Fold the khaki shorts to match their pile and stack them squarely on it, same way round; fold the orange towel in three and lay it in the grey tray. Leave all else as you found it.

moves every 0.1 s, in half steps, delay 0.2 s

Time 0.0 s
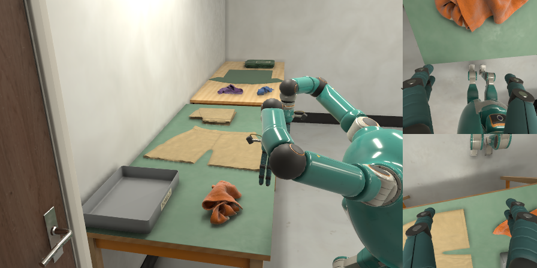C521 R588644604499600499464499407126t500425646i512574647m488574647e636600659 L556645531500600499536501593126t500575645i512426647m488426647e553599458

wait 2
B501497500
B501494501
B502492502
B503490502
B504487502
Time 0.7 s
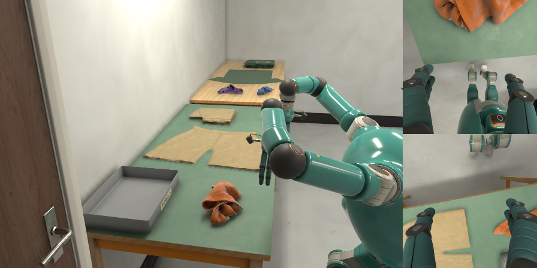C521 R588644606499600499464499407126t500425646i512574647m488574647e636600661 L557645533500600499536501593126t500575645i512426647m488426647e553599460

B504484502
B504482503
B505480503
B506478503
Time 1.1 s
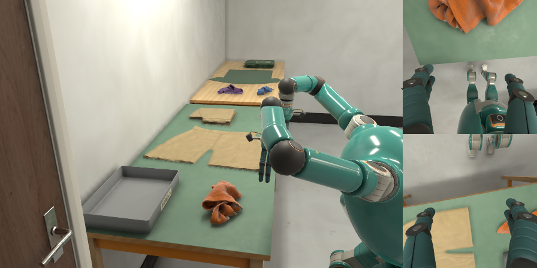C521 R588644612499600499465499406126t500425646i512574647m488574647e636600668 L557645539500600499535501594126t500575645i512426647m488426647e555599466

B507475504
B507473504
B508471505
B508470505
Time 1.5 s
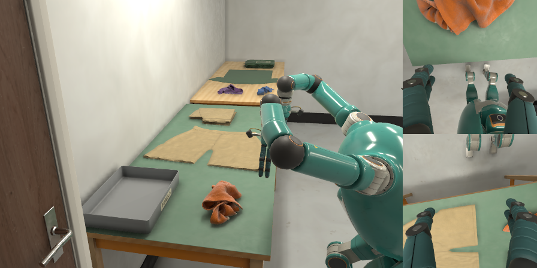C521 R588644622499600499466499406126t500425646i512574647m488574647e636600678 L558645548500600499534501594126t500575645i512426647m488426647e557599475

B508469505
B509467505
B509465505
B509464506
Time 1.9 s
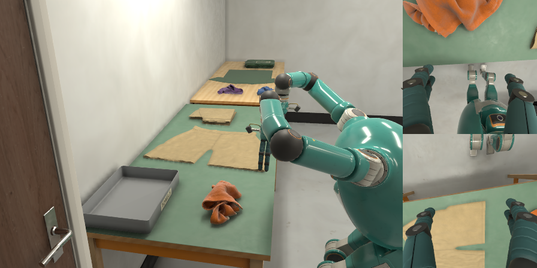C521 R588644633499600499467499406126t500425646i512574647m488574647e635600688 L560645559500600499533501594126t500575645i512426647m488426647e558599484

B510463506
B510462506
B510461506
B511461506
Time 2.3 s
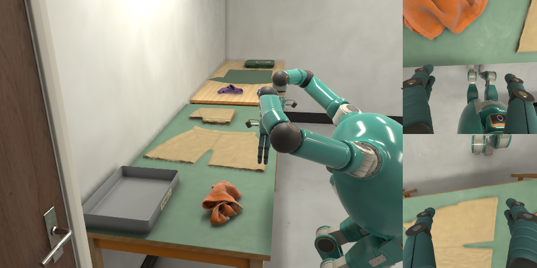C521 R588644650499600500469499405126t500425646i512574647m488574647e634600708 L561645576500600499531501595126t500575645i512426647m488426647e562599503

B511461506
B511460506
B510460507
B510460507
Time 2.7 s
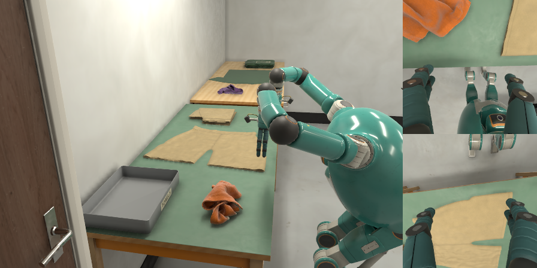C521 R588644664499600499470499404126t500425646i512574647m488574647e633600721 L562645589500600499530501595126t500575645i512426647m488426647e563599514

B510461506
B511461506
B510462506
B510463506
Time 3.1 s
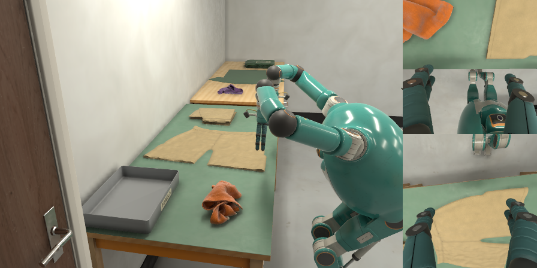C521 R587644681499600499472499404126t500425646i512574647m488574647e631600738 L563645605500600499528501596126t500575645i512426647m488426647e566599530

B510464506
B509466505
B509467505
B508468505
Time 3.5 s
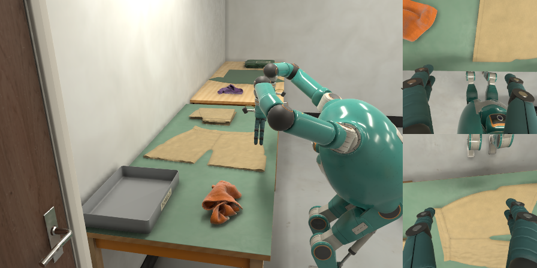C521 R586644696499600499474499403126t500425646i512574647m488574647e629600755 L563645620500600499526501597126t500575645i512426647m488426647e567599545

B508469505
B508471505
B507473504
B506475504
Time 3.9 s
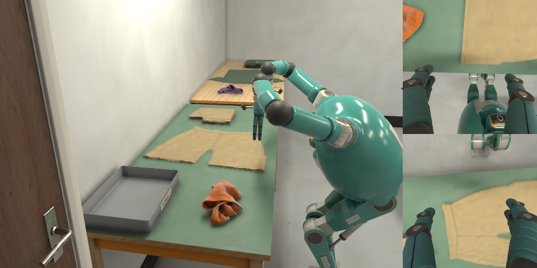C521 R585644711499600499476499403126t500425646i512574647m488574647e626600772 L563645634500600499524501597126t500575645i512426647m488426647e569599561

B506477503
B506480503
B505482503
B504484503
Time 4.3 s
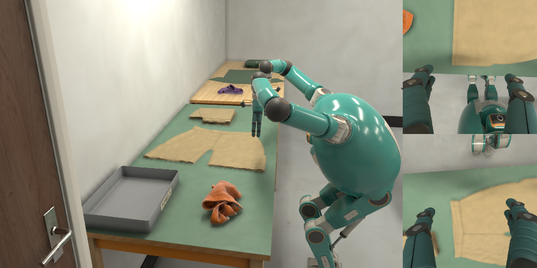C521 R584644720499600499477499403126t500425646i512574647m488574647e625600782 L563645644500600499523501597126t500575645i512426647m488426647e570599571

B503486502
B503489502
B502492501
B502495501
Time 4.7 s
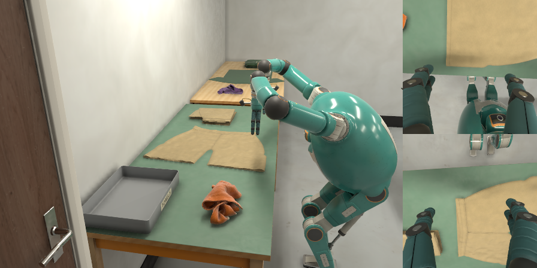C521 R584644726499600499477499403126t500425646i512574647m488574647e624600787 L563645649500600499523501597126t500575645i512426647m488426647e570599575

B501497501
hold
hold
hold
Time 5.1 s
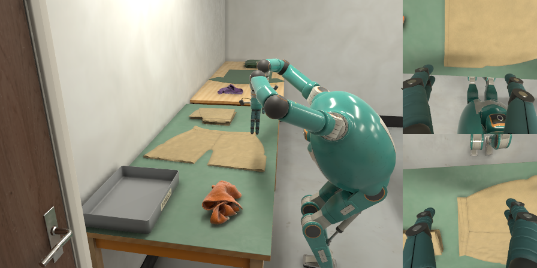C521 R583644727499600499478499403126t500425646i512574647m488574647e623600789 L563645651500600499522501597126t500575645i512426647m488426647e570599578

hold
hold
R498506502500494500500t500503500i500497500m500497500 L500504496500494500500t500497500i500503500m500503500
R496510504500486500500t500512500i500489500m500489500 L501510492500486500500t500488500i500512500m500512500
R494512506500482500500i500489500m500489500 L501514490500482500500t500488500i500512500m500512500
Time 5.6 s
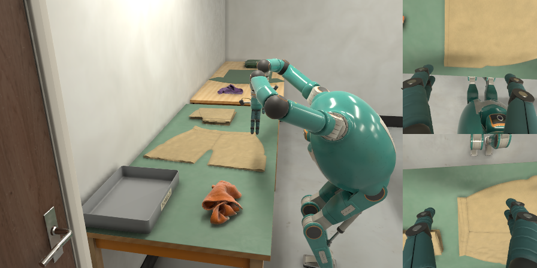C521 R583644727499600499478499402126t500425646i512574647m488574647e623600789 L563645650500600499522501598126t500575645i512426647m488426647e570599578

R494514506500480500500t500510499i500490499m500490499 L501514492500480500500t500490500i500511500m500511500
R494516506500478500500t500507499i500490499m500490499 L501514490500478500500t500493500i500511500m500511500
R494516506500478500500t500506500i500489500m500489500 L501514488500478500500t500494500i500511500m500511500
R494516506500478500500t500506500i500488500m500488500 L501516488500478500500t500495500i500511500m500511500
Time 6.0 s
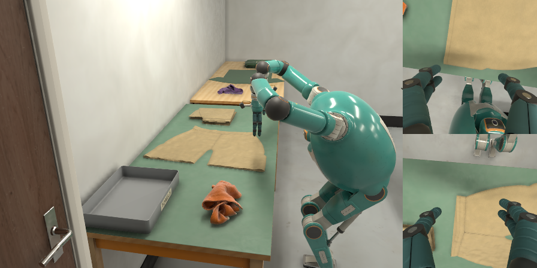C521 R582647728499600499492499400104t500439646i512560647m488560647e623602790 L563648648500600499508501600104t500561646i512441647m488441647e571599576

R494516508500476500500t500506500i500487500m500487500 L501518488500476500500t500494500i500511500m500511500
R494518508500474500500t500507500i500488500m500488500 L499518488500474500500t500493500i500511500m500511500
R492520507500474500500t500508500i500488500m500488500 L499518486500474500500t500492500i500511500m500511500
R492520507500472500500t500509500i500488500m500488500 L501520486500472500500t500491500i500512500m500512500
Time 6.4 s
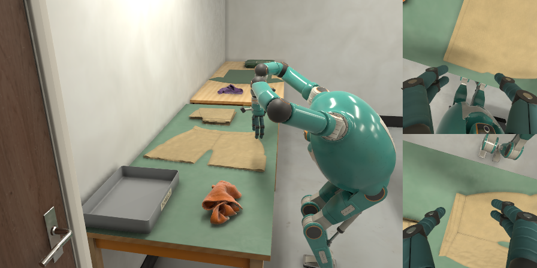C521 R580651730499600499513499401079t500447645i512543646m488543646e623605791 L563652645500600499487501599080t500553646i512456647m488456647e572601572

R492520507500472500500t500509500i500488500m500488500 L501520486500472500500t500491500i500512500m500512500
R492520507500470500500t500509500i500494500m500494500 L501520484500470500500t500491500i500511500m500511500
R492522507500470500500t500510500i500495500m500495500e500506502 L501520484500470500500t500491500i500506500m500506500e511500483
R492522507500470500500t500512500i500496500m500496500 L501520484500470500500t500489499i500504499m500504499
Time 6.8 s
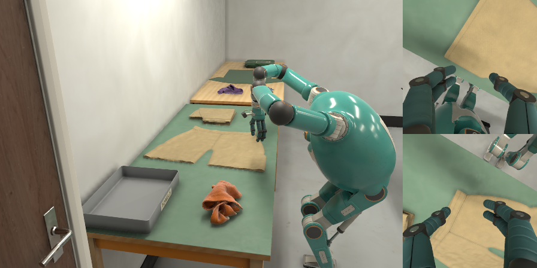C521 R579655732500600499531499405057t500457646i512531647m488531647e622608792 L564655643500600499469501595058t500543646i512468647m488468647e573602570

R491522509500470500500t500508500i500499500m500499500 L501522484500470500500t500488499
R491522509500470500500t500506499i500493499m500493499 L501522484500470500500t500494499i500506499m500506499
R489522509500470500500t500503500i500499500m500499500 L499522486500470500500t500498500i500500501m500500501
R492522507500470500500t500506499i500496499m500496499 L501520486502470500500t500495499i500503499m500503499
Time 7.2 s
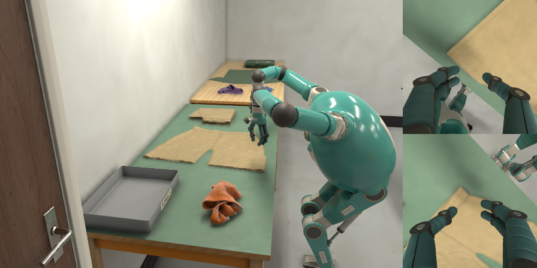C521 R576660734500600499555500416041t500469645i512527646m488527646e622611793 L564661639500600499445501584038t500530645i512474646m488474646e576603565

R492522507500470500500t500514497i500491498m500491498 L501520484500470500500t500498500i500498500m500498500
R492520507500470500500t500501500i500502500m500502500 L501520484500470500500
R492520507500472500500i500504501m500504501 L501520486500472500500
R492520507500472500500 L499520486500472500500
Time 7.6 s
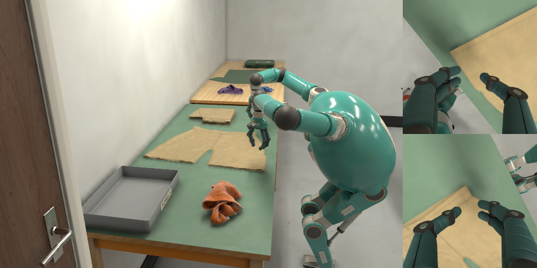C521 R575664735500600499570500429025t500478644i512521645m488521645e622613793 L564665636500600499430500571035t500527645i512475646m488475646e577605563

R492518507500474500500 L501520486500474500500
R492518507500474500500 L501518486500474500500
R492518507500474500500e502502502 L499516488500474500500
R494518508500476500500 L501516488500476500500
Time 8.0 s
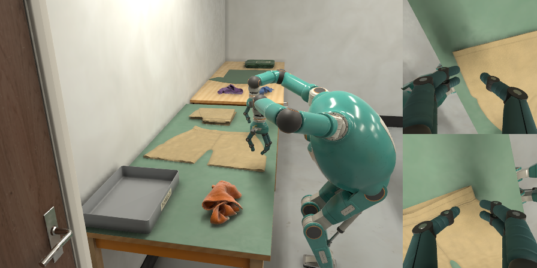C521 R572669737500600500585500447036t500473645i512526646m488526646e621616794 L564670632500600500415500553037t500528645i512474646m488474646e579607559

R494516506500478500500 L501516488500478500500e511496491
R496514506500480500500 L501514488500480500500e511496491
R496514506500480500500 L501512490500480500500
R494512506500482500500 L501512492500482500500
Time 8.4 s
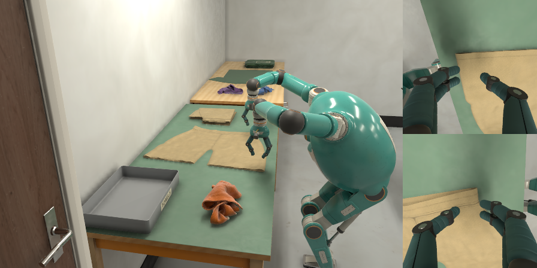C521 R571673738500600500593499463036t500473645i512526646m488526646e621617794 L564673630500600500407500537037t500528645i512474646m488474646e581607557

R494512504500484500500 L501512492500486500500
L500508494500492500500
L500502498500496500500
hold
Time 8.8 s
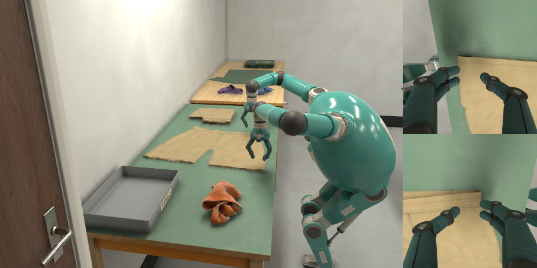C521 R570675739501600500596499473036t500473645i512526646m488526646e621618794 L564675628500600500404500528037t500528645i512474646m488474646e582608556

hold
R500508500 L500506500
R500516500 L500516500
R502522500 L502522498
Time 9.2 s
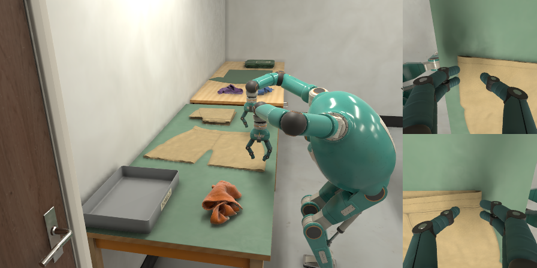C521 R570676739500600500596500473036t500473645i512526646m488526646e621619794 L564676628500600500404500527037t500528645i512474646m488474646e582608556

R502524500 L502524498
R502526500 L502526498
R502524500 L502526498
R502522500 L500522498
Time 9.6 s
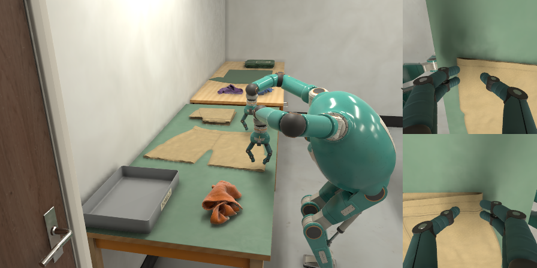C521 R570680739500600500596500473036t500473645i512526646m488526646e621620794 L565680628500600500404500527037t500528645i512474646m488474646e582609556

R502518498 L500518498
R500510498
L500502500
R500500500
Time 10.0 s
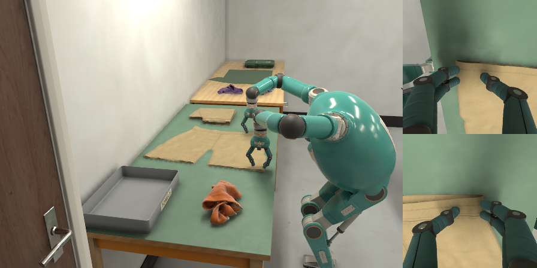C521 R571684739500600500596499473036t500473645i512526646m488526646e621622795 L565685627500600500404500527037t500528645i512474646m488474646e581611556

hold
L500500500
R500502500 L500504500
R500506500 L500506500
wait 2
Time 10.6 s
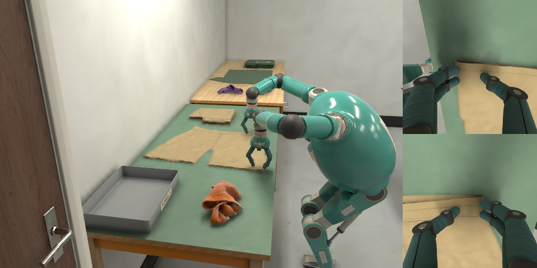C521 R571685739500600500596500473036t500473645i512526646m488526646e621623795 L565685627500600500404500527037t500528645i512474646m488474646e581611556

hold
R500502500 L500504500
R500506500 L500506500
hold
hold
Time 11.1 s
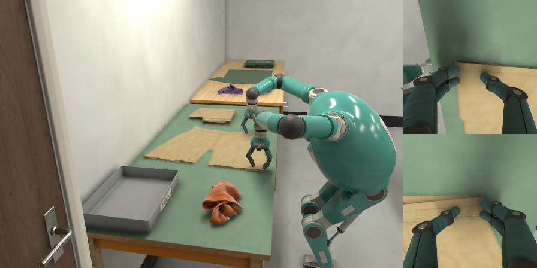C521 R571686739500600500596500473036t500473645i512526646m488526646e621623795 L565686627500600500404500527037t500528645i512474646m488474646e581612556

hold
R500502502 L500504500
R500506502 L500506500
hold
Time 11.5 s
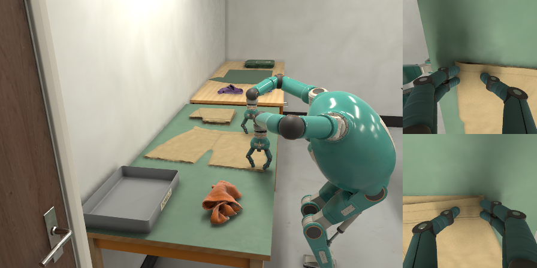C521 R571686739500600500596500473036t500473645i512526646m488526646e621623795 L565686627500600500404500527037t500528645i512474646m488474646e581612556

hold
Rt500499501
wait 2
L500502500
L500506500
hold
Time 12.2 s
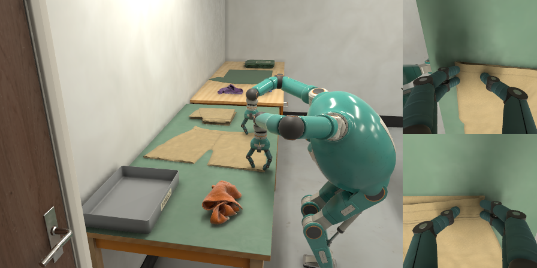C521 R571686739500600500596500473036t500473645i512526646m488526646e621623795 L565687627500600500404500527037t500528645i512474646m488474646e580612556

hold
Rt500498501
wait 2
R500504500 L500504502
L500506502
Rt500498500 L500504500
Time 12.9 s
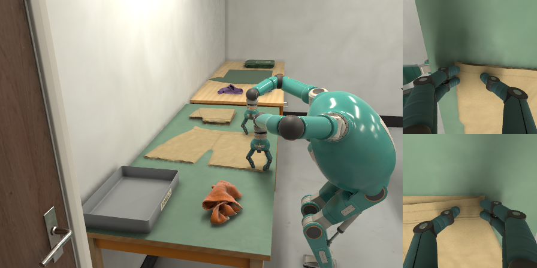C521 R571686739500600500596500473036t500473646i512526646m488526646e621623795 L565688627500600500404500527037t500528645i512474646m488474646e580612556

hold
Li500499501
Lt500500501
Rt500503500i500496500m500496500 Lt500497501i500503501m500503501
R498504502t500504500i500495500m500495500 L498504500t500496500i500504500m500504500
R496504502t500505500 L496504500t500494500i500505500m500505500
Rt500505500i500495500m500495500 L494504502t500494500i500505500m500505500
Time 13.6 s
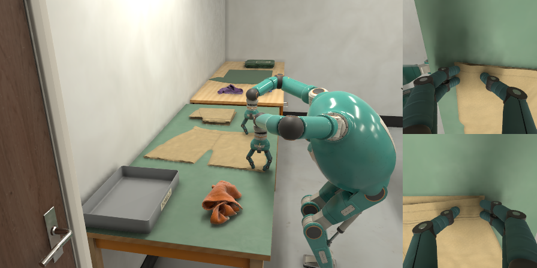C521 R570686739500600500596500473034t500473645i512524647m488524647e621623795 L565688627500600500404500527034t500526646i512475647m488475647e580612557

R498504500t500505500i500495500m500495500 Lt500495500i500505500m500505500
R496504502t500505500i500495500m500495500 L496504500t500494500i500504500m500505500
Rt500505500i500495500m500495500 L494504500t500494500i500504500m500505500
R498504500t500505500i500495500m500495500 Lt500494499i500504500m500505500
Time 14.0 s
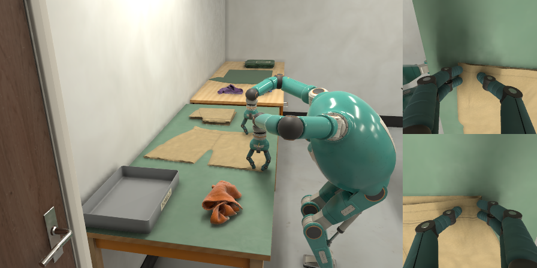C521 R570686739500600500596500473025t500478646i512519647m488519647e620624794 L564688628500600500404500527023t500520646i512480646m488480647e580612557

R498504500t500505500i500495500m500495500 L496502500t500494499i500504500m500505500
R496504502t500505500i500495500m500494500 L496502500t500494499i500504500m500505500
Rt500506500i500494500m500494500 L494502500t500495500i500504500m500505500
R498504502t500506500i500494500m500494500 L494502500t500495500i500504500m500505500
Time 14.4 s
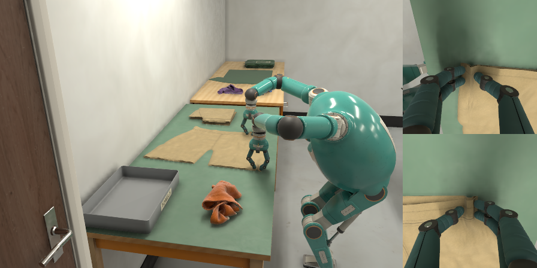C521 R569686739500600500596500473016t500481646i512515647m488515647e620624794 L564688628500600500404500527013t500515646i512484646m488485647e580613557

R498504502t500501499i500494499m500493499 L496502500t500495500i500504501m500505500
R496506502i500493499m500492499 L496502500t500494500i500504501m500506500
Ri500492499m500492499 L496504500t500494499i500505500m500506499
Rm500497499 L496504500t500493499i500506499m500507499
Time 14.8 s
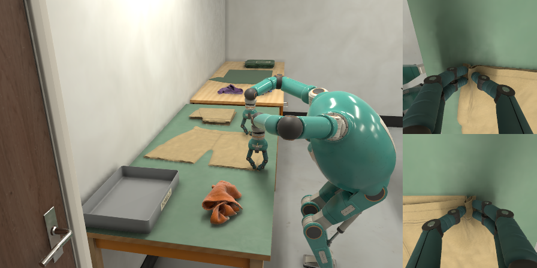C521 R568686740500600500596500473010t500484646i512511648m488511648e620624794 L563688628500600500404500527005t500511646i512488647m488489647e579613557

Rt500501500i500492499 Lt500498499i500507499m500507499
Rt500505498i500494497m500493497 Li500507499m500502499
Rt500515493i500487493m500485493 Lt500495498i500503499m500504498
Rt500525488i500480489m500478489 Lt500484493i500509495m500511495
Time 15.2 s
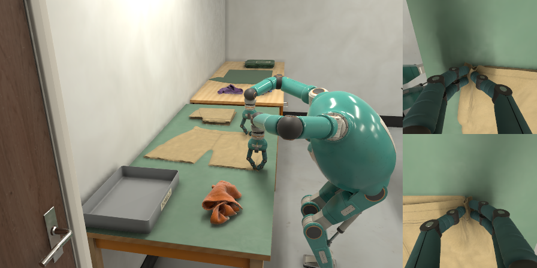C521 R568686740500600500596500473006t500483645i512506648m488508648e619624794 L562688628500600500404500527001t500510647i512491648m488491648e579613557

Rt500526486i500479487m500477487 Lt500475486i500517491m500519491
Rm500478488 Lt500468480i500522488m500524487
Lt500469481
R500502502 L500502500
R498496502 L498488500
R496488502 L494472500
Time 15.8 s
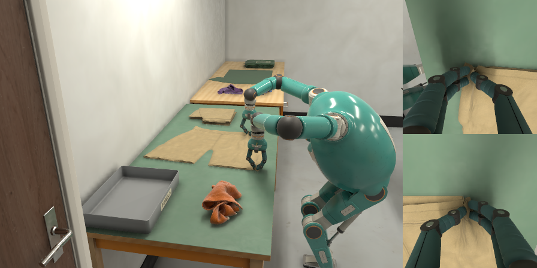C521 R568686740500600500596500473002t500486644i512505646m488505647e619624794 L562688628500600500404500527000t500509646i512493647m488493647e579613557

R496482502i500479488 L492460501
R496478504e502484498 L492456503
R494476504 L490452503
R492476503 L488450503
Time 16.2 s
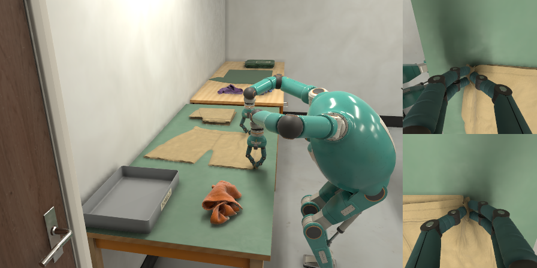C521 R567684740500600500596500473002t500486644i512504646m488505647e619623794 L561683628500600500404500527000t500508646i512493646m488493647e580611557

R494476502 L486448503
R492472501 L484444505e501478508
R490472503 L482442507
R490472505 L479442509
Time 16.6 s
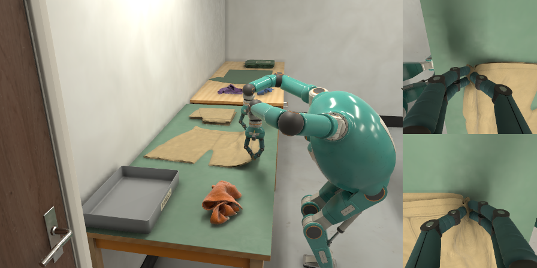C521 R566678740500600500596500473002t500486644i512504646m488505647e619620793 L558670629500600500404500527000t500508646i512493646m488493647e580607559

R490472503 L475444508
R488472505 L469442510
R484472505 L465444512
R482472507 L461444514
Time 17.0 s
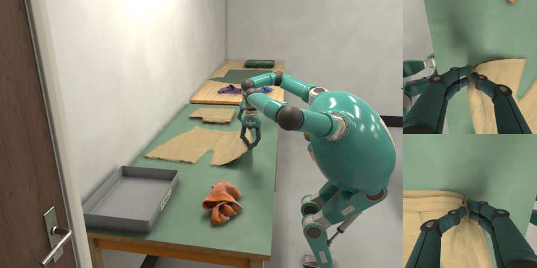C521 R563672741500600500596500473002t500486644i512504646m488505647e618618792 L553657631500600500404500527000t500508646i512493646m488493647e579603562

R482474507 L457448513
R482476507 L455452515e486480533
R480476507 L453454517
R477478509 L453456517
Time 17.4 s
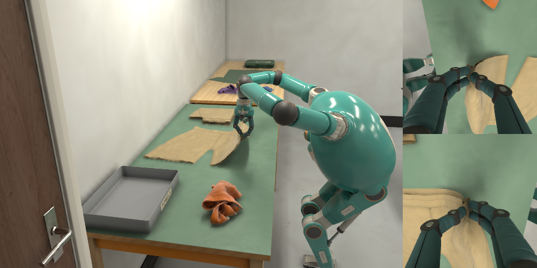C521 R560667742500600500596499473002t500486644i512504646m488505647e616617791 L545647634500600500404500527000t500508646i512493646m488493647e576601567

R477480509 L451460517
R477480509 L451464517
R477482509 L451470517
R477484509 L451474515
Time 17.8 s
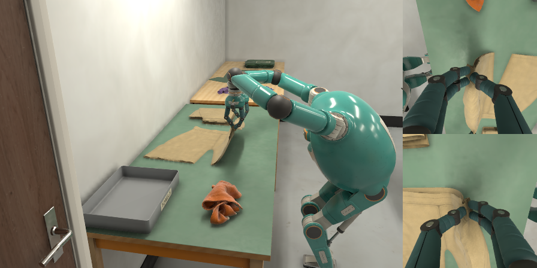C521 R554661744501600499596499473002t500486644i512504646m488505647e613615788 L533636638501600500404501527000t500508646i512493646m488493647e571597579

R478486507 L453476515
R480488507e491492489 L455480515
R482490507e495490492 L455482515
R482490507 L457484513
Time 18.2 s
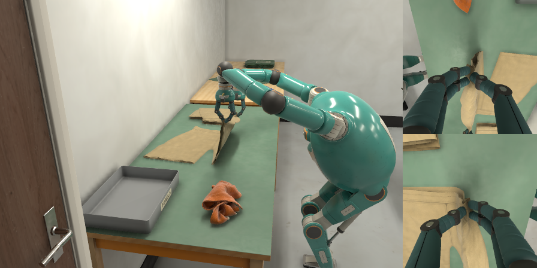C521 R549658746500600499596499473002t500486644i512504646m488505647e611614786 L523631642501600500404501527000t500508646i512493646m488493647e567596589

R482492507 L461486514
R484494507 L467490512500500502500
L480494507
hold
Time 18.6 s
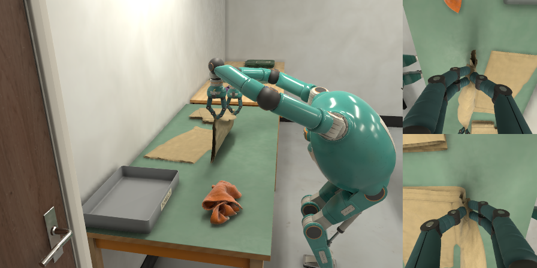C521 R546656747501600499596499473002t500486644i512504646m488505647e609613784 L515628644501600500404501527000t500508646i512493646m488493647e565595596

hold
hold
hold
hold
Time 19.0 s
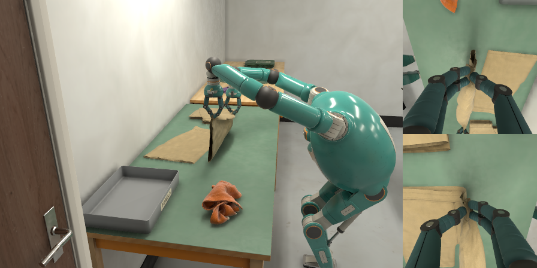C521 R545655748500600500596500473002t500486644i512504646m488505647e608613783 L512627645500600500404500527000t500508646i512493646m488493647e565595599

hold
hold
hold
hold
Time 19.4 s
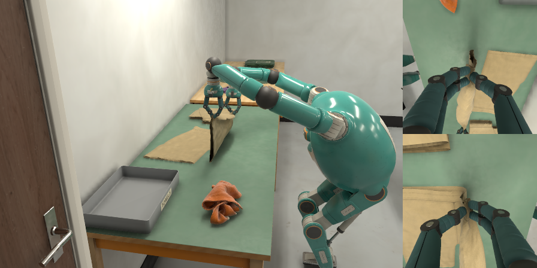C521 R545655748500600500596500473002t500486644i512504646m488505647e609613783 L512627645500600500404500527000t500508646i512493646m488493647e565595599

hold
B507500500
B521499500
B536498499
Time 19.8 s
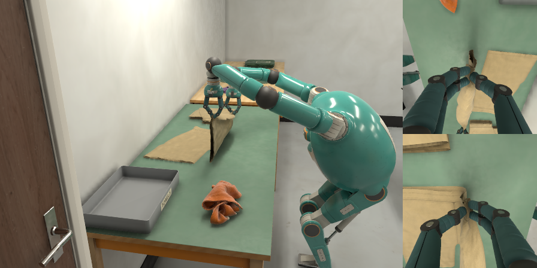C521 R545655748500600500596500473002t500486644i512504646m488505647e609613783 L512627645500600500404500527000t500508646i512493646m488493647e565595599

B548497499
B552496499
B550496499
B542497499
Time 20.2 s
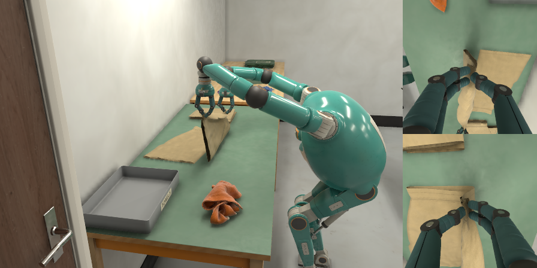C521 R532655752500600500596500473002t500486644i512504646m488505647e596613787 L499627649500600500404500527000t500508646i512493646m488493647e551595603

B528499499
B511500500
R508494497502500502500
R508494499
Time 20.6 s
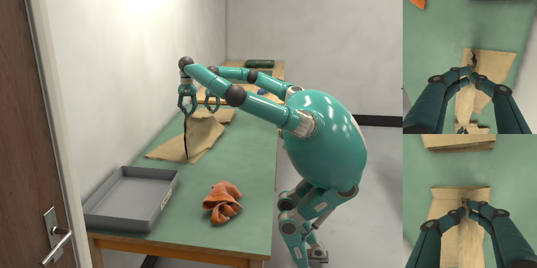C521 R513656758501600499596499473002t500486644i512504646m488505647e578613793 L480628656500600500404500527000t500508646i512493646m488493647e534595609

hold
hold
hold
hold
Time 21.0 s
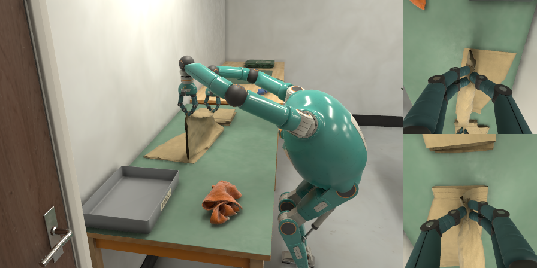C521 R514655757500600500596500473002t500486644i512504646m488505647e578613793 L481627655500600500404500527000t500508646i512493646m488493647e534595609

hold
hold
hold
hold
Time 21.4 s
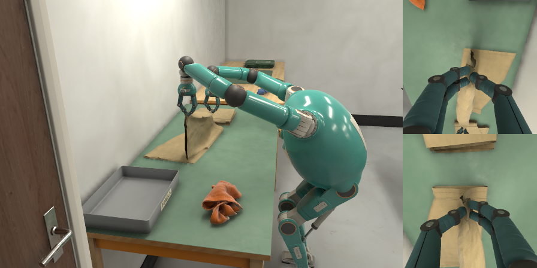C521 R514655757500600500596500473002t500486644i512504646m488505647e578613793 L481627655500600500404500527000t500508646i512493646m488493647e534595609

hold
hold
L500500500
hold
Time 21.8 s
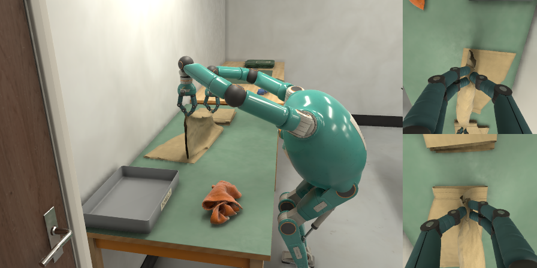C521 R514655757500600500596500473002t500486644i512504646m488505647e578613793 L481627655500600500404500527000t500508646i512493646m488493647e533595609

hold
hold
hold
hold
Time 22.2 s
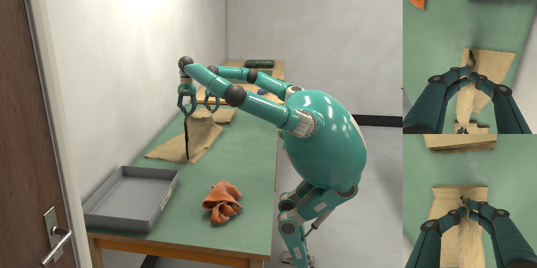C521 R514655757500600500596500473002t500486644i512504646m488505647e578613793 L481627655500600500404500527000t500508646i512493646m488493647e533595609

hold
hold
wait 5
L510500495
L519502491
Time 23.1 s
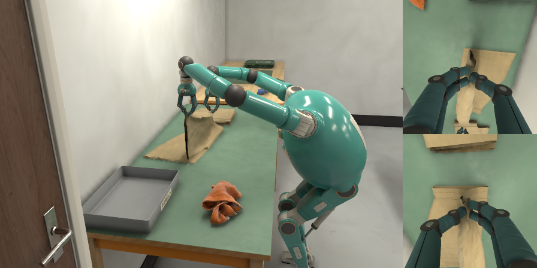C521 R514655757500600500596500473002t500486644i512504646m488505647e578613793 L481627655500600500404500527000t500508646i512493646m488493647e533595609

L521502489
R498500500 L519504489
L512504493
R498500502500498500500 L508506497
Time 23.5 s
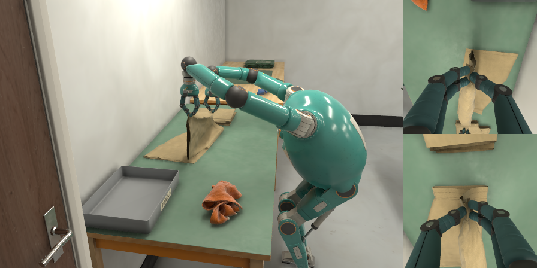C521 R514655757500600500596500473002t500486644i512504646m488505647e578613793 L485628653499600500404500527000t500508646i512493646m488493647e535595603

L504506498
R498502500 L500508500502500502500
R496504500 L496510500
R496504502 L496512500500500502500
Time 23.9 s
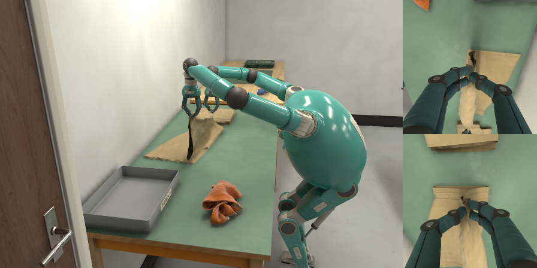C521 R513655758500600500596500473002t500486644i512504646m488505647e578613793 L486629653499600500404500527000t500508646i512493646m488493647e535595602

R496504502 L496514502500500502500
R494504502 L494514504502500504500
R492504503500502498500 L482514507501500508500
R490506503500502496500 L469514512503500512500
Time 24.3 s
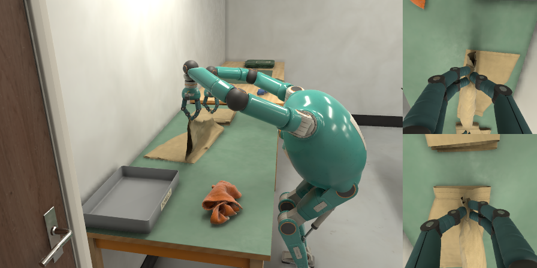C521 R512656758500600500596500473002t500486644i512504646m488505647e577614792 L485632653497600501404497527000t500508646i512493646m488493647e535597600

R488510505498500496500 L451516521503502514500
R488512505498502496500 L436518526503502514500
R486514507498502496500 L432522528503500514500
R486514507500502496500 L434524526503500514500
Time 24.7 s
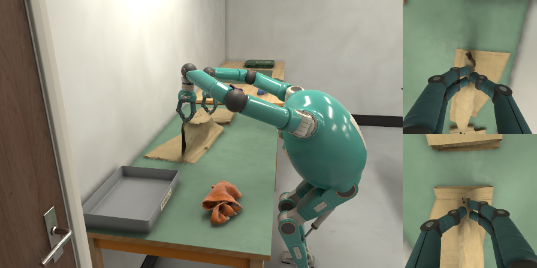C521 R510658759503600499596497472002t500486644i512504646m488505647e575615791 L476635656489599503405488528000t500508646i512493646m488493647e533598602

R486514505500502496500 L438528522503502514500
R484516505500500496500 L443532520503502516500
R484518505498500496500 L447538521505502518500
R484518505498502496500 L449542521505502518500
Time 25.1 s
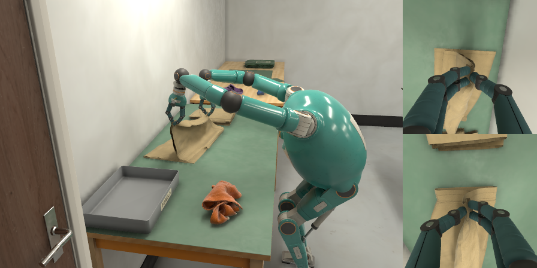C521 R507661760506600499596494471002t500486644i512504646m488505647e572616788 L462641662479598505407478528000t500508646i512493646m488493647e530602611

R484520507500502496500 L453544519503502518500
R486520507500502496500 L457546517503500516500
R486520505498502496500 L461548518503500514500
R486520505498502496500 L463548516503502510500
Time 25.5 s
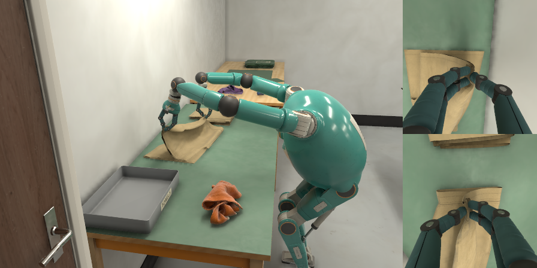C521 R503666761510599498595490470002t500486644i512505646m488505647e568619784 L450652667465594508411465529000t500508646i512493646m488493647e527609615

R486520505500502496500 L465550512501502508500
R486520505500500496500 L469550510501502508500
R488522505500500496500 L475548508501500508500
R490522505500502496500 L479546509501500508500
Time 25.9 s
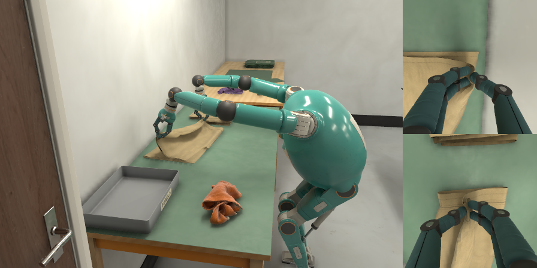C521 R500670762513599497594487469002t500486644i512505646m488505647e566621781 L443662669460591510414459529000t500508646i512493646m488493646e526614618

R490520503 L484544507502500506500
R492520503500500498500 L486544505
R494520504 L488540503500500502500
R494522504498500498500 L490538503
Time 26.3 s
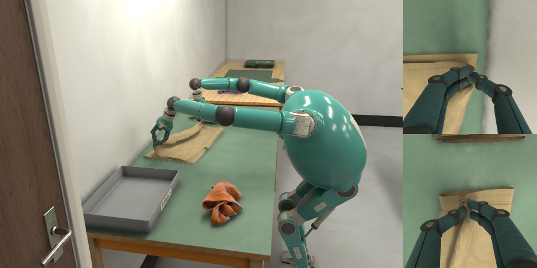C521 R498675763515599497594484468002t500486644i512505646m488505647e563624777 L438672671456589511416455529000t500508646i512493646m488493646e524620620

R494522504 L494536504500500502500
R496520504 L496532502
R498510502 L498518500502500502500
R500502500
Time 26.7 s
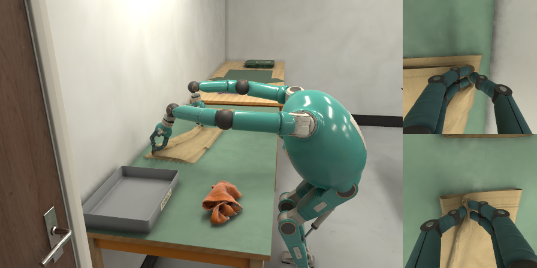C521 R496680764517599496593483469002t500486644i512505646m488505647e561627775 L437680672455589511416454529000t500508646i512493646m488493646e524625622

hold
hold
hold
R502494500 L504490498498500498500
R504488498 L506476496498500496500
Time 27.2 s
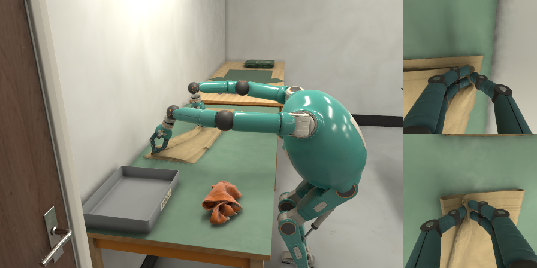C521 R496680764516599496593483469002t500486644i512505646m488505647e561627775 L436681672454588511417453529000t500508646i512493646m488493646e524626621

R506484496500500502500 L508468497498498494500
R506484496e509486511 L510466495499498492500
R508484499502500502500e511482513 L514462495499500492500
R508482499502500502500 L516460493499498492500
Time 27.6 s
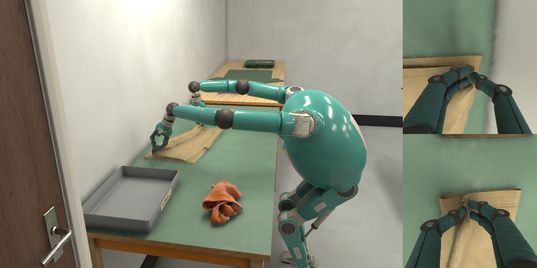C521 R497678763516599496594484469002t500486644i512505646m488505647e562625777 L438677671458590510415457529000t500508646i512493646m488493646e524623622

R510480497500500502500 L518456493499498492500
R510478497500500502500 L521452491499500492500
R512476495500500504500 L525446490499500492500
R514474495500498504500 L529444488499500490500
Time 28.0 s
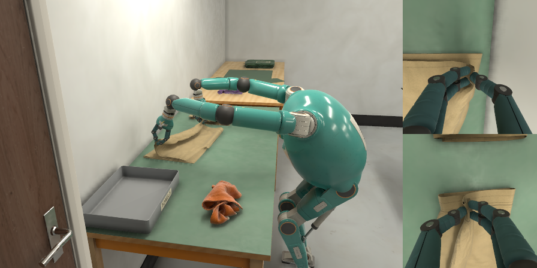C521 R499674763514599497594486469002t500486644i512505646m488505647e564623779 L441669670462592509412462528000t500508646i512493646m488493646e524619622

R514474495 L533440486497500490500e510458493
R516474495502498502500 L537440486497500490500
R518474493502498504500 L539440484497498490500
R518474493 L543444483497498488500
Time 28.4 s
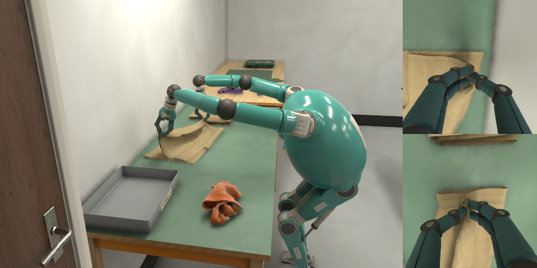C521 R502668762512599497595488470002t500486644i512505646m488505647e567620783 L449655667470595507410469529000t500508646i512493646m488493646e527609619

R520474493500498504500 L547444479497500486500
R523474491500498504500 L552446477497498486500
R525474492502498504500 L556448478499498488500
R525476492502498504500 L556454478499498488500
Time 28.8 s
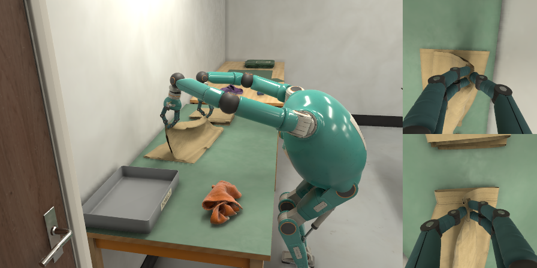C521 R506663760508600498595492471002t500486644i512505646m488505647e571617787 L459642663479598505407478529000t500508646i512493646m488493646e529602615

R525480492500500504500 L554462477497498486500
R525484492500500504500 L551468479497498486500
R524486494502498504500 L549474481497500488500
R525486492502498504500e519486513 L547478479497500488500
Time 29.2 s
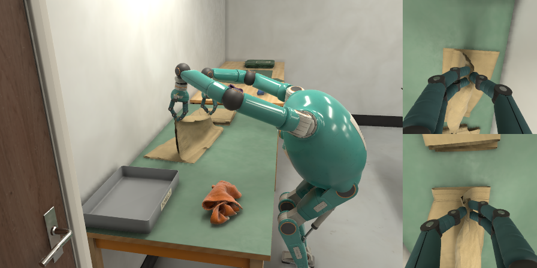C521 R512658758505600499596495472002t500486644i512505646m488505647e575615791 L471633658488599503405487528000t500508646i512493646m488493647e532598609

R523488491500498504500 L545480479497498490500
R522490493 L543482481499498490500
R520492495500500502500 L539486484499500490500
R516494495502500502500 L533492486499500492500
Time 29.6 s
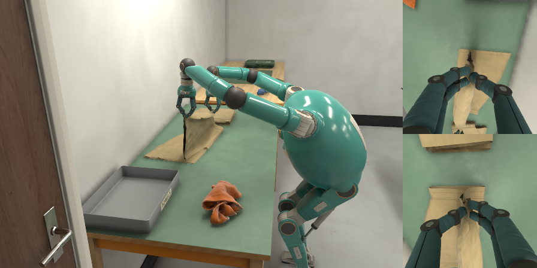C521 R517655756501600500596499473001t500486644i512505646m488505647e579613794 L482628654495600501404495527000t500508646i512493646m488493647e534596603

R510496499 L521496489498498496500
R504498500
hold
hold
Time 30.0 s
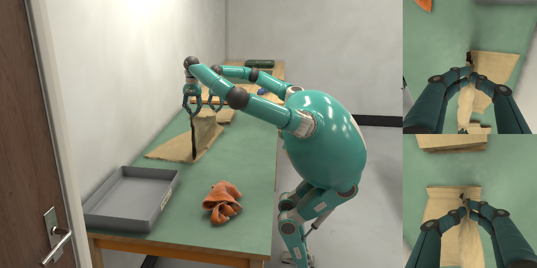C521 R520654756500600500596500473001t500486644i512505646m488505647e581612795 L488627651500600500404500527000t500508646i512493646m488493647e535595600

hold
hold
hold
hold
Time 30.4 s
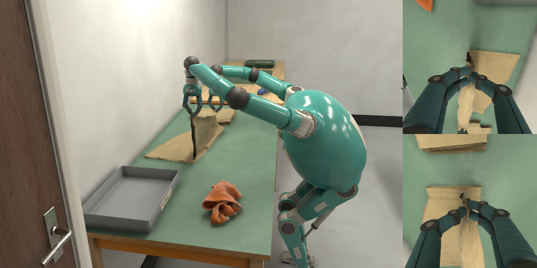C521 R520654756500600500596500473001t500486644i512505646m488505647e581612795 L487627651500600500404500527000t500508646i512493646m488493647e535595601

hold
hold
hold
hold
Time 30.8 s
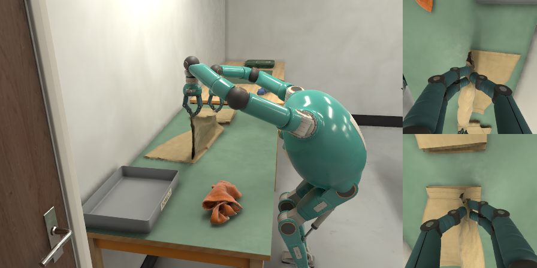C521 R520654756500600500596500473001t500486644i512505646m488505647e581612795 L487627651500600500404500527000t500508646i512493646m488493647e535595601

L500498500
hold
hold
hold
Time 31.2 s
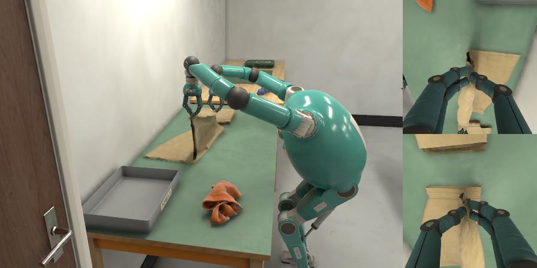C521 R520654756500600500596500473001t500486644i512505646m488505647e581612795 L487626651500600500404500527000t500508646i512493646m488493647e535595601

hold
hold
hold
hold
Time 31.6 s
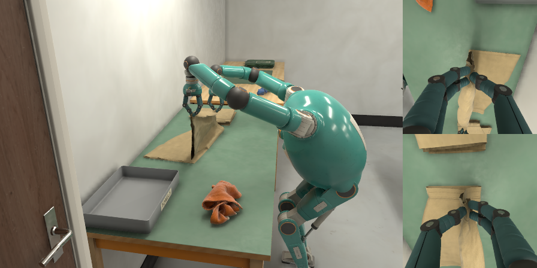C521 R520654756500600500596500473001t500486644i512505646m488505647e581612795 L487626651500600500404500527000t500508646i512493646m488493647e535595601

hold
hold
hold
R500502500 L500504500
L498508500
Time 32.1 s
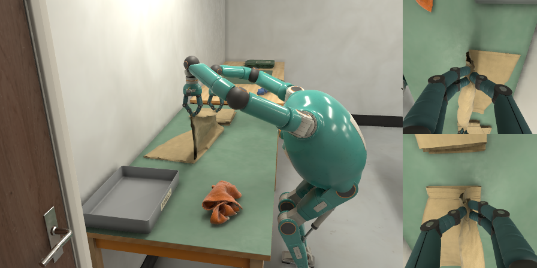C521 R520654756500600500596500473001t500486644i512505646m488505647e581612795 L487626651500600500404500527000t500508646i512493646m488493647e535595601

R498504500 L498510498
R496504502 L498510498
R496506502 L498512500
R496506504 L496514500
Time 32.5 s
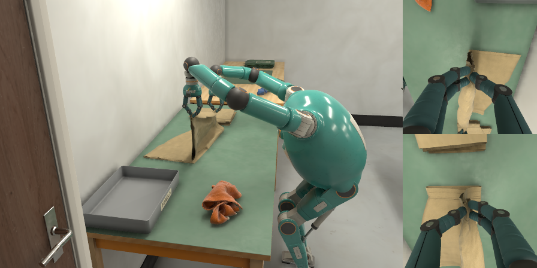C521 R520654755500600500596500473001t500486644i512505646m488505647e581613795 L487628651500600500404500527000t500508646i512493646m488493647e535596600

R494508504 L494516500
R492508503 L492518501
R490510503498500498500 L482518505502500504500
R486512505498500496500 L469520508502502506500
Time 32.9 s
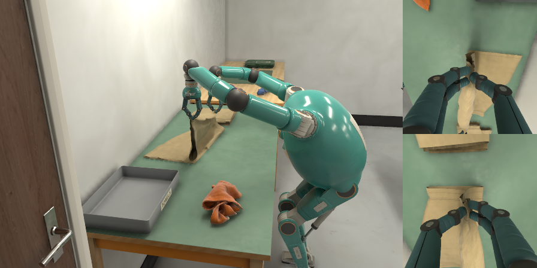C521 R518656756500600500596500473001t500486644i512505646m488505647e580613795 L486631651500600500404500527000t500508646i512493646m488493647e535597600

R479514509498502494500 L453522515501502508500
R473514510499502492500 L438524522501502510500
R473516510499502492500 L432526524501502510500
R473516508499502492500 L434530522501502510500
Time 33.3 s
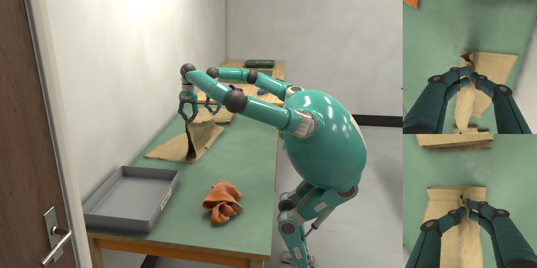C521 R515658757503600499596496472001t500486644i512505646m488505647e577615793 L480636653496600501404496527000t500508646i512493646m488493647e533599603

R473518508499502492500 L441536520503500512500
R477520509498500494500 L447542519503500512500
R479522509498500494500 L451548517503502514500
R479522509498502494500 L455552517503502514500e491520511
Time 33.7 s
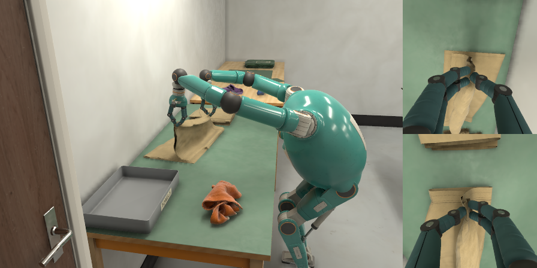C521 R509662759510599497595490471001t500486644i512505646m488505647e572617788 L466642658489599503405489528000t500508646i512493646m488493647e529604612

R480522507501502492500 L459552515503502512500
R482522507501502492500 L463552514503502512500
R484522507498502494500 L469552510501500510500
R486522507498502496500 L475550510501500508500
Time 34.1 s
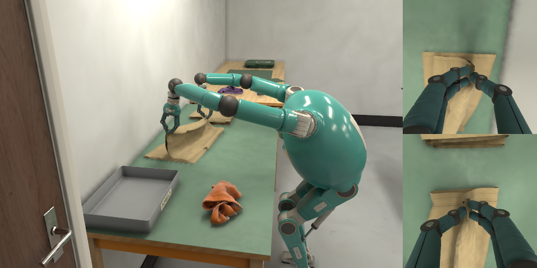C521 R505667761516599496594484471001t500486644i512505646m488505647e567620783 L455654662480598505407479530000t500508646i512493646m488493647e527609616

R488522507500500496500 L477548509502502506500
R488520505500500496500 L480548507502502504500
R488518503500502496500 L484546507502500504500
R490518505500502496500 L486542505500500506500
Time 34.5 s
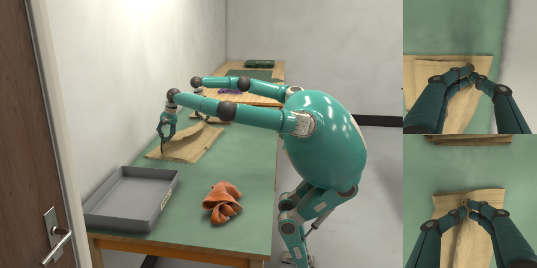C521 R502672762520598495593480470001t500486644i512505646m488505647e563623778 L449665664474596506408473530000t500508646i512493646m488493647e525615618

R492518505500500496500 L490540503
R494514502 L492534503502500504500
R496508502 L494520502
hold
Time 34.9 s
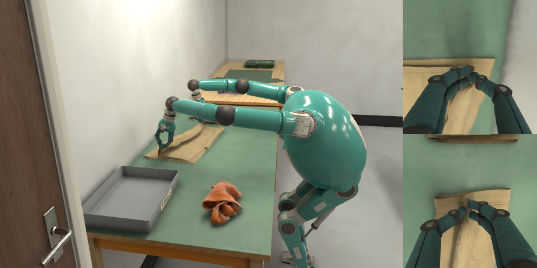C521 R499676763523597495592476469001t500486644i512505646m488505647e560625773 L446674666471596506409471531000t500508646i512493646m488493647e524620619

hold
hold
hold
hold
R506486496500500502500 L508470497498500496500
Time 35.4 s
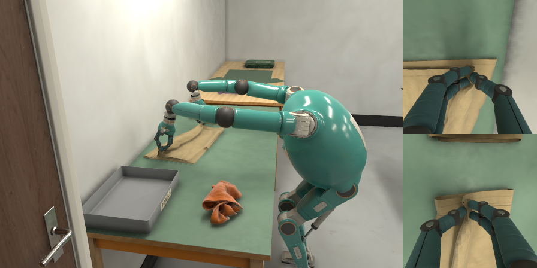C521 R499677763523597495592476469001t500486644i512505646m488505647e560626773 L445677666470595507410469530000t500508646i512493646m488493646e524621619

R514472495500500506500e520476531 L516442493499500492500
R518464495501500508500 L525430492499498492500
R520466493502498506500 L529432490499498492500
R521470491502498506500 L531436488497498490500
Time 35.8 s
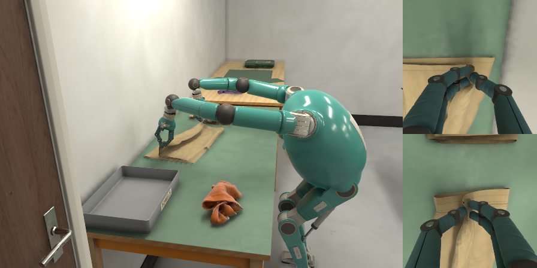C521 R501673763520598495593479469001t500486644i512505646m488505647e562624776 L448669665473596507409473530000t500508646i512493646m488493647e525618619

R523470491502498506500 L533438488497498490500
R527470492499498508500 L541436487499498490500
R529470492499498508500 L547436483499500490500
R531470490502500506500 L553438483497500490500
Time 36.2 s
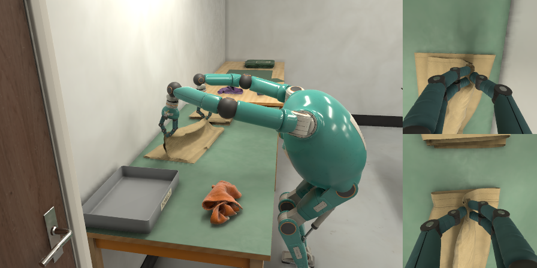C521 R505666761515599497594485470001t500486644i512505646m488505647e567619783 L455655662480598505407480529000t500508646i512493646m488493647e526611617

R533472488502500506500 L557440482497498488500
R535476488502498506500 L561446480499498488500
R537480488502498506500 L563452480499498490500
R539482488500498506500 L568458478497498490500
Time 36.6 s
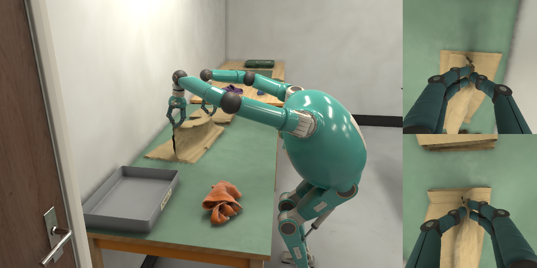C521 R512660758509600498595491471001t500486644i512505646m488505647e573616789 L467641659488599503405487529000t500508646i512493646m488493647e529603612

R541486487500498506500e533484524 L572464477497498490500
R541490487502498506500 L574470475499498492500
R541490487 L574472475499500492500e525480454
R535492488502500504500 L562478478499500490500
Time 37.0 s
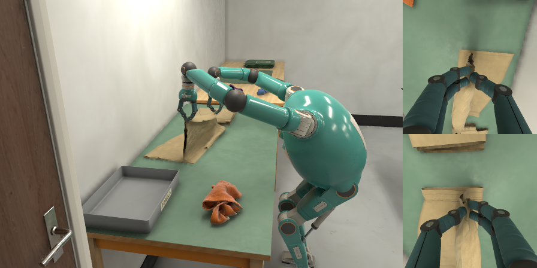C521 R522656755503600499596497473001t500486644i512505646m488505647e581613796 L484632653494600501404494527000t500508646i512493646m488493647e534598599

R529496492500500506500 L547486485499498492500
R520500493500498504500 L531496490498498494500
R514502497 L518502493
R508504497 L512506495
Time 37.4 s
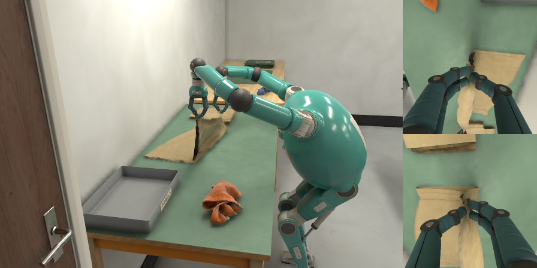C521 R528655753500600500596500473001t500486644i512505646m488505647e586612799 L496628649499600500404499527000t500508646i512493646m488493647e538595593

R506506498 L510508497
R506506498 L508508499
R504506500 L504510500
R500508500 L498514500
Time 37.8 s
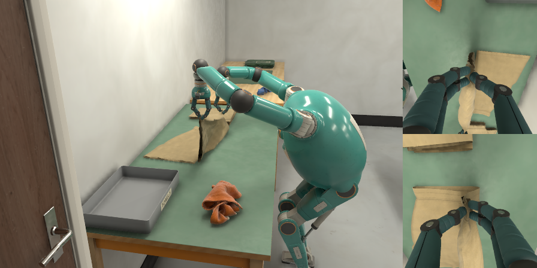C521 R530656753500600500596500473001t500486644i512505646m488505647e586613799 L498630648500600500404500527000t500508646i512493646m488493647e538596591

R496510502 L492516501
R492512501 L488520503
R488512503 L482524505
R486512505 L478526507
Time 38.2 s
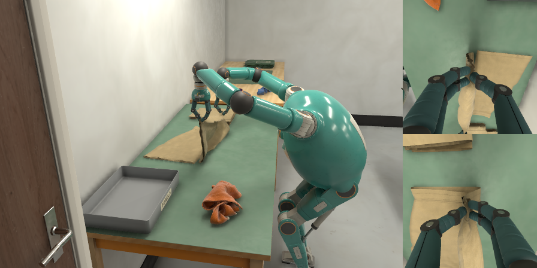C521 R529658753500600500596500473001t500486644i512505646m488505647e586613800 L497633649500600500404500527000t500508646i512493646m488493647e538597591

R486512507 L476526506
R482512507500502498500 L471524508502500502500
R478512507498502496500 L465522510502502506500
R473514508498500494500 L457524513502502506500
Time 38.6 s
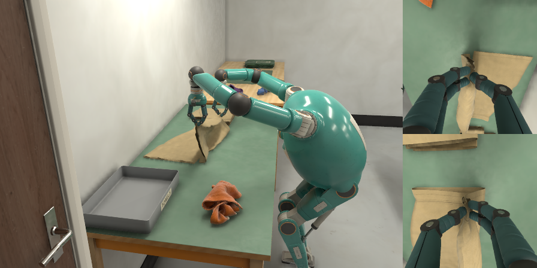C521 R526661754500600500596500473001t500486644i512505646m488505647e585615799 L492639650500600500404500527000t500508646i512493646m488493647e536599593

R469514512498500494500 L451524515502502506500
R467514512500502494500 L449526515501502508500
R469514512500502494500e479504483 L449530517501500508500
R469516512498502494500e481502483 L449532517501500508500
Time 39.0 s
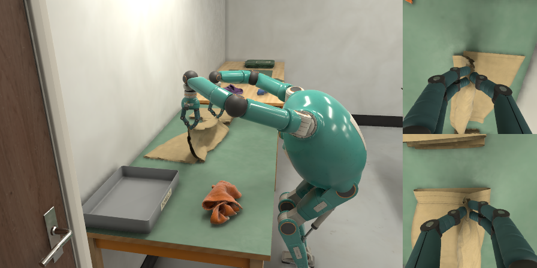C521 R520664756505600499596495472001t500486644i512505646m488505647e581617796 L482644653496600501404496528000t500508646i512493646m488493647e533602597

R469516512498502494500 L449534515501502508500
R469516510499502492500 L449538515501502510500
R471516510499502492500 L449542515503502510500
R471518510499502492500 L451544515503502510500
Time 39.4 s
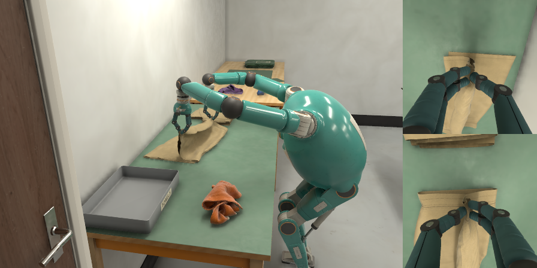C521 R513667758511599497595489471001t500486644i512505646m488505647e575618792 L471651657490599502405490529000t500508646i512493646m488493647e530606604

R473518510499502492500 L453544515501500510500
R475520510499500492500 L455546513501500510500
R477520509500500494500 L459548513501502508500
R478518507500502496500 L461546512501502508500
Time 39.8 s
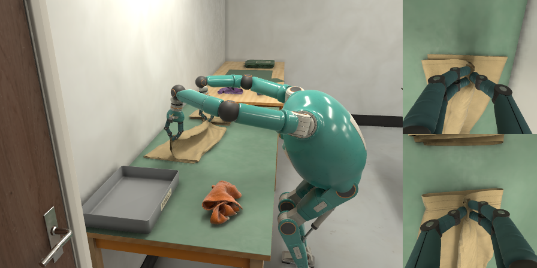C521 R507671760517598496594482470001t500486644i512505646m488505647e569621786 L460661660483599504406483530000t500508646i512493646m488493647e527611609

R480518507498502496500 L463548510501500508500
R482520507498502494500 L467548510501500508500
R484518505500502494500 L471546508501502508500
R490510503 L482528505
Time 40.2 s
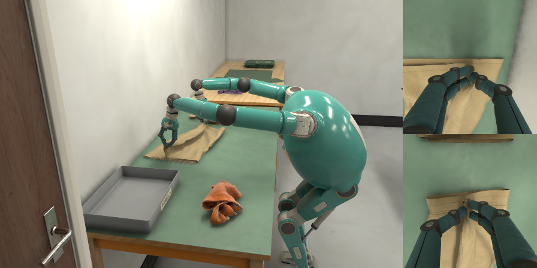C521 R503675762522597494593478470001t500486644i512505646m488505647e564624780 L452672662478597505407477530000t500508646i512493646m488493647e525618615

hold
hold
hold
hold
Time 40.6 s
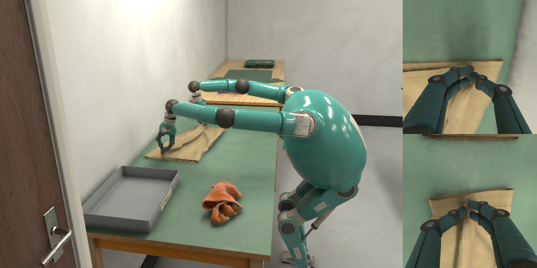C521 R501677762524597494592476469001t500486644i512505646m488505647e561626775 L448677664475597506408475531000t500508646i512493646m488493647e524622617

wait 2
R498502502 L494502502500500502500
R496504502500500502500 L488506503
R494508502 L486510503502500504500
R494508502500500502500 L484510503
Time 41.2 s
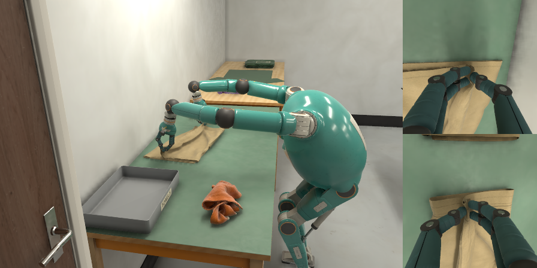C521 R500678762523597494592477469001t500486644i512505646m488505647e561626775 L447678664474596506409474531000t500508646i512493646m488493647e524622619

R494506500502500502500 L484510503500500504500
R494506502502500502500 L484510503500498504500
R494506502500500502500 L484510501502498504500
R496506502500500502500 L486508503502500504500
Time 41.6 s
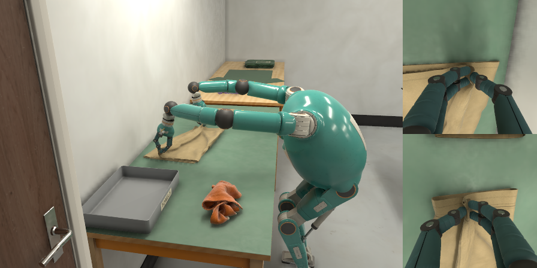C521 R499679763521598495592478469001t500486644i512505646m488505647e561626775 L444680665472596507409471531000t500508646i512493646m488493647e524624621

R498502502
hold
hold
hold
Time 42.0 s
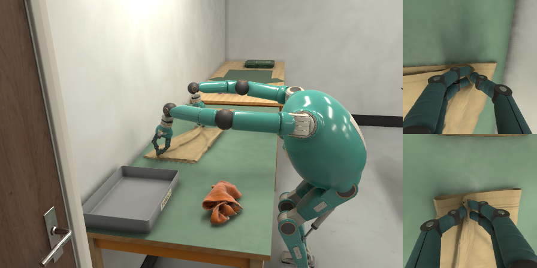C521 R498680763520598495593479469001t500486644i512505646m488505647e561627775 L442681665470595508410469531000t500508646i512493646m488493647e524625623

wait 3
Rt500520490i500484491m500483490 Lt500476486i500516492m500518491
Rt500507497i500499497m500498496 L498500500t500493494i500502497m500503496
Rt500495501i500513499m500513499 Lt500510498i500489500m500489499
Rt500491502i500515500m500516500 Lt500514499i500485501m500486500
Rt500490503i500515501m500516501 Lt500516501i500485502m500485502
Rt500494501i500508501m500508501 Lt500508501i500493501m500492501
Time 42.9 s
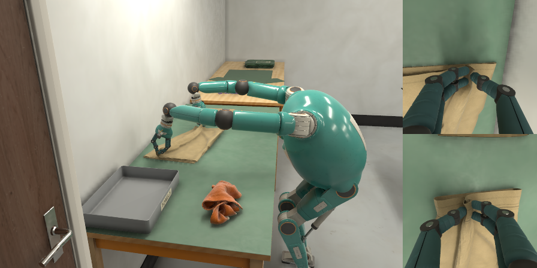C521 R498680763520598495593479469010t500485644i512512646m488511645e561627775 L442681665470595507410469530007t500512644i512488645m488488645e524625623

Rt500498500i500502500 Lm500498500
Rm500499500 Lt500499500
Rt500501500m500499500 Lm500501500
R498502500
L498500502
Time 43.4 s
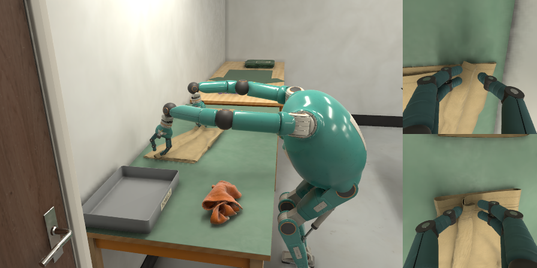C521 R498680763520598495593479469028t500477645i512522646m488522647e561627775 L442681665470595507410469530027t500523645i512478647m488478646e524625623

R498502500 L496500502
R496502502500500502500 L496500504500500502500
R494502502502500506500 L496502506502500506500
R490504501503500510500 L492502507501500508500
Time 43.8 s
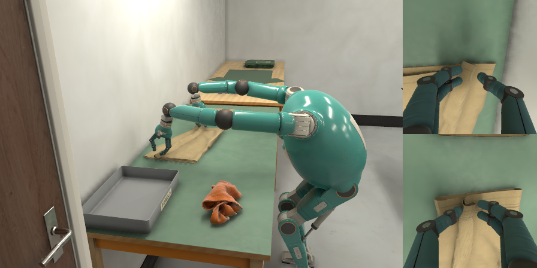C521 R498680763520598495593480469026t500478645i512522646m488521646e560627774 L441681666469595507410469530027t500522645i512478647m488479646e524625624

R486504503503500510500 L488504507501500508500
R484504503501500508500 L485504509503500510500
R482504503501500508500 L483504509503500510500
R482502503503500510500 L481502509501500510500
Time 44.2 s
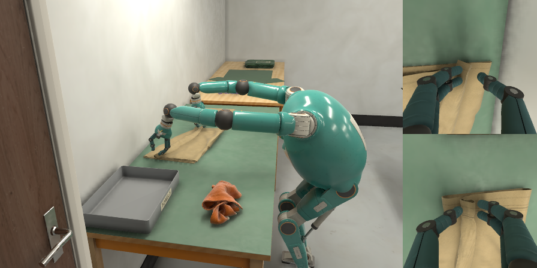C521 R495681764514599497594486468026t500478645i512522646m488521646e561627776 L439681667464593509412463530026t500522645i512478647m488479646e524626623

R482500503503500514500 L481500509503500512500
R480500505503500516500 L481498511503500512500
R480500505503500514500 L481498509503500514500
R478500505503500514500e506492506 L481498511503500514500
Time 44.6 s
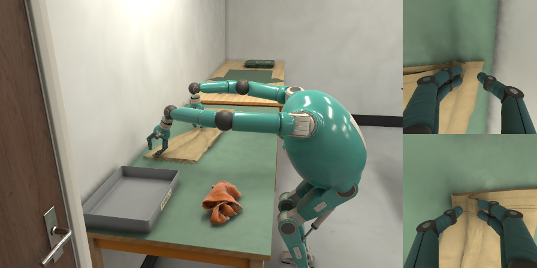C521 R491682764505600499595495468026t500478645i512522646m488521646e562627776 L435681669456589511415455529026t500522645i512478647m488479646e523627623

R478500505503500516500 L479498509503500512500
R480498503503498516500 L479498511503500512500
R480500505503498514500 L479498509503500514500
R480498505503500514500 L480498507503500514500
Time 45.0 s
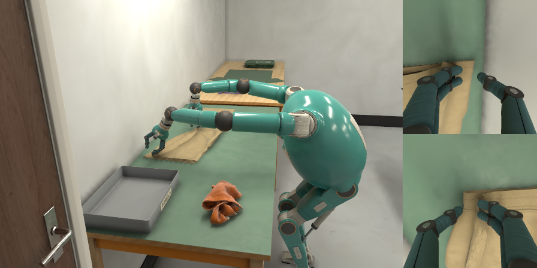C521 R486681765494600501595506468026t500478645i512522646m488521647e563626778 L430681671448584513420447528026t500522645i512478647m488479646e523627624

R480498505505500514500 L480498507503500514500
R480496505505500514500 L479496509503500514500
R480496507503500514500 L479496509503500514500
R486498505501500512500 L486498507503500508500
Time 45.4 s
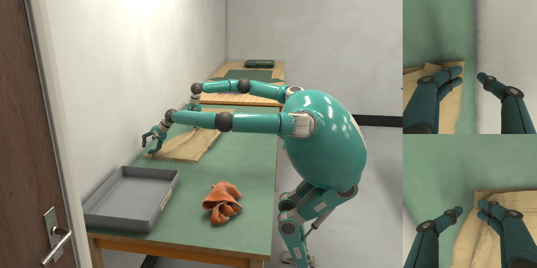C521 R481681766483598504593518469026t500478645i512522646m488521647e564626780 L425680673439578514426438527026t500522645i512478647m488479646e523629624

hold
R500500500
hold
hold
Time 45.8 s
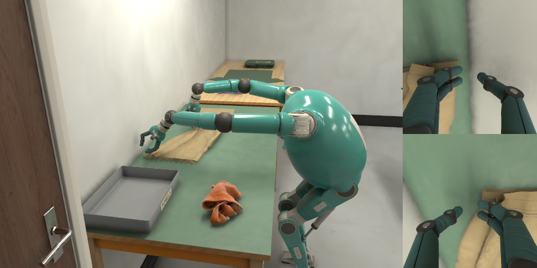C521 R479680767476597505592524469026t500478645i512522646m488521647e565626782 L423680674435575516430434526026t500522645i512478647m488479646e523630625

hold
R502482496t500495500i500504500m500504500 L506484500t500505500i500496500m500495500
R505466492500502502500t500487500i500512500m500513500 L514470501498502498500t500513500i500487500m500487500e501470488
R507458488502502504500t500481500i500519500m500519500 L518462503t500519500i500481500m500481500
R507460486502502504500 L520462505498502498500
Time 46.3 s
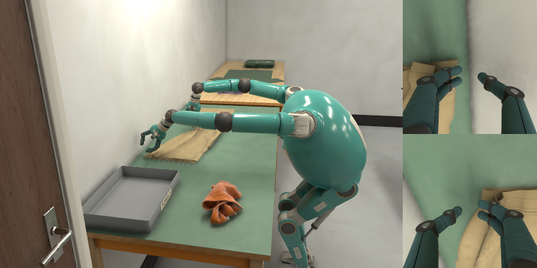C521 R479677766476597505592525469036t500473646i512526647m488525647e566624782 L424677674436575516429434527036t500528645i512474647m488474647e524627624

R505470484502504504500 L522472505498502496500
R505482478502504504500 L526482508498502494500
R504492470502504506500 L531488512500504494500
R502494464504506506500e496488496 L533492516501506492500
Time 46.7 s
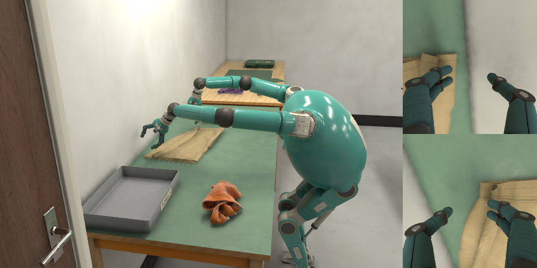C521 R480670763473596508590528467065t500459646i512540646m488540647e567621783 L429670676438577516428437528065t500542645i512459647m488460647e524621621

R499496456506506506500e493488488 L537496518501508492500
R495496450504506506500e485492481 L541496523501508492500
R495498446504506506500e485496479 L541496523501508492500
R498498444505506508500e485496477 L543496525503508492500
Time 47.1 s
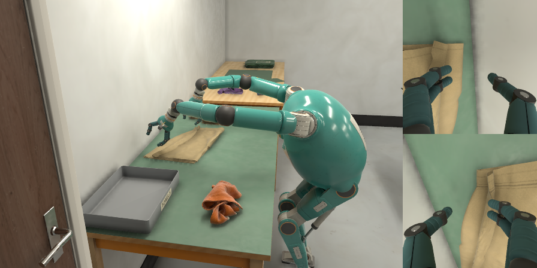C521 R480669755469594511587533465065t500458646i512541646m488540647e566620781 L436669679443580519427440531066t500542645i512459647m488459647e524619618

R499500446506506506500e483494477 L541498519503508492500
R499500450504506506500e486494475 L541500517501506490500
R503504454504506506500 L539506513499506492500
R507510458504506506500 L537510510498506494500
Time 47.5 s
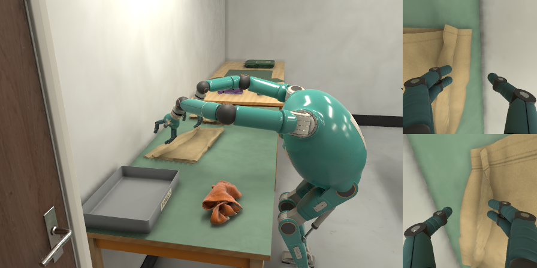C521 R480669742464592517583539461065t500458646i512541646m488540647e562618775 L447669684450583523425445535066t500542645i512459647m488459647e525616615

R510518463504504506500 L536520504498506494500
R510524465504504506500 L534528502498506494500
R510530471502504504500 L530534502498504496500
R508532476502504504500 L524534504498504498500
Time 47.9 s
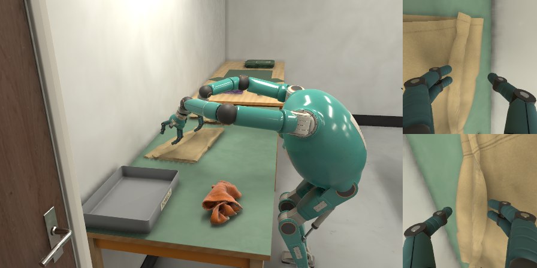C521 R482672733461590521580545459065t500458646i512541646m488540647e560619772 L455673686454586524424448539066t500542645i512459647m488459647e525616612

R507534484 L516534503
R505532490500502502500 L508534501500502498500
R502522494 L504522500
hold
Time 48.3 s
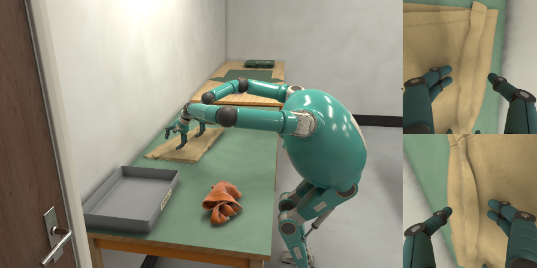C521 R483678730459589522578546458065t500458646i512541646m488540647e559622770 L459679686455586524424449541066t500542645i512459647m488459647e525618611

hold
hold
R492500503 L492500503
R485500509502500502500 L486500507500500502500
R481500511 L483500511
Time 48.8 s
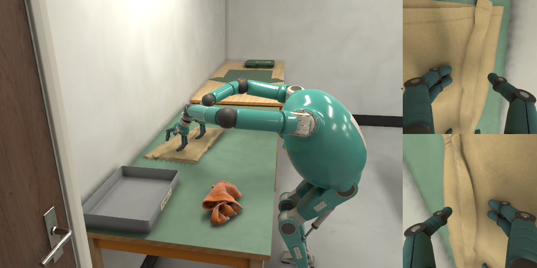C521 R483680729459588522578547458065t500458646i512541646m488540647e559623770 L459681687456586524424450541066t500542645i512459647m488459647e525619611

R481500511 L481500511502500504500
R479500513 L479500513504500504500
R477500515502500502500 L477500513502500504500
R475500514 L477498515502500504500
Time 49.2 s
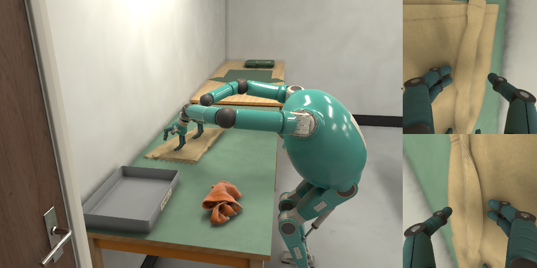C521 R479680731458588523577548458065t500458646i512541646m488540647e558624769 L455681689455586525425448541066t500542645i512459647m488459647e525621614

R475500512502500502500e499494492 L475498514502500504500
R475500512502500504500e497496492 L475500512504500504500
R475498512 L477498513504500506500
R477498513 L479496513
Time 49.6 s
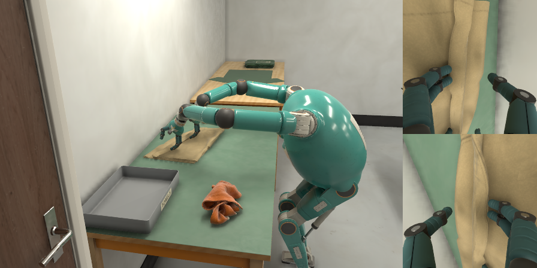C521 R473680734457587524576549458065t500458646i512541646m488540647e557624767 L449681692452584526426445540066t500542645i512459647m488459647e524624619

R479500513500500502500 L481500513502500504500
R481500511 L481500509
R486500507502500502500 L484500507502500502500
R492500503
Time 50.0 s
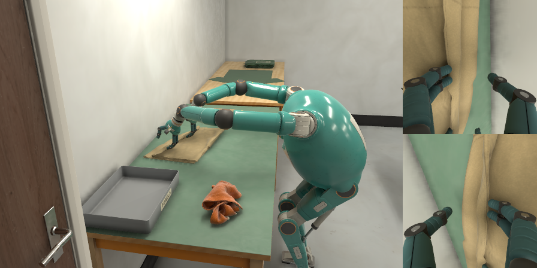C521 R469680737455586524576551458065t500458646i512541646m488540647e556625765 L445681694449582528428442539066t500542645i512459647m488459647e524625623

L498500502500500502500
R500500502
hold
hold
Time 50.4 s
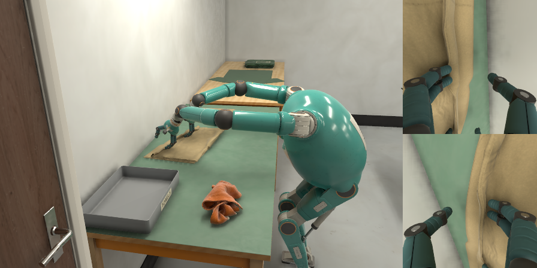C521 R467680738455586525575551459065t500458646i512541646m488540647e556625764 L443680695449581528429441539066t500542645i512459647m488459647e524626624

hold
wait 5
R494500504 L496500504
R490500505 L490500505502500502500
R486500507 L486500507502500504500
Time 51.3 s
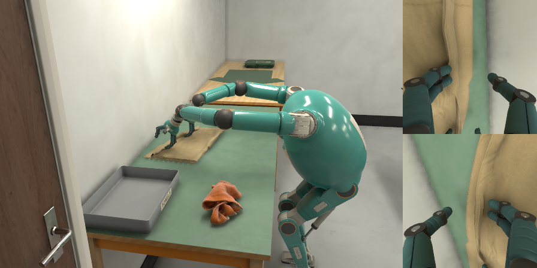C521 R467680738455586525575552459065t500458646i512541646m488540647e556625764 L443680695448581528429441539066t500542645i512459647m488459647e524626624

R484500507500498502500 L484500507504500506500
R481500509502498502500 L483500511504500506500
R481500511502500502500 L481500511504500506500
R481500511 L481500509504500506500
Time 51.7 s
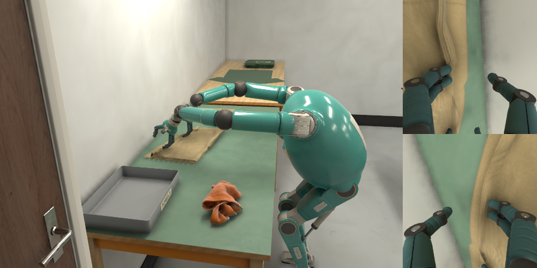C521 R463680740454585525575552460065t500458646i512541646m488540647e555626762 L439680697445578530431438537066t500542645i512459647m488459646e524627627

R481500511500500502500 L481500509504500506500
R481498509502500502500 L481500511
R483498509 L483498509502500504500
R485498509502500502500 L486498507502500506500
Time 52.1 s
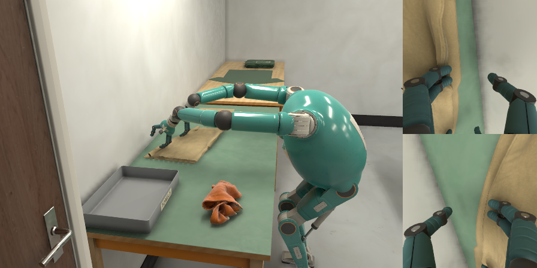C521 R459680742453585525575553460066t500458646i512541646m488541647e554627760 L436680699443576532434435536066t500542645i512459647m488459646e524629630

R488500505 L488500505502500506500
R492500503 L492502503
hold
hold
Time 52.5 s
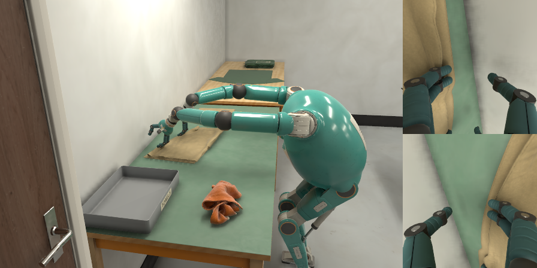C521 R456680744453584526574554460066t500458646i512541646m488541647e553628757 L432679701440573533436432536065t500542645i512459647m488460646e524630633

hold
R506486498492502499500t500508500i500492500m500492500 L504488500494500500500t500491500i500508500m500508500
R514470499486504499500t500512500i500488500m500488500 L508474499486500499500t500488500i500512500m500512500
R518460499484506499500t500512500i500488500m500488500 L512464499482502499500t500488500i500512500m500512500
R520462497482506497500t500503500i500498500m500498500 L514464499480502497500t500497500i500503500m500503500
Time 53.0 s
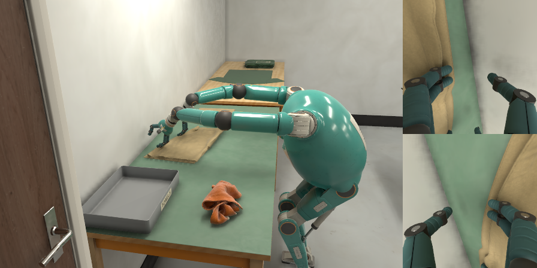C521 R457679743453585525574553459063t500460646i512540646m488539647e554628758 L433679700441574531436433537062t500540645i512461647m488461647e524630634

R524464496480506497500t500512497i500491498m500491498 L514466499478502497500t500488497i500510498m500509498
R526468496480508497500t500503500i500498500m500498500 L518468499478504499500t500497499i500503499m500502499
R530474494482514495500t500511497i500491498m500491498 L520472495478510497500t500489497i500509498m500509498
R535476490486520493500t500498501i500499501m500500501e509480515 L522474495478514495500t500502502i500499501m500500501
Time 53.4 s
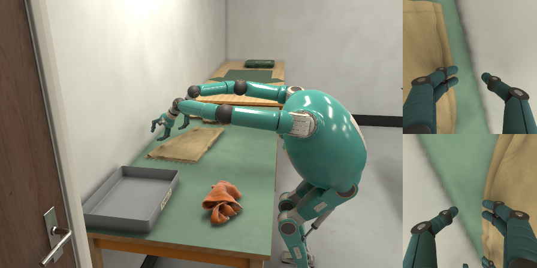C521 R461670743455588515572546449041t500471645i512529646m488529646e556624764 L436671700442579521435440547039t500528645i512472646m488472646e526624639

R537478488488524493500e507476510 L526476496480520493500t500497500i500503500m500503500
R543478489489526491500 L532478496483524491500t500505502i500497501m500497501
R547478487487528491500 L534476494485526491500
R549482485487528491500 L539482492483526489500
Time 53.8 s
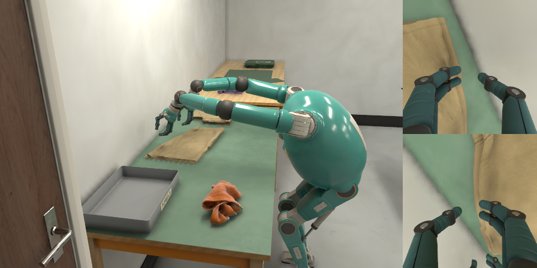C521 R469665741460591511566536434033t500475645i512525646m488525646e558620769 L441666699447584514439451563030t500524645i512476646m488476646e527619640

R551482485489528491500 L541482493483526489500
R553486483487528491500 L542484495483528489500
R553490483487530491500 L542486495481528489500
R551494483487530489500 L542492497481528489500
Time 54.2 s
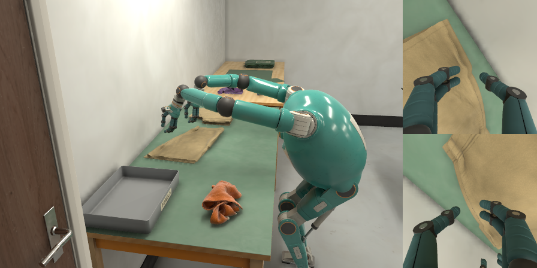C521 R480661738468594509553526419035t500474645i512526647m488526647e561617772 L449661698456589513450464579035t500527646i512474646m488475646e527615637

R547496483489530489500 L538496496485530489500
R545500481491532489500e508488506 L536498494487530487500
R545500479493532490500e506490504 L536498494489532487500
R543498481495532490500e504494502 L538498496489532487500
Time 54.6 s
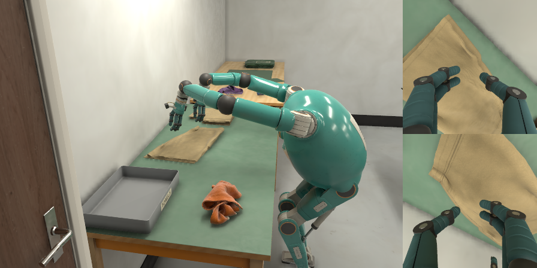C521 R491659734477597506534514407035t500474645i512526647m488526647e563616776 L459659697466594509467479592035t500527646i512474646m488474646e527612635

R541500481495532490500 L536500496489532489500
R539500480493532492500 L534500498491532489500
R537500480493530492500 L532500496493530490500
R535500480495528492500 L532502496491528489500
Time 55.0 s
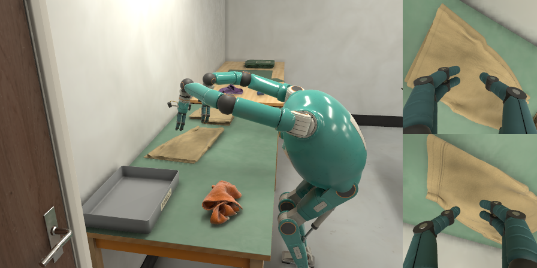C521 R501659730486599506511508401035t500474645i512526647m488526647e564614776 L467659696477597508489490599035t500527646i512474646m488474646e527611633

R533500482495526492500 L530502498491526489500
R531500482495526492500 L528500500493526490500
R529500484495524492500 L526498500493524492500
R527500484497522492500 L524500498493522492500
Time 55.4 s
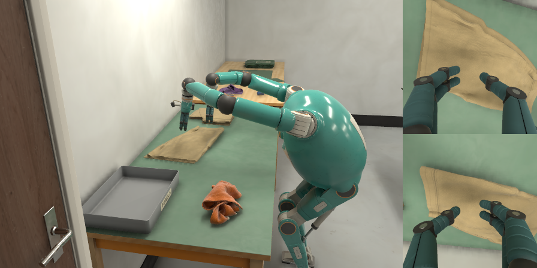C521 R509659725492600504490503401035t500474645i512526647m488526647e564614777 L474659695486599505510496599035t500527646i512474646m488474646e527610633

R525500486496520494500 L522500499495520492500
R521500485496518496500 L518502499494518494500
R512500493 L512502499
R504500498498502498500
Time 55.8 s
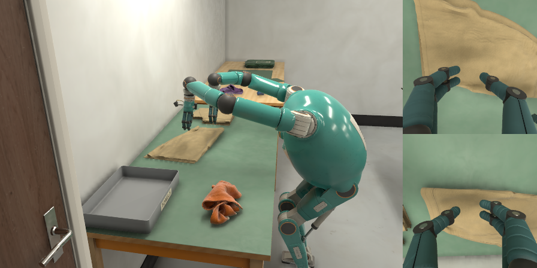C521 R516659721499600501471500404035t500474645i512526647m488526647e565614777 L480659695494600502529500596035t500527646i512474646m488474646e527610634

hold
hold
B500499500
B500496500
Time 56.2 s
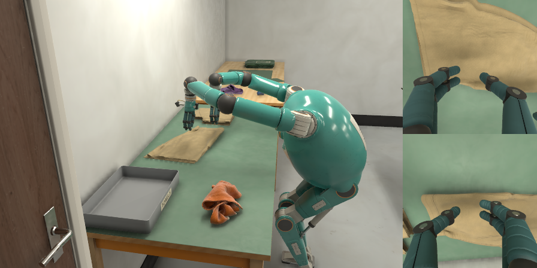C521 R517659721500600500469500405035t500474645i512526647m488526647e565614778 L482659694495600501531501595035t500527646i512474646m488474646e527610633

B500491500
B500486499
B499481499
B499477499
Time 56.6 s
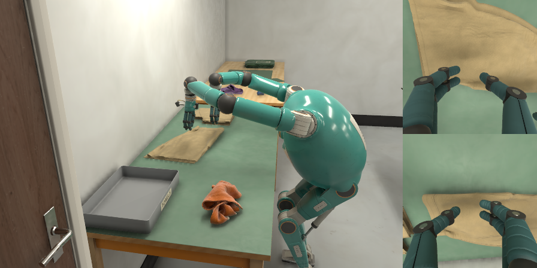C521 R518659722500600500469500405035t500474645i512526647m488526647e565614779 L482659696495600501531500595035t500527646i512474646m488474646e528610635

B500474499
B500471499
B500468499
B499466499
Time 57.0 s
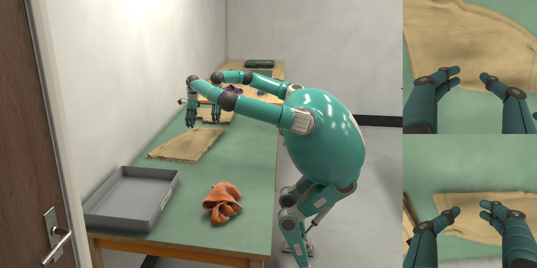C521 R521659732500600500468500405035t500474645i512526647m488526647e568614789 L484659706495600501532500595035t500527646i512474646m488474646e530610645

B499465498
B500464498
B500463498
B500463499
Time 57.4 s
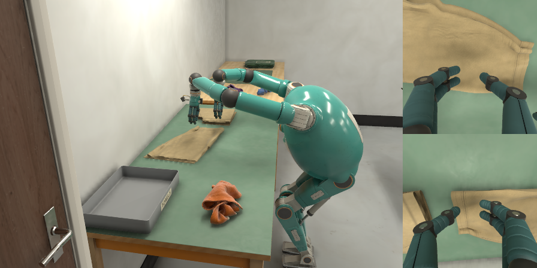C521 R525659749500600500468500405035t500474645i512526647m488526647e573614807 L489659723495600501532501595035t500527646i512474646m488474646e534610664

B499464499
L500498500 B499465499
B499468498
B500470498
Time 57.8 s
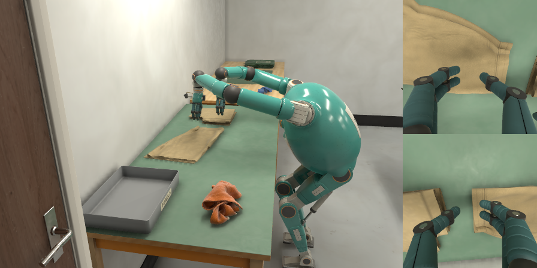C521 R529659765500600500468500405035t500474645i512526647m488526647e577614823 L493659739495600501532501595035t500527646i512474646m488474646e538610680

B500473499
B500477500
B500482499
B500486499
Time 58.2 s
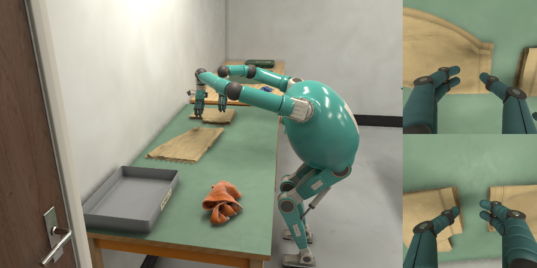C521 R532659778500600500467500406035t500474645i512526647m488526647e581614835 L496659752495600501533501594035t500527646i512474646m488474646e541610692

B500490500
B500495500
hold
hold
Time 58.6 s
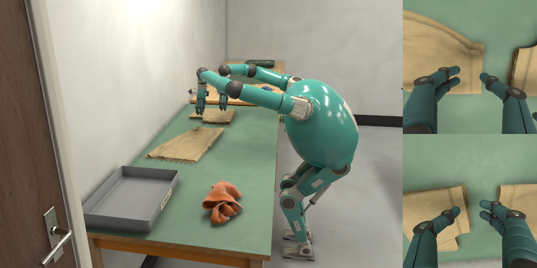C521 R534659784500600500467500406035t500474645i512526647m488526647e582614839 L497659758495600501533501594035t500527646i512474646m488474646e542610696

hold
hold
hold
R499508486 L504516506498500502500
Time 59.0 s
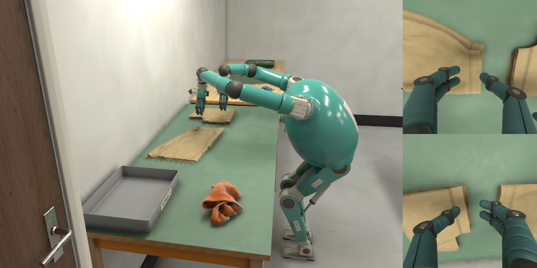C521 R534659783500600500467500406035t500474645i512526647m488526647e582614839 L497659758495600501533501594035t500527646i512474646m488474646e542610696

R498518472498498502500 L509532511496498504500
R498522466498498504500 L511540515494498506500
R498522466498498504500 L511540517494498506500
R498524464496498504500 L511540515494498506500
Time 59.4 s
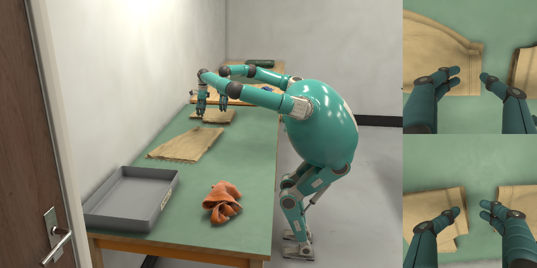C521 R534661780500600499468499405035t500474645i512526647m488526647e581615838 L498662759493600500532503595035t500527646i512474646m488474646e542612697

R496526462496498504500 L509542513494498506500
R492524463496498504500 L507540510494498506500
R490526467496498504500 L507538508
R490526469494500504500 L506536506
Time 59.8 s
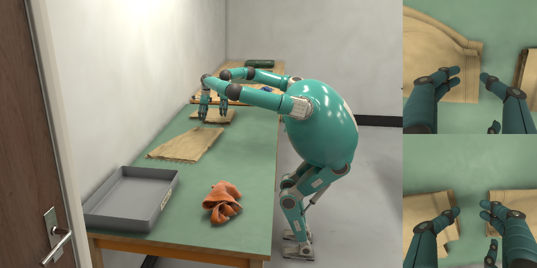C521 R533666773497600497469496405035t500474645i512526647m488526647e578618835 L500671762489599494531509595035t500527646i512474646m488474646e542615699

R490524469492500503500 L504534504
R490524471492500501500 L502528504
R492524473494500502500e493508488 L502524504
R491520477496500502500 L498520502
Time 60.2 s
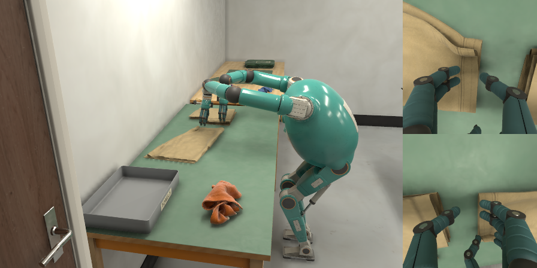C521 R531671765494600492470491405035t500474645i512526647m488526647e576622832 L501679764488599493530511595035t500527646i512474646m488474646e541618701

R489516479 L494514502
R489518483 L492512501
R489516485 L488508503
R489516489 L486504505
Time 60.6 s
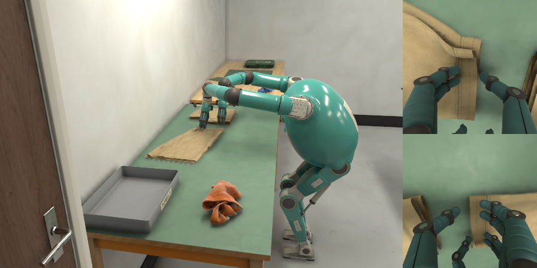C521 R529676760494599489470488405035t500474645i512526647m488526647e574624828 L501684764488599493530511595035t500527646i512474646m488474646e541621702

R490514493 L486502505
R492514495 L486502505
R492514497 L482500505
R492512499 L480500507
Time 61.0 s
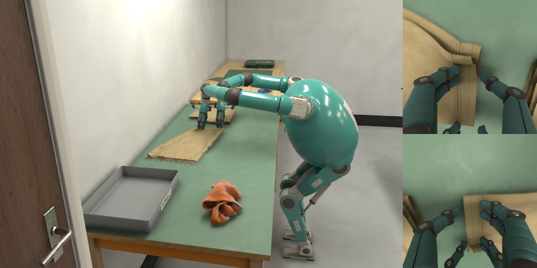C521 R526680757494599489470488405035t500474645i512526647m488526647e572626825 L498685765488599493530511595035t500527646i512474646m488474646e542622705

R494510500 L482500507
R494510502 L482500507498500502500
R494510502 L482500505
L490500503
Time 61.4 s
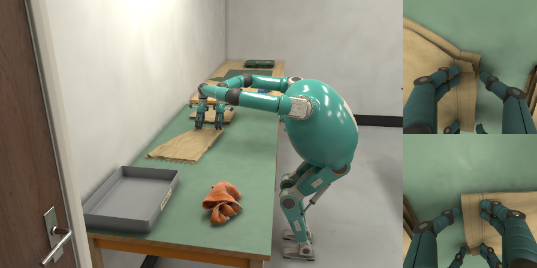C521 R525682757494599489470488406035t500474645i512526647m488526647e572628824 L494685766488599493530511595035t500527646i512474646m488474646e543623709

hold
hold
R500504500 L502502500
R500508500 L504506500
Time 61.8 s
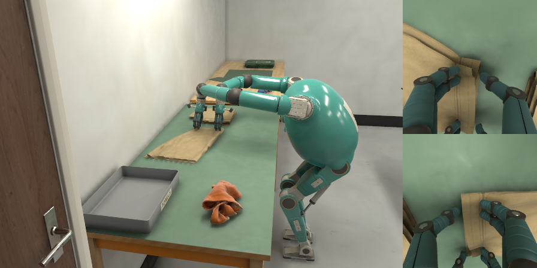C521 R524683757494599489470488406035t500474645i512526647m488526647e572628824 L492685767487599492530512595035t500527646i512474646m488474646e544624712

R500510500 L506508498
R500510500 L506506498
hold
hold
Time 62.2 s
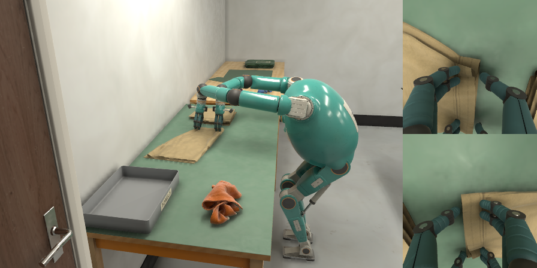C521 R524685757494599489470488406035t500474645i512526647m488526647e572629824 L493686767487599492530512595035t500527646i512474646m488474646e544624711

hold
R500502500 L500504498
R500504500 L500506500
R500504500
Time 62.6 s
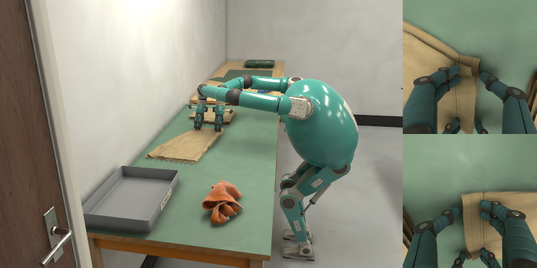C521 R524686757494599489470487406035t500474645i512526647m488526647e572630824 L493687767487599492530512595035t500527646i512474646m488474646e543625710

hold
R500502500
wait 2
R500504500 L500502500
R500506500 L500504500
Ri500501500
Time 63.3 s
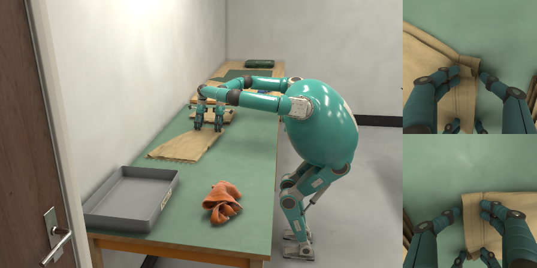C521 R524686757494599489470487406035t500474645i512526647m488526647e572630824 L493687767487599492530512595035t500527646i512474646m488474646e543625710

hold
L498502500m500500501
hold
Rt500499501 L500502500i500500501
L500504500
L498506500
hold
Rt500498500 Lm500499500
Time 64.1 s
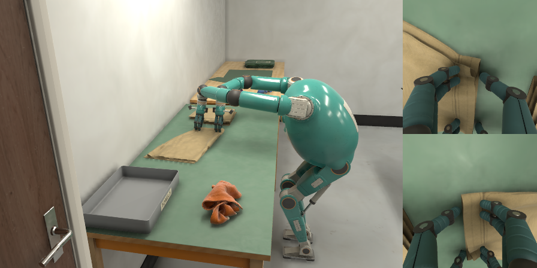C521 R524686757494599489470488406035t500474646i512526646m488526647e572630824 L493688767487599492530512595035t500527646i512474647m488474647e543625711

hold
Ri500500501 Li500500499
hold
Rt500504501i500495501m500495500 Lt500495500i500506499m500505500
R498506498t500504500i500495500 L498506498i500505500
Rt500505500i500494500m500495500 L498506496t500495500m500505500
R498506498t500506500i500493500m500494500 L498506496t500495500i500505500m500505500
R498506498 L498506498t500495500i500505500m500505500
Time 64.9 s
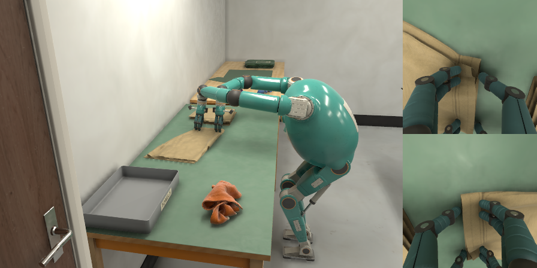C521 R524686757494599489470487406031t500476646i512524647m488523647e572630824 L493688767487599492530512595030t500523645i512477646m488476647e543625710

R498506498t500505500i500493500m500494500 L498506498t500495500i500505500m500505500
Rt500505500i500493499m500494500 L498506498t500494500i500505500m500505500
R498508500t500505500i500493499m500494500 L498506498t500494500i500505500m500505500
R498508500t500505500i500493499m500493499 L498506498t500494499i500505500m500505500
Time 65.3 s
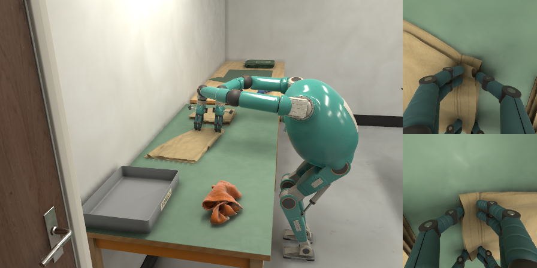C521 R524686756493599488470487406021t500481646i512519647m488519647e571630823 L493688766487599492530512595021t500519646i512482647m488479647e543625710

R498508500t500506499m500493499 L498506496t500498499i500506500m500505500
R500508500t500506499i500499499m500493499 Li500506500m500506500
R500508500t500506500 L498508496i500506499
R498508498t500505500m500493499 L498508496i500507499m500502499
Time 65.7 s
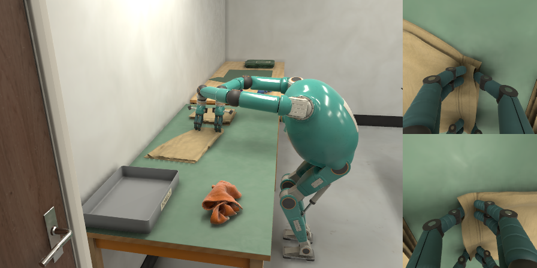C521 R523686755493599488470487406011t500487646i512515647m488514647e571630823 L493687765487599492530512595014t500516646i512486647m488482647e543625709

Rt500505500 L498508496i500506499
R498508498t500501499i500501500m500493499 L498508496i500506500
Rt500504498i500498499m500496498 Lt500498499i500505500
Rt500515493i500490497m500488495 Li500506499m500499500
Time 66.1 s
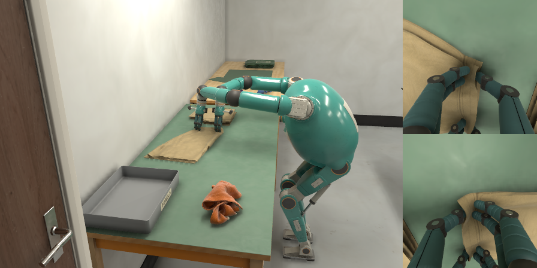C521 R523686755493599489470487406005t500491646i512515646m488510647e571630822 L493687765487599492530512595012t500517646i512492647m488484646e542625708

Rt500524486i500482493m500481490 Lt500495498i500504498m500502500
Rt500526483i500480491m500477488 Lt500484494i500511494m500510497
Rt500525484i500482492 Lt500474488i500518490m500517493
Lt500474486i500519489m500520491
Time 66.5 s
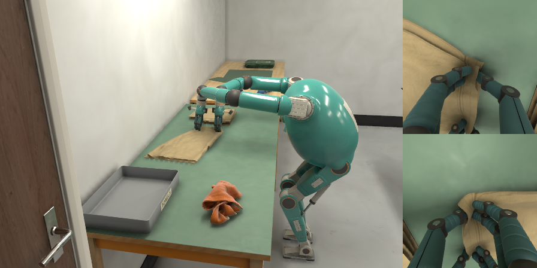C521 R523686755493599489470487406000t500494644i512511645m488509647e571630822 L492687764487599492530512595009t500517645i512496647m488485646e542625708

Rm500478489 L498506500i500519489
Lt500477487
Lm500514494
Li500520489
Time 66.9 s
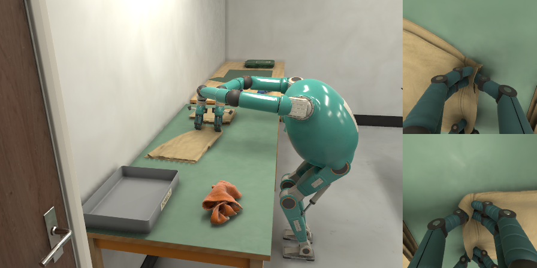C521 R523686755493599489470487406000t500495644i512510645m488509647e571630822 L492687764487599492530512595000t500511644i512498645m488492643e542625708

R502504500502500498500 L498502498502500498500
R502496500504500498500 L498492498504500498500t500476487
R500488498506500498500 L498484498506500498500
R500480498508500501500 L500476498508500499500
R500474498508500501500 L498472496508500499500t500477487i500521489
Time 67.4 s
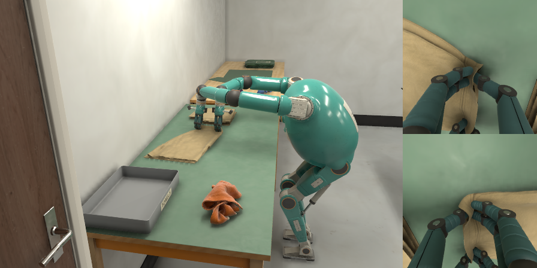C521 R523685754494599491470490405000t500495644i512510644m488509647e571629820 L492686764488599495530509595000t500509644i512498646m488495643e542624706

R498472496508500501500 L498470496510500499500
R498472496508500501500 L498470496512500499500
R498472494510500501500 L498472494512500499500m500512494
R498474494510500501500 L499474492510500499500
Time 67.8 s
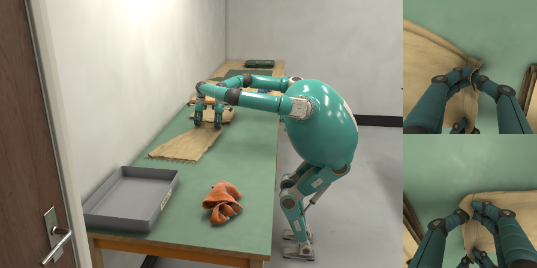C521 R523680754493600496470495405000t500495644i512510644m488509647e570626818 L492680763489599501530502595000t500509644i512498646m488495643e541622702

R498474494508500503500e499472482 L498476494510500499500
R498476496506500502500 L498480494510500499500
R496478496506500500500 L498484494508500499500
R498486494 L498488496506500498500
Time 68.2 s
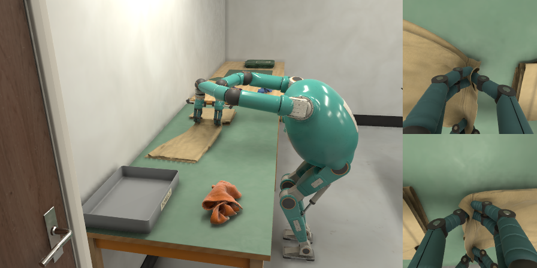C521 R522674753492600503470500405000t500495644i512510644m488509647e569621813 L492675762490599509530494595000t500509644i512498646m488495643e540620696

R500496498502500500500 L498496498
R500498500
hold
hold
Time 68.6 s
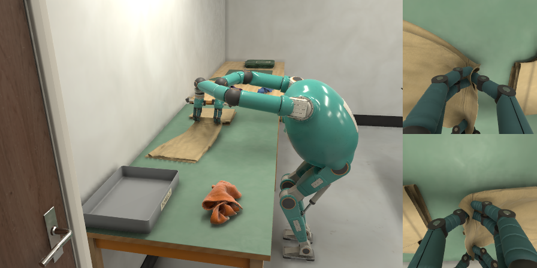C521 R522672752492600505470503405000t500495644i512509644m488509647e569619811 L491673761491599513530491595000t500509644i512498646m488495643e540619693

R500500500498500502500
R500498500494500504500 L502500502498500502500t500484491i500514492m500506497
R502498502492500505500 L502500504496500502500t500504499i500491499m500488502
R502498502492500505500 L502500506494500502500t500525502i500471501m500473504
R500498502490500507500 L502500506494500502500t500530502m500469503
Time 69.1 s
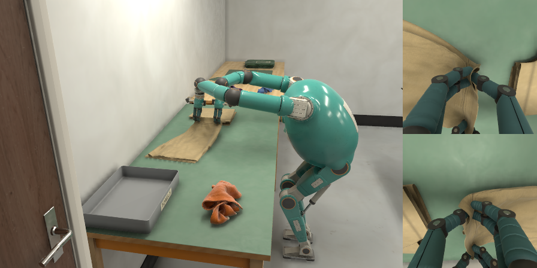C521 R522671752490600502470499405000t500495644i512509644m488509647e570619813 L491673762490599512530492595000t500509643i512497646m488495643e540619694

R500496500490500507500 L502500506494500502500t500525502i500473501m500477502
R502494500488502507500 L503500508492500501500t500511500
R502494498485502509500 L505500510490500503500i500492500m500496500
R502496500485500511500 L507504512490500503500
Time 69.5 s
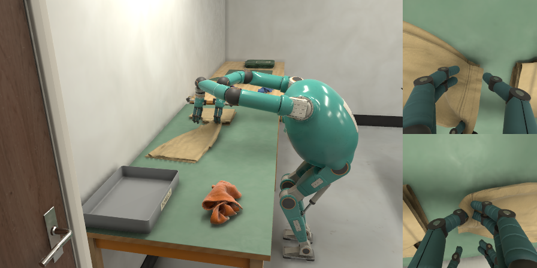C521 R522671752486599496470492405000t500495644i512509644m488509647e571620817 L492673763489599508530496595050t500536645i512470647m488466647e540618697

R500494500485500511500 L511506515488500505500i500499500
R500492498483502511500 L511508517486500505500
R502494498483502511500 L509508515486500505500
R500494500485502511500 L511512511484500505500
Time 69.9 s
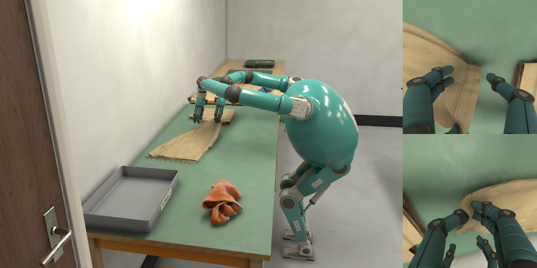C521 R522669752478596485471479407000t500495644i512510644m488509647e573621824 L493673765486599500531505595059t500539645i512462647m488463647e542618703

R500494498485502511500 L512514505484500505500
R500494498485502511500 L512516503482500505500
R500494498485502509500 L510518501482500505500
R502494500487502509500 L510518501486500503500
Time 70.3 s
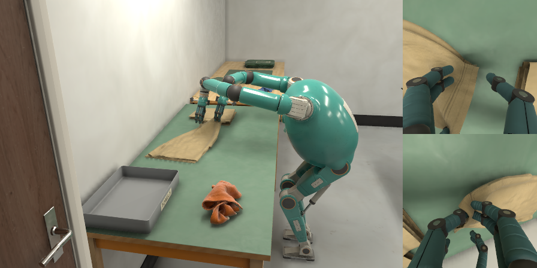C521 R522668751470592475471466410000t500495644i512510644m488509647e575624831 L495676767483598488530517594060t500539645i512462647m488463647e544618710

R502494500490502507500 L508518499490500501500
R500496498490502505500 L506518496
R500496498492502505500 L506518498
R500496498494502504500 L504516498
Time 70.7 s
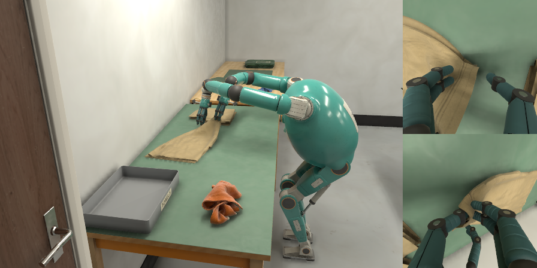C521 R522666751463587467473456415000t500495644i512510644m488509647e578626836 L497679767480595477530528591060t500539645i512462647m488463647e546620716

R500498500494502504500 L502516496
R500498500496500504500 L500514496
R500498500496500504500 L502512498
Re504492504 L502506498
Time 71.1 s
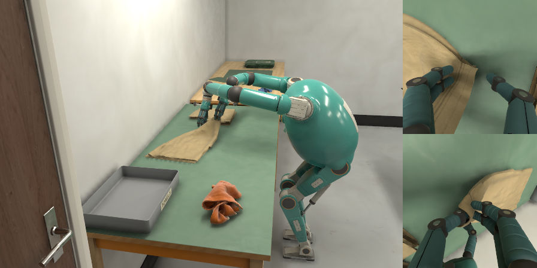C521 R522666750460583462473450418000t500495644i512510644m488509647e579628839 L498684766480595477530528591060t500539645i512462647m488463647e545622714

hold
hold
L500502500
hold
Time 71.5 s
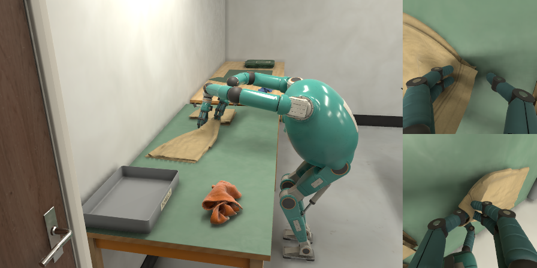C521 R522665750459582461474448419000t500495644i512510644m488509647e580627839 L499685766480595477530528591060t500539645i512462647m488463647e545622714

hold
L502500498496498500500
L506500496494498498500
L510498497490498495500
L510498497490498495500
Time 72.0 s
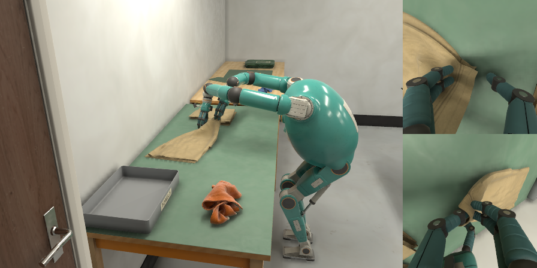C521 R522665750459582461474448419000t500495644i512510644m488509647e580627839 L499685766481595476529529591060t500539645i512462647m488463647e545622714

L510498495488498495500
L510500495488498495500
L510500497490498495500
L508500497492498495500
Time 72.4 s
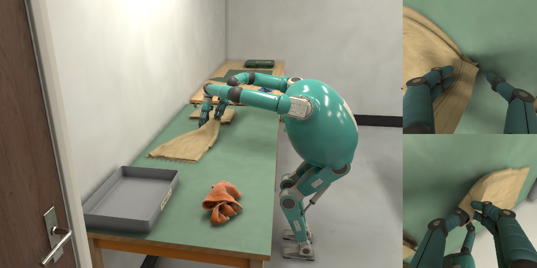C521 R522665750459582461474448419000t500495644i512510644m488509647e580627839 L501684764484594468529535589060t500539645i512462647m488463647e547623718

hold
hold
L502500500
hold
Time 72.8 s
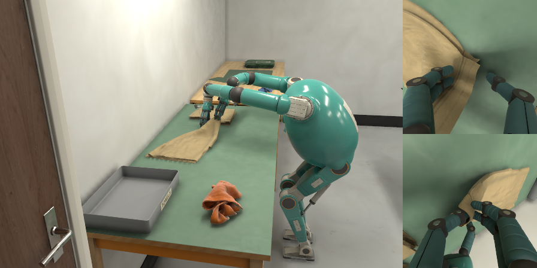C521 R522665750459582461474448419000t500495644i512510644m488509647e580627839 L503684764488592463529539587060t500539645i512462647m488463647e549624722

hold
L498500498t500496500i500504500m500504500
L498502498t500495500i500505500m500505500
L498504496t500495500i500505500m500505500
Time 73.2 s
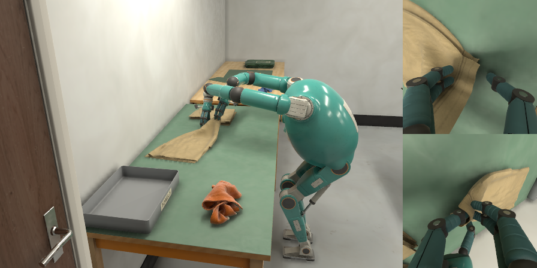C521 R522665750459582461474448419000t500495644i512510644m488509647e580627839 L503684764487592463529539587059t500539645i512462647m488463647e548624722

L498504496t500495500i500505500m500505500
L498502496t500495500i500505500m500505500
L498502496t500495500i500506500m500505500
L498502496t500495500i500506500m500505500
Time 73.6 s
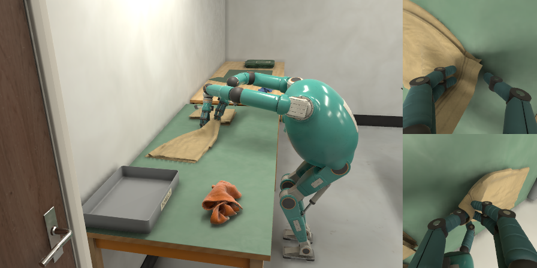C521 R522665750459582461474448419000t500495644i512510644m488509647e580627839 L502685763487592463529539587046t500532645i512469647m488469647e548624721

L498504496t500495500i500506500m500505500
L498504496t500495500i500506500m500505500
L498502496t500495500i500506500m500505500
L498502496t500495500i500506500m500505500
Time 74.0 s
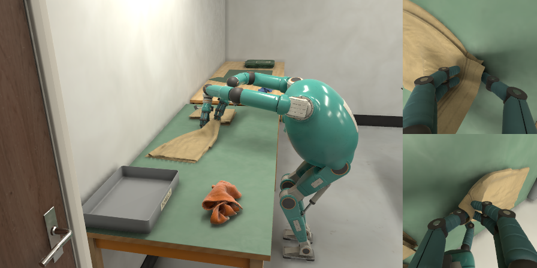C521 R522665750459582461474448419000t500495644i512510644m488509647e580627839 L502686762487592463529539587035t500527645i512475647m488474647e548624720

L500502496t500495500i500506500m500505500
L500502496t500495500i500506500m500505500
L498502496t500495500i500506500m500506500
L498504496t500495500i500506500m500506500
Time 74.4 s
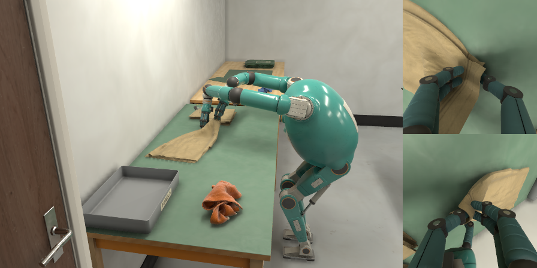C521 R522665750459582461474448419000t500495644i512510644m488509647e580627839 L502686761487592463529539587023t500521645i512482647m488479647e547624719

L498504496t500495500i500506500m500506500
L498502496t500495500i500506499m500506499
L498502496t500495500i500506499m500506499
L498504496t500495500i500506500m500506500
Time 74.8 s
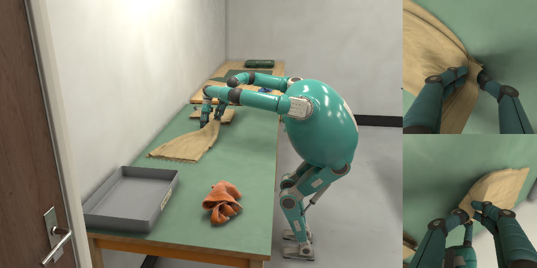C521 R522665750459582461474448419000t500495644i512510644m488509647e580627839 L501687760487592463529539587011t500515645i512489647m488485647e547624718

L498504496t500495500i500505500m500505500
Lt500495500i500506500m500506500
Lt500494499i500507499m500507499
Lt500498499m500507499
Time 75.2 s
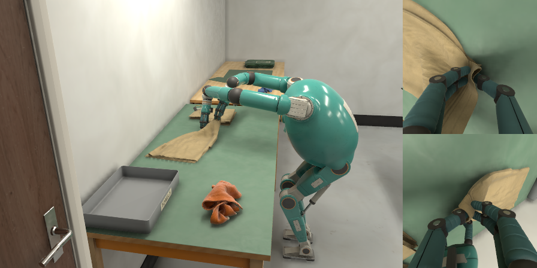C521 R522665750459582461474448419000t500495644i512510644m488509647e580627839 L501687760487592463529539587002t500511646i512493648m488489647e546625717

Li500504498m500508499
Lm500508499
Lt500491496i500508496m500507496
Lt500480490i500516492m500514492
Lt500471483i500524487m500521487
Lt500470482i500525486m500523487
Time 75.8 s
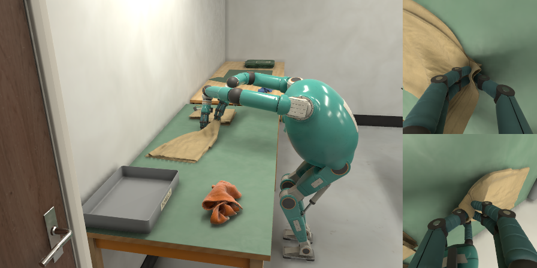C521 R522665750459582461474448419000t500495644i512510644m488509647e580627839 L501687759487592463529539587000t500511646i512495648m488493648e546624717

hold
L500500500
R500498500504500498500 L496490502504500500500
R500498500508500497500 L490480501510500499500
R500498498510500495500 L488474501514500499500
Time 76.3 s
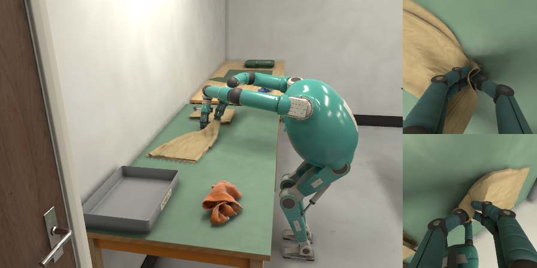C521 R522665750459582461474448418000t500495644i512510644m488509647e580627839 L501687759487592463529539587000t500509645i512495647m488494647e546624717

R500496498512498495500 L486468501516500499500t500472483
R500496500514498493500 L486466499516500499500
R500498500514500493500 L486464497518500499500
R498498498514500493500 L486464497520502499500
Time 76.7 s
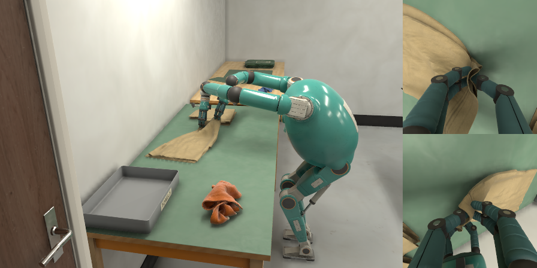C521 R522665750463587468473457414000t500495644i512510644m488509647e578624836 L498681760488596473529529591000t500509645i512495647m488495647e545621713

R498498498514498493500 L486464495522502499500
R500496496514498495500 L486466493522500499500
R500496496514500495500 L486468493520500499500
R498496496514500495500 L486470493518500499500
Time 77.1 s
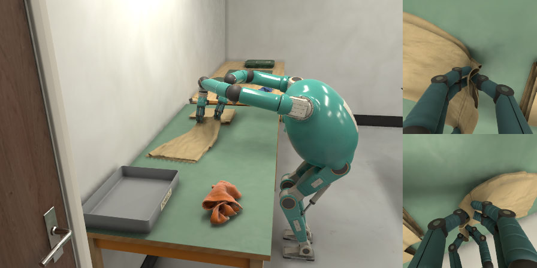C521 R522664750468592479471469409000t500495644i512510644m488509647e575620828 L495672759488599490530513595000t500509645i512495647m488495647e542616702

R498498498512500495500 L489474491516500499500
R498498498510500495500 L491478491516502499500
R500500498508500497500 L495482492512502499500
R500500498 L496490496506500500500
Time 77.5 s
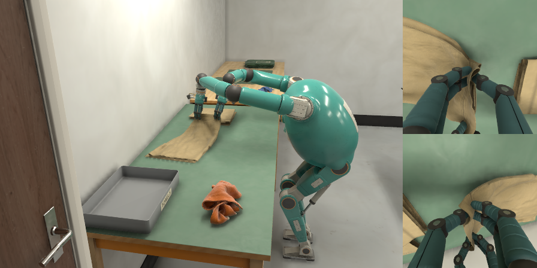C521 R522664749471595486470478407000t500495644i512510644m488509647e573618824 L492667758489599502530502595000t500509645i512496647m488495647e541615696

hold
hold
hold
hold
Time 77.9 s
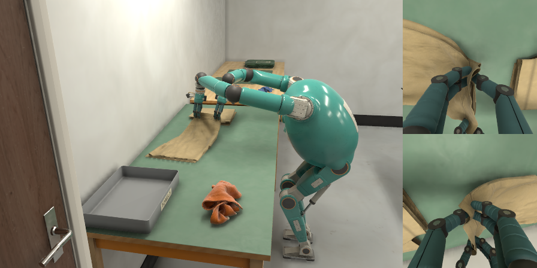C521 R521664749472595489470481407000t500495644i512510644m488509647e572617821 L492665757489599506530498595000t500509645i512496647m488495647e541614693

L500498500
R500502502 L500502502
R502510504498500500500 L502512506498500500500
R503518508494500502500 L501522508494500500500
R503522510492500501500 L501526512492500499500
R503526512492500501500 L501526514492500499500
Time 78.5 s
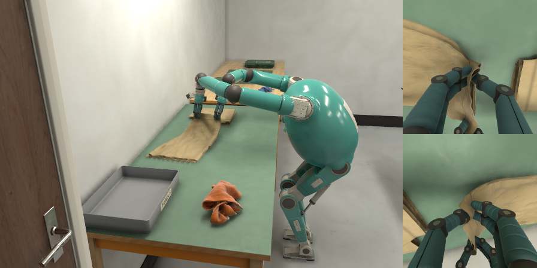C521 R522666750472595488470480407000t500495644i512510644m488509647e572618822 L492667758489599505530499595000t500509645i512496647m488495647e541615693

R503528510492500501500 L501528514492500499500
R503528512492500501500 L501530514492500499500
R503528512490500501500 L503532516492500499500
R503528512490500501500 L503532514492500499500
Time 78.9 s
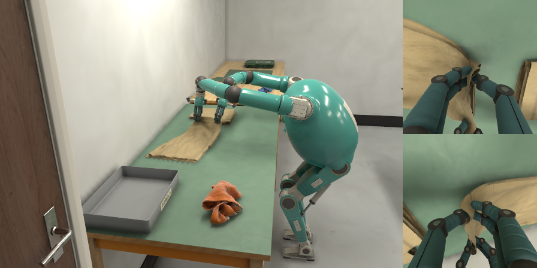C521 R522671752471594482471473408000t500495644i512510644m488509647e574622828 L492673761490599498530505595000t500509645i512496647m488495647e541618700

R503526510492500501500 L501530514492500499500
R503522510494500504500 L501526512492500499500
R503520508494500502500e511510521 L501522510494500500500
R502516506494500500500 L499516508496498500500
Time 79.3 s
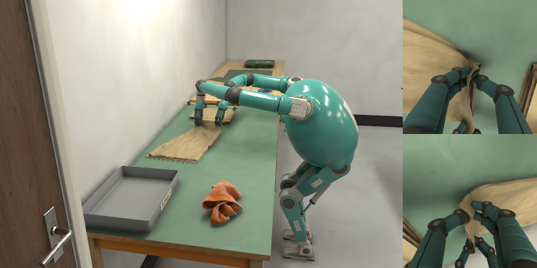C521 R523677755469592476471466410000t500495644i512510644m488509647e577629835 L493680764490599492531511595000t500509645i512496647m488495647e543622709

R500508502 L500508504
hold
hold
hold
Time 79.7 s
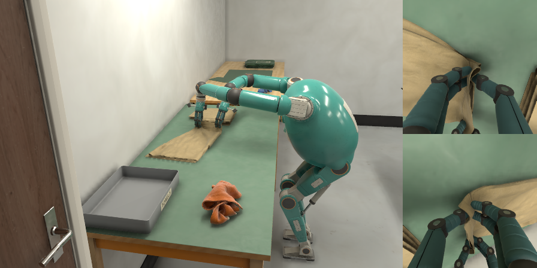C521 R523680755469591473471464411000t500495644i512510644m488509647e578630836 L493683765491599490530513595000t500509645i512496647m488495647e544624712

Lm500521488
L500498502t500481489i500515491m500512492
L502498504t500502497i500494498m500493498
L502498506t500519500i500477499m500479500
L502498504t500523501i500475500m500476501
L504498504t500519501i500479500m500480501
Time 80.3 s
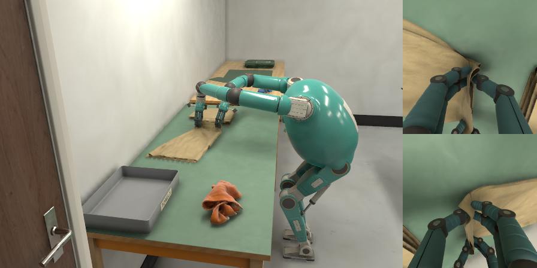C521 R523679755469591473471464411000t500495644i512510644m488509647e578630836 L493682765490599490530513595000t500509644i512494646m488493646e544624712

L504500504t500508500i500491500m500491500
L502500506t500502500m500498500
L502500506
L504502506t500499500
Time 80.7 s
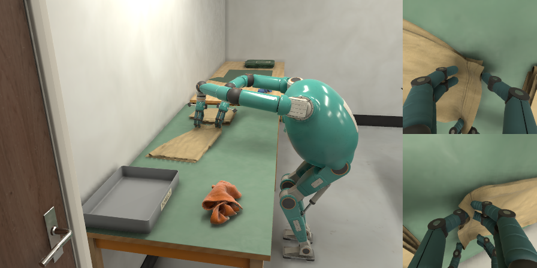C521 R523679755469591473471464411000t500495644i512510644m488509647e578630836 L494682766490599490530513595045t500532645i512470646m488470646e545624713

L502502504
L502502504i500501500
L502502504
L502502504
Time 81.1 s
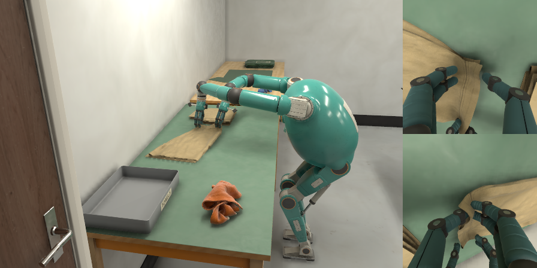C521 R523679755469591473471464411000t500495644i512510644m488509647e578630836 L494682767490599490530513595044t500531645i512470646m488470647e545624714

L502504504
hold
hold
L500500500
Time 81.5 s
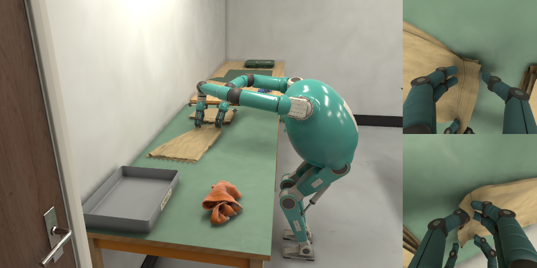C521 R523679755469591473471464411000t500495644i512510644m488509647e578630836 L494683768490599490530513595043t500531645i512470646m488470647e545624715

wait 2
L502504500
L502510498
L502514496502500500500
L502514496
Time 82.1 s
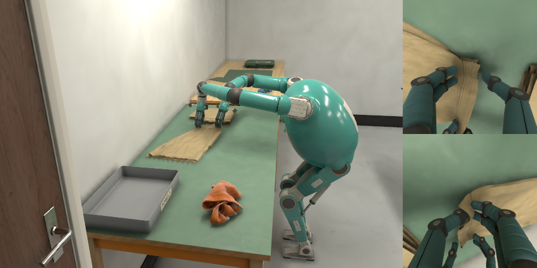C521 R523679755469591473471464411000t500495644i512510644m488509647e578630836 L495684769490599490530513595043t500531645i512470646m488470647e545624715

L502514496
L502512496
hold
hold
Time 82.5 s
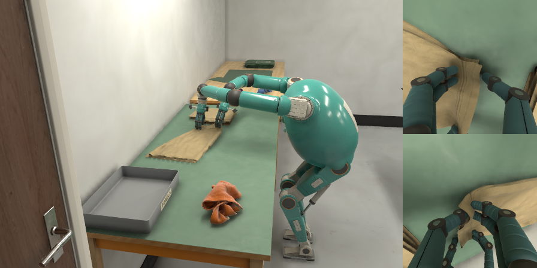C521 R523679755469591473471464411000t500495644i512510644m488509647e578630836 L495687768490599491530512595043t500531645i512470646m488470647e544625712

hold
L500502500
L500504500
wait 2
L500504500
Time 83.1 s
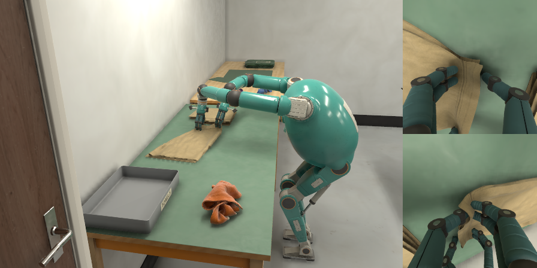C521 R523679755469591473471464411000t500495644i512510644m488509647e578630836 L495688767490599491530512595043t500530645i512470646m488470647e544626712

hold
L500504500
hold
Lt500501501
hold
Lt500497501i500504500m500504500
L500506496t500493500i500507500m500507500
L498506494498500500500t500492498i500505499m500506499
R500500500 L499506492496500500500t500482494i500513497m500513496
L498504494496500502500t500474489i500520493m500521493
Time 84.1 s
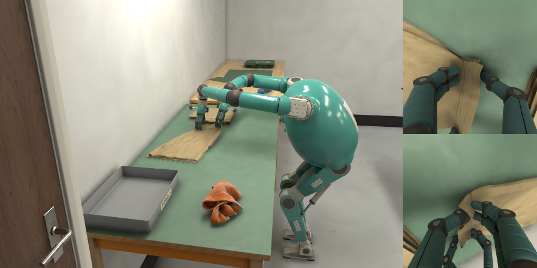C521 R523679755469591473471464411000t500495644i512510644m488509647e578630836 L495688767490599491530511595035t500527646i512475646m488474647e544626711

L500502496496500502500t500476489i500520493m500521493
L500500496496500502500t500485494i500514495m500516495
L500500496494500500500t500494499i500508498m500509498
L498502496494500500500t500499502i500504501m500505500
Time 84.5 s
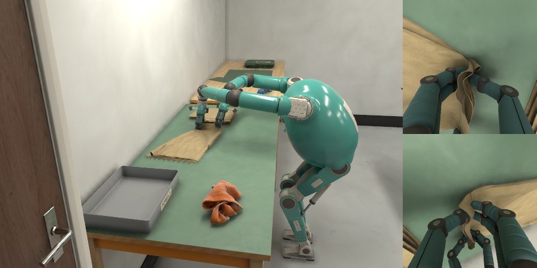C521 R523679755469591473471464411000t500495644i512510644m488509647e578630836 L495688765489599488530515594000t500506638i512489642m488488643e544626712

Lt500502503i500501501m500502501
Lt500503503i500500501m500501501
Lt500503502i500499501m500500501
Lt500503502
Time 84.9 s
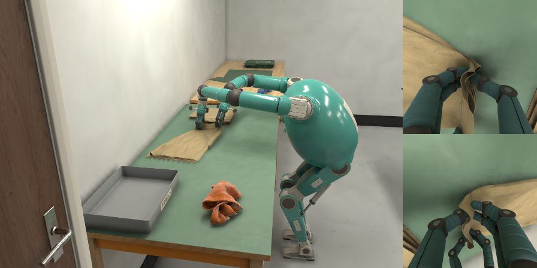C521 R523679755469591473471464411000t500495644i512510644m488509647e578630836 L495688765490598485530517594003t500508641i512489644m488488644e544626713

Li500498501m500499501
Lt500502501i500498501m500498501
Lt500502501
L500502498498500502500t500496499i500502500m500502500
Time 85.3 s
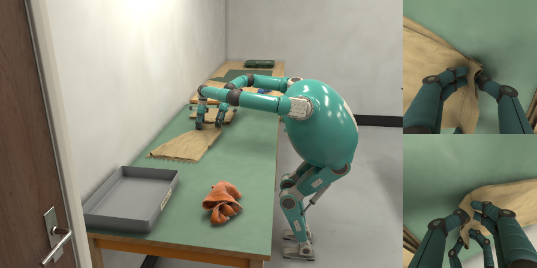C521 R523679755469591473471464411000t500495644i512510644m488509647e578630836 L495688765490598485530518594007t500512644i512488645m488488645e544626713

L500504498492500503500t500487494i500510497m500509497
L498504496488500503500t500478488i500517493m500516493
L498506498486500503500t500478488i500518492m500518492
L498506498486500503500
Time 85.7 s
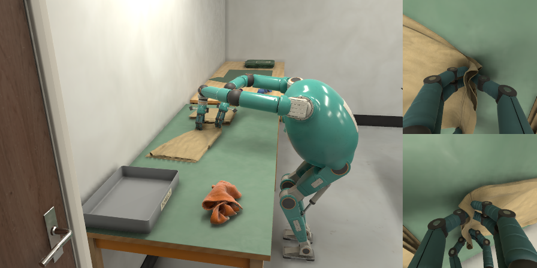C521 R523679755469591473471464411000t500495644i512510644m488509647e578630836 L495688765488597480530523593001t500508642i512491644m488490644e545626716

L500506498486500503500
L500506498490500503500
L498506498494500502500
hold
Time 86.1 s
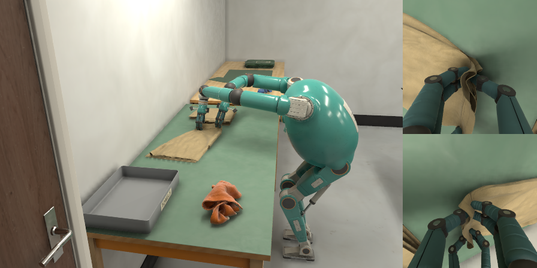C521 R523679755469591473471464411000t500495644i512510644m488509647e578630836 L495688765486595471529532590000t500507642i512491644m488490645e548627721

hold
hold
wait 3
R500496500504500500500 L498496498504500500500
R498490498506500500500 L498486498510500499500
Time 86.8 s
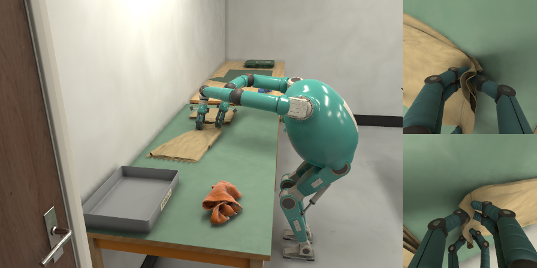C521 R523679755469591473471464411000t500495644i512510644m488509647e578630836 L495688764485594470529533590000t500507642i512491644m488490645e549628723

R498484496508500499500 L496478496512500499500
R500482496510500497500 L496472498514500499500m500518492
R498482496510500497500 L498468498516500497500
R496480494510500497500 L498466496516500497500
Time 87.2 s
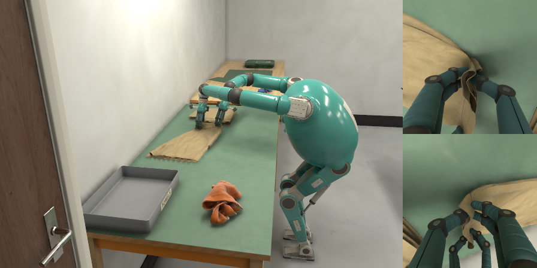C521 R523677755470593478471469410000t500495644i512510644m488509647e577628834 L494685764486596476529527592000t500507642i512491644m488490645e547625718

R498480494512500495500 L498466496516500499500i500517492e489472457
R498478494512500495500 L496466494516500499500
R499478492510500497500 L497466492516502497500t500479488
R499480492510500495500 L497468492516502497500
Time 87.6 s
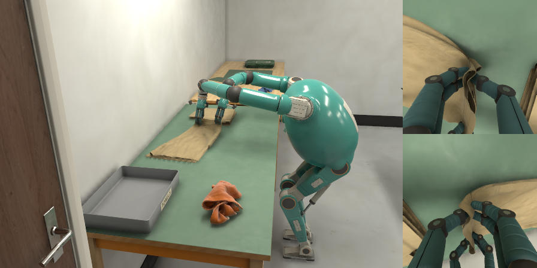C521 R523673754473595486470478407000t500495644i512510644m488509647e574623829 L494678763487598488530515594000t500508643i512492644m488491645e544620710

R497482492510500495500 L495470492516500499500
R497484492508500497500 L495474490514500499500
R498484494508500497500 L497476490512500497500
R500488494506500496500 L497480492510500499500
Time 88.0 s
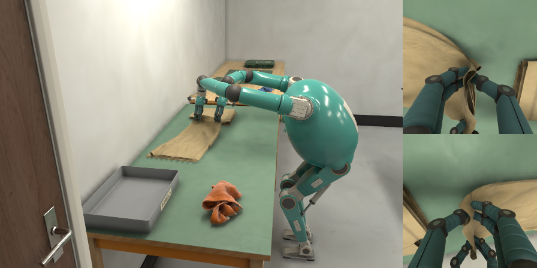C521 R522669752476597493470486406000t500495644i512510644m488509647e572619822 L493671762488599500530504595000t500508643i512492645m488491645e542616701

L498488496506500500500
R500498500
L500500500
hold
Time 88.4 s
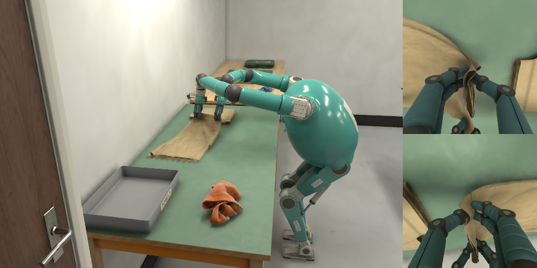C521 R522667751478597496470490405000t500495644i512509644m488509647e571617819 L493667760489599506530498595000t500508643i512492645m488491645e541615695

hold
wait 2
R498492496504500500500 L498490496506500500500
R495482490508500499500 L495480490514500499500
R493474484510500499500 L493474484518500499500
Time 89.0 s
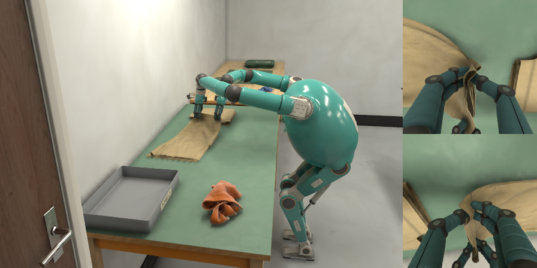C521 R522666751478597496470489405000t500495644i512509644m488509647e571617819 L492668760489599506530498595000t500508643i512492645m488491645e541615695

R493472484510500499500 L493472482520500499500
R491472481512500499500 L491470479522500499500
R489470477512500499500 L489470477522498499500
R488470473512500501500 L488470473522498499500
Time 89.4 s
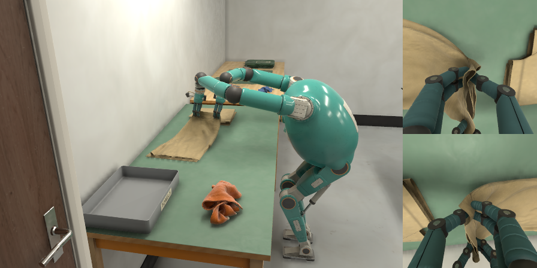C521 R521662749479598503470496405000t500495644i512509644m488509647e570614812 L491663757489598518530486594000t500508643i512492645m488491645e540614686

R486472473512500501500 L488472473522500499500
R486474473512500499500 L486474473522500499500
R486476473510500499500 L486476473520498497500
R485482477508500501500 L487480477516498497500
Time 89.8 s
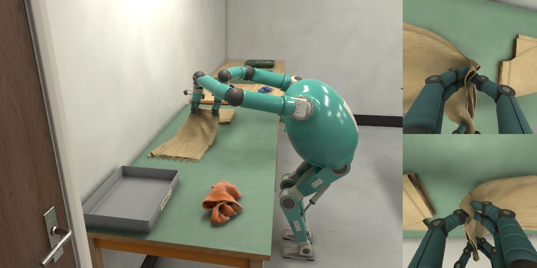C521 R518655743479597513470506405000t500495644i512509644m488509647e570609796 L488655752489593536529469590000t500508643i512492644m488491645e540615672

R487484481508500501500 L489484481514500499500
R495492488 L493492488
R498496494
hold
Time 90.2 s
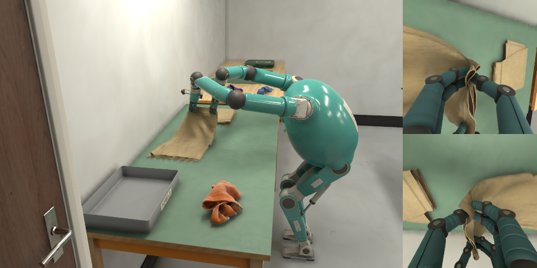C521 R515651739480596519470512405000t500495644i512509644m488509647e571607787 L486652748490588546528459587000t500508643i512492644m488491645e541616667

R500500502
hold
hold
B500501500
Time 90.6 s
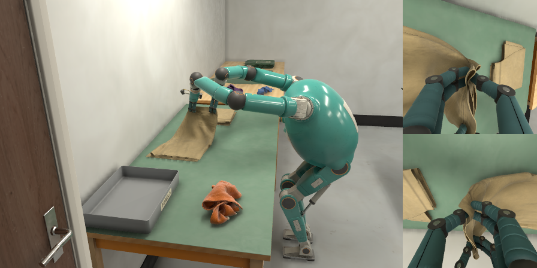C521 R515651738480596519470512406000t500495644i512509644m488509647e571607786 L486651747490588546528458586000t500508643i512492644m488491645e541616667

B500503500
B500507500
B500512500
B500516500
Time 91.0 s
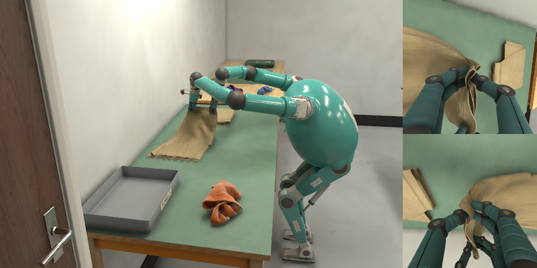C521 R515651737480596519470512406000t500495644i512509644m488509647e571607786 L486651747490588546528458586000t500508643i512492644m488491645e541616666

B501519500
B501523500
B501526500
B501529500
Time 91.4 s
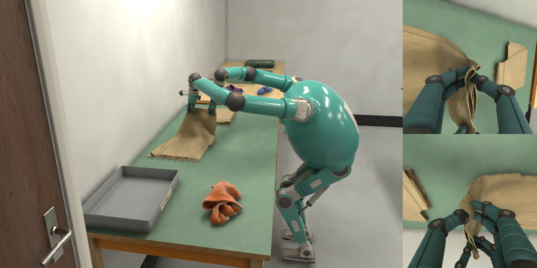C521 R513651730480596519470512405000t500495644i512509644m488509647e569607779 L484651739490588546528458586000t500508643i512492644m488491645e539616660

B500532500
B500534500
B501535500
B501536500
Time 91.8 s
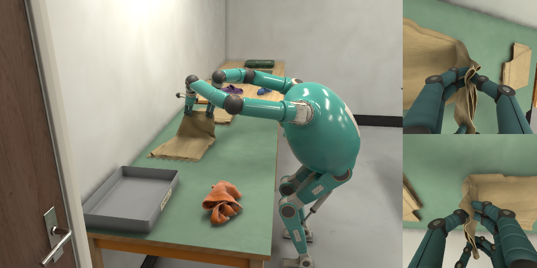C521 R509651716480596519470512406000t500495644i512509644m488509647e565607764 L480651725490588546528458586000t500508643i512492644m488491645e535616644

B501538500
B501538500
B501538500
B501537500
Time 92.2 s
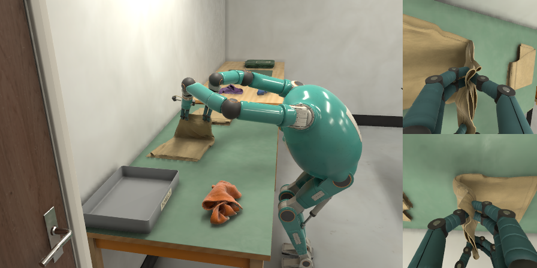C521 R505651702480596519470512406000t500495644i512509644m488509647e561607752 L476651711490588546528458586000t500508643i512492644m488491645e532616633

B501536500
B501534500
B501532500
B500530500
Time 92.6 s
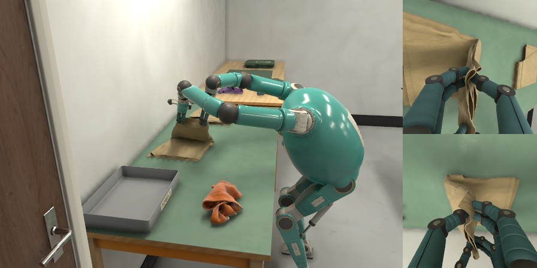C521 R501651686480596519470512406000t500495644i512509644m488509647e557607736 L471651695490588546528458586000t500508643i512492644m488491645e527616617

B500527500
B501524500
B501521500
B500517500
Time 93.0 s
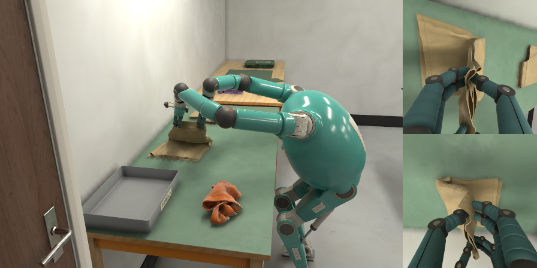C521 R497651674480596519470512406000t500495644i512509644m488509647e554607723 L468651683490588546528458586000t500508643i512492644m488491645e524616604

B500513500
B500509500
hold
hold
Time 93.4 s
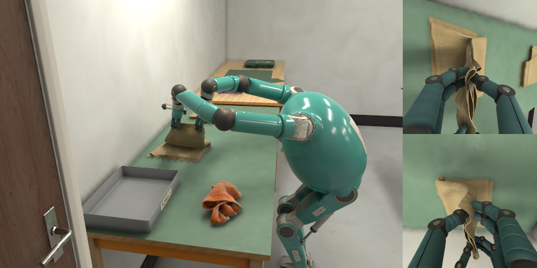C521 R495651667480596519470512406000t500495644i512509644m488509647e551607716 L466651676490588546528458586000t500508643i512492644m488491645e522616596

hold
hold
hold
hold
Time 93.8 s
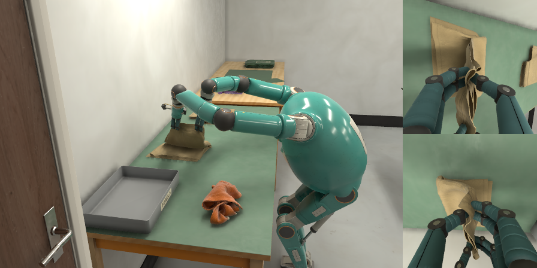C521 R495651667480596519470512406000t500495644i512509644m488509647e551607715 L466651676490588546528458586000t500508643i512492644m488491645e521616596

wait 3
R500500498 L500500498
R498506494500500502500 L496506494504500498500
R495512488500500504500 L495512486508500499500
R493518484502500506500 L491518479510502497500
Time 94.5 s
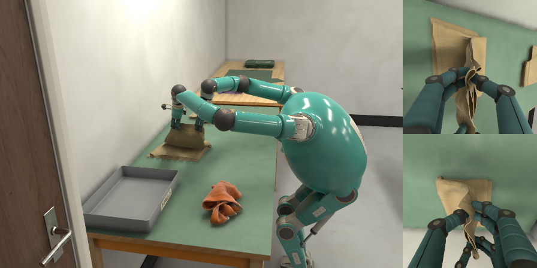C521 R495651667480596519470512406000t500495644i512509644m488509647e551607715 L466651676490588547528458586000t500508643i512492644m488491645e521616595

R493518482502500506500 L491520479510502497500
R493522480502500506500 L491522479512502497500
R493524478502500506500 L491524477514502497500
R491528477501500508500 L490528475514502497500
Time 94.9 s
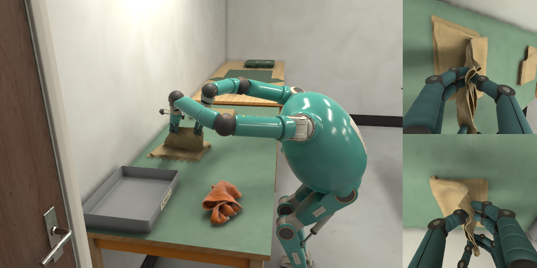C521 R494655663476595520469512406000t500495644i512509644m488509647e551609712 L464655672492584553528451582000t500508643i512492644m488491645e522620591

R492530475501500508500 L490530475514502495500
R492532475502500506500 L490532475514502495500
R490534475502500506500 L490534475514500495500
R489536477502498506500 L489534477512500497500
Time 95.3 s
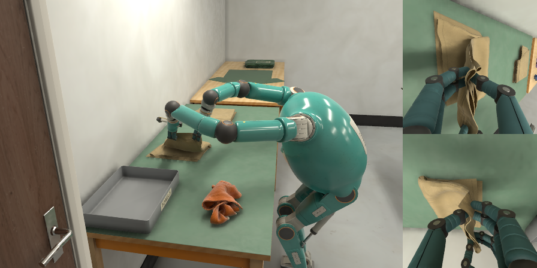C521 R492662657471593521468511406000t500495644i512509644m488509647e551613706 L462663666497577563527440575000t500508643i512492644m488491645e523628584

R491538479500498506500 L489536479512502497500
R493538484 L491538481512502497500
R493538486500500504500 L493540486510500495500
R493538488 L493538490508500497500
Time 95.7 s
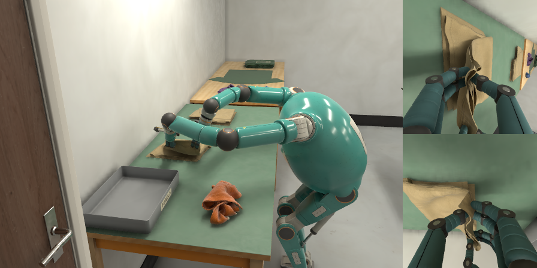C521 R490670653467592521469510406000t500495644i512509644m488509647e551619702 L460670662499571570526432569000t500508643i512492644m488491645e524635581

R495538492502500502500 L495538492506502496500
R496534494 L494536494506502496500
R498528494500500502500e501508492 L496532496
R500518496 L498518496502500500500
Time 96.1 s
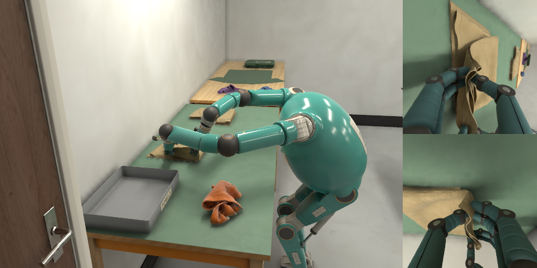C521 R488678651466591522468511406000t500495644i512509644m488509647e551623699 L459678660502567574525428565000t500508643i512492644m488491645e524641582

hold
L500500500
hold
hold
hold
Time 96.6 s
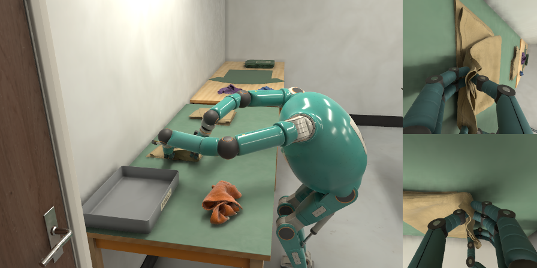C521 R488680650465591522468510406000t500495644i512509644m488509647e551624699 L459681660502566575525427564000t500508643i512492644m488491645e524642582

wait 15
R498502500498500500500i500485493 L500500500498500500500
R498502498494500500500t500514491i500492496m500487493 L500500498494500502500t500488493i500508496m500509496
R498500498492500499500t500493499i500506500m500504498 L498498498492500501500t500505500i500493501m500494500
R498500496494500500500t500479501i500516502m500516500 L496498496492500501500t500518502i500483502m500484502
R498500494494500502500t500476502i500518503m500519501 L498500494492500501500t500520503i500481502m500482502
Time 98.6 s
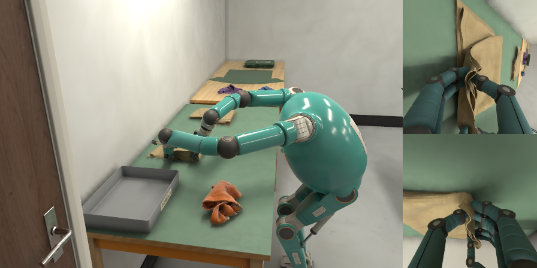C521 R488681650465592520468509406000t500495644i512509644m488509647e551624700 L459681659502568573525429565000t500508643i512492644m488491645e524641582

R497500492492500501500i500513502 L499500492492500501500
R496500494490500501500t500493501i500505501m500506501 L497498490488500503500t500506500i500494500m500494500
R497500492488500501500t500499500i500501500m500501500 L497500490482500505500t500501500i500499500
R495500488488500501500 L497502488478500507500
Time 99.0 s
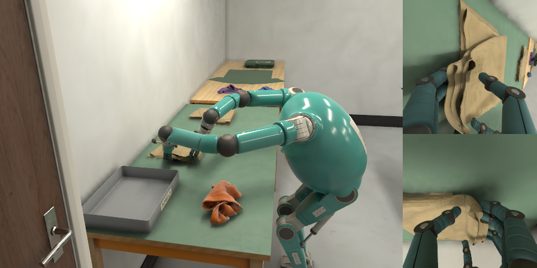C521 R487681648465592514468502405037t500472645i512526647m488527647e550624702 L458681658501573568526434570036t500527646i512474646m488474647e523639583

R493500484486500501500t500501500 L495500486476500506500
R495500480486500503500 L493502482474500506500
R493500480486500503500 L493504482474500506500m500501500
R493500480486500503500 L493502482474500506500
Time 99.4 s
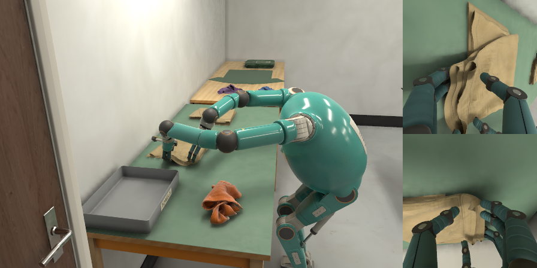C521 R486681645464593505468493405038t500472645i512527647m488527647e550625704 L457681654497584555529448581037t500528646i512473646m488473646e522634584

R491500477484500503500 L493500480476500506500
R492500475484500503500 L493500478478500507500
R492502473484500503500 L494500474480500505500
R492502469484498503500 L492500473482500505500
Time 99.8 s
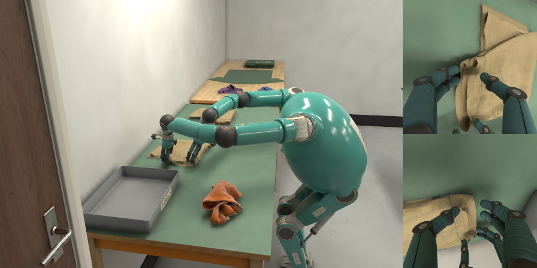C521 R485680641462592496469483407037t500472645i512527647m488527647e549626705 L455682650493591540531464588037t500528646i512473646m488474646e522631586

R490500469484498505500 L492498473484500505500
R492498475486500505500 L494500476482498507500
R495498482486500505500 L493500480482498507500
R499494488488500503500 L497496484488500505500e502486498
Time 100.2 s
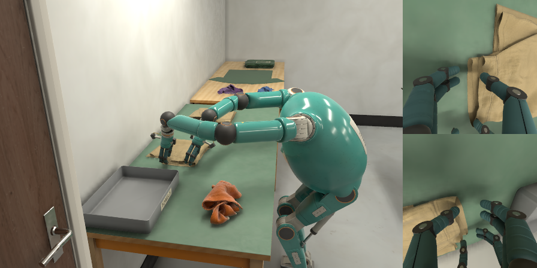C521 R483680634459590483470470410037t500472645i512527647m488527647e549629705 L453682643489596525532479593037t500528646i512474646m488474646e522627587

R503488492490500503500e497492516 L499490486e503484492
R506480494494500504500 L501478486498500502500
R506470494494500502500 L503468488500500502500
R508468497494502502500 L503466490500500502500
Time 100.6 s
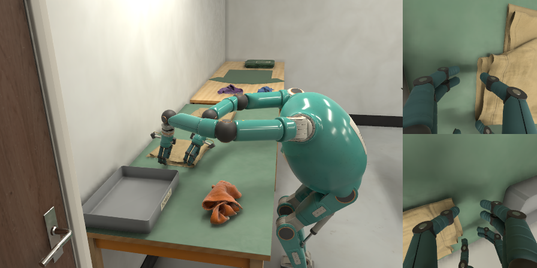C521 R482679631457587477470462412038t500472646i512527647m488527647e549629707 L453681640486597518532487594037t500528646i512474646m488474646e522625587

R508464497 L501460492
R508466499496500502500 L502462498500500504500
R510466499496500502500 L502466500498500504500
R513470509496500502500 L504470506494498504500
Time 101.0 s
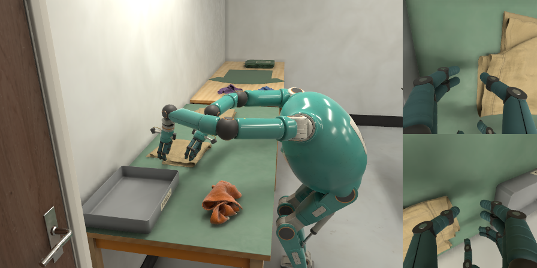C521 R484672630455586474470458414037t500472646i512527647m488527647e548625710 L453673637484597518532488594037t500528646i512474646m488474646e523622585

R517472517 L505472514492498505500
R518474529498500500500 L509474523490500505500
R522474535498500500500 L512474529490500505500
R525476542496500500500e500482560 L514474533490500505500
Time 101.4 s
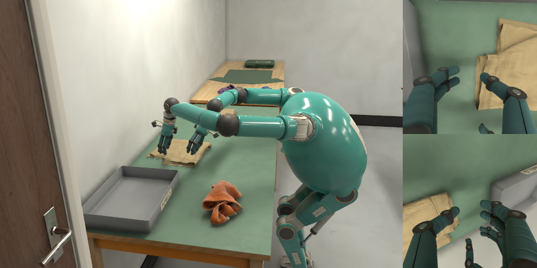C521 R487665632454584471471455415037t500472646i512527647m488527647e548622715 L454666639480597514532493595037t500528646i512474646m488474646e524618585

R525478542 L514476533492500505500
R516486527 L511486523
R505492508 L501494508498500500500
R500500500 L498500498
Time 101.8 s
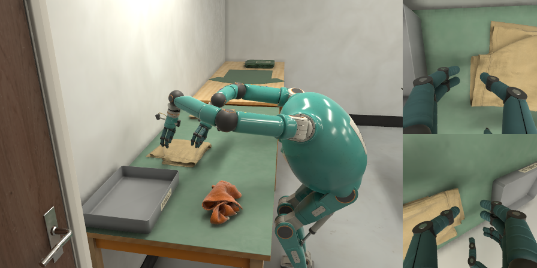C521 R492660640454583470471454416037t500472646i512527647m488527647e548619727 L456661645476597507532501595037t500528646i512474646m488474646e523615590

hold
hold
B500497500
B500492500
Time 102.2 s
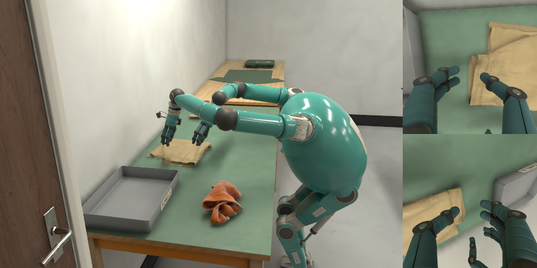C521 R493659641454583470471454416037t500472646i512527647m488527647e548618728 L456660646477597506532502595037t500528646i512474646m488474646e523614591

B500486501
B500480501
B500475501
B501471501
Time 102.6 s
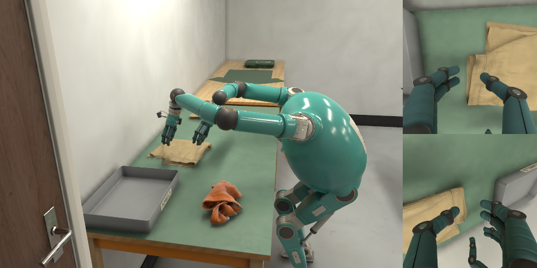C521 R494659644454584470471454416037t500472646i512527647m488527647e549618731 L457660649477597506532502595037t500528646i512474646m488474646e524614594

B501469502
B500467502
B500465502
B500464502
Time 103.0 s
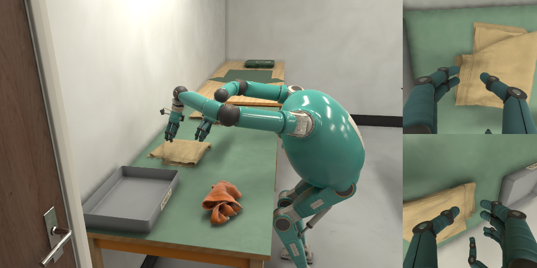C521 R496659656454584469471454416037t500472646i512527647m488527647e551618742 L460660660477597506531502595037t500528646i512474646m488474646e527614605

B500465501
B501467501
B501470502
B500474502
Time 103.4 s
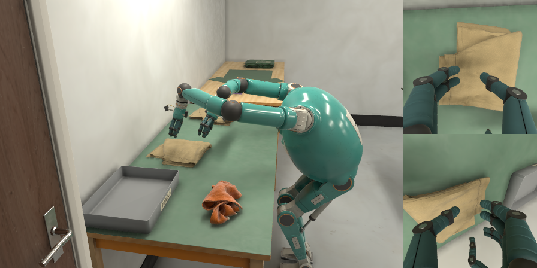C521 R500659670454583469472454416037t500472646i512527647m488527647e555618757 L464660674476597505531502595037t500528646i512474646m488474646e531614620

B500478501
B500482500
B500488500
B500494500
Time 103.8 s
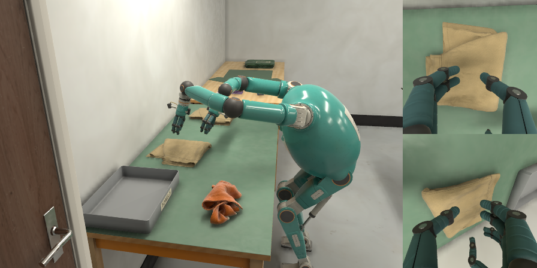C521 R503659681455583469472454416037t500472646i512527647m488527647e557618768 L467660685476597505530502595037t500528646i512474646m488474646e534614631

hold
hold
hold
hold
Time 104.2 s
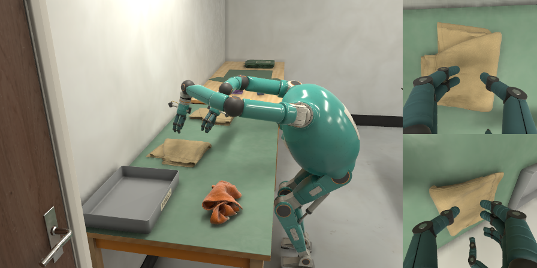C521 R504659684455583469472454416037t500472646i512527647m488527647e558618772 L467660688476597505530502595037t500528646i512474646m488474646e535614634

hold
R497504510t500495500i500505500m500505500 L497502514498500502500t500505500i500495500m500494500
R497508522502502502500 L494502528496500504500
R494510530504502502500 L494504538494502504500
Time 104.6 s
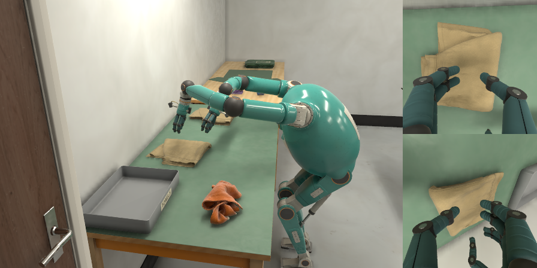C521 R504659684455584469472454416038t500472646i512527647m488527647e558618771 L467660688476597505530502595037t500528646i512473646m488474646e534614634

R494512530504502502500 L494508538492502503500t500502500
R494516530504502502500 L492514536492500505500
R494520528506502502500 L492516538492500505500
R492522528506502502500 L491518540492502505500
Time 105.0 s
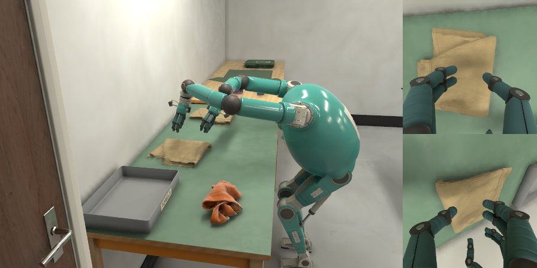C521 R502661691453583472472455415047t500467646i512531647m488531647e558619776 L466661696474596500531508595047t500532646i512469646m488468646e533614641

R492524524506502502500 L492522538492502507500
R495526518506502502500 L492528534490500507500
R493526514506504504500 L492530530490500507500
R493530512506502504500 L492530528492502505500
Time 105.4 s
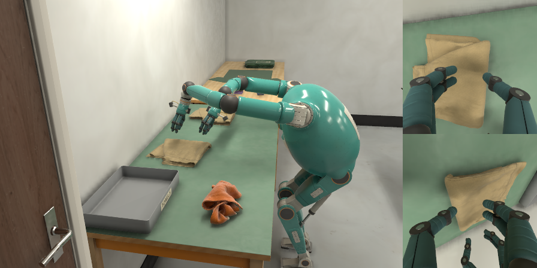C521 R501666696451584476471458414047t500467646i512531647m488532647e558621779 L464666704469595494531516594047t500533646i512469646m488468646e531616651

R493534510506502502500 L492532524492502505500
R494536506506502500500 L493538518494502506500
R496536504506500502500e498508494 L493542514496500506500
R498534502504500502500 L495542512496500506500
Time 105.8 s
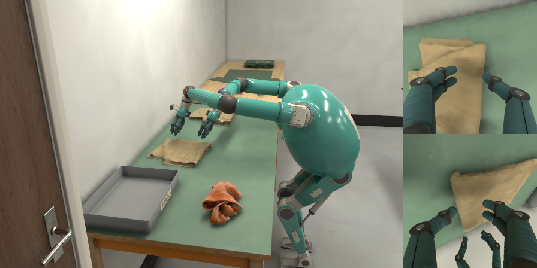C521 R499673699448583481470461413047t500467646i512531647m488532647e558624780 L462673710465593488531524592047t500533646i512469646m488468646e531619659

R498530502504500500500 L497540508496502506500
R500528500 L500538504496502504500
R500524498502500500500 L500534500
R500516500 L500518502
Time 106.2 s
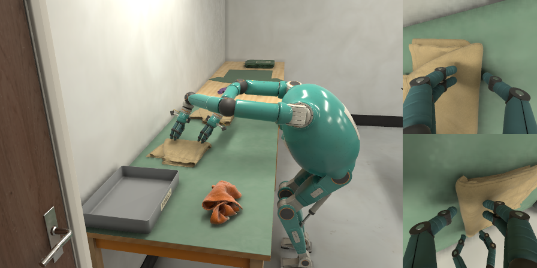C521 R499680699448584484471464411047t500467646i512531647m488532647e557626778 L461682711461591485531528591047t500533646i512469646m488468646e530623662

hold
hold
L500500498
hold
R500502500 L500502500
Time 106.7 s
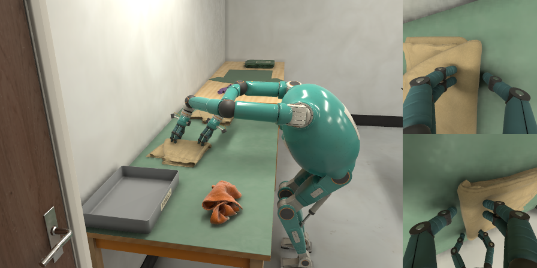C521 R499683699448584484471465411047t500467646i512531647m488532647e557628778 L461685712461591485531529591047t500533646i512469646m488468646e530625663

R500504500 L500504500
hold
hold
hold
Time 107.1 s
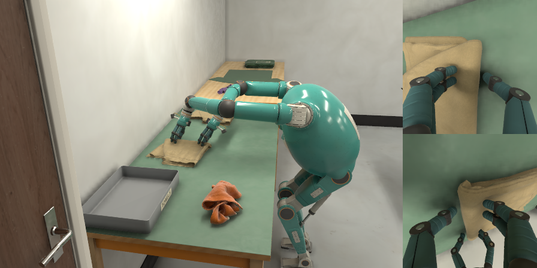C521 R499684699448584484471465411047t500467646i512531647m488532647e557629778 L461686712461591485531529591047t500533646i512469646m488468646e530626662

R500502500 L500502500
R500504500 L500504500
L500504500
Rt500499500
R500504498
L500504500498500500500
Lt500501500
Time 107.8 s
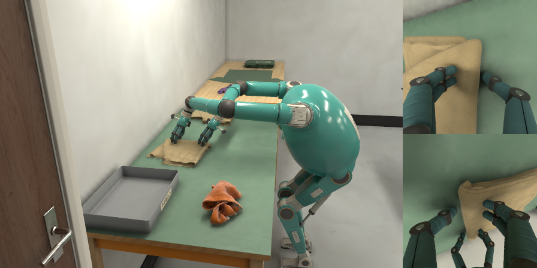C521 R499684699448584484471465411047t500468645i512532647m488532647e557629778 L461686712461591485531529591047t500532645i512469646m488468646e530626662

hold
L500506498t500502500
L500508498
Rt500498501 Lt500502501
hold
Lt500503501
hold
Rt500504500i500496500m500495500 Lt500498501i500504500m500504500
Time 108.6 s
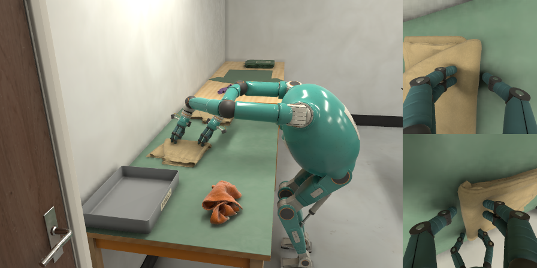C521 R499684699447584484471465411047t500467646i512532647m488532647e557629777 L461686712461591485531529591046t500532645i512469646m488468646e530626662

R498506498496500500500t500505500i500495500 L498506496496500500500t500496500i500505500m500505500
R498506494494500500500t500505500i500495500m500495500 L496506494492500501500t500496500
R498504494492500501500t500505500i500495500m500495500 L497506492490500501500t500495500i500505500m500505500
R496504494492500501500t500505500i500495500m500495500 L497506492490500501500t500496500i500505500m500505500
R496504494490500503500t500505500i500495500m500495500 L496506494490500503500t500496500
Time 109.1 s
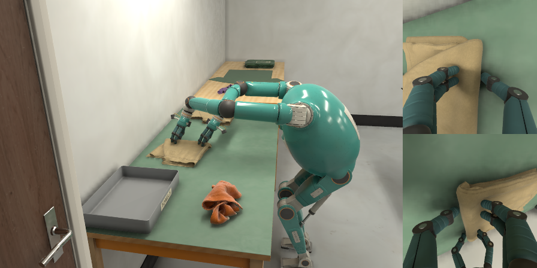C521 R499684698447583482471462412036t500473645i512526647m488526647e557630778 L461686711460590481531532590036t500527645i512474646m488473646e530626664

R496504494490500503500t500505500i500495500m500495500 L498506494488500503500t500496500i500505500m500504500
R498504494488500503500t500505500i500495500m500495500 L497506492486500503500i500504500m500504500
R498504496486500503500t500504500i500495500m500495500 L497506492486500503500t500497501i500504500m500504500
R496504496484500503500t500504500i500494500m500495500 L498506494484500505500t500497501i500505500m500504500
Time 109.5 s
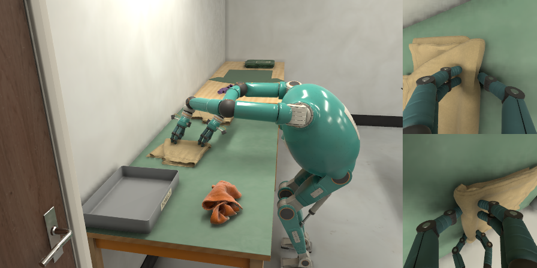C521 R498684697446581477471456415025t500479645i512521647m488521647e557631780 L460686710458588475530539587027t500522645i512479646m488477646e530626665

R496504494482500505500t500504501i500494500m500495500 L496506494480498505500t500497501m500505500
R498504496478500505500t500504501i500494500m500494500 L496506494476498504500t500497501i500505500
R498504498478500505500t500505500i500494500m500494500 L496506496476500506500t500497501i500505500m500505500
R498504498484500503500t500506499i500493499m500494499e505516518 L498506498484500505500t500496501i500505500m500505500
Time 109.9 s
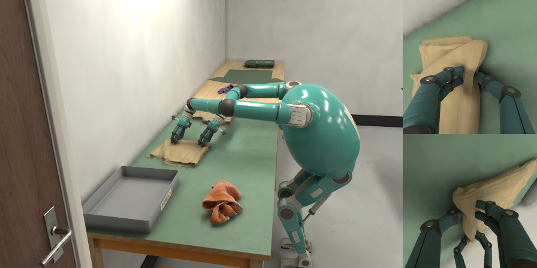C521 R498685696443575467473444421015t500484646i512516647m488515647e558635784 L460687709456583465528550582018t500517645i512483647m488481647e531627670

Rt500506499i500492499m500493499 L498506496492500501500t500496501i500506500m500506500
Rt500501499i500492499m500493499 Lt500501500i500507499m500506499
Ri500492499m500493499 Lt500501499i500507499m500507499
Rt500508497i500492497m500493497 Li500508499m500507499
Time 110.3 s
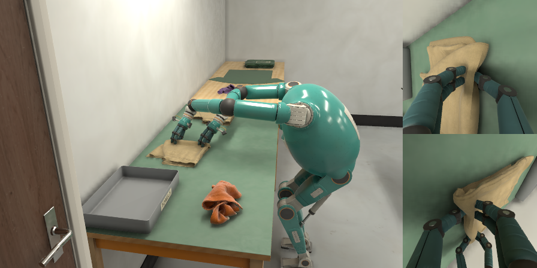C521 R497685696442571460474437427009t500486646i512513648m488512648e559638789 L460687708454577456527559576011t500514646i512486648m488484648e532628676

R500504500t500520492i500485493m500486494 Li500508499m500507499
Rt500529485i500478488m500479489 Lt500501500i500508498m500507499
Rt500529483i500477487m500478488 Li500509498m500503499
Ri500478488 Lt500491497i500511495m500510496
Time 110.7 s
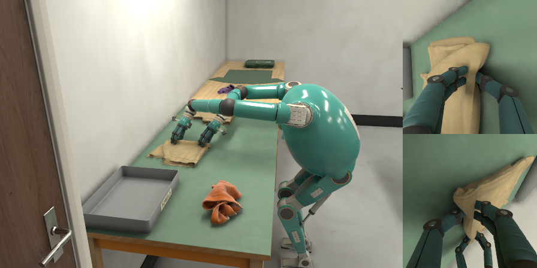C521 R497685696442571460474437427005t500488646i512509647m488510647e559639789 L460687708454577456527559576009t500515645i512490648m488487648e532628676

Rt500528484 L500506502t500480492i500518491m500517492
Rm500478489 Lt500472485i500524486m500523488
hold
Lt500475486i500524487m500523489
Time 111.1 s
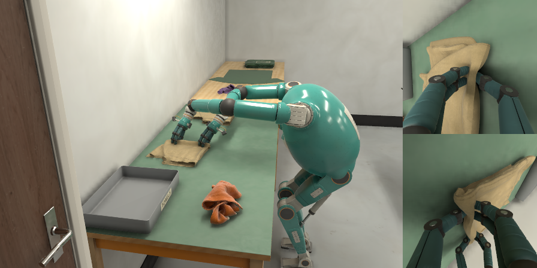C521 R497685696442571460474437427003t500489645i512509647m488509646e559639789 L460687708454577456527559576005t500513644i512492648m488489647e532628676

hold
R500500498 L500502502
R500490498502500500500 L500492500504500498500
R500480498 L500480500
R500470498504500500500 L500470498506500498500
R500464500504500498500 L502464498506500498500t500481491i500520490m500518492
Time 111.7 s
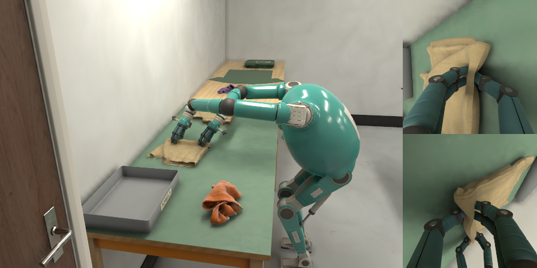C521 R497683695442571460474437426003t500489645i512509646m488509646e559637788 L460685708455578457527558577004t500513644i512492648m488490647e532627675

R500462498504500498500 L502458496506500500500t500487494i500515493m500513494
R502460500504498500500 L502458496506500500500t500490496i500513494m500510495
R504456498504498500500 L502456496506500500500
R504456498504500500500e500462494 L504454496506500500500
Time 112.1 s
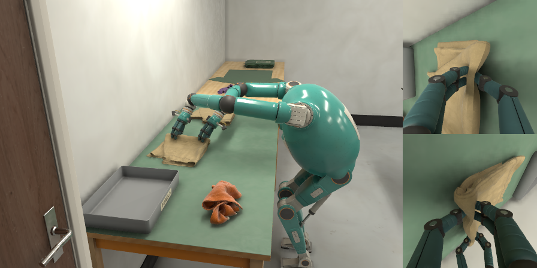C521 R498676695442572462474440425003t500489645i512508646m488509646e558633787 L460677707455580460527555579005t500513644i512492648m488490647e532623672

R504454498504500500500 L504452496506500500500
R504454498504498498500 L504452496508500501500t500486494i500515493m500513495
R504456498504498498500 L504456496506498500500t500483492i500517491m500515493
R504458498 L504458494506498500500t500480490i500519490m500517492
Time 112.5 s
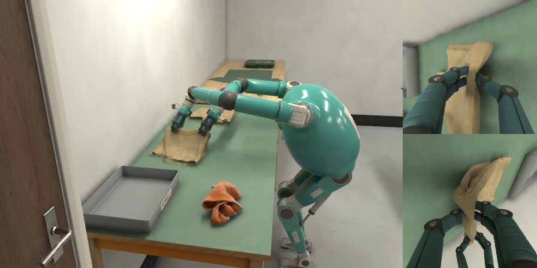C521 R499665695443574464475442422003t500489645i512508646m488509646e559624786 L461666706454582465527550582006t500514644i512492648m488490647e532616667

R504458498504500500500 L506460496506500500500t500478489i500521489m500519491
R504464498504500500500 L506464494506500500500t500476487i500523487m500521489
R506466496 L504468494t500475486i500524487m500521489
R506474498502498500500 L502474496502500502500m500521489
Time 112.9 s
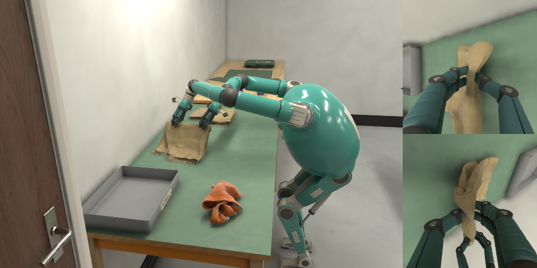C521 R500657694443575465475444421003t500489645i512508646m488509646e559620785 L462659705454583468527547584005t500513644i512492648m488491647e533612664

R502484500 L502484500
L500494500502500500500
hold
hold
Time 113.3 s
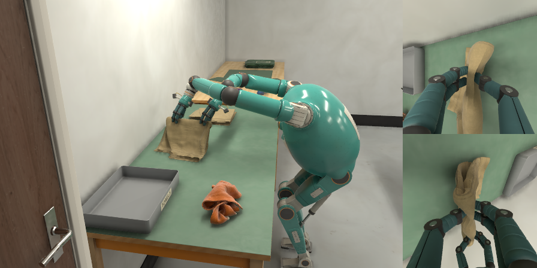C521 R500652694443575466476445420003t500489645i512508646m488509646e559617784 L463654705454583469526546585004t500513644i512492647m488491646e533609662

hold
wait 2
R500488494 L502488494502500500500
R501474486502500500500 L503476488506500500500
R503464482 L503466482510500501500
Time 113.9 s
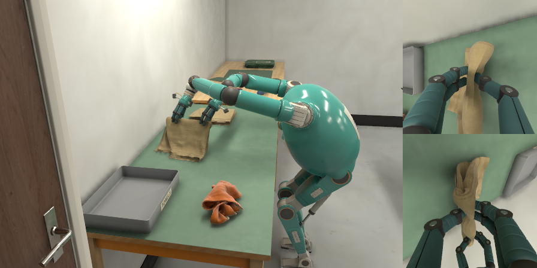C521 R500652694443575466476445420003t500489645i512508646m488509646e559617784 L462654705454583470526545585004t500513644i512492647m488491646e533609662

R503462480502500500500 L501464480510500499500
R503460480502500500500 L501462480510500499500
R501456478502498500500e506466472 L501458478510498499500
R503454478504498500500e506466468 L504454476512498501500
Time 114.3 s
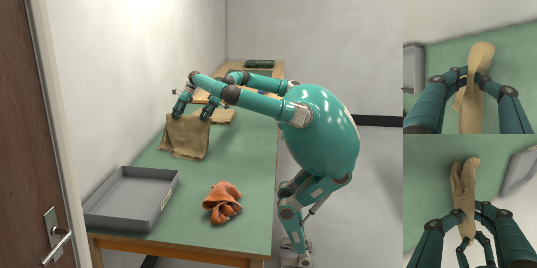C521 R501645690443575467476446419003t500489645i512508646m488509646e559613780 L463647701454585476526539588004t500513644i512492647m488491646e534606657

R503450478e506470468 L504452476512500501500
R504450476502500500500 L504452474512500499500
R503450478504500500500 L502450474512500499500
R503452478504498500500 L502450476512498501500
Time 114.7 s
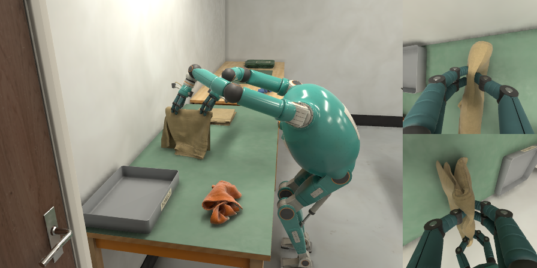C521 R501635685444576468477448418003t500489645i512508646m488509646e561607773 L463637696454587483526531591004t500513644i512492647m488491646e535602650

R503450480504498500500 L504450476512498501500
R503452482504498500500 L504452476512498501500
R503454482 L503452478510498501500
R503458484502498500500 L501458480510498501500
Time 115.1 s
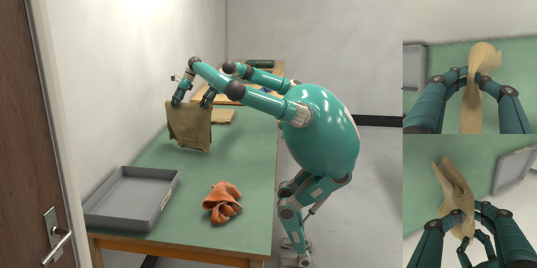C521 R502624681444577470478451416003t500489645i512508646m488509646e563601765 L464626691454589490525523594004t500513644i512492647m488491646e538599644

R503462486504498500500 L501460482510500501500
R503464486 L501464482508500501500
R503470488 L503470486506498500500
R500484496 L503482492
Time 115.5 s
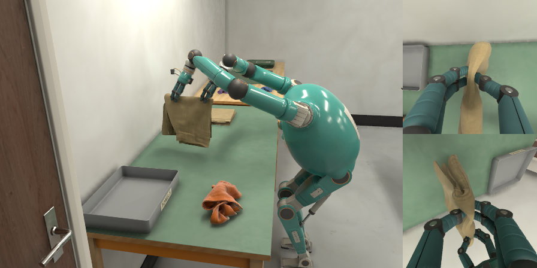C521 R503616677445578471479453415003t500489645i512508646m488509646e565597759 L464617687454589497524516596004t500513644i512492647m488491646e540596641

L500494498502500500500
R500500500
hold
hold
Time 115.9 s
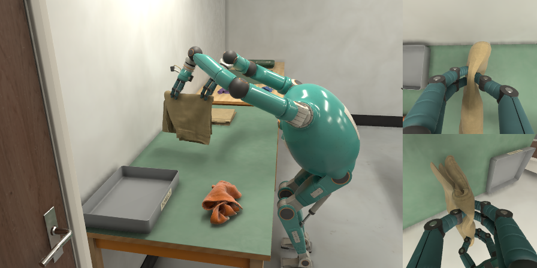C521 R503613676445578471479453415003t500489645i512508646m488509646e567595756 L465614685454589499524514596004t500513644i512492647m488491646e540595640

hold
hold
hold
hold
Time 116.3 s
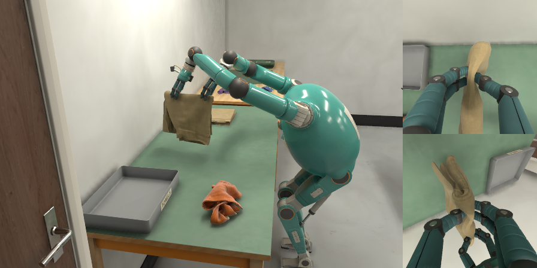C521 R503613676444578471479453415003t500489645i512508646m488509646e567595755 L465614685454589499524514596004t500513644i512492647m488491646e540595640

hold
hold
hold
hold
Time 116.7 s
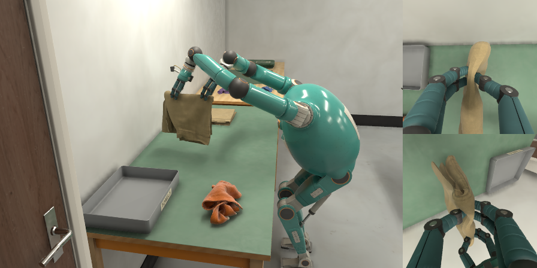C521 R503613676444578471479453415003t500489645i512508646m488509646e567595755 L465614685454589499524514596004t500513644i512492647m488491646e540595640

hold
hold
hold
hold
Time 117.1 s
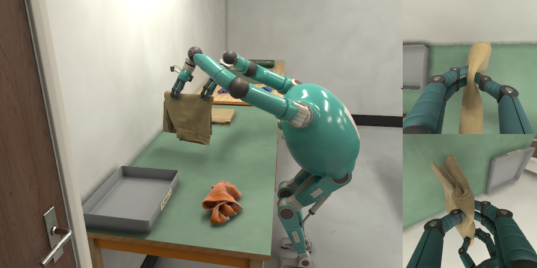C521 R503613676444578471479453415003t500489645i512508646m488509646e567595756 L465614685454589499524514596004t500513644i512492647m488491646e540595640

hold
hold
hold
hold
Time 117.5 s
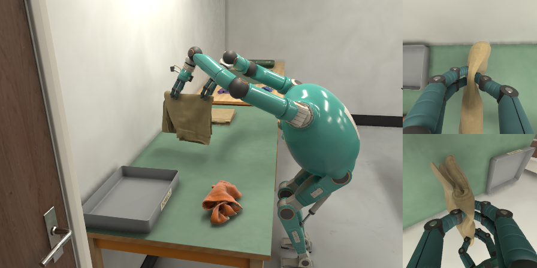C521 R503613676444578471479453415003t500489645i512508646m488509646e567595756 L465614685454589499524514596004t500513644i512492647m488491646e540595640

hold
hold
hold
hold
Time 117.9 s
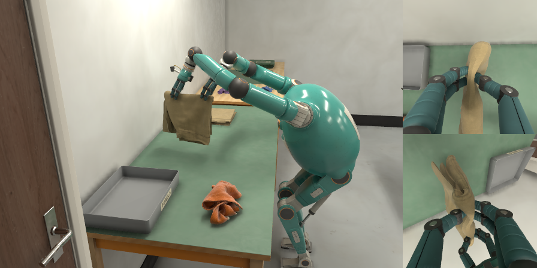C521 R503613676444578471479453415003t500489645i512508646m488509646e567595756 L465614685454589499524514596004t500513644i512492647m488491646e540595640

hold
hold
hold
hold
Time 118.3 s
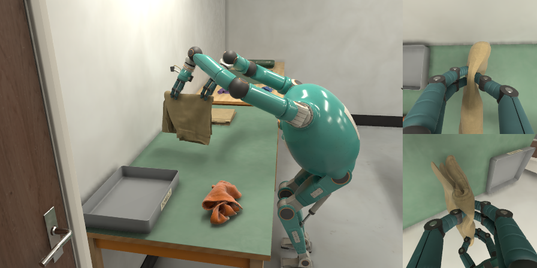C521 R503613676444578471479453415003t500489645i512508646m488509646e567595756 L465614685454589499524514596004t500513644i512492647m488491646e540595640

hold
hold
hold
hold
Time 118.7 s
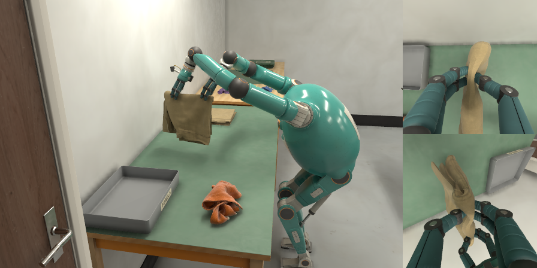C521 R503613676444578471479453415003t500489645i512508646m488509646e567595756 L465614685454589499524514596004t500513644i512492647m488491646e540595640

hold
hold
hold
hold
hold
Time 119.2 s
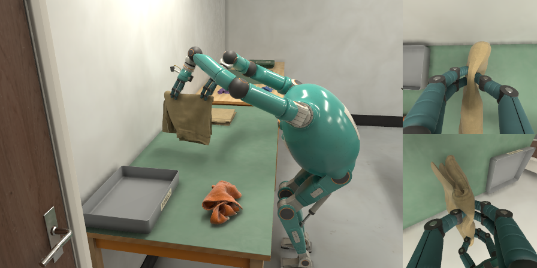C521 R503613676444578471479453415003t500489645i512508646m488509646e567595756 L465614685454589499524514596004t500513644i512492647m488491646e540595640

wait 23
B500498500
B500493500
B500489500
B500485500
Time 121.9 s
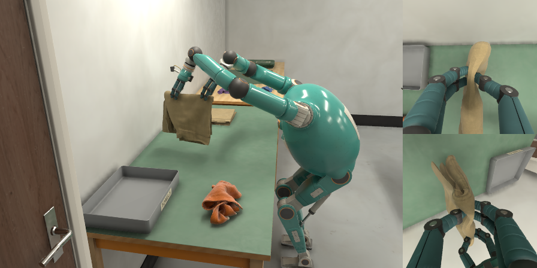C521 R503613676445578471479453414003t500489645i512508646m488509646e567595756 L465614686454589499524514596004t500513644i512492647m488491646e540595640

B500481500
B500477500
B500474500
B499471500
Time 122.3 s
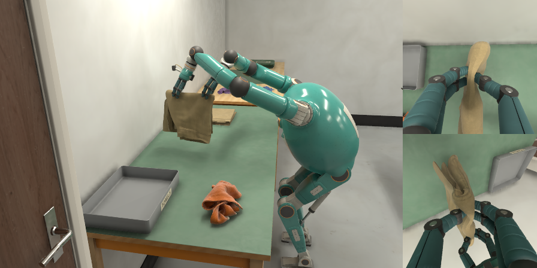C521 R505613685445578471479453414003t500489645i512508646m488509646e569595764 L467614694454589499524514596004t500513644i512492647m488491646e542595649

B499469501
B500467501
L500498500 B500464500
B500463500
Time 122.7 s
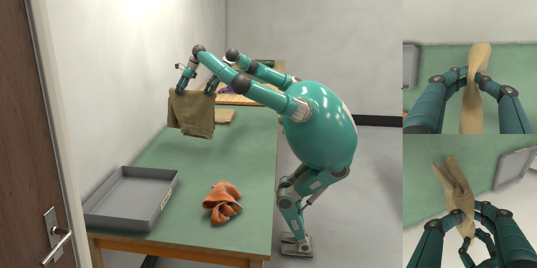C521 R508613696445578471479453414003t500489645i512508646m488509646e571595774 L470614705454589499524514596004t500513644i512492647m488491646e545595658

B500463500
B499463500
B499462500
B500463501
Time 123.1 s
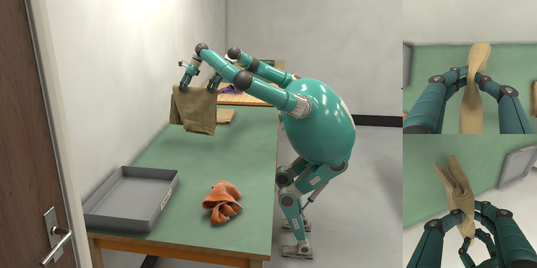C521 R512613714445578471479453414003t500489645i512508646m488509646e576595793 L474614723454589499524514596004t500513644i512492647m488491646e550595678

B500464501
B500466500
B500468500
B500470500
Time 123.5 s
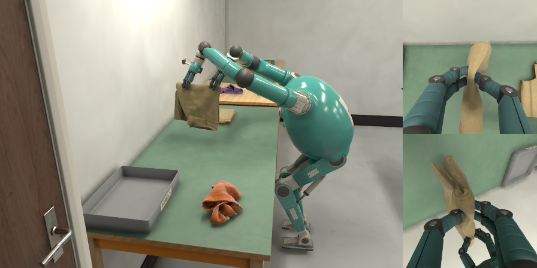C521 R516613729445578470479453414003t500489645i512508646m488509646e579595809 L478614738454589498523514596004t500513644i512492647m488491646e554595693

B499473500
B499476500
B500480500
B500484500
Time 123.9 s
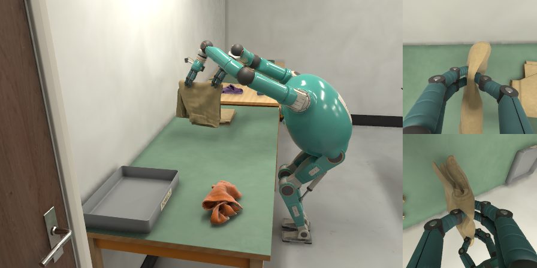C521 R519613740445578470479453415003t500489645i512508646m488509646e582595818 L480614749454589498523514596004t500513644i512492647m488491646e556595703

R498500498502500500500 B500488500
B500492500
R502498498 B500496500
hold
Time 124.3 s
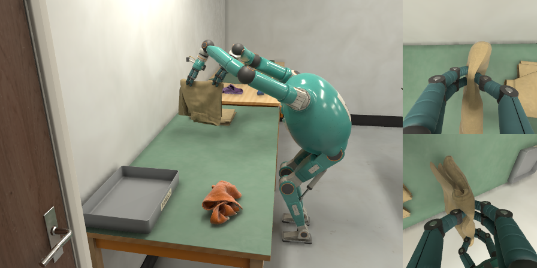C521 R520613746445578471479453414003t500489645i512508646m488509646e584595825 L482614755454589498523514596004t500513644i512492647m488491646e558595710

B500499500
B500498500
B500497500
B500496500
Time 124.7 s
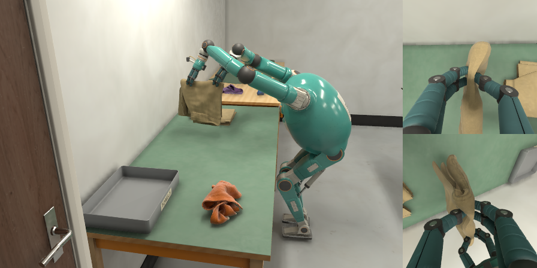C521 R521613747444578471479453414003t500489645i512508646m488509646e584595826 L482614756454589498523514596004t500513644i512492647m488491646e558595711

B500495501
B500494501
B500494500
B500493499
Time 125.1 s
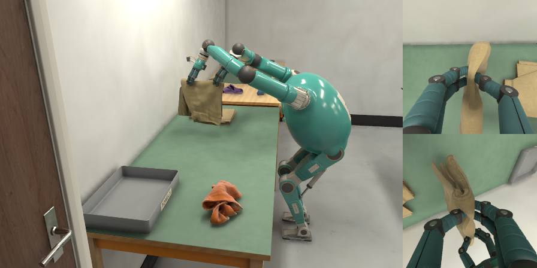C521 R521613749445578471479453414003t500489645i512508646m488509646e584595828 L483614758454589498523514596004t500513644i512492647m488491646e559595713

B500492500
B500492500
B500491500
B500491500
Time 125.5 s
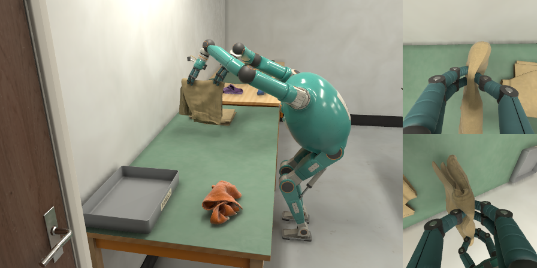C521 R522613752445578471479453414003t500489645i512508646m488509646e585595830 L483614761454589498523514596004t500513644i512492647m488491646e559595716

B500490500
B500490500
B500490500
B500490500
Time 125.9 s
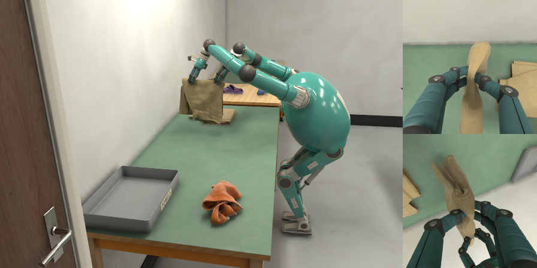C521 R523613756445578471479453414003t500489645i512508646m488509646e586595834 L484614765454589498523514596004t500513644i512492647m488491646e560595719

B499489500
B499489500
B500489500
B500490501
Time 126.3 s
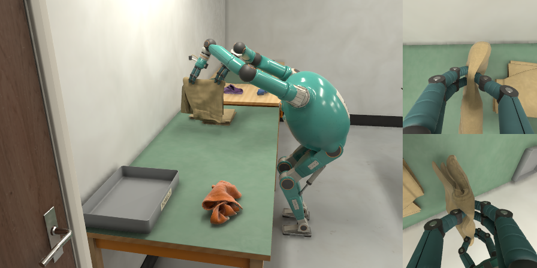C521 R524613761444578471479453414003t500489645i512508646m488509646e588595840 L486614770454589498523514596004t500513644i512492647m488491646e562595725

B500490501
B500490500
B500490500
B500491500
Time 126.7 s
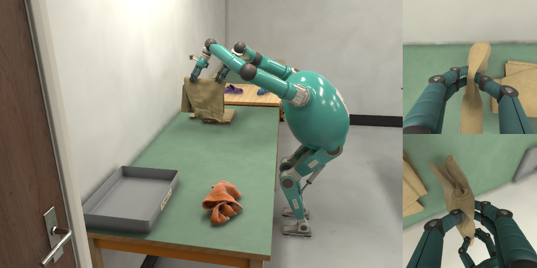C521 R525613764445578471479453414003t500489645i512508646m488509646e588595843 L487614773454589498523514596004t500513644i512492647m488491646e563595728

B500492500
B500492500
B500492500
B500493500
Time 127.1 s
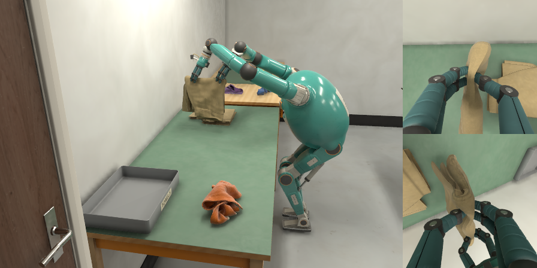C521 R526613768445578471479453414003t500489645i512508646m488509646e589595847 L487614777454589498523514596004t500513644i512492647m488491646e563595732

B500494500
B500495500
B500496500
B500497500
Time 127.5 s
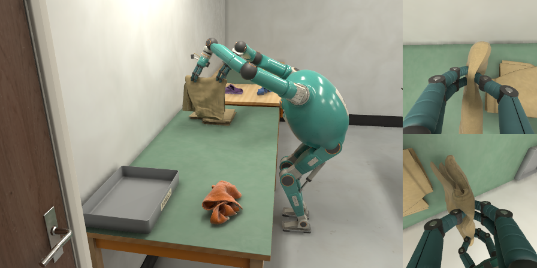C521 R527613771445578471479453414003t500489645i512508646m488509646e590595851 L488614780454589498523514596004t500513644i512492647m488491646e564595736

B500498500
hold
hold
hold
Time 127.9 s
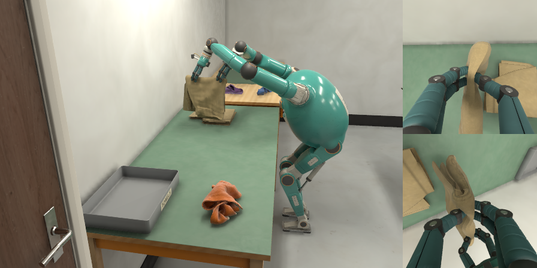C521 R527613772445578471479453414003t500489645i512508646m488509646e590595852 L488614781454589498523514596004t500513644i512492647m488491646e564595737

hold
hold
hold
hold
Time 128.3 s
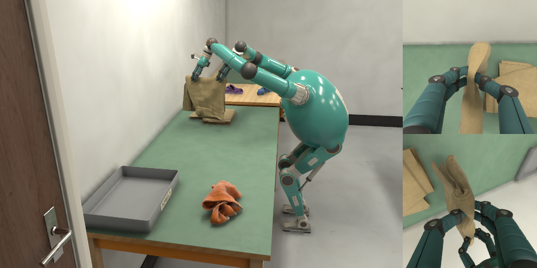C521 R527613772445578471479453414003t500489645i512508646m488509646e590595852 L488614781454589498523514596004t500513644i512492647m488491646e564595736

hold
hold
hold
hold
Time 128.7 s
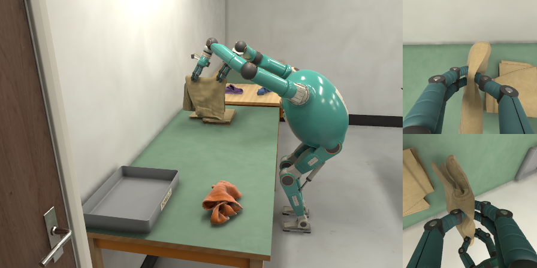C521 R527613772445578471479453414003t500489645i512508646m488509646e590595852 L488614781454589498523514596004t500513644i512492647m488491646e564595737

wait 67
R505502514 L505502512
R508506527 L508506525
R512510535 L510508535
R512510537 L510510535
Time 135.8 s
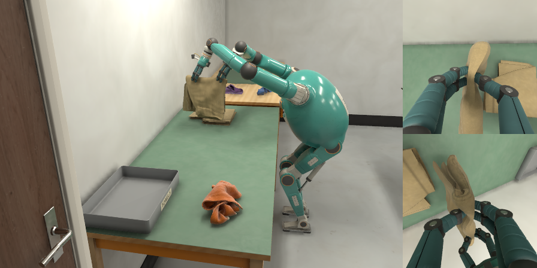C521 R528613775444578471479453414003t500489645i512508646m488509646e589595855 L489615784454589498523514596004t500513644i512492647m488491646e564595737

R512512537 L512512535502498500500
R512514535502498500500 L512516537
R512520537 L512518537
R512522539498500500500 L512524539
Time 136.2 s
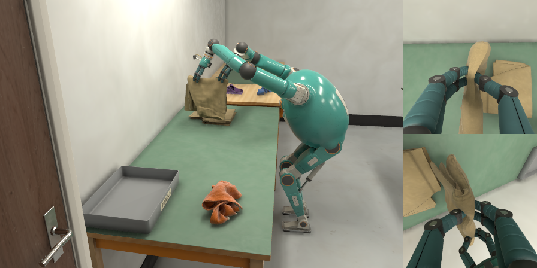C521 R530616783444578471480454414003t500489645i512508646m488509646e588597865 L492617792454589499522513597004t500513644i512492647m488491646e563595741

R512526539 L511528541
R512528539e503510552 L511530541
R513530541498500500500 L511530541
R513530541 L513530541
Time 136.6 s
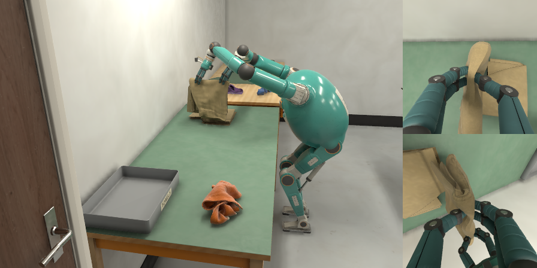C521 R532621790444577470480453414003t500489645i512508646m488509646e587600874 L494623799454589498522513597004t500513644i512492647m488491646e562597743

R511532543498500500500 L513532543
R513532545 L511532545500500502500
R513532545498500500500 L511530543
R513532545498500500500 L513532543500502502500
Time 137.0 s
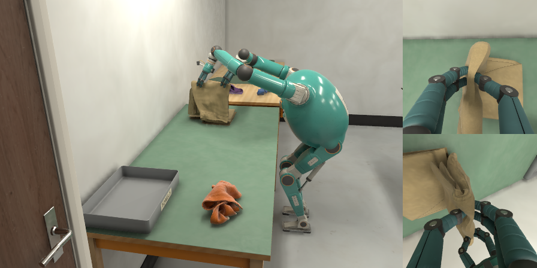C521 R535629801444577469480451415003t500489645i512508646m488509646e588605888 L497630810454589498522514597004t500513644i512492647m488491646e560600749

R513534545498500500500 L511534543
R513534543498500500500 L511536543498500502500
R511536543498500500500 L511536543
R511538543498500500500 L511536543
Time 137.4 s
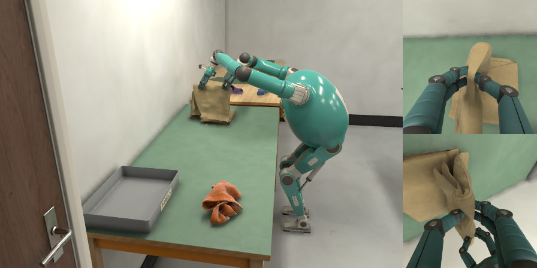C521 R537635809443576468480450416003t500489645i512508646m488509646e590609897 L499637818453588498523514596004t500513644i512492647m488491646e559602753

R511540543498500500500 L509538541
R511540541498500500500e523520546 L510540539500500502500
R511540541498500500500 L510540539
R512540539 L512538539
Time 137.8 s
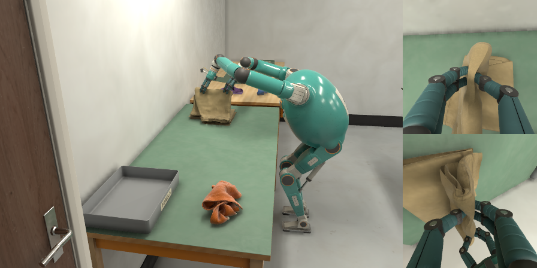C521 R540645820443575467480448417003t500489645i512508646m488509646e595616910 L501646828452588497523516596004t500513644i512492647m488491646e558606762

R512540537498500500500 L510538537500500502500
R510540535 L508538535
R510538533498500500500 L508538533
R510538533498500500500 L508536531
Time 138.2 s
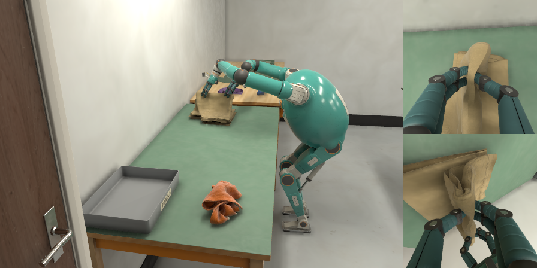C521 R542653827443574465481447418003t500489645i512508646m488509646e599620916 L503654835451587497523516596004t500513644i512492647m488491646e558609767

R508536531498500500500 L506536528498500502500
R508534529498500500500 L506536528
R506534526 L506534526
R506532524498498500500 L506532524500500500500
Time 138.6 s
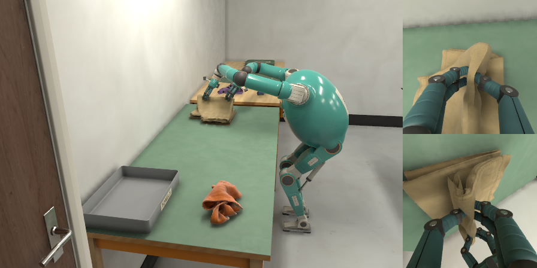C521 R544662835442574464481445419003t500489645i512508646m488509647e606626925 L505663843450587496522517596004t500513644i512492647m488491646e559614775

R507530522 L507532522
R507528520498500502500 L505530522
R507528520 L505528520
R505524516498500500500 L505524516
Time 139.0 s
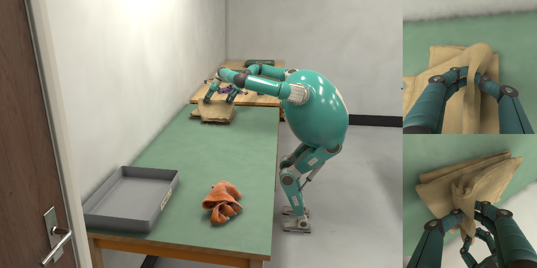C521 R545668840442573463482444419003t500489645i512508646m488509647e611630929 L506670848450587496522518596004t500513644i512492647m488491646e560618780

R503514510 L501514508
L500506504498500500500
hold
hold
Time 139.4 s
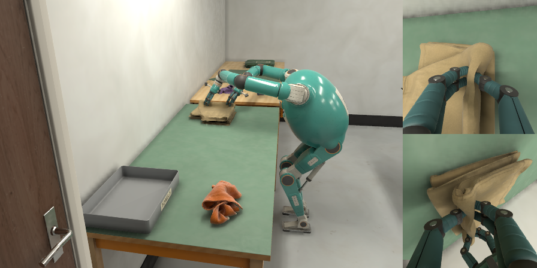C521 R546672842442572462482443420003t500489645i512508646m488509647e613631931 L507673850450587496522518596004t500513644i512492647m488491646e560620782

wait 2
R502504504 L502504504
R503510508 L501510508
R505514510e510498507 L503514512
R505514512 L505516512
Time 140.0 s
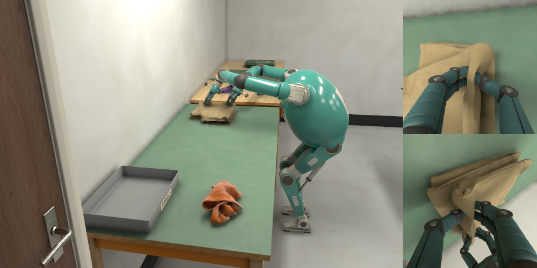C521 R546672842442572462482443420003t500489645i512508646m488509647e613631931 L507674850450587495522518596004t500513644i512492647m488491646e561620783

R505514512 L505516512498500502500
R505516512 L503516512
R505514510 L503514514
R505512510 L503512510
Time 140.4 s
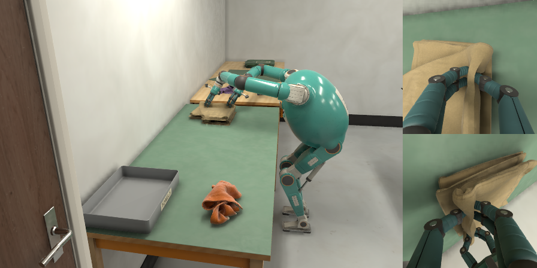C521 R547675845442572462482443420003t500489645i512508646m488509647e616632933 L508677853450586494522519596004t500513644i512492647m488491646e562622786

L502508506500500500500
hold
hold
hold
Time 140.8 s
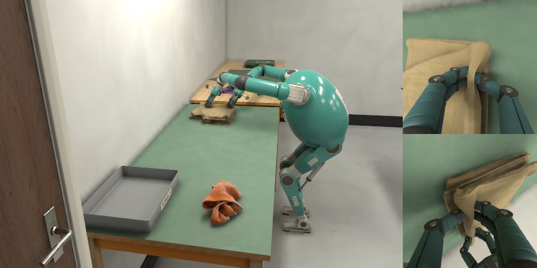C521 R548677847442572462482443420003t500489645i512508646m488509647e618632934 L509679855450586494522520595004t500513644i512492647m488491646e563623788

R500502500
Rt500527484i500479489m500479489 L498502500500500500500t500476487i500523487
Rt500515491i500490494m500490494 Lt500486493i500512493m500510495
Rt500491499i500512500m500511500 Lt500508500i500489499m500488500
Rt500474501i500523501m500524501 Lt500524501i500478499m500473500
Rt500471501i500527500m500528500 Lt500527502i500471500m500473501
Rt500474500i500521500m500520500 Lt500520501m500475500
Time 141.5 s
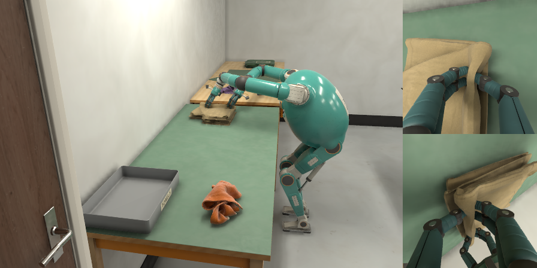C521 R548678847442572462482443420007t500488644i512511646m488512646e618633934 L509679855450586494523520595008t500514644i512490647m488489646e563623788

Rt500489499i500510499m500509499 Lt500508501i500489500m500483499
Ri500503500m500502500 Lt500501500m500488499
L500500502m500496499
Lm500504501
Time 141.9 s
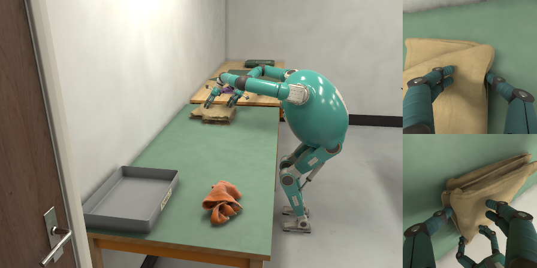C521 R548678847442572462482443420063t500458645i512537647m488538647e618633934 L509679855450586494522520595062t500540646i512463647m488459646e563624788

R500498502t500501501 Lm500507501
L500498502
R502498502t500502501 Lm500504500
R502498504t500502500 L502498504
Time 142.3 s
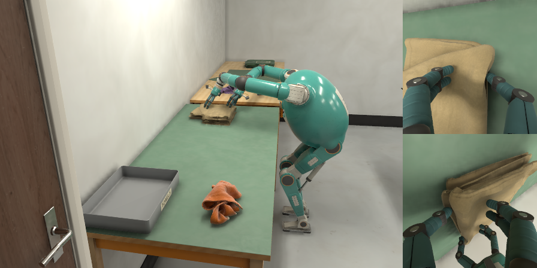C521 R548677847442572462482443420062t500458645i512538647m488538647e618632934 L509679855450586494522520595062t500539645i512463647m488458646e563624789

R502496504 L502498504
R502496506 L502498506502500500500
R501496510502500500500 L503498508
R501496510 L503496510
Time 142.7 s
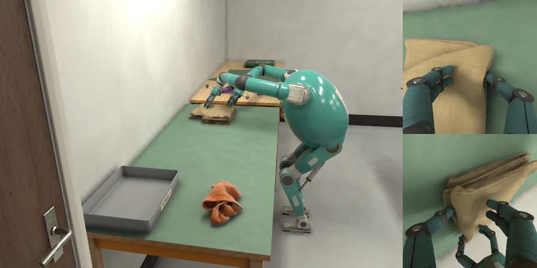C521 R548677848442572462482443420060t500461645i512538647m488538647e619632935 L509679856450586494522520595060t500539645i512463647m488461647e563623790

R503496510502500500500 L503496512
R503494510502500498500 L503496512502500500500
R503494510502500498500 L503496510504500500500
R501494510504500498500 L503494508
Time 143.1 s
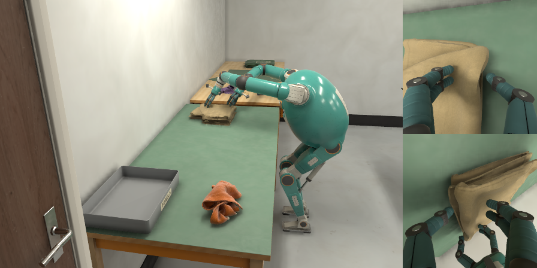C521 R549676850442573463482445419060t500461645i512538647m488538647e620630936 L510678859450586495522519596060t500539645i512463647m488462647e564623792

R503494510504500498500 L503494508502500500500
R503492508504500498500 L503492510504500500500
R503490508504498496500 L503490508
R502488506504498496500 L502488504504500500500
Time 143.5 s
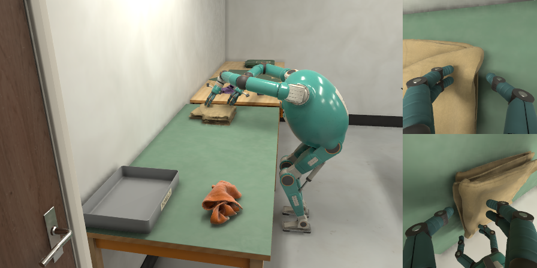C521 R549675852443574465481447418060t500461645i512538647m488538647e621629936 L510677860450586496522517596060t500539645i512463647m488462647e565623792

R502484506506498494500 L502486502504500498500
R504476504508498493500 L502476498504500496500
R506470502510498493500 L502466496504500494500
R506464500511498491500 L504460496504500494500
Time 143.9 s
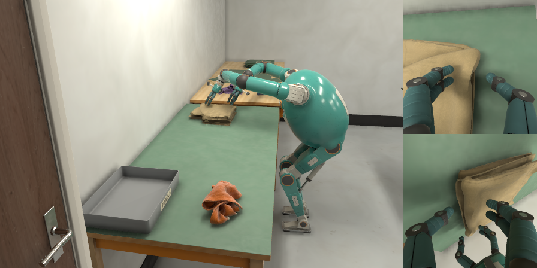C521 R550671854447578468480451415060t500461645i512538647m488538647e621626936 L511674862451587499523514596060t500539645i512463647m488462647e564621791

R508460499511496491500 L508458495504500494500
R510460497511496489500 L510456493504500494500
R510462495513496489500e481470483 L509456491505500492500
R511462491513496485500e474466474 L507460480503500490500
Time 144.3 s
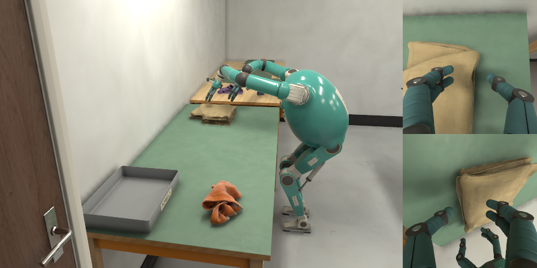C521 R552663854453584473479460411060t500461645i512538647m488538647e618620933 L512665861454589502523509597060t500539645i512463647m488462647e564616789

R511464485511496481500 L504460468503498488500
R514464477511496479500 L503462454505498488500
R516462473513496481500 L502460440505500488500
R518462467513496481500 L501462428505500486500
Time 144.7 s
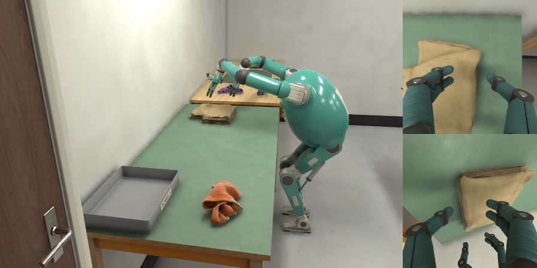C521 R554656852463590479478469407060t500461645i512538647m488538647e613615929 L514657857460592504523506597060t500539645i512463647m488462647e563613785

R518466467511496481500 L500464430503500486500
R511480479507498488500 L501478454
R504494494502500496500 L501492486500500498500
hold
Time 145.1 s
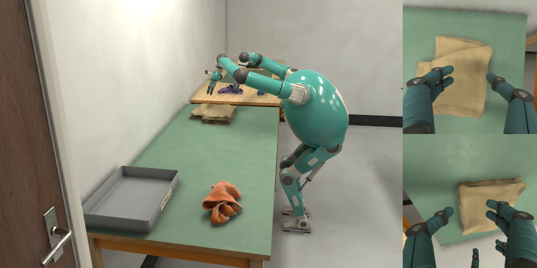C521 R559648846477596486478481404060t500461645i512538647m488538647e605609919 L514649842469595507523500597060t500539645i512463647m488462647e559609770

hold
hold
hold
B500502500
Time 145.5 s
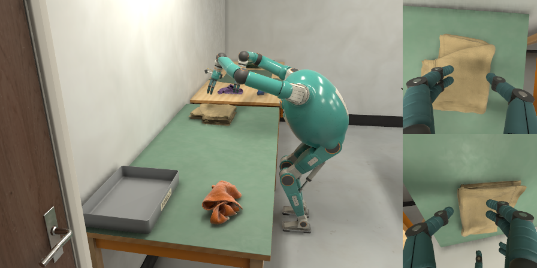C521 R559648845479597488477483404060t500461645i512538647m488538647e604608918 L515648841470595508523500597060t500539645i512463647m488462647e559608768

B500504500
B499505500
B499506500
B499507500
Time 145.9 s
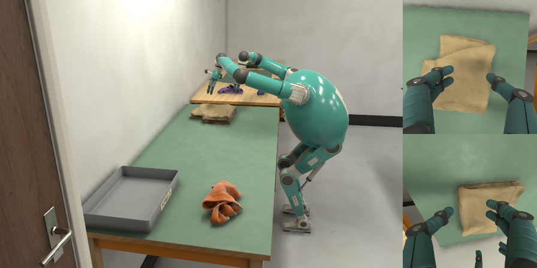C521 R559648844479597487477483404060t500461645i512538647m488538647e604608917 L514648840470595507523500597060t500539645i512463647m488462647e559608768

B499508500
B499510500
R500500498 B499511499
B498513499
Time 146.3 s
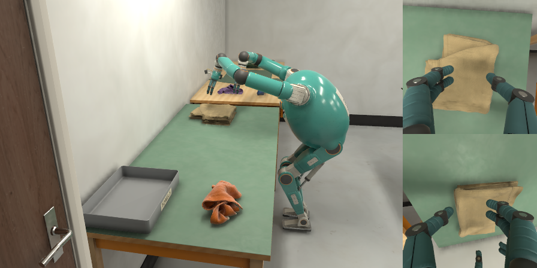C521 R559648841479597487477483404060t500461645i512538647m488538647e603608913 L514648836470595507523500597060t500539645i512463647m488462647e558608763

B498514500
L500500498 B498515500
B498516500
B498517499
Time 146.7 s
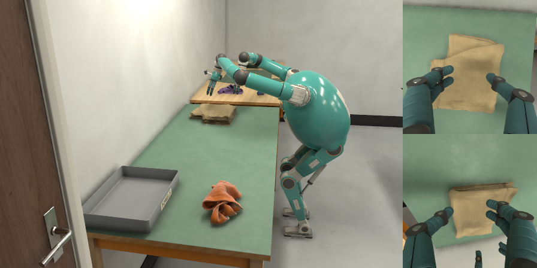C521 R558648835479597487477483404060t500461645i512538647m488538647e603608907 L514647831470595507523500597060t500539645i512463647m488462647e558608757

B498519499
B498520500
B497521500
B497522499
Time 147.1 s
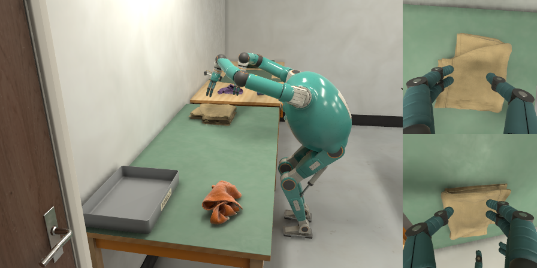C521 R558648827479597487477483404060t500461645i512538647m488538647e602608899 L513648823470595507523500597060t500539645i512463647m488462647e557608749

B497523499
B497525500
B497526500
B497526499
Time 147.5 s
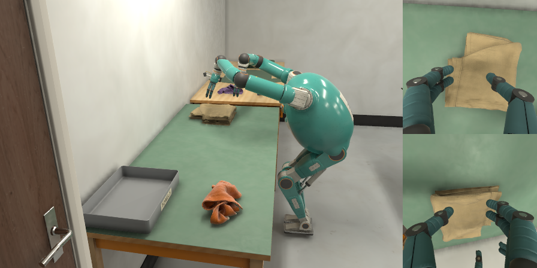C521 R557648817479597487477483404060t500461645i512538647m488538647e601608889 L512648813470595508523500597060t500539645i512463647m488462647e556608739

B497527499
B496528499
B496529499
B496531500
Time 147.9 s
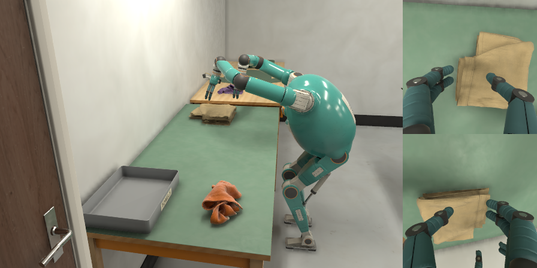C521 R555648806479597488477483404060t500461645i512538647m488538647e600608877 L510648802470595508524500597060t500539645i512463647m488462647e554608728

B496532500
B496532499
B496533499
B496533499
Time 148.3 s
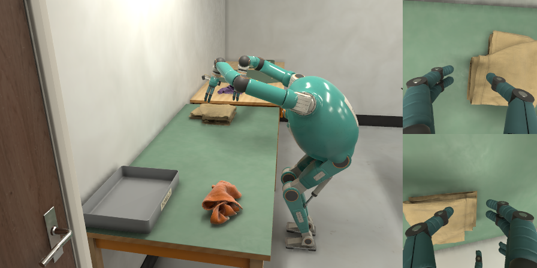C521 R554648794479597488477483404060t500461645i512538647m488538647e599608867 L509648790470595508524500597060t500539645i512463647m488462647e553608718

B496534499
B496535499
B496536499
B496537499
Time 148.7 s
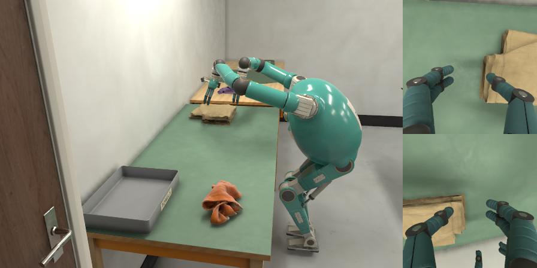C521 R553648780479597488476483404060t500461645i512538647m488538647e598608852 L508648776470595508524500597060t500539645i512463647m488462647e551608703

B495537499
B495538500
B495538500
B495539499
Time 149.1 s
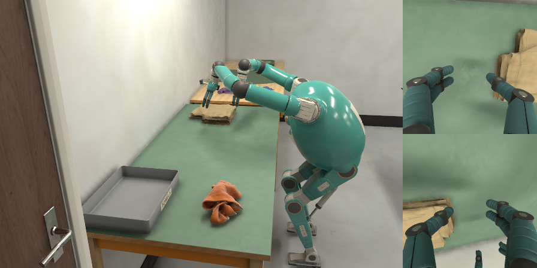C521 R551648764479597488476483405060t500461645i512538647m488538647e596608836 L506648760470595508524500597060t500539645i512463647m488462647e549608688

B495539499
B495539499
B495540499
B495540499
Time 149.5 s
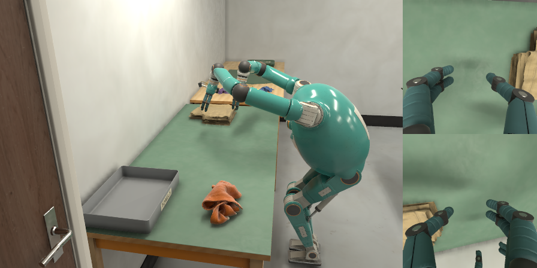C521 R549648747479597488476483405060t500461645i512538647m488538647e594608819 L504648743470595508524500597060t500539645i512463647m488462647e547608671

B495540499
B495541499
B495541499
B495541499
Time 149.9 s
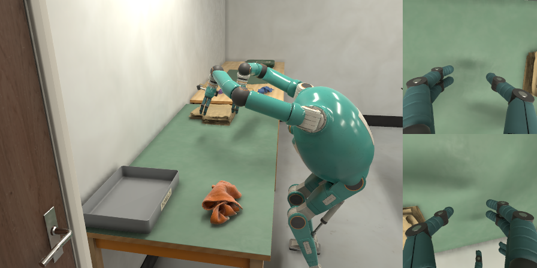C521 R547648730479597488476483405060t500461645i512538647m488538647e592608802 L502648726470595508525500597060t500539645i512463647m488462647e545608653

B495541499
B495541499
B495541499
B495541499
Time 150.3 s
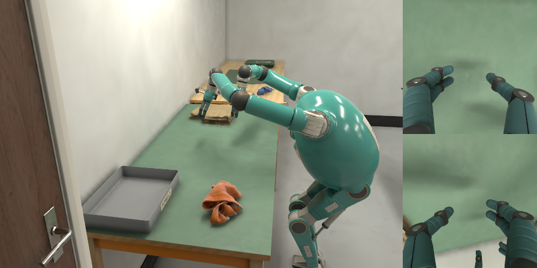C521 R545648712478597488475483405060t500461645i512538647m488538647e591608784 L500648709470595508525500597060t500539645i512463647m488462647e542608636

B495541499
B495541499
B495540499
B495541499
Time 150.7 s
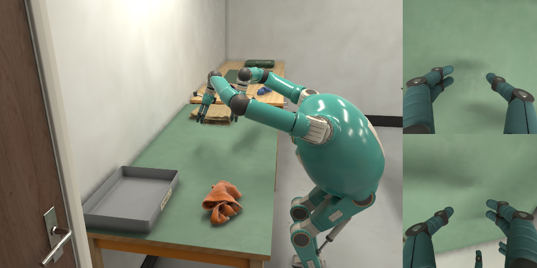C521 R542648694478597488475483405060t500461645i512538647m488538647e589608766 L497648691470595508525500597060t500539645i512463647m488462647e540608618

B495541499
B495540499
B495539499
B496539499
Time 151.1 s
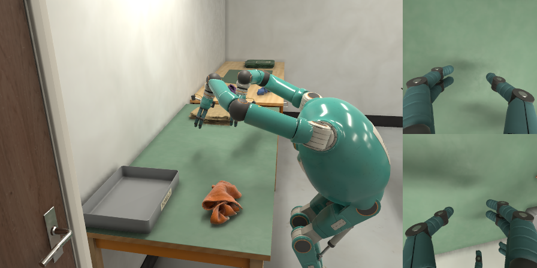C521 R540648674478597488475483405060t500461645i512538647m488538647e586608744 L495648671470595508526500597060t500539645i512463647m488462647e537608596

B496539499
B495539500
B495538500
B495537499
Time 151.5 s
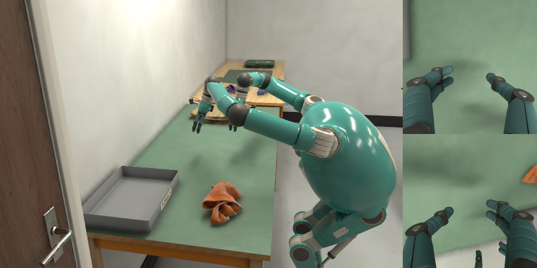C521 R538648660478597488474483405060t500461645i512538647m488538647e584608731 L493648657470595508526500597060t500539645i512463647m488462647e535608584

B496536499
B496536499
B496535499
B495535499
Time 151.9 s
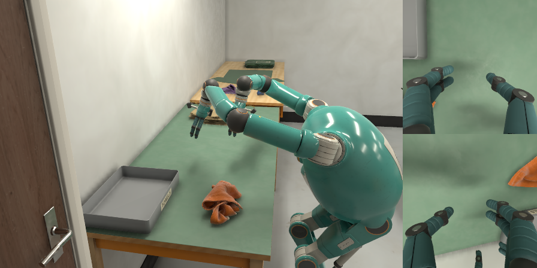C521 R536648644478597488474483405060t500461645i512538647m488538647e582608715 L491648641470595508526500597060t500539645i512463647m488462647e533608567

B495534499
B496533499
B496532499
B496531500
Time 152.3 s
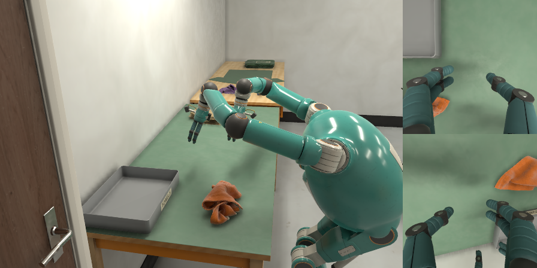C521 R534648629478597488474483405060t500461645i512538647m488538647e581608700 L489648626470595509526500596060t500539645i512463647m488462647e531608552

B497531500
B497530499
B496529499
B496527499
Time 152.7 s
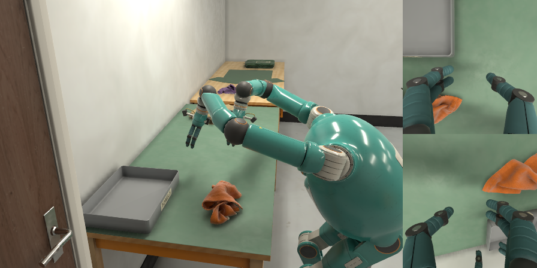C521 R532648615478597488474483405060t500461645i512538647m488538647e579608686 L487648612470595509526500596060t500539645i512463647m488462647e528608539

B497527499
B497526500
B497525500
B497523499
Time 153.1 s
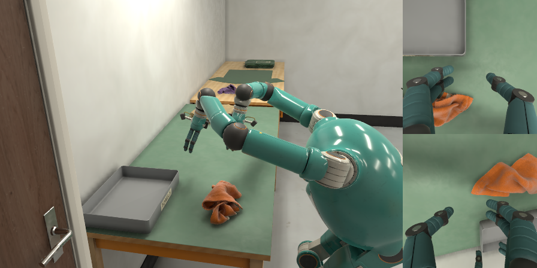C521 R530648603478597488473483405060t500461645i512538647m488538647e577608674 L485647601470595509527500596060t500539645i512463647m488462647e527608527

B497522499
B497521500
B498520500
B498519499
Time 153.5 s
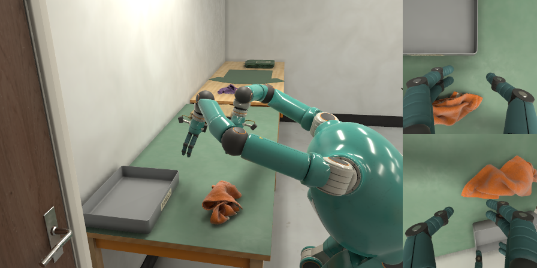C521 R529648592478597488473483405060t500461645i512538647m488538647e576608661 L484648589470595509527500596060t500539645i512463647m488462647e525608514

B498518499
B498517500
R500500500 B498516500
B498514500
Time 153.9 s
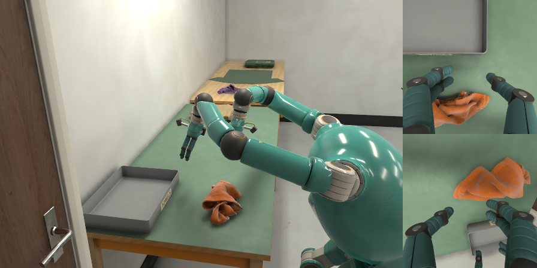C521 R527648585478597488473483405060t500461645i512538647m488538647e575608655 L482648582470595509527500596060t500539645i512463647m488462647e524608508

B498513500
B499511500
B499510499
B499509499
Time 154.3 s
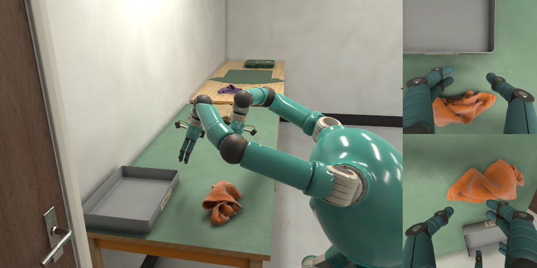C521 R527648578478597488473483405060t500461645i512538647m488538647e574608649 L482648576470595509527500596060t500539645i512463647m488462647e523608502

B499508500
B499506500
B499505500
B500504500
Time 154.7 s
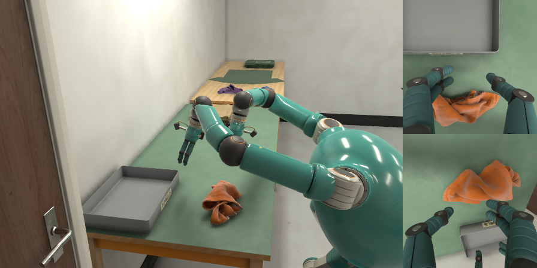C521 R526648574478597488473483405060t500461645i512538647m488538647e573608645 L481648572470595509527500596060t500539645i512463647m488462647e522608498

hold
hold
hold
hold
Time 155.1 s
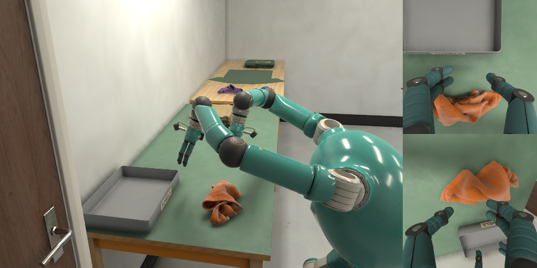C521 R526648572478597488473483405060t500461645i512538647m488538647e573608643 L481648570470595509527500596060t500539645i512463647m488462647e522608496

hold
hold
R501500510498498500500t500505500i500495500m500495500 L507500490498508502500t500495500i500505500m500505500
R501500520498496500500 L513500481496514502500
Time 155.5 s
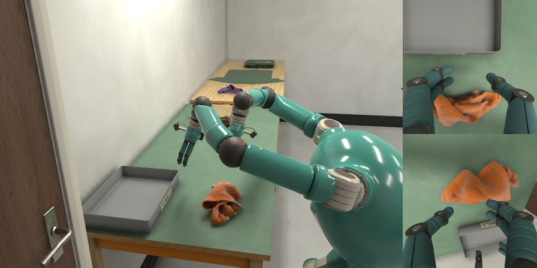C521 R526648573478597488473483405060t500461645i512538647m488538647e573608644 L481648570470595509527500596060t500539645i512463647m488462647e522608496

R502502524498496500500t500505500i500495500m500495500 L518500475494518502500t500495500i500505500m500505500
R502502524498494500500 L518500475492520503500m500502500
R502502526496494498500t500510498i500492499m500492499 L518500473492522503500t500490498i500507498m500507499
R500504528496494498500t500503500i500497500m500497500 L520502473492522501500t500497500i500503500m500503500
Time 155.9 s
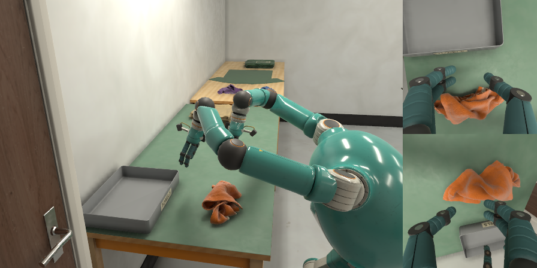C521 R526648577478597486476481405050t500466645i512533647m488533647e576609646 L484648566469595509538504593050t500534646i512467647m488467647e521608492

R500504526498494500500t500499500i500501500m500501500 L522502471492524501500t500501500i500499500m500501500
R500504528498494500500i500502500m500502500 L524500471492524503500i500498501
R500506528496492500500i500502500 L526500470492526503500
R498508528496492500500 L528500472490528503500
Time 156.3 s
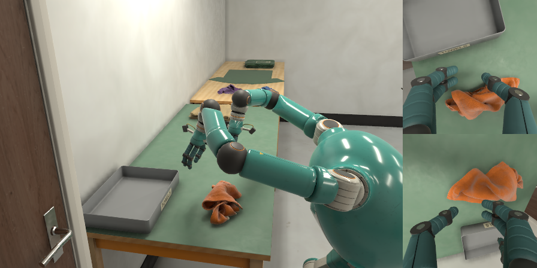C521 R526649583480596483480479404044t500469645i512530646m488530646e580612651 L488648560469595509553510584044t500531645i512470646m488470646e520608484

R496508526496492500500 L530500474490528503500
R496508524496492498500 L532500474490528503500
R497510520496494498500 L534502476490530503500
R495510520494494498500 L535502480490530505500
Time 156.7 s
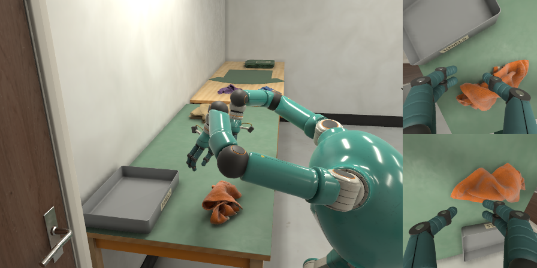C521 R526650588481596479486476404046t500468645i512531646m488531646e584614654 L494648554467594509569517570046t500532645i512469647m488469646e520607477

R491512517494492498500 L537502482490530507500
R489514515494492496500 L541502485488530507500
R489518515494492494500 L543506483488530507500
R489520515494492494500 L543508481488530507500
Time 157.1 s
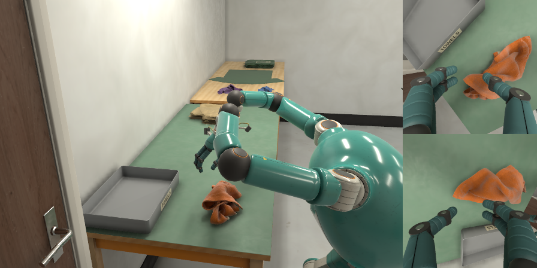C521 R524653593485595473491472404046t500468645i512531646m488531646e586617657 L504648549464593509583527548046t500532645i512469647m488469646e520606471

R487524515494494494500 L543512481488528507500
R487524513494494494500 L543514483488528507500
R489528513494492494500e496510500 L543518483488530507500e503494486
R489528511494492496500 L543520485490530507500
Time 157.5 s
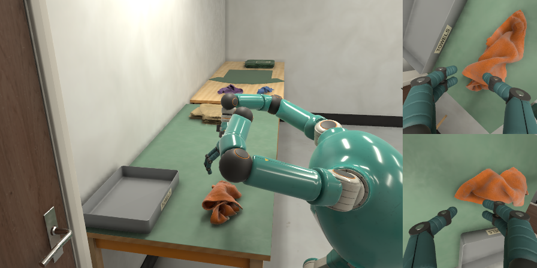C521 R522657596491595469494469405046t500468645i512531646m488531646e586620657 L512650546461592508589535529046t500532645i512469647m488469646e521606468

R489528509496494496500 L541522485490528507500
R492530507496494496500 L537524484488528507500
R494530506494494496500 L535524486488526505500
R496530504494494496500 L533524488490526505500
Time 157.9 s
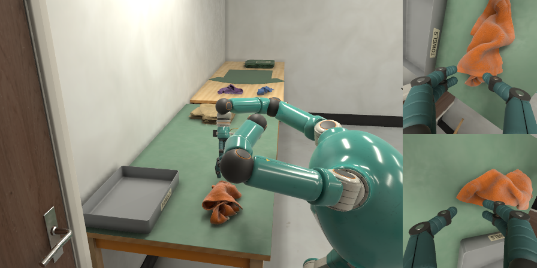C521 R519664598497594465499465406046t500468645i512531646m488531646e584624657 L522655542457590510590543502046t500532645i512469647m488469646e521605466

R498528502 L529526490490526507500
R500530500498500498500 L525528492492522505500
R500532500498500500500 L522534495494516504500
R500534502498500500500 L520544497496510504500
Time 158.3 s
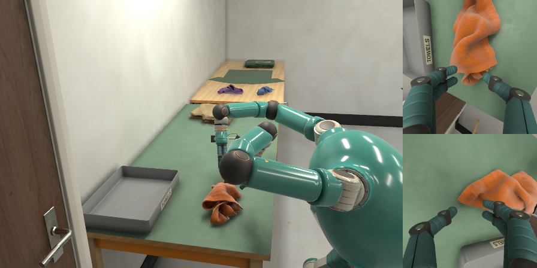C521 R519670598500593462501462407046t500468645i512531646m488531646e583627656 L528660540455589511587546484046t500532645i512469647m488469646e521606466

R500532502498500500500 L518556499500504504500
R500532500498500500500 L518566503502500504500e488530525
R500530498498500500500 L516570505
R500526500498500500500 L514564505500500502500
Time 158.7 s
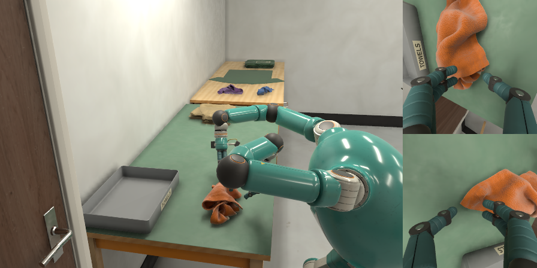C521 R518677599500592460500460408046t500468645i512531646m488531646e584630657 L532671539453587513585549478046t500532645i512469647m488469646e519611469

R500516500 L508540503
hold
L500500500
hold
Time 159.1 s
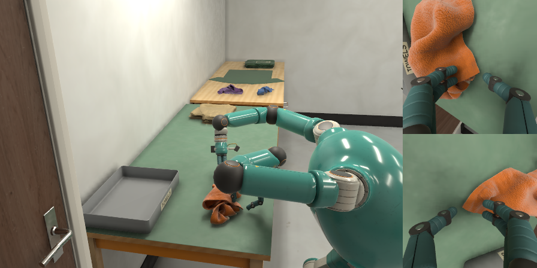C521 R518681598500591459500459409046t500468645i512531646m488531646e584633657 L534681540452587513584550478046t500532645i512469647m488469646e517618475

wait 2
R500504500500498500500 L502504502502504502500
R498508498498496500500 L502510506502508502500
R498510498498496500500 L499512508500510502500
R498510498498494500500 L499512508500512502500
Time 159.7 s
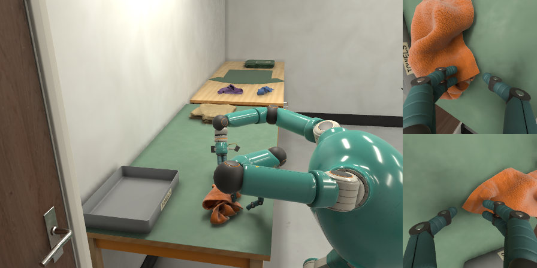C521 R518682598501591459501459409046t500468645i512531646m488531646e584633657 L535682541451586514583551476046t500532645i512469647m488469646e517619475

R498506496496494500500 L497508508502514504500
R498502494496496500500e496498498 L494506506502514504500
R499502492496498500500 L490504507502508504500
R501502490494500500500t500500501 L486502507504502506500
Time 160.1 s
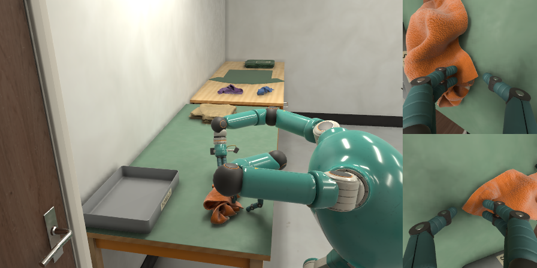C521 R518683598503591458505457410046t500468645i512531646m488531646e583634657 L534684542451585518580552470046t500532645i512469647m488469646e516621475

R501502490494500500500 L481500509504500506500
R503502492494500500500 L481500509502500506500t500501501
R501502492 L488500505
Rt500498500
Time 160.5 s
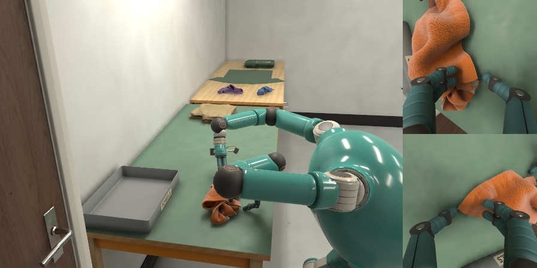C521 R518683596503589455505455411045t500469645i512531646m488531646e583634657 L531684544449583522577556468045t500532645i512469647m488469646e516621473

hold
R500504500
Rt500498501
hold
Rt500497501 Lt500502501
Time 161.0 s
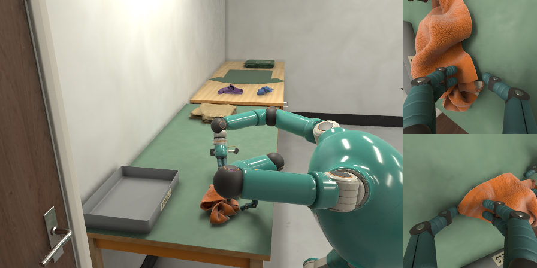C521 R518683595503588453505453412045t500469645i512531646m488531646e583635657 L530684545447582522576557468045t500532646i512469647m488469646e516621473

R500504500500500500500t500504500i500495500m500495500 L498502500t500495500i500505500m500504500
Rt500505500
R500506498502500500500i500495500 L496502502t500494500i500506500m500505501
Rt500505500i500495500m500496500 L496502504502500502500t500494500i500506500m500504501
R500504498t500504500i500495500m500496500 L496502504t500495500i500506500m500505500
R500504498t500504500i500495500m500496500 L496502502t500494500i500506500m500506500
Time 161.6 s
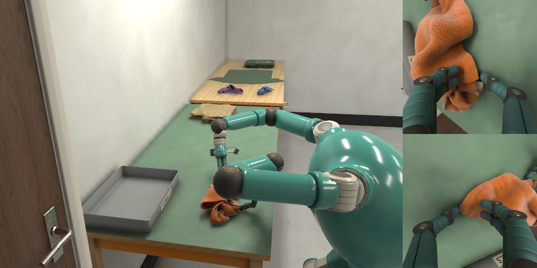C521 R518684595503589454505454411036t500474645i512527646m488526646e583635657 L529684545447582522576557468036t500527646i512474647m488473647e516621473

R500504498502500500500t500504500i500495500m500496500 L496500502500500502500t500494500i500506500m500506500
R500504498t500504500i500495500m500496500 L496500502t500494500i500506500m500506500
R500504498502500500500t500504500i500495500m500496500 L496500504t500494500i500506500m500506500
Rt500504500i500495500m500496500 L496500502t500494500i500506500m500506500
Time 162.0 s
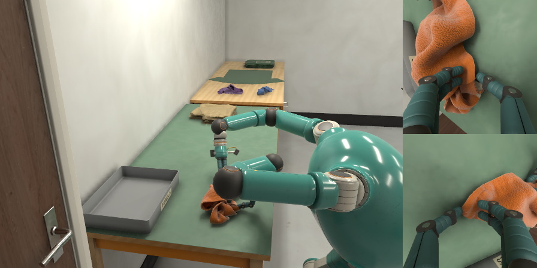C521 R518685595503589455505455411025t500479645i512521646m488522646e583635657 L529685545446581522575558469022t500520646i512481647m488479647e516622473

R500502498502500500500t500504500i500495500m500496500 L498498502t500494500i500506500m500506500
R500504498i500495500m500496500 Lt500494500i500506500m500506500
R500504498502500500500t500504500i500495500m500496500 L498496502t500494500i500506500m500506500
Ri500495500m500496500 Lt500494499i500506499m500506499
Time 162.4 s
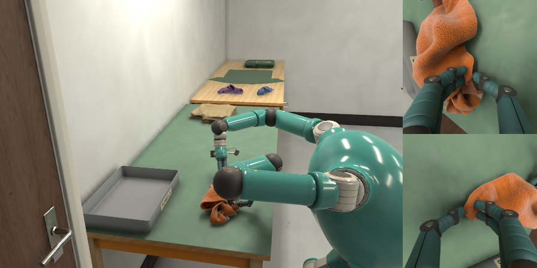C521 R518685594503590456505456410015t500484645i512515646m488517646e582635656 L528684546446581522575559469008t500513646i512488647m488486647e516622474

R500502498502500500500t500503501i500495500m500496500 L498496500t500493499i500507499m500507499
R500504498t500503501i500495500m500496500 Lt500497499i500507499m500507499
Rt500504500i500495500m500496500 L500498500t500498499i500507499m500508499
Rt500504500i500495500m500495500 Lt500489495i500508496m500508496
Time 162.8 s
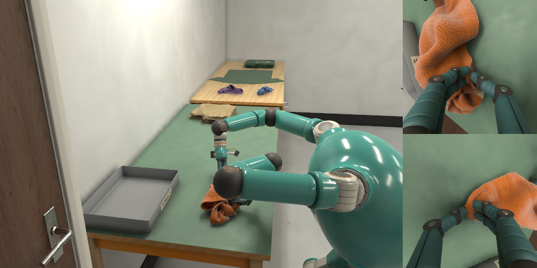C521 R518686594502590457505457410004t500489645i512509647m488512646e582635656 L527683546446581522575559469000t500509647i512493648m488490648e516621473

Rt500505500i500494499m500495500 Lt500478489i500515492m500516492
Ri500493499m500495500 Lt500469481i500522487m500522487
Rt500500499m500494500 Lt500468480m500524487
Rt500500499i500497498m500493499 L498500502
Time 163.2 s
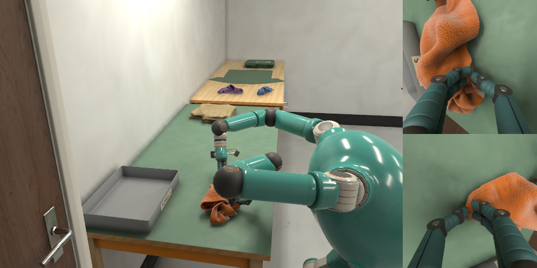C521 R518686594502590457505457410000t500492646i512507648m488509647e582635656 L528683546446581522575559469000t500508646i512498646m488493647e516621473

Rm500492499 Lt500470481
Rt500510496i500490495m500493496 L500500500
Rt500520491i500482492m500486492 Li500511493m500523488
Rt500528483i500476487m500479487
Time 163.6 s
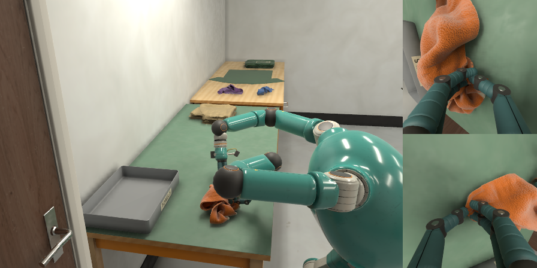C521 R518686594502590457505457410000t500491645i512505647m488504648e582635656 L527683546446581522575559469000t500504645i512505642m488493647e516621473

hold
Ri500481489
Rt500520487
hold
R500496500 L500496500
R500484500t500519487 L500482500
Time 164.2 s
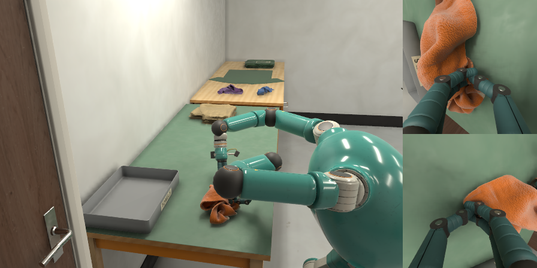C521 R518686594502590457505457410000t500500642i512498645m488499644e582635656 L527683546446581522575559469000t500504645i512505642m488493647e516621473

R500470500 L500470500
R500466500 L500466500
R498466500 L500466500e506468494
R498464500 L500466500e506470494
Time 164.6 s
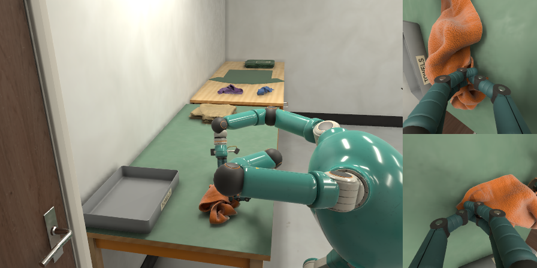C521 R519682594502590457505457410000t500500642i512497644m488499644e582634656 L527679546446581523575559469000t500504645i512505642m488493647e517619473

R500470500 L500470500
R500484500t500507496i500496497m500495497 L500482500
hold
Rt500509495i500494496m500492496
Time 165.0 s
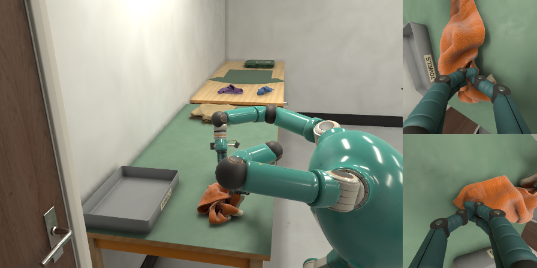C521 R518675594502590457505457410000t500500642i512497644m488499644e582631656 L527672546446581522575559469000t500504645i512505642m488493647e518613472

R500500500t500512494i500491495m500490495
Rt500507496i500494497m500493497
Rt500501499i500499499m500498499
Rt500496501i500504501m500502501
Rt500495501i500504501m500503501
Rt500496501
Rt500496501
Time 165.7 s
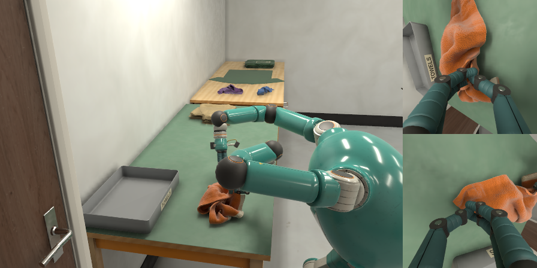C521 R518675594502590457505457410000t500499643i512501645m488502646e582631656 L527672546446581522575559469000t500504645i512505642m488493647e518613471

R500500500502500500500t500495501i500504502m500503501
R500502500504500500500t500487502i500513503m500512502
R500504500508498501500t500473503i500525503m500520502
R502504498510498501500t500469502i500529502m500531501
R502506498510498501500t500478500i500524500
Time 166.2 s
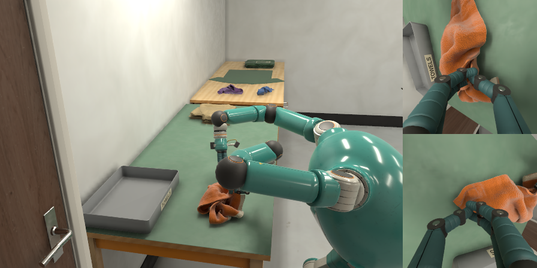C521 R518675594502591459505459409000t500495642i512503646m488505646e581631656 L527672546446581522575559469000t500504645i512505642m488493647e518613471

R502506500512498501500t500489500m500514500
R500506500514500501500i500506499e492488494
R500506498514500501500t500500501m500501500
R502508498514498501500
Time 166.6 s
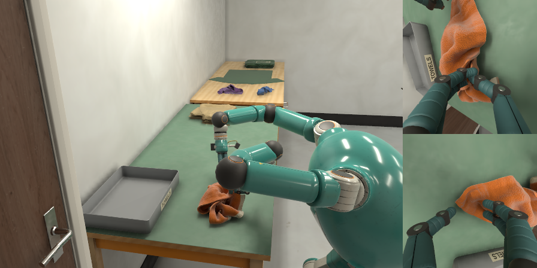C521 R519677594502595468507467406053t500464645i512534647m488534647e579629654 L527672546446581522575559469000t500504645i512505642m488493647e518613471

R502508500512498501500
R502506500512498501500i500499500
R502506498512498501500m500499499
R500506498512498501500t500501500
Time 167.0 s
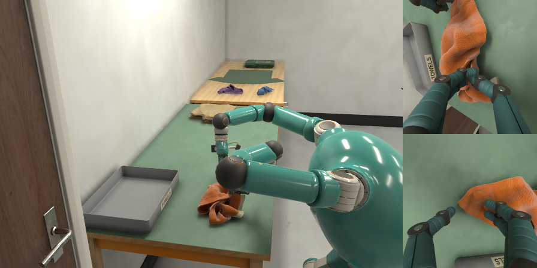C521 R519678594502597477508477403053t500465645i512534647m488534647e577628652 L527672546446581522575559469000t500504645i512505642m488493647e518613471

R502506500510498501500
R502506500508500501500
R500510498506500500500
R500516498504500500500
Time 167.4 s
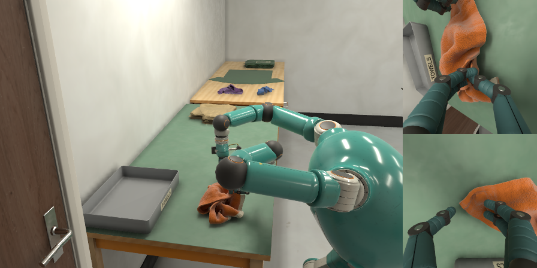C521 R519680594502599484509484402051t500465645i512534647m488533646e576627651 L527672546446581522575559469000t500504645i512505642m488493647e518613471

R500522500504500500500
R500522500506500500500
R500520500506500500500
R502518498504500500500
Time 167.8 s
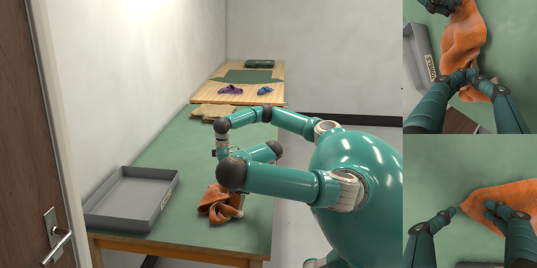C521 R519683594501599488509488401051t500465645i512534647m488533646e575628650 L527672546446581522575559469000t500504645i512505642m488493647e518613471

hold
R500504500
hold
hold
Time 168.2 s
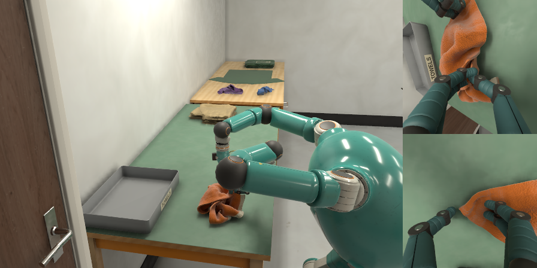C521 R519686594501600491509491401051t500466645i512534647m488533646e574629650 L527672546446581522575559469000t500504645i512505642m488493647e518613471

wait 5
R500504498502500500500t500503500i500496499m500497500
R500506494504500500500t500505500i500495500m500495500
Ri500495500
R500504494t500505500i500495500m500495500
R500504496498500500500t500505500i500495500m500495500
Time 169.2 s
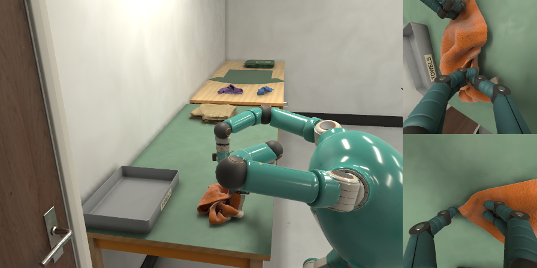C521 R519686593501600493509493401045t500468645i512530646m488530646e573629649 L527672546446581522575559469000t500504645i512505642m488493647e518613471

R500504496t500505500i500495500m500495500
R500504496498500500500t500505500i500495500m500495500
R500506494t500505500i500495500m500495500
R500506496498500500500t500505500i500495500m500496500
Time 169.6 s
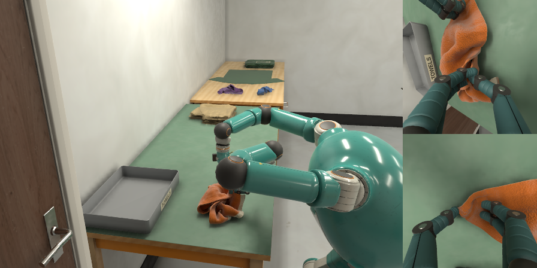C521 R519686592500600493509493401034t500474645i512525647m488525646e573629649 L527672546446581522575559469000t500504645i512505642m488493647e518613471

R500504496496500498500i500495500m500496500
R500506496496500498500t500504500i500495500m500496500e500498500
R502506494496500500500t500504500i500495500m500496500
R502506494496500500500t500504500i500495500m500496500
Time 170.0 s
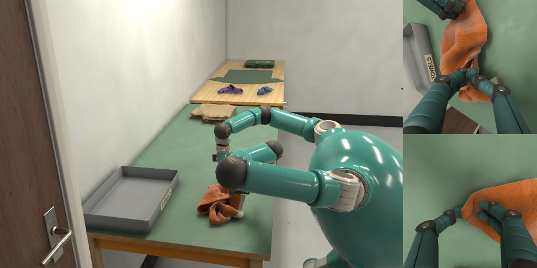C521 R519686591501600491509491401025t500478645i512520647m488520646e573629648 L527672546446581522575559469000t500504645i512505642m488493647e518613471

R500506496494500500500t500504500i500495500m500496500
R500506496494500498500t500504500i500495500m500496500
R500506496494500498500t500504500i500495500m500496500
R502506494492500499500t500504501i500495500m500496501
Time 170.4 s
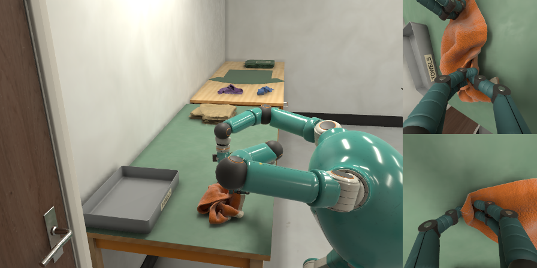C521 R520686590501599488509488401017t500482645i512515647m488516646e573629649 L527672546446581522575559469000t500504645i512505642m488493647e518613471

R502506496490500499500t500504501i500494500m500496501
Rt500504501i500494500m500495500
Rt500505500i500494500m500494500
Rt500505500i500494499m500494499
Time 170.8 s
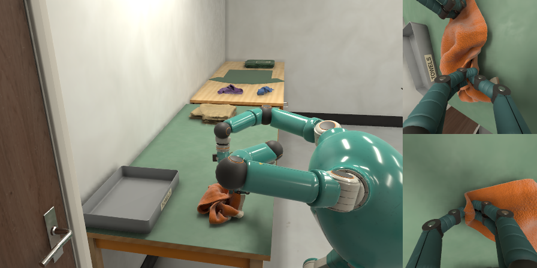C521 R520686589501599483509483402007t500487645i512510647m488511647e574630650 L527672546446581522575559469000t500504645i512505642m488493647e518613471

Rt500506500i500493499m500494499
Rt500504499i500492499m500493499
Rt500501499i500497499
Rt500504499i500495498m500497499
Rt500514494i500488494m500490495
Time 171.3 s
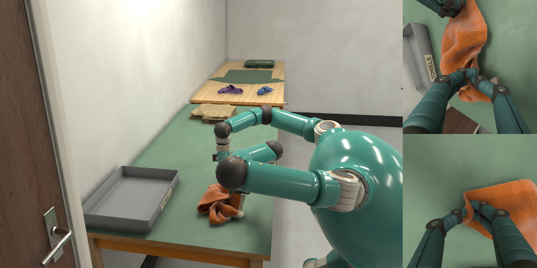C521 R520686589501598483509483402001t500488647i512506648m488507648e574630650 L527672546446581522575559469000t500504645i512505642m488493647e518613471

Rt500524488i500480490m500482491
R500502500498502498500t500531482i500475486m500476487 L498496500
R502488502494506500500 L498486500502504502500
R504472502490510499500t500529482 L498478500
R504460502488514499500 L498472498502506502500
R504456504486514501500 L496470498500506502500
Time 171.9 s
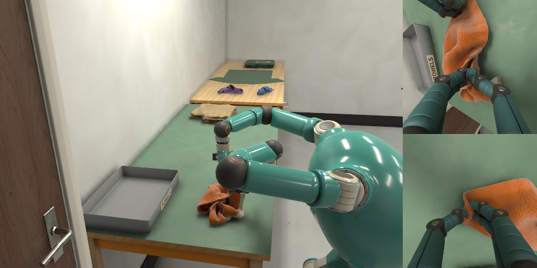C521 R520683589501598479505479402000t500491646i512505647m488506647e576630651 L527669546445580524574560468000t500504645i512505642m488493647e519612470

R506454504484514501500 L494468498500506502500
R506452504484516501500 L496466498502506504500
R506450504486520503500e529478518 L496464496504508504500
R508450505488522505500 L496462496504508504500t500474483
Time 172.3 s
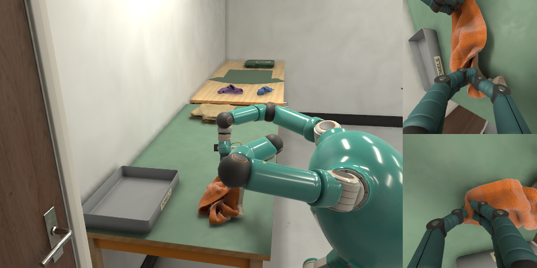C521 R521673590497595468494468406000t500491646i512505647m488507647e581627655 L526662545445579527571561465000t500504645i512505642m488493647e520608466

R510448507488526507500 L496460496502508504500
R512448507488528507500 L496460496502508504500
R512444507488528507500 L496458496504508504500
R512444507488528507500 L496456496504508504500
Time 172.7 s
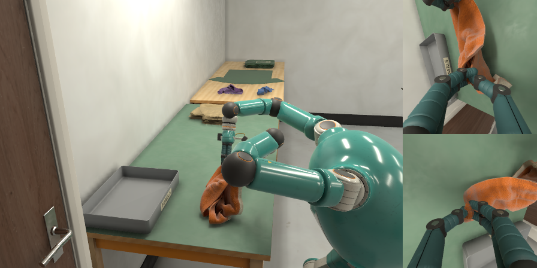C521 R523662591486591461479458412000t500491646i512505647m488507647e589622660 L525654545444577532566564462000t500504645i512505642m488493647e522604460

R511444509487528509500 L496456496504508504500
R511444509487528509500 L496456496504508506500e516480471
R513446509487528509500 L496458496504508506500
R515446509487528509500 L496456496504508504500
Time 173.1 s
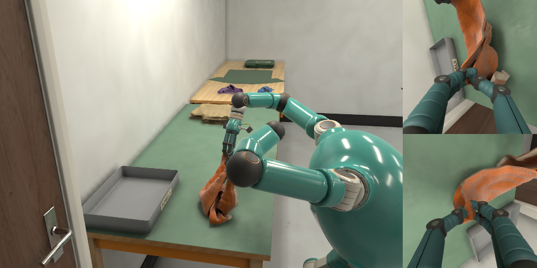C521 R525651593473586457465450421000t500491646i512505647m488507647e596619662 L525645544444574537562567460000t500504645i512505642m488493647e524602456

R515448509487528509500 L496456494504510504500
R513450509488528507500 L496458496504510504500
R513450511488528507500 L496460496504508504500
R515452511487526509500 L496460496504508504500
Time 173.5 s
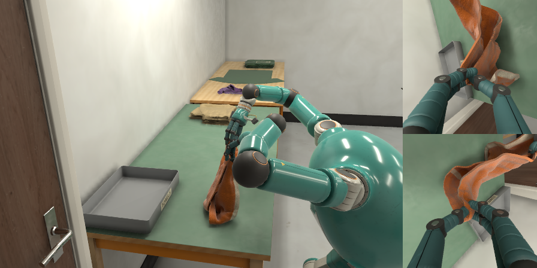C521 R528639595458580457454440435000t500491645i512505647m488507647e607615665 L524636543444571543557571458000t500504645i512505642m488493647e528599450

R515456511487526509500 L496462496504508504500
R515458511490526507500 L498464496502506506500
R513460509490524507500 L498466494502506504500
R513464509490522507500 L496466496504506504500
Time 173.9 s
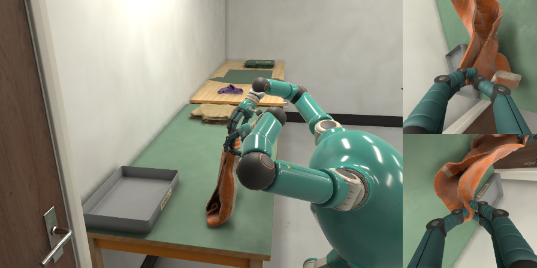C521 R531628597445573459446432451000t500492645i512504647m488507647e616612666 L523627542445568548552573456000t500504645i512505642m488493647e530598445

R513468509492520505500 L498470496504506504500e513494483
R511468509494518506500 L498472496502506504500e513492485
R511472509494516506500 L498476496502506502500
R510478507494514504500 L498480498502504502500
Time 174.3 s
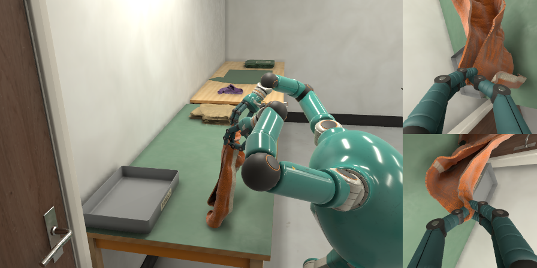C521 R534620599435567464443426465000t500492645i512504647m488507647e623610666 L523620541445565552548576456000t500504645i512505642m488493647e533597441

R504490502496508502500
L500498500
hold
R500500500
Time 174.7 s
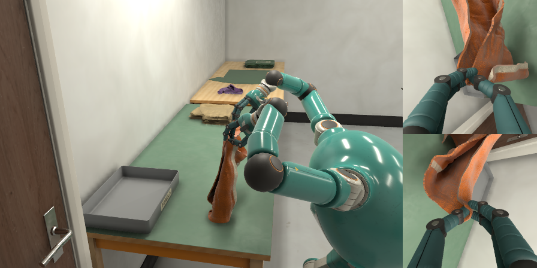C521 R535617600431564467442423473000t500492645i512504647m488507647e626609666 L522617541445564554546577455000t500504645i512505642m488493647e534596440

hold
hold
hold
hold
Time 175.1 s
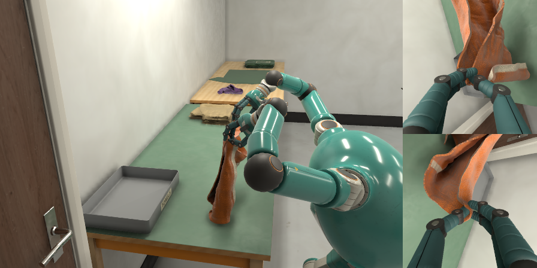C521 R535617600431564467442423473000t500492645i512504647m488507647e626609666 L522617541445564554546577455000t500504645i512505642m488493647e534596440

hold
hold
hold
hold
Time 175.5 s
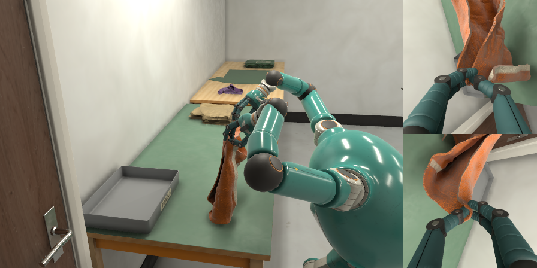C521 R535617600431564467442423473000t500492645i512504647m488507647e626609666 L522617541445564554546577455000t500504645i512505642m488493647e534596440

hold
hold
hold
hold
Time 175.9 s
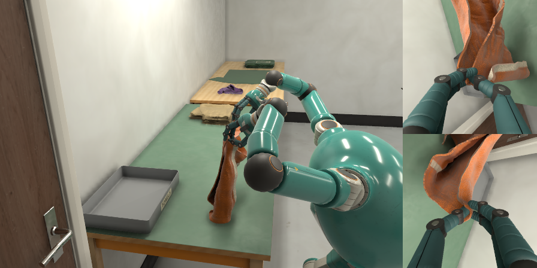C521 R535617600431564467442423473000t500492645i512504647m488507647e626609666 L522617541445564554546577455000t500504645i512505642m488493647e534596440

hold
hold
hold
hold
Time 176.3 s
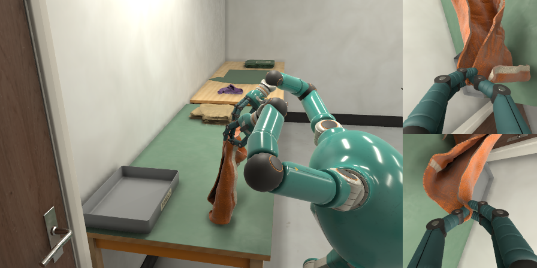C521 R535617600431564467442423473000t500492645i512504647m488507647e626609666 L522617541445564554546577455000t500504645i512505642m488493647e534596440

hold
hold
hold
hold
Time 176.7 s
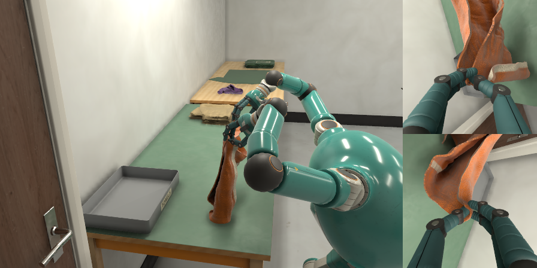C521 R535617600431564467442423473000t500492645i512504647m488507647e626609666 L522617541445564554546577455000t500504645i512505642m488493647e534596440

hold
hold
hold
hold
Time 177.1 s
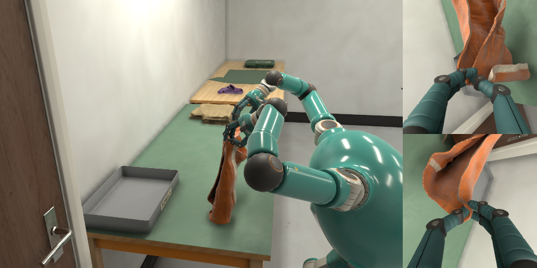C521 R535617600431564467442423473000t500492645i512504647m488507647e626609666 L522617541445564554546577455000t500504645i512505642m488493647e534596440

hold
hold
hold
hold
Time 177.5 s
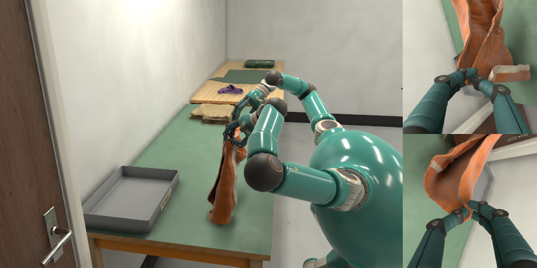C521 R535617600431564467442423473000t500492645i512504647m488507647e626609666 L522617541445564554546577455000t500504645i512505642m488493647e534596440

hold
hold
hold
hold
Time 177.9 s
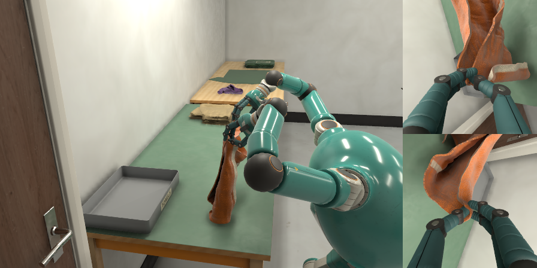C521 R535617600431564467442423473000t500492645i512504647m488507647e626609666 L522617541445564554546577455000t500504645i512505642m488493647e534596440

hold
R498488502 L498498504504500494500
R496474502500502502500 L495498508511498489500
R496468500498502504500e494492498 L493500510513494485500
R496466500498502504500e496490498 L493500512513494483500
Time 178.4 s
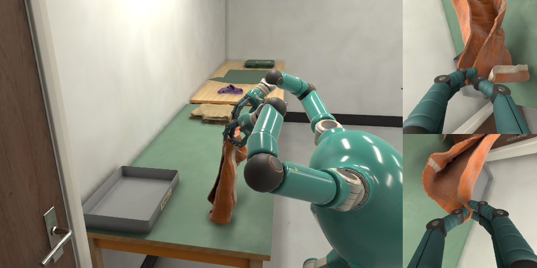C521 R535614600430564468442423473000t500492645i512504647m488507647e625608666 L522617542448564556549576458000t500504645i512505642m488493647e534597439

R496464502500504504500 L495500514515494483500
R494462502500504504500 L495500514517494483500
R492458499498504504500 L493500514517494481500
R492456499498502506500 L493500516517494479500
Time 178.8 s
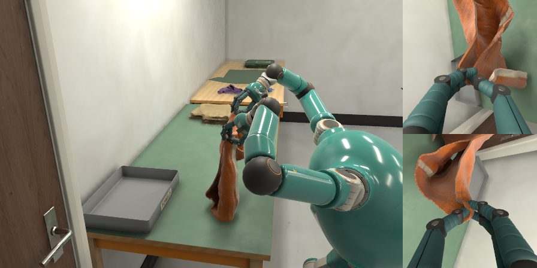C521 R534606601428561468444421475000t500492645i512504647m488507648e622607666 L521617545453564561561573469000t500504645i512505642m488493647e533599439

R490456499498502506500 L495500518519494479500
R490456499498504506500 L495498518519492479500
R490454497498504506500 L495500518519492477500
R490452497498504506500 L497500520522492475500
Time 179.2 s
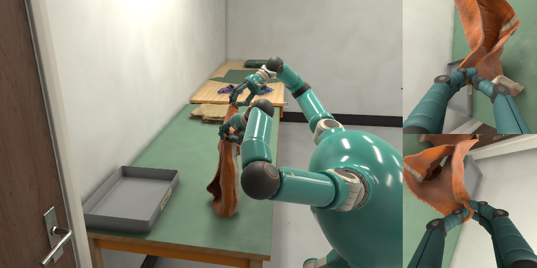C521 R532598600425558469446419477000t500492645i512504647m488507648e619606665 L520617548459562566571567481000t500504645i512505642m488493647e532601439

R490454497498504504500 L497500520522492475500
R490454495498504506500 L497500522521492477500
R490454495498504506500 L499502522521492477500e496510502
R490454495498504506500 L501502522519494477500e498506498
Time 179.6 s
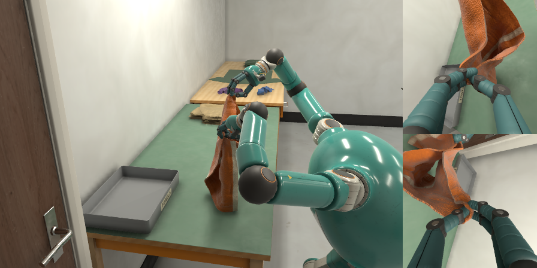C521 R530587600422555470448417480000t500492645i512504647m488507648e612603663 L519617553465558574583555496000t500504645i512505642m488493647e531604439

R488454493498504506500 L501502520519494479500e496510502
R487456491500506506500 L501502520519492479500
R487460487500506506500 L501502522519492479500
R487460487497504508500e481478483 L501502522519494479500
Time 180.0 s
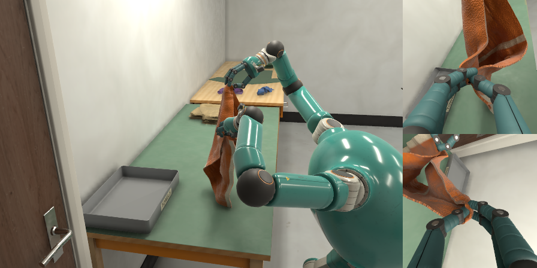C521 R528577599419551471452414483000t500492645i512504647m488507648e607600660 L519617558470552580591540508000t500504645i512505642m488493647e530607439

R487462485497504508500e483478483 L503502522517494479500
R487464485498504506500e479480481 L505504522517494479500
R485466483500504506500e477480479 L503504520517494481500
R485468483500504506500 L503504518515494483500
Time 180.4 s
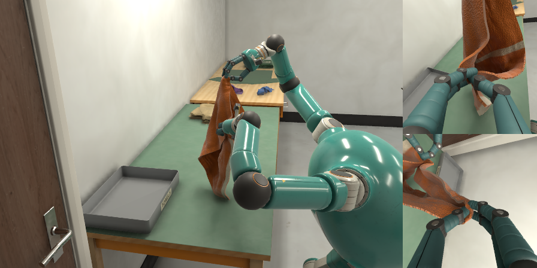C521 R524568595416547473455412486000t500492645i512504647m488507648e600594655 L520617563474544586596521518000t500504645i512505642m488493647e527610441

R487470485498504506500 L503500518515494485500
R489472485498504504500 L503502518513494485500
R489474487498502504500 L503502516513496487500
R491480487500502504500 L503502512511496489500
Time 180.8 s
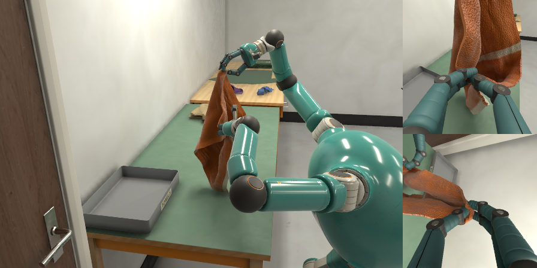C521 R522562592414544475458410488000t500492645i512504647m488507648e597591652 L520618567475538589597509524000t500504645i512505642m488493647e526613443

R495488492 L503502508506498492500
hold
hold
hold
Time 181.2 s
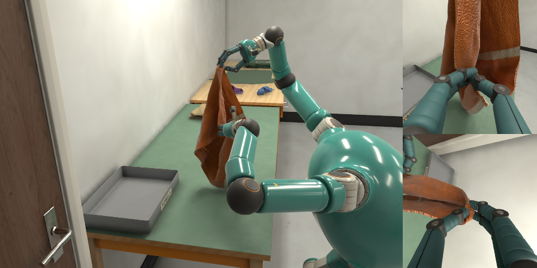C521 R520558590413542476459409489000t500492645i512504647m488507648e594589649 L521618570475534591596500526000t500504645i512505642m488493647e524616445

hold
hold
hold
hold
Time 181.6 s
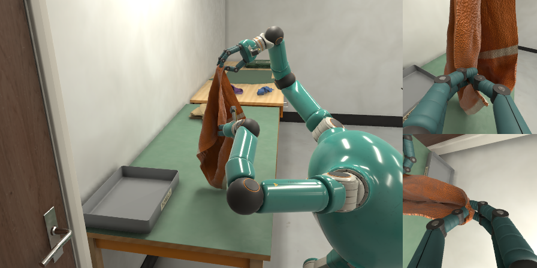C521 R520558590413542476459409489000t500492645i512504647m488507648e594589649 L521618570475534591597500526000t500504645i512505642m488493647e524616445

hold
hold
hold
hold
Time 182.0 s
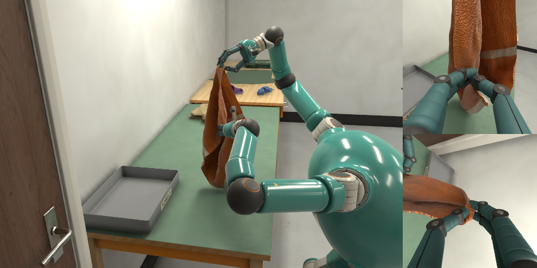C521 R520558590413542476459409489000t500492645i512504647m488507648e594589649 L521618570475534591597500526000t500504645i512505642m488493647e524616445

hold
hold
hold
hold
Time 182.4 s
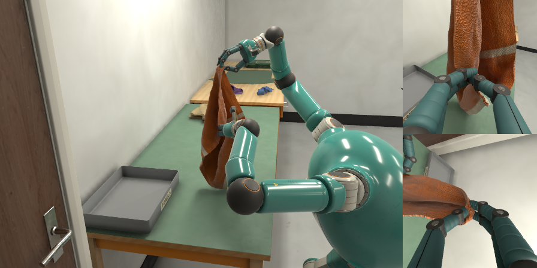C521 R520558590413542476459409489000t500492645i512504647m488507648e594589649 L521618570475534591597500526000t500504645i512505642m488493647e524616445

hold
hold
hold
hold
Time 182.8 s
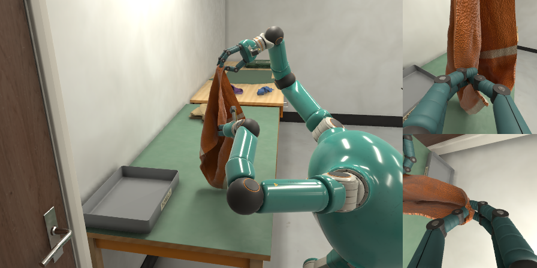C521 R520558590413542476459409489000t500492645i512504647m488507648e594589649 L521618570475534591597500526000t500504645i512505642m488493647e524616445

Lt500481487i500505496m500518490
Lt500502497i500486502m500498497
Lt500521501i500469505m500479500
Lt500528502i500463505m500473500
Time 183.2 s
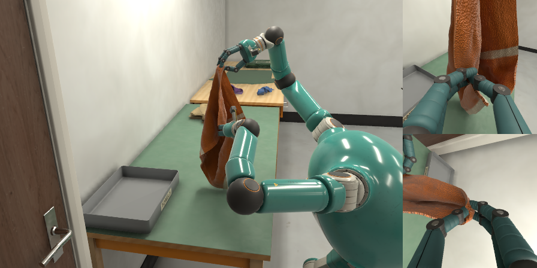C521 R520558590413542476459409489000t500492645i512504647m488507648e594589649 L521618570475534591597500526000t500504644i512504642m488492647e524616445

Lt500532502i500466504m500473500
Lt500518500i500476500m500487500
Lt500507500i500487499m500496500
Lt500501500i500494499m500501500
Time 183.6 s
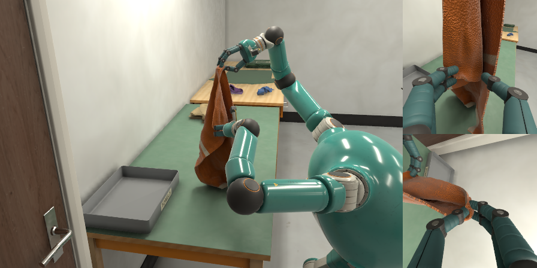C521 R520558590413542476459409489000t500492645i512504647m488507648e594589649 L521618570475534591597500526050t500533646i512468647m488465646e524616445

Li500502500
Li500504500
hold
Li500503500
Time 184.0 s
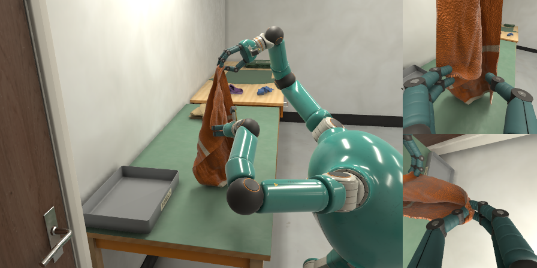C521 R520558590413542476459409489000t500492645i512504647m488507648e594589649 L521618570475534591597500526057t500537646i512462646m488464646e524616445

hold
hold
hold
hold
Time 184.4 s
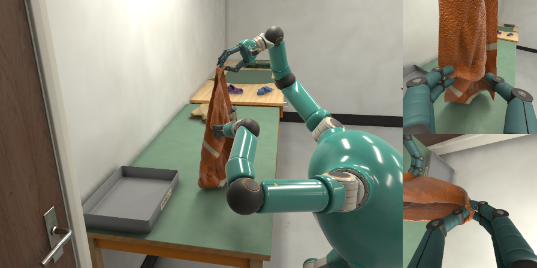C521 R520558590413542476459409489000t500492645i512504647m488507648e594589649 L521618570475534591597500526056t500537646i512464646m488464646e524616445

hold
hold
hold
hold
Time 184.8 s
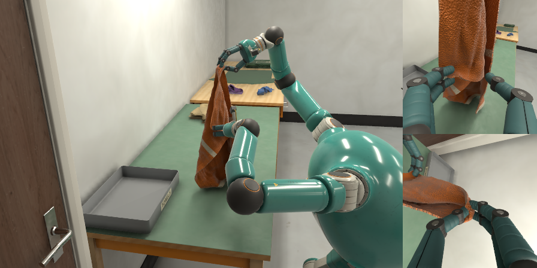C521 R520558590413542476459409489000t500492645i512504647m488507648e594589649 L521618570475534591597500526056t500537646i512464646m488464646e524616445

hold
hold
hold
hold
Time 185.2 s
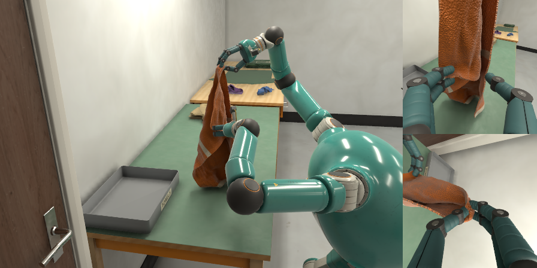C521 R520558590413542476459409489000t500492645i512504647m488507648e594589649 L521618570475534591597500526056t500537646i512464646m488464646e524616445

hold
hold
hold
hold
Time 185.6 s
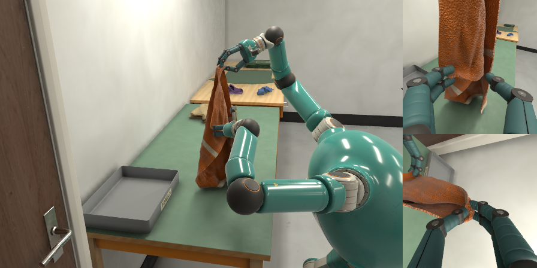C521 R520558590413542476459409489000t500492645i512504647m488507648e594589649 L521618570475534591597500526056t500537646i512464646m488464646e524616445

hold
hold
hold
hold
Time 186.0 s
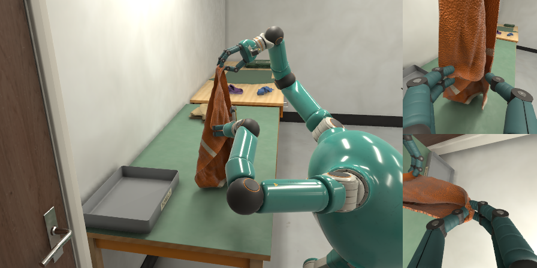C521 R520558590413542476459409489000t500492645i512504647m488507648e594589649 L521618570475534591597500526056t500537646i512464646m488464646e524616445

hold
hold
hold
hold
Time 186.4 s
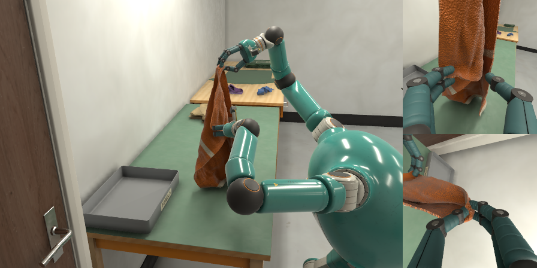C521 R520558590413542476459409489000t500492645i512504647m488507648e594589649 L521618570475534591597500526056t500537646i512464646m488464646e524616445

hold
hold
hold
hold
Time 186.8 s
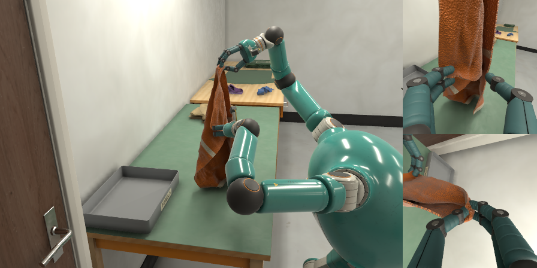C521 R520558590413542476459409489000t500492645i512504647m488507648e594589649 L521618570475534591597500526056t500537646i512464646m488464646e524616445

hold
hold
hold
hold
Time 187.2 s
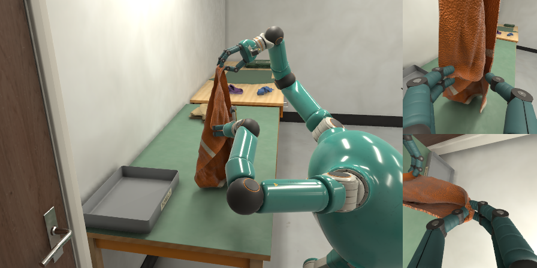C521 R520558590413542476459409489000t500492645i512504647m488507648e594589649 L521618570475534591597500526056t500537646i512464646m488464646e524616445

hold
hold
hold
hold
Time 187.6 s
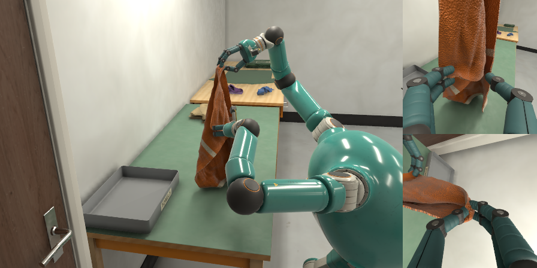C521 R520558590413542476459409489000t500492645i512504647m488507648e594589649 L521618570475534591597500526056t500537646i512464646m488464646e524616445

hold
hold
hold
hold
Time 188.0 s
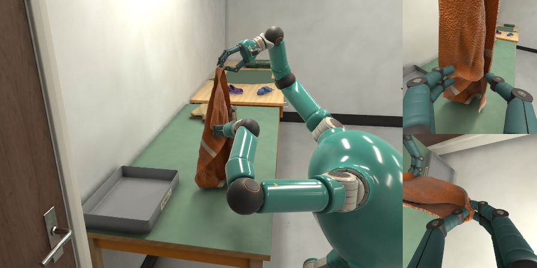C521 R520558590413542476459409489000t500492645i512504647m488507648e594589649 L521618570475534591597500526056t500537646i512464646m488464646e524616445

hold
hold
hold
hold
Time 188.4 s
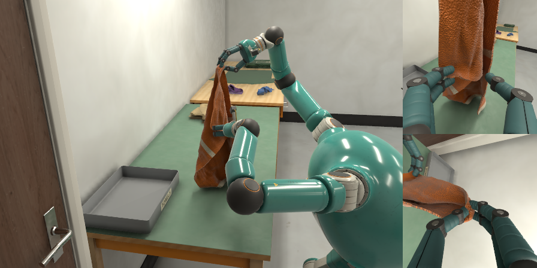C521 R520558590413542476459409489000t500492645i512504647m488507648e594589649 L521618570475534591597500526056t500537646i512464646m488464646e524616445

L500500498
R500496502500496500500 L501500492
R502490502500490500500 L503500484
R502488502500488500500 L503500480
R502486502500488500500 L503498478500502500500
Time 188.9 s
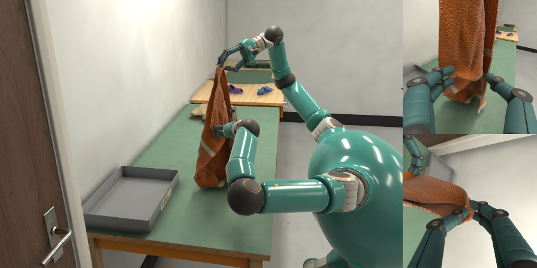C521 R520558590413542474460409488000t500492645i512504647m488507648e594589649 L521618568475534591597500526056t500537646i512464646m488464646e524616444

R502486502498486500500 L504498476
R504486502498484500500 L504498474500502500500i500500501
R504486504500484500500 L506498476500502500500e520488473
R504486504500484502500 L505498480498502500500e515490479
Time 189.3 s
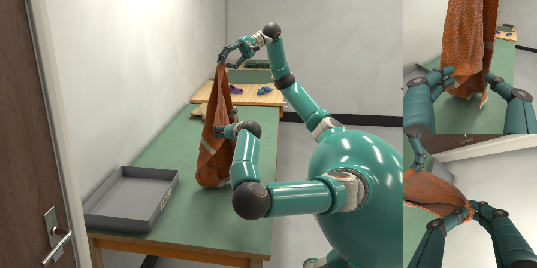C521 R521555590416542465461409484000t500492645i512504647m488507648e594590649 L522618563476534591597500525055t500537646i512465646m488464646e527615439

R504486504500482502500 L505498486498504498500i500498500e511494487
R504486506500482500500 L505500490500506498500
R504488506500480500500 L505500492500506498500i500497500
R506486504500478500500 L506500494498506498500i500496500
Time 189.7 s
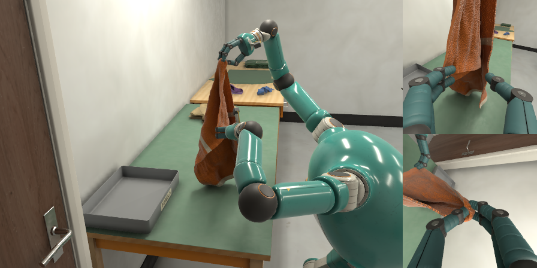C521 R521552591422542453464409478000t500492645i512504647m488507648e593591649 L523616560479533592598501522054t500537646i512467647m488464647e531614433

R504490504500478500500 L508492497500508500500i500498500
R504490504500478500500 L506490496500510500500
R504492504500478500500 L504490496500510500500i500501500
R504492502500476500500 L506488496500508500500
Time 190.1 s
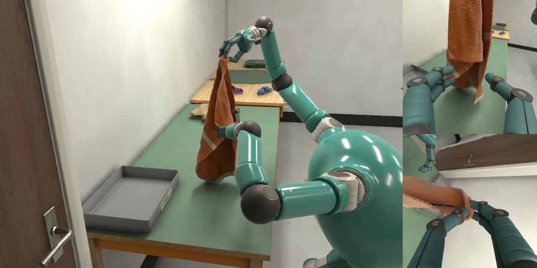C521 R523549592431542441468409472000t500492645i512505647m488506647e590591648 L525615558485534593599500516056t500537646i512464647m488464646e532614432

R504492504500476500500 L506488498500508500500
R504492504500478500500 L504488498500510500500
R504492502500478500500m500477487 L504488498500510500500
R506494502500478500500 L504488498500508500500
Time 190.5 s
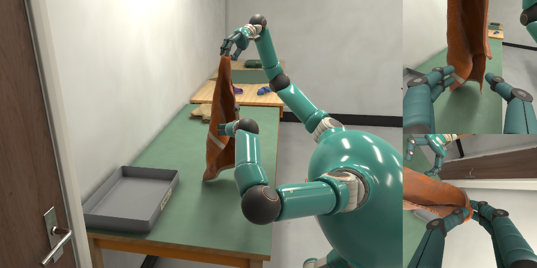C521 R524548592441542431473409468000t500492645i512505647m488506647e588591646 L526613558491534593599500510056t500537646i512464647m488464646e532614432

R506494502500480500500 L504486498500508500500
R506494502500482500500 L504486498500508500500
R504496502500482500500 L502486498500508500500
R504496502500482500500 L500486498500506500500
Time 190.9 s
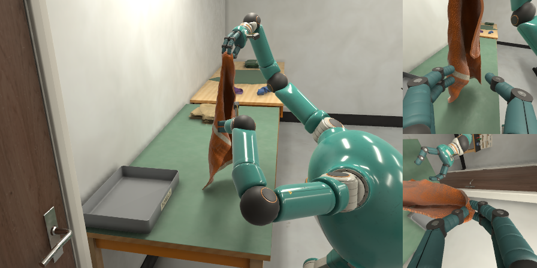C521 R525546593453542422478409464000t500492645i512505647m488506647e584590643 L527610558497534594600500503056t500537646i512464647m488464646e531615432

R504496502500484500500 L500488500500506500500
R506498502500484500500 L500488500500506500500
R504500502500486500500 L502490500500506500500
R502498502500488500500 L500490500500504500500
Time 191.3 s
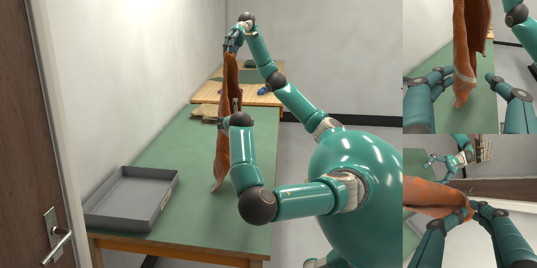C521 R526546593463542417483409462000t500492645i512505647m488506647e582588639 L528607557502534594600500498056t500537646i512464647m488464646e530616433

R502498500
R502500500 L500496500500502500500
hold
L500500500
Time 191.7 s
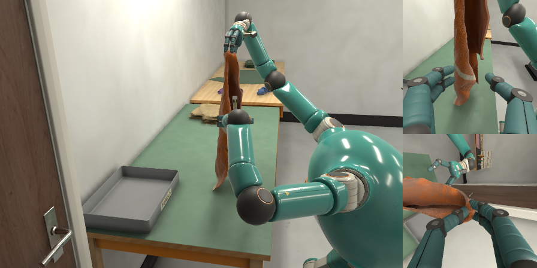C521 R527546593469542415486409460000t500492645i512505647m488506647e580587637 L528606557504534594600500495056t500537646i512464647m488464646e529616435

hold
hold
hold
hold
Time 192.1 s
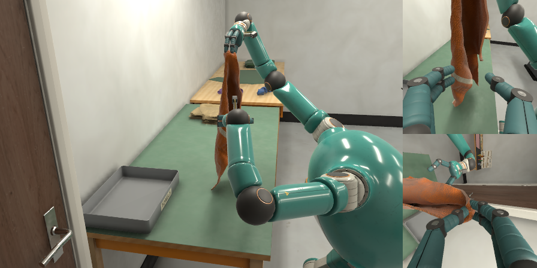C521 R527546594469542415486409461000t500492645i512505647m488506647e580587637 L528606557505534594600500495056t500537646i512464647m488464646e529616435

hold
hold
hold
hold
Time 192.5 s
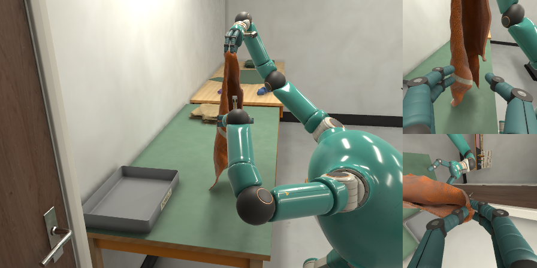C521 R527546594469542415486409461000t500492645i512505647m488506647e580587637 L528606557505534594600500495056t500537646i512464647m488464646e529616435

hold
hold
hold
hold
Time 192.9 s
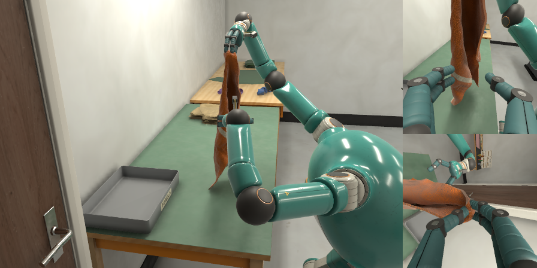C521 R527546594469542415486409461000t500492645i512505647m488506647e580587637 L528606557505534594600500495056t500537646i512464647m488464646e529616435

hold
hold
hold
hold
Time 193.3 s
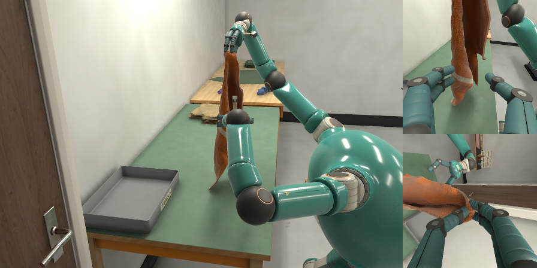C521 R527546594469542415486409461000t500492645i512505647m488506647e580587637 L528606557505534594600500495056t500537646i512464647m488464646e529616435

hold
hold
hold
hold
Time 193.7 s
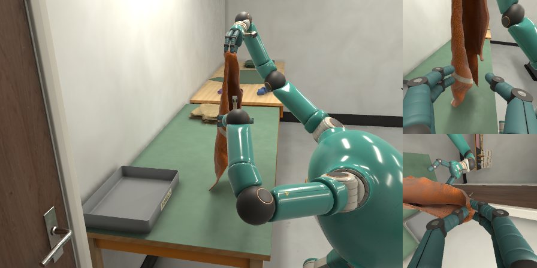C521 R527546594469542415486409461000t500492645i512505647m488506647e580587637 L528606557505534594600500495056t500537646i512464647m488464646e529616435

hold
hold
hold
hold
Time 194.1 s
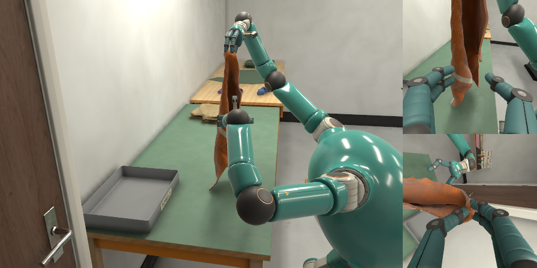C521 R527546594469542415486409461000t500492645i512505647m488506647e580587637 L528606557505534594600500495056t500537646i512464647m488464646e529616435

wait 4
L507496508t500496500i500504500m500504500
L515492515t500495500i500505500m500505500
L521488523500502500500t500495500i500505500m500505500e493484520
Re506494500 L522488527500504500500t500495500i500505500m500505500e488484525
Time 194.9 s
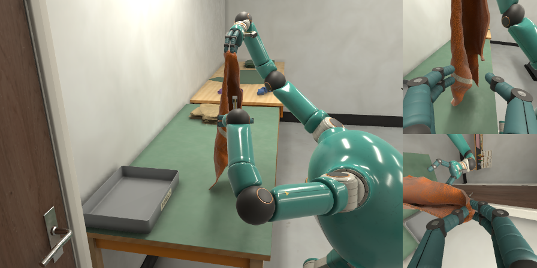C521 R527546593469542415486409461000t500492645i512505647m488506647e580587637 L528605558505534594600500495054t500536646i512465647m488465647e529616435

L522490531t500495500i500505500m500505500e488484531
L520494535500502500500i500502500m500502500e486488533
L518498539500502500500t500490497i500508498m500507498e485488539
L515500543500502500500t500497499i500503499m500502499e485490539
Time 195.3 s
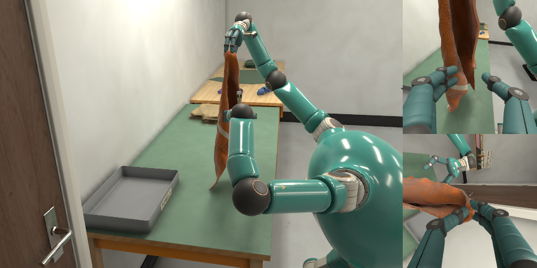C521 R527545594469542415486409460000t500492645i512505647m488506647e581586637 L533603564506534594600500493042t500530646i512471647m488471647e527613441

L513502543t500501500i500500501m500501500e487488539
L509504541i500498501
L506504538t500503501m500499501
L504506532
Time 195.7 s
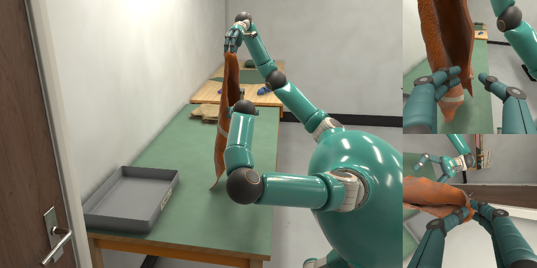C521 R527546594469542415486409460000t500492645i512505647m488506647e581586637 L536603573508535594600500492033t500525644i512475646m488474646e524610449

L503504518
hold
hold
hold
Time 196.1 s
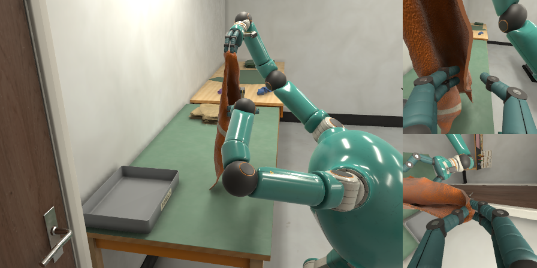C521 R527546594469542415486409461000t500492645i512505647m488506647e581586637 L537604580508535594600500492037t500528645i512474647m488473646e522609456

hold
hold
hold
hold
hold
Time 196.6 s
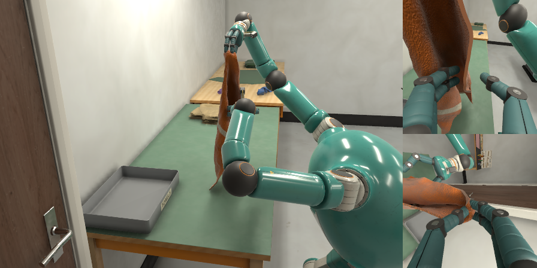C521 R527546594469542415486409461000t500492645i512505647m488506647e581586637 L537604580507534594600500492037t500528645i512474647m488473647e522609456

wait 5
L500498502t500495500i500505500m500505500
L498496502
L498496500t500495500i500505500m500505500
L498496500t500495500i500505500m500505500
Lt500495500i500505500m500505500
Lt500495500i500505500m500505500
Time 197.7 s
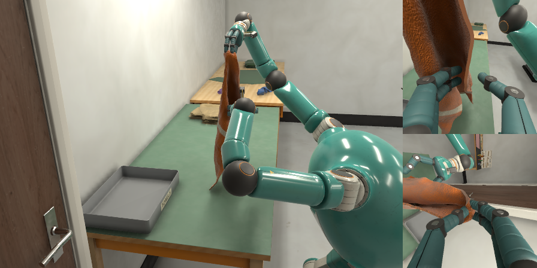C521 R527546594469542415486409461000t500492645i512505647m488506647e581586637 L537603580507534594600500492026t500522645i512479647m488478647e522609456

Lt500495500i500505500m500505500
Lt500495500i500505500m500505500
Lt500495500i500505500m500505500
Lt500495500i500505500m500505500
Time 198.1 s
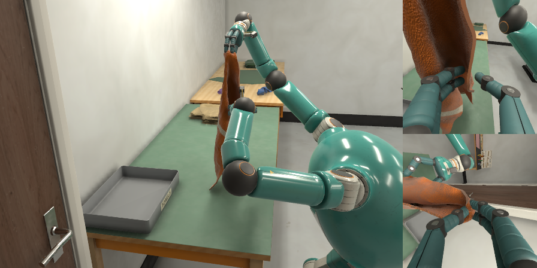C521 R527546594469542415486409461000t500492645i512505647m488506647e581586637 L537603580507534594600500492014t500516645i512485647m488484647e522609456

Lt500495500i500505500m500505500
Lt500495500i500505500m500505500
Lt500495500i500506500m500505500
Lt500495500i500506500m500505500
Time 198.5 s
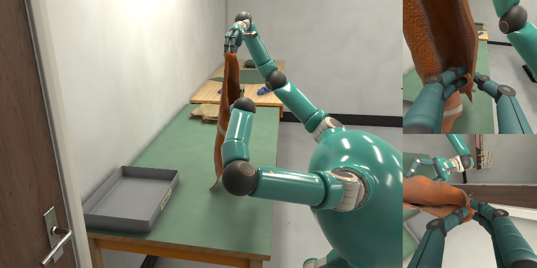C521 R527546594469542415486409461000t500492645i512505647m488506647e581586637 L537603580507534594600500492004t500511645i512490647m488489647e522609456

Lt500494499i500507499m500506499
Lt500499499i500508499m500508499
Li500504498
Lt500486494i500512495m500511495
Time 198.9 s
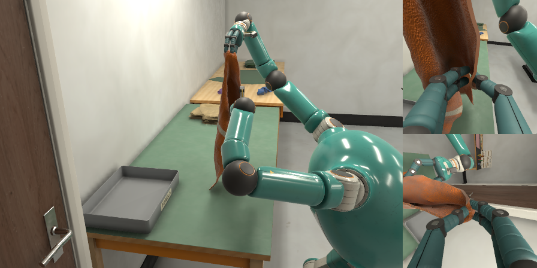C521 R527546594469542415486409461000t500492645i512505647m488506647e581586637 L537603580507534594600500492000t500509647i512492648m488491648e522609456

Lt500474487i500518490m500517490
Lt500467481i500525486m500523486
Lt500469481
hold
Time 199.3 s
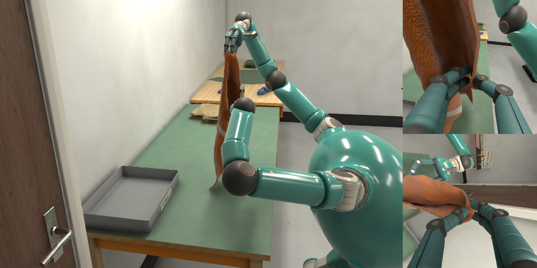C521 R527546594469542415486409461000t500492645i512505647m488506647e581586637 L537603580507534594600500492000t500509646i512494648m488493648e522609456

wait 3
R502500500500502500500 L499498488498500504500
R504502500502508498500 L496494476493498510500
R506504502502510498500 L496492470491498515500
R506504502500510500500 L498490470491498515500
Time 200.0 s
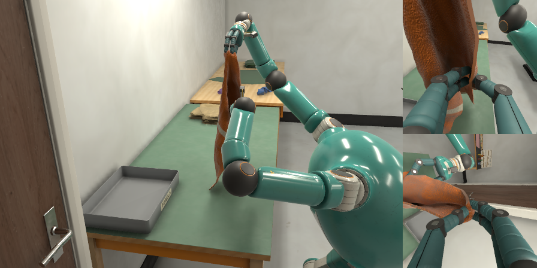C521 R527546594467543416484410460000t500492645i512505647m488506647e582587638 L536602577506537593600503493000t500507646i512495648m488493648e523608454

R506504502500512500500 L496490468491498515500
R506504502500512500500 L494488466491498517500
R506506502500512500500 L494486466489496519500
R508506501502514498500 L494484466487496519500i500524486
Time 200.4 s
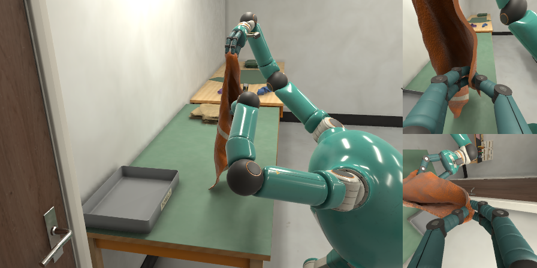C521 R528547594461543419481410461000t500492645i512505647m488506647e584589641 L535601571500542591599514493000t500507646i512495648m488493648e525606451

R508504503502516498500 L492482465487496519500e519474481
R508504503500516500500 L490482465489496521500
R508506503500516500500 L490480465486496523500
R508506503502516498500 L488478467486496523500
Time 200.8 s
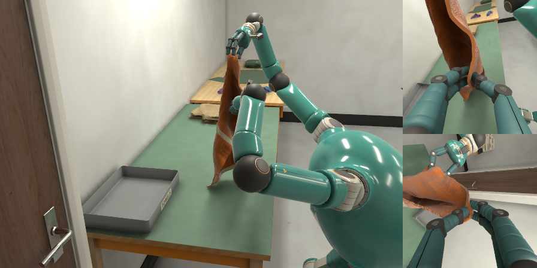C521 R530548595452544424476410463000t500492645i512505647m488506647e587590645 L533597563491550586596528494000t500507646i512495648m488493648e528601447

R508506503502516498500 L488472469486496523500
R508506503502516498500 L488470467486496523500
R508508503500516498500 L488468469484496523500t500471482
R508506503500518500500 L488464471484496523500
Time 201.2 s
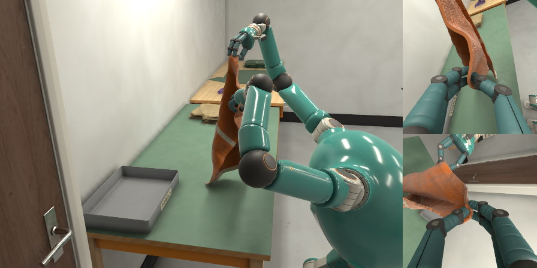C521 R531549595444545431471411465000t500492645i512505647m488506647e591591648 L531592556479556580590544493000t500507646i512495647m488493648e532596445

R508506503502518500500 L490462473486496525500
R510506503502516498500 L490460473486494525500
R510506503502516498500 L492462473484494523500
R508506503502518498500 L491462477484496523500
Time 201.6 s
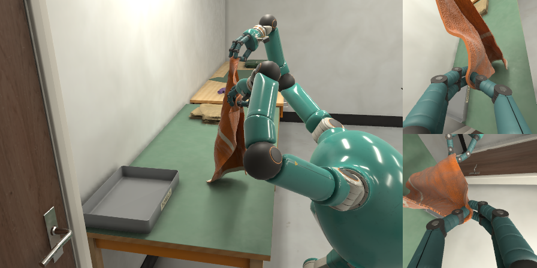C521 R533551596435546440465411469000t500492645i512504647m488507647e595592651 L527583548464559572579560490000t500507646i512495647m488493648e535590445

R508506503500518498500 L491462481486496525500
R508506503500516500500e520496507 L493462482486496523500
R508506501502516500500e520494505 L493462484487496521500e505482518
R508506501502516498500 L493462486486496523500e503484520
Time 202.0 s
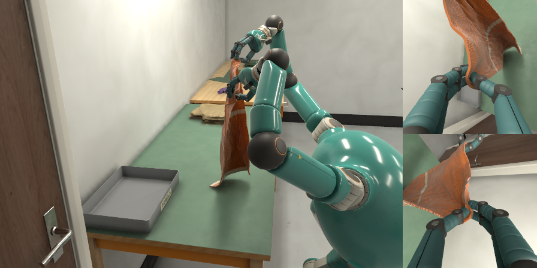C521 R534553597428547449461412474000t500492645i512504647m488507647e599591653 L525574543452559564568572485000t500507646i512495647m488493648e538584448

R506506502500514498500 L493464488489496521500
R506506502500514498500 L495464488489496519500
R508504501502514498500 L495466490489496519500
R508502503502514500500 L495466490489496519500
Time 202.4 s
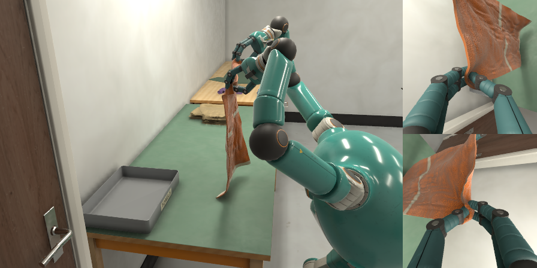C521 R535554597424549457457413477000t500492645i512504647m488507647e601590653 L523567540442557558558579480000t500507646i512495647m488493648e539581451

R506504500500512500500 L495468492491496517500
R504504502500512498500 L494470494491498515500
R504504502502510498500 L496472494491498515500
R504504500502508500500 L498474494493498514500
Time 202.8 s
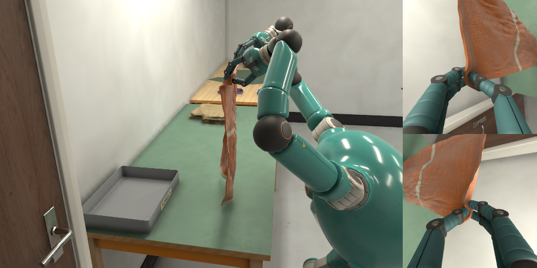C521 R537555598420550466454413481000t500492645i512504647m488507647e602589653 L522559538433553552546585474000t500507646i512495647m488493648e542576454

R504502502500506500500 L498486496495498508500
hold
hold
R500500502
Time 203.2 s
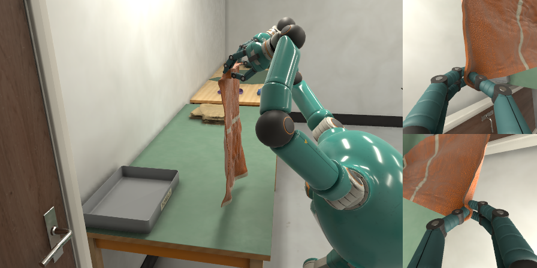C521 R538555598419550470453413483000t500492645i512504647m488507647e603589653 L522556538429550549541586471000t500507646i512495647m488493648e543575456

R500500502 L500498498
hold
hold
hold
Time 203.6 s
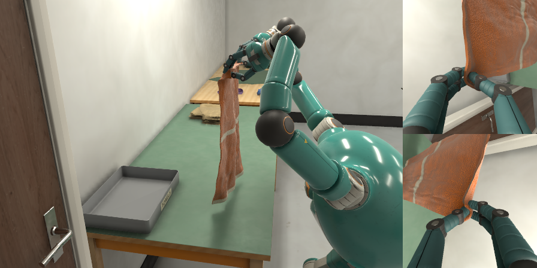C521 R537555598419550470453413483000t500492645i512504647m488507647e603589653 L522555538429550549541587471000t500507646i512495647m488493648e543574456

hold
hold
hold
hold
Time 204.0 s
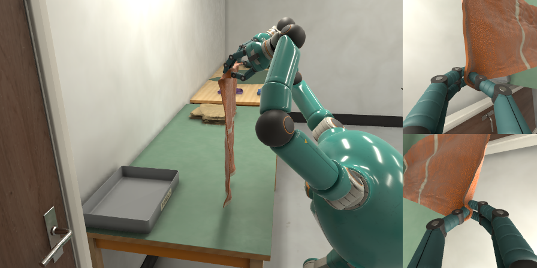C521 R537555598419550470453413483000t500492645i512504647m488507647e603589653 L522555538429550549541587471000t500507646i512495647m488493648e543574456

hold
hold
hold
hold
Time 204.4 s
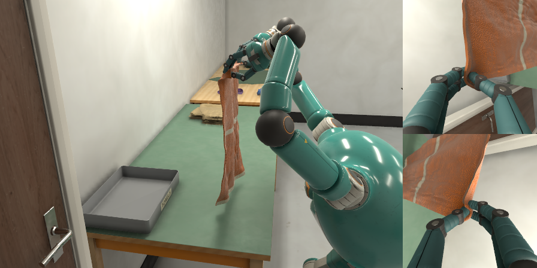C521 R537555598419550470453413483000t500492645i512504647m488507647e603589653 L522555538429550549541587471000t500507646i512495647m488493648e543574456

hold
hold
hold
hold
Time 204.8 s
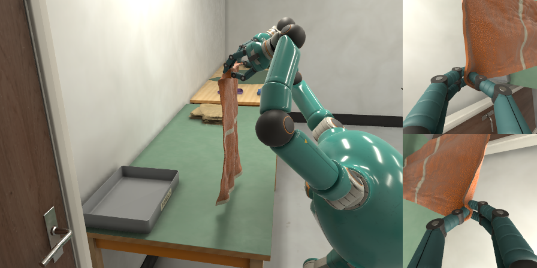C521 R537555598419550470453413483000t500492645i512504647m488507647e603589653 L522555538429550549541587471000t500507646i512495647m488493648e543574456

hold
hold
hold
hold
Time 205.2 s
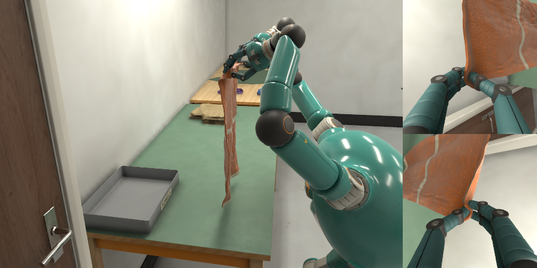C521 R537555598419550470453413483000t500492645i512504647m488507647e603589653 L522555538429550549541587471000t500507646i512495647m488493648e543574456

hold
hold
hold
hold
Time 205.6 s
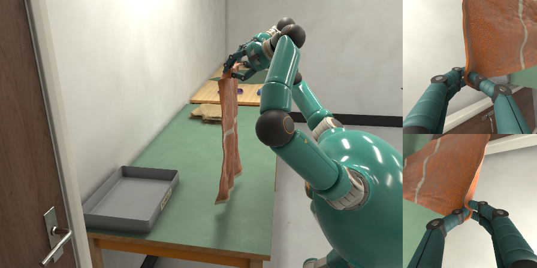C521 R537555598419550470453413483000t500492645i512504647m488507647e603589653 L522555538429550549541587471000t500507646i512495647m488493648e543574456

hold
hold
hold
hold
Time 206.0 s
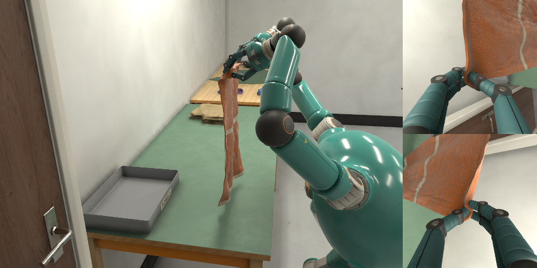C521 R537555598419550470453413483000t500492645i512504647m488507647e603589653 L522555538429550549541587471000t500507646i512495647m488493648e543574456

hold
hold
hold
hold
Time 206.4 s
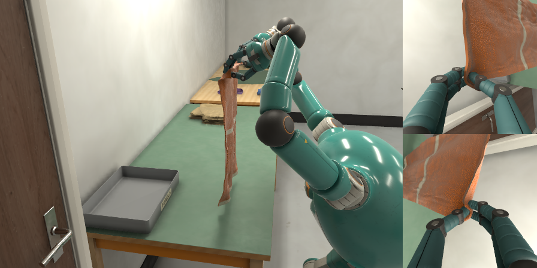C521 R537555598419550470453413483000t500492645i512504647m488507647e603589653 L522555538429550549541587471000t500507646i512495647m488493648e543574456

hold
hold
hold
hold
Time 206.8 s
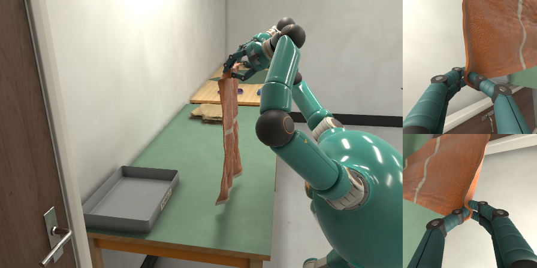C521 R537555598419550470453413483000t500492645i512504647m488507647e603589653 L522555538429550549541587471000t500507646i512495647m488493648e543574456

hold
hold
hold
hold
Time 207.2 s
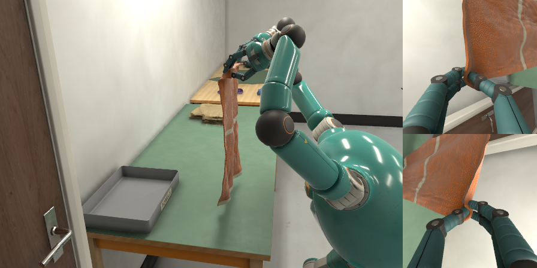C521 R537555598419550470453413483000t500492645i512504647m488507647e603589653 L522555538429550549541587471000t500507646i512495647m488493648e543574456

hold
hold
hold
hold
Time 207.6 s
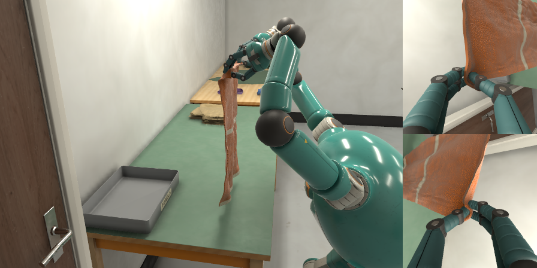C521 R537555598419550470453413483000t500492645i512504647m488507647e603589653 L522555538429550549541587471000t500507646i512495647m488493648e543574456

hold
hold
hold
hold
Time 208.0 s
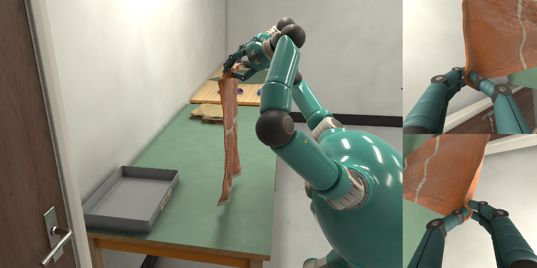C521 R537555598419550470453413483000t500492645i512504647m488507647e603589653 L522555538429550549541587471000t500507646i512495647m488493648e543574456

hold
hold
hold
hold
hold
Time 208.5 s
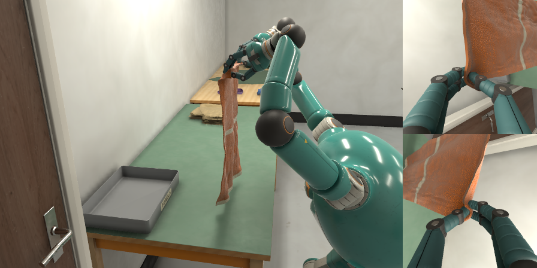C521 R537555598419550470453413483000t500492645i512504647m488507647e603589653 L522555538429550549541587471000t500507646i512495647m488493648e543574456

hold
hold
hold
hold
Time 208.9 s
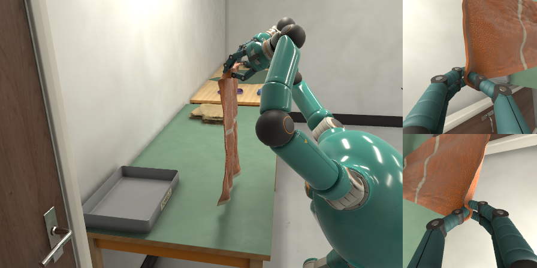C521 R537555598419550470453413483000t500492645i512504647m488507647e603589653 L522555538429550549541587471000t500507646i512495647m488493648e543574456

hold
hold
R506500492 L501502488500502500500
R513500481 L503502480500506500500
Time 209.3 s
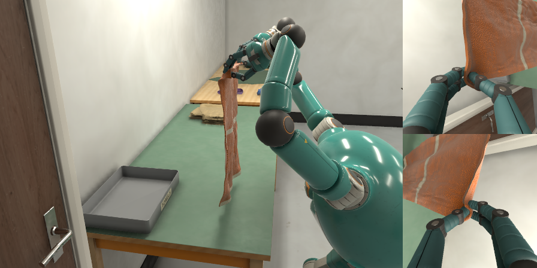C521 R537555598419550470453413483000t500492645i512504647m488507647e603589653 L522555538429550549541587471000t500507646i512495647m488493648e543574456

R518500471500498500500 L506500474500508500500
R518500471 L510500473500508500500
R520502469 L512502473500508500500
R524502467500498500500 L514502471500510498500
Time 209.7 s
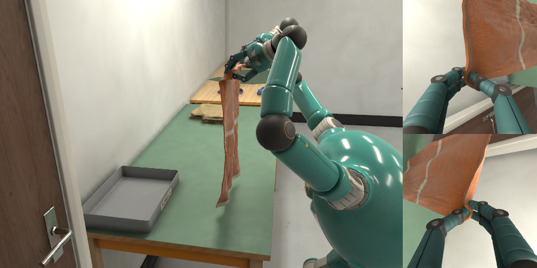C521 R541556592419550469454413483000t500492645i512504647m488507647e602587652 L523555533431550553539587469000t500507646i512495647m488493648e543576451

R526502466 L518502471500510500500
R528500466500498500500 L522502469500510500500
R532500466 L526502470500512500500
R534502468500496500500e506488494 L528502472500512500500
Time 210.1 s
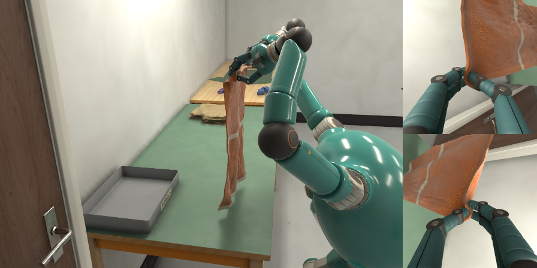C521 R545556586419550468454413482000t500492645i512504647m488507647e602586650 L526556528435550557537587467000t500507646i512495647m488493648e543579446

R536504468e510488495 L532502472500512500500
R538504472500498498500 L536502472500512500500e514508469
R542502475 L538504472500512500500
R544502475500498500500 L540502474500512500500
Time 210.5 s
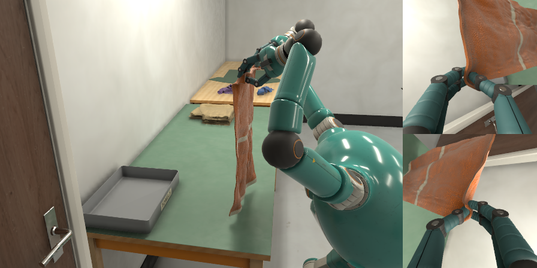C521 R553557579420550467454413481000t500492645i512504647m488507647e603583649 L533557522440550563534587464000t500507646i512495647m488493648e545581440

R545504479e498494494 L542504477500512498500e503510488
R545504481500498500500e491494489 L543504479500512498500e496508496
R545504483e497490490 L545504479
R547504483 L549504479498502500500
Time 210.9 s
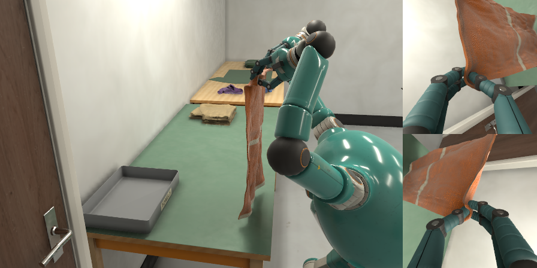C521 R563557574420550466454413481000t500492645i512504647m488507647e604581647 L542557516446550568531587461000t500507646i512495647m488493648e547583435

R549504485 L553506481
R547504487 L555506483
R543506489 L553506485
R543506491 L553506485
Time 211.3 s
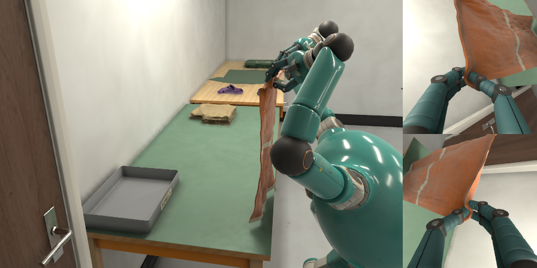C521 R573558570420550466454413480000t500492645i512504647m488507647e604578646 L553558512447550569530587460000t500507646i512495647m488493648e548583434

R543504493 L553506487
R540504495 L553506489
R536504496 L547506491
R530504498e501492492 L541506491e505486510
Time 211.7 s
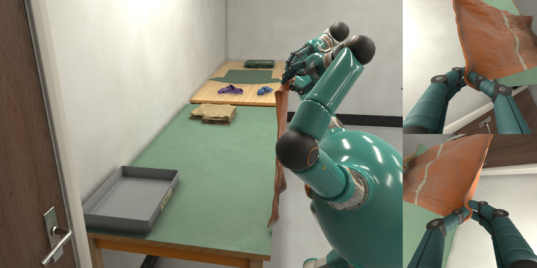C521 R582560568420550466454413480000t500492645i512504647m488507647e607576644 L565560509447550569530587461000t500507646i512495647m488493648e551580434

R518502499e494494494 L524504494e499492510
hold
hold
hold
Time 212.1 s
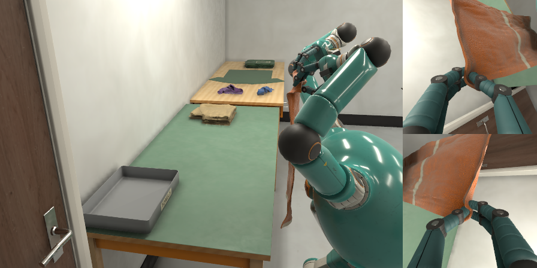C521 R588560568420550465454413480000t500492645i512504647m488507647e608574643 L572561508447550569530587461000t500507646i512495647m488493648e553577436

hold
hold
hold
hold
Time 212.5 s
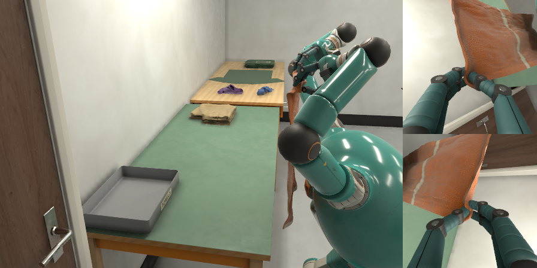C521 R588561568421550465454413480000t500492645i512504647m488507647e608574643 L572561508447550569531587460000t500507646i512495647m488493648e553577436

hold
hold
hold
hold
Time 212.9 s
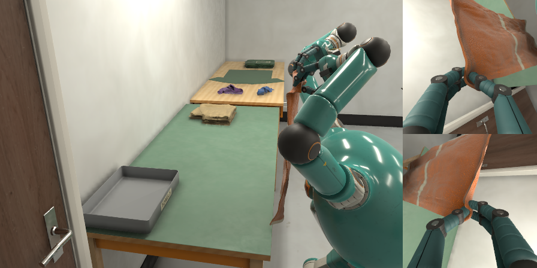C521 R588561568421550465454413480000t500492645i512504647m488507647e608574643 L572561508447550569531587460000t500507646i512495647m488493648e553577436

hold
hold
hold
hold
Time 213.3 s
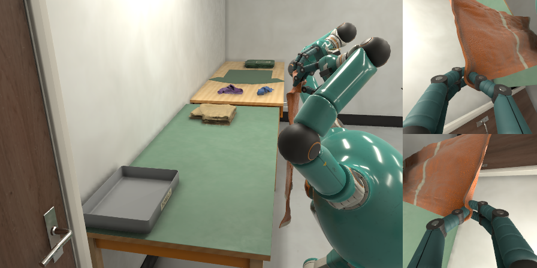C521 R588561568421550465454413480000t500492645i512504647m488507647e608574643 L572561508447550569531587460000t500507646i512495647m488493648e553577436

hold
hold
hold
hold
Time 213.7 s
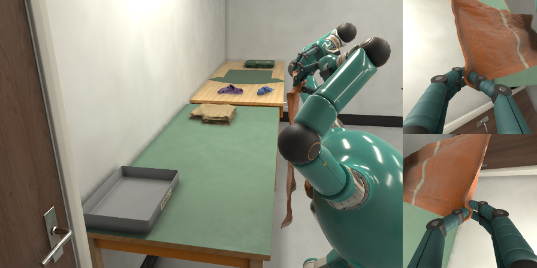C521 R588561568421550465454413480000t500492645i512504647m488507647e608574643 L572561508447550569531587460000t500507646i512495647m488493648e553577436

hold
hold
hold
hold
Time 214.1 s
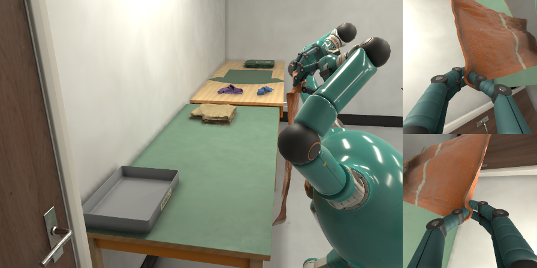C521 R588561568421550465454413480000t500492645i512504647m488507647e608574643 L572561508447550569531587460000t500507646i512495647m488493648e553577436

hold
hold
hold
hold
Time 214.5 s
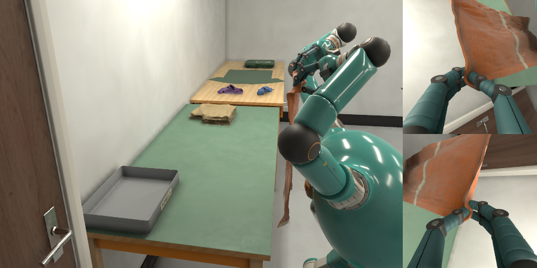C521 R588561568421550465454413480000t500492645i512504647m488507647e608574643 L572561508447550569531587460000t500507646i512495647m488493648e553577436

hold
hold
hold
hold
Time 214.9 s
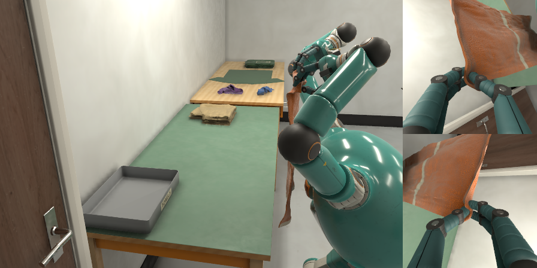C521 R588561568421550465454413480000t500492645i512504647m488507647e608574643 L572561508447550569531587460000t500507646i512495647m488493648e553577436

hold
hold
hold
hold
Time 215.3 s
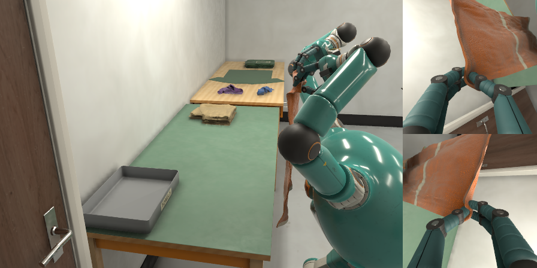C521 R588561568421550465454413480000t500492645i512504647m488507647e608574643 L572561508447550569531587460000t500507646i512495647m488493648e553577436

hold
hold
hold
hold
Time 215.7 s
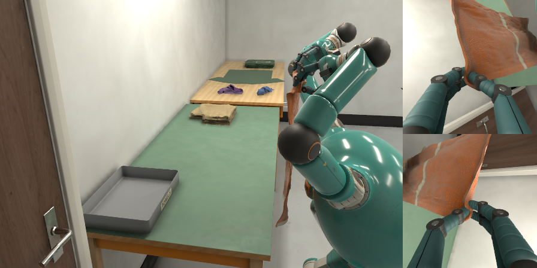C521 R588561568421550465454413480000t500492645i512504647m488507647e608574643 L572561508447550569531587460000t500507646i512495647m488493648e553577436

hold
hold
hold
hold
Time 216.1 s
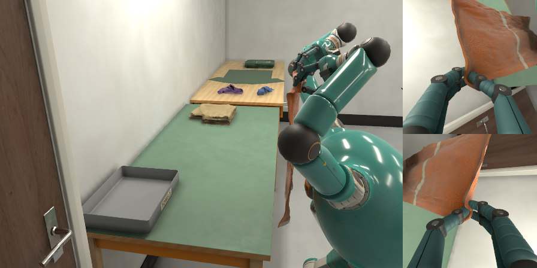C521 R588561568421550465454413480000t500492645i512504647m488507647e608574643 L572561508447550569531587460000t500507646i512495647m488493648e553577436

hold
R498516502500500498500 L498514500498500500500
R498532502502500496500 L498530500496500498500
R496536502502500496500 L494536500496500496500
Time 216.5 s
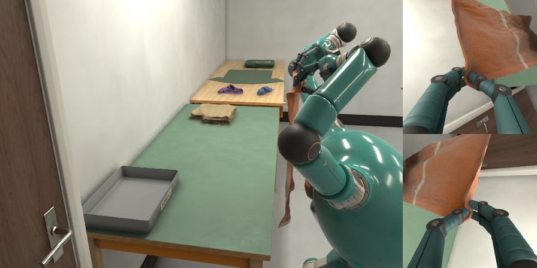C521 R588561568421550465454413480000t500492645i512504647m488507647e608574643 L572561508447550569531587460000t500507646i512495647m488493648e553577436

R494534502502500496500 L492534501496502496500
R490530503502502494500 L490530501496502498500
R486524505502502494500 L486524503496500498500
R475520508502500494500 L476518506494500496500
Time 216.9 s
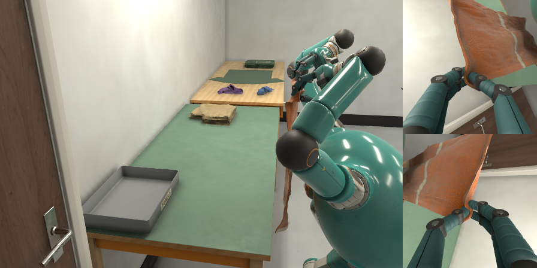C521 R586569568422553467451415479000t500492645i512504647m488507647e607578646 L571569508449553567532585458000t500507646i512495647m488493648e551580433

R465516512502500494500 L463516510494500496500
R455514513502500494500 L453512511494500496500
R447512515502500494500 L447510511e489522491
R445510517502500494500 L445508513496500498500e489522491
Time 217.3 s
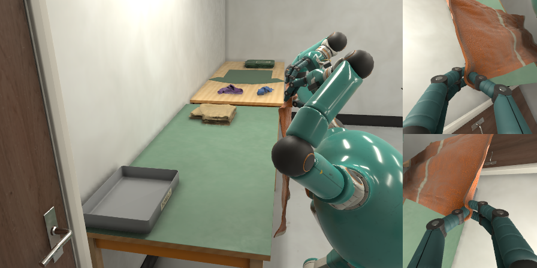C521 R581573569424557467448418478000t500492645i512504647m488507647e605580647 L565573510450557565535582455000t500507646i512495647m488493648e549583433

R445510517502500494500 L443510514496500498500e486522495
R443510516502500496500 L441510514496500496500e484522499
R441510516502500496500 L439510514496500498500e484520499
R443514516502502496500 L441512514496500498500e486518499
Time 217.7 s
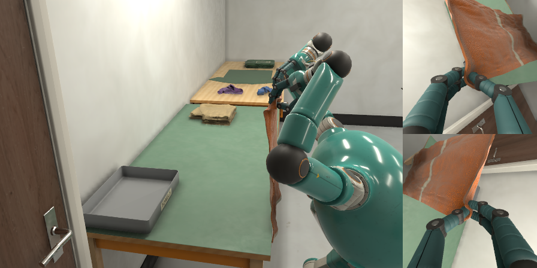C521 R568575573427561468444420476000t500492645i512504647m488507647e601586650 L552575513452561563537580452000t500507646i512495647m488493648e545588432

R445518517502502494500 L445516513494500496500
R449524517505500492500 L447522513494500496500
R449528515505500492500 L447528513494500496500
R449532515502500494500 L449532513494500496500
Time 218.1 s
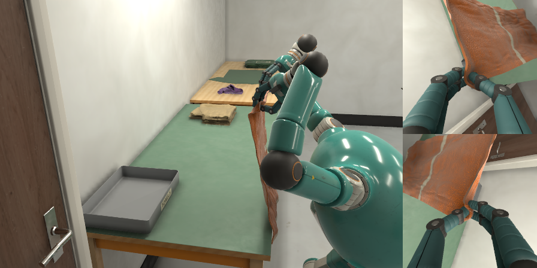C521 R558578575429564469441423475000t500492645i512504647m488507647e598589651 L542578516453564561539577449000t500507646i512495647m488493648e543591432

R451534515502500494500 L451532511494500496500
R453538515504502494500 L451536511494500498500
R453542513504502494500 L451542511496500498500
R455546513502500496500 L451546511496500498500
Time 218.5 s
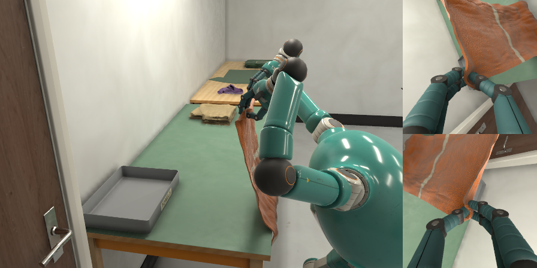C521 R547585578433568470438427473000t500492645i512504647m488506647e595593652 L532585519456568559541573446000t500507646i512495647m488493648e539595433

R455548513502500496500e501526512 L451548509496500498500e495522490
R455552515502500494500 L453550511494500498500e497522490
R457552515502500494500 L455550509494500498500
R457550513502502496500 L455550509496500496500
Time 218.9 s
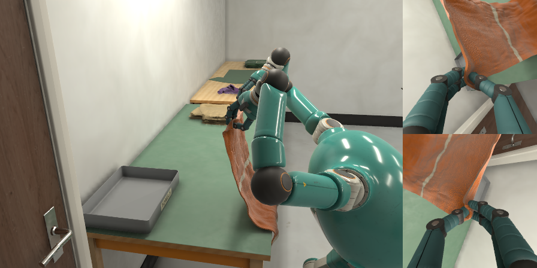C521 R537595580435571472435429472000t500492645i512504647m488506647e593599654 L522595521457570557543571444000t500507646i512495647m488493647e537601431

R457550513502502496500 L455550509496500496500
R459550513504500496500 L455548509496500498500
R459548513504500496500 L457548509494500498500
R459546513502500494500 L457546509494500498500
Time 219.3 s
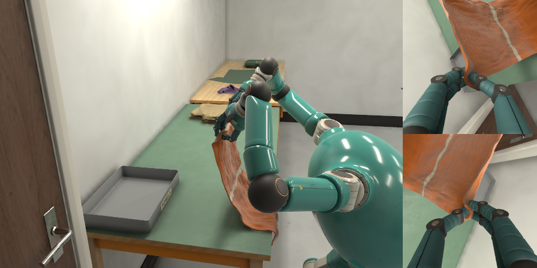C521 R528606583438573473432432471000t500492645i512504647m488506647e591604655 L513606524459573554545568442000t500507646i512495647m488493647e536605431

R461544514502500494500 L459544509496500498500
R461544514502500494500 L459544507496500498500
R463542512502502496500 L461544508494500498500
R465542512502502496500 L461542508494500498500
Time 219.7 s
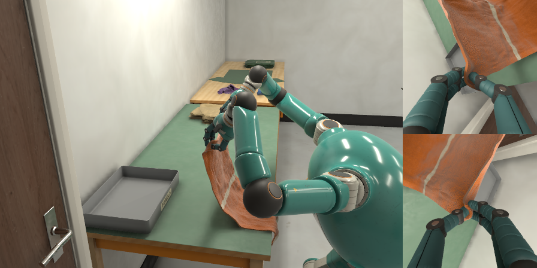C521 R520616585441576474430435470000t500492645i512504647m488506647e588609655 L505616526461576552546565440000t500507646i512495647m488493647e533610432

R465542512504500496500 L464540506496498498500
R467538512504500496500e492512497 L466538506496498498500e494510502
R469538512502500496500e492510497 L468536506496500498500
R471536512502500496500 L468534506496500498500
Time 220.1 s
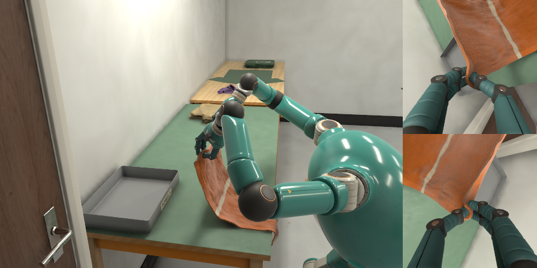C521 R513624587443579475428438469000t500492645i512504647m488506647e585613655 L497625528462578549548562438000t500507646i512495647m488493647e530614434

R471536512502502496500 L470536504496500498500
R471532510502502496500 L470534504496500498500
R473530508502500496500 L472530504496500498500
R477530509 L474530502
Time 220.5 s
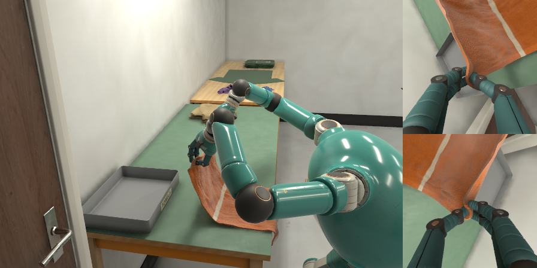C521 R506632589446580476426441468000t500492645i512504647m488506647e583616654 L491632530464580547549559436000t500507646i512495647m488493647e529616436

R479528511502500498500 L476528502498500500500
R488518507 L486518501498500500500
hold
hold
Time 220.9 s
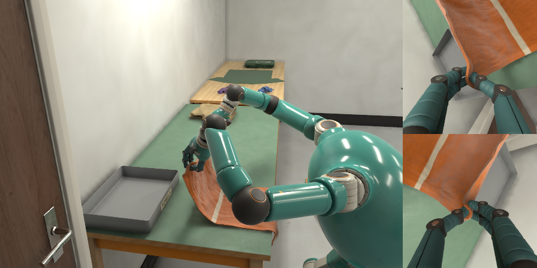C521 R502638590447582476425442467000t500492645i512504647m488506647e580619653 L486638531465582546549558435000t500507646i512495647m488493647e527619438

hold
L496502496
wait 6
R488504507502502498500 L488506499498500498500
R477510511502502496500 L478510503496500498500
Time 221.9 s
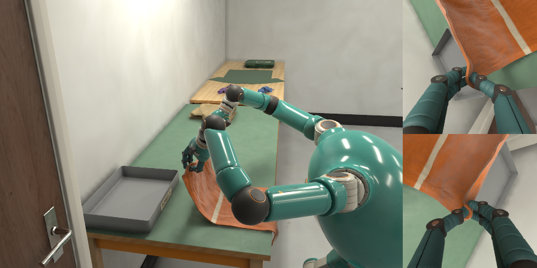C521 R502638590447582477425442467000t500492645i512504647m488506647e580619653 L486638531465582546550558435000t500507646i512495647m488493647e527619438

R471514510502500494500 L470514504494498498500
R469516512504500494500 L468516506494498498500
R467516512504500496500 L466516506494498498500
R465516512504500496500 L462516506494498496500
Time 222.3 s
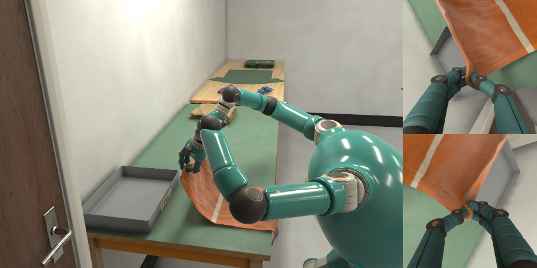C521 R498639590449583477424444467000t500492645i512504647m488506647e578620651 L483639532466583544551556434000t500506646i512495647m488493647e525620441

R461518514504502494500 L459518507494498496500
R459520513505502492500 L459520509494500498500
R459520513505500492500 L457520507494500498500
R461520514504500494500 L457520507494498496500
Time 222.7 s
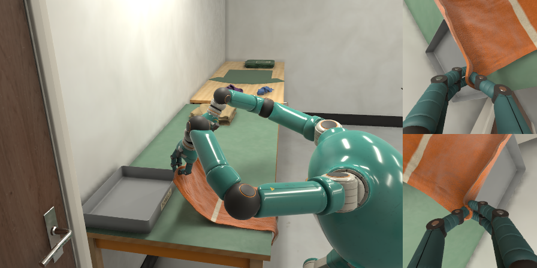C521 R491643592453586479421448466000t500492645i512504647m488506647e573621647 L475643534469586541553552433000t500506646i512495647m488493647e522621447

R461520514504500494500 L459520507492498495500
R463518514e479494477 L461518508492498497500
R465516512504502496500e481492477 L464516506494498498500
R467514512504502496500e478500473 L466516506496498498500
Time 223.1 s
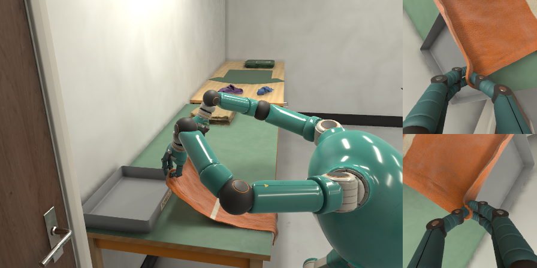C521 R482647594457588481419453465000t500492645i512504647m488506647e567622642 L467647537471588537555547431000t500506646i512495647m488493647e519622455

R471516510502500494500e480502475 L468518502496498498500
R475508510502500496500e485498479 L472510500496498500500e497496522
R486508507 L484512497e497492512
R494500506 L492500497e500490502
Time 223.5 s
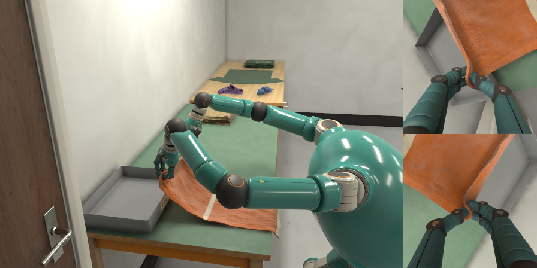C521 R475650596460590482417457464000t500492645i512504647m488506647e563621636 L460650538473590534557544431000t500506646i512495647m488493647e518622462

Le500500500
hold
hold
hold
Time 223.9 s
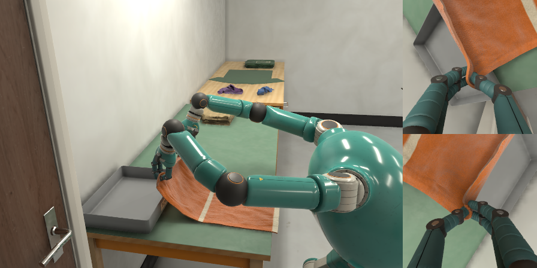C521 R474650596461591483417458464000t500492645i512504647m488506647e562621634 L459651539473590533558543430000t500506646i512495647m488493647e518621463

hold
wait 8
R510502501 L510502493
R520500495 L525502490
R526500494502498500500 L531502486
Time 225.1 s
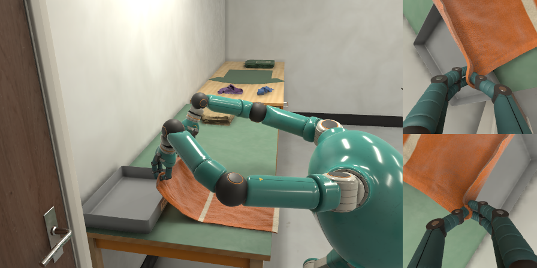C521 R474651596461591483417458464000t500492645i512504647m488506647e562621634 L459651539473590533558543430000t500506646i512495647m488493647e517621463

R528500494 L533502486
R530500494500498500500 L535504486
R530500494 L535504486
R533502492500498498500 L537504486
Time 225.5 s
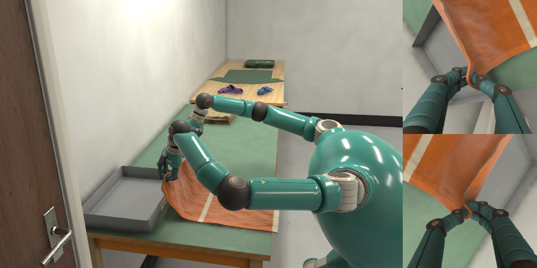C521 R479650594461591483417458463000t500492645i512504647m488506647e564622638 L465651537473590533558543430000t500506646i512495647m488493647e519622458

R535502492 L539506484
R537502490500498500500 L539508484
R537504490500498502500 L539508486500502500500
R537512492498500504500 L537512488502502500500
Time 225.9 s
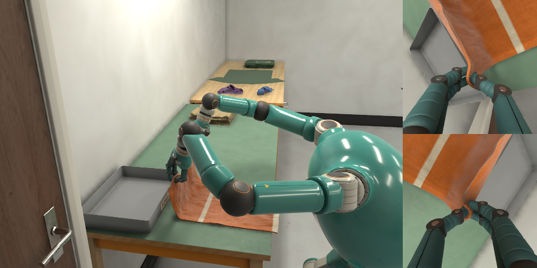C521 R487650592462591482418458462000t500492645i512504647m488506647e568623643 L474652534472590533558543430000t500506646i512495647m488493647e521622450

R537516492 L537516488502500502500
R539520492500500502500e526504526 L537520488502500502500
R539524492500498504500 L537520488504500502500
R539526492498500504500 L537524488
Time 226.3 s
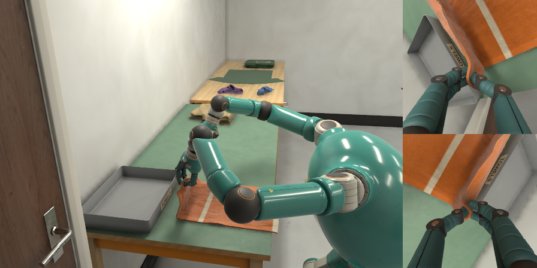C521 R494652590460589481419455462000t500492645i512504647m488506647e572624647 L482654532472590534557544431000t500506646i512495647m488493647e523623445

R537526492 L537524490502500500500
R535528492498500502500 L535526490502500500500
R535528492 L533528490502502502500
R535530492500500502500 L533530490502502502500
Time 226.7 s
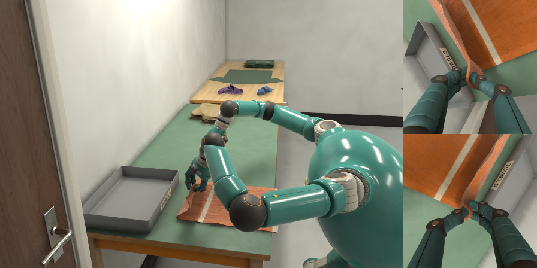C521 R502657588457588480420453462000t500492645i512504647m488506647e577626652 L490659530470588536556547432000t500506646i512495647m488493647e526625438

R532532494500500502500 L533530490502500500500
R530532494 L531532490502500500500
R528532494498500502500 L529534492
R524532494 L527534492
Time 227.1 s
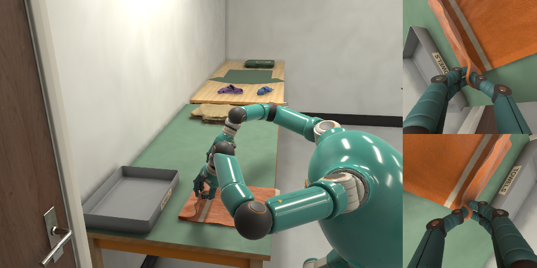C521 R509664586456587479421451463000t500492645i512504647m488506647e581629655 L497665528469587538555549433000t500506646i512495647m488493647e528626433

R522534495 L524534494500500500500
R520534495 L520532493
R520532495 L518532495
R518532497e508506505 L516534495500500500500e507504490
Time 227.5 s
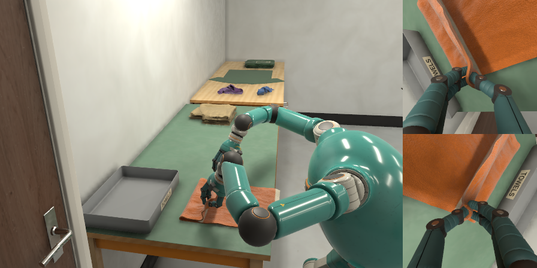C521 R515671585455586478422450463000t500492645i512504647m488506647e584632658 L503673526468587538555550433000t500506646i512495647m488493647e530629430

R514530497 L514532495
R514530497 L512528495
R512528497 L512528497
R506516498 L506516498
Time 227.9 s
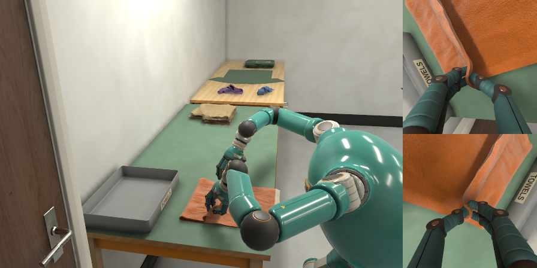C521 R519678584455587479422450463000t500492645i512504647m488506647e586634659 L507680525468587539555550433000t500506646i512495647m488493647e531630428

hold
hold
hold
R502500502t500524486i500481489m500481489 L500498498t500476485i500520489m500520489
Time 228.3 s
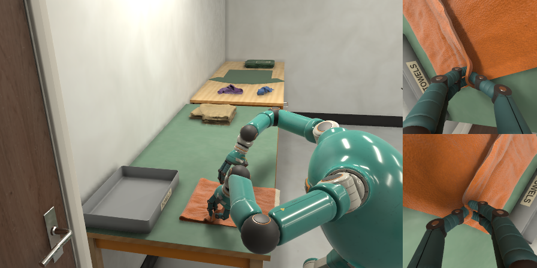C521 R520682583455587479422450463000t500492645i512504647m488506647e587636659 L508684525468587539555550433000t500506646i512495647m488493647e532632428

R504500502502500498500t500507495i500497496m500497496 L500496498498500498500t500493494i500503495m500504495
R504500504t500487499i500516499m500515499 L500496498t500515499i500484499m500486499
R504498504502500496500t500479501i500521500m500520500 L502498496498500498500t500522501i500479500m500480500
R506498504t500478501i500523500m500521500 L502498496498500498500t500524501i500478500m500479501
R506498502500500498500t500488501i500513501m500511501 L502498496498500498500t500512500i500488500m500488500
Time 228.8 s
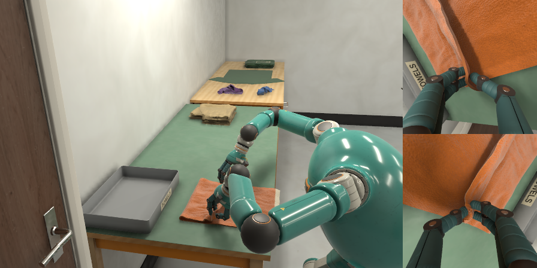C521 R521682584456588480421452463018t500482645i512516646m488518646e587635659 L508683524470588537556548433017t500518645i512483646m488483646e532632428

R506500502500500498500t500497500i500505500m500504500 L502498496498500498500t500504500m500496500
R504500502502500496500 L502498496496500500500t500499500
R504498504 L502498496496500500500i500501500
R504500504 L502498496498500498500
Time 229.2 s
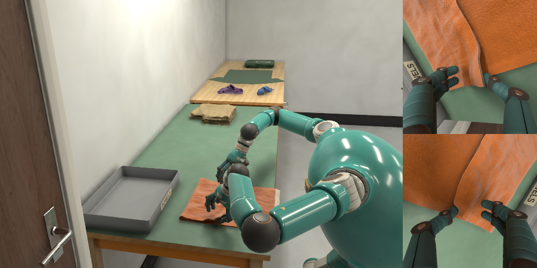C521 R522682585458588480420453463041t500470645i512528647m488528647e587635659 L509683523471588536556547432041t500530645i512472646m488472646e532631428

R504500504500500498500 L502498496498500498500
R504500502500500496500 L502500496498500498500
R504498504502500496500 L504500496498500498500
R506498504 L502500496498500498500
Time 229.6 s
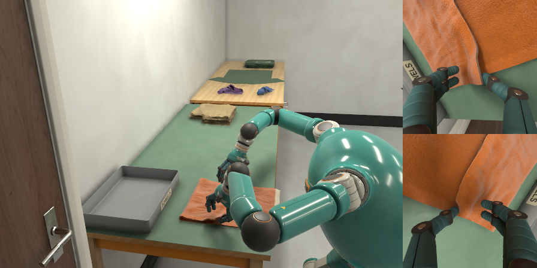C521 R523682586459589481419455462040t500471645i512528647m488528647e588634660 L509682523471589534557545431039t500529645i512472646m488472647e532630428

R506500504502500498500 L502498496498500498500
R504500504 L502498496498500498500
R502500502500500498500
hold
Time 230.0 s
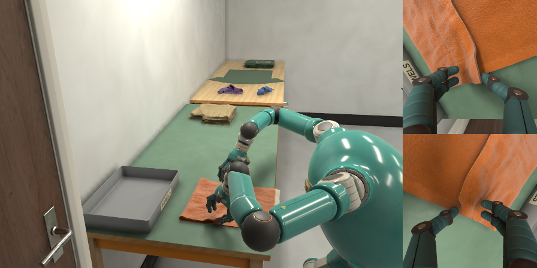C521 R524682586461590482418457461040t500471645i512528647m488528647e588634660 L510682522473590533558543430039t500529645i512472646m488472647e532630428

hold
R504482502t500496500i500504500m500504500 L505488490498500500500t500505500i500495500m500495500
R508466505500502498500t500495500i500505500m500505500 L509472483498498498500
R504460502502506496500 L507466490496494498500i500495500
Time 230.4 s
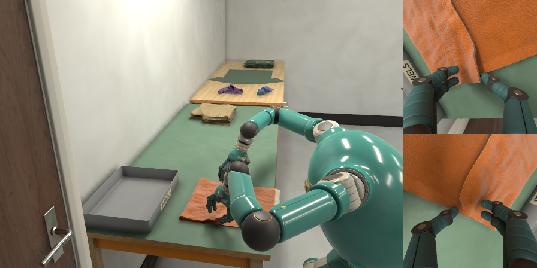C521 R525681587462591482418458462041t500471645i512528647m488528647e588634660 L510682521473591533558542430040t500529645i512472646m488472647e532630428

R496466500503512492500 L498468502494492496500
R488470499503514490500 L489468511492490494500
R484472499505514490500 L483470515493488492500
R482478497505514490500 L481476515493486492500
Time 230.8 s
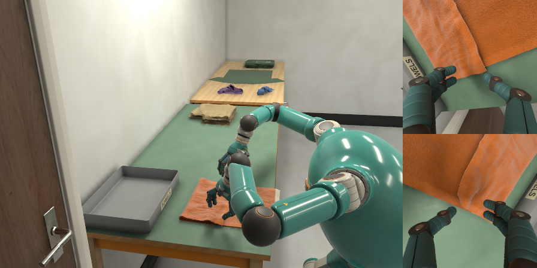C521 R525673587464592485414462466049t500466645i512533647m488533647e586630659 L511675520474592528562538432049t500533645i512467646m488467647e532627428

R480484499505516488500 L479484515493486492500
R478492501503518488500 L475494514493486490500
R476498500501520488500 L473500512493484490500
R472502502501520486500 L471502512493482490500
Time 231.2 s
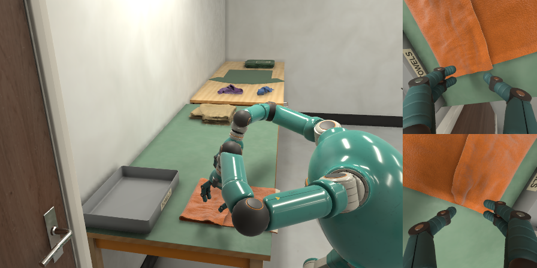C521 R520669587472596492407471477050t500466645i512533646m488533647e578627653 L506670523479596520572529437049t500534645i512467646m488467647e525626438

R470502502501520486500e470492472 L467502514493482488500
R468502504501520486500 L463502516493482488500
R466502506503520486500 L463502516491482487500
R464504506501520486500 L463504516491482489500
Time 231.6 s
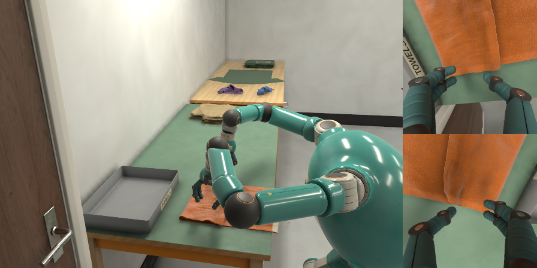C521 R515669587481598496403480490050t500466645i512533646m488533647e573626648 L500671526485598513581520445049t500534645i512467646m488467647e522626445

R462506506501520488500 L463504516493482490500
R464506506501518488500 L465506516493482490500
R466506504501518486500 L465506514493482490500
R468506504501518486500 L467506514495484490500
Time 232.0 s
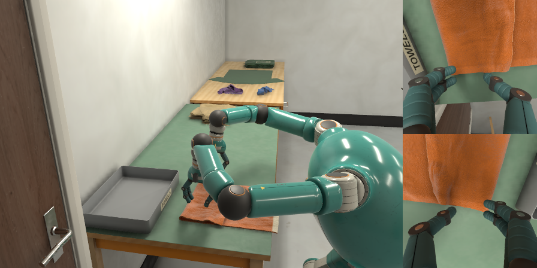C521 R507670589491600499401491505050t500466645i512533646m488533647e566626641 L492672529493600505589508456049t500534645i512467646m488467647e519627455

R470506504501516488500 L471508512495486490500
R472512502501514490500 L473512512495488490500
R476518502499510490500 L475518510497490490500
R478524503499508490500 L479526511497492490500
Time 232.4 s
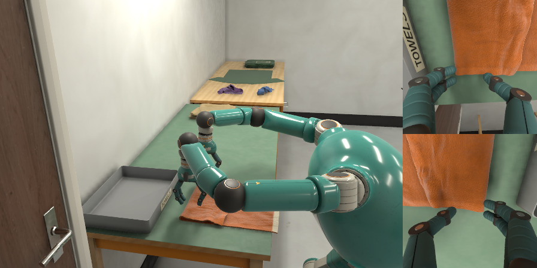C521 R500672590502600499402502519050t500466645i512533646m488533647e559627632 L485674532503600499595497468049t500534645i512467646m488467647e516628467

R478526503499506492500 L481528509497494492500
R480526503499506492500 L483528509497494492500
R484524501499506492500 L486524507498494494500
R490514499 L492516503
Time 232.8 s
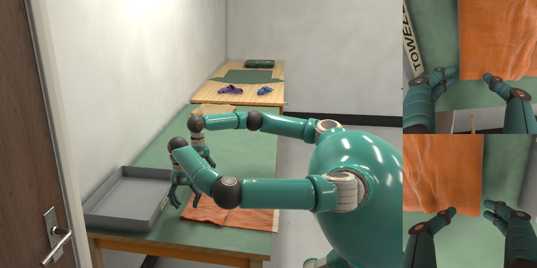C521 R496677590509600498403509523050t500466645i512533646m488533647e556629627 L481679534509600497596490473049t500534645i512467646m488467647e516630472

L496504500500498500500
hold
hold
R500506502t500503500i500497500m500497500 L500506500t500497500i500503500m500503500
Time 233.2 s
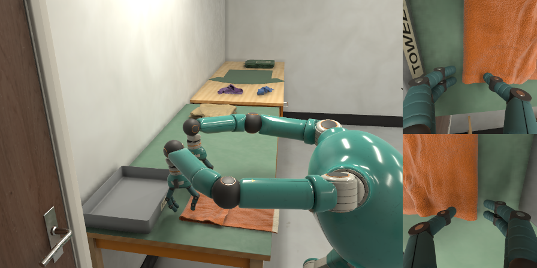C521 R494679590512599497404512525050t500466645i512533646m488533647e554630623 L479681534512599497596488475049t500534645i512467646m488467647e516631476

R500510500500500498500t500505499i500496499m500496499 L500510500500500498500t500496500m500504500
R502514500t500502500i500497500m500497500 L500514500t500498500m500502500
R502516498498500498500t500506499i500496499m500496499 L502516500498500498500t500495499i500504499m500504499
R502516500498500498500t500500501i500500501m500500501 L502518500498500498500t500500501i500501500m500501500
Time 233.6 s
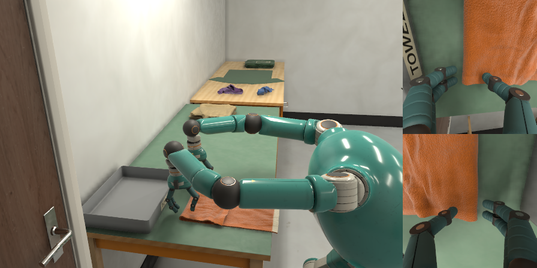C521 R494681590513599497404513525044t500469645i512530646m488530646e554631623 L479683534513599497596487475044t500531645i512469646m488470647e516632476

R502514500500500498500 L500516500500500496500t500501500m500499500
R502514500500500498500 L500514500
R500512498 L500512500t500501500m500499500
R500506498500500498500t500499500
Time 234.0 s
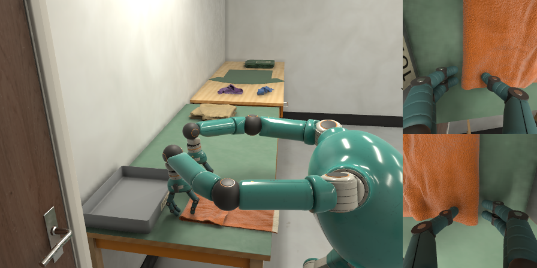C521 R495684590514599496404515525043t500470646i512530647m488530647e554633623 L480686534515599497596485475043t500530645i512470646m488471646e515634476

R500502500
hold
hold
R502502500t500506500i500494500m500494500 L502504500t500495500i500504500m500504500
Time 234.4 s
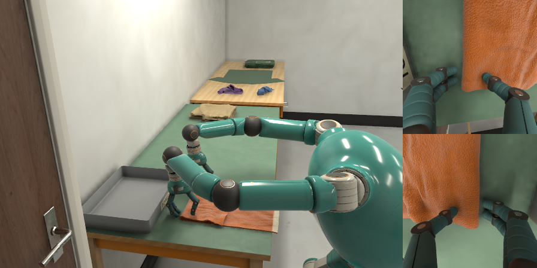C521 R495685590515599496404516525044t500469646i512530647m488530647e554634622 L480687534515599497596485475043t500531645i512470646m488470646e515634476

R504504498 L504506498
R506504498t500506500i500494500m500494500 L506506498t500495500i500504500m500504500
Rt500506500i500494500m500494500 L506506498498500498500t500495500i500504500m500504500
R504500498498500498500t500506500i500494500m500494500 L506506498498500496500t500495500i500504500m500504500
R504500498498500496500t500506500i500494500m500494500 L506506496498500494500t500495500i500504501m500504501
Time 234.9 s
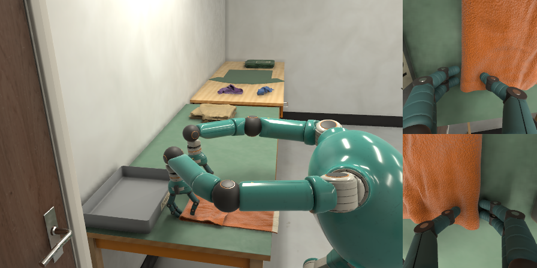C521 R495686590515599496404515525033t500475646i512525647m488525647e554634623 L480688534514599497596485475036t500527645i512474646m488473646e516635476

R504500498498500496500t500506500i500494500m500494500 L506506496t500495500i500504501m500504501
R504500498498500496500t500506500i500494500m500494500 L506506498498500496500t500495500i500504500m500504501
R504500498498500496500t500506500i500494500m500494500 L506506498498500494500t500495500i500505500m500504500
R504502498498500496500t500506499i500494499m500494499 L506506498499500492500t500495500i500505500m500505500
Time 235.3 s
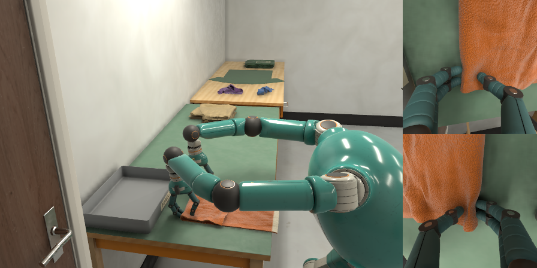C521 R497686589518598495405518525018t500482646i512517647m488517647e554634623 L482688534517599496595483475025t500521646i512479647m488478646e515635476

R504502500498500494500t500506499i500494499m500494499 L506506496499500492500t500494500i500505500m500505500
R504500500499500492500t500506500i500494500m500494500 L506506498497500492500t500494500i500505500
R502500498499500492500m500495500 L506506498497500492500t500494499i500505500m500504500
R502500498499500492500t500506499i500494499m500494499 L504506498497500490500t500493499i500505500m500504500
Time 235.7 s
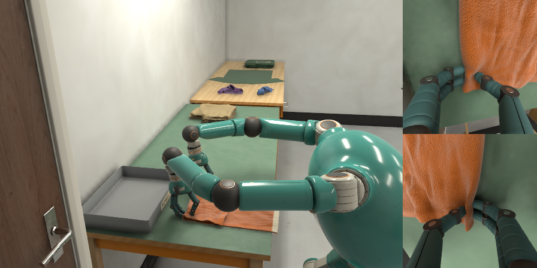C521 R498686589521598494406522524007t500487646i512512647m488511647e554635622 L483688534521598495595479475017t500516646i512483647m488482646e515635477

R504502500499500490500t500502499i500492499m500493499 L504506496497500488500t500494499i500506500m500504500
R504502500499500488500i500492499m500493499 L504506496497500488500t500494500i500506500m500504501
R502502500499500492500i500492499m500492499 L502506498497500492500t500494499m500505500
Rt500509496i500493496m500494497 Lt500499499i500502499m500505500
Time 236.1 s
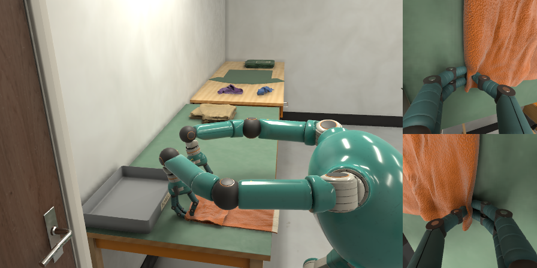C521 R499686589527596493407528524004t500489647i512510648m488509648e553635619 L484688533527596493593472476008t500511646i512487647m488486646e516635480

Rt500521491i500485493m500486493 L502508498i500501499m500506499
Rt500530484i500478488m500479488 Lm500506499
Rt500532481i500476486m500476486 L502506498m500506500
hold
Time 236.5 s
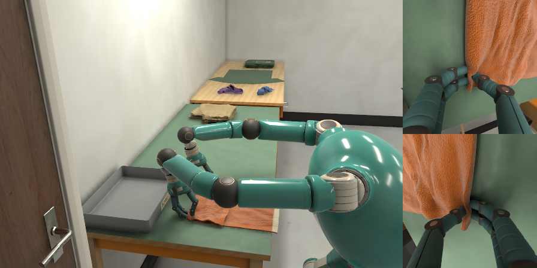C521 R499686589531595492408532524002t500488647i512506648m488506648e552635617 L484688533531595492592468476006t500512647i512488647m488490647e516635483

Lm500506500
Ri500477487 Lm500507499
Lt500487494i500508497m500510495
Lt500476488i500516493m500517490
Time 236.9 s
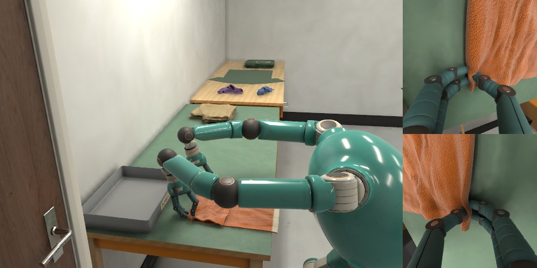C521 R499686589531595492408532524000t500489646i512505647m488506647e552635617 L484688533531595492592468476005t500513647i512488647m488494648e516635482

R500496500 L502500498t500469482i500521490m500522487
R504484498500500502500e503486510 L506486496e499486490
R510470497e507476518 L510472497500500502500e499472482
R514462499500500502500e509470521 L514464497e501466478
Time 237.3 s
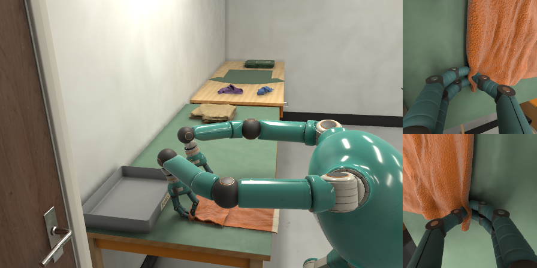C521 R499686589531595492408532524000t500489646i512505647m488506647e552635617 L484688533531595492592468476000t500511645i512492645m488495647e516635482

R516458497500500502500e509464519 L516458495500500502500e501468478
R516458495502500502500e511460519 L516456493502500502500e501464480
R518458495502500502500e513462521 L518456493502500502500e506464476
R522458493500500504500e514468525 L522456493502500504500e504470476
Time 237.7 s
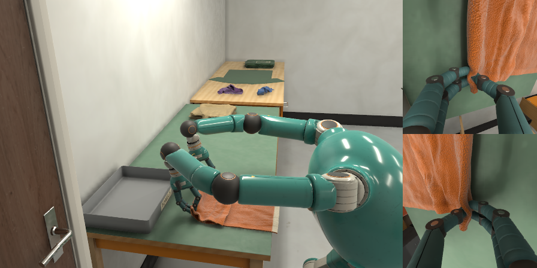C521 R502677588529595492408530524000t500490646i512505647m488507647e554626622 L487679532529595492592470476000t500510645i512492645m488495646e516627477

R526456494500500506500e518468527 L526458494502500506500e502474474
R528456494502500506500e520464525 L529456492502500506500e504470470
R528458494502500506500e521462523 L531458492502500506500t500473484e510462471
R531460492502500506500e521466521 L531458490502500506500e510460471
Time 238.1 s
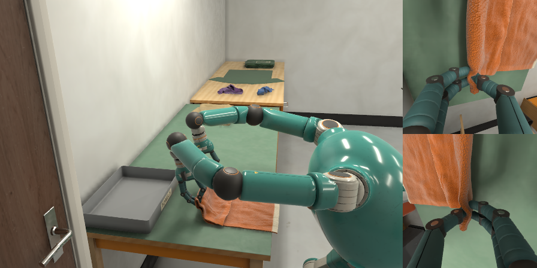C521 R507667587525597493406526524000t500490646i512505647m488507647e558619627 L492670531525597494593474475000t500510645i512492645m488495646e517620471

R533460492502500506500 L533460490502500506500e510468473
R533460490501500508500 L533462490502500506500
R533462492501502508500 L535462490501500508500
R533464492501500508500 L535462490503500508500
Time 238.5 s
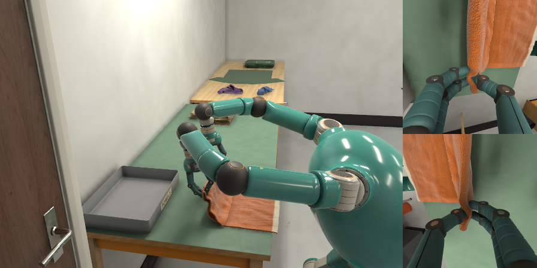C521 R513660585520598495405521524000t500490646i512505647m488507647e561613631 L498662529520598495595479475000t500510645i512492645m488495646e519614466

R535468492503500508500 L533466492503500508500
R533470490503500508500 L533470492501500508500
R531474490501500508500 L533474492501500508500
R531480492501500508500 L531480490503500508500
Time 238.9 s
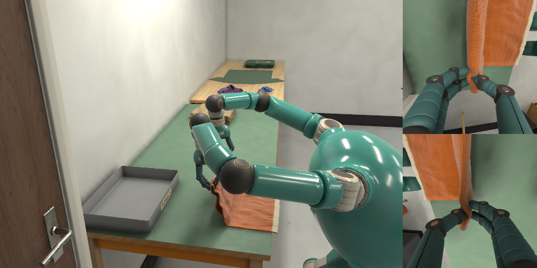C521 R521651583513599497404513525000t500490646i512505647m488507647e567608636 L507653527513599497596487475000t500510645i512492645m488495647e521609459

R528484494501500508500 L529484492503500508500
R526486494503500510500 L526486494501500508500
R524490494503500508500 L524488494501500508500
R522492495501500508500 L522492493503500508500
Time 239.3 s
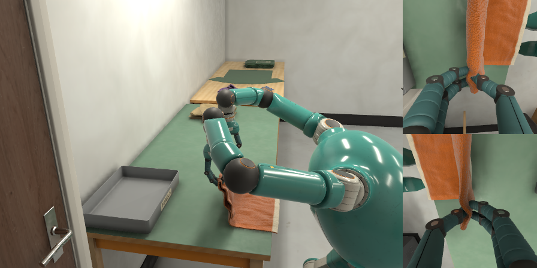C521 R528647581506600498403506525000t500490646i512505647m488507647e571605639 L513649526506600499597494475000t500510645i512492645m488495647e523606455

R516494495502500506500 L516496493502500506500
R508496497 L508498497500500504500
hold
L500500500
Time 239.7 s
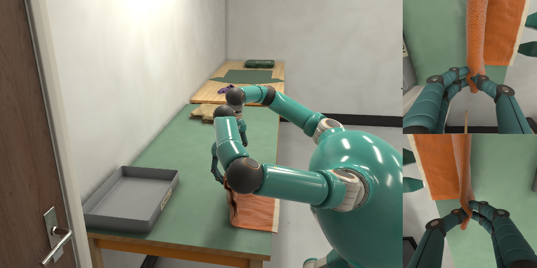C521 R532645580500600500403500526000t500490646i512505647m488507647e572604640 L517647524501600500597499475000t500510645i512492645m488495647e525605452

hold
hold
hold
hold
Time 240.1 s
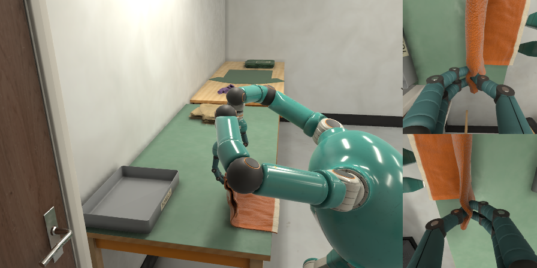C521 R532645580500600500403500526000t500490646i512505647m488507647e572604640 L517647524500600500597500475000t500509645i512492645m488495647e525605452

hold
hold
hold
hold
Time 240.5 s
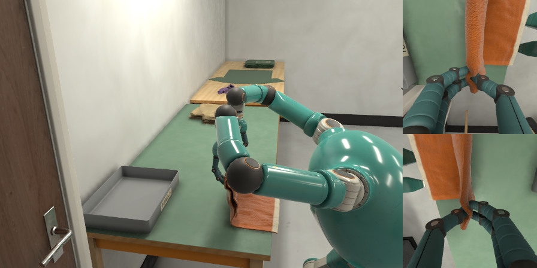C521 R532645580500600500403500525000t500490646i512505647m488507647e572604640 L517647524500600500597500475000t500509645i512492645m488495647e525605452

hold
R498500502 L498498500 B499500500
R496500502 L496498502 B498500500
R494500504e502494500 L494500504e502494502 B496500500
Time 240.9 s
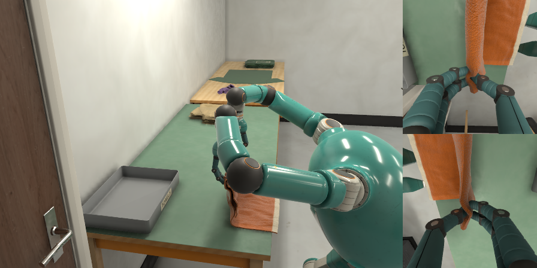C521 R532645580500600500403500525000t500490646i512505647m488507647e573604640 L517647524500600500597500475000t500509645i512492645m488495647e525605452

R490500505 L490500503 B495500500
R488498505 L488498503 B493501500
R486500505 L484500505 B491501500
R482500507 L480502505 B490501500
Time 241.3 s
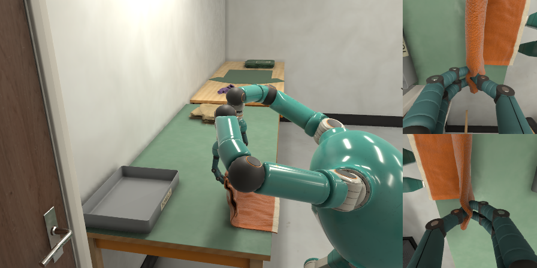C521 R532645580500600500403500526000t500490646i512505647m488507647e574603640 L517647525500600500597500474000t500509645i512492645m488495647e526604452

R479500509 L480500507 B489500500
R477500509 L477500509 B488500500
R475500508 L475500508 B487501500
R475500508 L473498508 B486501500
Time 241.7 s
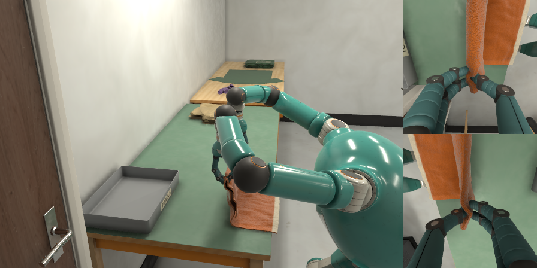C521 R532645580501600500403500525000t500490646i512505647m488507647e578604637 L517647525500600500597500475000t500509645i512492645m488495647e530605453

R471500510 L471500508 B485501500
R471500512 L471500510 B485501500
R471500512 L471500512 B484501500
R469500510 L469500510 B484501500
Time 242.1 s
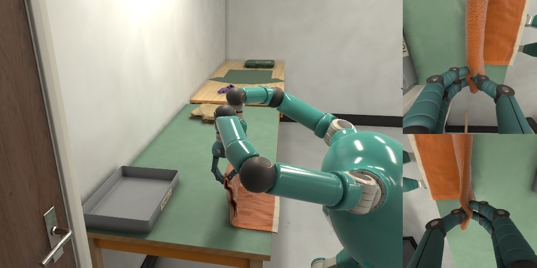C521 R532645580501600500403500526000t500490646i512505647m488507647e582605633 L517647524500600500597500475000t500509645i512492645m488495647e535606454

R469500510 L469498510 B484501500
R469500510 L469500510 B484501501
R469502512 L467500510 B483501501
R471500512 L469500510 B484501500
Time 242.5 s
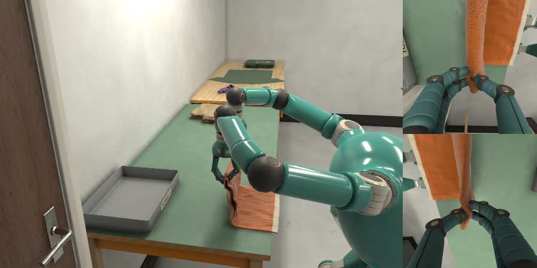C521 R531645580501600500403501525000t500490646i512505647m488507647e586606627 L517647525500600500597500474000t500509645i512492645m488495647e541606456

R471500510 L471498510 B484501500
R471500510 L471500510 B485501500
R473500510e495496488 L473500508 B486501500
R475500508 L475500508 B487501500
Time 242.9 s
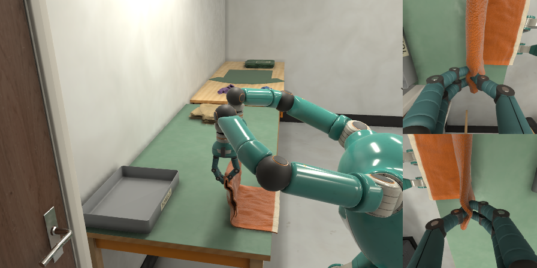C521 R532645580500600500403500525000t500490646i512505647m488507647e589606623 L517647524500600500597500475000t500509645i512492645m488495647e545607458

R477500509 L475500508 B488501500
R479500509 L478500507 B489501500
R482500507 L482500507 B490500500
R484500507 L484500505 B491500500
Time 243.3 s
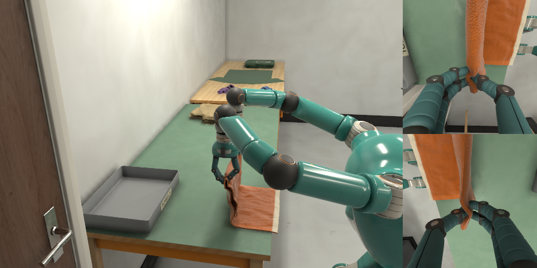C521 R532645580501600500403501525000t500490646i512505647m488507647e593606618 L517647524500600500597500475000t500510645i512492645m488495647e550607460

R486500505 L488500505 B493501500
R488500503 L490500503 B494501500
R492500501 L490500501 B496500500
R496500504 B497500500
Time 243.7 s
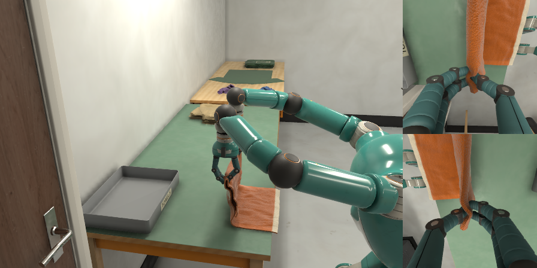C521 R532645580501600500403501525000t500490646i512505647m488507647e595606614 L517647524500600500597500475000t500509645i512492645m488495647e554608462

R498500504 L498500502
hold
hold
hold
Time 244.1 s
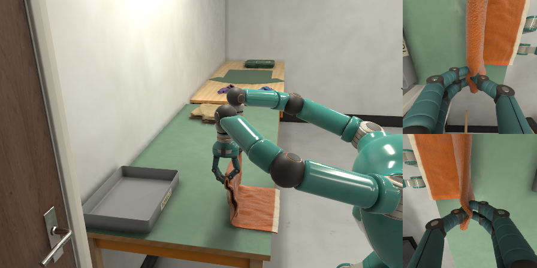C521 R532645580500600500403500525000t500490646i512505647m488507647e596606613 L517647524500600500597500475000t500509645i512492645m488495647e555608463

hold
hold
R500500500
hold
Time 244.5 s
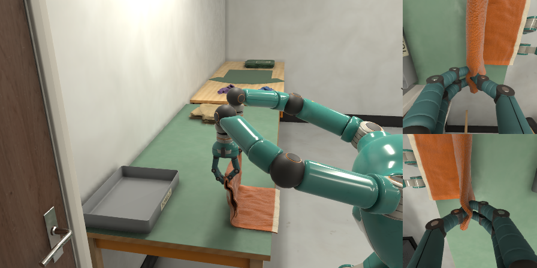C521 R532645580500600500403500525000t500490646i512505647m488507647e595606613 L517647524500600500597500475000t500509645i512492645m488495647e555608463

L500500500
hold
R492504503500500502500 L492504503500500502500
R481508509 L481508509502500504500
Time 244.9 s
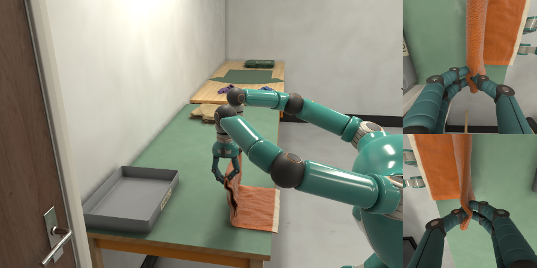C521 R532645580500600500403500525000t500490646i512505647m488507647e595606613 L517647524500600500597500475000t500509645i512492645m488495647e555608463

R477512511502500504500 L479512509502500504500
R482512507502498506500 L484512505502500504500
R494512504502498506500 L494510502502500506500
R504510500502500506500 L506508498502498506500
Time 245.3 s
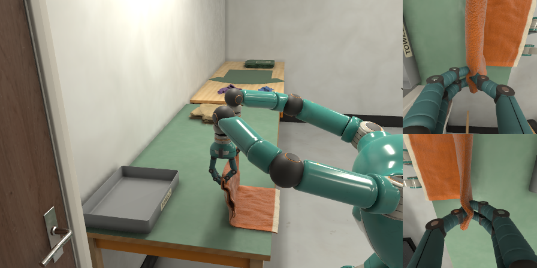C521 R528647581499600500403499525000t500490646i512505647m488507647e595607612 L514649526498600501597502475000t500509645i512492645m488495647e554609464

R516510497502500506500 L518508495502498506500
R524510494502500506500 L527510492502500506500
R535510492501500508500 L535510490502500506500
R539510490501500508500 L541510489502500506500
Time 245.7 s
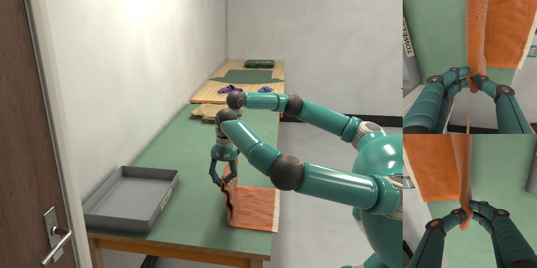C521 R529649581494600502403494525000t500490646i512505647m488507647e596608615 L515651526494600502597507476000t500509645i512492645m488495647e554609461

R541512491502498506500 L543510489501500508500
R539512490502498506500 L541512489501500508500
R535516490501500508500e522494525 L537516490504498506500
R533518490501500508500e522498525 L535520490504498506500
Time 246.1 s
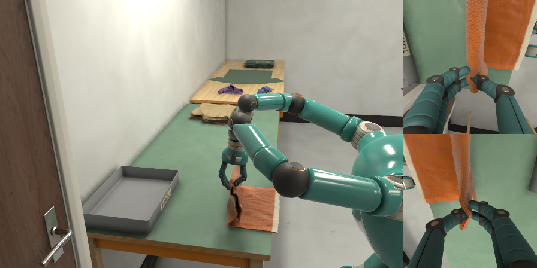C521 R537651579488599503404488524000t500490646i512505647m488506647e601609623 L523653523488599503596513475000t500509645i512492645m488495647e555610453

R533520492502500506500e519504523 L535522490502500506500
R533524492502500506500 L533524490502500506500
R533528492501498508500 L533526490501500508500
R531528492501498508500 L533526490501500508500
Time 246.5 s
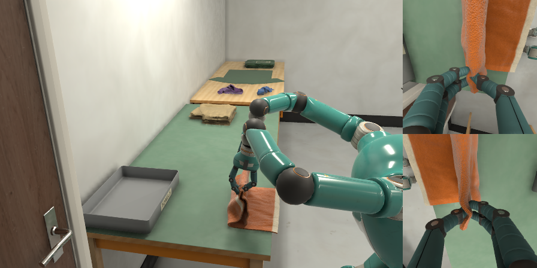C521 R544655577482598504405481524000t500490646i512505647m488506647e605609629 L531657521482598504595519477000t500509645i512493645m488495647e556611446

R531526492501500508500 L533526492502500506500
R530528494502500506500 L531528492502500506500
R528530494502498506500 L529530492502500506500
R528530494502500506500 L529530492502498506500
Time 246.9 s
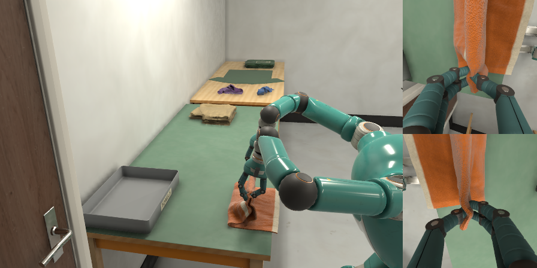C521 R551662575475597506406474523000t500490646i512505647m488506647e609611633 L539664519475597506594525477000t500509645i512493645m488495647e557613441

R526528494502500506500 L529530492502498506500e503502488
R527530492502500506500 L527530492502500506500
R526530494502500506500 L527528492502500506500
R524528494502500506500 L527528492502500506500
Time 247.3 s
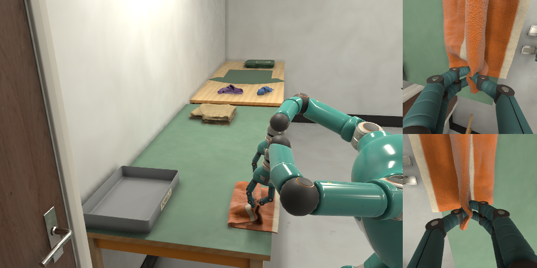C521 R557668574470595507407469522000t500490646i512505647m488506647e610614636 L545670518470595507593531478000t500509645i512493645m488495647e557614439

R524526494502500506500 L524526494502500506500
R524526494502498506500e504502504 L522526493502500506500
R522526495 L522528493
R520524495500500504500 L522526493500500504500
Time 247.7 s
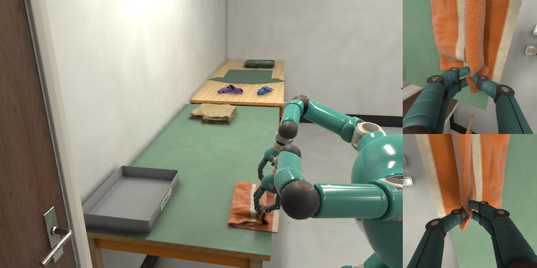C521 R563675572466594508409465522000t500490646i512505647m488506647e611616637 L550676516465593508591536479000t500509645i512493645m488495647e557616438

R520524495502500504500 L520524493502500504500
R518522495502500504500 L518522493502500504500
R516520495500500504500 L518520493500500504500
R516518497500500504500 L516520495500500504500
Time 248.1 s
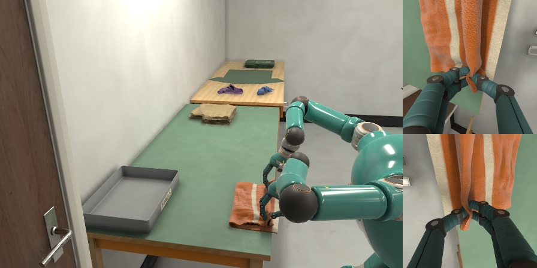C521 R567679571463592509410462521000t500490646i512505647m488506647e611617637 L555681515463592509590538479000t500509645i512493645m488495647e556618439

R512512499 L510512499
L504506498
hold
hold
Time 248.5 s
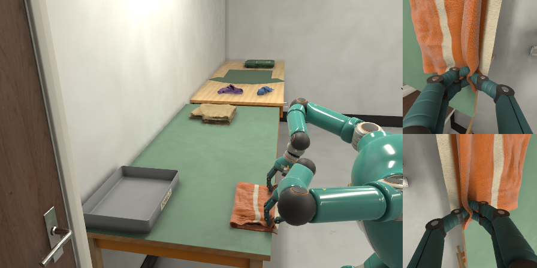C521 R570683570460591509411460521000t500490646i512505647m488506647e611619637 L558685514460591509589541479000t500509645i512493645m488495647e556621440

R490488503500500498500 L492488501500500498500
R480476507500500496500 L482476505500500496500
R476468506500500496500 L474468506498500496500
R474466506498500496500 L472466506498500494500
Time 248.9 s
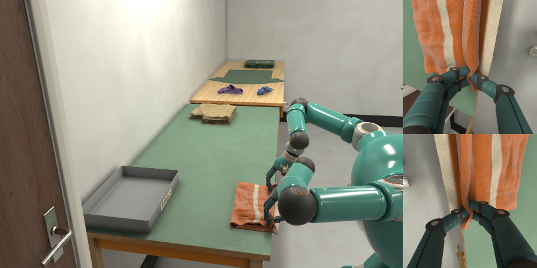C521 R568681571461592509411460521000t500490646i512505647m488506647e611619637 L557683515461592509589540479000t500509645i512493645m488495647e556620439

R471462508498500494500 L471462508498502494500
R471462508498500494500m500476487 L469460508498502494500
R471460508498500494500 L469458508498500494500
R469458510499500492500 L469456508499500492500e506474504
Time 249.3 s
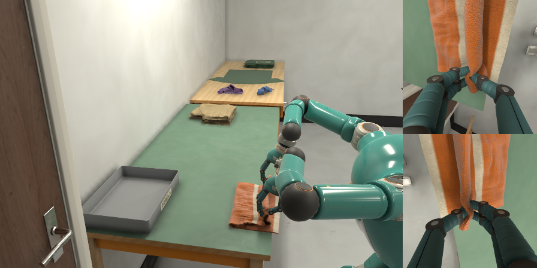C521 R563674572465593508409464521000t500490646i512505647m488506647e611615637 L551676516465593508591535478000t500509645i512493645m488495647e557617438

R469456508499500490500e495478488 L467454508499500490500e504478506
R469454508499502490500e493476486 L465454508499500490500e501484510
R467456508497502490500e493478486 L467456508497500490500
R469458510497500490500e489486483 L467458508497502490500
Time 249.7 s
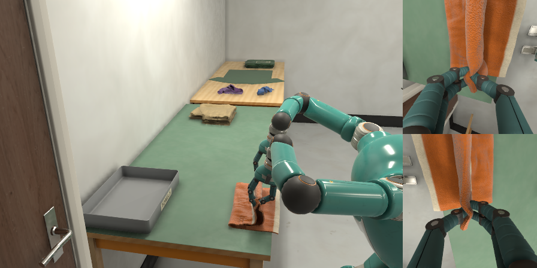C521 R556664574472596507407471522000t500490646i512505647m488506647e611612635 L544666518472596507593529478000t500509645i512493645m488495647e558612439

R469458510499500490500 L465458510499502490500
R467460510499502490500 L463460508497500490500
R465464510499502490500 L465464508497500490500
R465466510497500490500 L465466510499500490500
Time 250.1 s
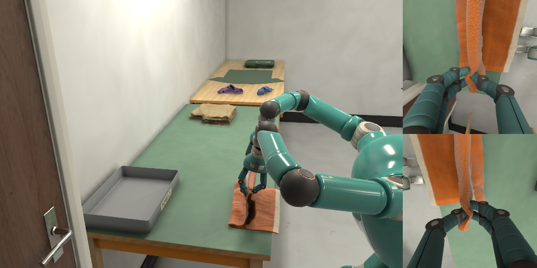C521 R550655576480598505405479523000t500490646i512505647m488506647e608608631 L537657520480598505595520477000t500509645i512493645m488495647e557609443

R467470510497500490500 L465470510499502492500
R467472510499500490500 L465470508497502492500
R469474508499500492500 L467474508497500492500
R471476508499502492500 L469478508499500492500
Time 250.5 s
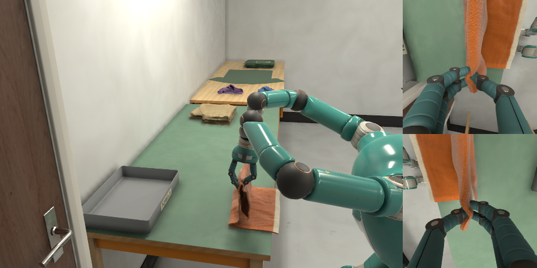C521 R542648578488599503404488524000t500490646i512505647m488506647e604606626 L529649522488599503596513476000t500509645i512493645m488495647e556608449

R473480508499502492500 L472480506498500494500
R478484507498500494500 L476482504498500496500
R488490503 L488490503498500498500
hold
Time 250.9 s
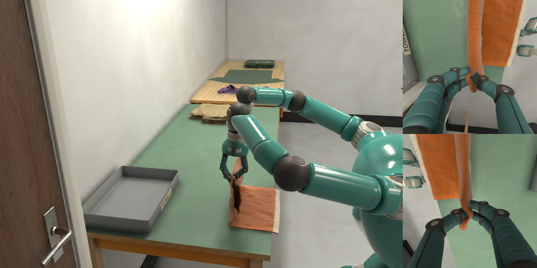C521 R536643579495600501403495525000t500490646i512505647m488506647e599605618 L522644524494600502597506476000t500509645i512493645m488495647e556606457

L500500500
hold
hold
hold
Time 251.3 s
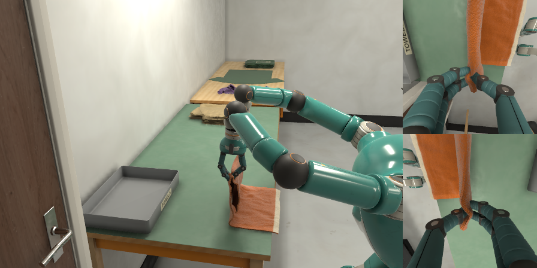C521 R536642579495600501403495524000t500490646i512505647m488506647e599605618 L522644524494600501597506476000t500509645i512493645m488495647e556606458

R500500502
hold
hold
hold
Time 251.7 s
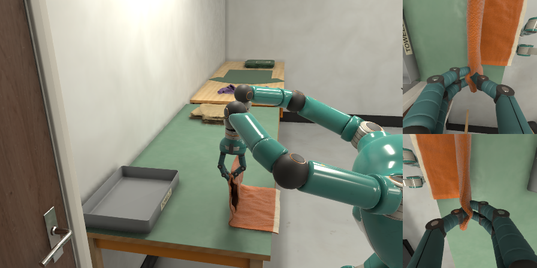C521 R535642579495600501403495524000t500490646i512505647m488506647e599605618 L522644524494600501597506476000t500509645i512493645m488495647e556606458

hold
hold
hold
hold
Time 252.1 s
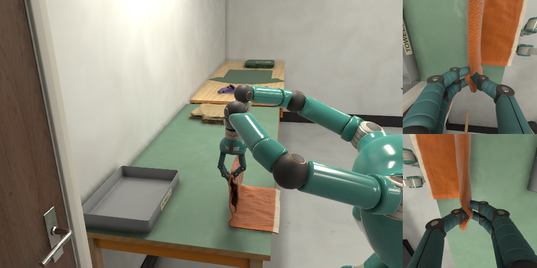C521 R535642580495600501403495524000t500490646i512505647m488506647e599605618 L522644524494600501597506476000t500509645i512493645m488495647e556606458

hold
hold
hold
hold
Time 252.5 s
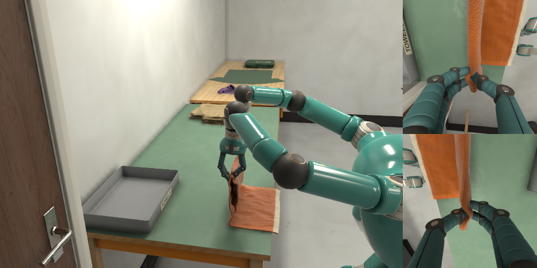C521 R535642580495600501403495524000t500490646i512505647m488506647e599605618 L522644524494600501597506476000t500509645i512493645m488495647e556606458

hold
hold
hold
hold
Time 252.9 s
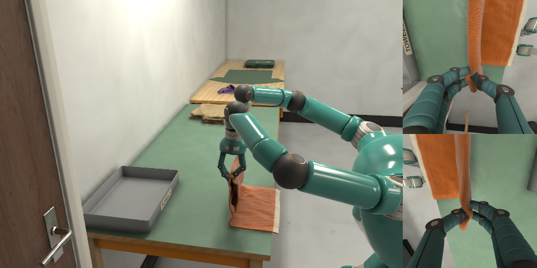C521 R535642580495600501403495524000t500490646i512505647m488506647e599605618 L522644524494600501597506476000t500509645i512493645m488495647e556606458

hold
hold
R482506505 L482506505
R465510510500500498500 L463510510500500498500
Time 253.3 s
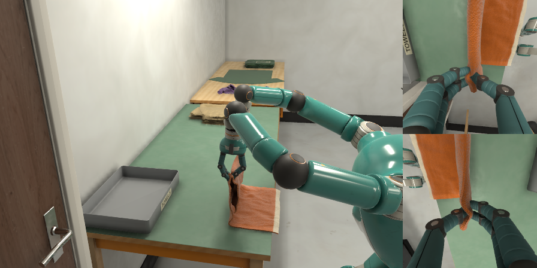C521 R535642580495600501403495524000t500490646i512505647m488506647e599605618 L522644524494600501597506476000t500509645i512493645m488495647e556606458

R461516512 L457516509
R465516510 L461516508
R473518508 L472516506500502500500
R482518507500500498500 L480518507
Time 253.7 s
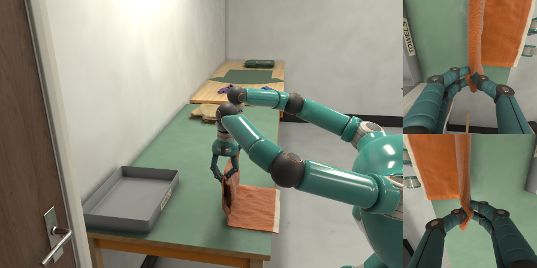C521 R529645581496600501403496524000t500490646i512505647m488506647e596606614 L515646526496600501597504476000t500509645i512493645m488495647e555607463

R488522503 L486520503500500500500
R496524502e502506504 L496522500
R512524497502500502500 L512526497
R526522494502500504500 L527526492500500502500
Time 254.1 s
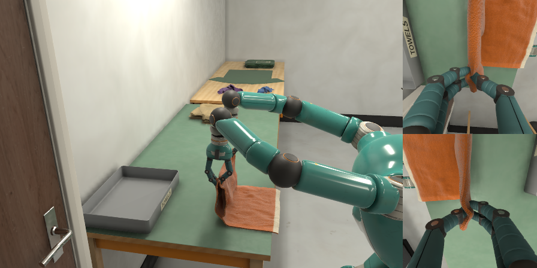C521 R525649582497600501403497524000t500490646i512505647m488506647e593609611 L511650527496600501597504475000t500509645i512493645m488495647e554609466

R533518492502500506500 L533518490502500504500
R533512492500500506500 L533510490502500506500
R533506492500500506500 L533504490502500506500e506490462
R535502492501500508500 L535504490504500506500e506488464
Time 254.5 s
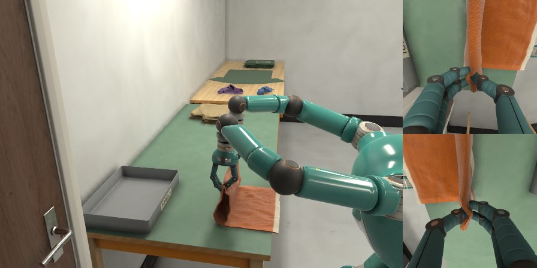C521 R531654581493600502403492524000t500490646i512505647m488506647e597610619 L517655525493600501597507475000t500509645i512493645m488495647e554612459

R537502492501500508500 L537502490503498508500e506496462
R537504490502500506500 L539504488501498508500
R537506490502500506500 L539506488502500506500
R539508490502500506500 L537508490502500506500
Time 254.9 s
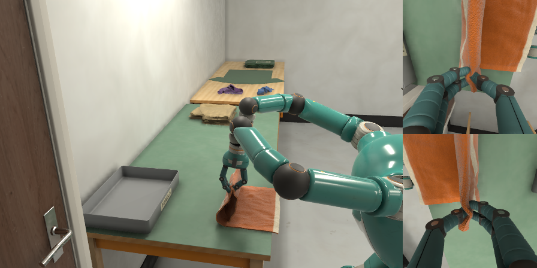C521 R537654579487599503404487524000t500490646i512505647m488506647e601610624 L524656523487599503596513476000t500509645i512493645m488495647e555610453

R539510490502498506500 L539510490502500506500
R537512490502498506500e521492519 L539512488502500506500
R537514490502500506500e519492517 L537514488502500506500
R537516490502500506500 L537516488502500506500
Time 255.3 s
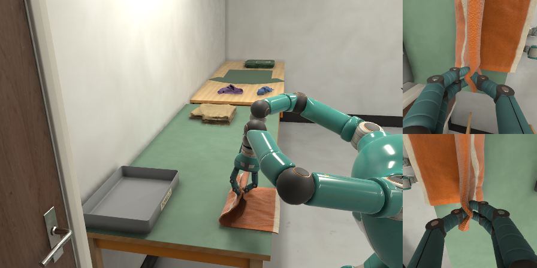C521 R545656577482598504404482523000t500490646i512505647m488506647e605610629 L532658521482598504595519476000t500509645i512493645m488495647e556610447

R535520492502500506500 L535520490502500506500
R533524492502500506500 L535524490502498506500
R531524492502498506500 L533524490502498504500
R528524494500498506500 L531524492502500504500
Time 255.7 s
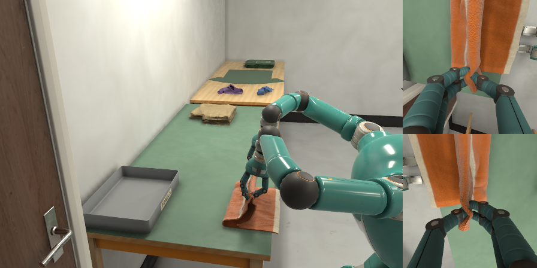C521 R553660575477597506406476523000t500490646i512505647m488506647e609609632 L540662519476597506594524477000t500509645i512493645m488495647e557611442

R526526494500500506500 L529526492502500506500
R526528494502500506500 L527528492502500506500
R524526494502500506500t500529483 L525528492502500506500
R522526493502500506500 L524526494502500506500
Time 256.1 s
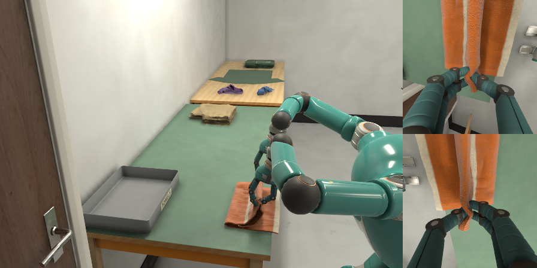C521 R559666573472596506407471522000t500490646i512505647m488506647e611611635 L546668517472596507593529478000t500509645i512493645m488495647e557612439

R520528495502500506500 L522526495502500504500
R520528495502498504500 L520526495502500504500e500504498
R518524495502498504500 L518526493500500506500
R516524495502500506500 L516526493500500506500
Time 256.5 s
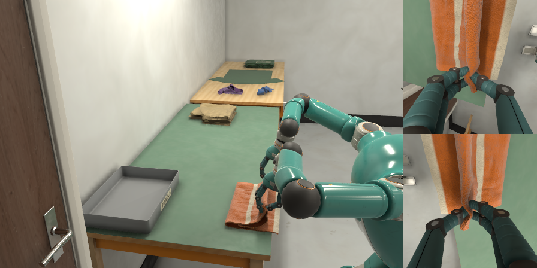C521 R564673572467594508408466522000t500491646i512505647m488506647e612614637 L552674516468594508592533479000t500509645i512493645m488495647e557615438

R516524497 L514526495502500504500
R514524497500500504500e500504500 L514524497502500504500
R512522497502500506500 L514522497502500504500
R512520497 L512522497502500504500
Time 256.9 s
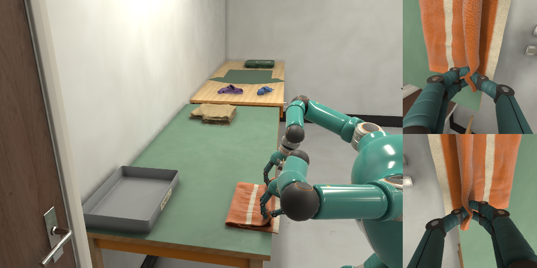C521 R567677571464593508409463521000t500491646i512505647m488506647e611616637 L555679515464593509591537479000t500509645i512493645m488495647e557616438

R512520497500500504500 L510522497500500504500
R510518499500500504500 L510518497500500504500
L506510498
hold
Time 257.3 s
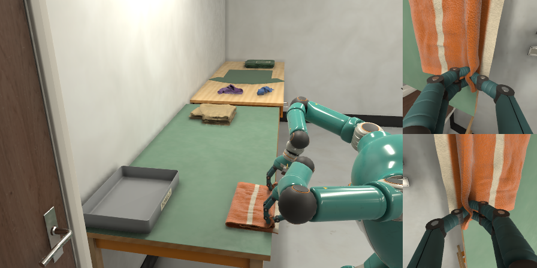C521 R570682570461592509411460521000t500491645i512505647m488506647e611617637 L557684514461592509589540479000t500509645i512493645m488495647e556619439

R500500500
hold
L498500500
R496502502 L496500500 B498500500
R490502503 L490500501 B496500500
R486500505 L486500505 B493500500
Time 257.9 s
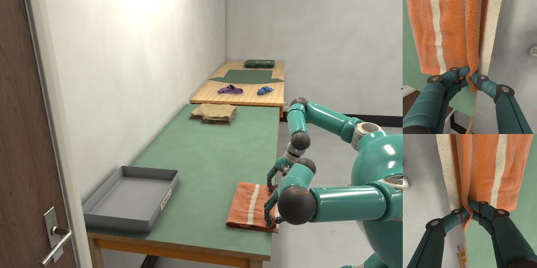C521 R570683570461591509411460521000t500491645i512505647m488506647e611618637 L558685514460591509589541479000t500509645i512493645m488495647e556620440

R481498509 L482500507 B490501500
R479500509 L478500507 B487501500
R475500508 L476500506 B486501500
R475500510 L473500508 B486500500
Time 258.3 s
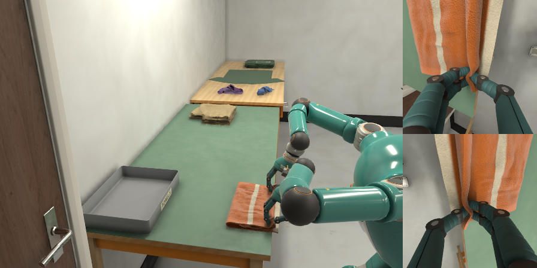C521 R569683571461592509411460521000t500491645i512505647m488506647e614619636 L557685514461591509589540479000t500509645i512493645m488495647e558620439

R473500510 L473500510 B486500500
R475500510 L475500508 B487501500
R480500507 L480500507 B489501500
R484500505 L484500505 B491501500
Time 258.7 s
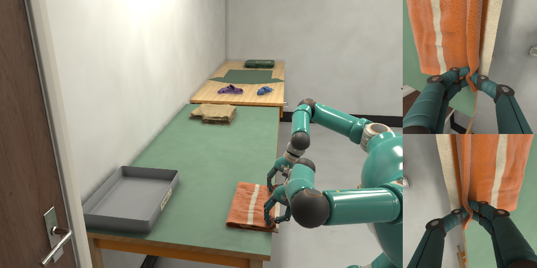C521 R570683571461592509411460521000t500491645i512505647m488506647e619619635 L558685515461591509589540479000t500509645i512493645m488495647e564621437

R488502505 L488500505 B494500500
R494500504 L494500504 B497500500
R498500502
hold
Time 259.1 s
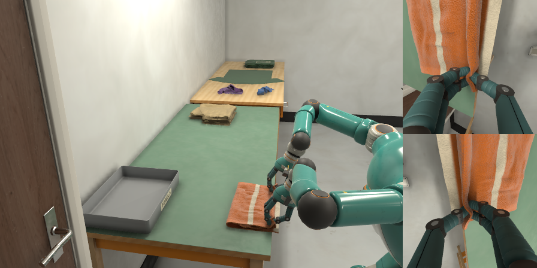C521 R570683570461591509411460521000t500491645i512505647m488506647e623620633 L558685514461591509589540479000t500509645i512493645m488495647e568621436

hold
hold
R506502498500500498500t500528483m500477487 L506502498500500498500
R510504499500500496500t500518490i500488493m500487492 L510504497498500496500t500485491i500508495m500511493
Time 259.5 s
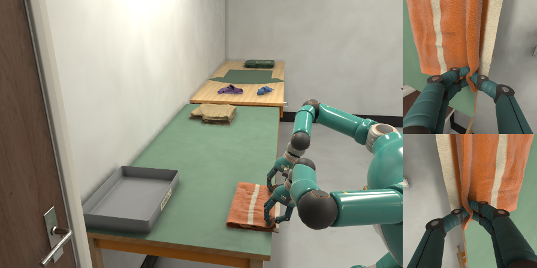C521 R570683570461591509411460521000t500491645i512505647m488506647e623620633 L558685514461591509589541479000t500509645i512493645m488495647e568621436

R508504499500500494500t500496498i500508499m500507498 L508504497498500494500t500505498i500491500m500491499
R506504500498500494500t500480500i500520499m500520499 L506502498498502494500t500520501i500479502m500479500
R506502498498500496500t500477501i500524500m500523500 L506502498498500494500t500523502i500478502m500476501
R504502498498500496500t500482501m500519501 L504502500500500494500i500484501m500481501
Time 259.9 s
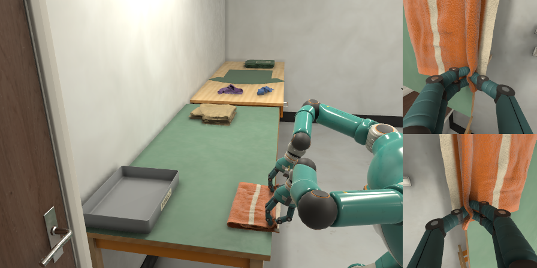C521 R572684570464593509410463521004t500489644i512509646m488510646e623620633 L559685514464593508590537479005t500511644i512488645m488490646e568622436

R504502498498500494500t500493500i500509500m500508500 L504502500500500494500t500507500i500493500m500492500
R504502498498500494500t500499500m500502500 L504502498498500496500i500498500
R506502498498500494500 L506502498498500496500
R506502498498500494500 L506502498498500494500i500501500
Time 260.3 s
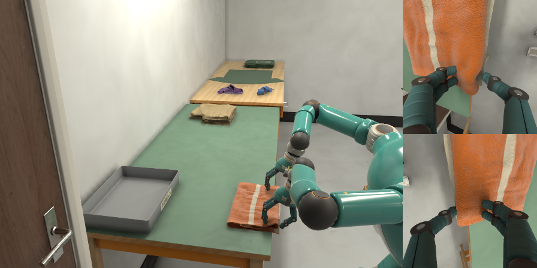C521 R573684570467594508409466522045t500468646i512530646m488530647e623620633 L560686514467594508592534479044t500531646i512470647m488470647e568622436

R504502498498500494500 L504500498498500494500
R504500498498500494500 L504500500498500494500
R506500498498500494500 L504502500498500494500
R506500498498500496500 L506502498498500494500
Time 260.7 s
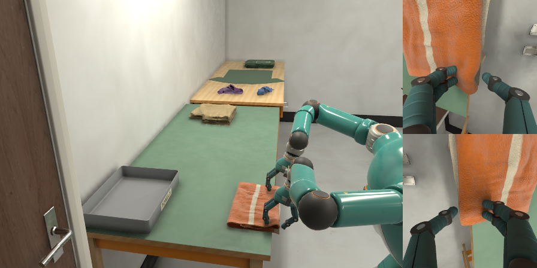C521 R574684570471595507407470522044t500469646i512530646m488530646e623620633 L562686513471595507593530478044t500531645i512470647m488470647e568622436

R504502498498500496500 L506502498
R504502500500500496500 L504502498500500498500
R504504500503500508500 L504504498501500508500
R502506500505500520500 L502506498505500520500
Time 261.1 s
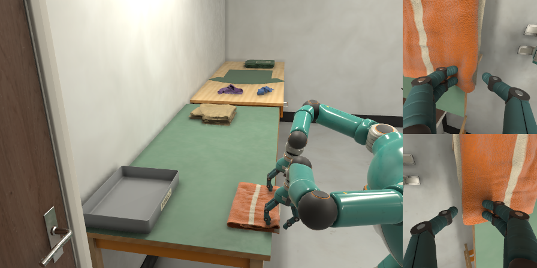C521 R575685569475597505406475522044t500469646i512530646m488530646e623620633 L563686513475597506594526478044t500531645i512470647m488470647e568622436

R502508500506500526500 L502510500506500524500
R502510500506500526500 L502510500506500526500
R502510498506500526500 L502510500506500526500
R500508500506500526500 L500508500506500526500
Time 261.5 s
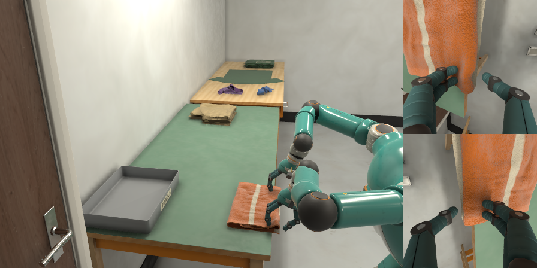C521 R575686569461592509411460521044t500469646i512530646m488530646e623622634 L563688513461592509589540479044t500531645i512470647m488470647e567624436

R500508500506500526500 L500508500506500526500
R500508500506500524500e492512495 L500508500506500524500
R500504498503500516500 L500504500503500516500e495504510
hold
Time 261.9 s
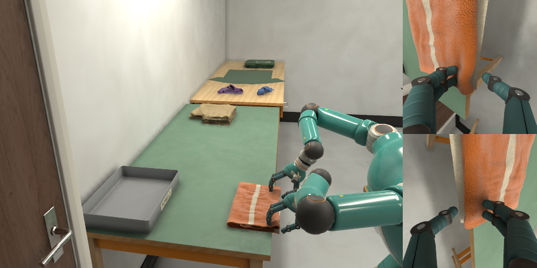C521 R575687569446583513419444519044t500469646i512530646m488530646e623625634 L563689513446583513581556481044t500531645i512470647m488470647e567626438

hold
hold
R498502502504500506500 L498504500502500506500
R498504502505500514500 L500506502503500514500e495506514
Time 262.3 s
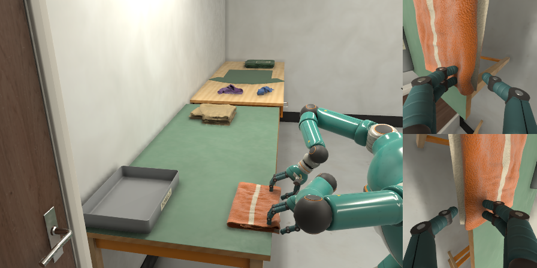C521 R575688569440579514424438519044t500469646i512530646m488530646e622625633 L563689513440579514576562482044t500531645i512470647m488470647e566627439

R500506500503500516500 L507508510505502514500e495460542
R500506500503500514500 L505506508505502514500e504398570
R500502500503498512500 L496502496501498512500e512384569
L493500490e512432535
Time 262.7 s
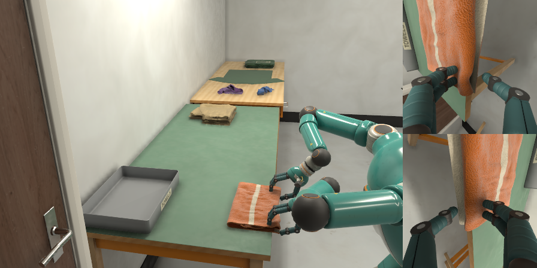C521 R574689569433572516430431517044t500469646i512530646m488530646e621629632 L563691515433572517570569483044t500531645i512470647m488470647e566618448

hold
L498502496
L498500500500500500500
R500500500
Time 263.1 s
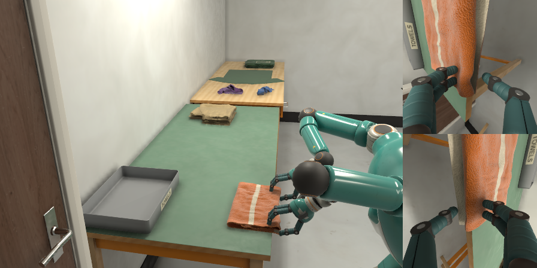C521 R574689569430569516433428516044t500469646i512530646m488530646e621629632 L562691513430570516568572484044t500531645i512470647m488470647e567609453

hold
hold
R498498500500500498500t500505500i500496500m500495500 L500496500500500498500t500495500i500505500m500505500
R498496502498500496500 L500494500498500496500
R498494502498502496500t500505500i500496500m500495500 L498494500498500496500t500495500i500505500m500505500
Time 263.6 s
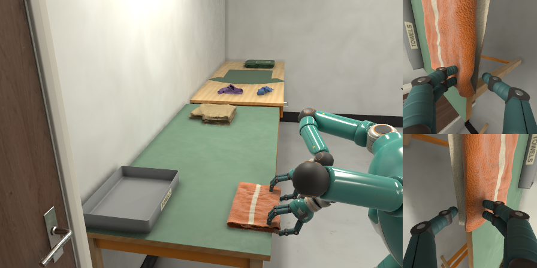C521 R574689569430570516432428516042t500470646i512530646m488529646e621629632 L562690513430570516568572484042t500530645i512471647m488471647e567609452

R498494500498500496500t500505500i500496500m500495500 L496494502498500496500t500495500i500505500m500505500
R496494500498500496500t500505500i500496500m500495500 L496494502500500496500t500495500i500505500m500505500
R496492502498500496500t500505500i500496500m500495500 L498494500500500496500t500495500i500505500m500505500
R496494500500500494500t500505500i500496500m500495500 L498494500498500496500t500495500i500506500m500505500
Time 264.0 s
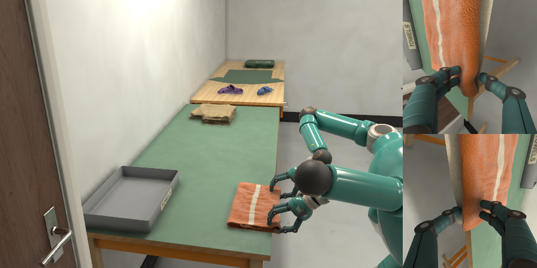C521 R574688570432572516430430517031t500476646i512525646m488523646e621628633 L561689514432572516570569483031t500524645i512477647m488476647e568607451

R496494500500500496500t500505500i500496500m500495500 L496494502498500494500t500496500i500506500m500505500
R496494502498500496500t500505500i500496500m500495500 L496494502t500496500i500506500m500505500
R496494502498500496500t500505500i500496500m500495500 L496494500498500496500t500496500i500506500m500505500
R496494502498500496500t500505500i500496500m500495500 L496494502498500496500t500496500i500506500m500505500
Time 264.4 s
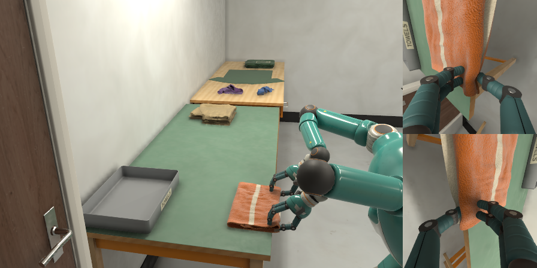C521 R573686570435575515427433517019t500483646i512520646m488517647e622626633 L561688514435575515573567483018t500518645i512484647m488482647e569605448

R496494500498500496500t500505500i500496500m500495500 L496494502498500496500t500495500i500506499m500506499
R496494502500500496500t500505500i500496500m500495500 L496494500500500496500t500495500i500507499m500506499
R498496502500500496500t500505500i500496500m500495500 L496494500500500496500t500495500m500505500
R498498500t500505500i500496500m500495500 Lt500495500i500506500m500505500
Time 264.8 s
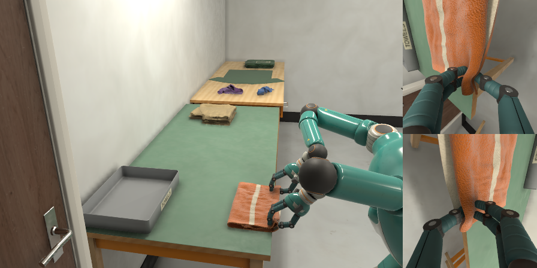C521 R572685570437576514426436518009t500488646i512516646m488512647e622625633 L560687514437577514574564482009t500514645i512489647m488487647e570604447

R500500500500500498500t500506500i500496501m500494500 L500500500500500498500t500496500i500507500m500506500
R500500500t500506499i500495500m500493499 Lt500499499i500508499m500507499
Rt500503499i500494500m500492499 L500500500i500509498m500508499
Ri500493499m500496498 Li500504498m500508499
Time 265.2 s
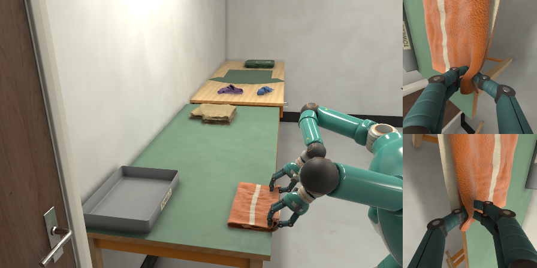C521 R572685570439578515424437518003t500491647i512512647m488510648e623624633 L560686514439578515576563482006t500514647i512491649m488490648e570603446

Ri500493499 Lm500508499
Ri500493499 Lt500490496i500509496m500507496
Ri500492499 Lt500479491i500518492m500514492
Ri500492499 Lt500470484i500525487m500521487
Rt500515494i500490495m500489496 Lt500469483i500526486m500523487
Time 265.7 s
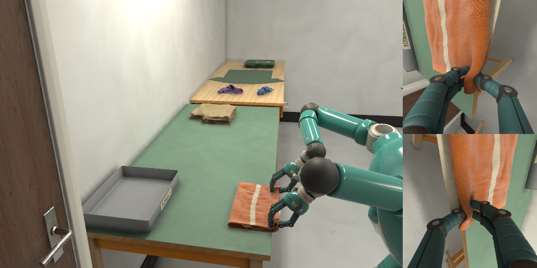C521 R572684570439578515424437518002t500489647i512508648m488509648e623624633 L560686514439578515576563483005t500515647i512493648m488494648e570603446

Rt500525487i500482490m500481491
R500500500498500496500t500523488i500485491m500484492
R498498500497500486500t500505495i500500497m500499497
R498498500495500480500t500483498i500520499m500518499
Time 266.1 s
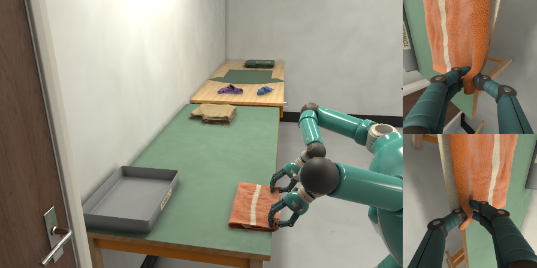C521 R572685570440578514424438518000t500491647i512506648m488508647e623624633 L560686514439578515576563483002t500514646i512494648m488494647e570603446

R502498500493500478500t500476500i500521500m500522500
R502498500494500476500t500473500i500526500m500525500
R502498500494500476500t500486500i500515500m500515500
R504500500496500476500m500507500
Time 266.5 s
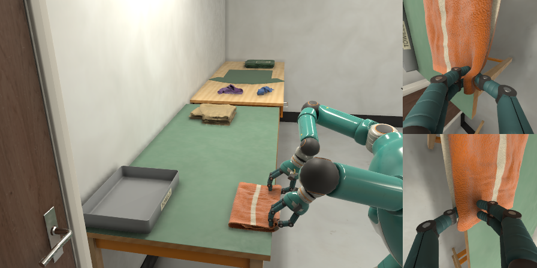C521 R572684570452587511416450520033t500474646i512524647m488524647e623622634 L560686514439578515576563482002t500514646i512494648m488494647e570603446

R504498500495500478500i500502500e498488496
R502498498495500482500
R504500498
R506502498
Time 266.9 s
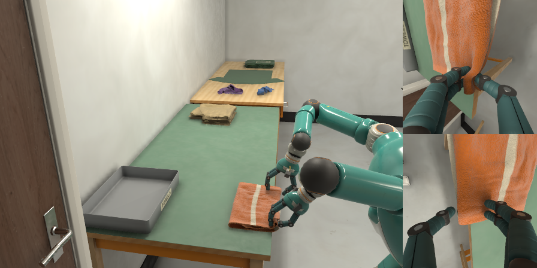C521 R574684570469595507408468522053t500464645i512534647m488535647e623619633 L560686514439578515576563482002t500514646i512494648m488494647e570603446

R506502500
R504502500
R504502498
R506502498
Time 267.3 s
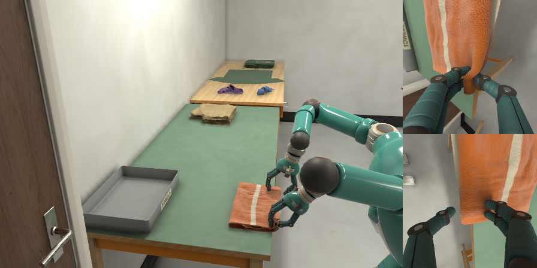C521 R575685569470595507408469522053t500464645i512534647m488535647e623620633 L560686514439578515576563482002t500514646i512494648m488494647e570603446

R506502498
R506502498
R506502498
R506502498
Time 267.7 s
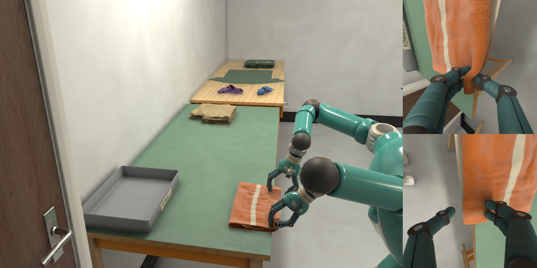C521 R576685569469595507408469522053t500464645i512534647m488535647e623620633 L560686514439578515576563482002t500514646i512494648m488494647e570603446

hold
R504504500502500504500
R504508500505500516500
R502510500506500526500
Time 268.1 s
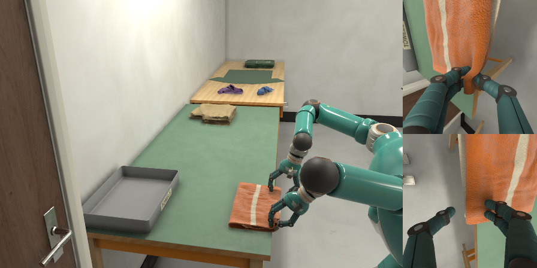C521 R577686569468595508408467521053t500464645i512534647m488535647e623620633 L560686514439578515576563483002t500514646i512494648m488494647e570603446

R500510498506500530500
R498510500506500530500
R498508500506500528500e492514494
R500510500508500529500
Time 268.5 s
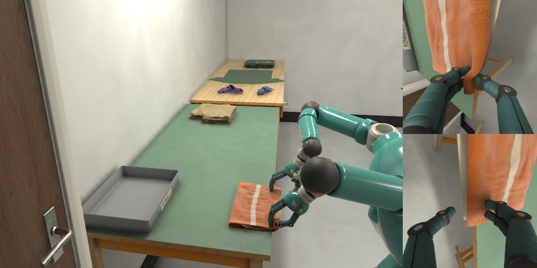C521 R577687569451587512416450520053t500464645i512534647m488535647e623622634 L560686514439578515576563482002t500514646i512494648m488494647e570603446

R498508500508500531500
R499510488504498526500e475500476
R500510472499494516500e459432447 Le502500500
R499506482499496510500e461378421
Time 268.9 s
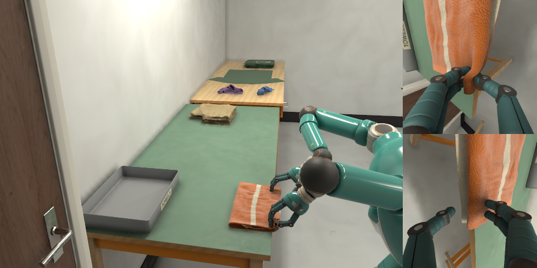C521 R576689569434573516429432517053t500464645i512534647m488535647e621627632 L560686514439578515576563482002t500514646i512494648m488494647e570603446

R499500516503504508500e477356414
R499498522504506506500e484380405
R499502510504502506500e482414405
R500502506504502506500e484434401
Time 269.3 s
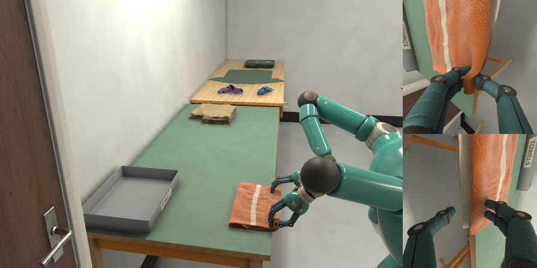C521 R576690568427567516435426516053t500464645i512534647m488535647e614606618 L560686514439578515576563483002t500514646i512494648m488494647e570603446

R497498510504502506500e491450417
Re499474458
hold
hold
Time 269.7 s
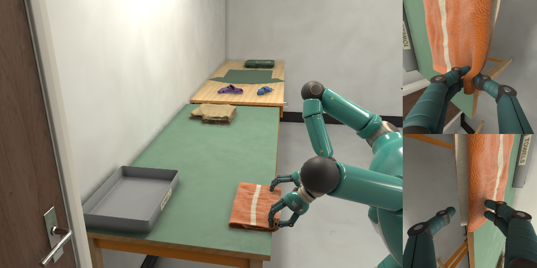C521 R575690569424563518439422514053t500464645i512534647m488535647e611589597 L560686514439578515576563483002t500514646i512494648m488494647e570603446

hold
R492500501
R484500503e503508520
R482500505e504512528
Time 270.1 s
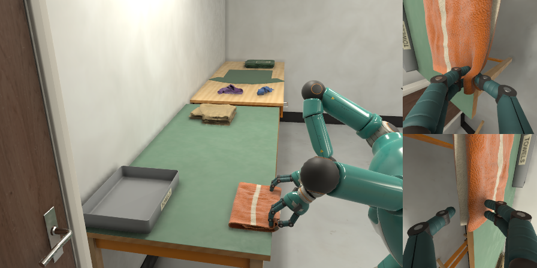C521 R575690569424563518439422514053t500464645i512534647m488535647e611589597 L560686514439578515576563482002t500514646i512494648m488494647e570603446

R486500505e503510520
R492500503e501506510
hold
L500502500
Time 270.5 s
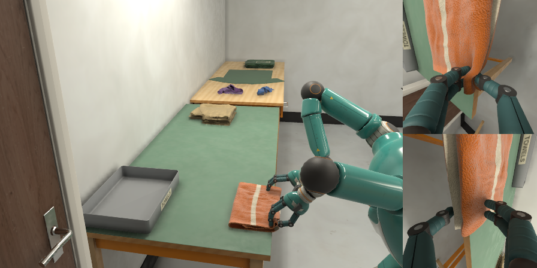C521 R571690570424563518439422514053t500464645i512534647m488535647e612591601 L560686514439578515576563483002t500514646i512494648m488494647e570603446

hold
Rt500504500i500496500m500496500
R500496498t500505500i500495500m500495500e503500508
R500494498498500498500t500505500i500495500m500495500e509500519
R502492500498500496500t500505500i500495500m500495500e513498523
R502492500498500494500t500505500i500495500m500495500e513498521
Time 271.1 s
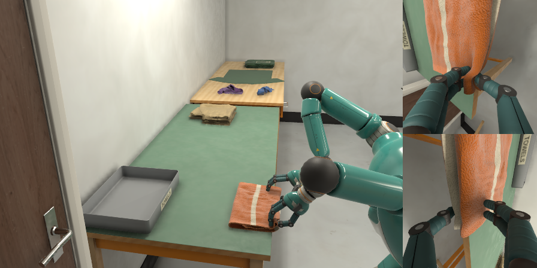C521 R572689570425563518438423514046t500468646i512531647m488531647e613591603 L560686514439578515576563482002t500514646i512494648m488494647e570603446

R502492500t500505500i500495500m500495500e511498521
R500492500500500496500t500505500i500495500m500495500e509500517
R502494500498500494500t500505500i500495500m500495500e511502519
R502496500498500494500t500505500i500495500m500495500e511502521
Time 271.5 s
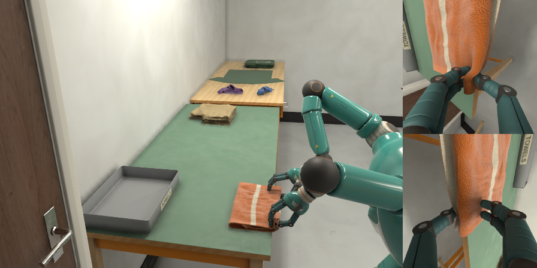C521 R572688570427566517436425515036t500473646i512526647m488526647e615591607 L560686514439578515576563482002t500514646i512494648m488494647e570603446

R502496500498500494500t500505500i500495500m500495500e511504519
R500496500498500494500t500505500i500495500m500495500e511504519
R500494500498500494500t500505500i500494500m500495500e511504519
R502496498498500494500t500505500i500494500m500495500e509504517
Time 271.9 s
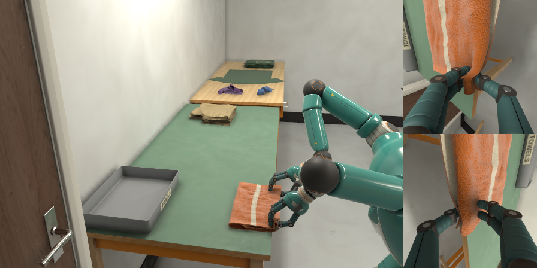C521 R572687570430569516433428516024t500479646i512520647m488520647e617591611 L560686514439578515576563482002t500514646i512494648m488494647e570603446

R500496500498500494500t500505500i500494500m500495500e509504515
R498496500498500494500t500505500i500494500m500495500e509504517
R498496502499500492500t500505500i500494500m500495500e511502517
R498496502499500492500t500505500i500494500m500494500e511504517
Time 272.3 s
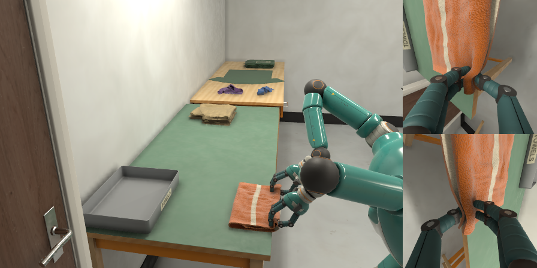C521 R573686570433573516429431517012t500485646i512514647m488515647e619592615 L560686514439578515576563482002t500514646i512494648m488494647e570603446

R498496500498500494500t500506499i500493499m500494499e507506512
R498496500498500494500t500507499i500492499m500493499e507506512
R498498500498500496500t500502499i500492499m500492499
Ri500496499
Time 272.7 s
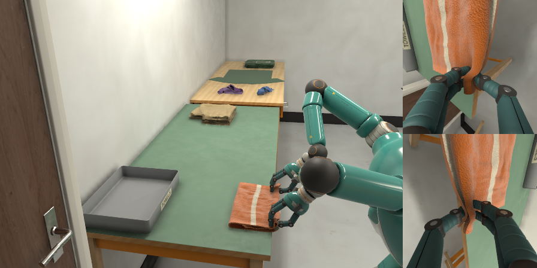C521 R572685570437576515426435517006t500488647i512510648m488511648e621593618 L560686514439578515576563482002t500514646i512494648m488494647e570603446

Ri500497498m500491498
Rt500506498i500494498m500495498
Rt500516493i500486494m500488494
Rt500526487i500479490m500481490
Rt500532481i500474486m500475486
hold
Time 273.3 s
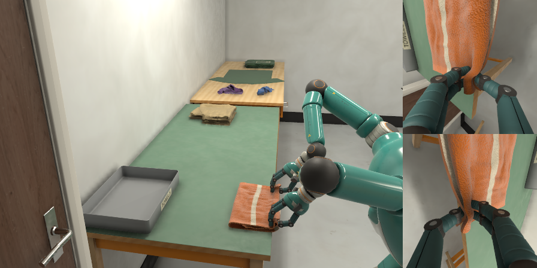C521 R572685570438577514425437518001t500488646i512506648m488507647e622593619 L560686514439578515576563483002t500514646i512494648m488494647e570603446

Rt500530482
R500498502 L500498500
R496486502500500498500e509502513 L496484502
R494472502e515502517 L492470501
R490464503500500498500e519492513 L490462503498500498500
R488458503500500498500e523484512 L488458503
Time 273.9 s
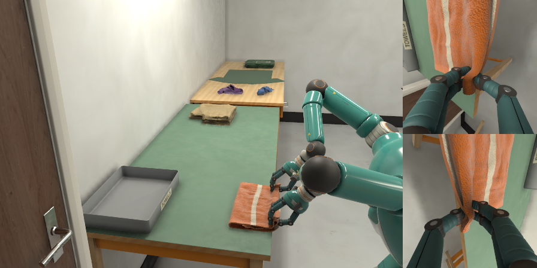C521 R571682570439578514424437518000t500489646i512505648m488507647e623593620 L559684514439578515576563482002t500514646i512494648m488494647e571602445

R486456503e523488516 L486456503500500498500
R482454505498500498500e523494518 L484454505500500498500
R478452505e519494513 L482452507
R476452504500500498500e515500515 L478450507500500498500
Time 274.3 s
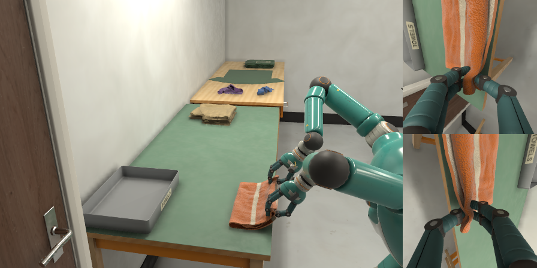C521 R569673571440579514423438518000t500489646i512505648m488507647e627591623 L556675515440579514577562482002t500514646i512494648m488494647e574597442

R474450506e511502511 L472448506
R469450508500500498500 L470448506498500498500
R467448508 L468448506
R467446508500500498500e502504504 L466446506500500498500
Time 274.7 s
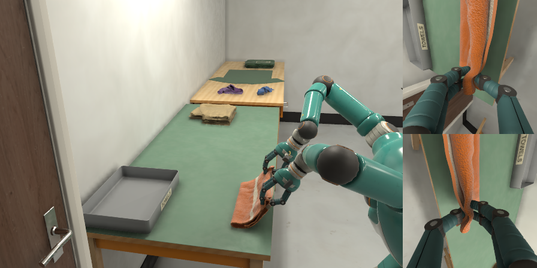C521 R562661572441580514422440518000t500489646i512505648m488507647e631590626 L550662516442580514578560482002t500514646i512494648m488494647e578591438

R466444506 L466444506e503502490
R467446508500502498500 L468446506500500498500e500504494
R468446506m500477487 L468446504
R470446504e494500496 L470444506
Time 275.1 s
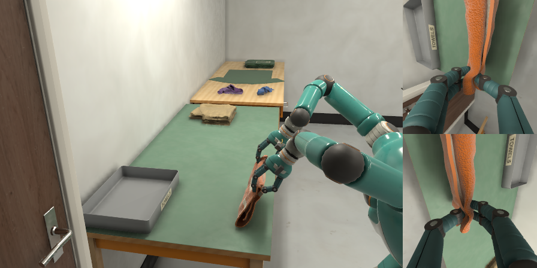C521 R555649574443581514421441519000t500489646i512505648m488507647e632590626 L543651518443581514579559481002t500514646i512494648m488494647e579590436

R472446504500500500500e490506497 L472446506
R474450506500500498500 L474450506e494506508
R474452504 L474452504500500500500
R474454502 L474456502
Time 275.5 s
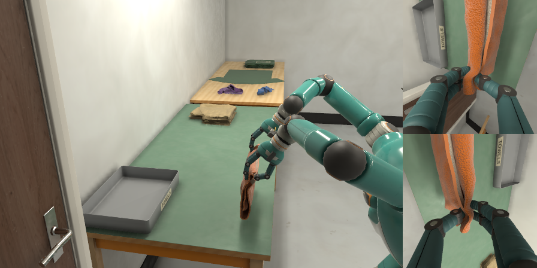C521 R550639575443581514421442519000t500489646i512505648m488507647e631590625 L537640519443581514579558481002t500514646i512494648m488494647e580588437

R478458505500500500500 L478454505500500500500
R480460505 L480458505
R482462505 L480464503
R484468503500500500500 L482470503500500500500
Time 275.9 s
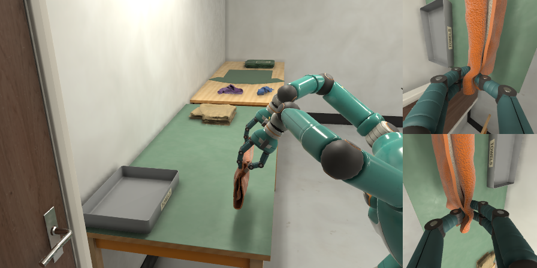C521 R544628576444582513421442519000t500489646i512505648m488507647e629587621 L531629520444582513579558481002t500514646i512494648m488494647e580588439

R490482499 L490482501
R498494500
hold
hold
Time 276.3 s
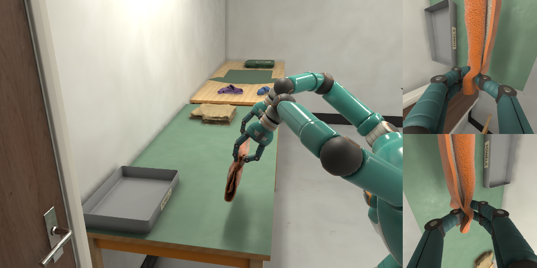C521 R542624576444582513420442519000t500489646i512505648m488507647e628587620 L529625520444582513580558481002t500514646i512494648m488494647e580587440

hold
hold
hold
hold
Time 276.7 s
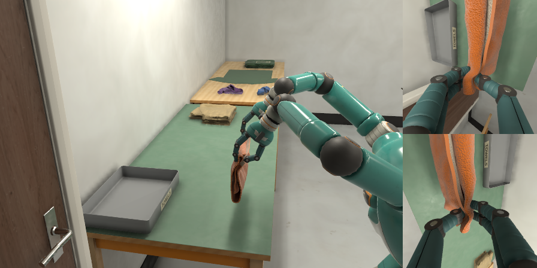C521 R542624576444582513421442519000t500489646i512505648m488507647e628587620 L529625520444582513580558481002t500514646i512494648m488494647e580587440

hold
hold
hold
hold
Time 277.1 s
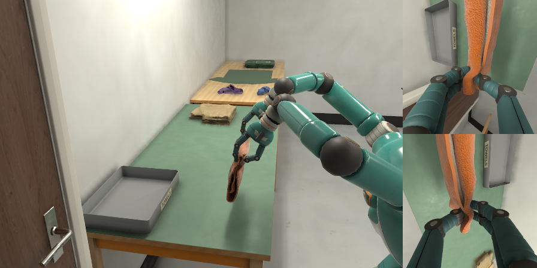C521 R542624576444582513421442519000t500489646i512505648m488507647e628587620 L529625520444582513580558481002t500514646i512494648m488494647e580587440

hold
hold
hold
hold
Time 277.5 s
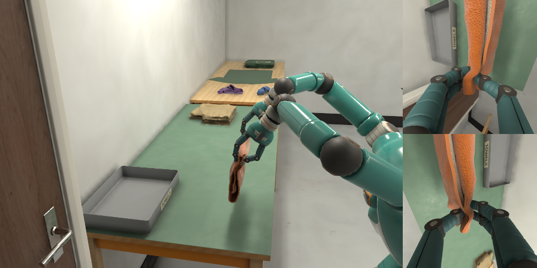C521 R542624576444582513421442519000t500489646i512505648m488507647e628587620 L529625520444582513580558481002t500514646i512494648m488494647e580587440

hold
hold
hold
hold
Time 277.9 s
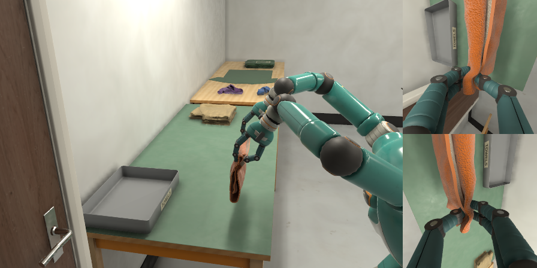C521 R542624576444582513421442519000t500489646i512505648m488507647e628587620 L529625520444582513580558481002t500514646i512494648m488494647e580587440

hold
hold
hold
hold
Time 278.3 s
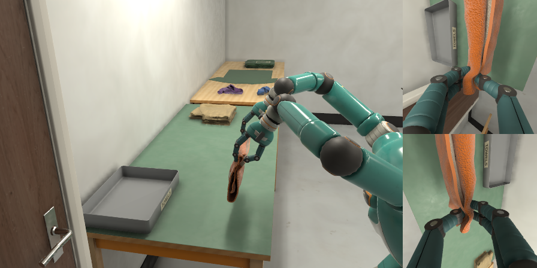C521 R542624576444582513421442519000t500489646i512505648m488507647e628587620 L529625520444582513580558481002t500514646i512494648m488494647e580587440

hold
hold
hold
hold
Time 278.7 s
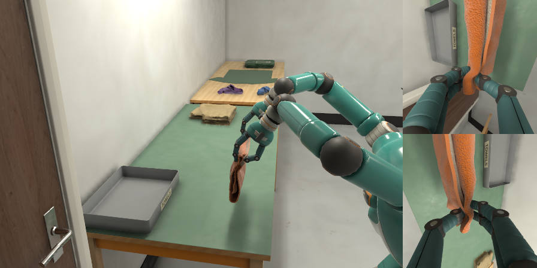C521 R542624576444582513421442519000t500489646i512505648m488507647e628587620 L529625520444582513580558481002t500514646i512494648m488494647e580587440

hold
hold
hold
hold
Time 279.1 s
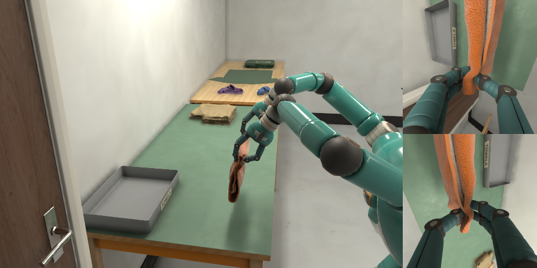C521 R542624576444582513421442519000t500489646i512505648m488507647e628587620 L529625520444582513580558481002t500514646i512494648m488494647e580587440

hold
B507501500
B520502500
B535504500
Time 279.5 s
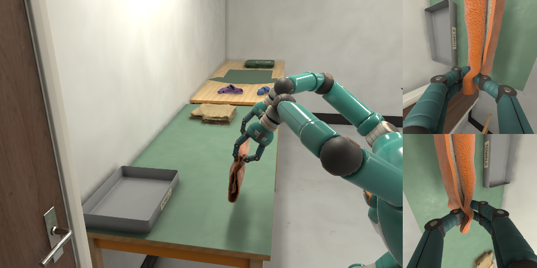C521 R542623576444581513421442519000t500489646i512505648m488507647e627587620 L529625520444582513579558481002t500514646i512494648m488494647e579587440

B548505499
R492506501500500498500 B555506499
B556506500
B554506500
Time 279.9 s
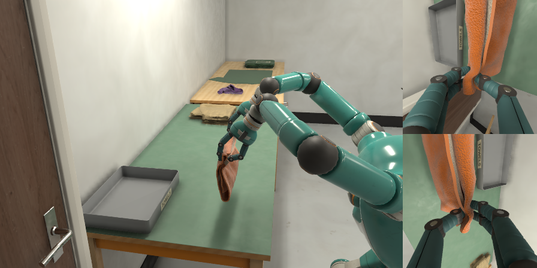C521 R525624579444582513421442519000t500489646i512505648m488507647e614587622 L512625523444582514579558481002t500514646i512494648m488494647e566587443

B547505499
B536504499
B521503500
B507501500
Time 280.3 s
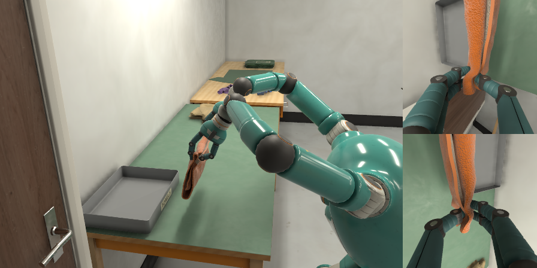C521 R501624583444582513420443519000t500489646i512505648m488507647e588587627 L488626527444582514580557481002t500514646i512494648m488494647e539587447

hold
B500500500
B502500500
B504500500
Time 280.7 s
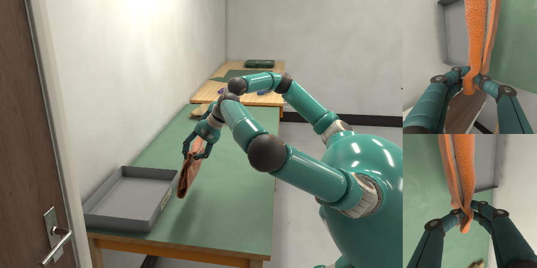C521 R500623583444582514421442519000t500489646i512505648m488507647e586587627 L487625527444582514579558481002t500514646i512494648m488494647e537587448

B505501500
B506501500
B506501500
B507500500
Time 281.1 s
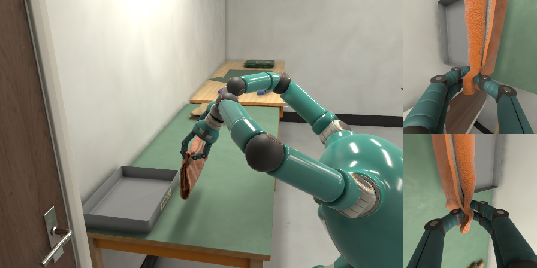C521 R498624584444582514420442519000t500489646i512505648m488507647e584587627 L485625528444582514579558481002t500514646i512494648m488494647e535587448

B507501500
B508501500
B509501500
B509501500
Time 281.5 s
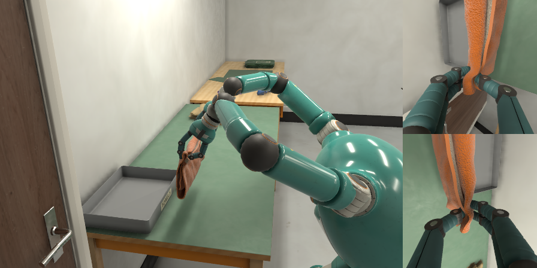C521 R495624584444582513420443519000t500489646i512505648m488507647e582587628 L482625528444582514579558481002t500514646i512494648m488494647e533587448

B509501500
B510501500
B511501500
B511501500
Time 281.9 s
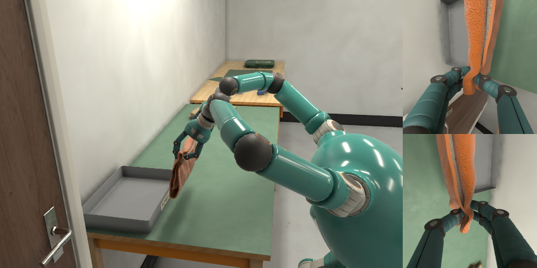C521 R491624585444582514420442519000t500489646i512505648m488507647e577587628 L478625529444582514579558481002t500514646i512494648m488494647e528587449

B510501500
B510501500
B510501500
B511501500
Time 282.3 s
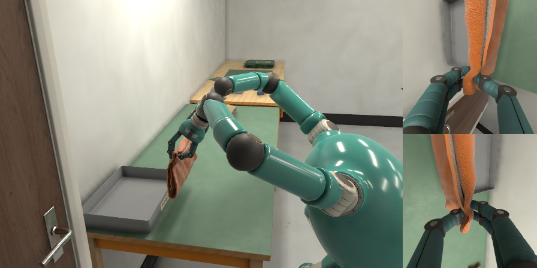C521 R486624586444582514420442519000t500489646i512505648m488507647e572587629 L473625530444582514579558481002t500514646i512494648m488494647e523587450

B511501499
B510501499
B509501500
B509501500
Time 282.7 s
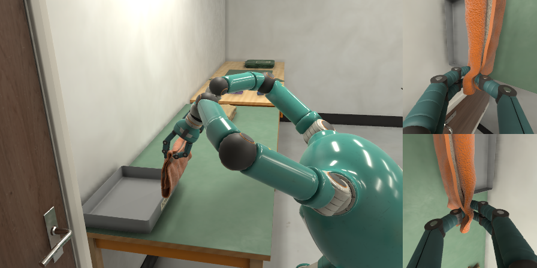C521 R482624587444582514420443519000t500489646i512505648m488507647e569587630 L469625531444582514579558481002t500514646i512494648m488494647e520587451

B509501500
B508501500
B508501500
B507501500
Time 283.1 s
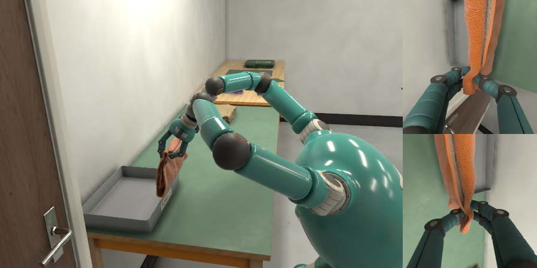C521 R477624587444582514420443519000t500489646i512505648m488507647e564587631 L464625532444582514579558481002t500514646i512494648m488494647e515587452

B506501500
B505501500
B505501500
B504500500
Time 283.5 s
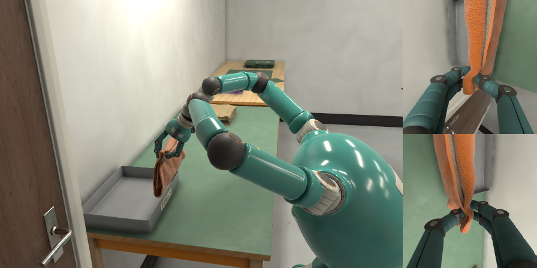C521 R475624588444582514420443519000t500489646i512505648m488507647e561587631 L462625532444582514579558481002t500514646i512494648m488494647e512587452

B503500500
hold
hold
hold
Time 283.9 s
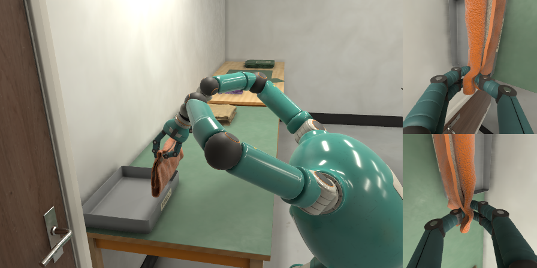C521 R473624588444582514420443519000t500489646i512505648m488507647e560587631 L460625532444582514579558481002t500514646i512494648m488494647e511587452

hold
hold
hold
hold
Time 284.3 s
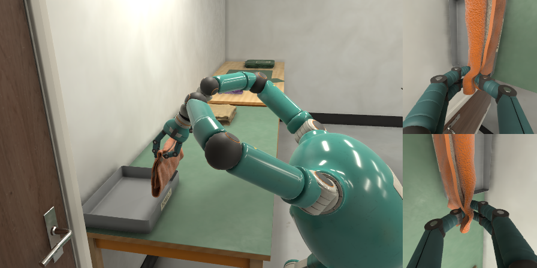C521 R474624588444582514420442519000t500489646i512505648m488507647e560587631 L461625532444582514579558481002t500514646i512494648m488494647e511587452

hold
hold
hold
hold
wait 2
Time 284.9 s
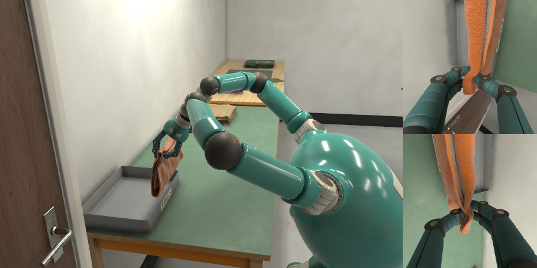C521 R474624588444582514420442519000t500489646i512505648m488507647e560587631 L461625532444582514579558481002t500514646i512494648m488494647e511587452

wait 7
R488500497500500502500 L488500497500500502500
R474500494 L474500494
R466500494502500504500 L466502494502500504500
R466500494 L464500494
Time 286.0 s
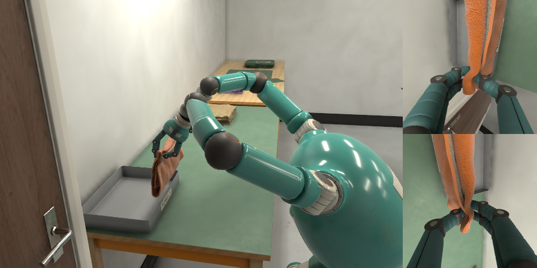C521 R472624588444581513421442519000t500489646i512505648m488507647e558587630 L459625532443581514579558481002t500514646i512494648m488494647e510588452

R464502496502500504500 L462500494502500504500
R462502496502500506500 L462500496502500506500
R460502495502500506500 L458502497
R456500497502500506500 L456502497500500504500
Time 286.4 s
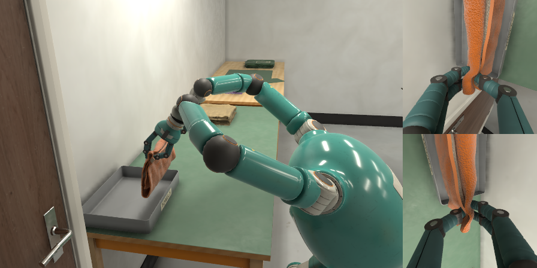C521 R465624587442580514422440519000t500489646i512505648m488507647e555588627 L452625531442580515578560481002t500514646i512494648m488494647e510590452

R454500497502500506500 L456500497502500506500
R456502501502500506500e481504477 L454500499501500508500
R454502501502498506500 L452502501502498506500
R454502503502498506500 L454502503502500506500
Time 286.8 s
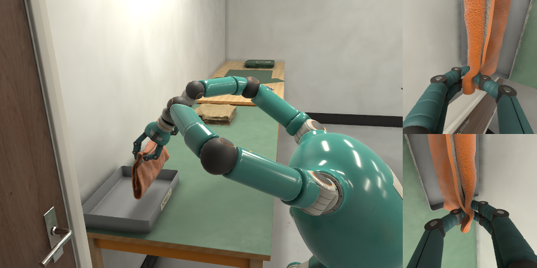C521 R454624586438577515425436518000t500489646i512505648m488507647e549590621 L441626530438577515575564482002t500513646i512494648m488494647e507592454

R453504507502500506500 L453502507501500508500
R451504509501500508500 L451502509501500508500e493506522
R449504511501500508500 L449504511502500506500e492506526
R449506515502500506500 L447504513502500506500
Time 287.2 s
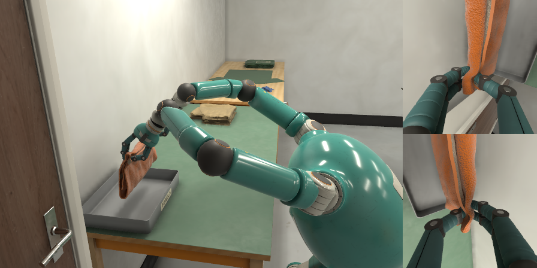C521 R445625587435575516427434517000t500489646i512505648m488507647e545592617 L432626531435574516572567483002t500513646i512494648m488494647e506594457

R447508515502500506500 L447508513501500508500
R447510515503500508500 L447510515501500508500
R451510513503500508500 L451510515501500508500
R455510513501500508500 L453512513501500508500
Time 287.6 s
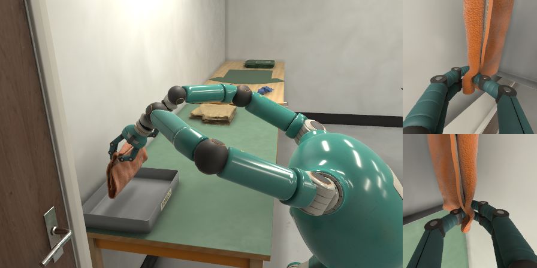C521 R432626590432571516431430517000t500489646i512505648m488507647e539598610 L419628534431571516569571483002t500513646i512494648m488494647e503597466

R459512513501500508500 L459512511504500506500
R463514512502500506500 L463514512504500506500
R469518508502500504500 L469516510502500506500
R474522506502500504500 L474522506
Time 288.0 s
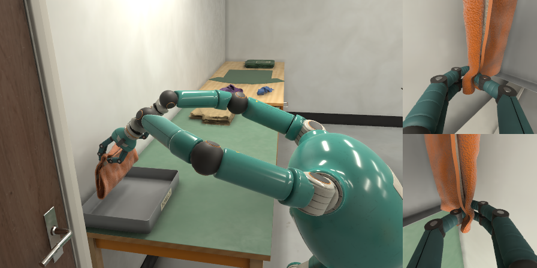C521 R423628592428567517435426516000t500489646i512505648m488507647e535603606 L410630536428568517566574484002t500513646i512494648m488494647e501601471

R478530507 L478530505500500504500
R480536505500500504500 L480536507
R484540503 L482542505
R486542505 L486542503
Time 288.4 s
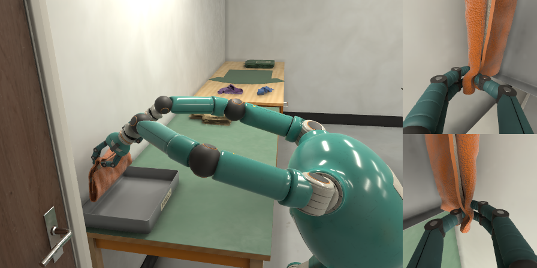C521 R417634594427566518436424515000t500489646i512505648m488507647e532608601 L404635538426565518563576484002t500513646i512494648m488494647e499605475

R488542503 L490544503502500502500
R490538501502500502500e494512494 L490538503
R496524500e496506500 L494524500
Re498502502
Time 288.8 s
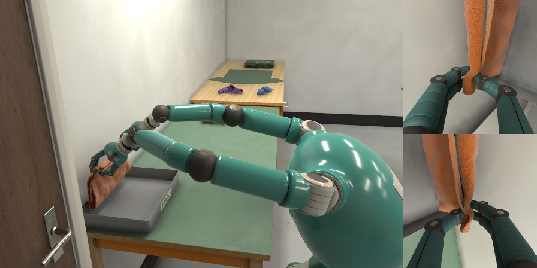C521 R414644595426565518437424515000t500489646i512505648m488507647e530614599 L400645539426564518562577485002t500513646i512494648m488494647e498611477

Le500492502
R500498502
hold
hold
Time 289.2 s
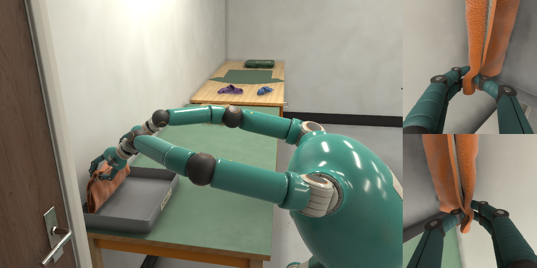C521 R413645595425564518438423515000t500489646i512505648m488507647e530614599 L400647539425564518562577485002t500513646i512494648m488494647e498611477

hold
L500498500
hold
hold
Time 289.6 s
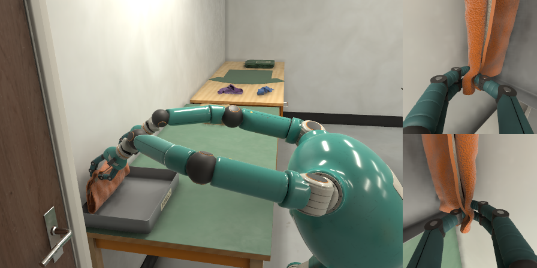C521 R413646595425564518438423515000t500489646i512505648m488507647e530614599 L400647539426564518562577485002t500513646i512494648m488494647e498611477

R500500500
hold
hold
hold
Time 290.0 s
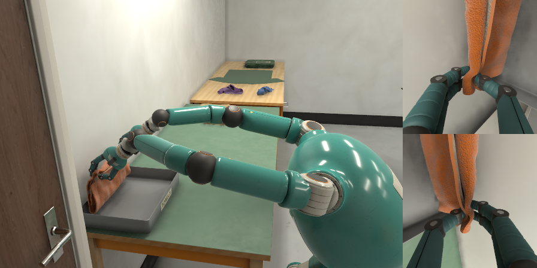C521 R413646595425564518438423515000t500489646i512505648m488507647e530614599 L400647539426564518562577485002t500513646i512494648m488494647e498611477

hold
hold
hold
hold
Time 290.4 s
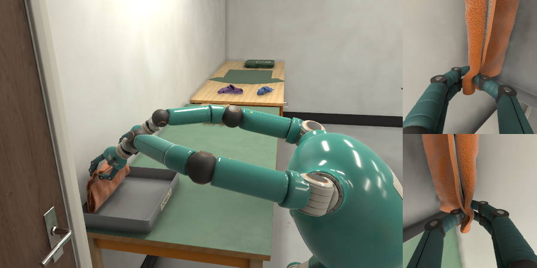C521 R413646595425564518438423515000t500489646i512505648m488507647e530614599 L400647539426564518562577485002t500513646i512494648m488494647e498611477

hold
R494508502500500498500 L494510502500500498500
R490518501498500496500 L490518501
R494522500498500494500 L494520502498500496500
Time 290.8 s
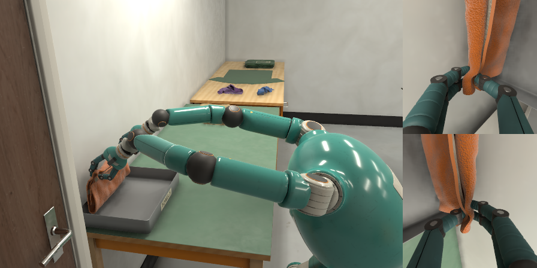C521 R413646595425564518438423515000t500489646i512506648m488507647e530614599 L400647539426564518563577485002t500513646i512494648m488494647e498611477

R502514500498500494500 L502514500498500494500
R512508499498500494500 L512508499499500492500
R520506495499500492500 L518506495499498492500
R524504494499500492500 L524506494497500492500
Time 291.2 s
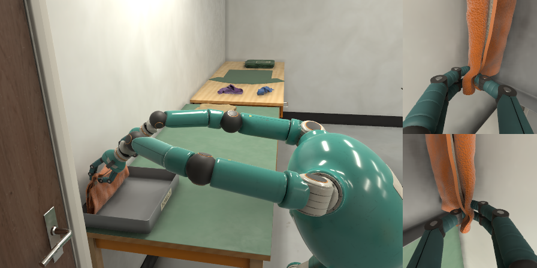C521 R413650595429568517434427516000t500489646i512505648m488507647e529618595 L400651539429568518566573484002t500513646i512494648m488494647e497613479

R529506492499500492500 L529506490497500492500
R531506492499500490500 L531506492499500490500
R530508494497500490500 L529508492499500490500
R526510494497500488500 L526510494497500490500
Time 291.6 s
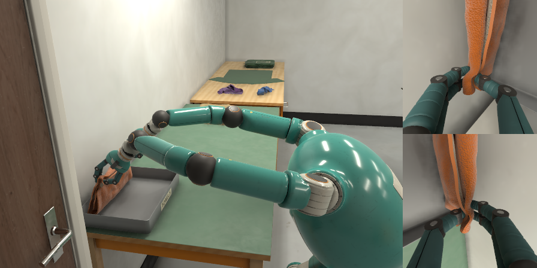C521 R418651594433572517430431517000t500489646i512505648m488507647e530615600 L405653538433572516570569483002t500513646i512494648m488494647e497612476

R524514494497500488500 L524512494497500488500
R522514493497500488500 L522514493497500486500
R522516495497500488500 L522516493497500486500
R522518493497500486500 L522518493497500488500
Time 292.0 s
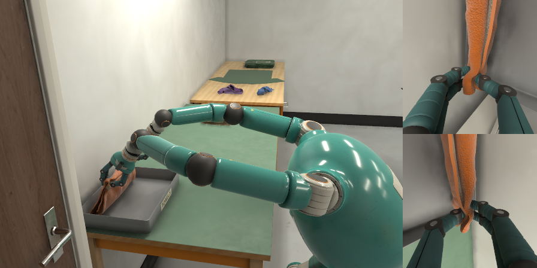C521 R425654592440579515424438518000t500489646i512505648m488506647e531613605 L411655536440579515577562482002t500513646i512494648m488494647e498610473

R522518493497500486500 L522518493497500488500
R522518493497500486500 L520518493497500486500
R522520495497500486500 L520520493497500486500
R520522495497500488500 L520522495497500488500
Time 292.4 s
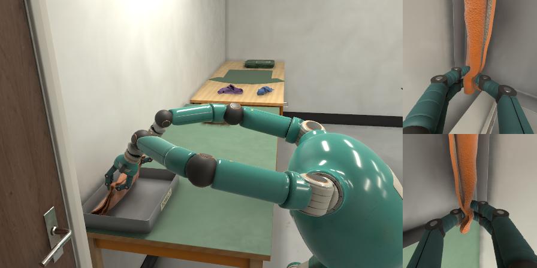C521 R429658591447584513418446519000t500489646i512505648m488506647e532613605 L416659535447584513581555480002t500513646i512494648m488495647e498611472

R518522493497500488500 L518524495497500488500
R518522495497500488500 L518524495497500488500
R518524495497500488500 L518524495497500488500
R518526497497500488500 L516524495497500488500
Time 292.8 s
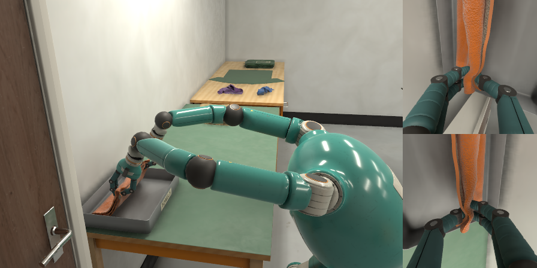C521 R434662589455589511414454520000t500489646i512505648m488506647e531615605 L420664534455589511586546479002t500513646i512494648m488495647e497612472

R516526495497500488500 L516526495497500488500
R514524495497500488500 L516526497497500488500
R514524497497500488500 L514526497497500488500
R514526497497500488500 L512524497497500488500
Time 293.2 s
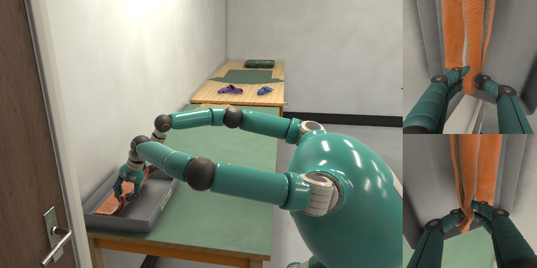C521 R438668588464593509410463521000t500489646i512505647m488506647e531617605 L424670533463593509590538478002t500514646i512495648m488495647e497614473

R512526497499500490500 L512524495497500490500
R512522497499500490500 L510524495499500490500
R512522497499500490500 L510524497499500490500
R510522497499500492500 L510522499497500492500
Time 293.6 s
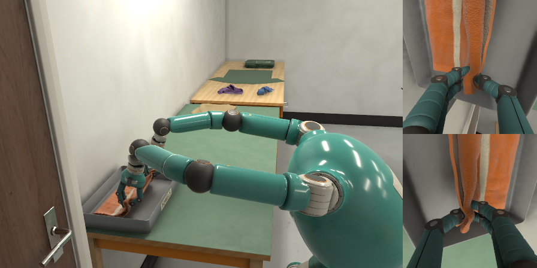C521 R441674588472596507407472522000t500489646i512505647m488506647e529621603 L428676532472596507593529478002t500514646i512495648m488495646e496617474

R510522499497500492500 L510522499497500492500
R508518499497500492500 L508520497499500492500
R508518497499500492500 L508518497499500492500
R508518497499500492500 L508516497499500492500
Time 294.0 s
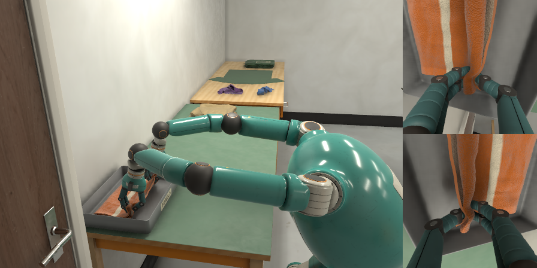C521 R443679587479598505405478523000t500489646i512505647m488506647e529624601 L430680531478597505595522477002t500514646i512495648m488495646e496620476

R506516498498500494500 L506514498498500494500
R504508500 L504510500
L502504500500500498500
hold
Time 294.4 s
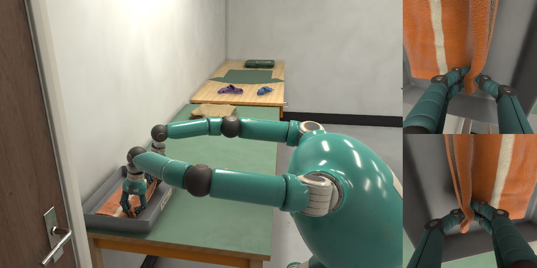C521 R445682587483598504404482523000t500489646i512505647m488506647e528625599 L431683531482598504596518477001t500514646i512495648m488495646e496621477

hold
hold
R502500500500500498500t500527484i500478488m500480489 L502500500t500472484i500522487m500519489
R504498500t500514492i500492494m500493495 L502498498t500485492i500508494m500506495
R504496498t500494498i500512498m500511499 L504496498498500498500t500504498i500489499m500488500
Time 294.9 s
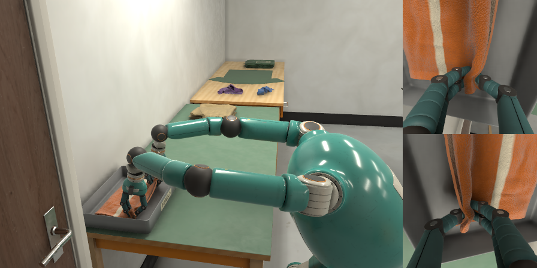C521 R445682587483598504404482523000t500489646i512505647m488506647e528625599 L431683531483598504596518477001t500514646i512495648m488495646e496621477

R504496498500500498500t500484500i500520499m500520500 L504496498t500514500i500480500m500479501
R504496498t500482501i500521500m500520501 L504496500500500498500t500516501i500479500m500479501
R504496498 L504494498500500498500
R504494498t500496500i500505500m500505500 L504494498t500504500i500495500m500495500
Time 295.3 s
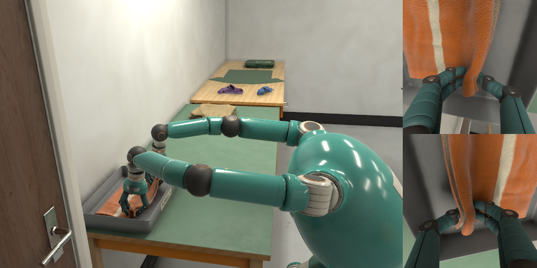C521 R446681586484599504404484523023t500479645i512518646m488519646e528625599 L432683530484599504596516477023t500522645i512482647m488481647e496621477

R504494498498502498500 L504494500t500500499
R504496498t500501500m500499500 L504494500500500498500t500499500i500501500m500501500
R504496498500500498500t500501500 L504494498t500499500
R504494500e500488500 L504494498m500501500
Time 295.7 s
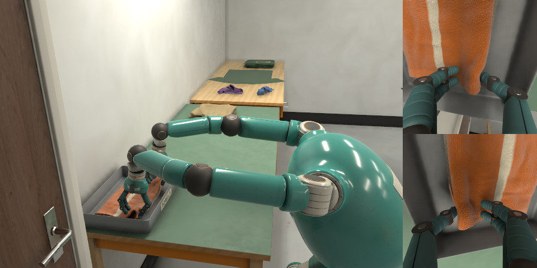C521 R447680586485599503404485524039t500471645i512527646m488527647e528624600 L433682530485599504596515477038t500528645i512473647m488472647e496620476

R504494498 L504494498
R504494498 L504494498
R504494498500500498500 L504494498500500498500
hold
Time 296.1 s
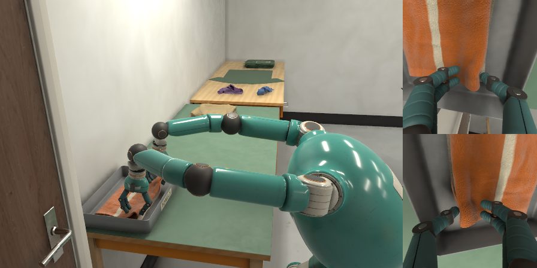C521 R448679586486599504404485523038t500472645i512527646m488527647e529623601 L434680530486599504596515477037t500528646i512473647m488473647e496620475

hold
hold
hold
R506490500 L506490498
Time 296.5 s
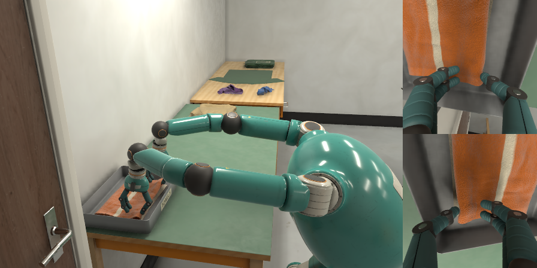C521 R448678586487599504404486523038t500472645i512527646m488527647e529622600 L435680530486599504596514477037t500528646i512473647m488473647e496619475

R512478499500500502500 L510478497500500502500
R514468497500500504500 L512472497500500504500
R512468495500500504500 L512472499
R510470497500500504500 L512472497502500504500
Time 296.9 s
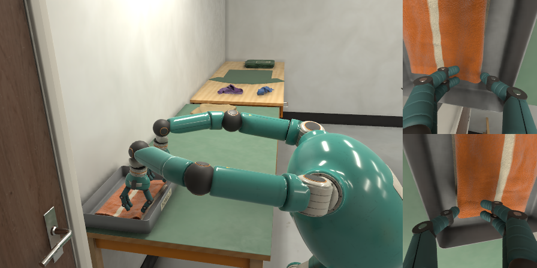C521 R450674585485599504404485523038t500472645i512527646m488527647e530619605 L436676529485599504596515477037t500528646i512473647m488473647e496617473

R512470497502500506500 L512472497502500504500
R512468497502500506500 L510470497502500506500e507474480
R510468497502500506500 L510470499502500506500
R506482498 L506482498
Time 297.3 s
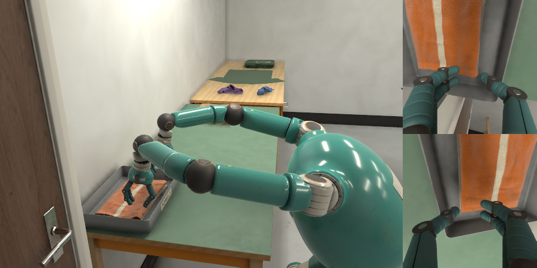C521 R452668584481598505405481523038t500472645i512527646m488527647e532615609 L438671529482598504596518477037t500528646i512473647m488473647e497614469

R502494498
hold
hold
R506486498500500504500t500495500i500504500m500505500 L506486498500500504500t500504500i500496500m500496500
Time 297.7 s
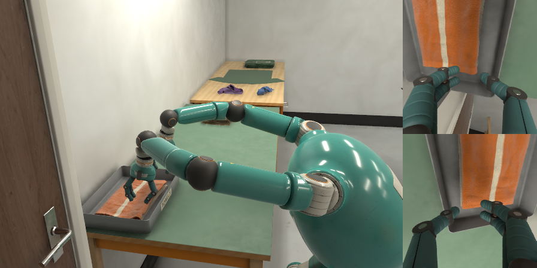C521 R453665584479598505405479523038t500472645i512527646m488527647e534612611 L439667529480598505595521477037t500528646i512473647m488473647e498610467

R514472497502500506500t500487500i500513500m500513500 L512472497502500506500t500513500i500488500m500487500
R520466497502500506500t500480500i500520500m500521500 L516466493502500506500t500520500i500480500m500480500
R524470500502500504500t500475500i500525500m500525500 L519470491502500504500t500525500i500475500m500475500
R530470502502500504500t500481500i500519500m500519500 L521470489502500504500t500519500i500480500m500480500
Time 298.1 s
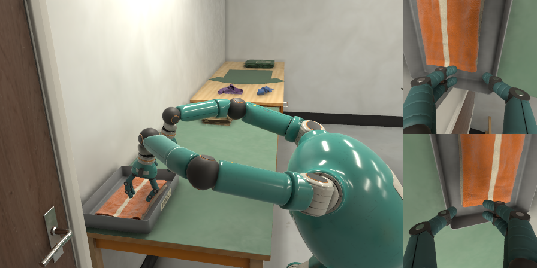C521 R455661584476597506406476523054t500464646i512535646m488535647e535610613 L441663528477597506594524477053t500536646i512466647m488466647e498609465

R536468504502502504500e526470530 L525468488502502504500i500488499
R540468507500502504500e530468532 L529466484500502504500
R544470507500502504500 L531470480500500504500
R547472511 L533472480502500504500
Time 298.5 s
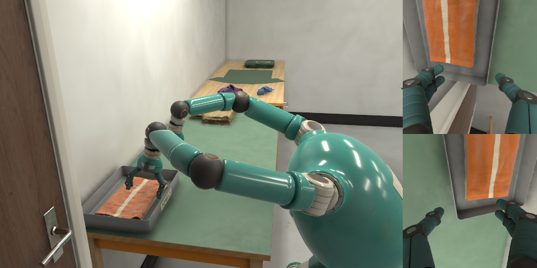C521 R462654584473596507407472523097t500442646i512556647m488556647e540605619 L446657525474596507593527477097t500557646i512444647m488443647e501605459

R549472513502500504500 L535472478502502504500
R551472513502500504500 L538472476500502504500
R553474513502502504500 L540472476500502504500
R551478513 L540476476502500502500
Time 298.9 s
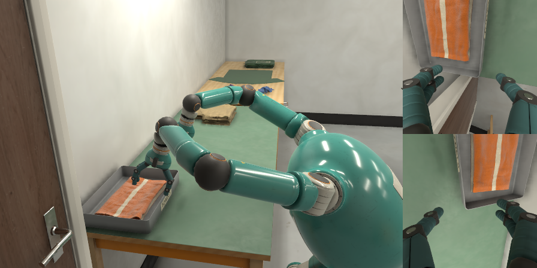C521 R473648587469595508408468524098t500442646i512557646m488557647e548600628 L453650521470595508592531476098t500558646i512442646m488443647e504601451

R549480513500500502500 L540478476502500502500
R549480513500500502500 L539480478500502502500e522484467
R549482515 L539480478500502502500
R549482515e539486525 L539480478
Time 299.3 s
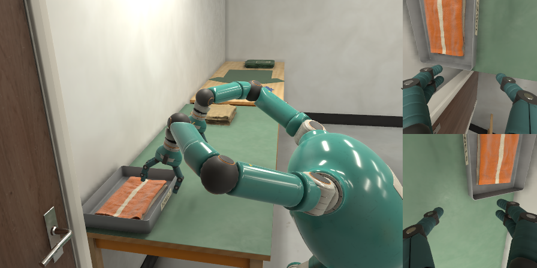C521 R484643590467594509409466524098t500441646i512557646m488557647e556597635 L462645516467594509591534476098t500558646i512442646m488443647e508599443

R547484515 L539484480
R547486517 L539486480
R547488517 L539486480
R545488517 L539486480
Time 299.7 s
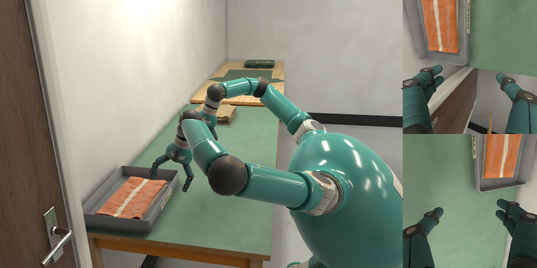C521 R495639593467594509409465524098t500441646i512557646m488557647e564594641 L471641511466594509590535475098t500558646i512442646m488443647e512596436

R543490517 L539490480
R541492515 L537492482
R539492515 L535492484
R539492515 L533492484
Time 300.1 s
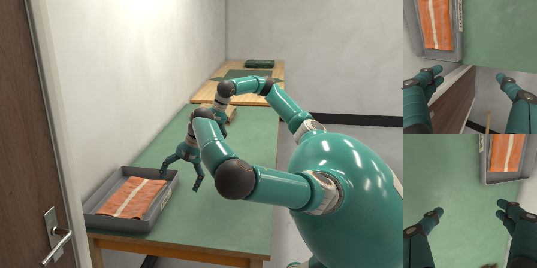C521 R504637597467594509409465524098t500441646i512557646m488557647e572594646 L480638507467594509591535475098t500558646i512442646m488443647e516596431

R533494514 L529492486
R519496509 L517496491
R506500502
hold
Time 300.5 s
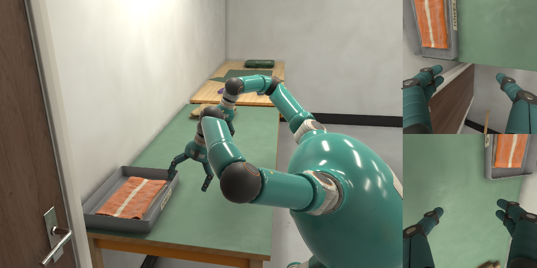C521 R512635600467594509409465524098t500441646i512557646m488557647e579595650 L486636504466594509590535475098t500558646i512442646m488443647e519596427

hold
hold
hold
hold
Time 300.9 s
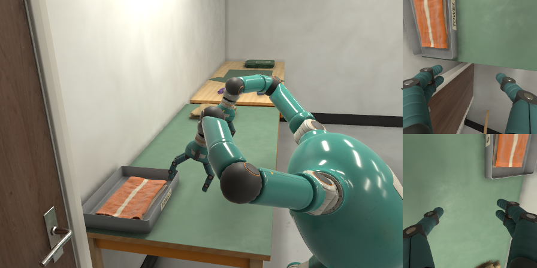C521 R512635600467594509409466524098t500441646i512557646m488557647e580595650 L486636504467594509591534475098t500558646i512442646m488443647e519596426

hold
hold
hold
hold
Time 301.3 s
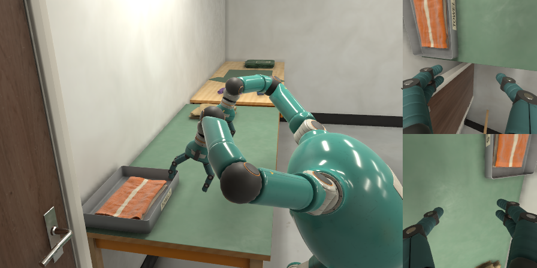C521 R512635600467594509409466524098t500441646i512557646m488557647e580595650 L486637504467594509591534475098t500558646i512442646m488443647e519596426

hold
hold
hold
hold
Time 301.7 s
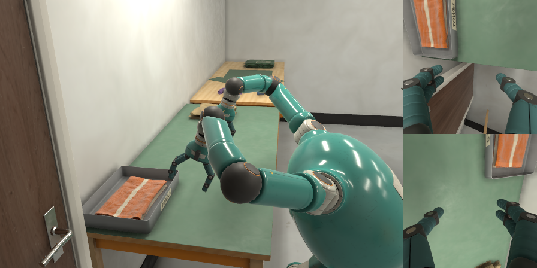C521 R512635600467594509409466524098t500441646i512557646m488557647e580595650 L486637504467594509591534475098t500558646i512442646m488443647e519596426

done
